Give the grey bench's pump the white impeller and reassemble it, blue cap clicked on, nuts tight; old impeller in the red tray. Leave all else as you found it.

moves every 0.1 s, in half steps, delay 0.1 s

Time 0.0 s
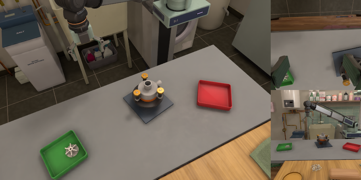C552 R448623391500600500591500542096e460575411

hold
R506500499500510500500
R517500496500528500460
R532502494500556500460
R545504493500582500460
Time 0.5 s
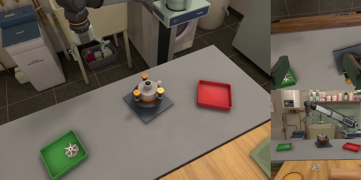C552 R450623391500600500596500527094e463575411

R557504491500604500460
R567504488500616500460
R574506487500622500478
R577508487500624500500
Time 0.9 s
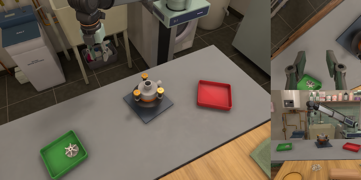C552 R461624389500600500592500461032e473576409

R580508486500624500500
R582508485500624500500
R582510485500624500500
R580512486498624499500
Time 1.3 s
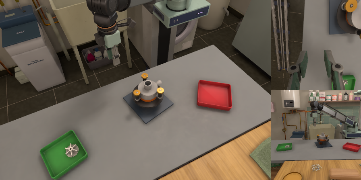C552 R476626387500600500540501408032e486578408

R580512486498624499500
R580514486498624499500
R580516486500624500500
R575520486500626500500
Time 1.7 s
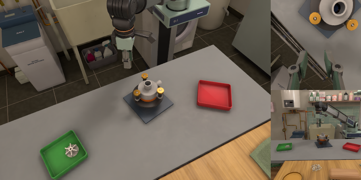C552 R490628384500600500466500406032e499580406

R567522488500626500500
R557524488498624499500
R542526493498620499500
R527528495498614499500
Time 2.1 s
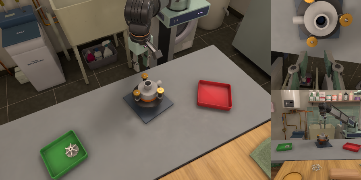C552 R501632382500600500411500455032e508584405

R515526498501598498500
R506524499501574498500
R500516500500546500500
R499508502500522500500
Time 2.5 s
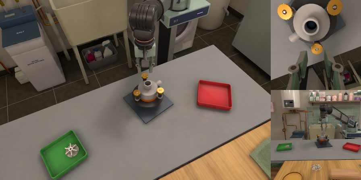C552 R503637382500600500400500504032e510588404

R500502500500508500500
hold
hold
R500502500
R497516501
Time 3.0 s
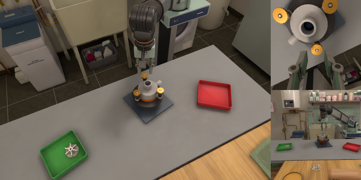C552 R503637382500600500400500507032e510588404

R496532502
R496538502
R499534502
R500526500
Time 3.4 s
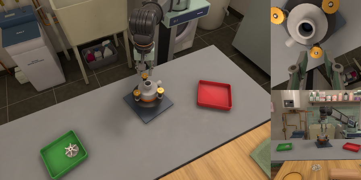C552 R502642382500600500400500507032e509593405

R500518500
R500510500
hold
hold
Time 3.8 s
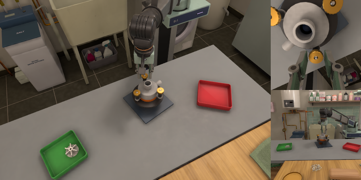C552 R502645382500600500400500507032e509595405

R500500500500500500483
hold
hold
hold
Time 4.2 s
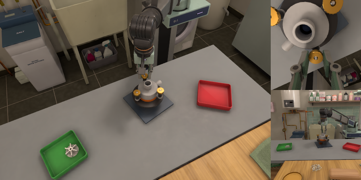C552 R502645382500600500400500507026e509595405

hold
hold
R500500500500450500500
R500500500500402500500
R500500500500366500500
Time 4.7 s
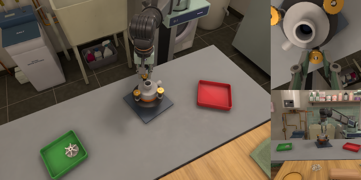C552 R502645382500600500400500492026e510595405

R500500500500358500500
R500500500500354500500
R500500500500354500500
R500500500500354500500
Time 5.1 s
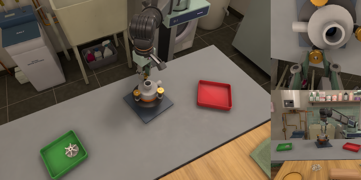C552 R502645382500600500442500419026e510595405

R500500500500354500500
R500500500500354500500
R502500501500354500500
R502500501500356500500
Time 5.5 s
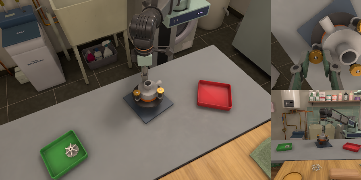C552 R502645382500600500527500404026e510595405

R502500501500356500500
R502500501500354500500
R502500501500354500500
R500500500500354500500
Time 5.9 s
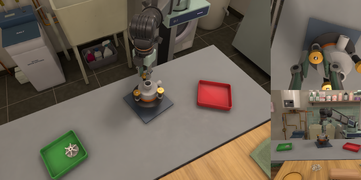C552 R502645382500600500592500461026e510595405

R500500500500354500500
R500500500500354500500
R500500500500356500500
R500500500500356500500
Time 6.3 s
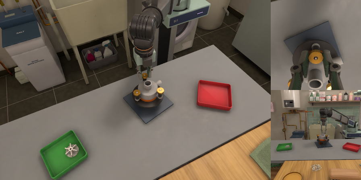C552 R502645382500600500588500547026e510595405

R500500500500354500500
R500500500500354500500
R500500500500354500500
R500500500500354500500
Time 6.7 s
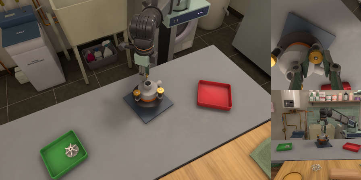C552 R502645382500600500519500598026e510595405

R500500500500354500500
R500500500500354500500
R500500500500364500510
R500500500500404500506
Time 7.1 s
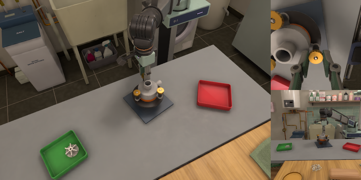C552 R502645382500600500435500576026e509595405

hold
hold
R500500500500506500500
R500500500500550500500
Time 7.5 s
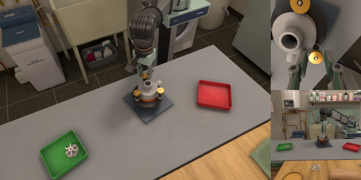C552 R502645382500600500415500553032e510595405

R500500500500596500500
R500500500500630500500
R500500500500642500500
R500500500500644500500
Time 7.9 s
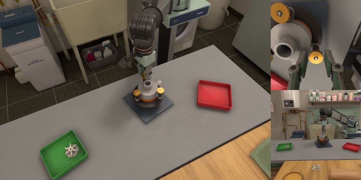C552 R502645382500600500458500591032e510595405

R500500500500646500500
R500500500500646500500
R500500500500646500500
R500500500500644500500
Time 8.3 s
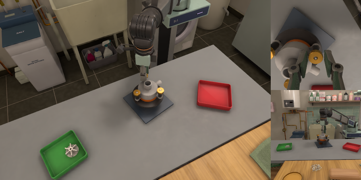C552 R502645382500600500544500590032e510595405

R500500500500644500500
R500500500500646500500
R500500500500646500500
R500500500501646498500
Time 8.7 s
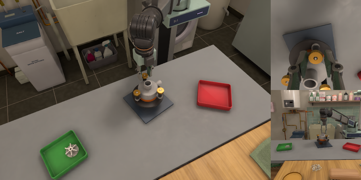C552 R502645382500600500598500522032e510595405

R500500500501644498500
R498500499500646500500
R500500500500646500500
R500500500500646500500
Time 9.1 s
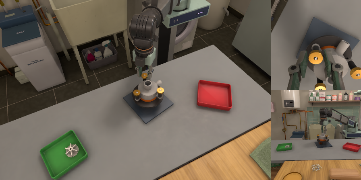C552 R502645382500600500578500438032e510595405

R500500500500644500500
R500500500500644500500
R500500500500646500500
R500500500500646500500
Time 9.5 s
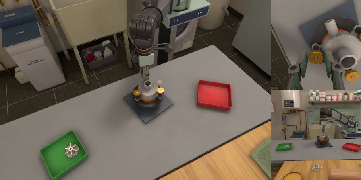C552 R502645382500600500501500400032e510595405

R500500500500646500500
R500500500500644500500
R500500500500644500500
R500500500500646500500
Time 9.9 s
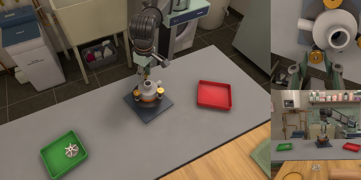C552 R502645382500600500423500436032e510595405

R500500500500638500489
R500500500500596500500
R500500500500548500500
hold
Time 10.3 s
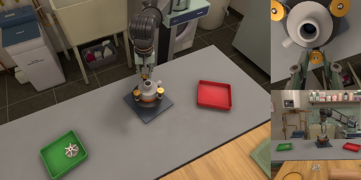C552 R502645382500600500400500504026e509595405

hold
R500500500500500500493
R500500500500500500504
hold
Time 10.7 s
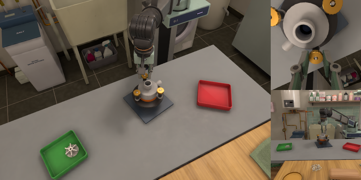C552 R502645382500600500400500507026e509595405

hold
hold
hold
hold
R500500500500450500500
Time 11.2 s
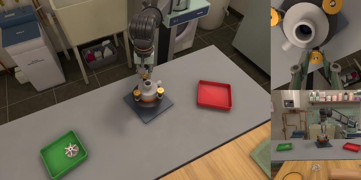C552 R502645382500600500400500507026e509595405

R500500500500400500500
R500500500500366500500
R500500500500358500500
R500500500500356500500
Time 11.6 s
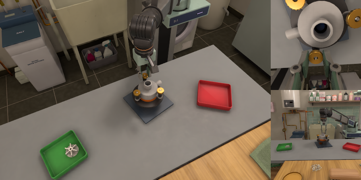C552 R502645382500600500418500442026e509595405

R500500500500354500500
R500500500500354500500
R500500500500354500500
R500500500500354500500
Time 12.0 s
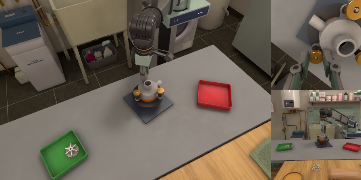C552 R502645382500600500494500400026e510595405

R500500500500354500500
R500500500500354500500
R500500500500356500500
R500500500500356500500
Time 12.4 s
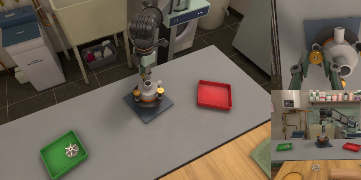C552 R502645382500600500574500433026e510595405

R500500500500354500500
R500500500500354500500
R500500500500354500500
R500500500500356500500
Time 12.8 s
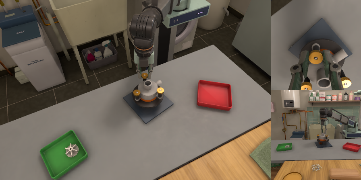C552 R502645382500600500599500515026e510595405

R500500500500354500500
R500500500500354500500
R500500500500354500500
R500500500500356500500
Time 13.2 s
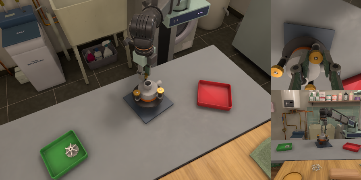C552 R502645382500600500550500587026e510595405

R500500500500356500500
R500500500500354500500
R500500500500354500500
R500500500500354500500
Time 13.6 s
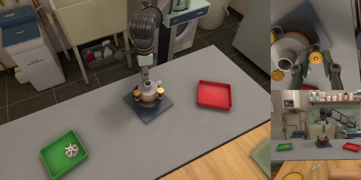C552 R502645382500600500464500593026e509595405

R500500500500362500510
R500500500500404500506
R500500500500452500500
hold
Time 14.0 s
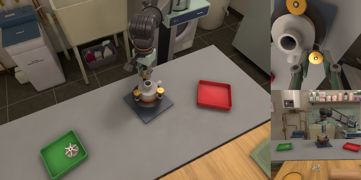C552 R502645382500600500416500554033e509595405

R500500500500506500500
R500500500500550500500
R500500500500596500500
R500500500500630500500
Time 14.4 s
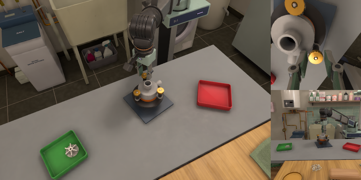C552 R502645382500600500431500573032e509595405

R500500500500642500500
R500500500500644500500
R500500500500646500500
R500500500500646500500
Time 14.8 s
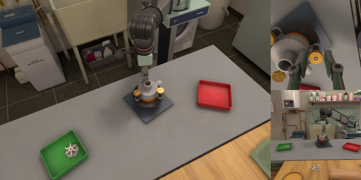C552 R502645382500600500512500599032e509595405

R500500500500646500500
R500500500500644500500
R500500500500644500500
R500500500500644500500
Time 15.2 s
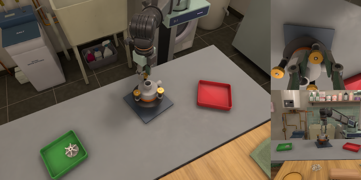C552 R502645382500600500585500553032e510595405

R500500500500646500500
R500500500500646500500
R500500500501646498500
R500500500500646500500
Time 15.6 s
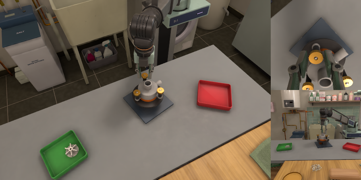C552 R502645382500600500594500467032e510595405

R500500500500646500500
R500500500500646500500
R500500500500644500500
R500500500500644500500
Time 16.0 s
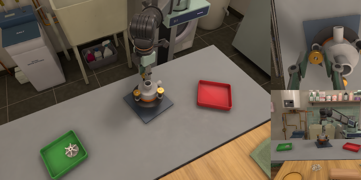C552 R502645382500600500534500406032e510595405

R500500500500644500500
R500500500500646500500
R500500500500646500500
R500500500500646500500
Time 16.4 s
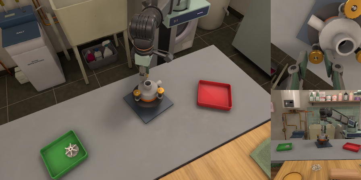C552 R502645382500600500448500415032e510595405

R500500500500646500500
R500500500500646500500
R500500500499636502488
R500500500499596502500
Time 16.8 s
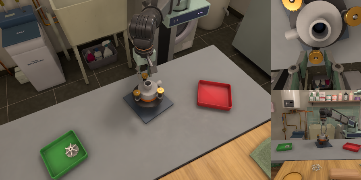C552 R502645382500600500401500486032e509595405

hold
hold
hold
hold
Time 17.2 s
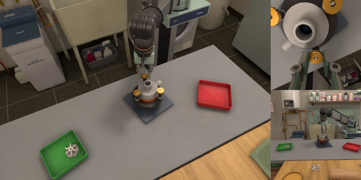C552 R502645382500600500400500507026e510595405

R500500500500450500494
R500500500500402500500
R500500500500366500500
R500500500500358500500
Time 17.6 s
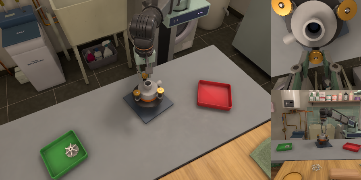C552 R502645382500600500408500461025e510595405

R500500500500354500500
R500498500500354500500
R500498500500354500500
R500498500500356500500
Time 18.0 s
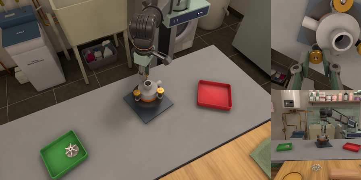C552 R502645382500600500472500404025e510595405

R500498500500356500500
R500498500500354500500
R500498500500354500500
R500498500500354500500
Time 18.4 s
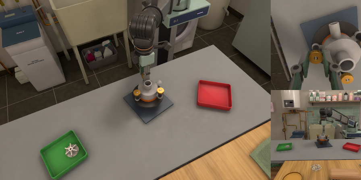C552 R502645382500600500557500418025e510595405

R500498500500354500500
R500498500500354500500
R500496500500354500500
R500496500500356500500
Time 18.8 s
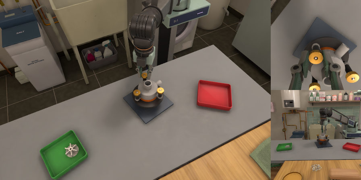C552 R502645382500600500600500493025e510595405

R500496500500356500500
R500496500500354500500
R500496500500354500500
R500496500500354500500
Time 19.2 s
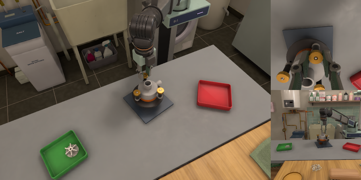C552 R502645382500600500568500573025e510595405

R500496500500354500500
R500496500500354500500
R500496500500356500500
R500494500500356500500
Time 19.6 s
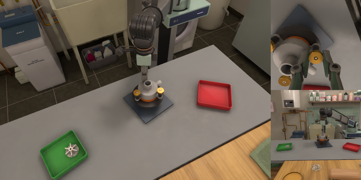C552 R502645382500600500486500599025e510595405

R500494500500354500500
R500494500500362500500
R500494500500404500500
R500494500500452500500
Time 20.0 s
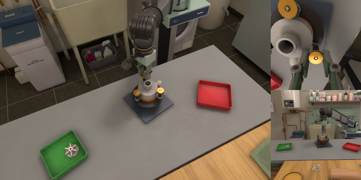C552 R502644382500600500419500558025e510595405

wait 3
R500498500
R500500500500500500510
R500500500500500500506
hold
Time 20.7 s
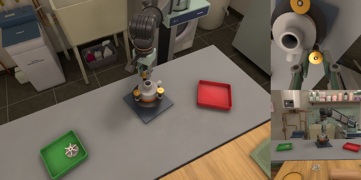C552 R502644382500600500415500553025e510595405

hold
R500502500500508500500
R500502500500548500500
R500502500500596500500
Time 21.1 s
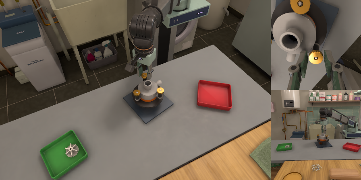C552 R502644382500600500417500556032e510595405

R500500500500630500500
R499500502500642500500
R500500500500644500500
R502500501500646500500
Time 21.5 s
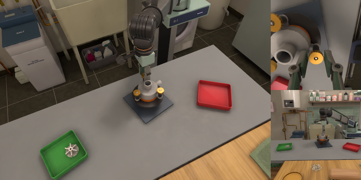C552 R502645382500600500479500598032e509595405

R502500501500646500500
R500500500500646500500
R500500500500644500500
R500500500500644500500
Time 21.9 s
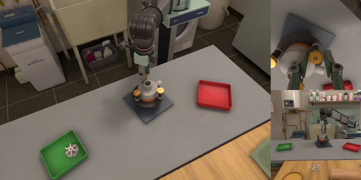C552 R502645382500600500563500578032e509595405

R500500500500646500500
R500500500500646500500
R500500500500646500500
R500500500500644500500
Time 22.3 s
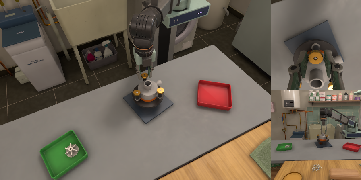C552 R502645382500600500600500500032e510595405

R500500500500646500500
R500500500500646500500
R500500500500646500500
R500500500500644500500
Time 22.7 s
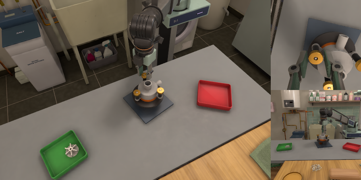C552 R502645382500600500563500422032e510595405

R500500500500644500500
R500500500500646500500
R500500500500646500500
R500500500500646500500
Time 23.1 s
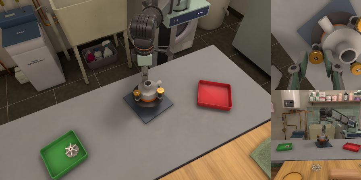C552 R502645382500600500479500402032e510595405

R500500500500644500500
R500500500500644500500
R500500500500646500500
R500500500500638500489
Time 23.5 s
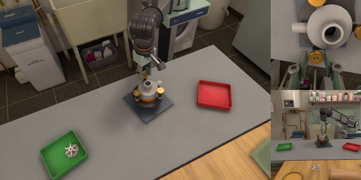C552 R502645382500600500411500455032e510595405

R500500500500596500500
R500500500500548500500
hold
hold
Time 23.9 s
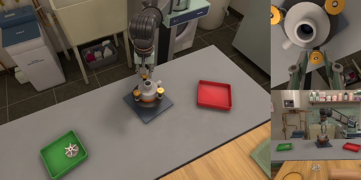C552 R502645382500600500400500507027e510595405

hold
hold
R500500500500500500494
hold
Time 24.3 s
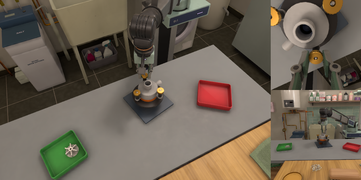C552 R502645382500600500400500507025e510595405

hold
R500498500500450500500
R500498500500402500500
R500498500500366500500
R500498500498358499500
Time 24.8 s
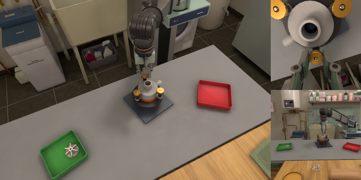C552 R502645382500600500404500472025e510595405

R500498500498354499500
R500498500500354500500
R500498500500354500500
R500498500500356500500
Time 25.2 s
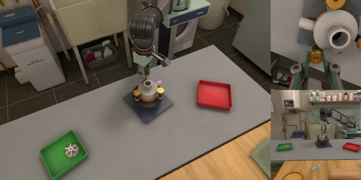C552 R502645382500600500462500408025e510595405

R500496500500356500500
R500496500500354500500
R500496500500354500500
R500496500500354500500
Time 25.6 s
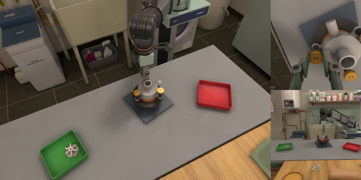C552 R502645382500600500548500412025e510595405

R500496500500354500500
R500496500500354500500
R500496500500354500500
R500496500500356500500
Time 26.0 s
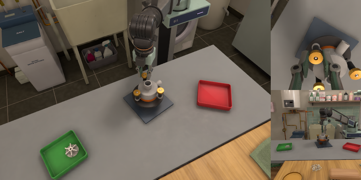C552 R502645382500600500598500482025e510595405

R500494500500356500500
R500494500500354500500
R500494500500354500500
R499496502500354500500
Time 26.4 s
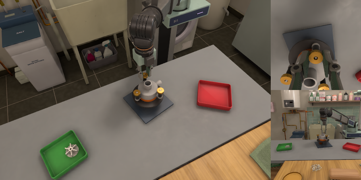C552 R502644382500600500576500565025e510595405

R499494502500356500500
R500494500500354500500
R500494500500354500500
R500494500500354500500
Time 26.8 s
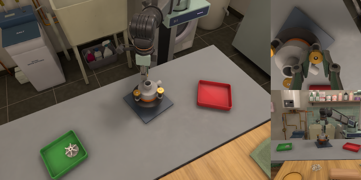C552 R502644382500600500497500600025e510595405

R500494500500356500500
R500494500500364500500
R500494500500404500500
R500494500500450500500
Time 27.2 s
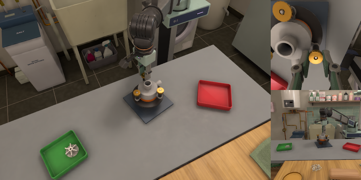C552 R502644382500600500422500563025e510595405

hold
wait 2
R500498500
R500500500500500500510
R500500500500500500507
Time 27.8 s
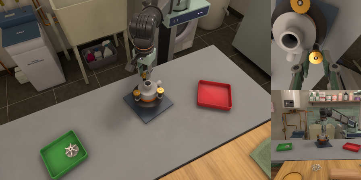C552 R502644382500600500415500552025e510595405

hold
hold
R502500501500508500500
R502500501500550500500
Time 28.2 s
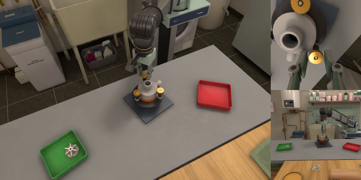C552 R502644382500600500415500553032e510595405

R500500500500596500500
R500502500500630500500
R500502500500642500500
R500500500500646500500
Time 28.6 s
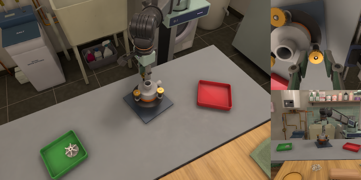C552 R502644382500600500468500595032e510595405

R500500500500646500500
R500500500500646500500
R500500500500644500500
R500500500500644500500
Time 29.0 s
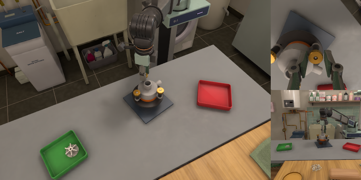C552 R502644382500600500554500584032e510595405

R500500500500646500500
R500500500500646500500
R500500500500646500500
R500500500500644500500
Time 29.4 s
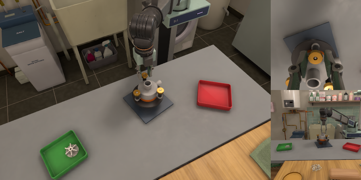C552 R502644382500600500599500511032e510595405

R500500500500644500500
R500500500500646500500
R500500500500646500500
R500500500500646500500
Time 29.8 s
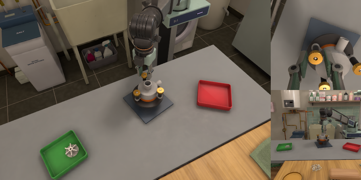C552 R502644382500600500571500430032e510595405

R500500500500644500500
R500500500500646500500
R500500500500646500500
R500500500500646500500
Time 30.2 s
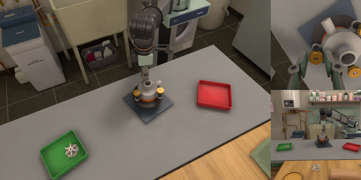C552 R502644382500600500490500401032e510595405

R500500500500644500500
R500500500500644500500
R500500500500646500500
R500500500500646500500
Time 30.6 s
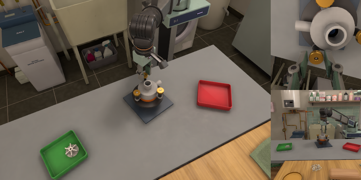C552 R502644382500600500416500445032e509595405

R500498500500638500489
R500498500500596500500
hold
hold
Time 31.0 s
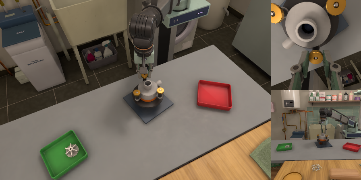C552 R502644382500600500400500506026e509595405

hold
R500500500500500500494
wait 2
R500500500500450500500
R500500500500402500500
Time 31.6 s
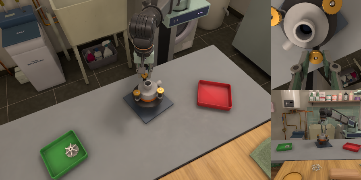C552 R502644382500600500400500500026e509595405

R500500500500366500500
R500500500500358500500
R500498500500356500500
R500498500500354500500
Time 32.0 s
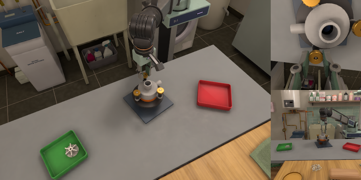C552 R502644382500600500433500426026e509595405

R500498500500354500500
R500498500500354500500
R500498500500354500500
R500498500500354500500
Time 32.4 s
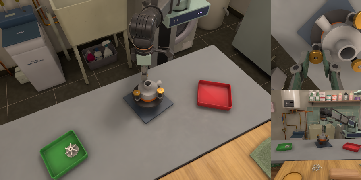C552 R502644382500600500516500401026e510594405

R500498500500354500500
R500498500500356500500
R500498500500356500500
R500496500500354500500
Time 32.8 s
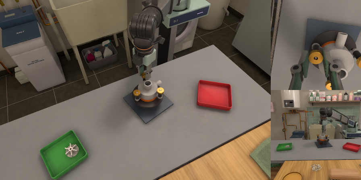C552 R502644382500600500587500450026e510594405

R500496500500354500500
R500496500500354500500
R500496500500356500500
R500496500500354500500
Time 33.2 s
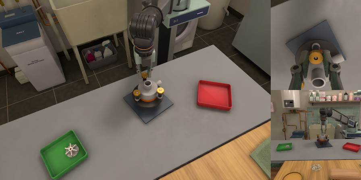C552 R502644382500600500593500537026e510594405

R500496500500354500500
R500496500500354500500
R500496500500356500500
R500494500500356500500
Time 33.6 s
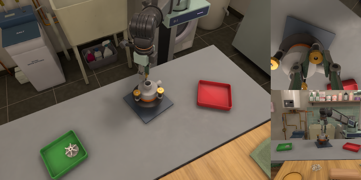C552 R502644382500600500530500595026e510594405

R500494500500354500500
R500494500500354500500
R500494500500354500500
R500494500500362500500
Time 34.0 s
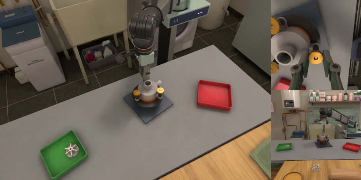C552 R502644382500600500444500583026e510594405

R500494500500404500500
R500494500500452500500
hold
hold
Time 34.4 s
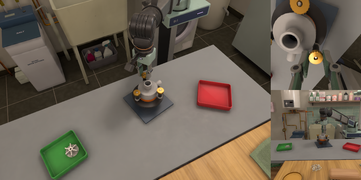C552 R502644382500600500415500553026e509594405

hold
R502498501
R502500501500500500510
R502500501500500500506
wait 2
R500502500500508500500
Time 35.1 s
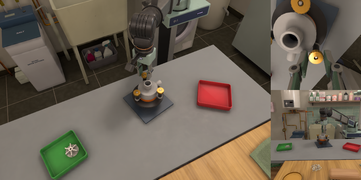C552 R502644382500600500415500553033e510594405

R500502500500548500500
R500500500500596500500
R500500500500630500500
R500500500500642500500
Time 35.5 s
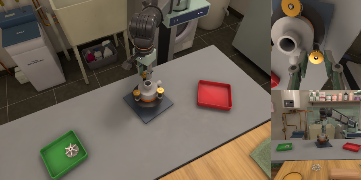C552 R502644382500600500439500579032e510594405

R500500500500644500500
R500500500500646500500
R500500500500646500500
R500500500500646500500
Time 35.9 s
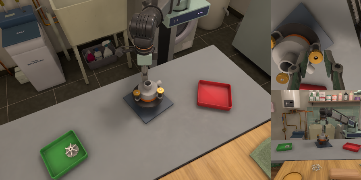C552 R502644382500600500523500597032e510594405

R500500500500646500500
R500500500500644500500
R500500500500644500500
R500500500500646500500
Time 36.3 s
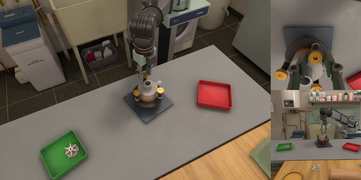C552 R502644382500600500590500543032e510594405

R500500500500646500500
R500500500500646500500
R500500500500644500500
R500500500500644500500
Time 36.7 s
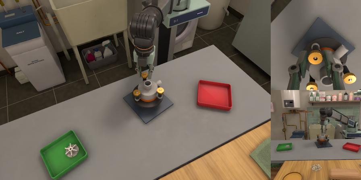C552 R502644382500600500590500457032e510594405

R500500500500646500500
R498500499500646500500
R498500499500646500500
R500500500498646499500
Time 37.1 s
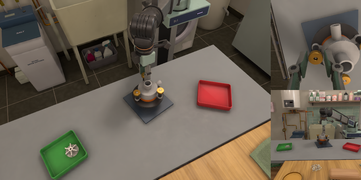C552 R502644382500600500523500403032e510594405

R500500500498646499500
R499500502500644500500
R500500500500644500500
R500500500500644500500
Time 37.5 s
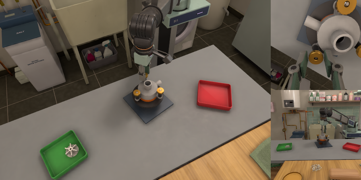C552 R502644382500600500439500421032e509594405

R500500500500646500500
R500500500500638500489
R500500500500596500500
R500500500500548500500
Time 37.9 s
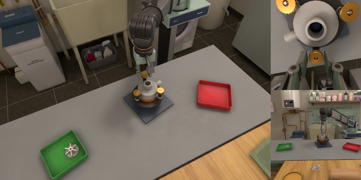C552 R502644382500600500400500495032e509594405

hold
hold
R500500500500500500493
R500500500500500500504
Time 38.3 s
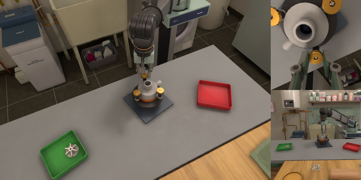C552 R502644382500600500400500507026e509595405

hold
hold
hold
hold
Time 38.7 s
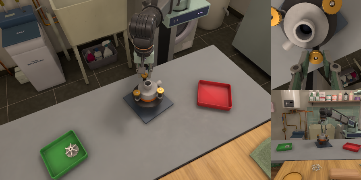C552 R502644382500600500400500507026e509595405

hold
R500498500500450500500
R500498500500402500500
R500498500500366500500
R500498500500358500500
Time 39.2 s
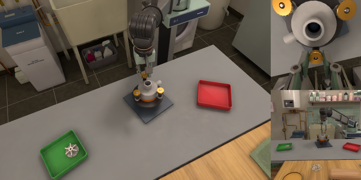C552 R502644382500600500408500461026e509594405

R500498500500354500500
R500498500500354500500
R500498500500354500500
R500498500500356500500
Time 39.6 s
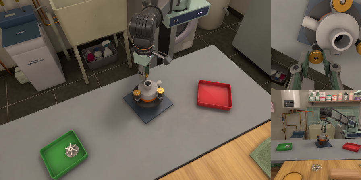C552 R502644382500600500472500404026e510594405

R500496500500356500500
R500498500500354500500
R500498500500354500500
R500500500500354500500
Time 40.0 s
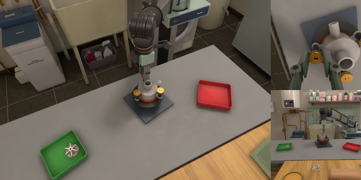C552 R502644382500600500557500418026e509594405

R500498500500354500500
R500500500500354500500
R500498500500356500500
R502500501500356500500
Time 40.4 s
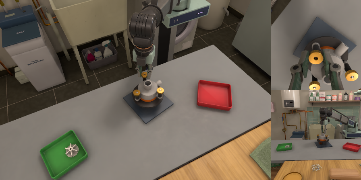C552 R502644382500600500600500493026e509594405

R500498500500356500500
R500498500500354500500
R500498500500354500500
R500500500500354500500
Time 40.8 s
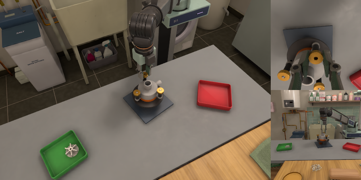C552 R502643382500600500568500573026e509594405

R500500500500354500500
R500500500500354500500
R500498500500356500500
R500498500500356500500
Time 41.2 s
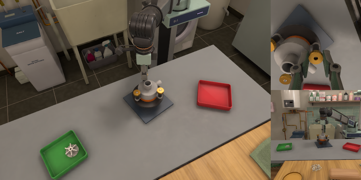C552 R502643382500600500486500599026e509594405

R500498500500354500500
R500500500500362500500
R500500500500404500500
R500500500498452499500
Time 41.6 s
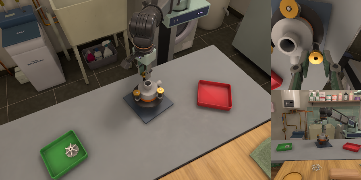C552 R502643382500600500419500558026e510594405

hold
hold
R500500500500500500500
R502496501
R502480504
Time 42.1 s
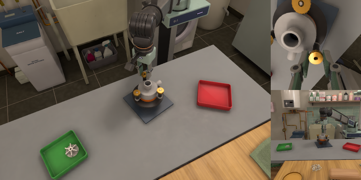C552 R502643382500600500415500553026e509594405

R506462506500502500500
R514462516500516500500
R522472525500534500500
R530490535500566500500
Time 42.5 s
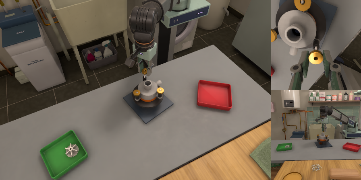C552 R504638384500600500418500557026e511588407

R537502542500594500500
R545516549500614500500
R548526551500622500500
R547534553501624498500
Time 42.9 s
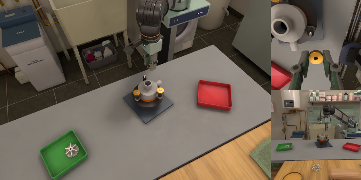C552 R510639392500600499462500592026e518590416

R545538552501624498500
R544544551501626498500
R543548548502626501500
R541552544502626501500
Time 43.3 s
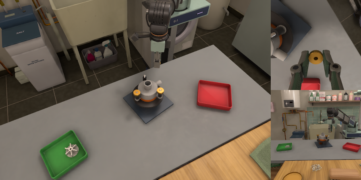C552 R518646401500600500537500593026e525598425

R538556541500626500500
R533560537500626500500
R528564534500624500500
R523564527500618500500
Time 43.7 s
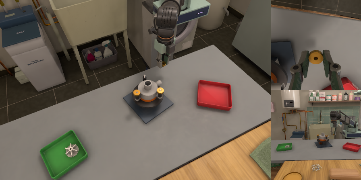C552 R525656408500600500591500541026e531607432

R517562518500604500500
R510556511500576500500
R504552505500546500500
R502540501
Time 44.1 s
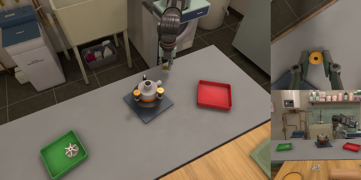C552 R528667411500600500599500484026e533616435

R500528500498508499500
R500514500
hold
hold
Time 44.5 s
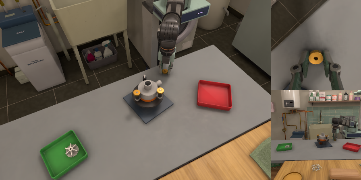C552 R528672411500600500597500478026e533620435

hold
R500500500500500500510
R500500500500500500506
hold
hold
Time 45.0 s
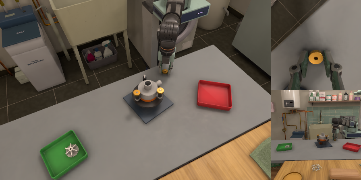C552 R528672411500600500597500478035e533620435

hold
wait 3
R500476500
R499450494500502500500
R496426481500512500500
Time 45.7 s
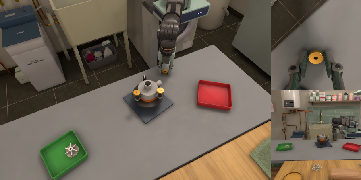C552 R528670411500600500598500478032e533616435

R492418467500530500500
R489416450500560500500
R486420439502588501500
R485426429500608500500
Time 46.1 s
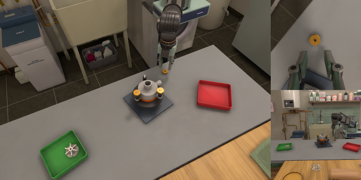C552 R526655405500600499589500455032e531603427

R484434424500618500500
R483438421500622500500
R480444419500624500500
R480448415500624500500
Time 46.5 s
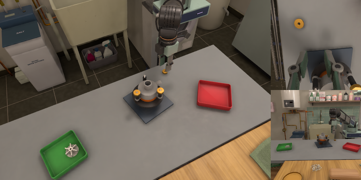C552 R524643392500600500538500408032e529593413

R480452412500624500500
R481458410500624500500
R481466410500624500500
R481478417498624499500
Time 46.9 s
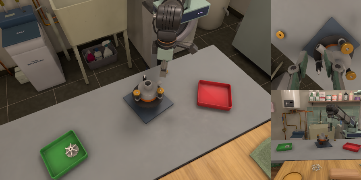C552 R520635376500600501464501407032e525585396

R484492428497624501500
R486508447499622502500
R492522464500616500500
R496528481500596500500
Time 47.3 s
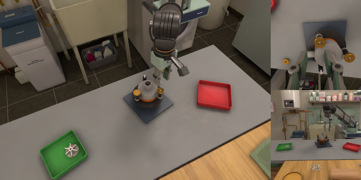C552 R517634364500600500410500457032e523585386

R499528494500572500500
R500520500500542500500
hold
R500502500
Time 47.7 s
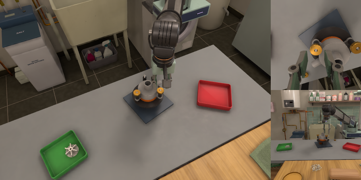C552 R517638362500600500400500497032e522589385

hold
hold
R500518500
R500534500
R500540500
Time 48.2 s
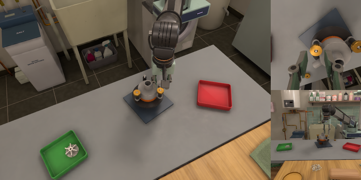C552 R517640362500600500400500498032e522591385

R500532500
R500518500
hold
R500502500
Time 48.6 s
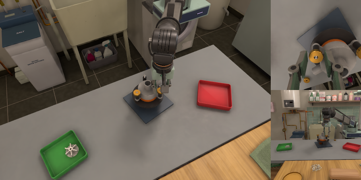C552 R517645362500600500400500498032e522595386

R500500500499500502483
hold
hold
hold
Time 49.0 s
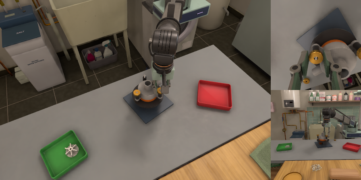C552 R517645362500600500400500498026e523595386

hold
hold
R500500500500452500500
R500500500500402500500
R500500500500366500500
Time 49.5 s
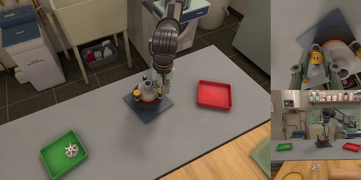C552 R517645362500600500402500483026e523595386

R500500500500356500500
R500500500500354500500
R500500500500354500500
R500500500502356501500
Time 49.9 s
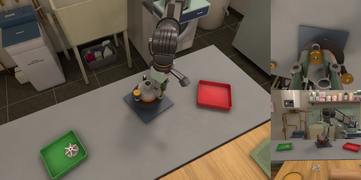C552 R517645362500600499450499413026e522595386

R500500500502356501500
R500500500502354501500
R498500499500354500500
R498500499500354500500
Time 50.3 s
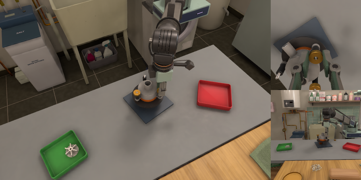C552 R517645362500600500536500407026e523595386

R498500499500354500500
R499500497502354501500
R501500498502356501500
R501500498500356500500
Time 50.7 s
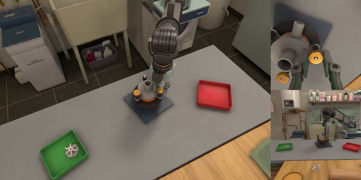C552 R517645362500600500595500469026e522595386

R501500498500354500500
R501500498500354500500
R501500498499354502500
R501500498499354502500
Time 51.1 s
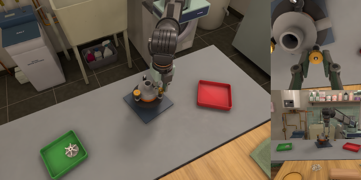C552 R517645362500600500584500555025e522595386

R501500498500354500500
R501500498500354500500
R501500498500354500500
R501500498500354500500
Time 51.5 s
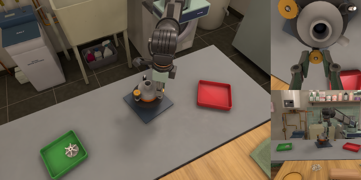C552 R517645362500600500510500600025e522595386

R501500498500356500500
R501500498500356500500
R500500500500364500510
R500500500500404500506
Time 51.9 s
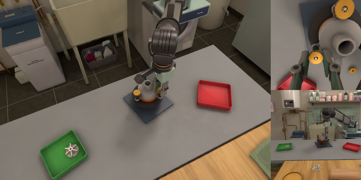C552 R517645362500600500429500571025e522595386

R500500500500450500500
hold
R500500500500506500500
R500500500500550500500
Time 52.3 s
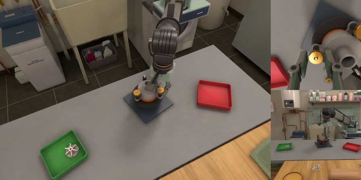C552 R517645362500600500410500544032e522595386

R500500500500598500500
R500500500500630500500
R500500500500642500500
R500500500500644500500
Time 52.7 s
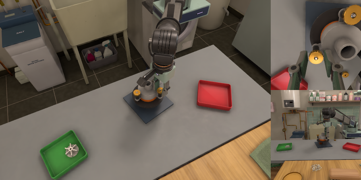C552 R517645362500600500450500586032e522595386

R500500500500646500500
R500500500500646500500
R500500500500646500500
R500500500500644500500
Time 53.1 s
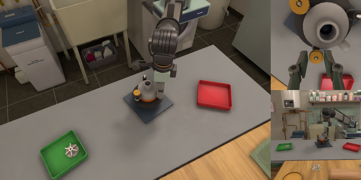C552 R517645362500600500536500593032e522595386

R500500500500644500500
R500500500500646500500
R500500500500646500500
R500500500500646500500
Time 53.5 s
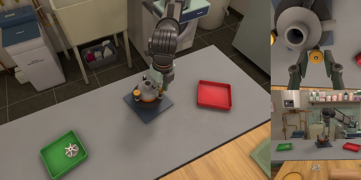C552 R517645362500600500595500531032e522595386

R500500500500644500500
R500500500500644500500
R500500500500646500500
R500500500500646500500
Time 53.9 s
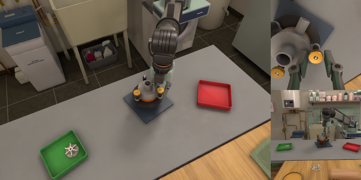C552 R517645362500600500584500446032e522595386

R500500500500646500500
R500500500500644500500
R500500500500644500500
R500500500500646500500
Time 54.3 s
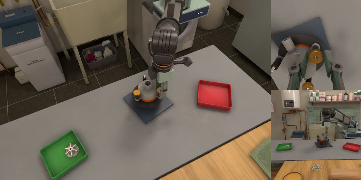C552 R517645362500600500510500401032e522595386

R500500500500646500500
R500500500500646500500
R500500500500646500500
R500500500500646500500
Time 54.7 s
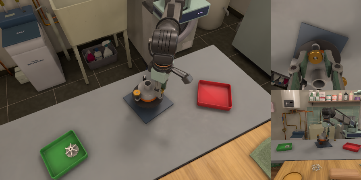C552 R517645362500600500429500430032e522595385

R500500500500636500489
R500500500500596500500
hold
hold
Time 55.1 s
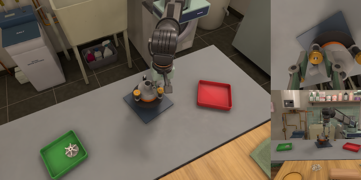C552 R517645362500600500400500495026e522595385

hold
hold
R500500500499500502494
hold
hold
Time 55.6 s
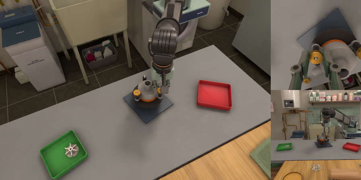C552 R517645362500600500400500498026e522595386

R500500500500450500500
R500500500500400500500
R500500500500366500500
R500500500500358500500
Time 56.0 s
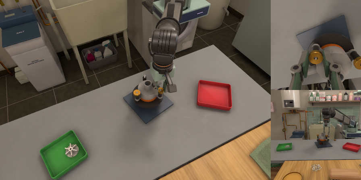C552 R517645362500600500412500453026e522595386

R500500500500356500500
R500500500500354500500
R500500500500354500500
R500500500499354502500
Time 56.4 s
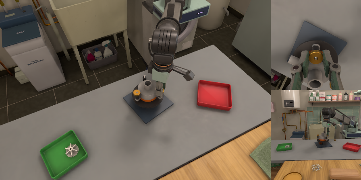C552 R517645362500600500481500402026e522595386

R498500499499356502500
R498500499500356500500
R498500499500354500500
R498500499500354500500
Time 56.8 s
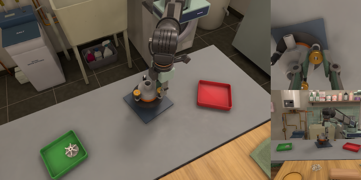C552 R517645362500600500564500423026e522595386

R499500497500354500500
R499500497500354500500
R499500497500354500500
R499500497500354500500
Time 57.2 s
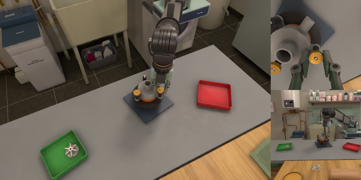C552 R517645362500600500600500502026e522594386

R499500497500356500500
R501500498500356500500
R501500498498354499500
R501500498498354499500
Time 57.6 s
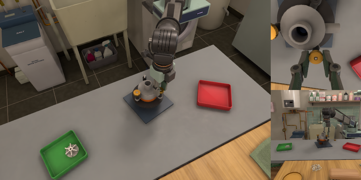C552 R517645362500600500561500579026e522594386

R501500498500354500500
R501500498500354500500
R501500498500354500500
R501500498500354500500
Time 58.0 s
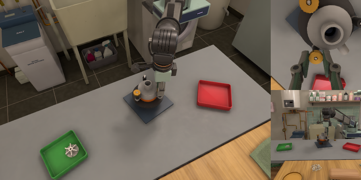C552 R517645362500600500476500597026e522594386

R503500499500356500500
R502500501500364500510
R502500501500404500506
R502500501500450500500
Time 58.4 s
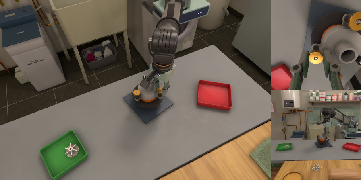C552 R517645362500600500414500551036e523594386

hold
R498500499500506500500
R498500499500550500500
R500500500500598500500
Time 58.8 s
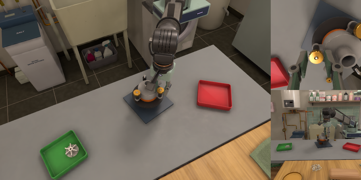C552 R517645362500600500415500552032e523594386

R500500500500630500500
R500500500500642500500
R500500500500644500500
R500500500500646500500
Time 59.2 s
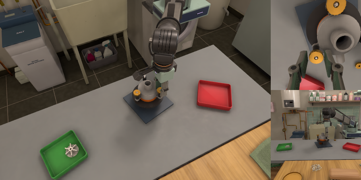C552 R517645362500600500481500598032e523594386

R500500500500646500500
R500500500500646500500
R500500500500646500500
R500500500500644500500
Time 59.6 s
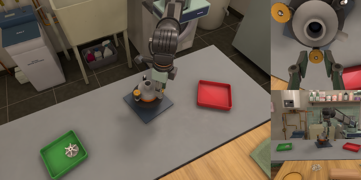C552 R517645362500600500564500576032e523594386

R500500500500644500500
R500500500498646499500
R500500500498646499500
R500500500500646500500
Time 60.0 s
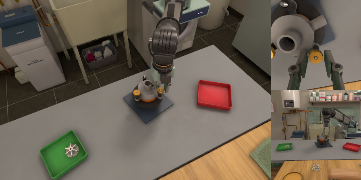C552 R517645362500600500600500498032e522594386

R500500500500644500500
R500500500500644500500
R500500500500646500500
R500500500500646500500
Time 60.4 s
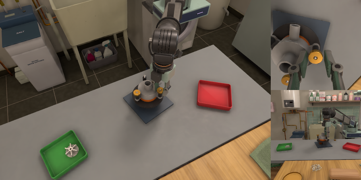C552 R517645362500600500561500421032e523594386

R500500500500646500500
R500500500500646500500
R500500500500646500500
R500500500500644500500
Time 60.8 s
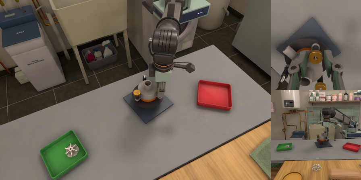C552 R517645362500600500477500403032e523594385

R500500500500644500500
R500500500498644499500
R500500500498646499500
R500500500500638500489
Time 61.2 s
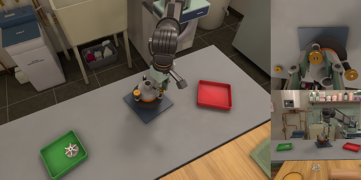C552 R517645362500600500410500457032e522594386

R500500500500596500500
R500500500500548500500
hold
hold
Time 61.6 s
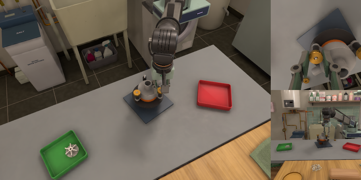C552 R517645362500600500400500498026e522594386

R500500500500500500494
hold
hold
R500500500500450500500
R500500500500402500500
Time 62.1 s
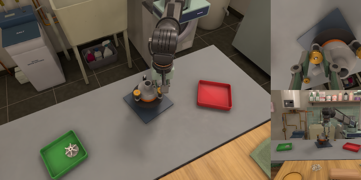C552 R517645362500600500400500497026e522594386

R500500500500366500500
R500500500500358500500
R500500500500354500500
R500500500500354500500
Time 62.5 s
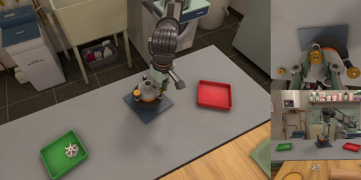C552 R517644362500600500432500427026e522594386

R500500500499354502500
R500500500499356502500
R500500500500354500500
R498500499500354500500
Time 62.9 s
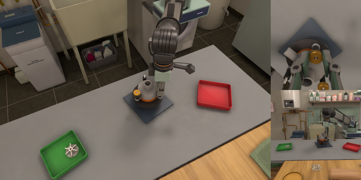C552 R517644362500600500514500401025e523594386

R498500499500354500500
R498500499500356500500
R499500497500356500500
R501500498500354500500
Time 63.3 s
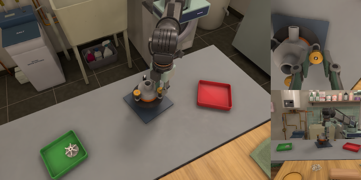C552 R517644362500600500586500449025e522594386

R500500500500354500500
R500500500500354500500
R500500500500354500500
R500500500500354500500
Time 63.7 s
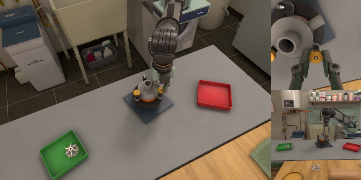C552 R517644362500600500594500535025e522594386

R500500500500354500500
R500500500500356500500
R500500500500356500500
R500500500500354500500
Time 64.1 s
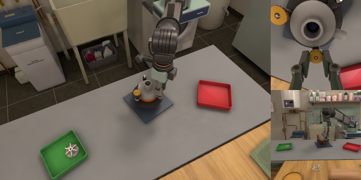C552 R517644362500600500532500595025e522594386

R500500500500354500500
R498500499500354500500
R498500499500354500500
R498500499500362500510
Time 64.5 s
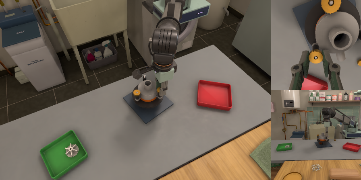C552 R517644362500600500446500584025e523594386

R498500499500404500507
hold
R500500500500486500500
R502500501500506500500
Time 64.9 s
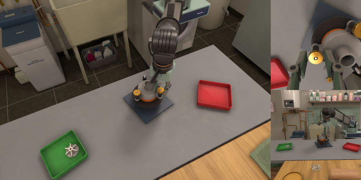C552 R517644362500600500411500545032e522594386

R500500500500550500500
R500500500500596500500
R500500500500630500500
R500500500500642500500
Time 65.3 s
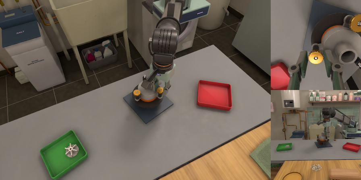C552 R517644362500600500432500573032e522594386

R500500500500644500500
R500500500500646500500
R500500500500646500500
R500500500500646500500
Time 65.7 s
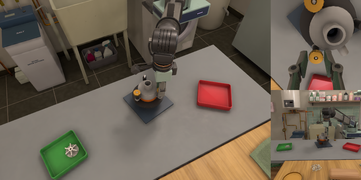C552 R517644362500600500514500599032e522594386

R500500500500644500500
R500500500500644500500
R500500500500646500500
R500500500500646500500
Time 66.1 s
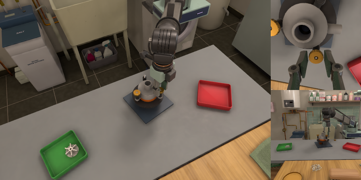C552 R517644362500600500586500552032e522594386

R500500500500646500500
R500500500500644500500
R500500500500646500500
R500500500500646500500
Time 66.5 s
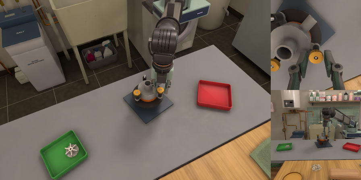C552 R517644362500600500594500466032e522594386

R500500500500646500500
R500500500500644500500
R500500500500644500500
R500500500500646500500
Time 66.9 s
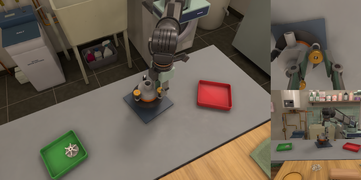C552 R517644362500600500532500405032e522594386

R500500500500646500500
R500500500500646500500
R500500500500644500500
R500500500500644500500
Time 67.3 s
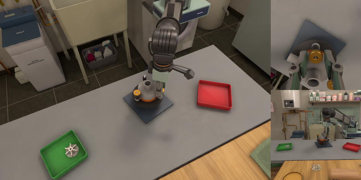C552 R517644362500600500446500416032e522594386

R500500500500646500500
R500500500500638500489
R500500500500596500500
R500500500500548500500
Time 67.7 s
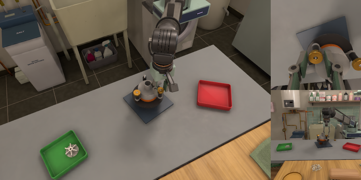C552 R517644362500600500401500486028e522594386

R500500500
hold
R500500500500500500495
hold
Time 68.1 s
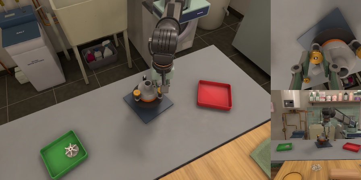C552 R517644362500600500400500498025e522594386

hold
R500500500500450500500
R500500500500400500500
R500500500500366500500
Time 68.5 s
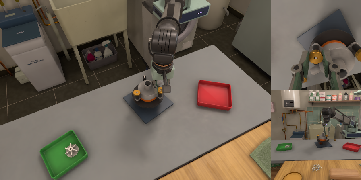C552 R517644362500600500404500473025e522594386

R500500500500358500500
R500500500500356500500
R500500500500354500500
R500500500500354500500
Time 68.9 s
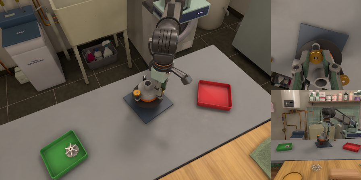C552 R517644362500600500460500408025e522594386

R500500500500354500500
R500500500500356500500
R500500500500356500500
R500500500500354500500
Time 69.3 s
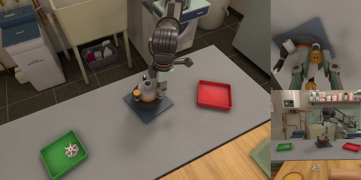C552 R517644362500600500546500411025e522594386

R500500500500354500500
R500500500500354500500
R501500498500354500500
R501500498500354500500
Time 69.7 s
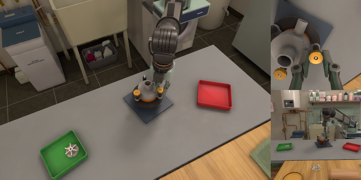C552 R517644362500600500598500480025e522594386

R501500498500354500500
R501500498500356500500
R501500498500356500500
R501500498500354500500
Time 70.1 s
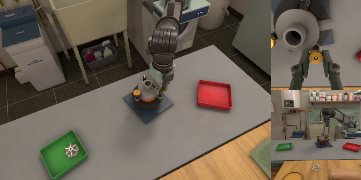C552 R517644362500600500577500563025e522594386

R501500498500354500500
R501500498500354500500
R501500498500354500500
R501500498500354500500
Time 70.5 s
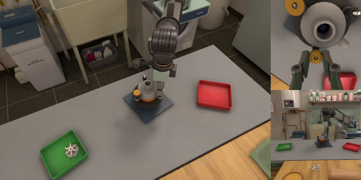C552 R517644362500600500499500600025e522594386

R501500498500354500500
R501500498500354500500
R500500500500364500510
R500500500500404500507
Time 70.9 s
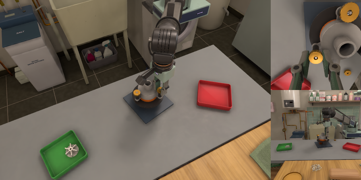C552 R517644362500600500422500563025e522594386

hold
hold
R500500500500506500500
R500500500500550500500
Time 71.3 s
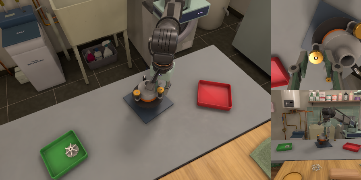C552 R517644362500600500411500546032e522594386

R500500500500596500500
R500500500500630500500
R500500500500642500500
R500500500500644500500
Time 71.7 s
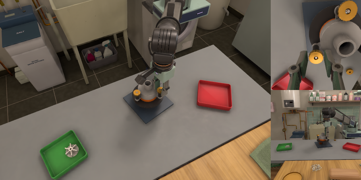C552 R517644362500600500459500591032e522594386

R500500500500644500500
R500500500500646500500
R500500500500646500500
R500500500500646500500
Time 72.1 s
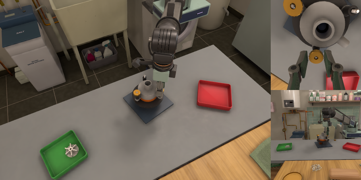C552 R517644362500600500546500589032e522594386

R500500500500646500500
R500500500500646500500
R500500500500644500500
R500500500500644500500
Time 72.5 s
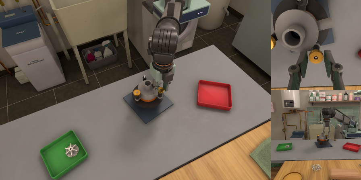C552 R517644362500600500598500520032e522594386

R500500500500646500500
R500500500500646500500
R500500500500646500500
R500500500500644500500
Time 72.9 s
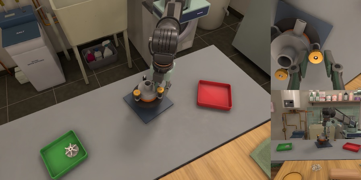C552 R517644362500600500577500436032e523594386

R500500500500644500500
R500500500498646499500
R500500500498646499500
R500500500500646500500
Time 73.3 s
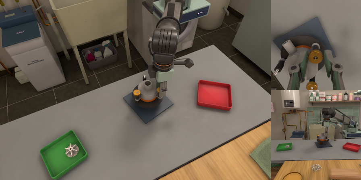C552 R517644362500600500499500400032e522594386

R500500500500646500500
R500500500500646500500
R500500500500644500500
R500500500500644500500
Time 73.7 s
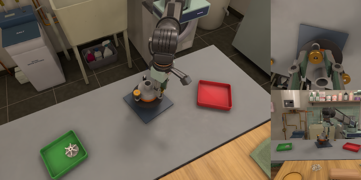C552 R517644362500600500421500438032e522594386

R500500500500636500489
R500500500500596500500
R500500500500550500500
hold
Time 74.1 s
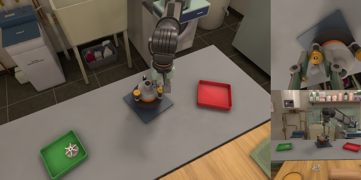C552 R517644362500600500400500497025e522594385

hold
hold
R500500500500498500495
hold
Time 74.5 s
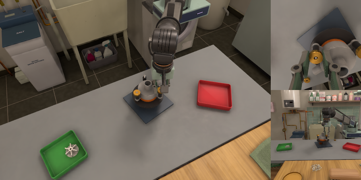C552 R517644362500600500400500498025e522594385

hold
R500500500500450500500
R500500500500402500500
R500500500500366500500
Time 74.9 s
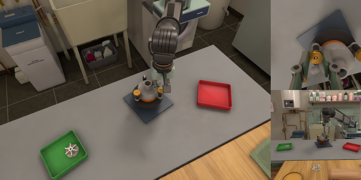C552 R517644362500600500404500473025e522594385

R500500500500358500500
R500500500500356500500
R500500500500354500500
R500500500500354500500
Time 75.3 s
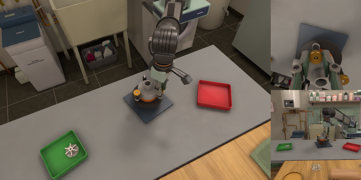C552 R517644362500600500460500409025e523594386

R500500500500354500500
R500500500500354500500
R500500500500354500500
R498500499500354500500
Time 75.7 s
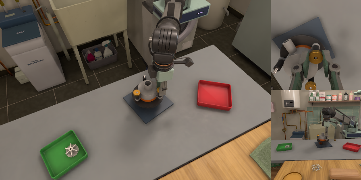C552 R517644362500600500546500411025e523594386

R498500499500356500500
R498500499500356500500
R501500498500356500500
R501500498500354500500
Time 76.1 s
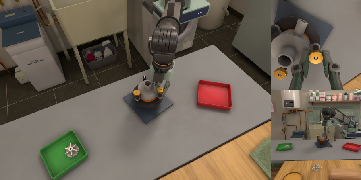C552 R517644362500600500598500480025e522594386

R501500498500354500500
R501500498500354500500
R501500498500354500500
R501500498500354500500
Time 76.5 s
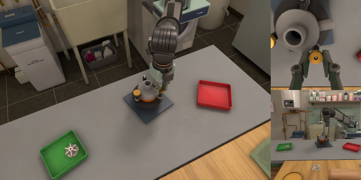C552 R517644362500600500577500564025e522594386

R501500498500354500500
R501500498500354500500
R501500498500354500500
R501500498500354500500
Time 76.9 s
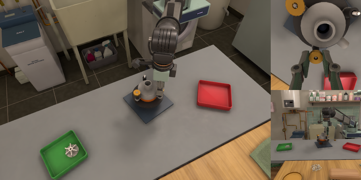C552 R517644362500600500499500600025e522594386

R501500498500356500500
R501500498500356500500
R502500501500362500510
R502500501500404500507
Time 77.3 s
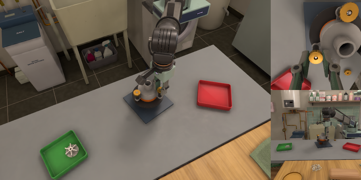C552 R517644362500600500422500563025e522594386

R502500501500450500500
R500500500
R498500499500506500500
R498500499500550500500
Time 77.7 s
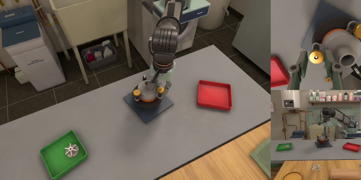C552 R517644362500600500411500545032e522594386

R500500500500598500500
R500500500500630500500
R500500500500642500500
R500500500500644500500
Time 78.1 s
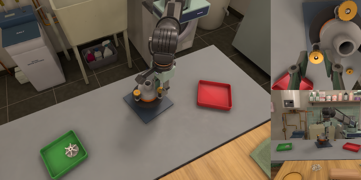C552 R517644362500600500459500591032e522594386

R500500500500646500500
R500500500500646500500
R500500500500646500500
R500500500500646500500
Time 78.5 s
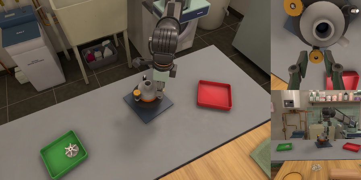C552 R517644362500600500546500589032e522594386

R500500500500646500500
R500500500500644500500
R500500500500644500500
R500500500500644500500
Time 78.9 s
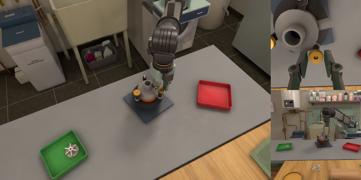C552 R517644362500600500598500520032e522594386

R500500500500646500500
R500500500500646500500
R500500500500646500500
R500500500500646500500
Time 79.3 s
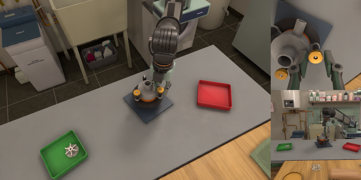C552 R517644362500600500577500436032e523594386

R500500500500646500500
R500500500500644500500
R500500500498644499500
R500500500498646499500
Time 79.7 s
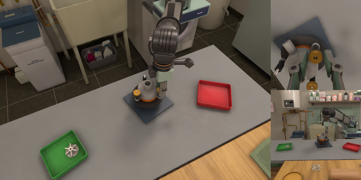C552 R517644362500600500499500400032e522594385

R500500500500646500500
R500500500500646500500
R500500500500644500500
R500500500500644500500
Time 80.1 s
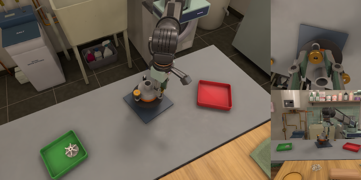C552 R517644362500600500422500438032e522594386

R500500500500638500489
R500500500500596500500
R500500500500550500500
hold
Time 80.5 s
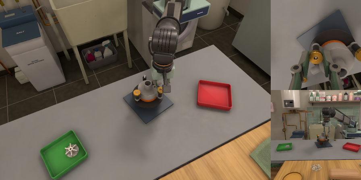C552 R517644362500600500400500497025e522594386

hold
R500500500500500500494
hold
hold
R500500500500452500500
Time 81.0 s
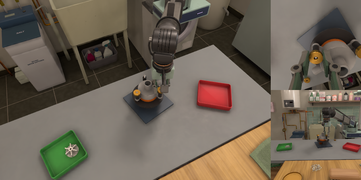C552 R517644362500600500400500499025e522594386

R500498500500404500500
R500498500500370500500
R500498500500364500500
R500498500500362500500
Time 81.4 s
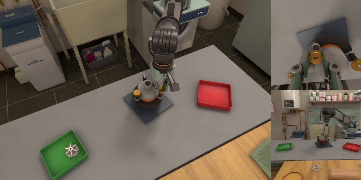C552 R517644362500600500416500446025e522594386

R500496500500362500500
R500496500500360500500
R500496500500360500500
R500496500500360500500
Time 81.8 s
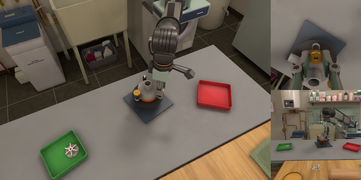C552 R517644362500600500486500401025e522594386

R498494499500362500500
R498494499500362500500
R498494499500368500500
R500494500500408500500
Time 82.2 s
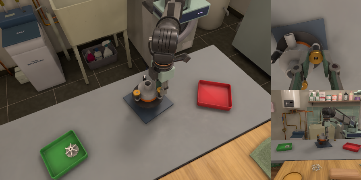C552 R517644362500600500565500424025e522594386

R500494500500454500500
R500494500500486500500
hold
hold
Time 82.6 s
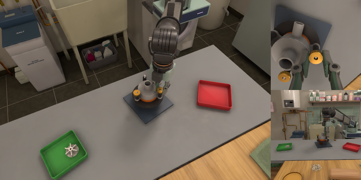C552 R517643362500600500585500447025e522593386

R503482502
R507466507500500500500
R524460522500494500500
R543474541500488500500
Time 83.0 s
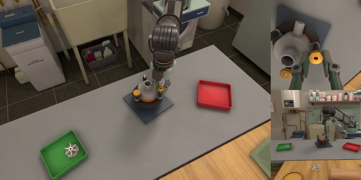C552 R518639363500600500585500447025e524589387

R566498560500480500500
R582522577500474500500
R590544582500468500500
R590560582500466500500
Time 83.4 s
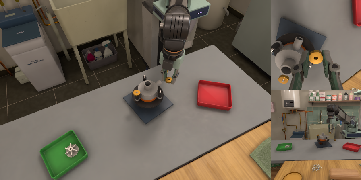C552 R530639374500600500591500458025e536591399

R586572577500466500500
R579582573500466500500
R569594562501468498500
R554600550501470498500
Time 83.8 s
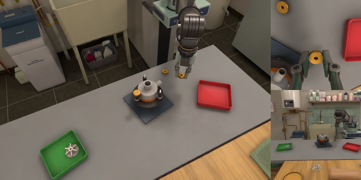C552 R545653388500600499598500479025e549605413

R535592531501478498500
R518576516500486500500
R506552506
R502532501
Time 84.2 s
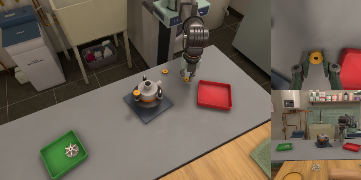C552 R551668393500600500600500491025e553617418

R500514500
hold
hold
hold
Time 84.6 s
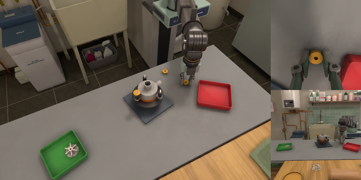C552 R551671393500600500600500491025e553619418

R500500500500500500510
R500500500500500500507
hold
hold
hold
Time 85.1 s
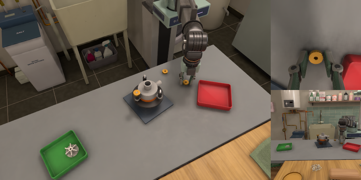C552 R551671393500600500600500491032e553619418

hold
R498478499
R497452498
R485426493500510500500
R475412487500524500500
R458412476500554500500
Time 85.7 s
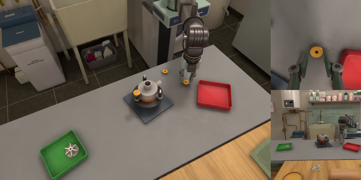C552 R549662392500600500599500488032e551609416

R446416469500580500500
R435426461500602500500
R427434459500614500500
R420444455500618500500
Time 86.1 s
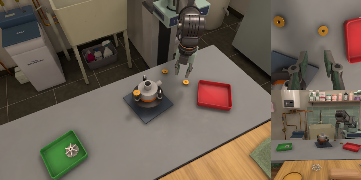C552 R540648387500600500582500442032e541597409

R417450452500620500500
R415456451500620500500
R413462450500620500500
R411468449500620500500
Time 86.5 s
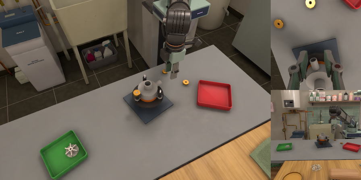C552 R525639378500600500522500402032e528589400

R410472448500622500500
R408478447500622500500
R408484447500622500500
R415492451499620502500
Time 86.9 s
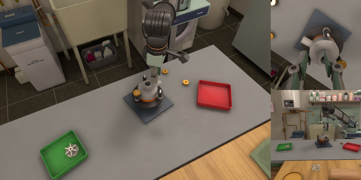C552 R509634369500600500449500414032e513585390

R423498457499620502500
R440508467499616502500
R458516476500610500500
R477524488500590500500
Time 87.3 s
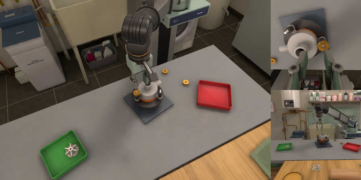C552 R496634361500600500405500469032e502585384

R492524495500566500500
R498518499500538500500
hold
R500502500
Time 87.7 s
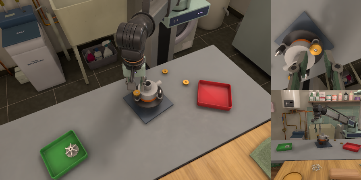C552 R494638360500600500400500507032e501588383

hold
hold
R502518501
R503536499
R503542499
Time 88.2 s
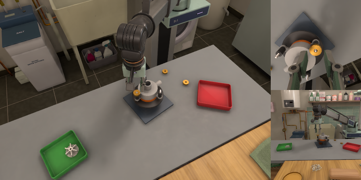C552 R494639360500600500400500508032e501590383

R501534498
hold
R499506502
hold
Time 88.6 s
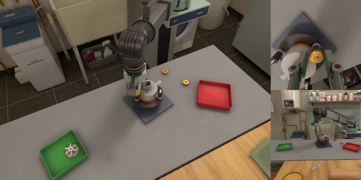C552 R494645360500600500400500508032e501594383

R500500500500500500484
hold
hold
R500500500
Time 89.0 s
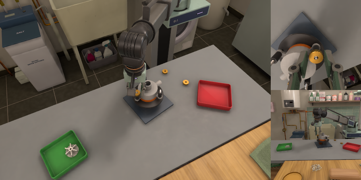C552 R494645360500600500400500508027e501594383

hold
hold
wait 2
R500500500500450500500
R500500500500400500500
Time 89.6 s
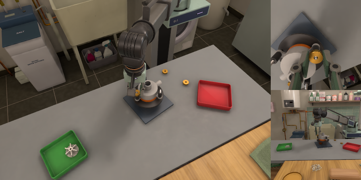C552 R494645360500600500400500506026e501594383

R500500500500366500500
R500500500500358500500
R500500500500356500500
R500500500500354500500
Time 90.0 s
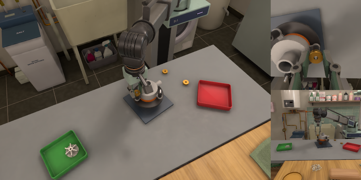C552 R494645360500600500425500434026e502594383

R500500500500354500500
R500500500500354500500
R500500500500356500500
R500500500500356500500
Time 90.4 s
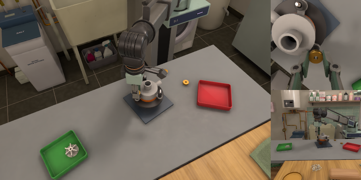C552 R494645360500600500505500400026e502594383

R500500500500354500500
R500500500500354500500
R500500500500354500500
R500500500500354500500
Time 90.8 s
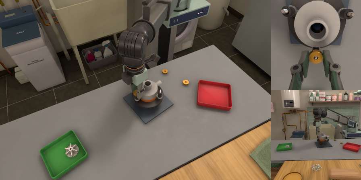C552 R494645360500600500581500441026e502594383

R500500500500354500500
R500500500500356500500
R500500500500356500500
R500500500500354500500
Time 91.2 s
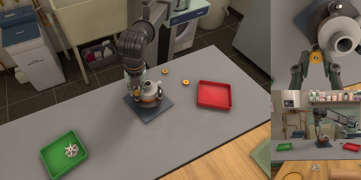C552 R494645360500600500597500526026e501594383

R500500500500354500500
R500500500500354500500
R500500500500354500500
R500500500500354500500
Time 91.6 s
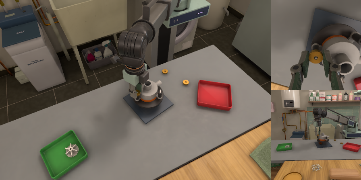C552 R494645360500600500541500591026e501594383

R500500500500356500500
R500500500500356500500
R500500500500354500500
R500500500500362500510
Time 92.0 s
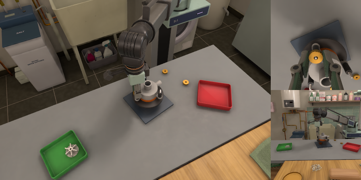C552 R494645360500600500455500589026e501594383

R500500500500404500506
R500500500500452500500
hold
R500500500500504500500
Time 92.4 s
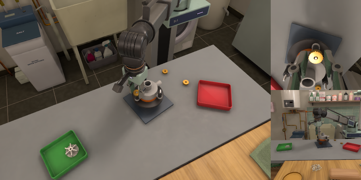C552 R494645360500600500415500553032e501594383

R500500500500550500500
R500500500500598500500
R500500500500630500500
R500500500500642500500
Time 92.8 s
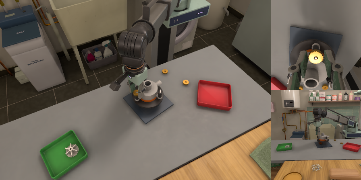C552 R494645360500600500440500580032e501594383

R500500500500644500500
R500500500500646500500
R500500500500646500500
R500500500500646500500
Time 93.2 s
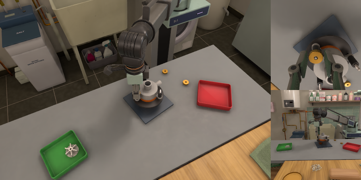C552 R494645360500600500524500597032e501594383

R500500500500644500500
R500500500500644500500
R500500500500644500500
R500500500500646500500
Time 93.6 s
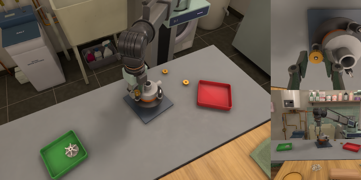C552 R494645360500600500590500543032e501594383

R500500500500646500500
R500500500500646500500
R500500500500646500500
R500500500500646500500
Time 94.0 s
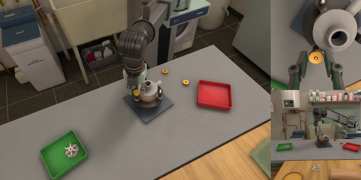C552 R494645360500600500590500456032e502594383

R500500500500646500500
R500500500500644500500
R500500500500644500500
R500500500498644499500
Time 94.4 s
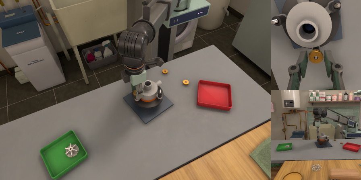C552 R494645360500600500523500403032e502594383

R500500500498646499500
R500500500500646500500
R500500500500646500500
R501500498500646500500
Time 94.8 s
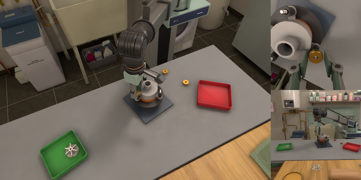C552 R494645360500600500438500421032e501594383

R500500500500646500500
R500500500500636500488
R500500500500596500500
hold
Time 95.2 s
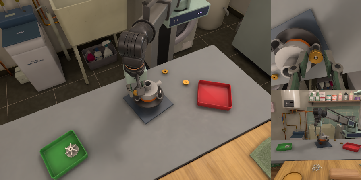C552 R494645360500600500400500495032e501594383

hold
hold
hold
R500500500500450500493
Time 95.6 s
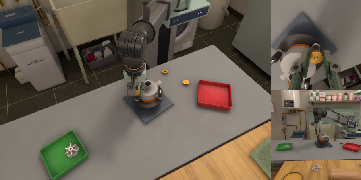C552 R494645360500600500400500508026e501594383

R500500500500402500504
R500500500500366500500
R500500500500358500500
R500500500500354500500
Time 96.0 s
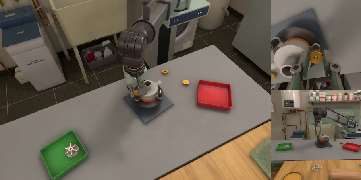C552 R494645360500600500412500452026e502594383

R500500500500354500500
R500500500500354500500
R500500500500356500500
R500500500500356500500
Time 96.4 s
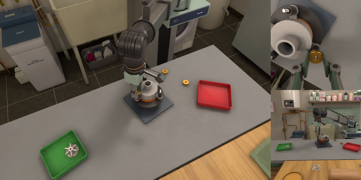C552 R494645360500600500483500402026e502594383

R500500500500354500500
R500500500500354500500
R500500500500354500500
R500500500500354500500
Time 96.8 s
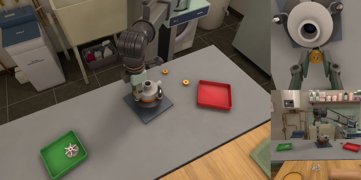C552 R494645360500600500566500425026e501594383

R500500500500354500500
R500500500500354500500
R500500500500356500500
R500500500500356500500
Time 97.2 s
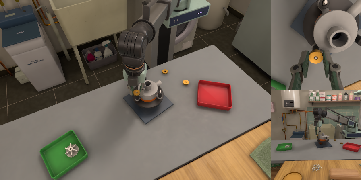C552 R494645360500600500600500504026e501594383

R500500500500354500500
R500500500500354500500
R500500500500354500500
R500500500500354500500
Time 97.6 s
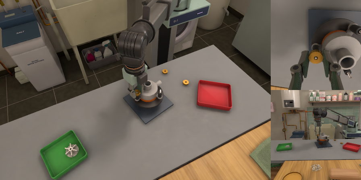C552 R494644360500600500560500580026e501594383

R500500500500354500500
R500500500500356500500
R500500500500356500500
R500500500500354500500
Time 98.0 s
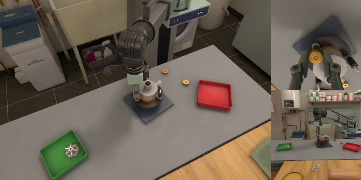C552 R494644360500600500475500597026e501594383

R500500500500362500510
R500500500500404500506
R500500500500452500500
hold
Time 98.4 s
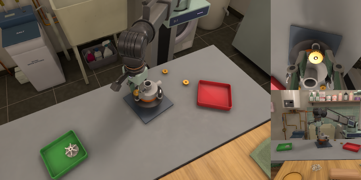C552 R494644360500600500417500556034e501594383

R500500500500506500500
R500500500500550500500
R500500500500596500500
R500500500500630500500
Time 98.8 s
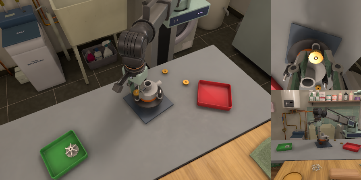C552 R494644360500600500425500566032e501594383

R500500500500642500500
R500500500500644500500
R500500500500646500500
R500500500500646500500
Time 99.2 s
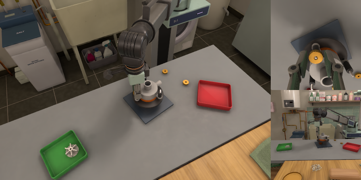C552 R494644360500600500501500600032e501594383

R500500500500646500500
R500500500500644500500
R500500500500644500500
R500500500500646500500
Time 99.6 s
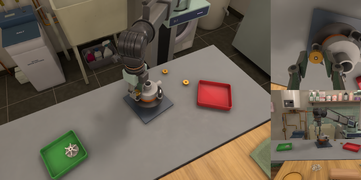C552 R494644360500600500579500562032e501594383

R500500500500646500500
R500500500500646500500
R500500500500644500500
R500500500500644500500
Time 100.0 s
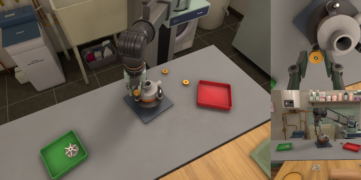C552 R494644360500600500597500477032e501594383

R500500500500646500500
R500500500500646500500
R500500500500646500500
R500500500500644500500
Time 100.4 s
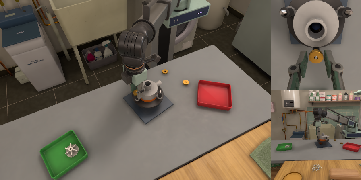C552 R494644360500600500544500410032e502594383

R500500500500646500500
R500500500500646500500
R500500500500646500500
R500500500500644500500
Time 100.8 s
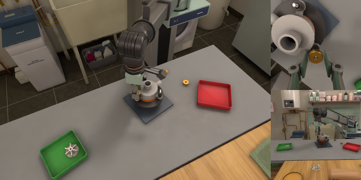C552 R494644360500600500457500410032e501594383

R500500500500644500500
R500500500500646500500
R500500500499638502488
R500500500499596502500
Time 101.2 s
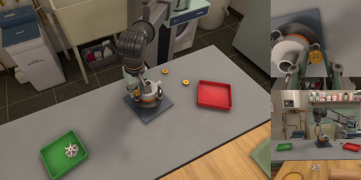C552 R494644360500600500403500476032e501594383

R502500501500548500500
R500500500
hold
R500500500500500500493
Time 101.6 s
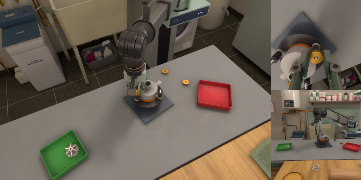C552 R494644360500600500400500508026e502594383

R500500500500500500504
hold
hold
hold
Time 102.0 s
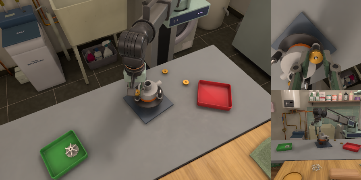C552 R494644360500600500400500508026e502594383

hold
hold
R500500500500450500500
R500500500500400500500
R500500500500366500500
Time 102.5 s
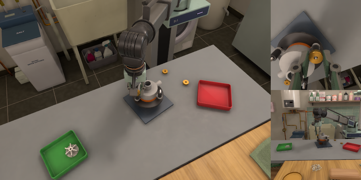C552 R494644360500600500402500482026e502594383

R500500500500358500500
R500500500500356500500
R500500500500354500500
R500500500500354500500
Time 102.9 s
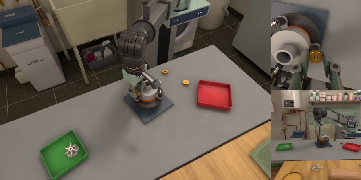C552 R494644360500600500451500413026e502594383

R500500500500354500500
R500500500500354500500
R500500500500354500500
R500500500500354500500
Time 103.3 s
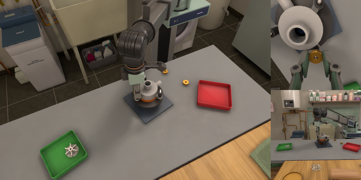C552 R494644360500600500537500407026e502594383

R500500500500356500500
R500500500500356500500
R500500500500354500500
R500500500500354500500
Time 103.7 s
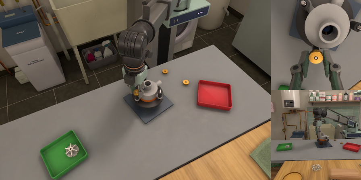C552 R494644360500600500596500471026e501594383

R500500500500354500500
R500500500500356500500
R500500500500354500500
R500500500500354500500
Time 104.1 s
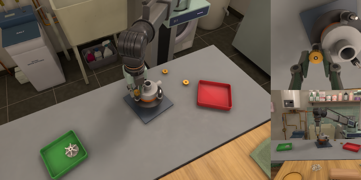C552 R494644360500600500583500556026e501594383

R500500500499354502500
R500500500499356502500
R500500500499356502500
R500500500500354500500
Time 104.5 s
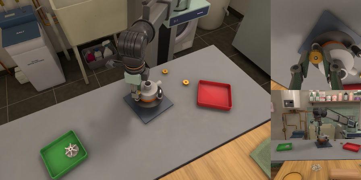C552 R494644360500600500509500600026e501594383

R500500500500354500500
R500500500500354500500
R500500500500362500510
R500500500500404500506
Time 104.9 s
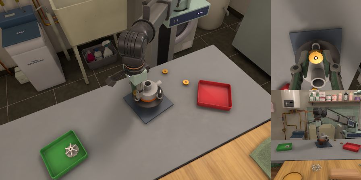C552 R494644360500600500428500570027e501594383

R500500500500452500500
hold
hold
R500500500500500500500
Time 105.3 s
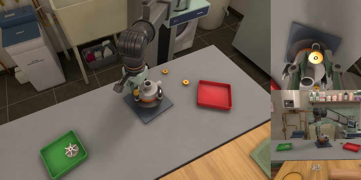C552 R494644360500600500415500553032e501594383

R500500500500508500500
R500500500500550500500
R500500500500596500500
R500500500500630500500
R500500500500642500500
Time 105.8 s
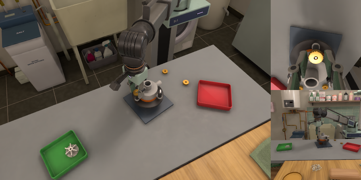C552 R494644360500600500439500580032e501594383

R500500500500644500500
R500500500500646500500
R500500500500646500500
R500500500500646500500
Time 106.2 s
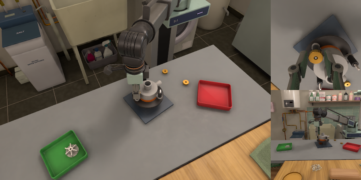C552 R494644360500600500523500597032e501594383

R500500500500644500500
R500500500500644500500
R500500500500646500500
R500500500500646500500
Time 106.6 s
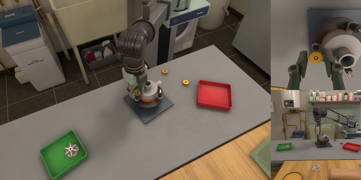C552 R494644360500600500590500543032e501594383

R500500500500646500500
R500500500500644500500
R500500500500644500500
R500500500500646500500
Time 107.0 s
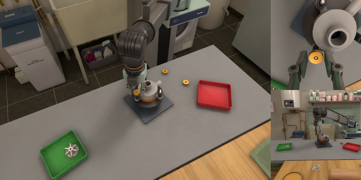C552 R494644360500600500590500457032e501594383

R500500500500646500500
R500500500500646500500
R500500500500646500500
R500500500500646500500
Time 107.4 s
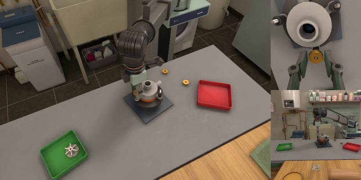C552 R494644360500600500523500403032e501594383

R500500500500644500500
R500500500500644500500
R500500500500644500500
R500500500500646500500
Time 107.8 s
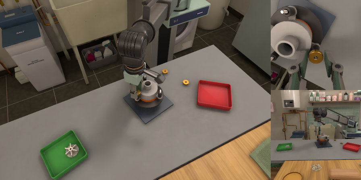C552 R494644360500600500439500421032e501594383

R500500500499646502500
R500500500499638502488
R500500500500596500500
R500500500500548500500
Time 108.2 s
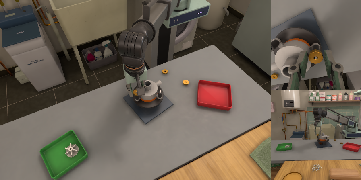C552 R494644360500600500400500495032e502594383

R500500500
hold
hold
hold
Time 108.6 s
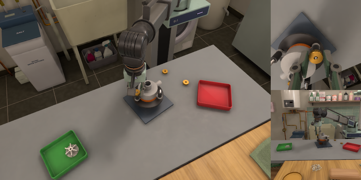C552 R494644360500600500400500508026e502594383

hold
R500500500500500500493
R500500500500500500504
hold
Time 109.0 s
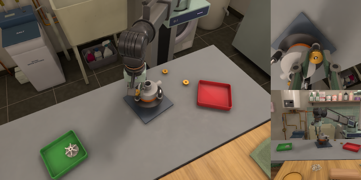C552 R494644360500600500400500507026e502594383

hold
hold
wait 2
R500500500500450500500
R500498500500402500500
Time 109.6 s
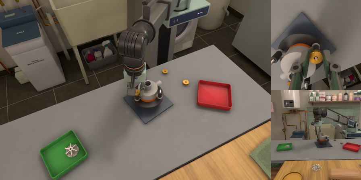C552 R494644360500600500400500506026e502594383

R500498500500366500500
R500500500500358500500
R500500500500356500500
R500498500500354500500
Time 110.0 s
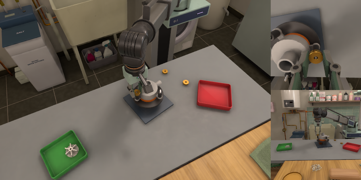C552 R494644360500600500425500434026e502594383

R500498500500354500500
R500498500500354500500
R500500500500354500500
R500500500500354500500
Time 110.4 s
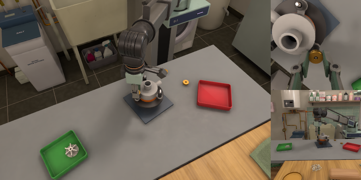C552 R494644360500600500505500400026e502594383

R500500500500354500500
R500500500500356500500
R500498500500356500500
R500498500500354500500
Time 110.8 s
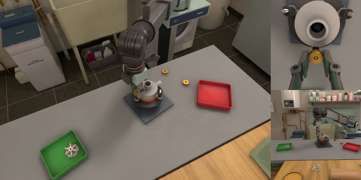C552 R494644360500600500581500441026e501594383

R500500500500354500500
R500500500500354500500
R500500500500356500500
R500500500500354500500
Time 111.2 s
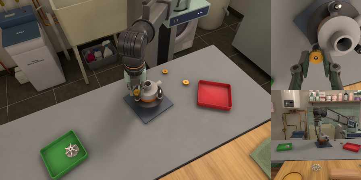C552 R494644360500600500597500526026e501594383

R500500500499354502500
R500498500499354502500
R500500500500356500500
R500500500500356500500
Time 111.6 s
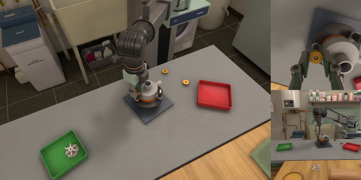C552 R494644360500600500541500591026e501594383

R500500500500354500500
R500500500499354502500
R500498500500354500500
R500498500500362500510
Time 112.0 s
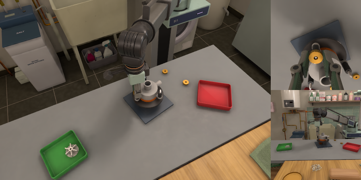C552 R494644360500600500454500589026e501594383

R500500500500404500506
hold
R500500500500486500500
hold
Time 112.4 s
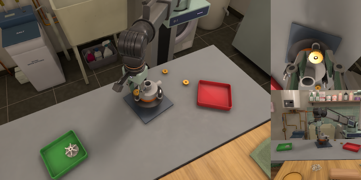C552 R494644360500600500416500554033e501594383

hold
R500500500500508500500
R500500500500550500500
R500500500500596500500
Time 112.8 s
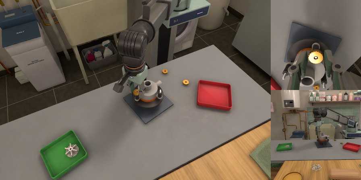C552 R494644360500600500417500556032e501594383

R500500500500630500500
R500500500500642500500
R500500500500644500500
R500500500500646500500
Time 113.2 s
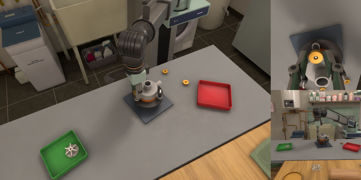C552 R494644360500600500479500598032e501594383

R500500500500646500500
R500500500500646500500
R500500500500644500500
R500500500500644500500
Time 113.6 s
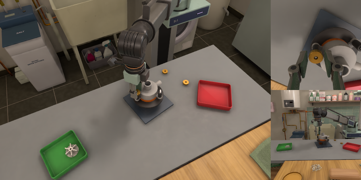C552 R494644360500600500563500577032e501594383

R500500500500646500500
R500500500500646500500
R500500500500646500500
R500500500500644500500
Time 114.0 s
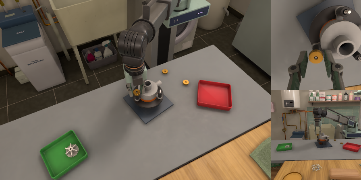C552 R494644360500600500600500499032e501594383

R500500500500644500500
R500500500500646500500
R500500500500646500500
R500500500500646500500
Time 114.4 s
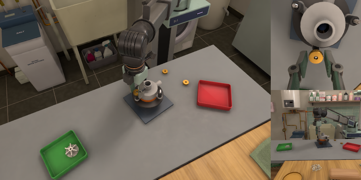C552 R494644360500600500562500422032e502594383

R500500500500646500500
R500500500500646500500
R500500500500644500500
R500500500498644499500
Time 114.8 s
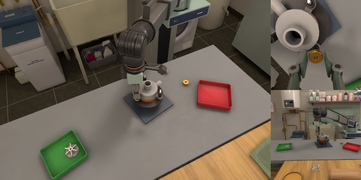C552 R494644360500600500478500402032e501594383

R500500500500644500500
R500500500500646500500
R500500500500646500500
R500500500500638500488
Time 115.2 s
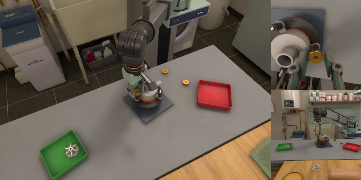C552 R494644360500600500410500455032e501594383

R500500500500596500500
R500500500500548500500
hold
hold
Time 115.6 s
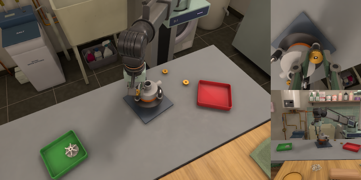C552 R494644360500600500400500507026e501594383

hold
R500500500500450500494
R500500500500402500500
R500500500500366500500
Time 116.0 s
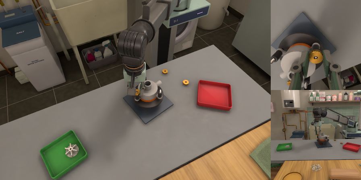C552 R494644360500600500400500492026e501594383

R500500500500358500500
R500500500500354500500
R500500500500354500500
R500500500500354500500
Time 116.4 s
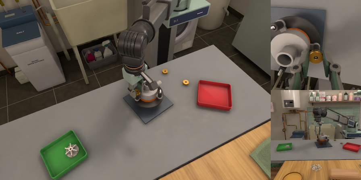C552 R494644360500600500442500419026e501594383

R500500500500356500500
R500500500500356500500
R500500500500354500500
R500500500500354500500
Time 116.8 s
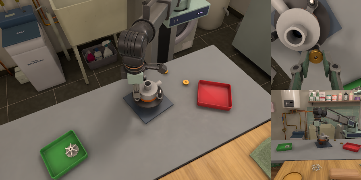C552 R494644360500600500526500404026e501594383

R500500500500354500500
R500500500500354500500
R500500500500354500500
R500500500500354500500
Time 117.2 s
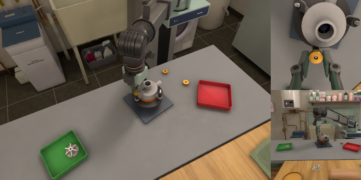C552 R494644360500600500592500460026e501593383

R500500500500356500500
R500500500500356500500
R500500500500354500500
R500500500500354500500
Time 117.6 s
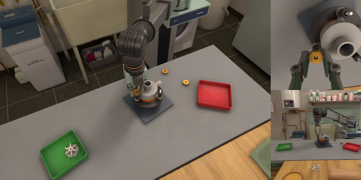C552 R494644360500600500589500546026e501593383

R500500500500354500500
R500500500500354500500
R500500500500354500500
R500500500500356500500
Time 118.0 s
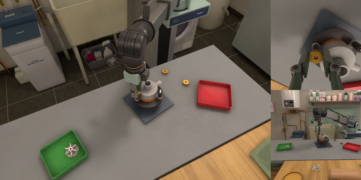C552 R494644360500600500519500598026e501593383

R500500500500356500500
R500500500500354500500
R500500500500362500510
R500500500500404500506
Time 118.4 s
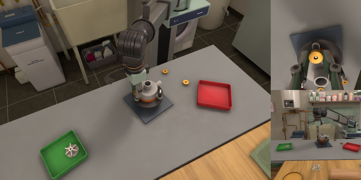C552 R494644360500600500436500577026e501593383

R500500500500452500500
hold
R500500500500504500500
R500500500500544500500
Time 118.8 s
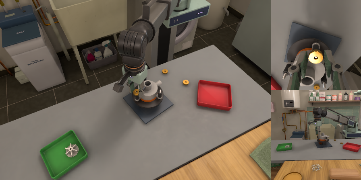C552 R494644360500600500415500553032e501593383

R500500500500586500500
R500500500500616500500
R500500500500626500500
R500500500500628500500
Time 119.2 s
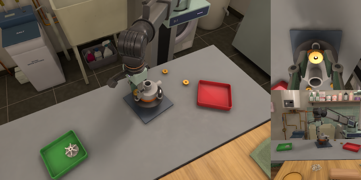C552 R494644360500600500452500588032e501593383

R500500500500628500500
R500500500500628500500
R500500500500628500500
R500500500500628500500
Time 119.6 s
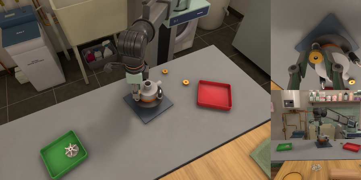C552 R494644360500600500529500596032e501593383

R500500500500628500500
R500500500500630500500
R500500500500630500500
R500500500500630500500
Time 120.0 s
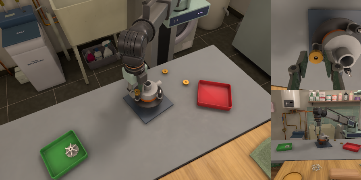C552 R494644360500600500588500547032e501593383

R500500500500628500500
R500500500500628500500
R500500500500620500489
R500500500500584500500
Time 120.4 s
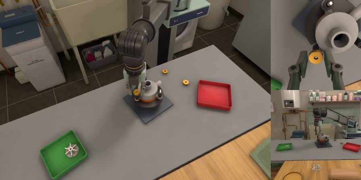C552 R494644360500600500595500470032e502593383

R500500500500544500500
hold
hold
hold
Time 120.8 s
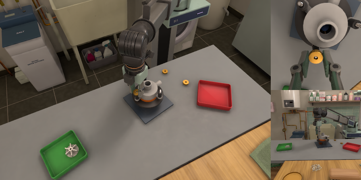C552 R494644360500600500583500445026e502593383

R500500500500498500493
R500500500500498500504
hold
hold
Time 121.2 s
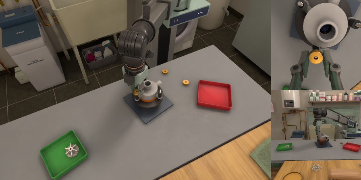C552 R494644360500600500584500445026e502593383

hold
hold
hold
R500500500500456500500
R500498500500412500500
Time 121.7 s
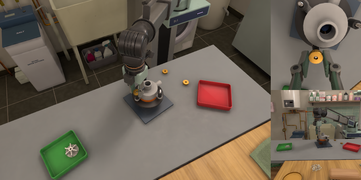C552 R494644360500600500587500451026e502593383

R500498500500380500500
R500496500500372500500
R500496500500370500500
R500496500500370500500
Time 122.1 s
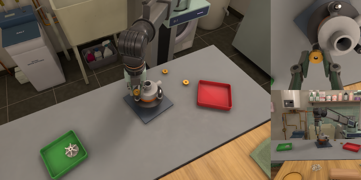C552 R494644360500600500597500524026e502593384

R500494500500370500500
R500494500500378500500
R500494500500416500500
R500494500500458500500
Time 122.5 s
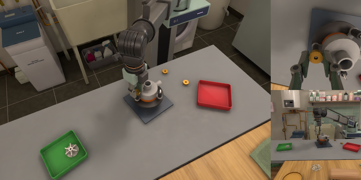C552 R494644360500600500558500582026e501593384

hold
hold
hold
R500494500500452500500
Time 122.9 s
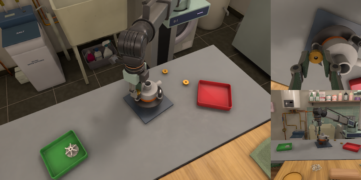C552 R494644360500600500553500585026e501593383

R500494500500406500500
R500494500500372500500
R502494501500366500500
R502494501500364500500
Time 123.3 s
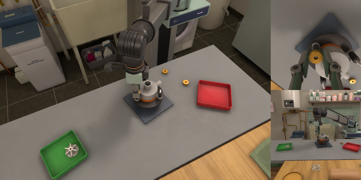C552 R494643360500600500490500600026e501593383

R502498501500370500500
R500502500500408500500
hold
hold
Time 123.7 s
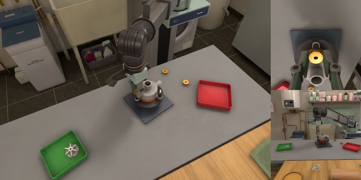C552 R494643360500600500435500576026e502593383

R500500500500498500500
R500500500
R500496500
R502478501
R507456507500502500500
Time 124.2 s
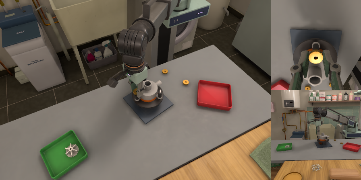C552 R494642360500600500435500576026e502592383

R526444523500516500500
R547446541500536500500
R572462562500566500500
R589482577500594500500
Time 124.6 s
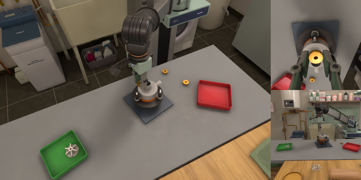C552 R501633367500600500451500587026e508584389

R598504585500612500500
R601518587500620500500
R600532586500622500500
R598544585501624498500
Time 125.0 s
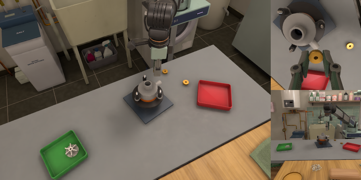C552 R519635382499600499519501598026e525586405

R594554580501624498500
R589564577501624498500
R585574572500622500500
R576586567500622500500
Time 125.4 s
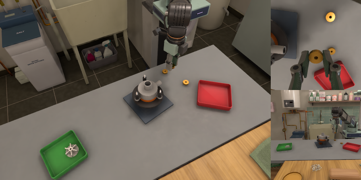C552 R535646396500600500581500558026e539597419

R564598556500616500500
R549604542498606499500
R531596526498578499500
R516578512498546499500
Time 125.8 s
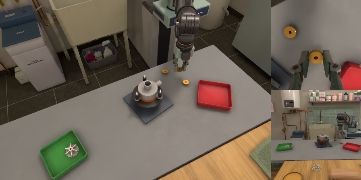C552 R545664404499600500600501497026e548613429

R504554505501520498500
R500534500
R500516500500502500500
hold
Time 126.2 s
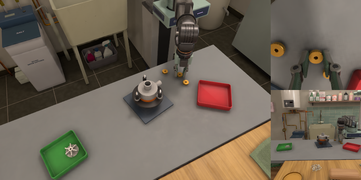C552 R545671405500600500599500488026e548619429

hold
hold
R500500500500500500510
R500500500500500500506
hold
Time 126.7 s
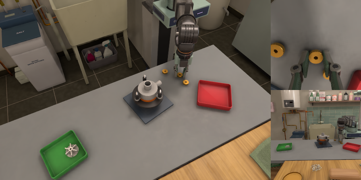C552 R545671405500600500599500488035e548619430

hold
hold
hold
R497476498
R489450495
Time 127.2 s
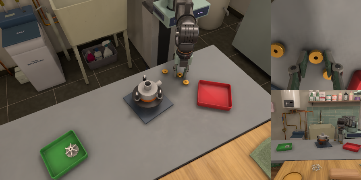C552 R545671405500600500599500488032e548619429

R466422483500498500500
R443408471500494500493
R419404456500488500500
R406408450500482500500
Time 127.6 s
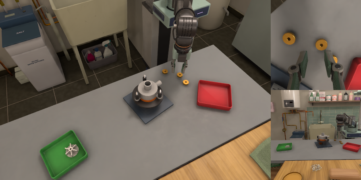C552 R538657402500600499600500490026e541605425

R395414446500480500500
R390420445500480500500
R389428444502480501500
R391438444502480501500
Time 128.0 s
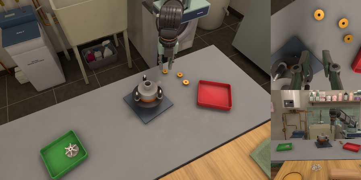C552 R520642392500600499600500502025e523592414

R404456449500480500500
R423476461500480500500
R453504477500482500500
R477522488499486502500
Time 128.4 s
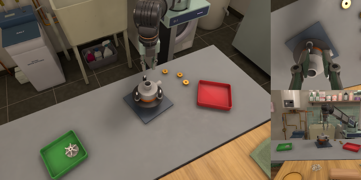C552 R504635383501600500599499515025e510586405

R493522496499492502500
hold
hold
hold
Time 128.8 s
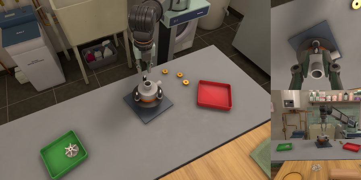C552 R502638383500600500598500520025e509589405

R500518500
R500534500
R500544500
R500540500
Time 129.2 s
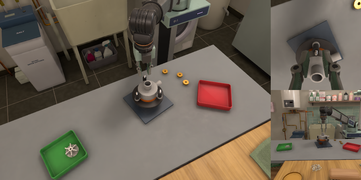C552 R502643383500600500598500520025e509593405

R499534502
R500528500
R500522500
R500516500
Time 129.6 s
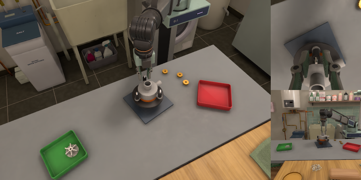C552 R502648383500600500598500520025e509598406

hold
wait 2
R500500500500500500484
hold
hold
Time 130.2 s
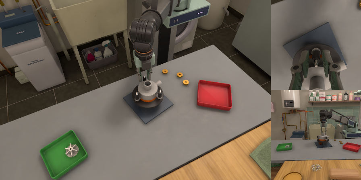C552 R502649383500600500598500520025e509599406

hold
hold
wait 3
R500478500
R502456501
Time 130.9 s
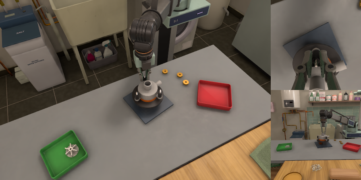C552 R502648383500600500598500520014e509598406

R502436501
R502432504
R509442515500508500500
R520462532500520500500
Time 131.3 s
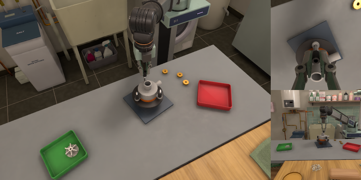C552 R502637384500600500598500519014e510588406

R536498556500544500500
R548534575500564500500
R553572585501578498500
R552594582501582498500
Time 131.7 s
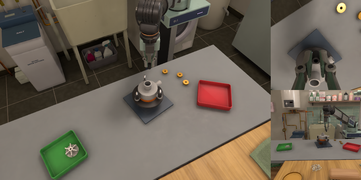C552 R510641395500600500599500485014e517592418

R544610570501582498500
R535616553500578500500
R522606533500562500500
R511588516500540500500
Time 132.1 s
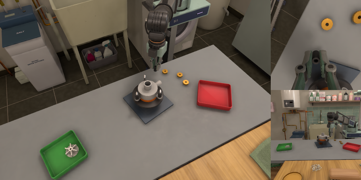C552 R517661406500600500581500442014e523610429

R503560507500520500500
R499536502
R500516500
hold
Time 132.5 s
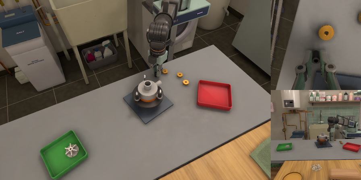C552 R517669406500600500576500435014e524617430

hold
R500500500500500500511
hold
hold
hold
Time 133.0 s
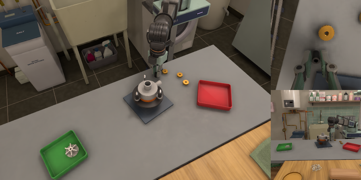C552 R517669406500600500576500434025e524617430

hold
hold
R500476500
R499450497500502500500
R500414486500510500500
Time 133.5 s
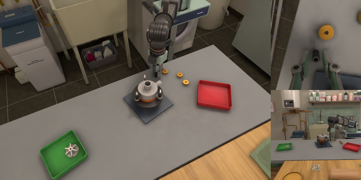C552 R517665406500600500575500434025e524614430

R500394469500522500500
R501384442500546500500
R502390418500568500500
R502404395500582500500
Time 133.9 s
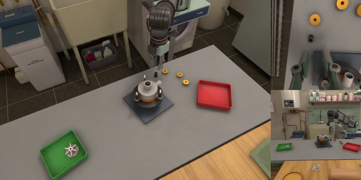C552 R517646398500600500557500418025e523597421

R502422381500588500500
R502442369500588500500
R501460366500590500500
R501482378500590500500
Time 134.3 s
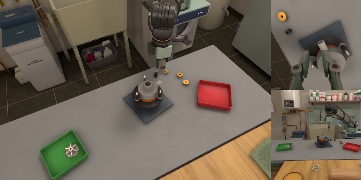C552 R517634375500600500507500400025e523585398

R502504400498588499500
R502522437498576499500
R500532469498562499500
R501526491500538500500
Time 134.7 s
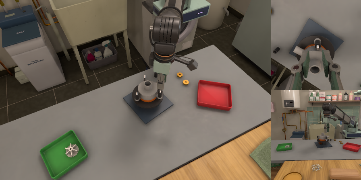C552 R518636362500600500460500408025e523587385

R501514498500518500500
R500502500
hold
hold
hold
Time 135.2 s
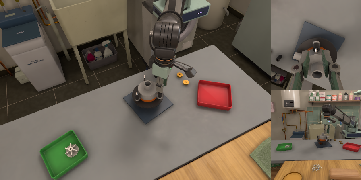C552 R518638362500600500453500412025e523588385

R500518500
R500534500
R500544500
R500540500
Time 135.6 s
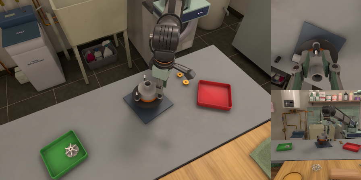C552 R518643362500600500453500412025e523592385

R500534500
R500528500
R500520500
R500516500
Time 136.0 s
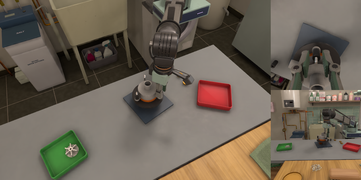C552 R518648362500600500453500412025e523597385

hold
hold
hold
R500500500499502502485
hold
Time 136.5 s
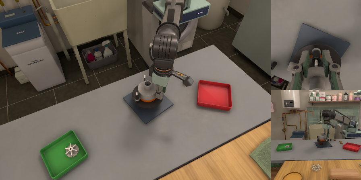C552 R518649362500600500453500412025e523598385

hold
hold
hold
hold
R500500500501500498495
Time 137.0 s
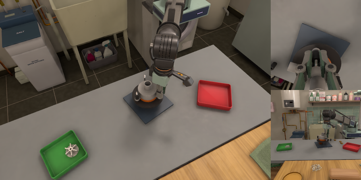C552 R518649362499600500452500412014e523598385

hold
hold
hold
R500480500
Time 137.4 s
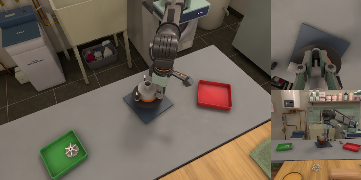C552 R518649362500600500452500412014e523598385

R500458500
R500436500
R501428503500498500500
R508430510500494500500
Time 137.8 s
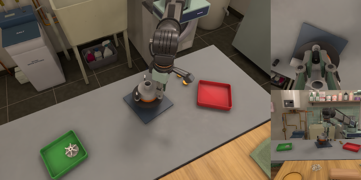C552 R518641362500600500452500412014e523590385

R518438523500486500500
R536464544500466500500
R552498563500444500500
R564538575500430500500
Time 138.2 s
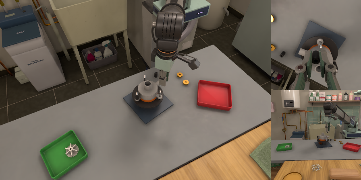C552 R522632367500600500464500407014e528584391

R568566580500426500500
R564590578500424500500
R557602571500424500500
R548612559500424500500
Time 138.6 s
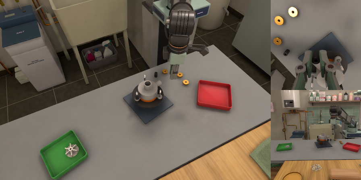C552 R533644381500600500509500400014e538597406

R537612542500430500500
R523600527500448500500
R510580514500468500500
R504554505
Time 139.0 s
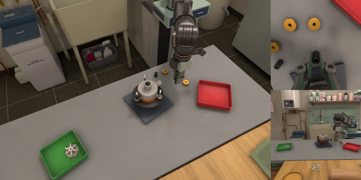C552 R539663388500600500546500411014e543613412

R502534501500494500500
hold
R500506500
hold
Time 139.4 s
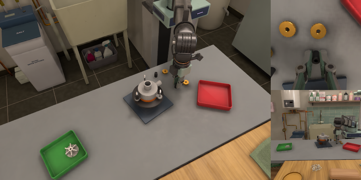C552 R540669388500600500550500414014e543617413

hold
R500502500500500500511
hold
hold
hold
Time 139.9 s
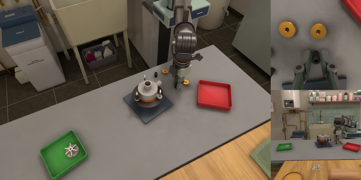C552 R540669388500600499550500414025e543617413

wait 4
R500476500
R497450498
R488418493
R474398486
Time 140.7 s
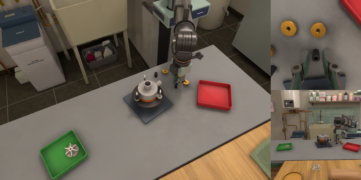C552 R539664388500600499550500414025e542611412

R453390473500498500500
R435392461501496498500
R414404449500494500500
R403418439500494500500
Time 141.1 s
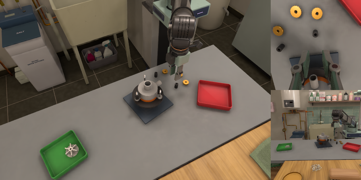C552 R531645383500600500551499414025e533593405

R394432436502494501500
R389446433502494501500
R385462431500494500500
R387478432500492500500
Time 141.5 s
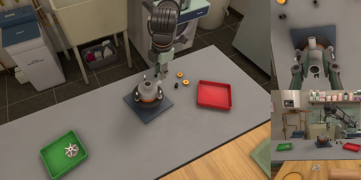C552 R512633371500600500555500416025e515583392

R401500440
R419522452499494502500
R451536469499494502500
R476540485
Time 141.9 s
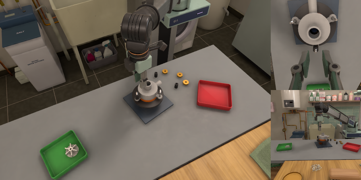C552 R495633361500600500558500419025e502585383

R493530496
hold
hold
hold
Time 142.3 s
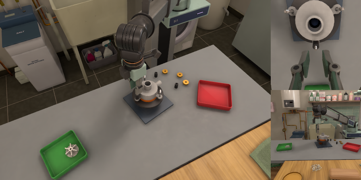C552 R493638360500600500559500419025e501588383

R500518500
R500534500
R500542500
R500540500
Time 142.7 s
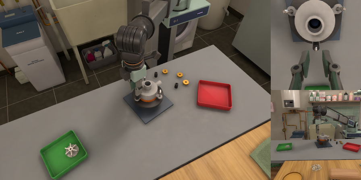C552 R493642360500600500559500419025e501592383

R502532501
R500528500
R501522498
R500516500
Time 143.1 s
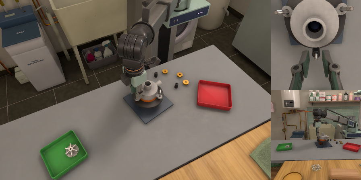C552 R493647360500600500559500419025e501597383

hold
R500504500
R500502500500500500485
hold
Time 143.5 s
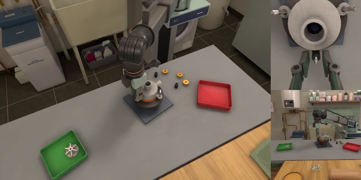C552 R493649360500600500559500419025e501598383

hold
hold
hold
R500498500500500500494
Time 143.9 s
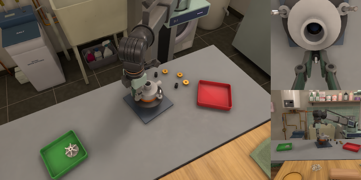C552 R493649360500600500559500419015e501598383

R500498500500500500504
hold
hold
hold
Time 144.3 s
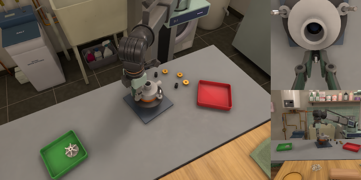C552 R493649360500600500559500419015e501598383

hold
R500478500
R500454500
R500430500
R503420502
R515410514501496498500
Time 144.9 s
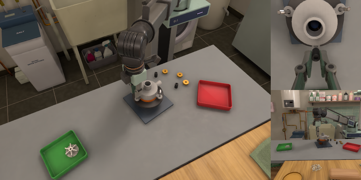C552 R493641360500600500559500419015e501589383

R532410532501492498500
R558430555500484500500
R580462576500478500500
R594502592500472500500
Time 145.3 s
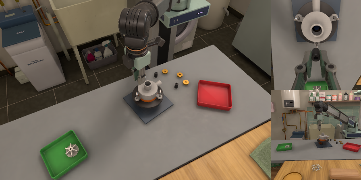C552 R500626366500600500564500423015e509577391

R598534597500470500500
R597560594500470500500
R591576588500470500500
R584592581500470500500
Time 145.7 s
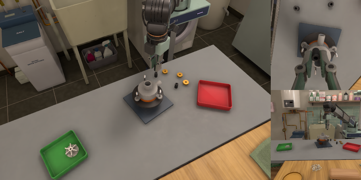C552 R517633383500600499577500436015e525586408

R575604573501470498500
R563618561501472498500
R550622548500474500500
R532614532500480500500
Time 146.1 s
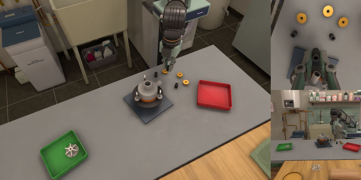C552 R530652396500600500587500451015e536604421

R517594518500486500500
R506566506
R500540500
R500518500
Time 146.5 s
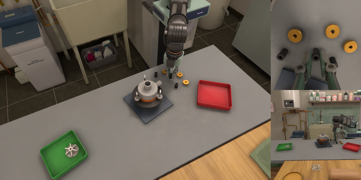C552 R533667399500600500591500458015e538616423

R500506500
hold
hold
R500500500500500500511
hold
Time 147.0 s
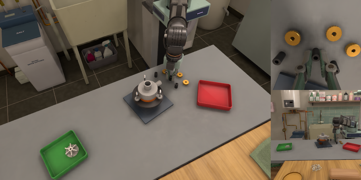C552 R533669399500600500591500458015e538617423

hold
hold
hold
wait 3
R498476499
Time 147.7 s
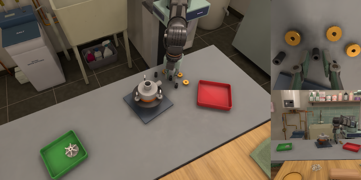C552 R533669399500600500591500458026e538617423

R496448495
R486412484
R473392471500498500500
R454382452500494500500
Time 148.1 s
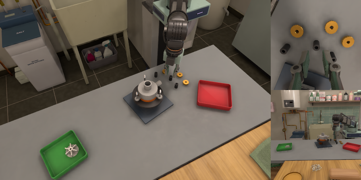C552 R531656397500600499591500459026e536606421

R441384440500492500517
R431394426502490501500
R424406417502490501500
R417426410500490500500
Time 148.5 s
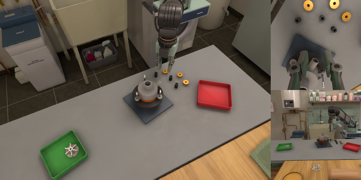C552 R520636384500600500593500464043e525588407

R416448412500490500500
R429486425500490500500
R446520443500492500500
R471544468500492500500
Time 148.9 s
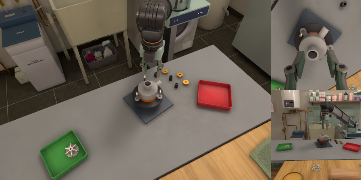C552 R507632370500600500595500469043e513583393

R485548486
R495534497499496502500
R500518500
hold
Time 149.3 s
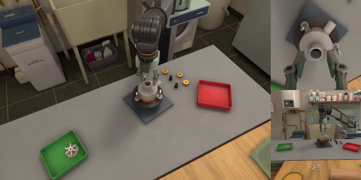C552 R505638368500600500596500472043e512589391

hold
R500500500
R498502499
R498516499
R498532499
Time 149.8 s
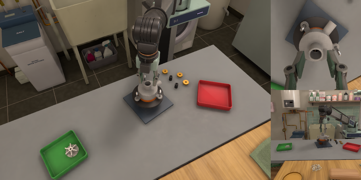C552 R505639368500600500596500472043e512589391

R498536499
R500528500
R500516500
hold
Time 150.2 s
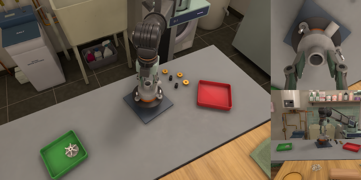C552 R505644368500600500596500472043e512594392

hold
R500500500500500500477
hold
hold
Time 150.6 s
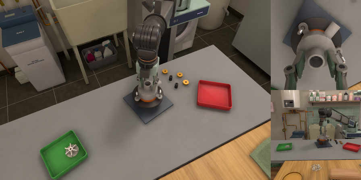C552 R505645368500600500596500472042e512594391

hold
hold
hold
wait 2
R500480500
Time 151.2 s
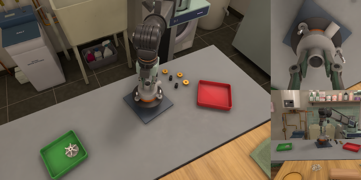C552 R505645368500600500596500472030e512594392

R500458500
R500438500
R501430498
R503416495
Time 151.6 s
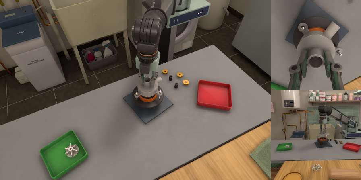C552 R505636368500600500596500472030e512586391

R512406489
R525406471500498500500
R543420454501494498500
R562450431501492498500
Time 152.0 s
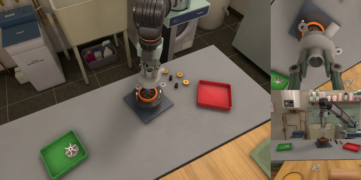C552 R509619364500600500596500473030e515572386

R576482416500492500500
R582520407500492500500
R582550407500492500500
R574576416498492499500
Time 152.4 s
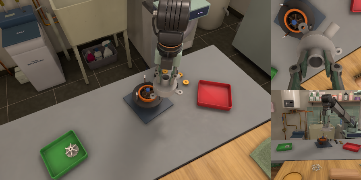C552 R522620349500600501598500478030e527572371

R566594425498490499500
R554610440498490499500
R545618450500490500500
R532624464500492500500
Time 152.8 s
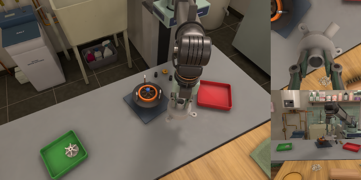C552 R533639337500600500599500484030e536589361

R522622476500492500500
R513606487
R505584496
R501554498
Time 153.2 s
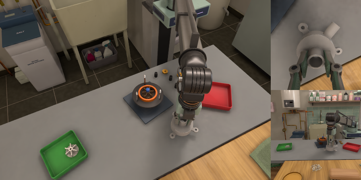C552 R536658333500600500599500488030e539606358

R500532500
R500516500
hold
hold
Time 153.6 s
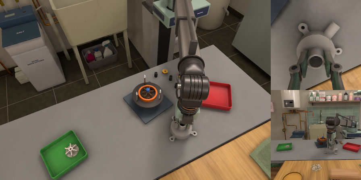C552 R536663333500600500599500488030e539610358

R500500500500500500513
hold
hold
hold
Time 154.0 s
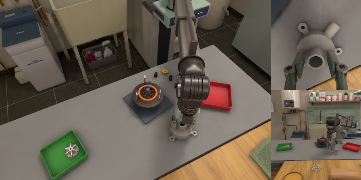C552 R536663333500600500599500488043e539610358

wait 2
R500476500
R496450502
R488418511
R476400527
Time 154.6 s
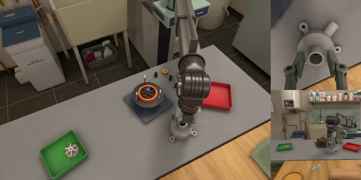C552 R536657334500600500599500488043e539604358

R455392550500504500500
R438396572500508500483
R423412589500510500500
R412428598500510500500
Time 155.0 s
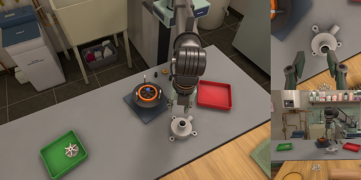C552 R527639343500600500599500485043e530587369

R406452604500510500500
R406474604500512500500
R420510589500512500500
R440538569500510500500
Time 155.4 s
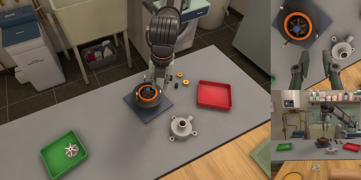C552 R511631361500600500598500478026e515582386

R463556540502510501500
R484556518502508501500
R495538504
R500518500
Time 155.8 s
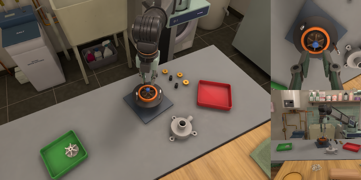C552 R505640368500600500596500473026e511591391

hold
hold
hold
R500520500
R500540500
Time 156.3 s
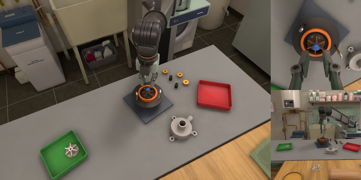C552 R505641368500600500596500472026e512592391

R500550500
R500544500
R499532502
R500524500
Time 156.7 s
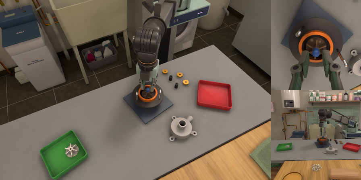C552 R505649368500600500596500472026e512599392

R500514500
hold
hold
R500500500500500500481
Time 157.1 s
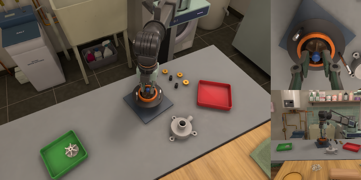C552 R505651368500600500596500472026e512600392

hold
hold
hold
hold
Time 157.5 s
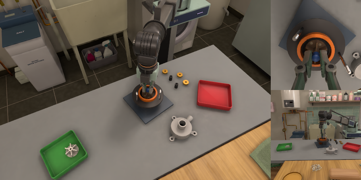C552 R505651368500600500596500472014e512600392

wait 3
R500492500
R500484500
R500476500
R499468502
R500478500
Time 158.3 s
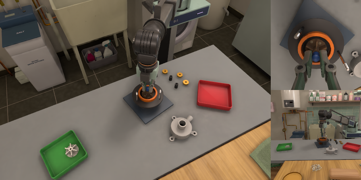C552 R505648369500600500596500472014e512597392

R498486499
R500490500
hold
R500498500
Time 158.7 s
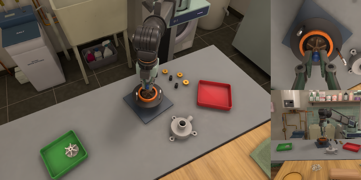C552 R505646368500600500596500472014e512596391

hold
hold
R502480501
R504460500
R523446505
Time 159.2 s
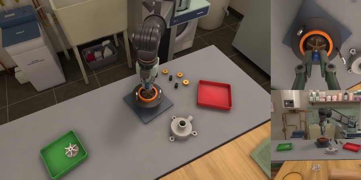C552 R505643368500600500596500472014e512593392

R549450509500498500500
R588466515500494500500
R617484521500490500500
R631514525500488500500
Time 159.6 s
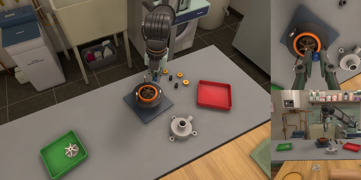C552 R518636371500600500597500475014e523587394

R629542524500488500500
R612576521501488498500
R591602517501486498500
R564620512499486497500
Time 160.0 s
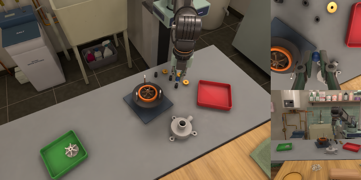C552 R539647375500600500599500483014e542597398

R542624508498488499500
R523610505498492499500
R511590502500494500500
R504560500
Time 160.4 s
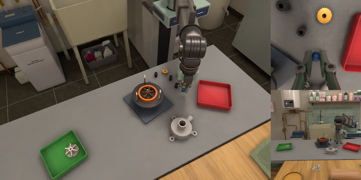C552 R544667376500600500599500489014e547615400

R501536498
R500518500
hold
hold
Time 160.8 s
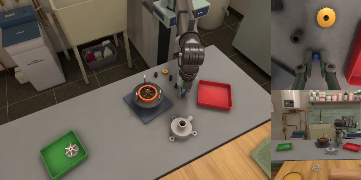C552 R544672376500600500599500490014e547619400

hold
R500502500500500500512
hold
hold
hold
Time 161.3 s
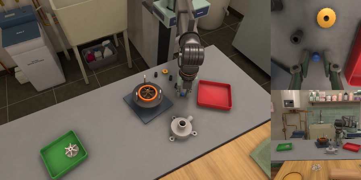C552 R544672376500600500599500490026e547619400

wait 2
R500474500
R496444500
R487406499500498500500
R473384495500496500500
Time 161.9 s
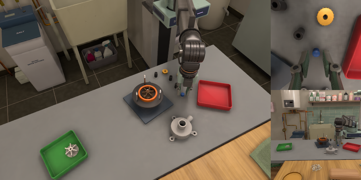C552 R544664376500600500599500490026e546612400

R450374490500492500500
R429374486500490500529
R405386483500488500500
R390402480500486500500
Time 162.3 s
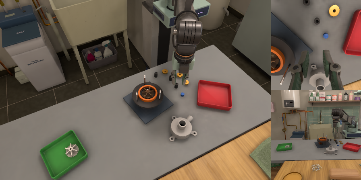C552 R532642374500600500600500496038e536592397

R377428477500486500500
R374456475500486500500
R391496479500486500500
R417532486502486501500
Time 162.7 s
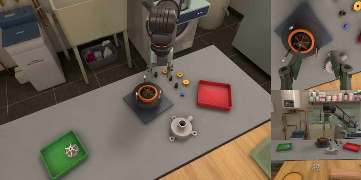C552 R511632369501600500600499504055e517583392

R451554491502488501500
R479556496499490502500
R494538499
hold
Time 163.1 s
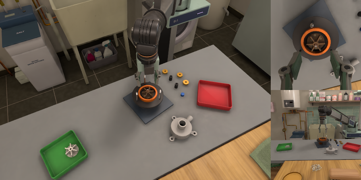C552 R505641368500600500599500511055e511591391

hold
hold
R500520500
R500538500
R500550500
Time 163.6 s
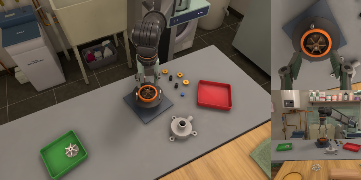C552 R505643368500600499599500511055e511594392

R500546500
R500538500
R500532500
R500526500
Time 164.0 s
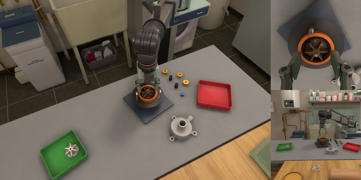C552 R505651368500600499599500511055e511601392

R500518500
R500510500
hold
hold
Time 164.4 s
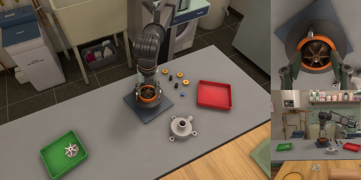C552 R505654368500600499599500511055e511603392

R500500500500498500482
hold
hold
hold
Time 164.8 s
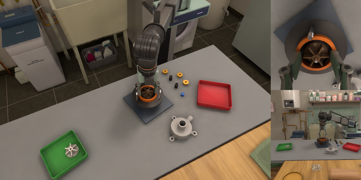C552 R505654368500600499599500512048e511603392

hold
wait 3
R500490500
R500482500
R500476500
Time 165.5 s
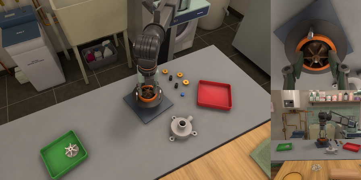C552 R505654368500600500599500512048e512603392

R500472500
R500474500
R499476502
hold
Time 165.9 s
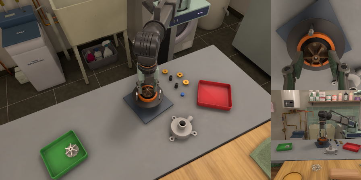C552 R505650368500600500599500512048e511599392

hold
hold
hold
R500474500
R500452500
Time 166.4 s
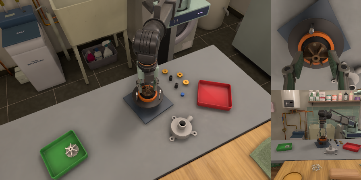C552 R505649368500600500599500512048e511598392

R502430501
R508424503
R531432503
R558442501
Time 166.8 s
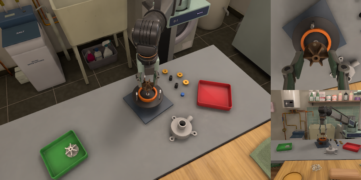C552 R505638368500600499599500512048e513587392

R594462505503502499500
R620482504
R635502507500504500500
R639516507
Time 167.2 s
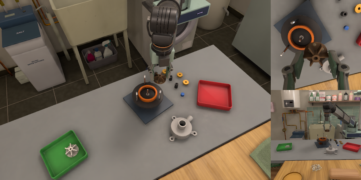C552 R522631369500600500599500511048e530583392

R639528507
R638536506501502498500
R635544507501504498500
R631552506
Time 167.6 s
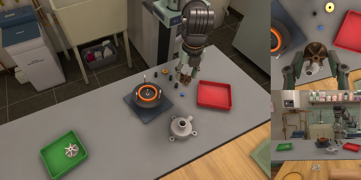C552 R547636370500600500600500509048e552588394

R626564506
R620574504500502500500
R601582504
R581588503498504499500
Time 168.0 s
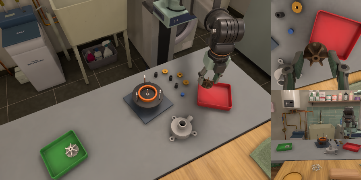C552 R569648372500600500600500507048e571599396

R548580502
R523562500
R507534500
R502516501
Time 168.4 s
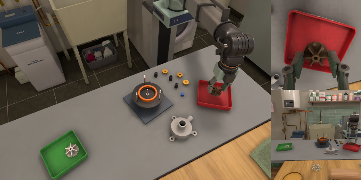C552 R578661372500600500600500506048e576610397

hold
hold
hold
R499512497
R499524494
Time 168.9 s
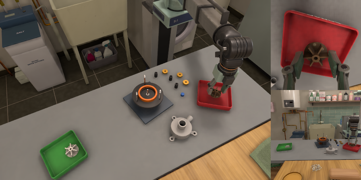C552 R578662372500600500600500506048e576611397

R499530494
R499526497
R500518500
R500514500
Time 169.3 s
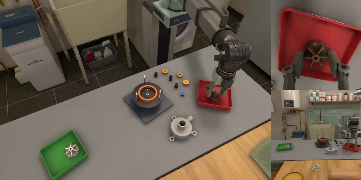C552 R578667371500600500600500506048e576615396

hold
hold
hold
R500502500502500501510
R500502500502500501508
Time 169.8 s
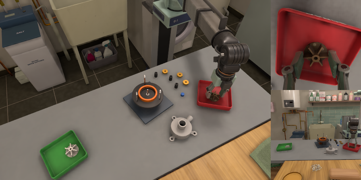C552 R578668371500600500600500506048e576616396

hold
R500500500
hold
hold
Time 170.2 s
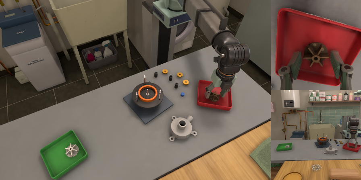C552 R578669371500600500600500506056e576616396

R500494500
R500482500e500482500
R500464500e500464500
R500448500e500448500
R500440500e500440500
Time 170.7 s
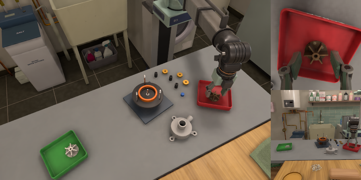C552 R578664371500600500600500506056e576611396

R500436500e497436501
R500442500e500442500
R500452500e500450500
R500468500e497466501
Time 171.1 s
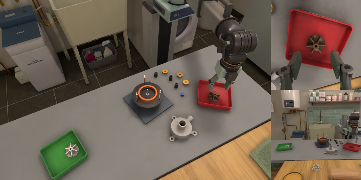C552 R578653371500600500600500506056e576600396

hold
hold
hold
hold
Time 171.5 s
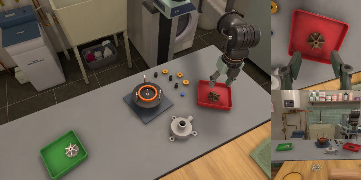C552 R578651371500600500600500506056e576598396

hold
hold
R490480496
R481460493
R462434486
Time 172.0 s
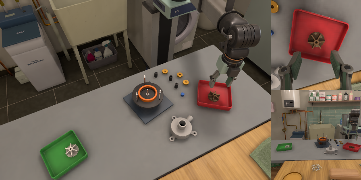C552 R576648371500600500600500506056e575595395

R447424479
R439426476
R443444478
R458472483
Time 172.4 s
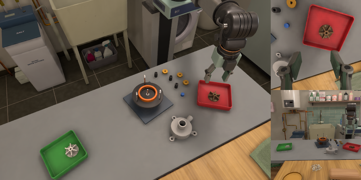C552 R567635367500600500600500506056e567584391

R473498490
R487508494
hold
hold
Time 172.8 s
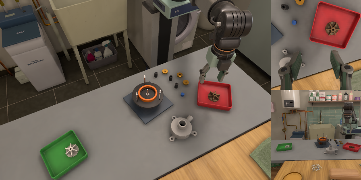C552 R563635366500600500600500506056e564584390

hold
B500498499
B500490497
B500479493
B500468489
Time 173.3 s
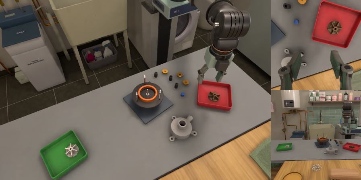C552 R558635364500600500600500505056e558584388

B500459486
B501451484
B502444481
B503438479
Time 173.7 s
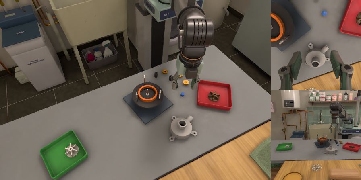C552 R528635355500600500600500500056e530584380

B504435478
B505434478
R500500500 B506434478
B507436478
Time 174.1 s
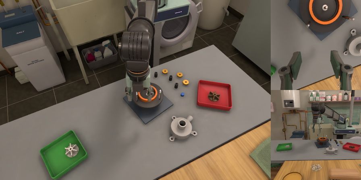C552 R487635344500600500600500493056e490584368

B508440479
B508446481
B507454484
B506462487
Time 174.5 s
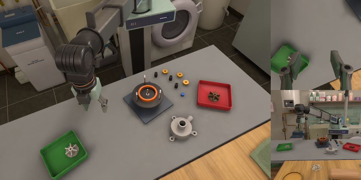C552 R451635336500600500599500488056e456584360

B505471490
B504481493
B502492497
hold
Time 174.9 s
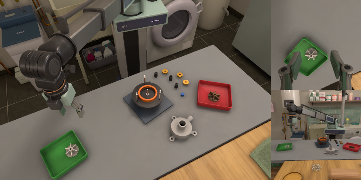C552 R438635333500600500599500485056e444584357

hold
hold
hold
hold
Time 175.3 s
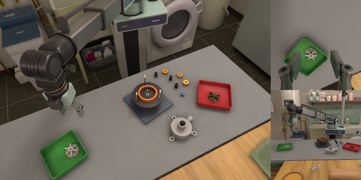C552 R439635333500600500599500486056e444584357

hold
R494512487500510500500
R488528471500522500500
R477548450500534500500
R470562434500540500497
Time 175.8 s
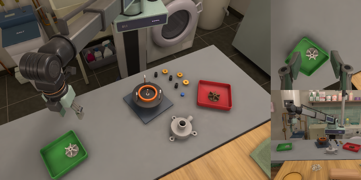C552 R438638330500600500597500478056e442588353

R467576425500544500500
R467586425500546500500
R470588434500546500500
R477584450498544499500
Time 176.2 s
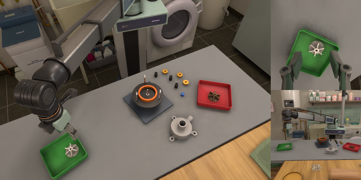C552 R432652317500600501588500452053e437600340

R486568470497540501500
R494550487499532502500
R499528497500520500500
R500512500
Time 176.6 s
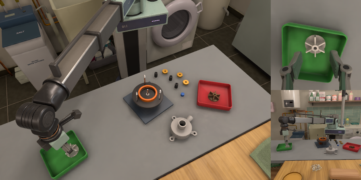C552 R430663312500600500574500433053e436609336

hold
hold
hold
R503508507499498502500
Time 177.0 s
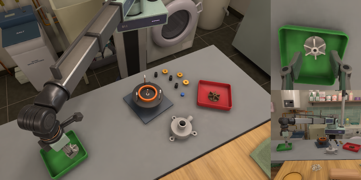C552 R430664312501600500573500432053e435610336

R505518510499494502500
R505524510
R504522505
R502514501
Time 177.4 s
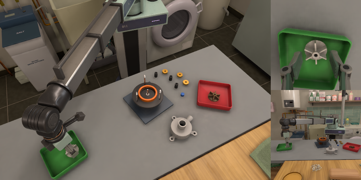C552 R430667314500600500575500434053e436613338

hold
R500502500
R500500500500500500477
hold
R500500500
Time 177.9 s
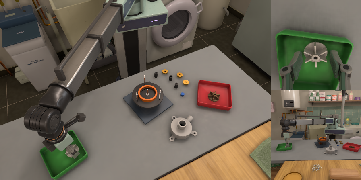C552 R431668314500600500575500434050e436613338

hold
hold
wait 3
R500478500
R500454500
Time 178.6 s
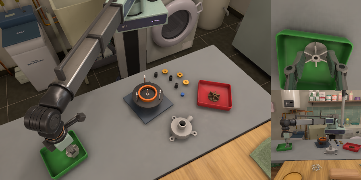C552 R431668314500600500575500434042e436613338

R504422505
R514404511
R533390526500498500500
R555388540500496500500
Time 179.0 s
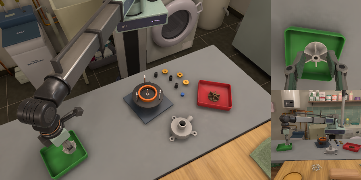C552 R432654315500600500575500434042e439599340

R576398555500494500500
R591414566501494498500
R601434575501492498500
R608448580501492498500
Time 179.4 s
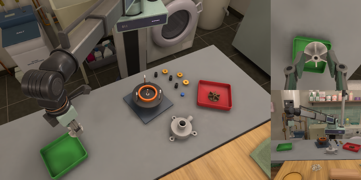C552 R445637325500600500577500436042e452585351

R613460583500492500500
R615470584500492500500
R615480584500492500500
R617488585501492498500
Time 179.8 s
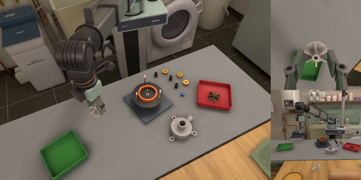C552 R465630340500600499580500440042e470579366

R618496586503492499500
R617500585500492500500
R617508585500494500500
R612514582501494498500
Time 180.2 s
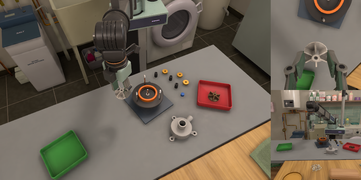C552 R486629355500600499583500444042e489580381

R597522571501492498500
R578528556501492498500
R549534535
R524534518500496500500
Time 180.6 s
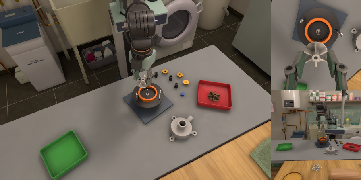C552 R503633367500600500585500448042e501584392

R507524504
hold
hold
hold
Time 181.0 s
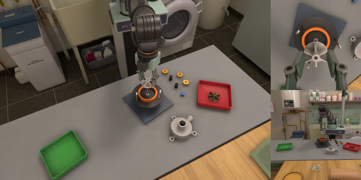C552 R505637368500600500586500449042e502587392

R500510500
R500518500
R500526500
R500526500
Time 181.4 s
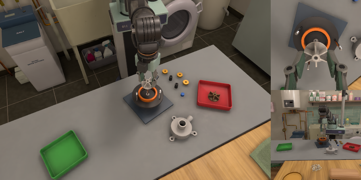C552 R505639368500600500586500449042e502589392

R500528500
R500524500
R500516500
R500508500
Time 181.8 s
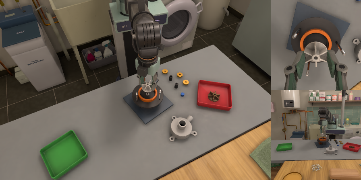C552 R505644368500600500586500449042e502593393

hold
hold
hold
R500508500
R500518500500502500500
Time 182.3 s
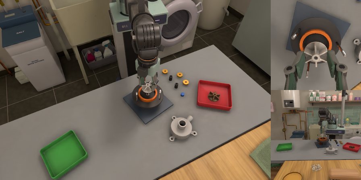C552 R505644368500600500586500449042e502594393

R500522500500514500500
R500522500500530500500
R500518500500540500500
R499520502501542498500
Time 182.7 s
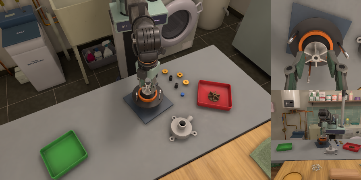C552 R505648368500600499578500437042e502597393

R500522500501542498500
R500522500501540498500
R500516500500530500500
hold
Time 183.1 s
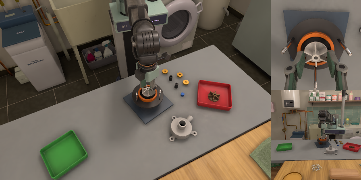C552 R505651368500600500561500421042e502599393

hold
hold
R500512500
R502522501
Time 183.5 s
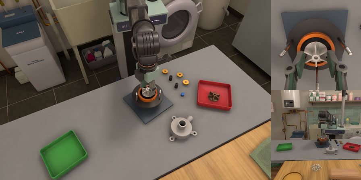C552 R505651368500600500559500419042e502600393

R500526500
R500526500
R500522500
R500522500
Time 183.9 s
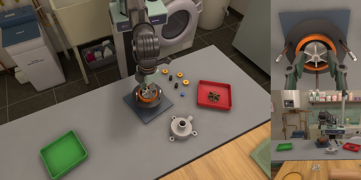C552 R505654368500600499559499419042e502602393

hold
hold
R500512500
R502504501
R502502501
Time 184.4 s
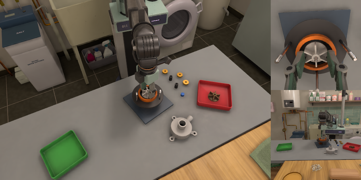C552 R505654368500600500559500419042e502602393

hold
hold
R500500500
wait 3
R500500500500500500513
hold
hold
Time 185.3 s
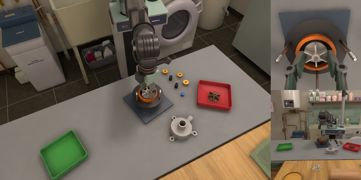C552 R505654368500600500559500419047e502602393

hold
hold
hold
R502478501
R502456501
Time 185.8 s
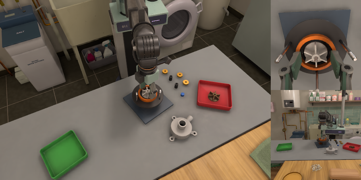C552 R505654368500600500559500419056e502602393

R502434501
R503424502501498498500
R517418503501492498500
R538418507502482501500
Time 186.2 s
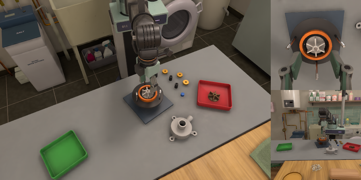C552 R506641369501600500560500420056e503590393

R574440513500458500500
R606468519500432500471
R626508525500412500500
R631542525500406500500
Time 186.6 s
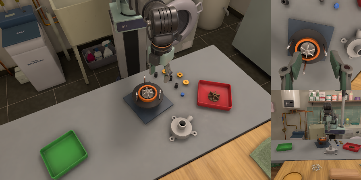C552 R522633372500600500584500446038e517584395

R620576523500404500500
R602598519500404500500
R576614515500402500500
R551618509501406498500
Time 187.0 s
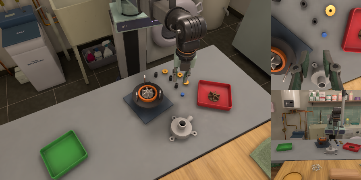C552 R541649375499600500600501503027e533598399

R527600505501416498500
R511574502501432498500
R503540502498456499500
hold
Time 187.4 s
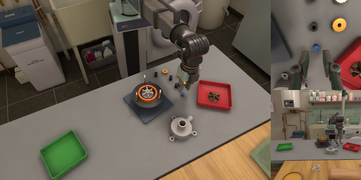C552 R544664376500600500589500545027e536611399

hold
R500500500500500500500
hold
R500502500
R500514500
R500528500
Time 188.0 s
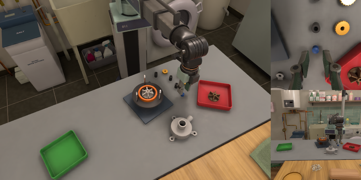C552 R544665376500600500588500548027e536611399

R498534499
R500532500
R500524500
R500518500
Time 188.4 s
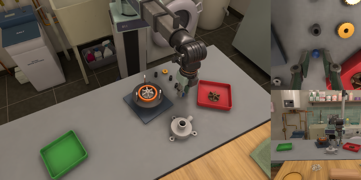C552 R544670376500600500588500548027e536616400

hold
hold
hold
R500500500500500500481
hold
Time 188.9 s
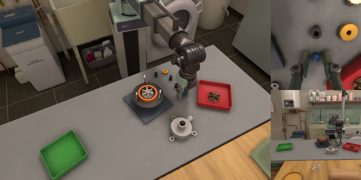C552 R544672376500600500588500548027e536617400

hold
hold
hold
hold
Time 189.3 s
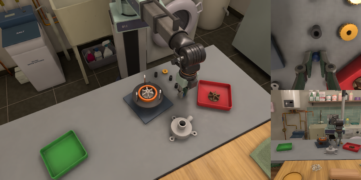C552 R544672376500600500588500548014e536617400

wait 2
R500476500
R498448499
R489412498500506500500
R477388495500512500500
R458376492500518500500
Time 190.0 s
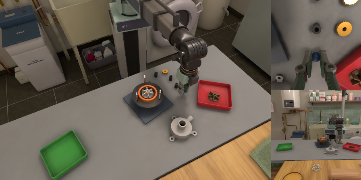C552 R543662376500600500589500546014e535606399

R439378488500522500500
R415392485502522501500
R397408480502524501500
R380434477502524501500
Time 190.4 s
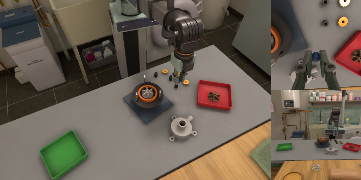C552 R532641374500600500594500534014e523589396

R371458476500524500500
R382490478500524500500
R402514483500522500500
R439532488499520502500
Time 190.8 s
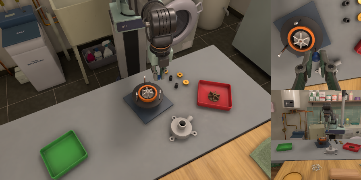C552 R510634369501600500598499520014e505585393

R470536495499516502500
R491526499
hold
hold
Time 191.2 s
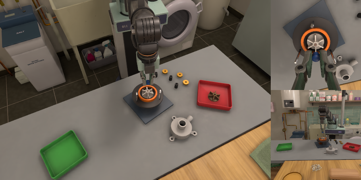C552 R505639368500600500599500512014e502589392

hold
R500510500
R500520500
R500528500
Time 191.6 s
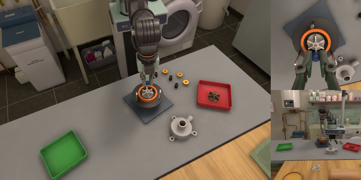C552 R505641369500600500599500511014e502591392

R501528498
R501528498
R500526500
R500518500
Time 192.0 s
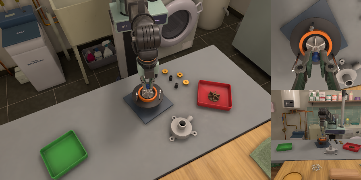C552 R505646368500600500599500512014e502595393

hold
R500502500
hold
hold
R498510499
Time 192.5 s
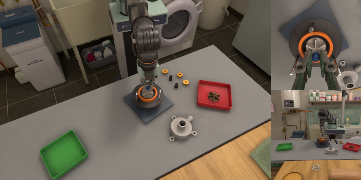C552 R505647368500600500599500512014e502596393

R498520499
R500526500
R500526500
R500524500
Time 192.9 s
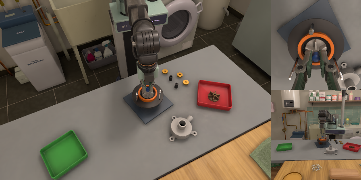C552 R505651368500600500599500512014e502599393

R500520500
R500520500
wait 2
R500512500
R500504500
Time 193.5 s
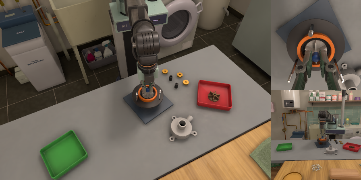C552 R505651368500600499599500511014e502600393

R500502500
hold
hold
R500502500500500500512
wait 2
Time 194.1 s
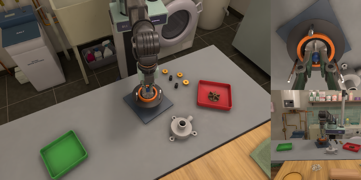C552 R505651368500600500599500511014e502600393

hold
hold
hold
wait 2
R500478500
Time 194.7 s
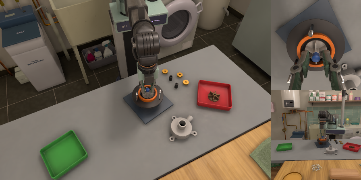C552 R505651368500600500599500511026e502600393

R500456500
R501436498
R503430495
R516432482
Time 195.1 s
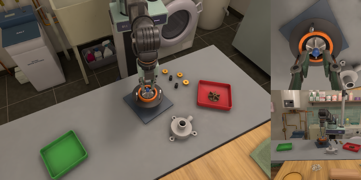C552 R505644368500600500599500511026e502591392

R531442465502498501500
R554466440502496501500
R573492418500494500517
R585518407500492500500
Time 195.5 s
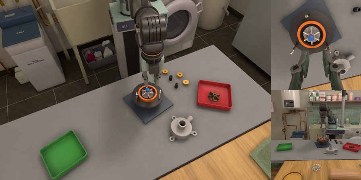C552 R511634361500600500599500513026e510585383

R587538403500492500500
R586552405500490500500
R581562409498492499500
R570566421498492499500
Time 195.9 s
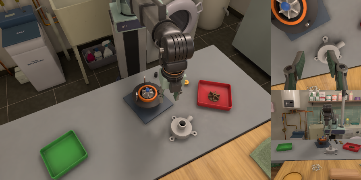C552 R527641344500600500598500518043e523591366

R557566439498492499500
R536560461500492500500
R519548481500494500500
R504530493
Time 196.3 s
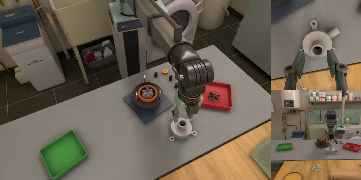C552 R536653334500600500597500523043e531601357

hold
hold
hold
hold
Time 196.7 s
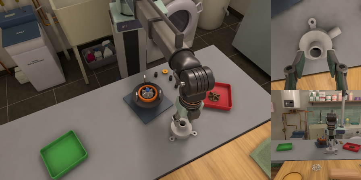C552 R536655333500600500597500524043e531602357

R499520502
R499538502
R499544502
R500534500
R500518500
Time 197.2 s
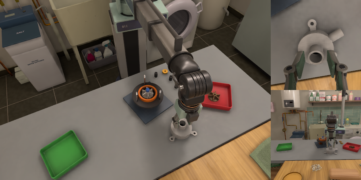C552 R536661334500600500597500524043e530608358

hold
R500502500
R500500500500500500477
hold
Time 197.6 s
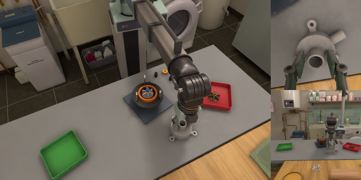C552 R536663334500600500597500524043e530609358

hold
hold
hold
hold
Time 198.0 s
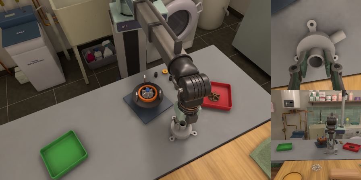C552 R536663334500600500597500524030e530609358

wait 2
R499476502
R498448503
R492412509
R485388517500504500500
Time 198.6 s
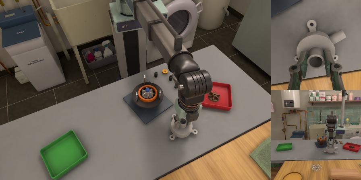C552 R536655334500600500597500524030e530602358

R472376530501506498500
R462374542501508498500
R448382557500508500500
R438394569500508500500
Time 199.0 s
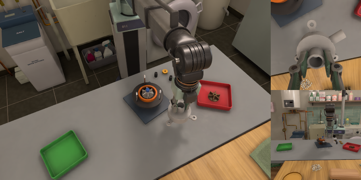C552 R529633341501600500598499520030e524583364

R427412582500508500500
R420432589500508500500
R414458595502508501500
R414486595502508501500
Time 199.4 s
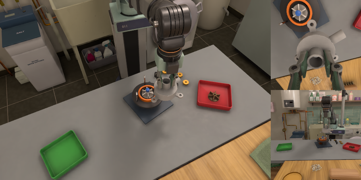C552 R516620356501600500599499515030e512571379

R428522580502508501500
R447550559500508500500
R470560533500506500500
R486554515500504500500
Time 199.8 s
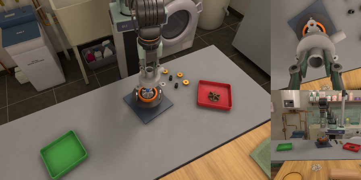C552 R505626368501600500599499510030e502577391

R495534504
R500516500
hold
hold
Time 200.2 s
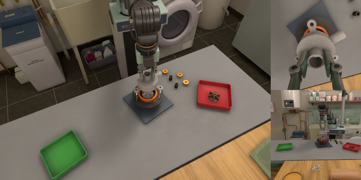C552 R504630368501600500600499509030e502581392

R500502500
R500504500500502500500
R500508500
R501510498
R501512498
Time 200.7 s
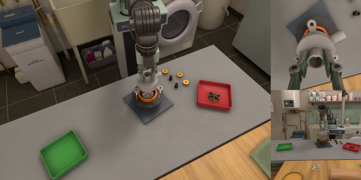C552 R504631368501600500600499508030e502582392

R502512501
R502512501
R500512500
R500512500
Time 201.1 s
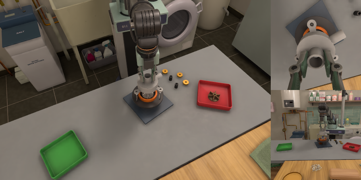C552 R505633368501600500600499508030e502584392

R500512500
R500512500
R500512500
R500512500
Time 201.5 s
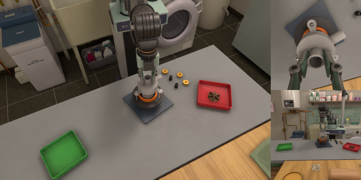C552 R505636368501600500600499508030e502586392

R500512500
R500512500
R500512500
R500512500
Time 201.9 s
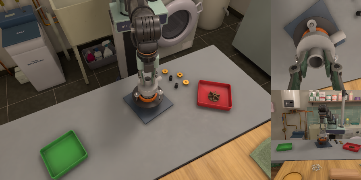C552 R505638368501600500600499508030e502588392

R500512500
R500512500
R500512500
R500512500
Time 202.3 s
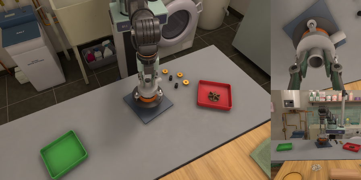C552 R505640368501600500600499508030e502590392

R500512500
R500512500
R500512500
R500512500
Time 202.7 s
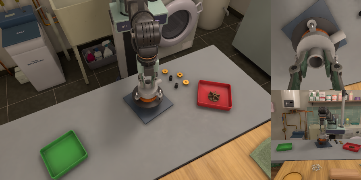C552 R505642368501600500600499508030e502592392

R500512500
R500512500
hold
hold
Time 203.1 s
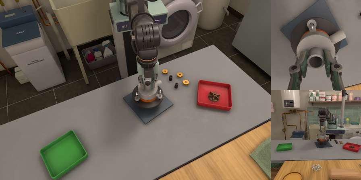C552 R505644368501600500600499508030e502594392

hold
R500502500500500500513
hold
hold
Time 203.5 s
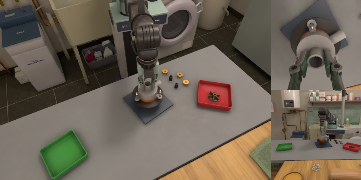C552 R505645368500600500600500508041e502594392

hold
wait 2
R500480500
R499458502
R502436508
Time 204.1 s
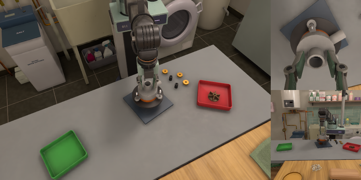C552 R505643368500600500600500508043e502591392

R506428520
R514436546500498500500
R522454570500496500482
R529486596
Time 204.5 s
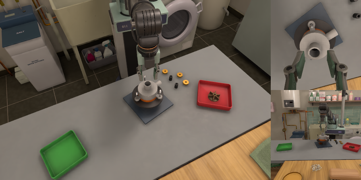C552 R506631373500600500600500509043e503582399

R534514611502496501500
R535546614502494501500
R533568606500494500500
R528588591500494500500
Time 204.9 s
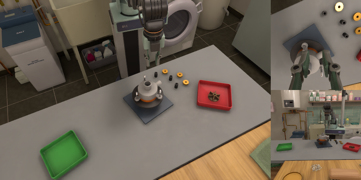C552 R512635392500600500599500512025e508588418

R523602576
R516608553500494500500
R511606535
R505586518501496498500
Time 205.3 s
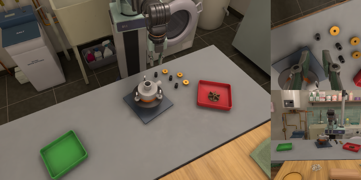C552 R516653405500600500599500515025e511604429

R502562508501496498500
R501534503
hold
hold
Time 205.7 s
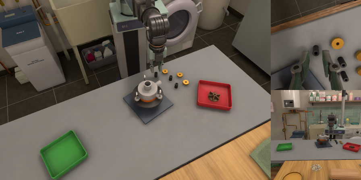C552 R516663407500600500599500517025e511611431

hold
R498514499
R499528497
R499532497
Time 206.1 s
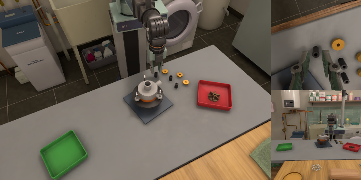C552 R516665407500600500599500517025e510613430

R501526498
hold
hold
hold
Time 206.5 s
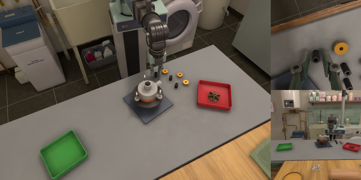C552 R516669406500600500599500517025e510615430

R499500502500500500485
hold
hold
hold
hold
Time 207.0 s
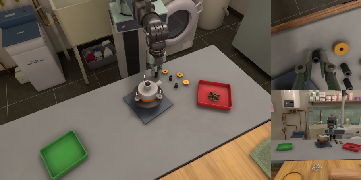C552 R516669407500600500599500517014e510615431

hold
R499474497500500500495
R495446492
R489412479
R479392466
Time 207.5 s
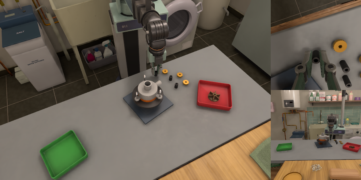C552 R516663406500600500599500517014e510609429

R469382448500498500500
R459382434
R452392423
R451406417500498500500
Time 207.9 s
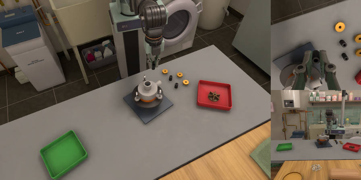C552 R510642396501600500598499518014e505591418

R455434425
R463462439499496502500
R477496462
R488520481
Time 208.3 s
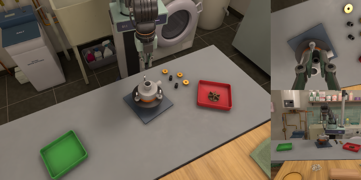C552 R503631384501600500598499520014e500583407

R496522495
hold
R500502500
hold
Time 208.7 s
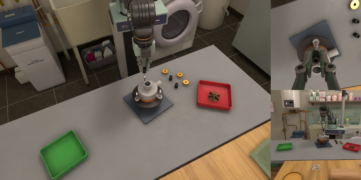C552 R502634383500600500598500520014e499585406

hold
R500502500
R500506500
R500510500
R500512500
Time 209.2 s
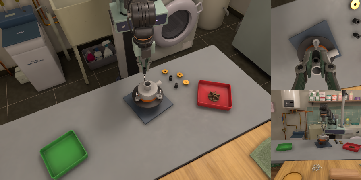C552 R502635383500600500598500520014e499586406

R500512500
R500512500
R500514500
R500514500
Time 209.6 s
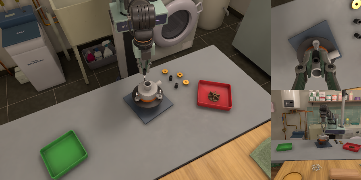C552 R502637383500600500598500520014e499588406

R500514500
R500512500
R500512500
R500512500
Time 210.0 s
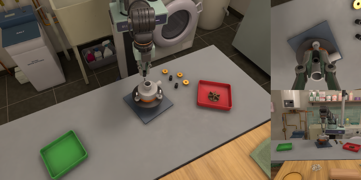C552 R502640383500600500598500520014e499590406

R500512500
R500512500
R500512500
R500512500
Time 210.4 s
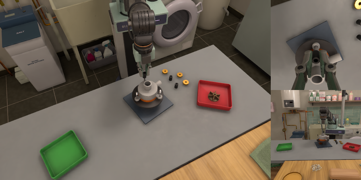C552 R502642383500600500598500520014e499592407

R500514500
R500514500
R500514500
R500512500
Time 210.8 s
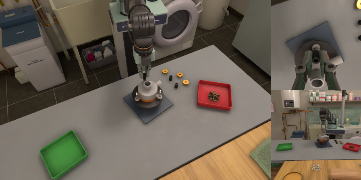C552 R502644383500600500598500520014e499594407

R500512500
R500512500
R500512500
R500512500
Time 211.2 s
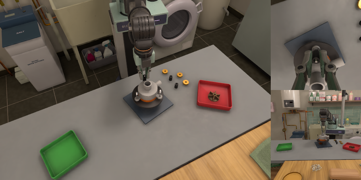C552 R502647383500600500598500520014e499596407

R500512500
R500512500
R500510500
hold
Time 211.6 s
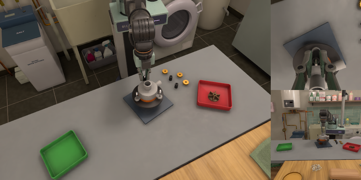C552 R502649382500600500598500520014e499598407

hold
hold
R500500500500502500511
hold
hold
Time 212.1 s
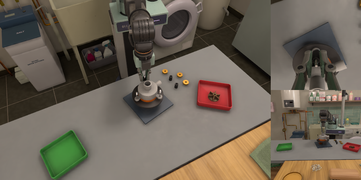C552 R502649382500600500598500519023e499598407

hold
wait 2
R502478501
R502454501
R509430501
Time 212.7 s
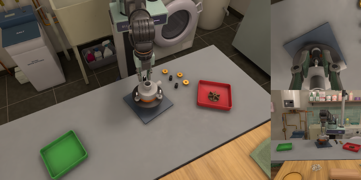C552 R502647383500600500598500519025e499595407

R518424502500498500500
R546436505502492501500
R575462509502486501500
R606500512500480500500
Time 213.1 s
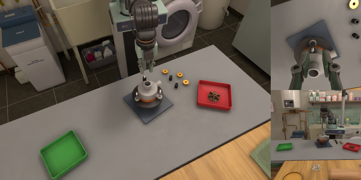C552 R507635383500600500598500522025e506585407

R622534513501478498500
R623566515501476498500
R615590513500476500500
R591604512500476500500
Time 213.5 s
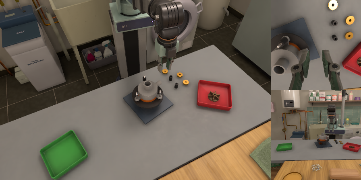C552 R528642386500600500594500535025e524593409

R567610509498476499500
R539594506499478497500
R518572502499482497500
R504540500
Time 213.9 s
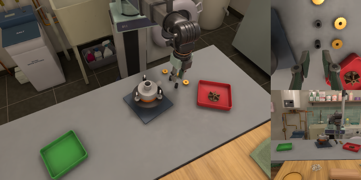C552 R539660387500600500588500548025e531608410

R500518500500496500500
R500504500500498500500
hold
hold
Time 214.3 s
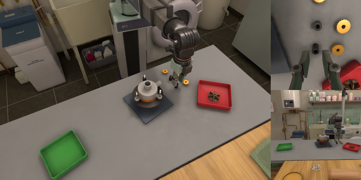C552 R539663387500600500586500551025e531610410

R498514499
R498528499
R498534499
R500526500
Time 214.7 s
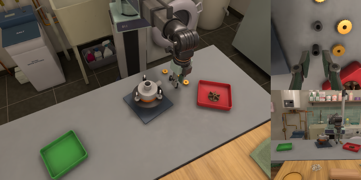C552 R539666387500600500586500551025e531613410

hold
R500506500
hold
R500500500500500500485
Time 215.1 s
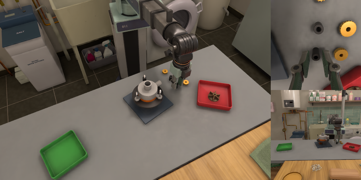C552 R539669387500600500586500551025e531615410

hold
hold
hold
hold
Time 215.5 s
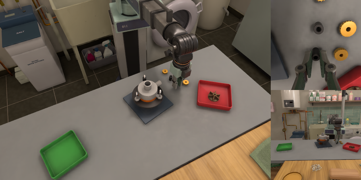C552 R539669387500600500586500551014e531615410

hold
R500500500500500500495
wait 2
R498478499
R498454496
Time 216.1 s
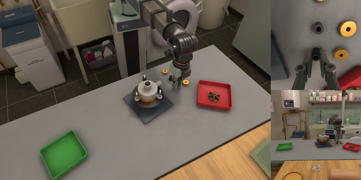C552 R539669387500600500586500551014e531614410

R492422490500492500500
R484402480500484500500
R471390468500476500500
R460388454500470500500
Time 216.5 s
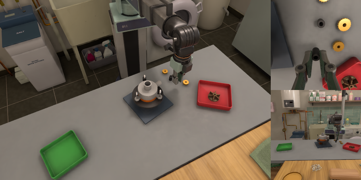C552 R537655385500600500583500556014e529601407

R450394440500468500500
R442406431502468501500
R435424424502468501500
R431442421500468500500
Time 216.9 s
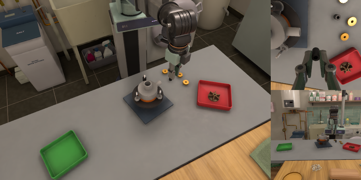C552 R528636374500600500571499571014e521585395

R440468430500466500500
R454492445499468502500
R472516466499472502500
R488526485499478502500
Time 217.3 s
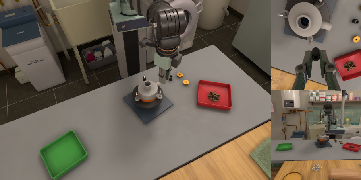C552 R518631362500600501555499584014e514582385

R495522497
R500512500500494500500
R500504500
hold
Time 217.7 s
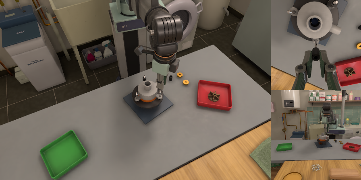C552 R517634361500600500548500588014e513585385

hold
R500502500
R500506500
R500510500
R500512500
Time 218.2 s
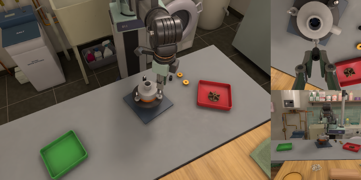C552 R517635361500600501548500588014e513585385

R500512500
R500512500
R500512500
R500512500
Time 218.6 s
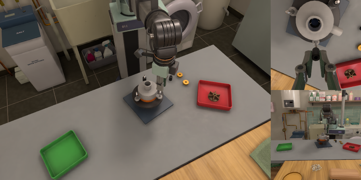C552 R517638361500600501548500588014e513587385

R500512500
R500512500
R500512500
R500512500
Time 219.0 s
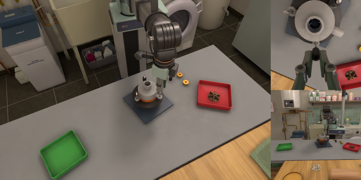C552 R517640361500600501548500588014e513589385

R500512500
R500512500
R500514500
R500514500
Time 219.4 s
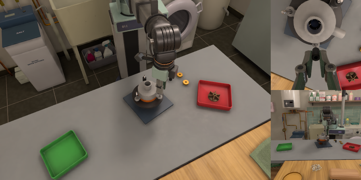C552 R517642361500600501548500588014e513591385

R500514500
R500512500
R500512500
R500512500
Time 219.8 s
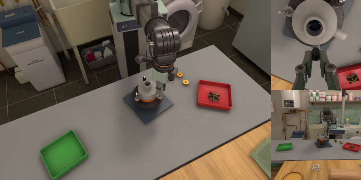C552 R517644361500600501548500588014e513593385

R500512500
R500512500
R500512500
R500512500
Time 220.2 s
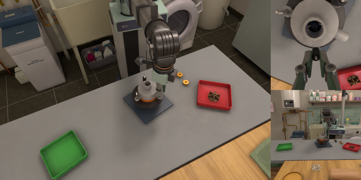C552 R517646361500600501548500588014e513595385

R500512500
R500514500
hold
R500506500
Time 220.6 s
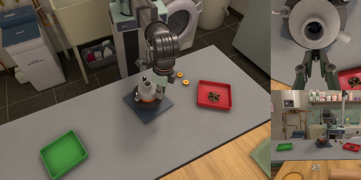C552 R517649361500600501548500588014e513597385

R500502500
hold
hold
R500500500498500499511
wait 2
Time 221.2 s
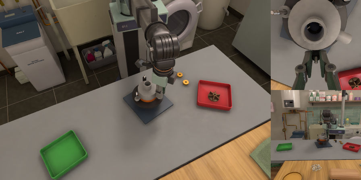C552 R517649361500600500548500588023e513597385

hold
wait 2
R500480500
R500460500
R502438504
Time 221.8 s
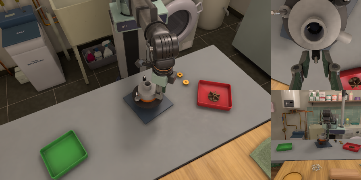C552 R517647361500600500548500588025e513595385

R504430512
R511434531502498501500
R521450553502496501500
R533480582500494500500
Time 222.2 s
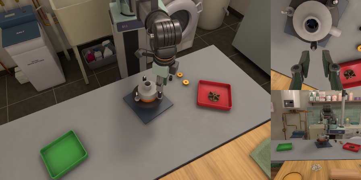C552 R519635364500600500547500588025e515585389

R542508602500494500500
R546536611500492500500
R544554610500492500500
R541574601500492500500
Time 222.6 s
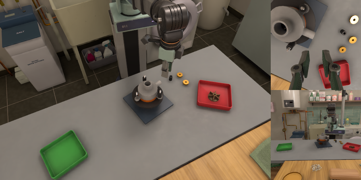C552 R526637382500600500544500590025e521589408

R535586591501492498500
R527596569501492498500
R520596550501492498500
R512582529500492500500
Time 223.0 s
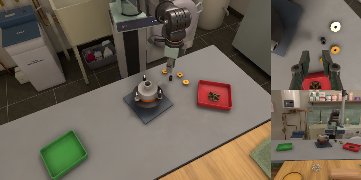C552 R532653397500600500539500592025e524604421

R506560513500494500500
R502532504
R500514500
hold
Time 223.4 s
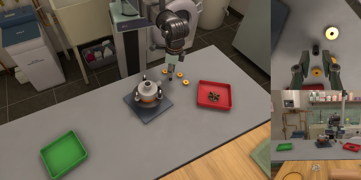C552 R533663400500600500536500593025e525610423

hold
R499516497
R501528498
R501534498
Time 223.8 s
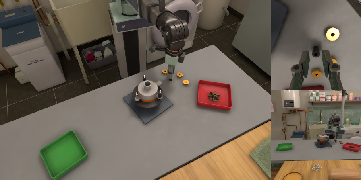C552 R533665400500600500536500593025e525612423

R500526500
hold
hold
R500502500
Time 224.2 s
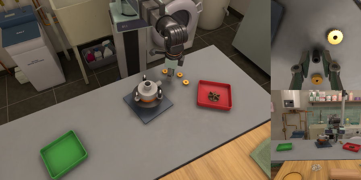C552 R533669400500600500536500593025e525615423

R500502500500500500485
hold
hold
hold
hold
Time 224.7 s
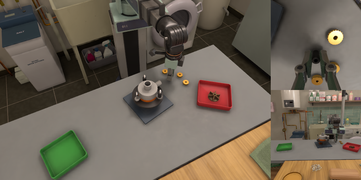C552 R533669400500600500536500593015e525615423

hold
R500500500500500500494
R500500500500500500504
hold
hold
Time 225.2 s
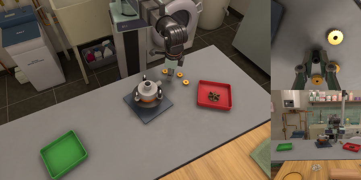C552 R533669400500600500536500593014e525615423

hold
hold
hold
R498474499
R498446496500496500500
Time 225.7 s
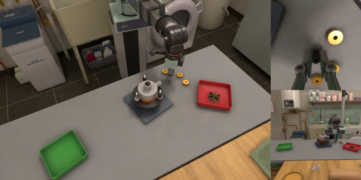C552 R533668400500600500536500593015e525614423

R489410488500486500500
R478390479500474500500
R461380461500462500500
R446384447502454501500
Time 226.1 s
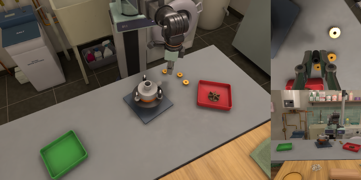C552 R529650396501600500523500597015e522599420

R430396430502448501500
R421412420500448500500
R410430410500448500500
R404448404499448502500
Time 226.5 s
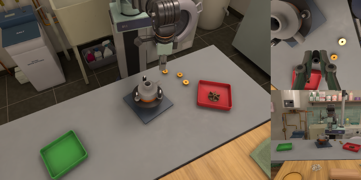C552 R516633383501600500492500600015e511585406

R400466400499448502500
R401482402499448502500
R410500413500448500500
R427516428500450500500
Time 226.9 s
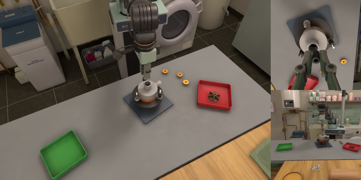C552 R499629366500600501461500592015e497580389

R455528455499456502500
R479534477499466502500
R493526493499480502500
R498512499
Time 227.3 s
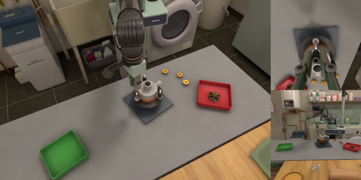C552 R493634360500600500441499581015e492584383

hold
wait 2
R502504501
R502508501
R502512501
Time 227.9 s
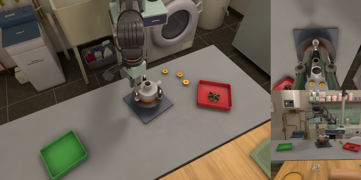C552 R493635360500600500441500580015e492585383

R500512500
R500512500
R500512500
R500512500
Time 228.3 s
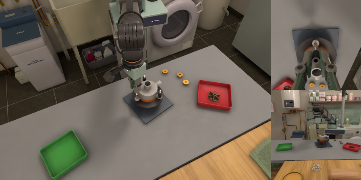C552 R493637360500600500441500580015e492587384

R500512500
R500512500
R500512500
R500512500
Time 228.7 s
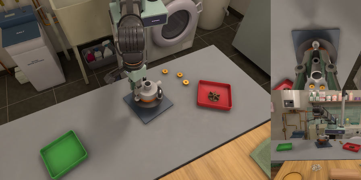C552 R493639360500600500441500580015e492589384

R500514500
R500514500
R500514500
R500512500
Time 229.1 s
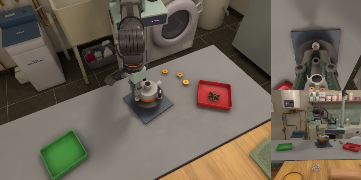C552 R493642360500600500441500580015e492591384

R500512500
R500512500
R500512500
R500512500
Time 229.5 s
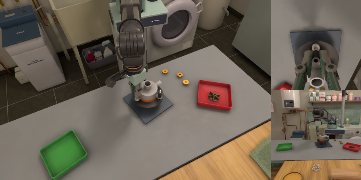C552 R493644360500600500441500580015e492593384

R500512500
R500512500
R500512500
R500512500
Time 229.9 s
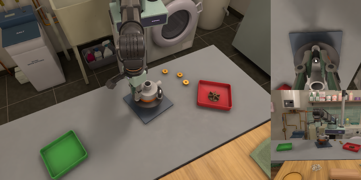C552 R493646360500600500441500580015e492595384

R500514500
R500514500
R500512500
R500508500
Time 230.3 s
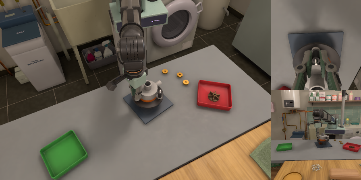C552 R493648360500600500441500580015e492597384

hold
hold
hold
R500500500500500500511
hold
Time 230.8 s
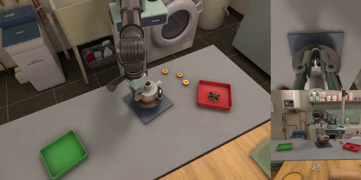C552 R493649360500600500441500580015e492597384

hold
hold
hold
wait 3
R500478500
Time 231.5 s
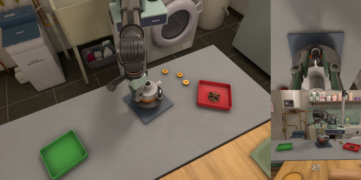C552 R493649360500600500441500580026e492597384

R500456500
R502430504
R507418511500504500500
R522422533500522500500
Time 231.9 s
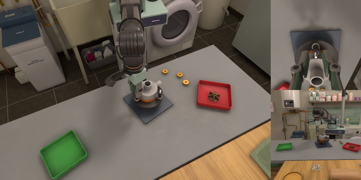C552 R493639360500600500441500581026e493588384

R537438554500544500506
R555470582500568500500
R568498602500586500500
R576526612500596500500
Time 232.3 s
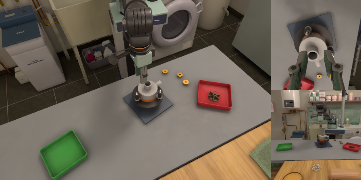C552 R502631373500600500473500596032e500582396

R576542612501600498500
R574558608501600498500
R571568606501600498500
R568576602500600500500
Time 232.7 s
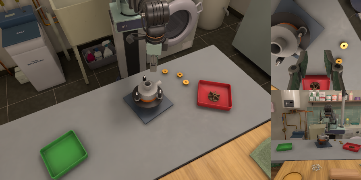C552 R515641393500600500534500594032e511591416

R565582595500600500500
R558588584500600500500
R548590570501598498500
R531578545501584498500
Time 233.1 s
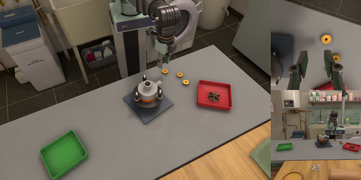C552 R526656408500600500582500558032e519605432

R516562524501564498500
R505536508500538500500
hold
hold
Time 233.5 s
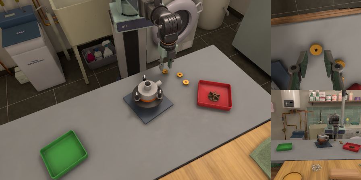C552 R528664411500600500595500531032e520612435

R500500500
hold
R500504500
R500520500
R500536500
R500540500
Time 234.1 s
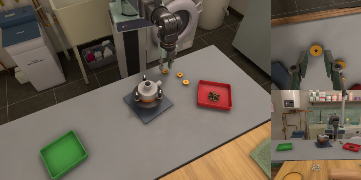C552 R528666411500600500595500531032e520614435

R500532500
R500518500
hold
hold
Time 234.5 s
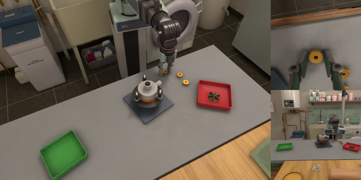C552 R528671411500600500595500531032e520618435

hold
R500500500500500500484
hold
hold
hold
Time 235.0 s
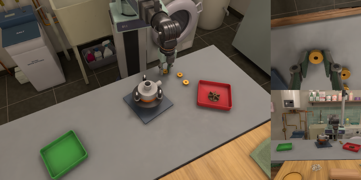C552 R528671411500600500595500531025e520618435

hold
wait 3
R496480495
R489458488500494500500
R479436477500472500500
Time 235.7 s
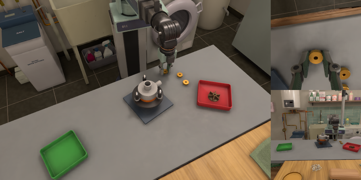C552 R528670411500600500595500532025e520615434

R469428466500444500500
R463424458500414500500
R457424452500394500500
R455424448500382500500
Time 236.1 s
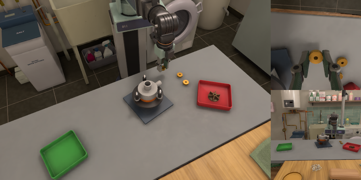C552 R522657405500600500577500564025e515604427

R453426447500378500500
R452426444500376500500
R451428443500376500500
R451434443499376502500
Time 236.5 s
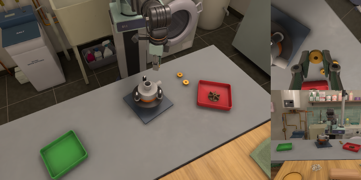C552 R514643395501600500513500599025e508592417

R450442445499376502500
R455456451499376502500
R461470457500376500500
R471492468500378500500
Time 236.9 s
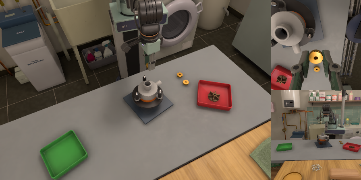C552 R505634386500600500441500581025e502584408

R482510477500382500500
R490524489500402500500
R496526495500426500500
R500518500498458499500
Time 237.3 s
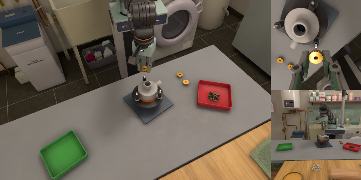C552 R502635382500600501404500527025e499587405

R500510500498480499500
hold
hold
hold
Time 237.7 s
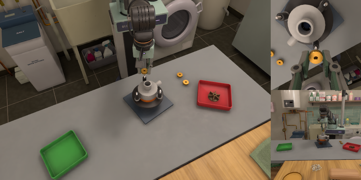C552 R502637382501600500401501513025e499588405

hold
R500504500
R500508500
R500510500
R500510500
R500510500
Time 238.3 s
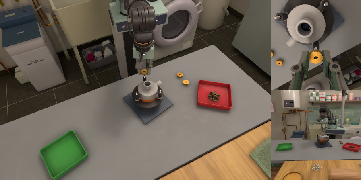C552 R502639382500600500401501513025e499589406

R500510500
R500512500
R500512500
R501512498
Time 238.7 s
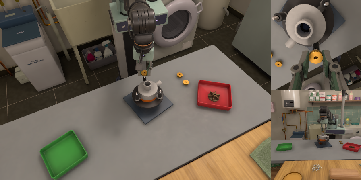C552 R502641382500600500401501513025e499591406

R501510498
R502512501
R500512500
R500512500
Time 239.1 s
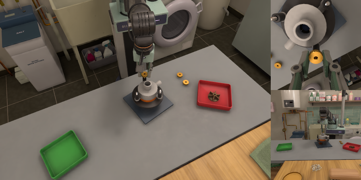C552 R502643382501600500401501513025e499593406

R500510500
hold
R500504500
hold
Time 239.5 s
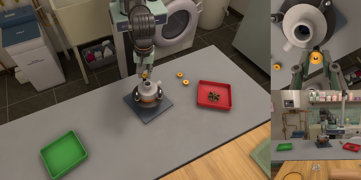C552 R502644382500600500401501513024e499594406

hold
R500504500500550500500
R500504500502598501500
R500504500502634501500
R500504500500644500500
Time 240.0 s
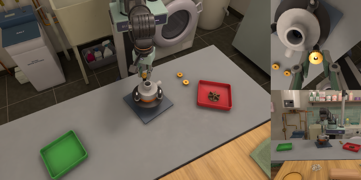C552 R502644382500600500417500556024e499594406

R500504500500646500500
R500504500500646500500
R500504500500646500500
R501502498500648500500
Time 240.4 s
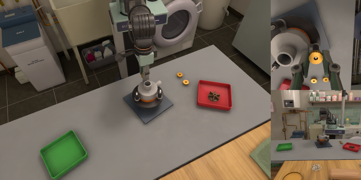C552 R502644382500600500491500600024e499594406

R501502498501648498500
R501502498501648498500
R501502498501646498500
R501502498500646500500
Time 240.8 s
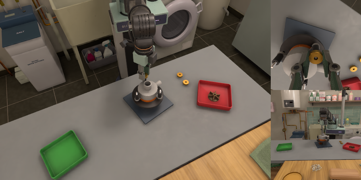C552 R502644382500600500572500569024e499594406

R501502498500646500500
R501502498501646498500
R501502498501646498500
R501502498500648500500
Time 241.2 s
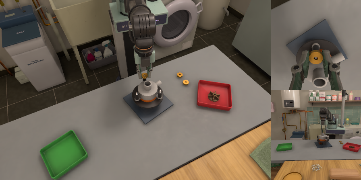C552 R502644382500600500599500487024e500594406

R501502498500648500500
R501502498500646500500
R498502499500646500500
R498502499500646500500
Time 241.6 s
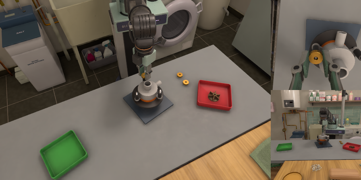C552 R502644382500600500552500415024e500594405

R498502499500648500500
R500500500500648500500
R500500500500646500500
R500500500500646500500
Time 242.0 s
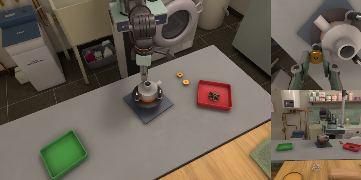C552 R502644382500600500466500406024e500594405

R500500500500646500500
R500500500500638500510
R500500500500596500508
R500500500500548500500
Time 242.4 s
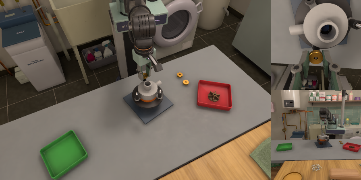C552 R502644382500600500408500460025e499594406

hold
R500500500500494500500
R500500500500450500500
R500500500500402500500
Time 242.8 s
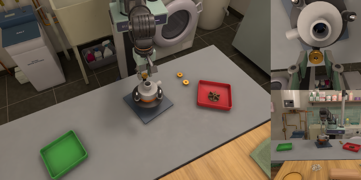C552 R502644382500600500409500458032e499594406

R500500500500370500500
R500500500500358500500
R500500500500356500500
R500500500500354500500
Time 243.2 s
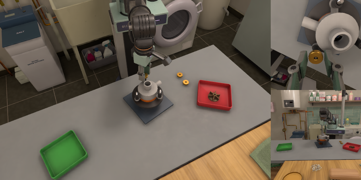C552 R502644382500600500470500405032e499594405

R500500500500354500500
R500500500500354500500
R500500500500356500500
R500500500500356500500
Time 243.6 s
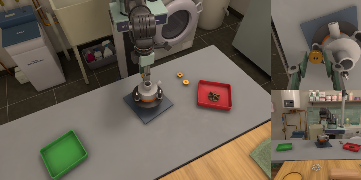C552 R502644382500600500555500417032e500594405

R500500500500356500500
R500500500500354500500
R500500500500354500500
R500500500500354500500
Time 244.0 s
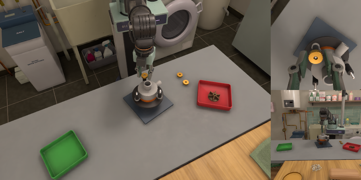C552 R502644382500600500600500491032e500594406

R500500500500354500500
R500500500500354500500
R500500500500356500500
R500500500500356500500
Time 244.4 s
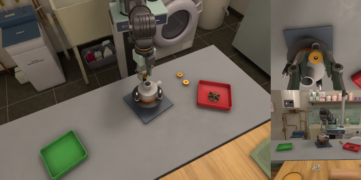C552 R502644382500600500570500572032e500594406

R500500500500356500500
R500500500500354500500
R500500500500354500500
R500500500500354500500
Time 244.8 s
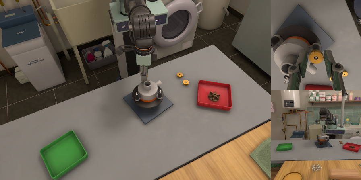C552 R502644382500600500488500599032e500594406

R500500500500354500500
R500500500500354500500
R500500500500356500500
R500500500500364500488
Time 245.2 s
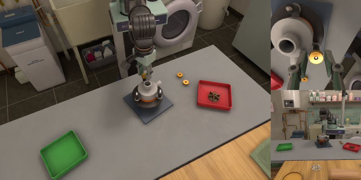C552 R502644382500600500415500553032e500594406

R500500500500404500500
hold
hold
hold
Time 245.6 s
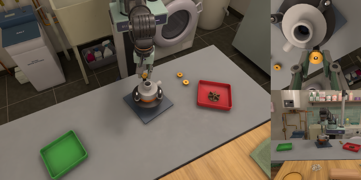C552 R502644382500600500401500514025e500594406

R500500500500500500494
hold
hold
R500500500500550500500
R500500500500598500500
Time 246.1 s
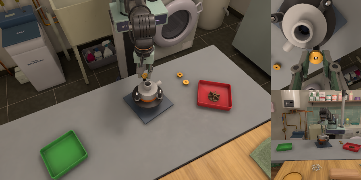C552 R502644382500600500401500515025e500594406

R500500500500634500500
R500500500500642500500
R500500500500644500500
R500500500500646500500
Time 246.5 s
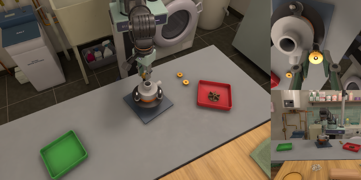C552 R502644382500600500441500580025e499594406

R500500500500646500500
R500500500500646500500
R500500500500646500500
R501500498500646500500
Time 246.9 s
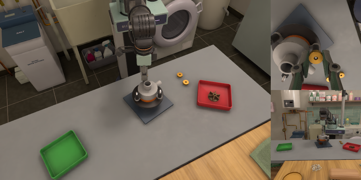C552 R502644382500600500525500597025e499594406

R501500498500646500500
R501500498500644500500
R501500498500644500500
R501500498500646500500
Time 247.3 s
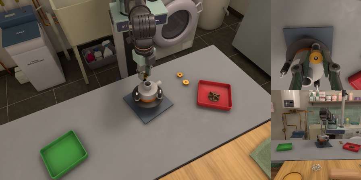C552 R502644382500600500591500541025e500594406

R501500498500646500500
R501500498500646500500
R501500498500644500500
R500500500500646500500
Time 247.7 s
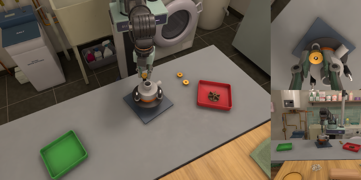C552 R502644382500600500589500455025e500594406

R498500499500646500500
R498500499500646500500
R500500500500644500500
R500500500500644500500
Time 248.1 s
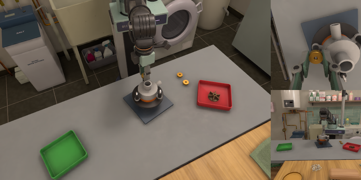C552 R502644382500600500521500402025e500594406

R500500500500646500500
R500500500500646500500
R500500500500646500500
R500500500500638500510
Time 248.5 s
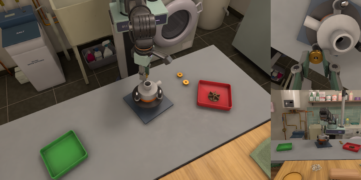C552 R502644382500600500437500422025e500594406

R500500500500596500507
R500500500500548500500
hold
R500500500500494500500
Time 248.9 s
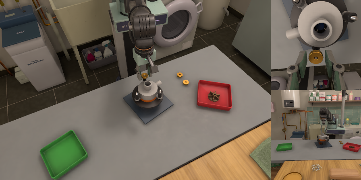C552 R502644382500600500406500465032e500594406

R500500500500450500500
R500500500500404500500
R500500500500370500500
R500500500500358500500
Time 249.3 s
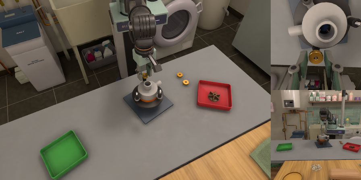C552 R502644382500600500424500435032e500594406

R500500500500356500500
R500500500500354500500
R500500500500354500500
R500500500500354500500
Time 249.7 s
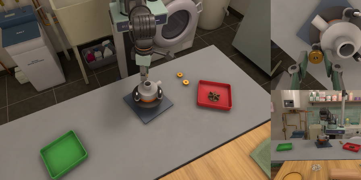C552 R502644382500600500503500400032e500594406

R500500500500356500500
R500500500500356500500
R500500500500354500500
R500500500500354500500
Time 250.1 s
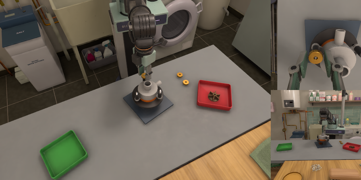C552 R502644382500600500579500439032e500594406

R500500500500354500500
R500500500500356500500
R500500500500356500500
R500500500500354500500
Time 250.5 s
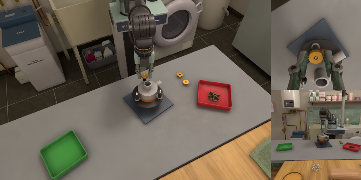C552 R502644382500600500597500524032e499594406

R500500500500354500500
R500500500500354500500
R500500500500356500500
R500500500500354500500
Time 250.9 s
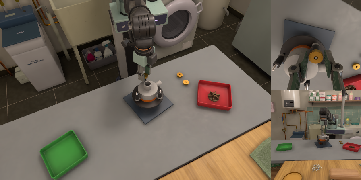C552 R502644382501600500542500591032e499594405

R500500500500354500500
R500500500500354500500
R500500500498356499500
R500500500498356499500
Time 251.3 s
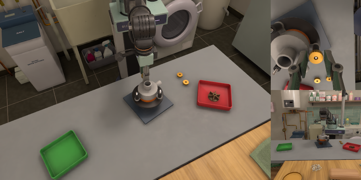C552 R502644382500600501456500590032e499594405

R500500500498354499500
R500500500500362500489
R500500500500404500500
R500500500500452500500
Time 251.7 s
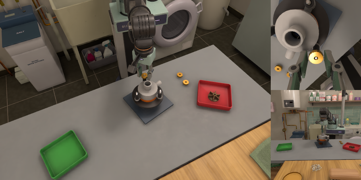C552 R502644382500600500403500525032e499594405

hold
hold
hold
R500500500500550500494
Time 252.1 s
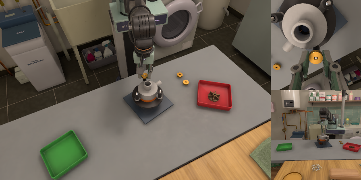C552 R502644382500600500401500513025e499594405

R500500500500598500500
R500500500500634500500
R500500500500642500500
R500500500500646500500
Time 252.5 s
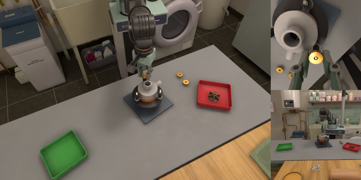C552 R502644382500600500424500565025e499594406

R500500500500646500500
R500500500500646500500
R500500500502646501500
R500500500502646501500
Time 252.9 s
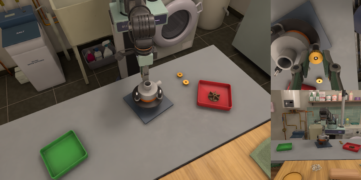C552 R502644382500600500503500600025e499594406

R500500500500644500500
R500500500500644500500
R501500498500646500500
R501500498500646500500
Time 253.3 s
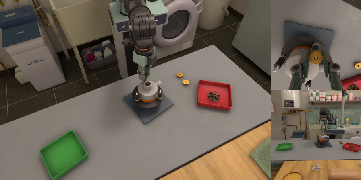C552 R502644382500600500580500560025e500594406

R500500500500646500500
R500500500500646500500
R500500500500646500500
R500500500500646500500
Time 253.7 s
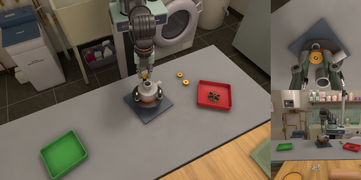C552 R502644382500600500597500475025e500594406

R500500500500644500500
R500500500500644500500
R500500500500646500500
R500500500500646500500
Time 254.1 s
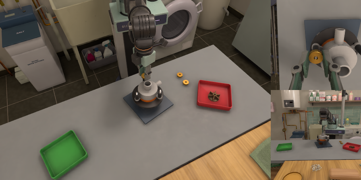C552 R502644382500600500542500409025e499594406

R500500500500646500500
R500500500500644500500
R500500500500646500500
R500500500500646500500
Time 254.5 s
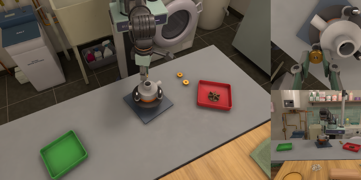C552 R502644382500600500456500410025e499594406

R500500500500638500510
R500500500500596500507
R500500500500548500500
hold
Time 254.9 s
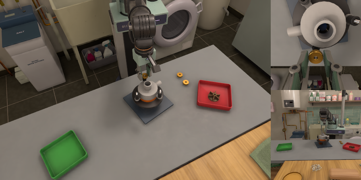C552 R502645382500600500407500463035e499594406

R500500500500494500500
R500500500500450500500
R500500500500404500500
R500500500500370500500
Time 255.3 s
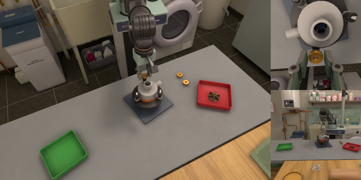C552 R502645382500600500413500451032e499594406

R500500500500358500500
R500500500500354500500
R500500500500354500500
R500500500500356500500
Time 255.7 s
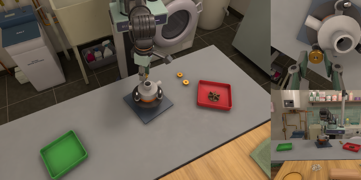C552 R502645382500600500481500402032e499594406

R500500500500356500500
R500500500500354500500
R500500500500354500500
R500500500500354500500
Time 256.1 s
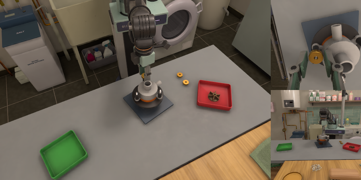C552 R502645382500600500564500423032e499594406

R500500500500356500500
R500500500500356500500
R500500500500354500500
R500500500500354500500
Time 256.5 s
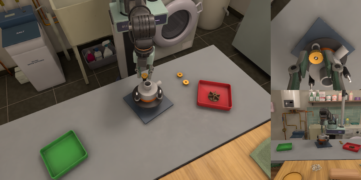C552 R502645382500600500600500501032e499594406

R500500500500354500500
R500500500500354500500
R500500500500354500500
R500500500500356500500
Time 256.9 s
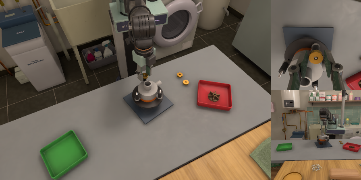C552 R502645382500600500561500579032e499594406

R500500500500356500500
R500500500500356500500
R500500500500354500500
R500500500500354500500
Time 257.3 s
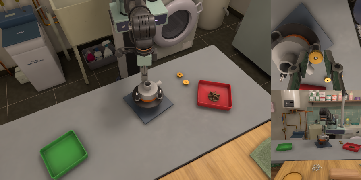C552 R502645382500600500477500597032e499594405

R500500500498354499500
R500500500498354499500
R500500500500364500489
R500500500500404500500
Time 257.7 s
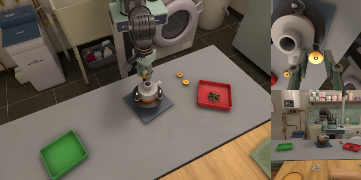C552 R502645382500600500410500543032e499594406

hold
hold
hold
R500500500500500500500
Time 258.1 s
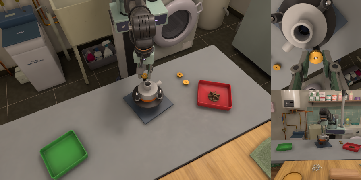C552 R502645382500600500401500514025e499594406

R500500500500500500495
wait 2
R500500500500550500500
R500500500500598500500
R500500500500634500500
R500500500500642500500
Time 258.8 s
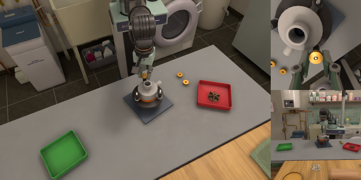C552 R502645382500600500412500547025e499594406

R500500500500644500500
R500500500500646500500
R500500500500646500500
R500500500500646500500
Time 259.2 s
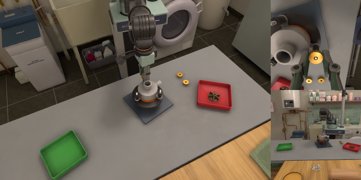C552 R502645382500600500481500598025e499594406

R500500500500646500500
R500500500500646500500
R500500500500646500500
R500500500500644500500
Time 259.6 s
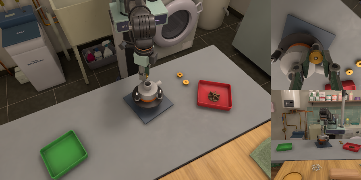C552 R502645382500600500565500576025e500594406

R500500500500644500500
R500500500500646500500
R500500500500646500500
R500500500500646500500
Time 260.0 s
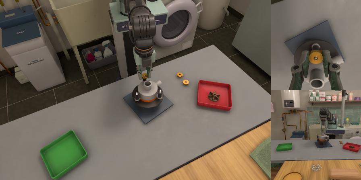C552 R502645382500600500600500497025e500594406

R500500500500644500500
R500500500500646500500
R500500500500646500500
R500500500500646500500
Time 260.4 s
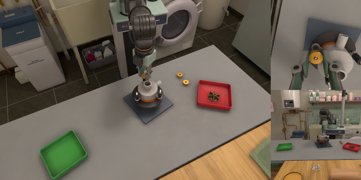C552 R502645382500600500561500421025e500594406

R500500500500644500500
R500500500500644500500
R500500500500646500500
R500500500500646500500
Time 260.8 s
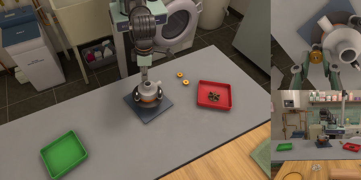C552 R502645382500600500477500403025e500594406

R500500500500646500500
R500500500500638500510
R500500500500596500507
R500500500500548500500
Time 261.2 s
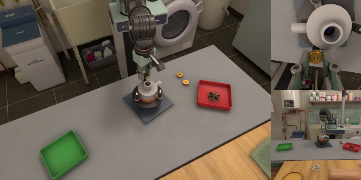C552 R502645382500600500411500454026e500594406

hold
R500500500500494500500
R500500500500450500500
R500500500500404500500
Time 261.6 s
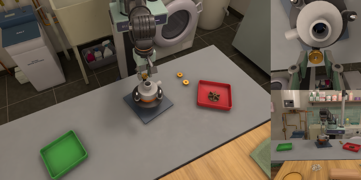C552 R502645382500600500407500463032e500594406

R500500500500370500500
R500500500500358500500
R500500500500356500500
R500500500500354500500
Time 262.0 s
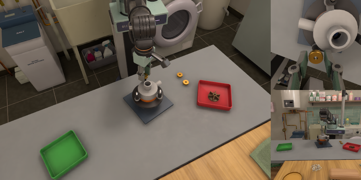C552 R502645382500600500459500409032e500594406

R500500500500354500500
R500500500500354500500
R500500500500356500500
R500500500500356500500
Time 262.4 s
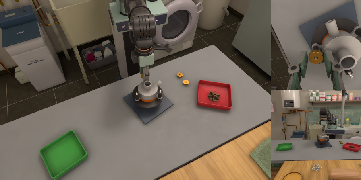C552 R502645382500600500546500411032e500594406

R500500500500354500500
R500500500500354500500
R500500500500354500500
R500500500500356500500
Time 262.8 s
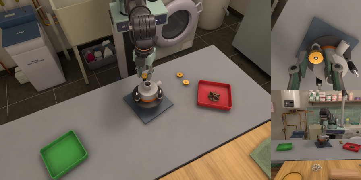C552 R502645382500600500598500480032e500594406

R500500500500354500500
R500500500500354500500
R500500500500354500500
R500500500500356500500
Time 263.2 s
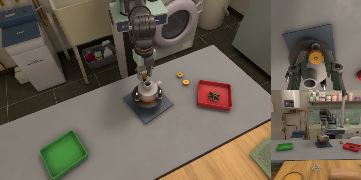C552 R502645382500600500577500564032e499594406

R500500500500356500500
R500500500500356500500
R500500500500354500500
R500500500500354500500
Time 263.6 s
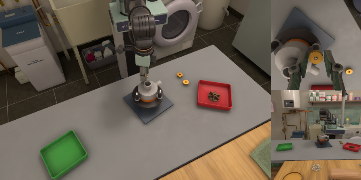C552 R502645382500600500500500600032e499594406

R500500500500354500500
R500500500500354500500
R500500500500354500500
R500500500500364500489
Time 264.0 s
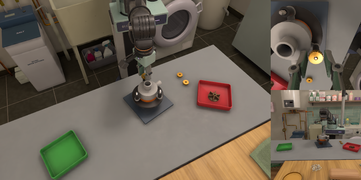C552 R502645382500600500422500562032e500594405

R500500500498404499500
hold
hold
R500500500500498500500
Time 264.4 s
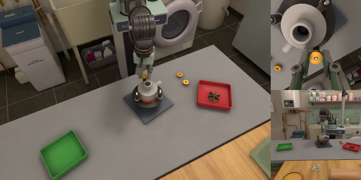C552 R502645382500600500401500514025e499594406

R500500500500500500495
hold
hold
R500500500500550500500
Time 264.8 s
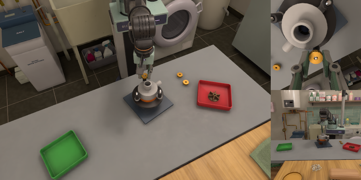C552 R502645382500600500401500513025e499594406

R500500500500600500500
R500500500500634500500
R500500500500642500500
R500500500500644500500
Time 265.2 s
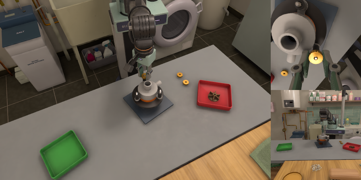C552 R502645382500600500432500573025e499594406

R500500500500646500500
R500500500500646500500
R500500500500646500500
R500500500501644498500
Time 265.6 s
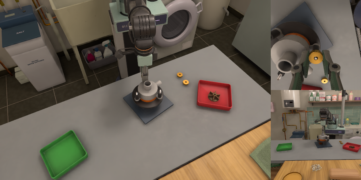C552 R502645382500600500515500599025e500595406

R500500500501644498500
R500500500500646500500
R500500500500646500500
R500500500500646500500
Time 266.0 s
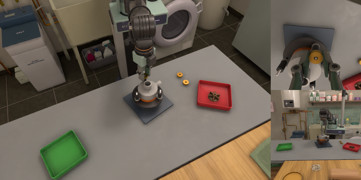C552 R502645382500600500586500551025e500595406

R500500500500646500500
R500500500500646500500
R500500500501646498500
R500500500501644498500
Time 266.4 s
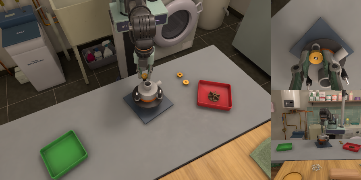C552 R502645382500600500594500465025e500595406

R500500500500644500500
R500500500500646500500
R500500500500646500500
R500500500500646500500
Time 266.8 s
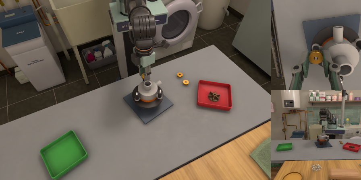C552 R502645382500600500531500405025e500595406

R500500500500646500500
R500500500500646500500
R500500500500644500500
R500500500500644500500
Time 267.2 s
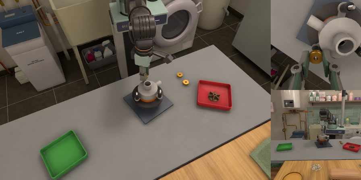C552 R502645382500600500446500416025e500595406

R500500500500638500510
R500500500500596500507
R500500500500550500500
hold
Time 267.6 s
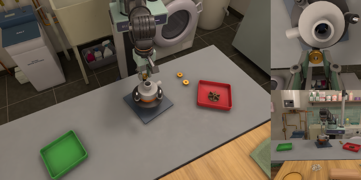C552 R502645382500600500406500465032e499595406

R500500500500496500500
R500500500500458500500
R500500500500418500500
R500500500500390500500
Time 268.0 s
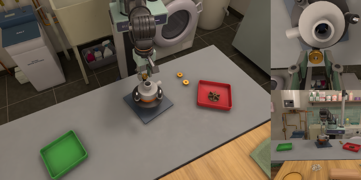C552 R502645382500600500415500447032e499595406

R500500500500380500500
R500500500500378500500
R500500500500378500500
R500500500500378500500
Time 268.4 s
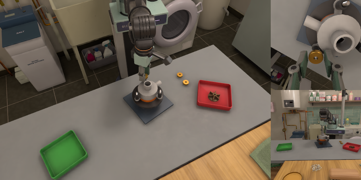C552 R502645382500600500474500404032e500595406

R500500500500378500500
R500500500500378500500
R500500500500384500484
R500500500500418500500
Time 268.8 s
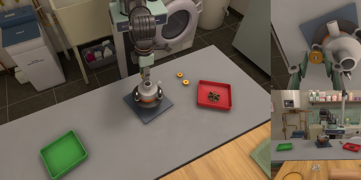C552 R502645382500600500546500411032e500595406

hold
hold
hold
hold
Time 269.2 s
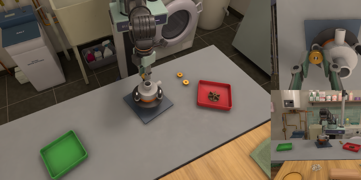C552 R502645382500600500561500421025e500595406

R500500500500542500500
R500500500500584500500
R500500500500614500500
R500500500500620500500
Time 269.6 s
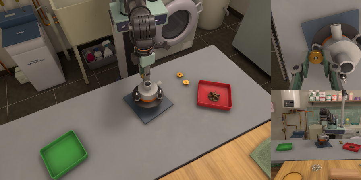C552 R502645382500600500526500403025e500595406

R500500500500622500500
R500500500500622500500
R500500500500622500500
R500500500500622500500
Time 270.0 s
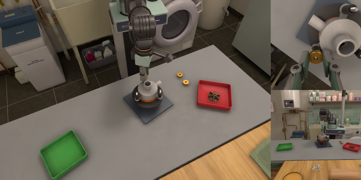C552 R502645382500600500453500412025e500595406

R500500500500622500500
R500500500500616500500
R500500500500580500500
R500500500500540500500
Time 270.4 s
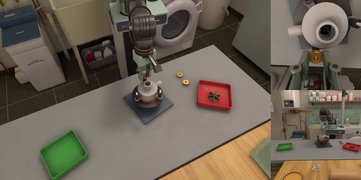C552 R502645382500600500408500461025e500595406

hold
hold
hold
R500500500500500500510
R500500500500500500507
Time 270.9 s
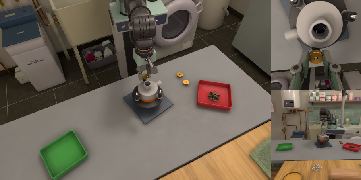C552 R502645382500600500406500466025e500595406

hold
hold
hold
hold
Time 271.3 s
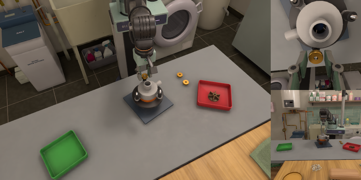C552 R502645382500600500406500466033e500595406

R500478500
R504456500
R515446502500490500500
R527454505500476500500
R543470510500448500500
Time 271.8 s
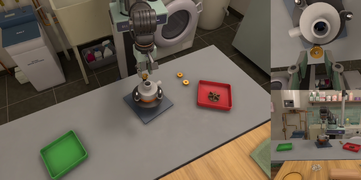C552 R504638382500600500407500463032e502588406

R555488513501420498500
R568506516501398498500
R577518517500384500500
R581528518500378500500
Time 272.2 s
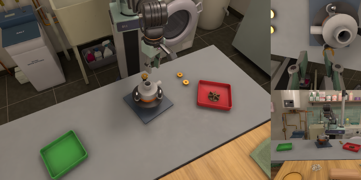C552 R514636384500600500436500423032e511588408

R581534518500376500500
R577538517500376500500
R577542517500376500500
R574544518501376498500
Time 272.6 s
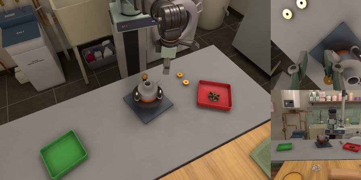C552 R528642388500600500507500400032e523593411

R572548517501376498500
R570550516501376498500
R568554516498376499500
R561552515500376500500
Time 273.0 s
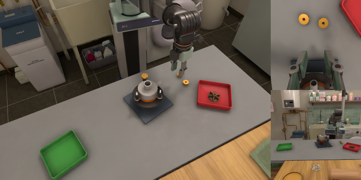C552 R541651391500600500574500433032e534601414

R552550511500376500500
R540546508500380500500
R525540506501386498500
R511534505501408498500
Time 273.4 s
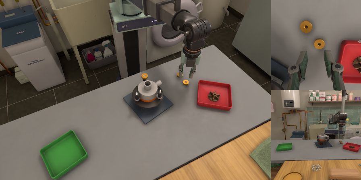C552 R550660393500600500600500502032e540608415

R504524500501432498500
R502516501500462500500
R500508500500482500500
R500502500
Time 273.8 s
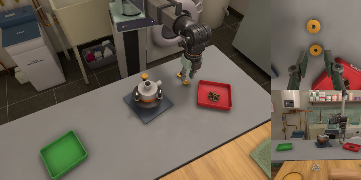C552 R551664393500600500592500540032e541611415

hold
hold
R500518500
R498536499
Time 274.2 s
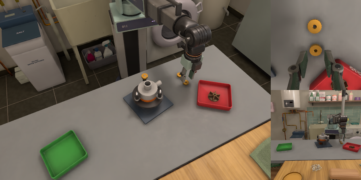C552 R551665393500600500591500541032e541612415

R498542499
R500532500
R500518500
hold
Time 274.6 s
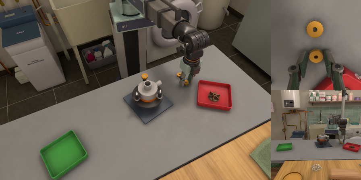C552 R551671393500600501591500541032e540617415

hold
R500500500500500500483
hold
hold
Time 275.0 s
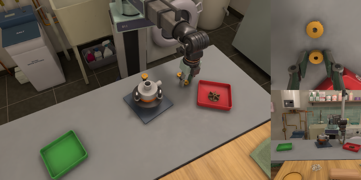C552 R551671393500600501591500541026e540617415

hold
hold
hold
R496478495
R490456489500494500500
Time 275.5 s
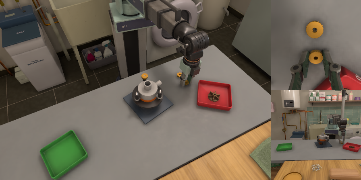C552 R550671393500600501591500541026e540616415

R478436479498474499500
R465428469500448500500
R453424459500418500500
R446424450500396500500
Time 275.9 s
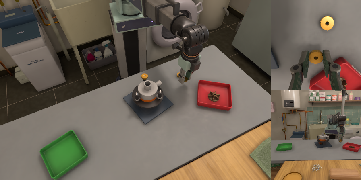C552 R545658388500600500577500564026e536606410

R441428447500382500500
R439432443499378502500
R436434441499378502500
R436436441500378500500
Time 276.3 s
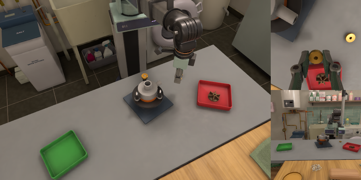C552 R534646378500600500515500599026e527595401

R434440440500376500500
R434446440500376500500
R441456444500376500500
R446468450500378500500
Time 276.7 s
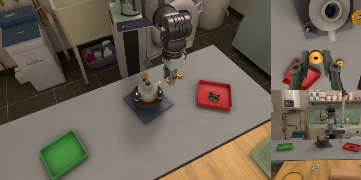C552 R523636367500600501443500582026e518586390

R460486463498378499500
R471500475498382499500
R484514488497402501500
R494520494499426502500
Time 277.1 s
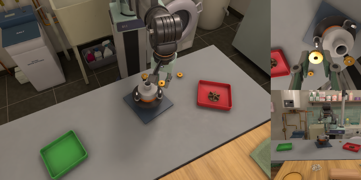C552 R517635362501600500403500525026e513585385

R498518499499458502500
R500510500500480500500
hold
hold
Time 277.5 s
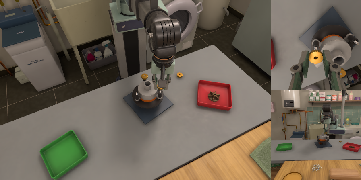C552 R517637361500600500400500506026e513587385

hold
R502502501
R502504501
R502508501
R500510500
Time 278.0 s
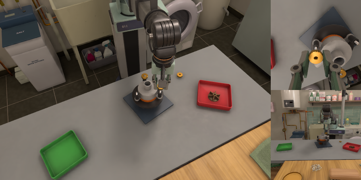C552 R517638362500600500400500506026e513587385

R500512500
R500512500
R500512500
R500512500
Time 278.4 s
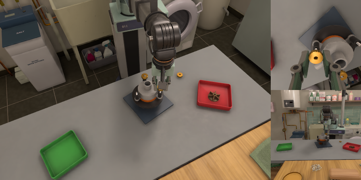C552 R517640362500600500400500506026e513589385

R500512500
R500510500
R500510500
R500512500
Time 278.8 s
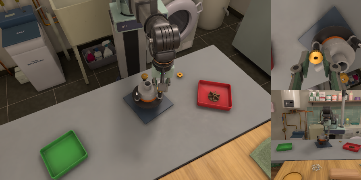C552 R517642362500600500400500506026e513591386

R500512500
R500512500
R500508500
R500506500
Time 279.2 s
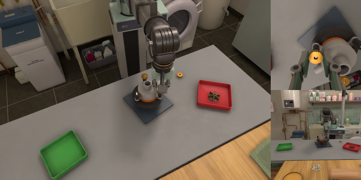C552 R517644362500600500400500506026e513593386

hold
hold
R500502500500550500500
R500502500500600500500
R500502500500634500500
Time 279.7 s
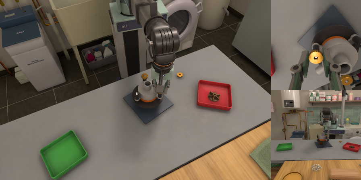C552 R517644362500600500405500531026e513593386

R500502500500644500500
R500502500500646500500
R500502500500646500500
R500502500500646500500
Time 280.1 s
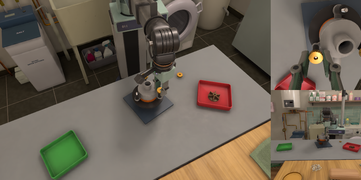C552 R517644362500600500463500593026e513593386

R500502500500646500500
R500502500500646500500
R500502500500646500500
R500502500500646500500
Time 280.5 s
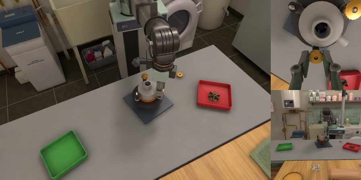C552 R517644362500600500549500587026e513593386

R500502500500646500500
R500502500500646500500
R500502500500648500500
R500502500500648500500
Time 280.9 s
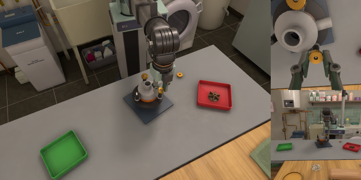C552 R517644362500600500599500516026e513593386

R500502500500646500500
R500502500500646500500
R500500500500646500500
R500500500500646500500
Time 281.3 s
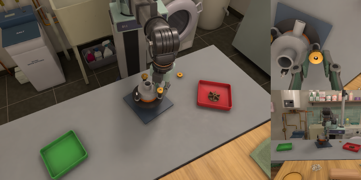C552 R517644362500600500574500433026e513593385

R500500500500646500500
R500500500500646500500
R500500500500646500500
R500500500500644500500
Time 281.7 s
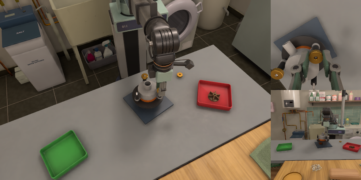C552 R517644362500600500494500400026e513593386

R500500500500644500500
R500500500500644500500
R500500500500638500510
R500500500500598500506
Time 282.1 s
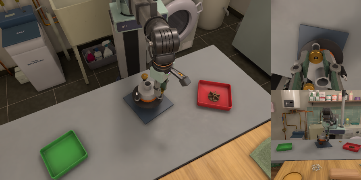C552 R517644362500600500420500441027e513593386

hold
hold
R500500500500494500500
R500500500500450500500
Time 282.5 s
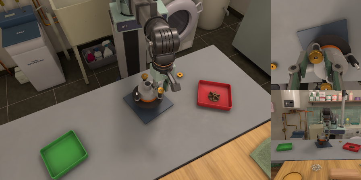C552 R517644362500600500409500459032e513593386

R500500500500404500500
R500500500500370500500
R500500500500358500500
R500500500500356500500
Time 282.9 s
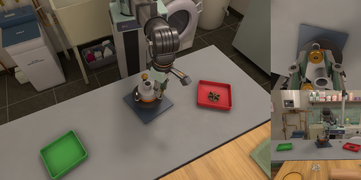C552 R517644362500600500455500411032e513593386

R500500500500354500500
R500500500500354500500
R500500500500354500500
R500500500500356500500
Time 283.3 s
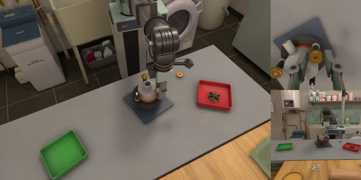C552 R517644362500600500542500409032e513593386

R500500500500356500500
R500500500500354500500
R500500500500354500500
R500500500500354500500
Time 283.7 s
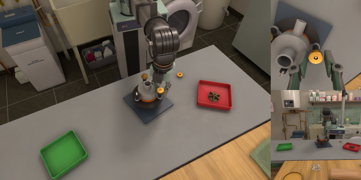C552 R517644362500600500597500475032e513593386

R500500500500354500500
R500500500500354500500
R500500500500356500500
R500500500500356500500
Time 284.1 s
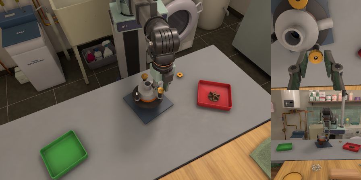C552 R517644362500600500580500560032e513593386

R500500500500356500500
R500500500500354500500
R500500500500354500500
R500500500500354500500
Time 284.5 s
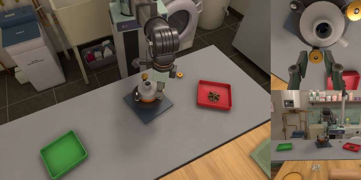C552 R517644362500600500504500600032e513593385

R500500500500354500500
R500500500500354500500
R500500500498356499500
R500500500498356499500
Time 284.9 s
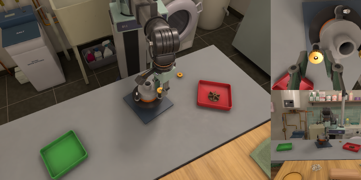C552 R517644362500600500424500565032e513593385

R500500500500364500489
R500500500500404500500
R500500500500450500500
hold
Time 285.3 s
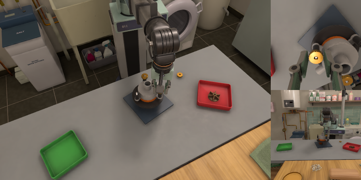C552 R517644362500600500400500508026e513593386

hold
hold
R500500500500500500493
R500500500500500500504
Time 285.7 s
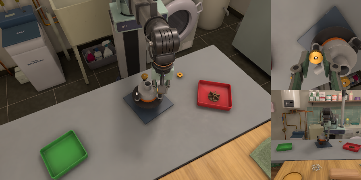C552 R517644362500600500400500506026e513593386

hold
hold
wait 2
R500500500500550500500
R500500500500600500500
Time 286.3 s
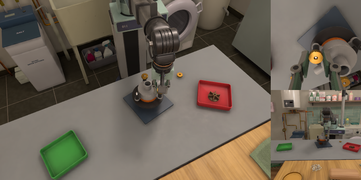C552 R517644362500600500400500507026e513593386

R500500500500636500500
R500500500500642500500
R500500500500644500500
R500500500500646500500
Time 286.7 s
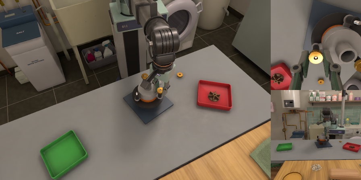C552 R517644362500600500435500576026e513593386

R500500500500646500500
R500500500500646500500
R500500500500646500500
R500500500500646500500
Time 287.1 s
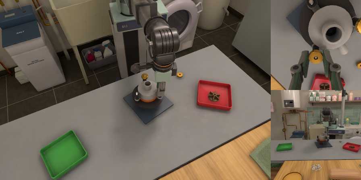C552 R517644362500600500519500598026e513593386

R500500500500644500500
R500500500500644500500
R500500500500646500500
R500500500500646500500
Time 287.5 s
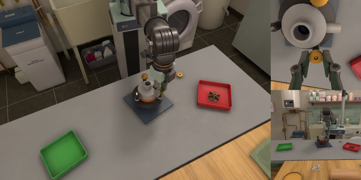C552 R517644362500600500588500547026e513593386

R500500500500646500500
R500500500500646500500
R500500500500646500500
R500500500500646500500
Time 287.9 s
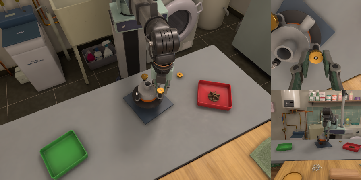C552 R517644362500600500592500461026e513593386

R500500500500644500500
R500500500500644500500
R500500500500646500500
R500500500500646500500
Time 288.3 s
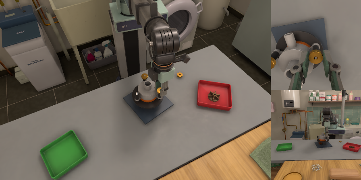C552 R517644362500600500528500404026e513593386

R500500500500646500500
R500500500500644500500
R500500500500646500500
R500500500500638500510
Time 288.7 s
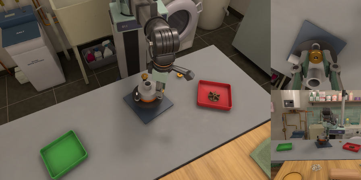C552 R517644362500600500442500418026e513593386

R500500500500596500506
R500500500500548500500
hold
R500500500500494500500
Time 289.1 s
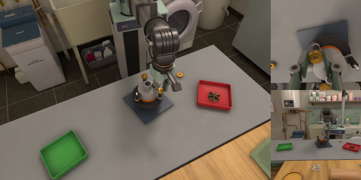C552 R517644362500600500409500459034e513593386

R500500500500450500500
R500500500500404500500
R500500500500370500500
R500500500500358500500
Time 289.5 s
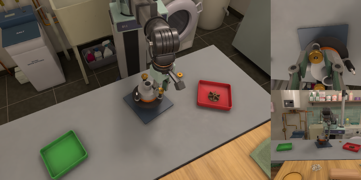C552 R517644362500600500429500430032e513593386

R500500500500356500500
R500500500500354500500
R500500500500354500500
R500500500500354500500
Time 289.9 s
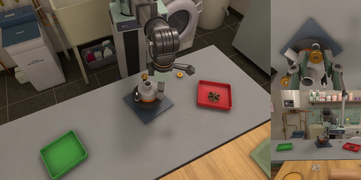C552 R517644362500600500509500400032e513593386

R500500500500356500500
R500500500500356500500
R500500500500354500500
R500500500500354500500
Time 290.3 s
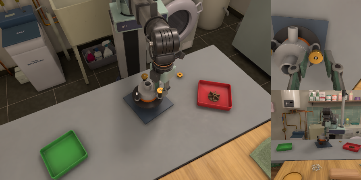C552 R517644362500600500583500445032e513593386

R500500500500354500500
R500500500500354500500
R500500500500354500500
R500500500500356500500
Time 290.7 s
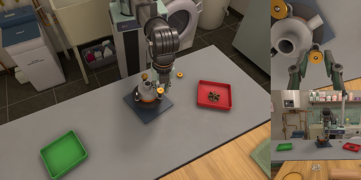C552 R517644362500600500595500531032e513593386

R500500500500356500500
R500500500500356500500
R500500500500354500500
R500500500500354500500
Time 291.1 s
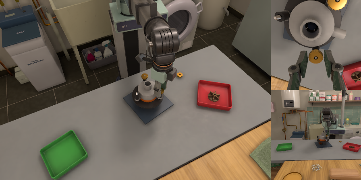C552 R517644362500600500536500593032e513593385

R500500500500354500500
R500500500500354500500
R500500500500354500500
R500500500500356500500
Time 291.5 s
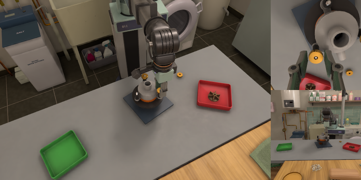C552 R517644362500600500450500587032e513593385

R500500500498356499500
R500500500498364499488
R500500500500404500500
R500500500500450500500
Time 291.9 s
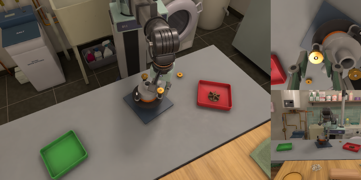C552 R517644362500600500402500519031e513593386

hold
hold
hold
R500500500500550500500
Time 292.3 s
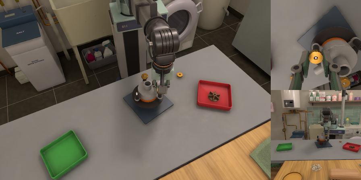C552 R517644362500600500400500506025e513593385

R500500500500600500500
R500500500500636500500
R500500500500642500500
R500500500500644500500
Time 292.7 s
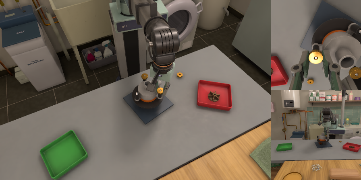C552 R517644362500600500420500560025e513593386

R500500500500646500500
R500500500500646500500
R500500500500646500500
R500500500500646500500
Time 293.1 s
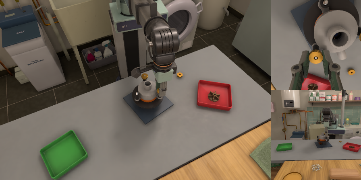C552 R517644362500600500497500600025e513593386

R500500500500646500500
R500500500500646500500
R500500500500644500500
R500500500500644500500
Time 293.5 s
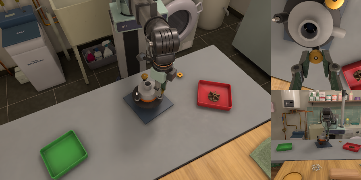C552 R517644362500600500576500565025e513593386

R500500500500644500500
R500500500500646500500
R500500500500646500500
R500500500500646500500
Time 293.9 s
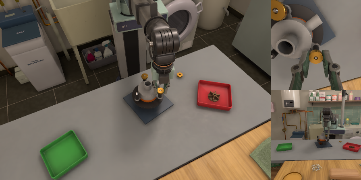C552 R517644362500600500598500482025e513593386

R500500500500646500500
R500500500500646500500
R500500500500646500500
R500500500500646500500
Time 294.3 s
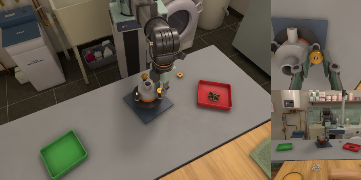C552 R517644362500600500548500412025e513593386

R500500500500646500500
R500500500500644500500
R500500500500644500500
R500500500500646500500
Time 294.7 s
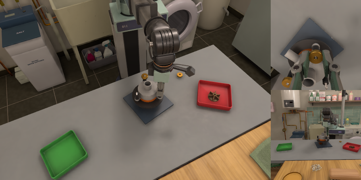C552 R517644362500600500462500408025e513593385

R500500500500638500510
R500500500500596500507
R500500500500548500500
hold
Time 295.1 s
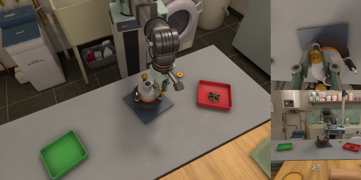C552 R517644362500600500410500457032e513593385

R500500500500494500500
R500500500500450500500
R500500500500404500500
R500500500500370500500
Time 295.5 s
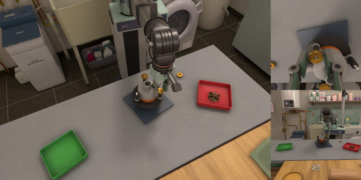C552 R517644362500600500417500445032e513593385

R500500500500358500500
R500500500500356500500
R500500500500354500500
R500500500500354500500
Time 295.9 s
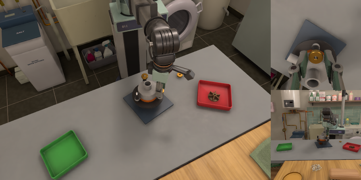C552 R517644362500600500487500401032e513593385

R500500500500354500500
R500500500500356500500
R500500500500356500500
R500500500500354500500
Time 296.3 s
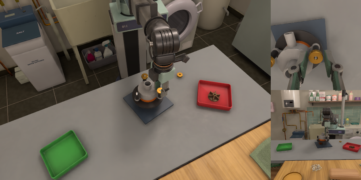C552 R517644362500600500569500428032e513593386

R500500500500354500500
R500500500500354500500
R500500500500356500500
R500500500500356500500
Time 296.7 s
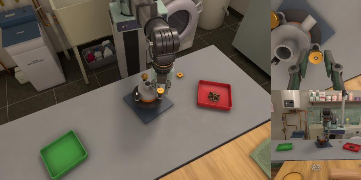C552 R517644362500600500600500509032e513593386

R500500500500354500500
R500500500500354500500
R500500500500354500500
R500500500500356500500
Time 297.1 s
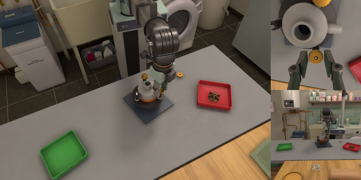C552 R517644362500600500556500583032e513593386

R500500500500354500500
R500500500500354500500
R500500500500354500500
R500500500500356500500
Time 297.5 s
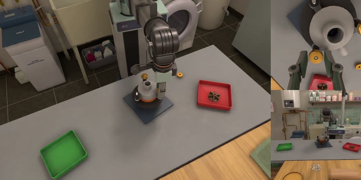C552 R517644362500600500470500596032e513593385

R500500500500356500500
R500500500500354500500
R500500500498362499489
R500500500498404499500
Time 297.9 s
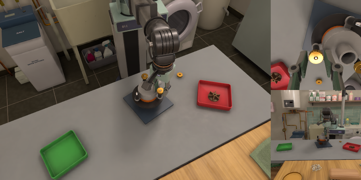C552 R517644362500600500407500537032e513593385

R500500500500452500500
hold
hold
R500500500500500500495
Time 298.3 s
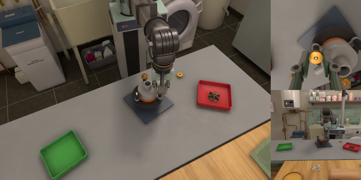C552 R517644362500600500400500507025e513593385

hold
hold
R500500500500550500500
R500500500500600500500
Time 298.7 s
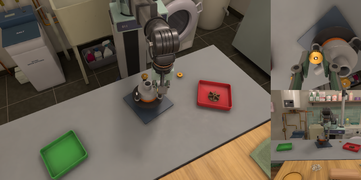C552 R517644362500600500400500508025e513593385

R500500500500634500500
R500500500500642500500
R500500500500644500500
R500500500500646500500
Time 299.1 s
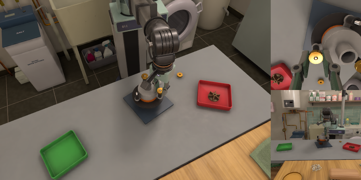C552 R517645362500600500435500576025e513593385

R500500500500646500500
R500500500500646500500
R500500500500646500500
R500500500500646500500
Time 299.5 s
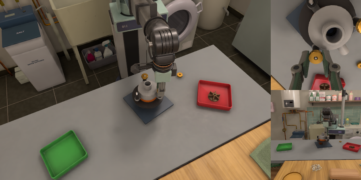C552 R517645362500600500519500598025e512593386

R500500500500644500500
R500500500500644500500
R500500500500644500500
R500500500500646500500
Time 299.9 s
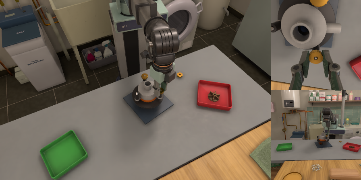C552 R517645362500600500588500547025e513594386

R500500500500646500500
R500500500500646500500
R500500500500646500500
R500500500501646498500
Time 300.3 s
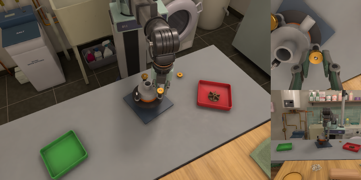C552 R517645362500600500592500461025e513594386

R500500500501646498500
R500500500500646500500
R500500500500646500500
R500500500500644500500
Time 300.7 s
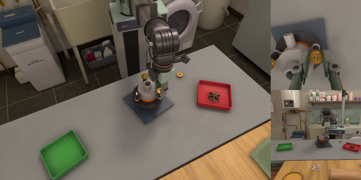C552 R517645362500600500527500404025e513594386

R500500500500644500500
R500500500500646500500
R500500500500646500500
R500500500500638500510
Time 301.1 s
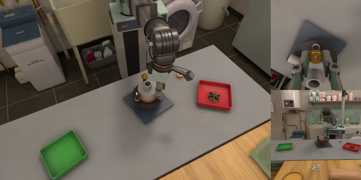C552 R517645362500600500442500418025e513594386

R500500500500596500507
hold
R500500500500514500500
R500500500500494500500
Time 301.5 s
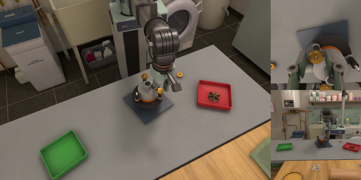C552 R517645362500600500409500459032e513594386

R500500500500450500500
R500500500500404500500
R500500500500370500500
R500500500500358500500
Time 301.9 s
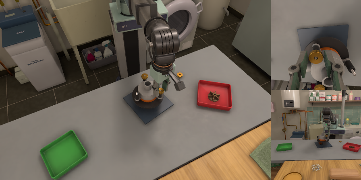C552 R517645362500600500429500430032e513594386

R500500500500356500500
R500500500500354500500
R500500500500354500500
R500500500500354500500
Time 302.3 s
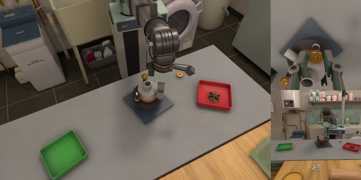C552 R517645362500600500510500400032e513594386

R500500500500356500500
R500500500500356500500
R500500500500354500500
R500500500500354500500
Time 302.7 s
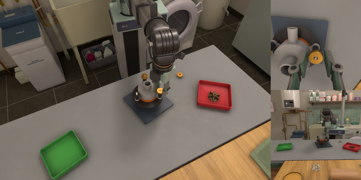C552 R517645362500600500583500445032e513594386

R500500500500354500500
R500500500500356500500
R500500500500356500500
R500500500500354500500
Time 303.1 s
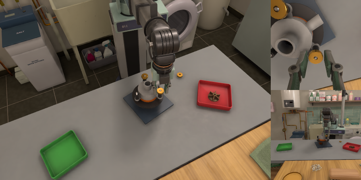C552 R517645362500600500595500530032e513594386

R500500500500354500500
R500500500500354500500
R500500500500356500500
R500500500500356500500
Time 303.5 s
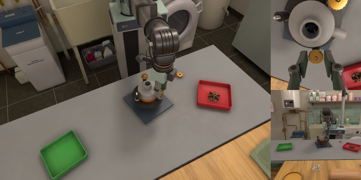C552 R517645362500600500536500593032e513594385

R500500500500354500500
R500500500500354500500
R500500500500354500500
R500500500500354500500
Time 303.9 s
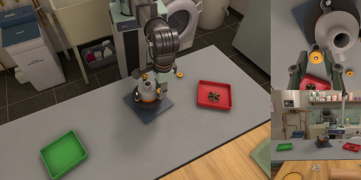C552 R517645362500600500450500587032e513594385

R500500500500354500500
R500500500500364500489
R500500500500404500500
hold
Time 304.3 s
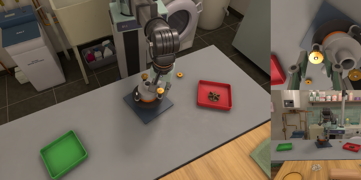C552 R517645362500600500402500519027e513594385

hold
hold
R500500500498500499495
hold
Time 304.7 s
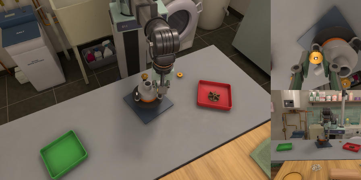C552 R517645362500600500400500507025e513594385

hold
hold
R500500500500550500500
R500500500501598498500
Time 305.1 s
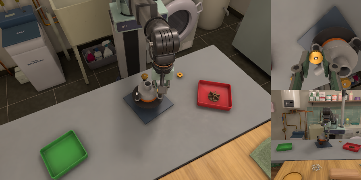C552 R517645362500600500400500508025e513594386

R500500500501634498500
R500500500500642500500
R500500500500646500500
R500500500500646500500
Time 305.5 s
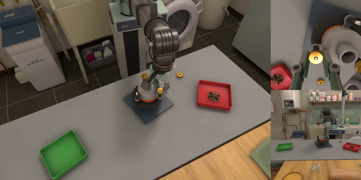C552 R517645362500600500435500576025e513594386

R500500500500646500500
R500500500500646500500
R500500500500646500500
R500500500500644500500
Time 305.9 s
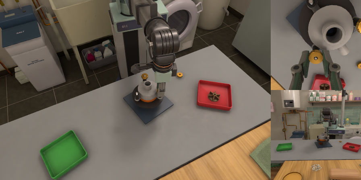C552 R517645362500600500519500598025e513594386

R500500500500644500500
R500500500500646500500
R500500500500646500500
R500500500500646500500
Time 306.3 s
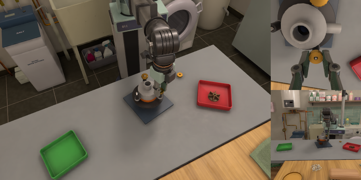C552 R517645362500600500588500547025e513594386

R500500500500644500500
R500500500500646500500
R500500500500646500500
R500500500500646500500
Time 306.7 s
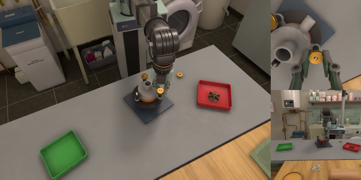C552 R517645362500600500592500461025e513594386

R500500500500646500500
R500500500500646500500
R500500500500644500500
R500500500500644500500
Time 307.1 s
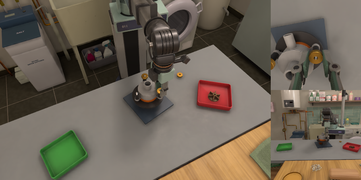C552 R517645362500600500527500404025e513594386

R500500500500646500500
R500500500500646500500
R500500500500646500500
R500500500500636500510
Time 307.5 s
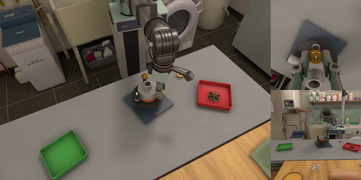C552 R517645362500600500442500418025e513594386

R500500500500596500507
hold
R500500500500516500500
R500500500500496500500
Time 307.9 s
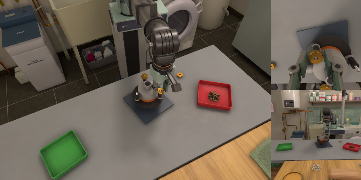C552 R517645362500600500409500459032e513594386

R500500500500456500500
R500500500500414500500
R500500500500384500500
R500500500500374500500
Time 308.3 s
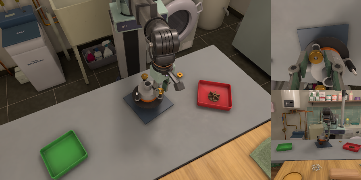C552 R517645362500600500426500433032e513594386

R500500500500370500500
R500500500500370500500
R500500500500370500500
R500500500500370500500
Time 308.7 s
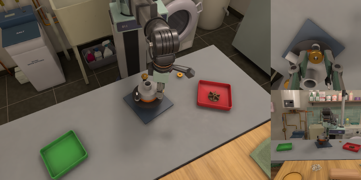C552 R517645362500600500496500400032e513594386

R500500500500370500500
R500500500500372500500
R500500500500372500500
R500500500500372500500
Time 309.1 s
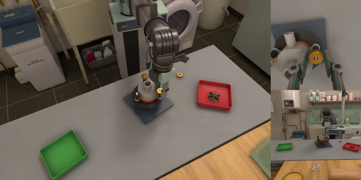C552 R517645362500600500568500427032e513594386

R500500500500370500500
R500500500500370500500
R500500500500370500500
R500500500500370500500
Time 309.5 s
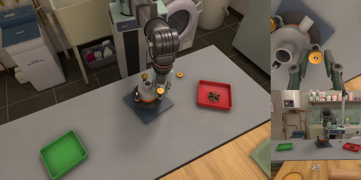C552 R517645362500600500600500498032e513594386

R500500500500370500500
R500500500500378500484
R500500500500416500500
R500500500500458500500
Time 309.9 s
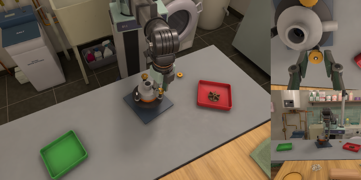C552 R517645362500600500574500568032e513594386

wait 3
R500500500500500500500
hold
hold
R500500500500538500500
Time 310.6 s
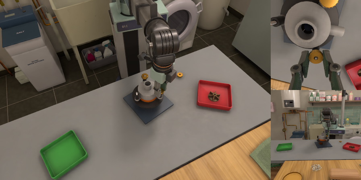C552 R517645362500600500566500575026e513594386

R500500500500576500500
R500500500500604500500
R500500500500610500500
R500500500500612500500
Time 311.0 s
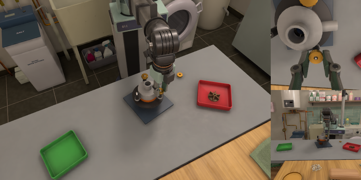C552 R517645362500600500592500539026e513594386

R500500500500612500500
R500500500500612500500
R500500500500608500500
R500500500500596500500
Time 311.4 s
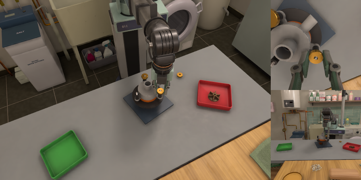C552 R517645362500600500596500472026e513594386

R500500500500580500500
R500500500500570500500
R500500500500566500500
R500500500500566500500
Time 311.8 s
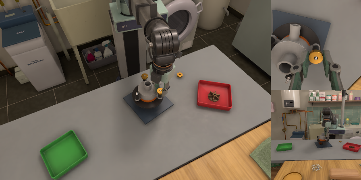C552 R517645362500600500571500430026e513594386

R500500500500566500500
R500500500500564500500
R500500500500562500500
R500500500500550500500
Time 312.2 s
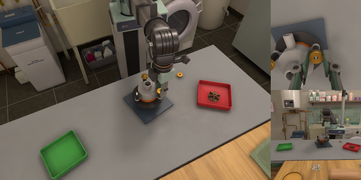C552 R517645362500600500538500408026e513594386

R500500500500494500500
hold
hold
hold
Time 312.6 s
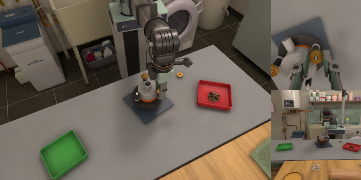C552 R517645362500600500535500406025e513594386

hold
R500500500500526500500
R500500500500550500500
R500500500500548500500
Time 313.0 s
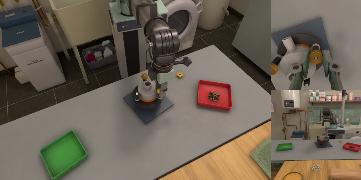C552 R517645362500600500528500404025e513594386

hold
hold
hold
hold
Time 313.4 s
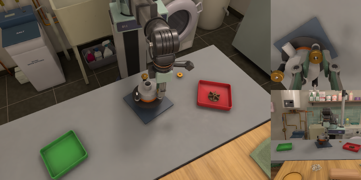C552 R517645362500600500513500401024e513594386

R500500500500534500500
R500500500500560500500
R500500500500556500500
R500500500500532500500
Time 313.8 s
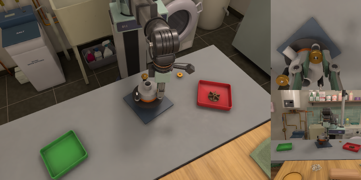C552 R517645362500600500489500401024e513594386

hold
hold
hold
R500500500500502500510
R500500500500502500508
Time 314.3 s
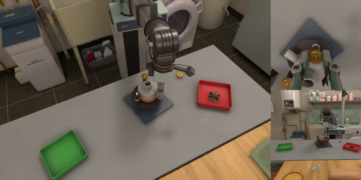C552 R517645362500600500484500401024e513594386

hold
hold
hold
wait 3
R500480500
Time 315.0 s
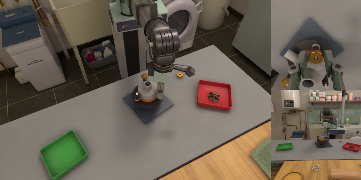C552 R517645362500600500484500401033e513594386

R504462505500498500500
R513456520500488500500
R526466542500474500500
R541488566500442500500
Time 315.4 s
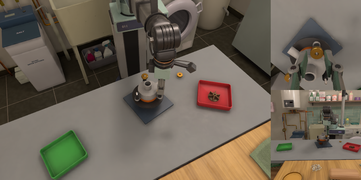C552 R518639364500600500488500401032e514588388

R554504583500412500500
R561522595500390500500
R563534599500382500500
R563544599500380500500
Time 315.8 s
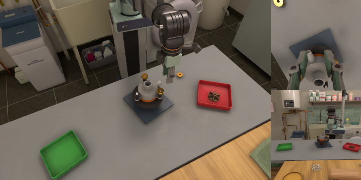C552 R528640378500600499540500408032e523591404

R563552596502378501500
R560558592502378501500
R556564587502378501500
R548570575501380498500
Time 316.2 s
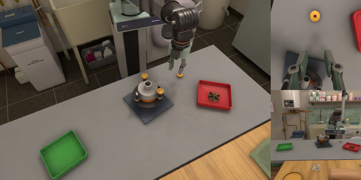C552 R539650395499600500592500460032e532600420

R537572558501382498500
R523564535501398498500
R511550516500420500500
R504528505500452500500
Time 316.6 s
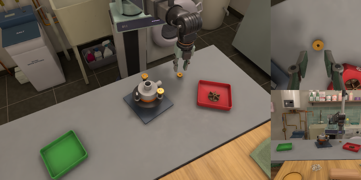C552 R545662405500600500596500527032e535610428

R500512500
hold
hold
hold
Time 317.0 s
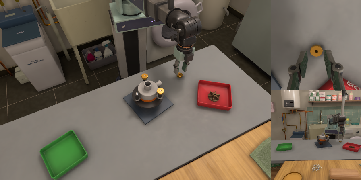C552 R545664405500600500591500541033e535611428

R501518498
R504536498
R504542498
R503532499
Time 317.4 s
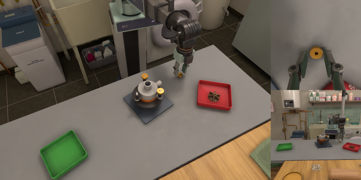C552 R545669405500600500591500541032e535615428

R500516500
R500508500
hold
R500500500501500498483
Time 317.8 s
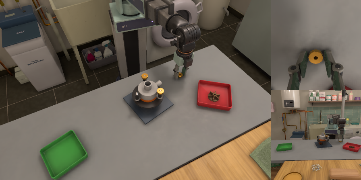C552 R545671405500600500591500541033e535617428

hold
hold
hold
hold
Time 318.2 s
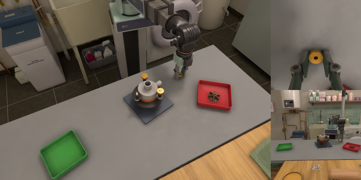C552 R545671405501600500591499541026e535617428

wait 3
R498478499500498500500
R494452494500494500500
R480420483500474500500
R465402469500450500500
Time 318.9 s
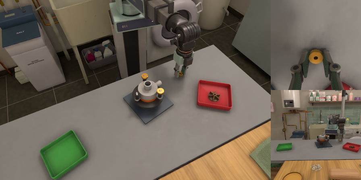C552 R545666404501600500590499543026e534611426

R447398453500420500500
R433402441499400502500
R420412431499388502500
R412422426499386502500
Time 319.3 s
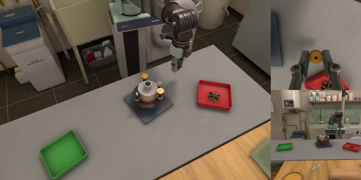C552 R535648396501600500559500581026e526596417

R408432421500384500500
R406442417500384500500
R402450415500382500500
R400458414499382502500
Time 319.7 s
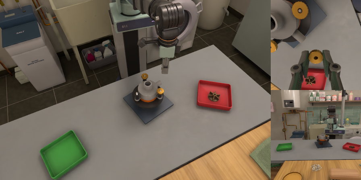C552 R519636382501600501492500600026e512586403

R399468413499382502500
R402480415499384502500
R415498425500384500500
R433516441498388499500
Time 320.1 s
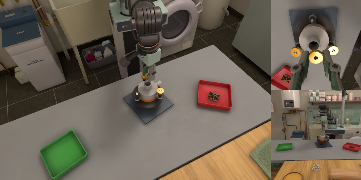C552 R501631366500600501429500570026e497582388

R458532465498406499500
R482536484497430501500
R493526496499460502500
hold
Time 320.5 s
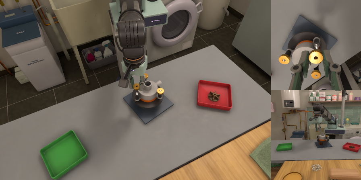C552 R494636360500600500403500523026e493587384

R500504500
hold
hold
R500502500
R499506502
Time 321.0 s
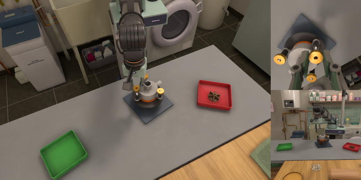C552 R494637360500600500402500519026e493587384

R499508502
R499510502500498500500
R500510500
R500512500
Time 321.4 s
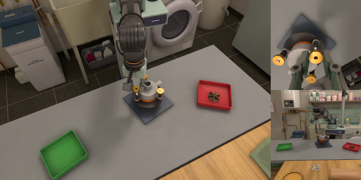C552 R494639360500600500402500519026e493589384

R500512500
R500512500
R500510500
R500510500
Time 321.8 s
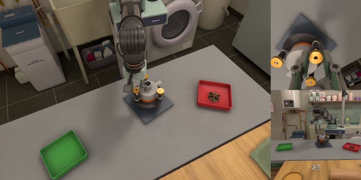C552 R494641360500600500402500518026e493591384

R500510500
R500512500
R500512500
R500512500
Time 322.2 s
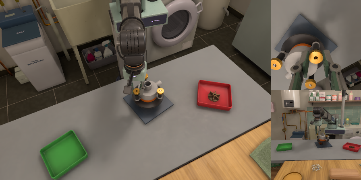C552 R494643360500600500402500518026e493592384

R500508500
hold
R500504500
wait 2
R500504500500550500500
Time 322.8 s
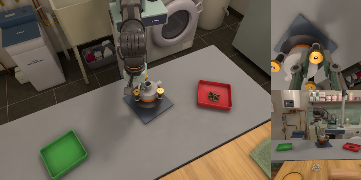C552 R494644360500600500402500518026e493593384

R500504500500600500500
R500504500500636500500
R500504500500644500500
R500504500500646500500
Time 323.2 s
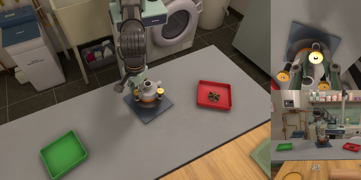C552 R494644360500600500428500569026e493593384

R500504500500646500500
R500504500500646500500
R500504500500646500500
R500502500500648500500
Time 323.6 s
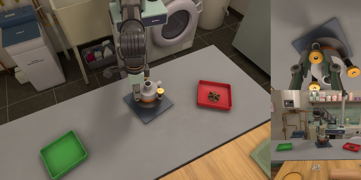C552 R494644360500600500508500600026e493593384

R500502500500648500500
R500502500500648500500
R500502500500646500500
R500502500500646500500
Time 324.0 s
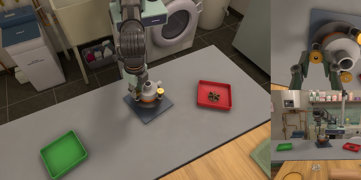C552 R494644360500600500583500556026e493593384

R500502500500646500500
R500502500500646500500
R502502501500646500500
R502502501500646500500
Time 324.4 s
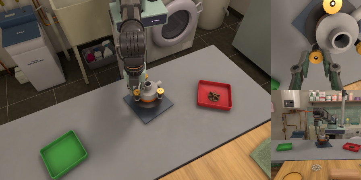C552 R494644360500600500596500471026e493593384

R502502501500646500500
R502502501500646500500
R500502500500646500500
R500502500500648500500
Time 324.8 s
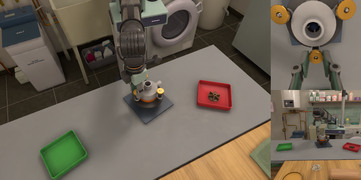C552 R494644360500600500537500407026e493593385

R502502501501648498500
R502502501501646498500
R502500501500646500500
R502500501500646500500
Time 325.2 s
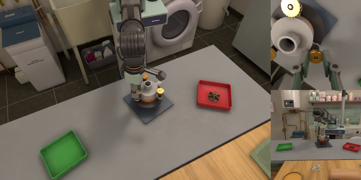C552 R494644360500600500451500413026e493593385

R500500500500636500510
R500500500501596498506
hold
hold
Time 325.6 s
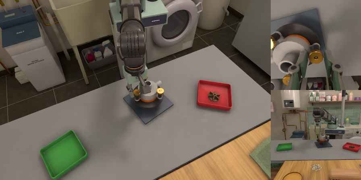C552 R494644360500600500405500468036e493593384

R500500500500494500500
R500500500500450500500
R500500500500404500500
R500500500500370500500
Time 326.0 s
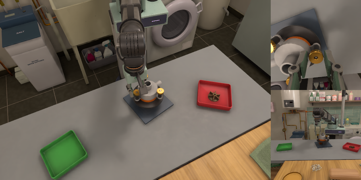C552 R494644360501600500410501456032e492593384

R500500500500358500500
R500500500500356500500
R500500500500354500500
R500500500500354500500
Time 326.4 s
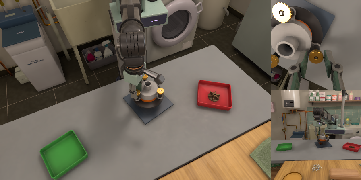C552 R494644360500600500475501403032e493593384

R500500500498354499500
R500500500498356499500
R500500500500356500500
R500500500500354500500
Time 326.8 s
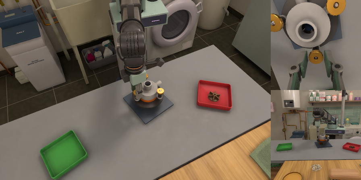C552 R494644360500600500560500420032e493593384

R500500500500354500500
R500500500500354500500
R500500500500356500500
R500500500500356500500
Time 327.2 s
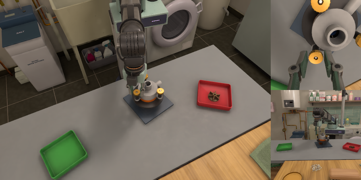C552 R494644360500600500600500496032e493593384

R500500500500354500500
R500500500500354500500
R500500500500354500500
R500500500500354500500
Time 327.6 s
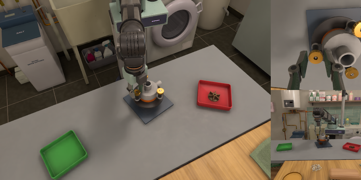C552 R494644360500600500566500575032e493593384

R500500500500354500500
R500500500500356500500
R500500500500356500500
R500500500500356500500
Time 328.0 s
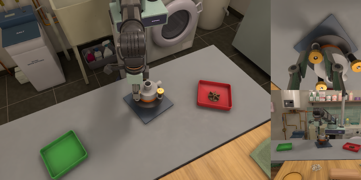C552 R494644360500600500483500598032e493593384

R500500500498354499500
R500500500498354499500
R500500500500362500489
R500500500500404500500
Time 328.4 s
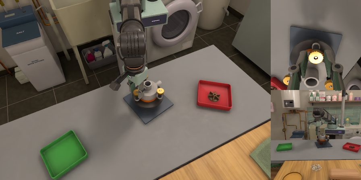C552 R494644360500600500412500548032e493593385

hold
R500500500500486500500
hold
hold
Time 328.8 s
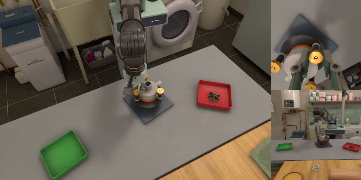C552 R494644360500600500402500519026e493593384

R500502500500550500494
R500502500500598500500
R500502500500634500500
R500502500500642500500
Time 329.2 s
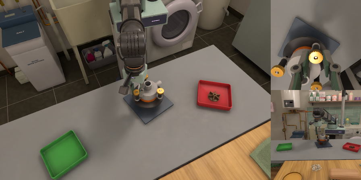C552 R494644360500600500415500552026e493593384

R500502500500646500500
R500502500500646500500
R500502500500646500500
R500502500500644500500
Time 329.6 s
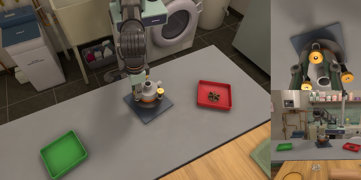C552 R494644360500600500487500599026e493593384

R500502500500644500500
R500502500500646500500
R500502500500646500500
R500502500500646500500
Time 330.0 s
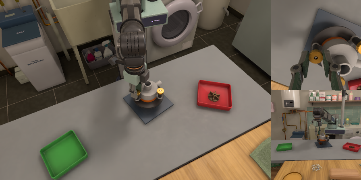C552 R494644360500600500569500573026e493593384

R500502500500646500500
R500502500500646500500
R500502500500646500500
R500502500500644500500
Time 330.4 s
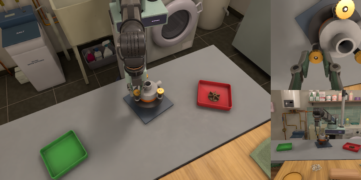C552 R494644360500600500600500492026e493593384

R500502500500644500500
R502502501500646500500
R502502501500646500500
R502502501500646500500
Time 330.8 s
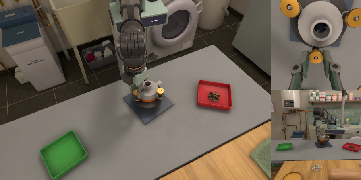C552 R494644360500600500556500417026e493593384

R500502500500644500500
R500502500500644500500
R500502500500646500500
R502502501500646500500
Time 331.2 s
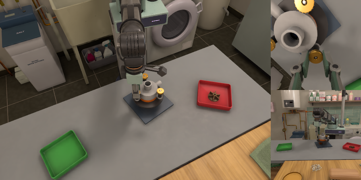C552 R494644360500600500472500404026e493593384

R502502501500646500500
R500502500500638500510
R500502500500596500506
R500502500500548500500
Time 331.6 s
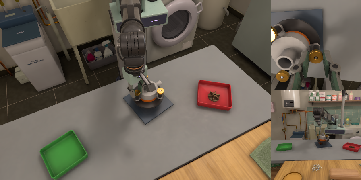C552 R494644360500600500409500459026e493593384

hold
R500498500500494500500
R500498500500450500500
R500500500500404500500
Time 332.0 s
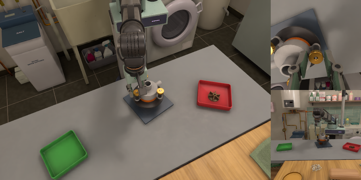C552 R494644360500600500405500468032e493593384

R500500500500370500500
R500500500500358500500
R500500500500356500500
R500500500500354500500
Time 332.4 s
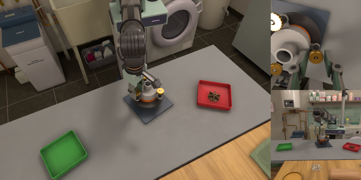C552 R494644360500600500454500411032e493593385

R500500500500354500500
R500500500500354500500
R500500500500356500500
R500500500500356500500
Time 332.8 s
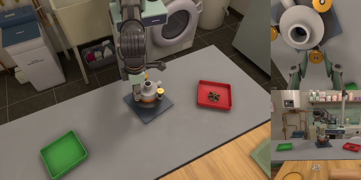C552 R494644360500600500541500409032e493593385

R500500500500354500500
R500500500500354500500
R500500500500354500500
R500500500500356500500
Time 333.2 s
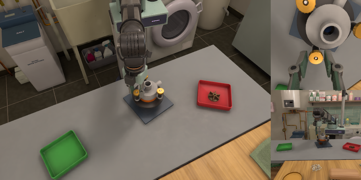C552 R494644360500600500597500474032e493593385

R500500500500356500500
R500500500500354500500
R500500500500354500500
R500500500500354500500
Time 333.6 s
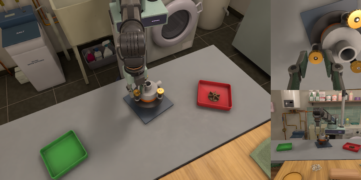C552 R494644360500600500581500559032e493593384

R500500500500356500500
R500500500500354500500
R500500500500354500500
R500500500500354500500
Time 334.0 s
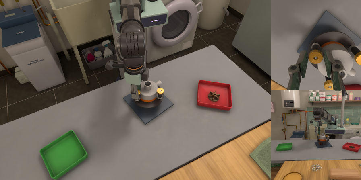C552 R494644360500600500505500600032e493593384

R500500500500356500500
R500500500498356499500
R500500500498354499500
R500500500500362500489
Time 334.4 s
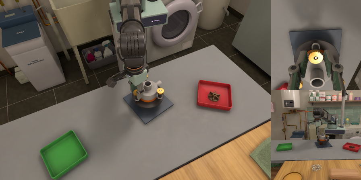C552 R494644360500600500425500567032e493593384

R500500500500404500500
R500500500500452500500
hold
hold
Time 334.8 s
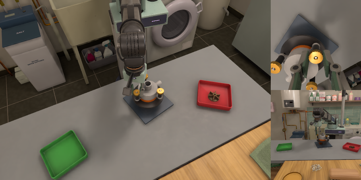C552 R494644360500600500402500519026e493593384

R500500500500500500493
R500500500500500500504
hold
hold
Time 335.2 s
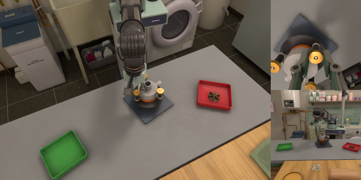C552 R494644360500600500402500519026e493593384

hold
hold
R500500500500550500500
R500500500500600500500
R500500500500634500500
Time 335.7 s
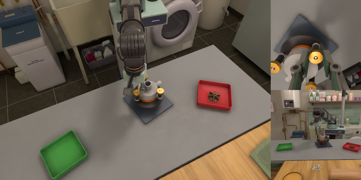C552 R494644360500600500406500534026e493593384

R500500500500642500500
R500500500500644500500
R500500500500646500500
R500500500500646500500
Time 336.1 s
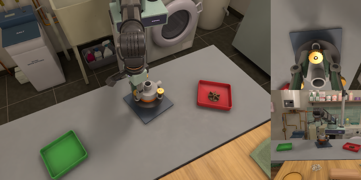C552 R494644360500600500465500594026e493593384

R500500500500646500500
R500500500500646500500
R500500500500646500500
R500500500500646500500
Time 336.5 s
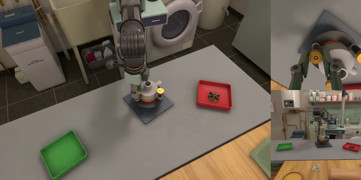C552 R494644360500600500551500586026e493593385

R499500502500644500500
R499500502500644500500
R499500502500646500500
R499500502500646500500
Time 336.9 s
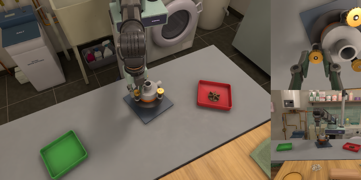C552 R494644360500600500599500515026e493593385

R502500501501646498500
R502500501501644498500
R502500501501644498500
R502500501500646500500
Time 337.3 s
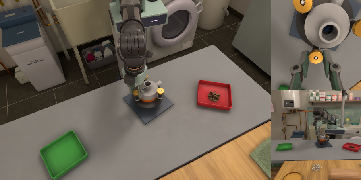C552 R494644360500600500573500432026e493593384

R502500501500646500500
R502500501500646500500
R502500501500646500500
R502500501500646500500
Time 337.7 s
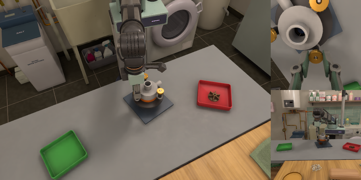C552 R494644360500600500493500400026e493593384

R502500501500646500500
R502500501500644500500
R500500500500636500510
R500500500500596500506
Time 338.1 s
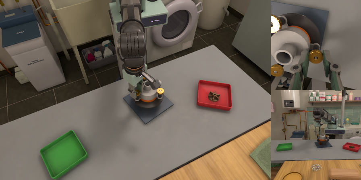C552 R494645360500600500418500443026e493593384

hold
R500500500500516500500
hold
hold
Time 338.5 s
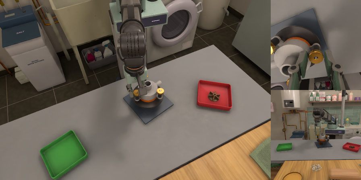C552 R494645360500600500404500471032e493593384

R500500500500490500500
R500500500500450500500
R500500500500402500500
R500500500500370500500
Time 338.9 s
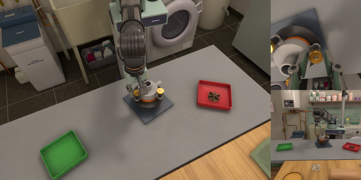C552 R494645360500600500410500456032e493594384

R500500500500358500500
R500500500500356500500
R500500500500354500500
R500500500500354500500
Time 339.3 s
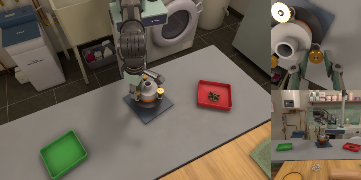C552 R494645360500600500475500403032e493594384

R500500500500354500500
R500500500500356500500
R500500500500356500500
R500500500500356500500
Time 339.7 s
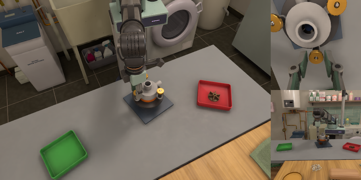C552 R494645360500600500560500420032e493594385

R500500500500354500500
R500500500500354500500
R500500500500354500500
R500500500500354500500
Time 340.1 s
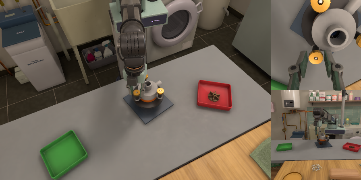C552 R494645360500600500600500496032e493594385

R500500500500354500500
R500500500500356500500
R500500500500356500500
R500500500500354500500
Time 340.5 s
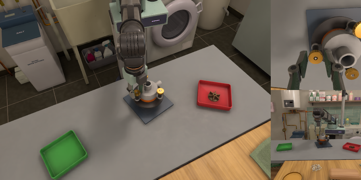C552 R494645360500600500566500575032e492594385

R500500500500354500500
R500500500500354500500
R500500500500356500500
R500500500500356500500
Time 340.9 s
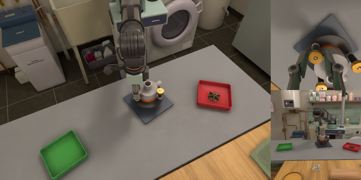C552 R494645360500600500482500598032e492594384

R500500500500354500500
R500500500500354500500
R500500500498362499488
R500500500498404499500
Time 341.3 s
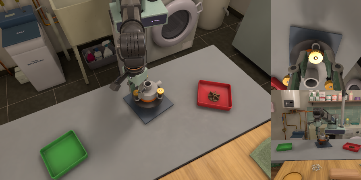C552 R494645360500600501412500548032e493594384

hold
R500500500500486500500
hold
R500500500500500500493
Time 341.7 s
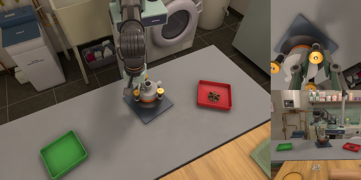C552 R494645360500600500402500519026e493594384

R500500500500500500504
hold
hold
hold
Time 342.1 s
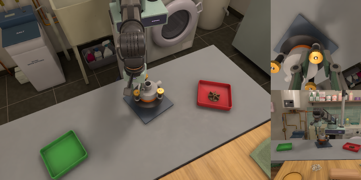C552 R494645360500600500402500519026e493594384

hold
R500500500500550500500
R500500500500600500500
R500500500500634500500
R500500500500642500500
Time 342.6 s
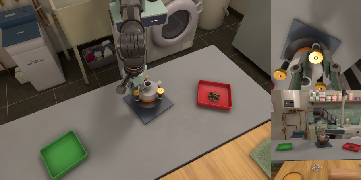C552 R494645360500600500421500561026e493594385

R500500500500644500500
R500500500500646500500
R500500500502646501500
R500500500502646501500
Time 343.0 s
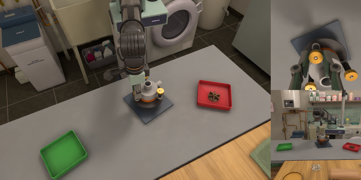C552 R494645360500600500498500600026e493594385

R500500500500646500500
R499500502500646500500
R499500502500644500500
R499500502500644500500
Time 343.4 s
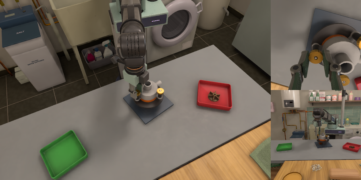C552 R494645360500600500576500564026e493594385

R499500502500646500500
R499500502500646500500
R501500503501646498500
R501500503501644498500
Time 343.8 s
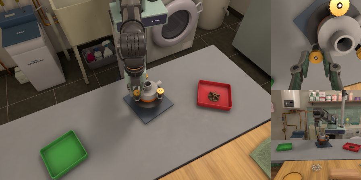C552 R494645360500600500598500481026e493594384

R501500503500646500500
R501500503500646500500
R502500501500646500500
R502500501500644500500
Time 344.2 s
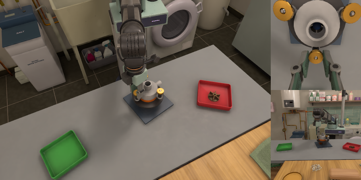C552 R494645360500600500547500412026e493594384

R502500501500644500500
R502500501500646500500
R502500501500646500500
R502500501500646500500
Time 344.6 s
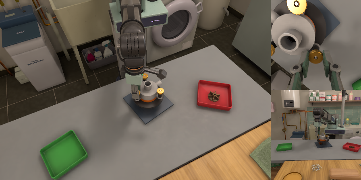C552 R494645360500600500461500408026e493594384

R502500501500646500500
R502500501500638500510
R500500500500596500506
hold
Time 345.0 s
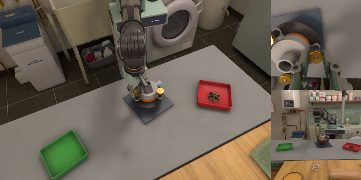C552 R494645360500600500406500465034e493594384

R500500500500514500500
R500500500500494500500
R500500500500450500500
R500500500500404500500
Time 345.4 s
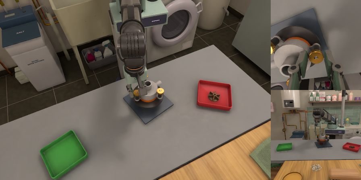C552 R494645360500600500407500463032e493594384

R500500500500370500500
R500500500498358499500
R500500500498354499500
R500500500500354500500
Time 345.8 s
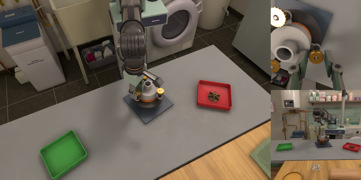C552 R494645360500600500465500406032e493594385

R500500500500356500500
R500500500500356500500
R500500500500354500500
R500500500500354500500
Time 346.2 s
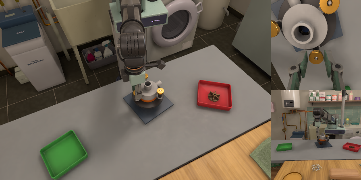C552 R494645360500600500550500414032e493594385

R500500500500354500500
R500500500500356500500
R500500500500356500500
R500500500500354500500
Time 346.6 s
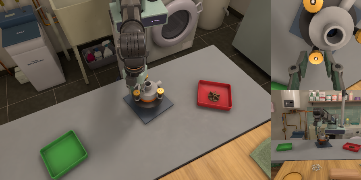C552 R494645360500600500599500485032e493594385

R500500500500354500500
R500500500500354500500
R500500500500354500500
R500500500500354500500
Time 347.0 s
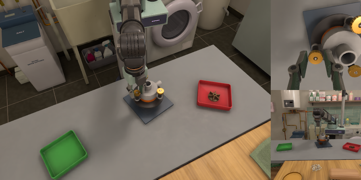C552 R494645360500600500574500568032e493594384

R500500500500356500500
R500500500500356500500
R500500500500356500500
R500500500500354500500
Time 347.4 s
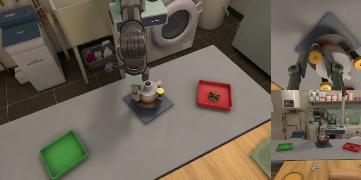C552 R494645360500600500494500600032e493594384

R500500500500354500500
R500500500500354500500
R500500500500354500500
R500500500500364500488
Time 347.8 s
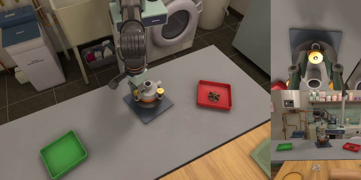C552 R494645360500600500418500558032e493594384

R500500500500404500500
hold
hold
hold
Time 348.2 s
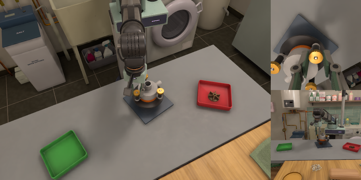C552 R494645360500600500402500519026e493594384

hold
R500500500500500500493
R500500500500500500504
hold
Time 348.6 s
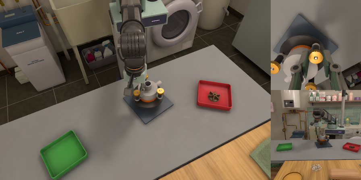C552 R494645360500600500402500519026e493594384

hold
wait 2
R500500500500548500500
R500500500500598500500
R500500500500634500500
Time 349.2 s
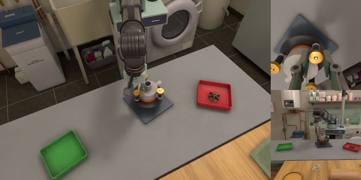C552 R494645360500600500406500534026e493594384

R500500500500644500500
R500500500500646500500
R500500500500646500500
R500500500500644500500
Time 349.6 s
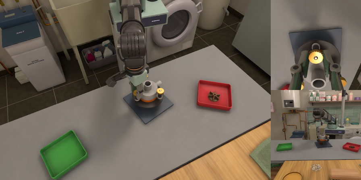C552 R494645360500600500465500594026e493594384

R500500500500644500500
R499500502500646500500
R499500502500646500500
R499500502500646500500
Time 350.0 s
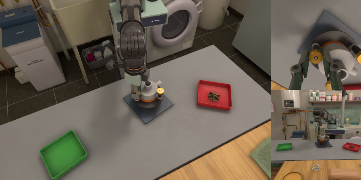C552 R494645360500600500551500586026e493594384

R499500502500646500500
R499500502500646500500
R499500502502646501500
R501500503502644501500
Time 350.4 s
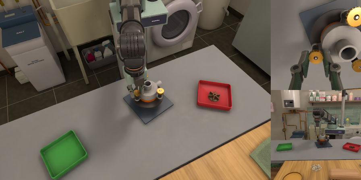C552 R494645360500600500599500514026e492594384

R501500503502644501500
R501500503500644500500
R501500503500646500500
R501500503500646500500
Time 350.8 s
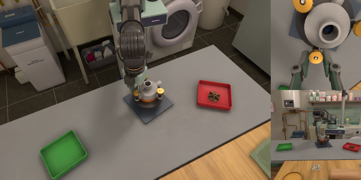C552 R494645360500600500574500432026e492594385

R502500501500646500500
R502500501500646500500
R502500501500646500500
R502500501501646498500
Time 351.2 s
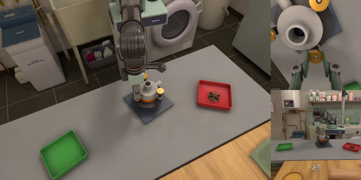C552 R494645360500600500493500400026e493594385

R502500501501644498500
R502500501500644500500
R502500501500636500510
R501500498500596500506
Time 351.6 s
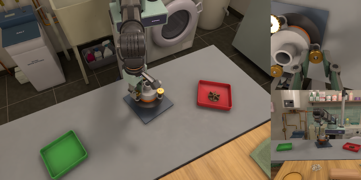C552 R494645360500600500418500442026e493594385

R500500500500550500500
R500500500
R500500500500496500500
R500500500500456500500
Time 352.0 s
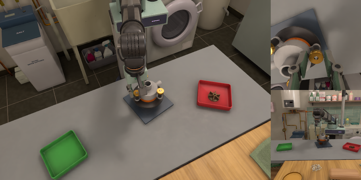C552 R494645360500600500404500471032e493594385

R500500500500412500500
R500500500500384500500
R500500500500374500500
R500500500500372500500
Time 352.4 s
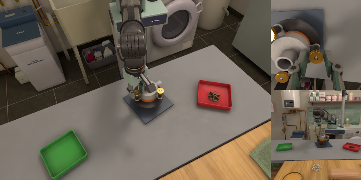C552 R494645360500600500431500428032e493594385

R500500500500370500500
R500500500500370500500
R500500500500370500500
R500500500500370500500
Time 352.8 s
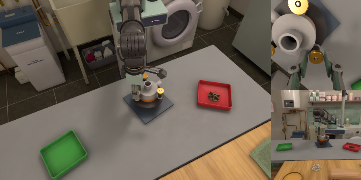C552 R494645360500600500503500400032e493594385

R500500500500370500500
R500500500500372500500
R500500500500372500500
R500500500500370500500
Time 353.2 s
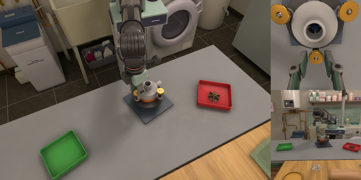C552 R494645360500600500574500432032e493594385

R500500500500370500500
R500500500500370500500
R500500500500372500500
R500500500500370500500
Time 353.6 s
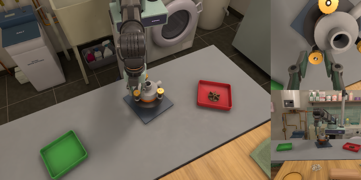C552 R494645360500600500600500506032e493594385

R500500500500378500483
R500500500500414500500
hold
hold
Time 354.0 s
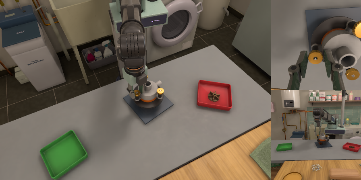C552 R494645360500600500576500565025e492594384

hold
hold
R500500500500538500500
R500500500500576500500
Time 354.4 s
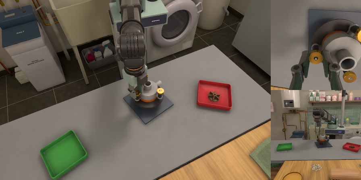C552 R494645360500600500575500566024e493594384

R500500500500604500500
R500500500500610500500
R500500500500612500500
R500500500500612500500
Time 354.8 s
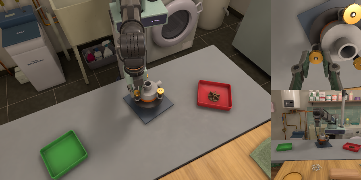C552 R494645360500600500599500511024e492594385

R500500500500612500500
R500500500500608500500
R500500500500596500500
R500500500500580500500
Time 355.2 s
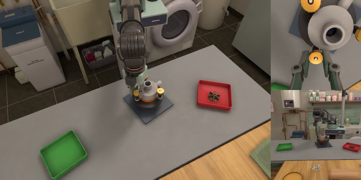C552 R494645360500600500585500447024e493594385

R500500500500570500500
R500500500500566500500
R500500500500566500500
R500500500500564500500
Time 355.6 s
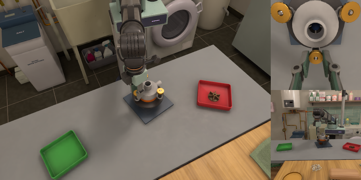C552 R494645360500600500554500416024e493594385

R500500500500550500500
R500500500500500500500
hold
hold
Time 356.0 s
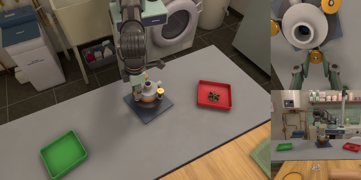C552 R494645360500600500537500407024e493594385

hold
hold
R500500500500502500500
R500500500500526500500
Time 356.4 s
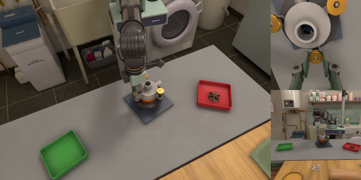C552 R494645360500600500540500408024e493594385

R500500500500550500500
R500500500500548500500
hold
hold
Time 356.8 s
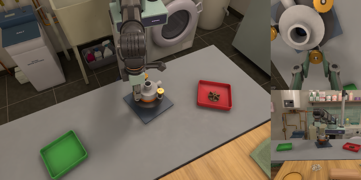C552 R494645360500600500518500402024e493594385

hold
hold
R500500500500504500510
R500500500500502500508
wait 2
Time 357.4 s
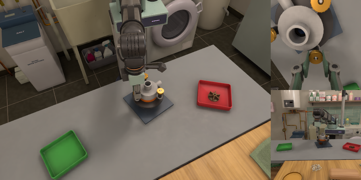C552 R494645360500600500517500402033e493594385

hold
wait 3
R500480500
R501462506
R508446524500494500500
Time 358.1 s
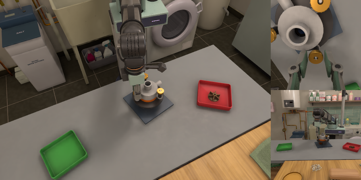C552 R494643360500600500517500401032e493591385

R519444549500484500500
R529450577500466500500
R537464596500450500500
R535488591500438500500
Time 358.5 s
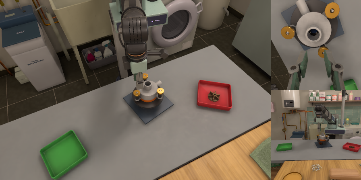C552 R497634370500600499530499404032e496584396

R528510572502436501500
R516526543502440501500
R509534520502450501500
R503526507501468498500
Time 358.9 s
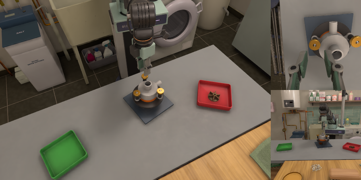C552 R502636382500600500563500422032e500587406

R500514500501484498500
hold
hold
hold
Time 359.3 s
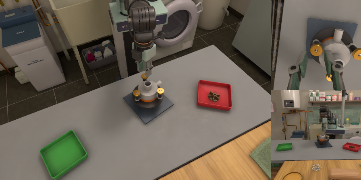C552 R502638382500600500571500430032e499589406

R501518498
R501536498
R501542498
R500532500
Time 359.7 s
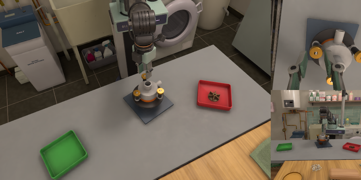C552 R502643382500600500571500429032e499593405

hold
R500506500
hold
R500500500499500502483
hold
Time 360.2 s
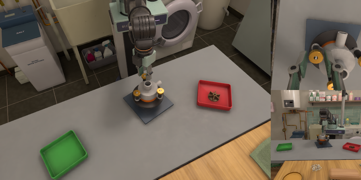C552 R502645382500600500571500429032e500595406

R500500500500500500500
R500500500
hold
hold
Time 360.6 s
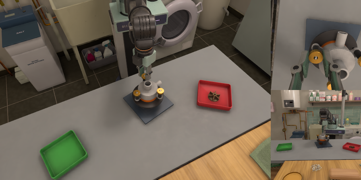C552 R502645382500600500571500429025e500595406

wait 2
R500500500500512500500
R500500500500520500500
R500500500500520500500
hold
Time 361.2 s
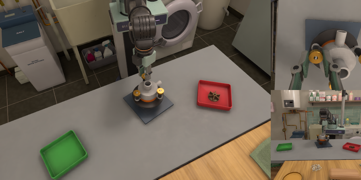C552 R502645382500600500565500424025e500595406

hold
hold
R500500500500522500500
R500500500500542500500
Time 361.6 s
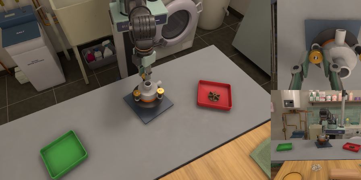C552 R502645382500600500561500421025e500595406

R500500500500558500500
R500500500500562500500
R500500500500562500500
R500500500500560500500
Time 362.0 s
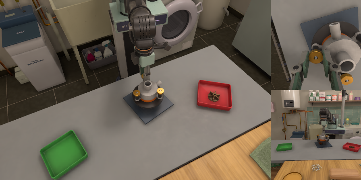C552 R502645382500600500530500405025e500595406

R500500500500500500500
hold
hold
hold
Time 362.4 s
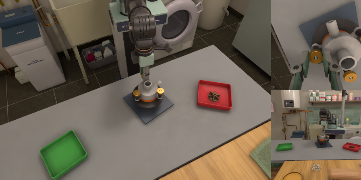C552 R502645382500600500529500404025e500595406

hold
R500500500500504500500
R500500500500528500500
R500500500500552500500
R500500500500550500500
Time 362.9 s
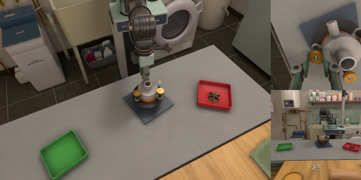C552 R502645382500600500522500403025e500595406

hold
hold
hold
hold
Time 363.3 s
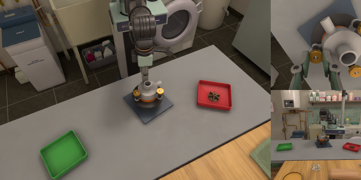C552 R502645382500600500507500400025e500595406

R500500500500504500510
R500500500500504500507
hold
hold
hold
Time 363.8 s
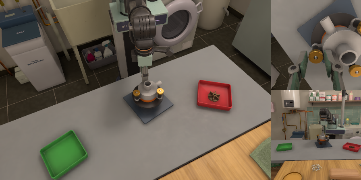C552 R502645382500600500505500400032e500595406

hold
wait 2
R498480499
R494460499500498500500
R483446494500490500500
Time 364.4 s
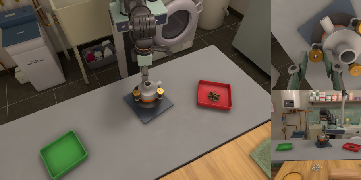C552 R502642382500600500505500400032e499592406

R472446487500476500500
R463450484500446500500
R458454481500418500528
R453458480500396500500
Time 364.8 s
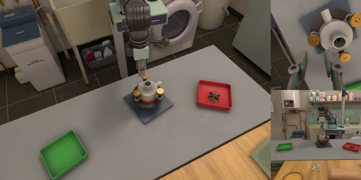C552 R496633379500600500533500405032e494584403

R450460478500386500500
R447464479502382501500
R447466479500380500500
R448470477500380500500
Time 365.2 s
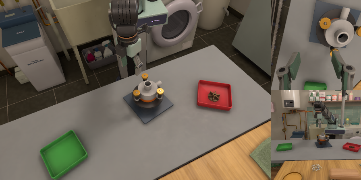C552 R487626375500600500586500450060e487578399

R450474478500380500500
R455480481499380502500
R460488484499380502500
R468496487500380500500
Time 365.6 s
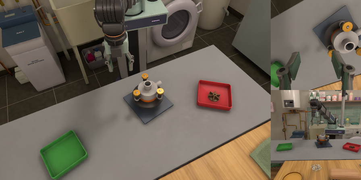C552 R479622372500600500598500521060e480574395

R474502489500384500500
R484508492500402500500
R490510496500426500500
R497508498500458500500
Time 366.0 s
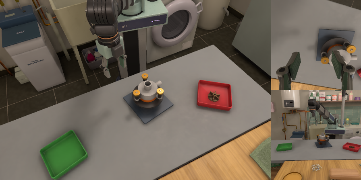C552 R475623370500600500567500574060e476575393

hold
R500500500499494502500
hold
hold
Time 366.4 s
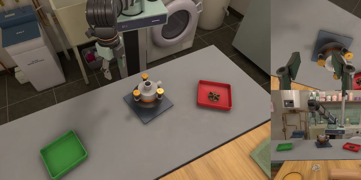C552 R475623370500600500561500579060e476575393

hold
hold
hold
hold
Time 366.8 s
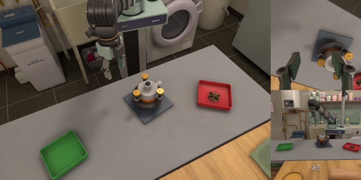C552 R475623370500600500561500579060e476575393

hold
hold
hold
hold
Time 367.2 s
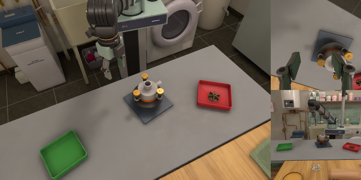C552 R475623370500600500561500579060e476575393

done
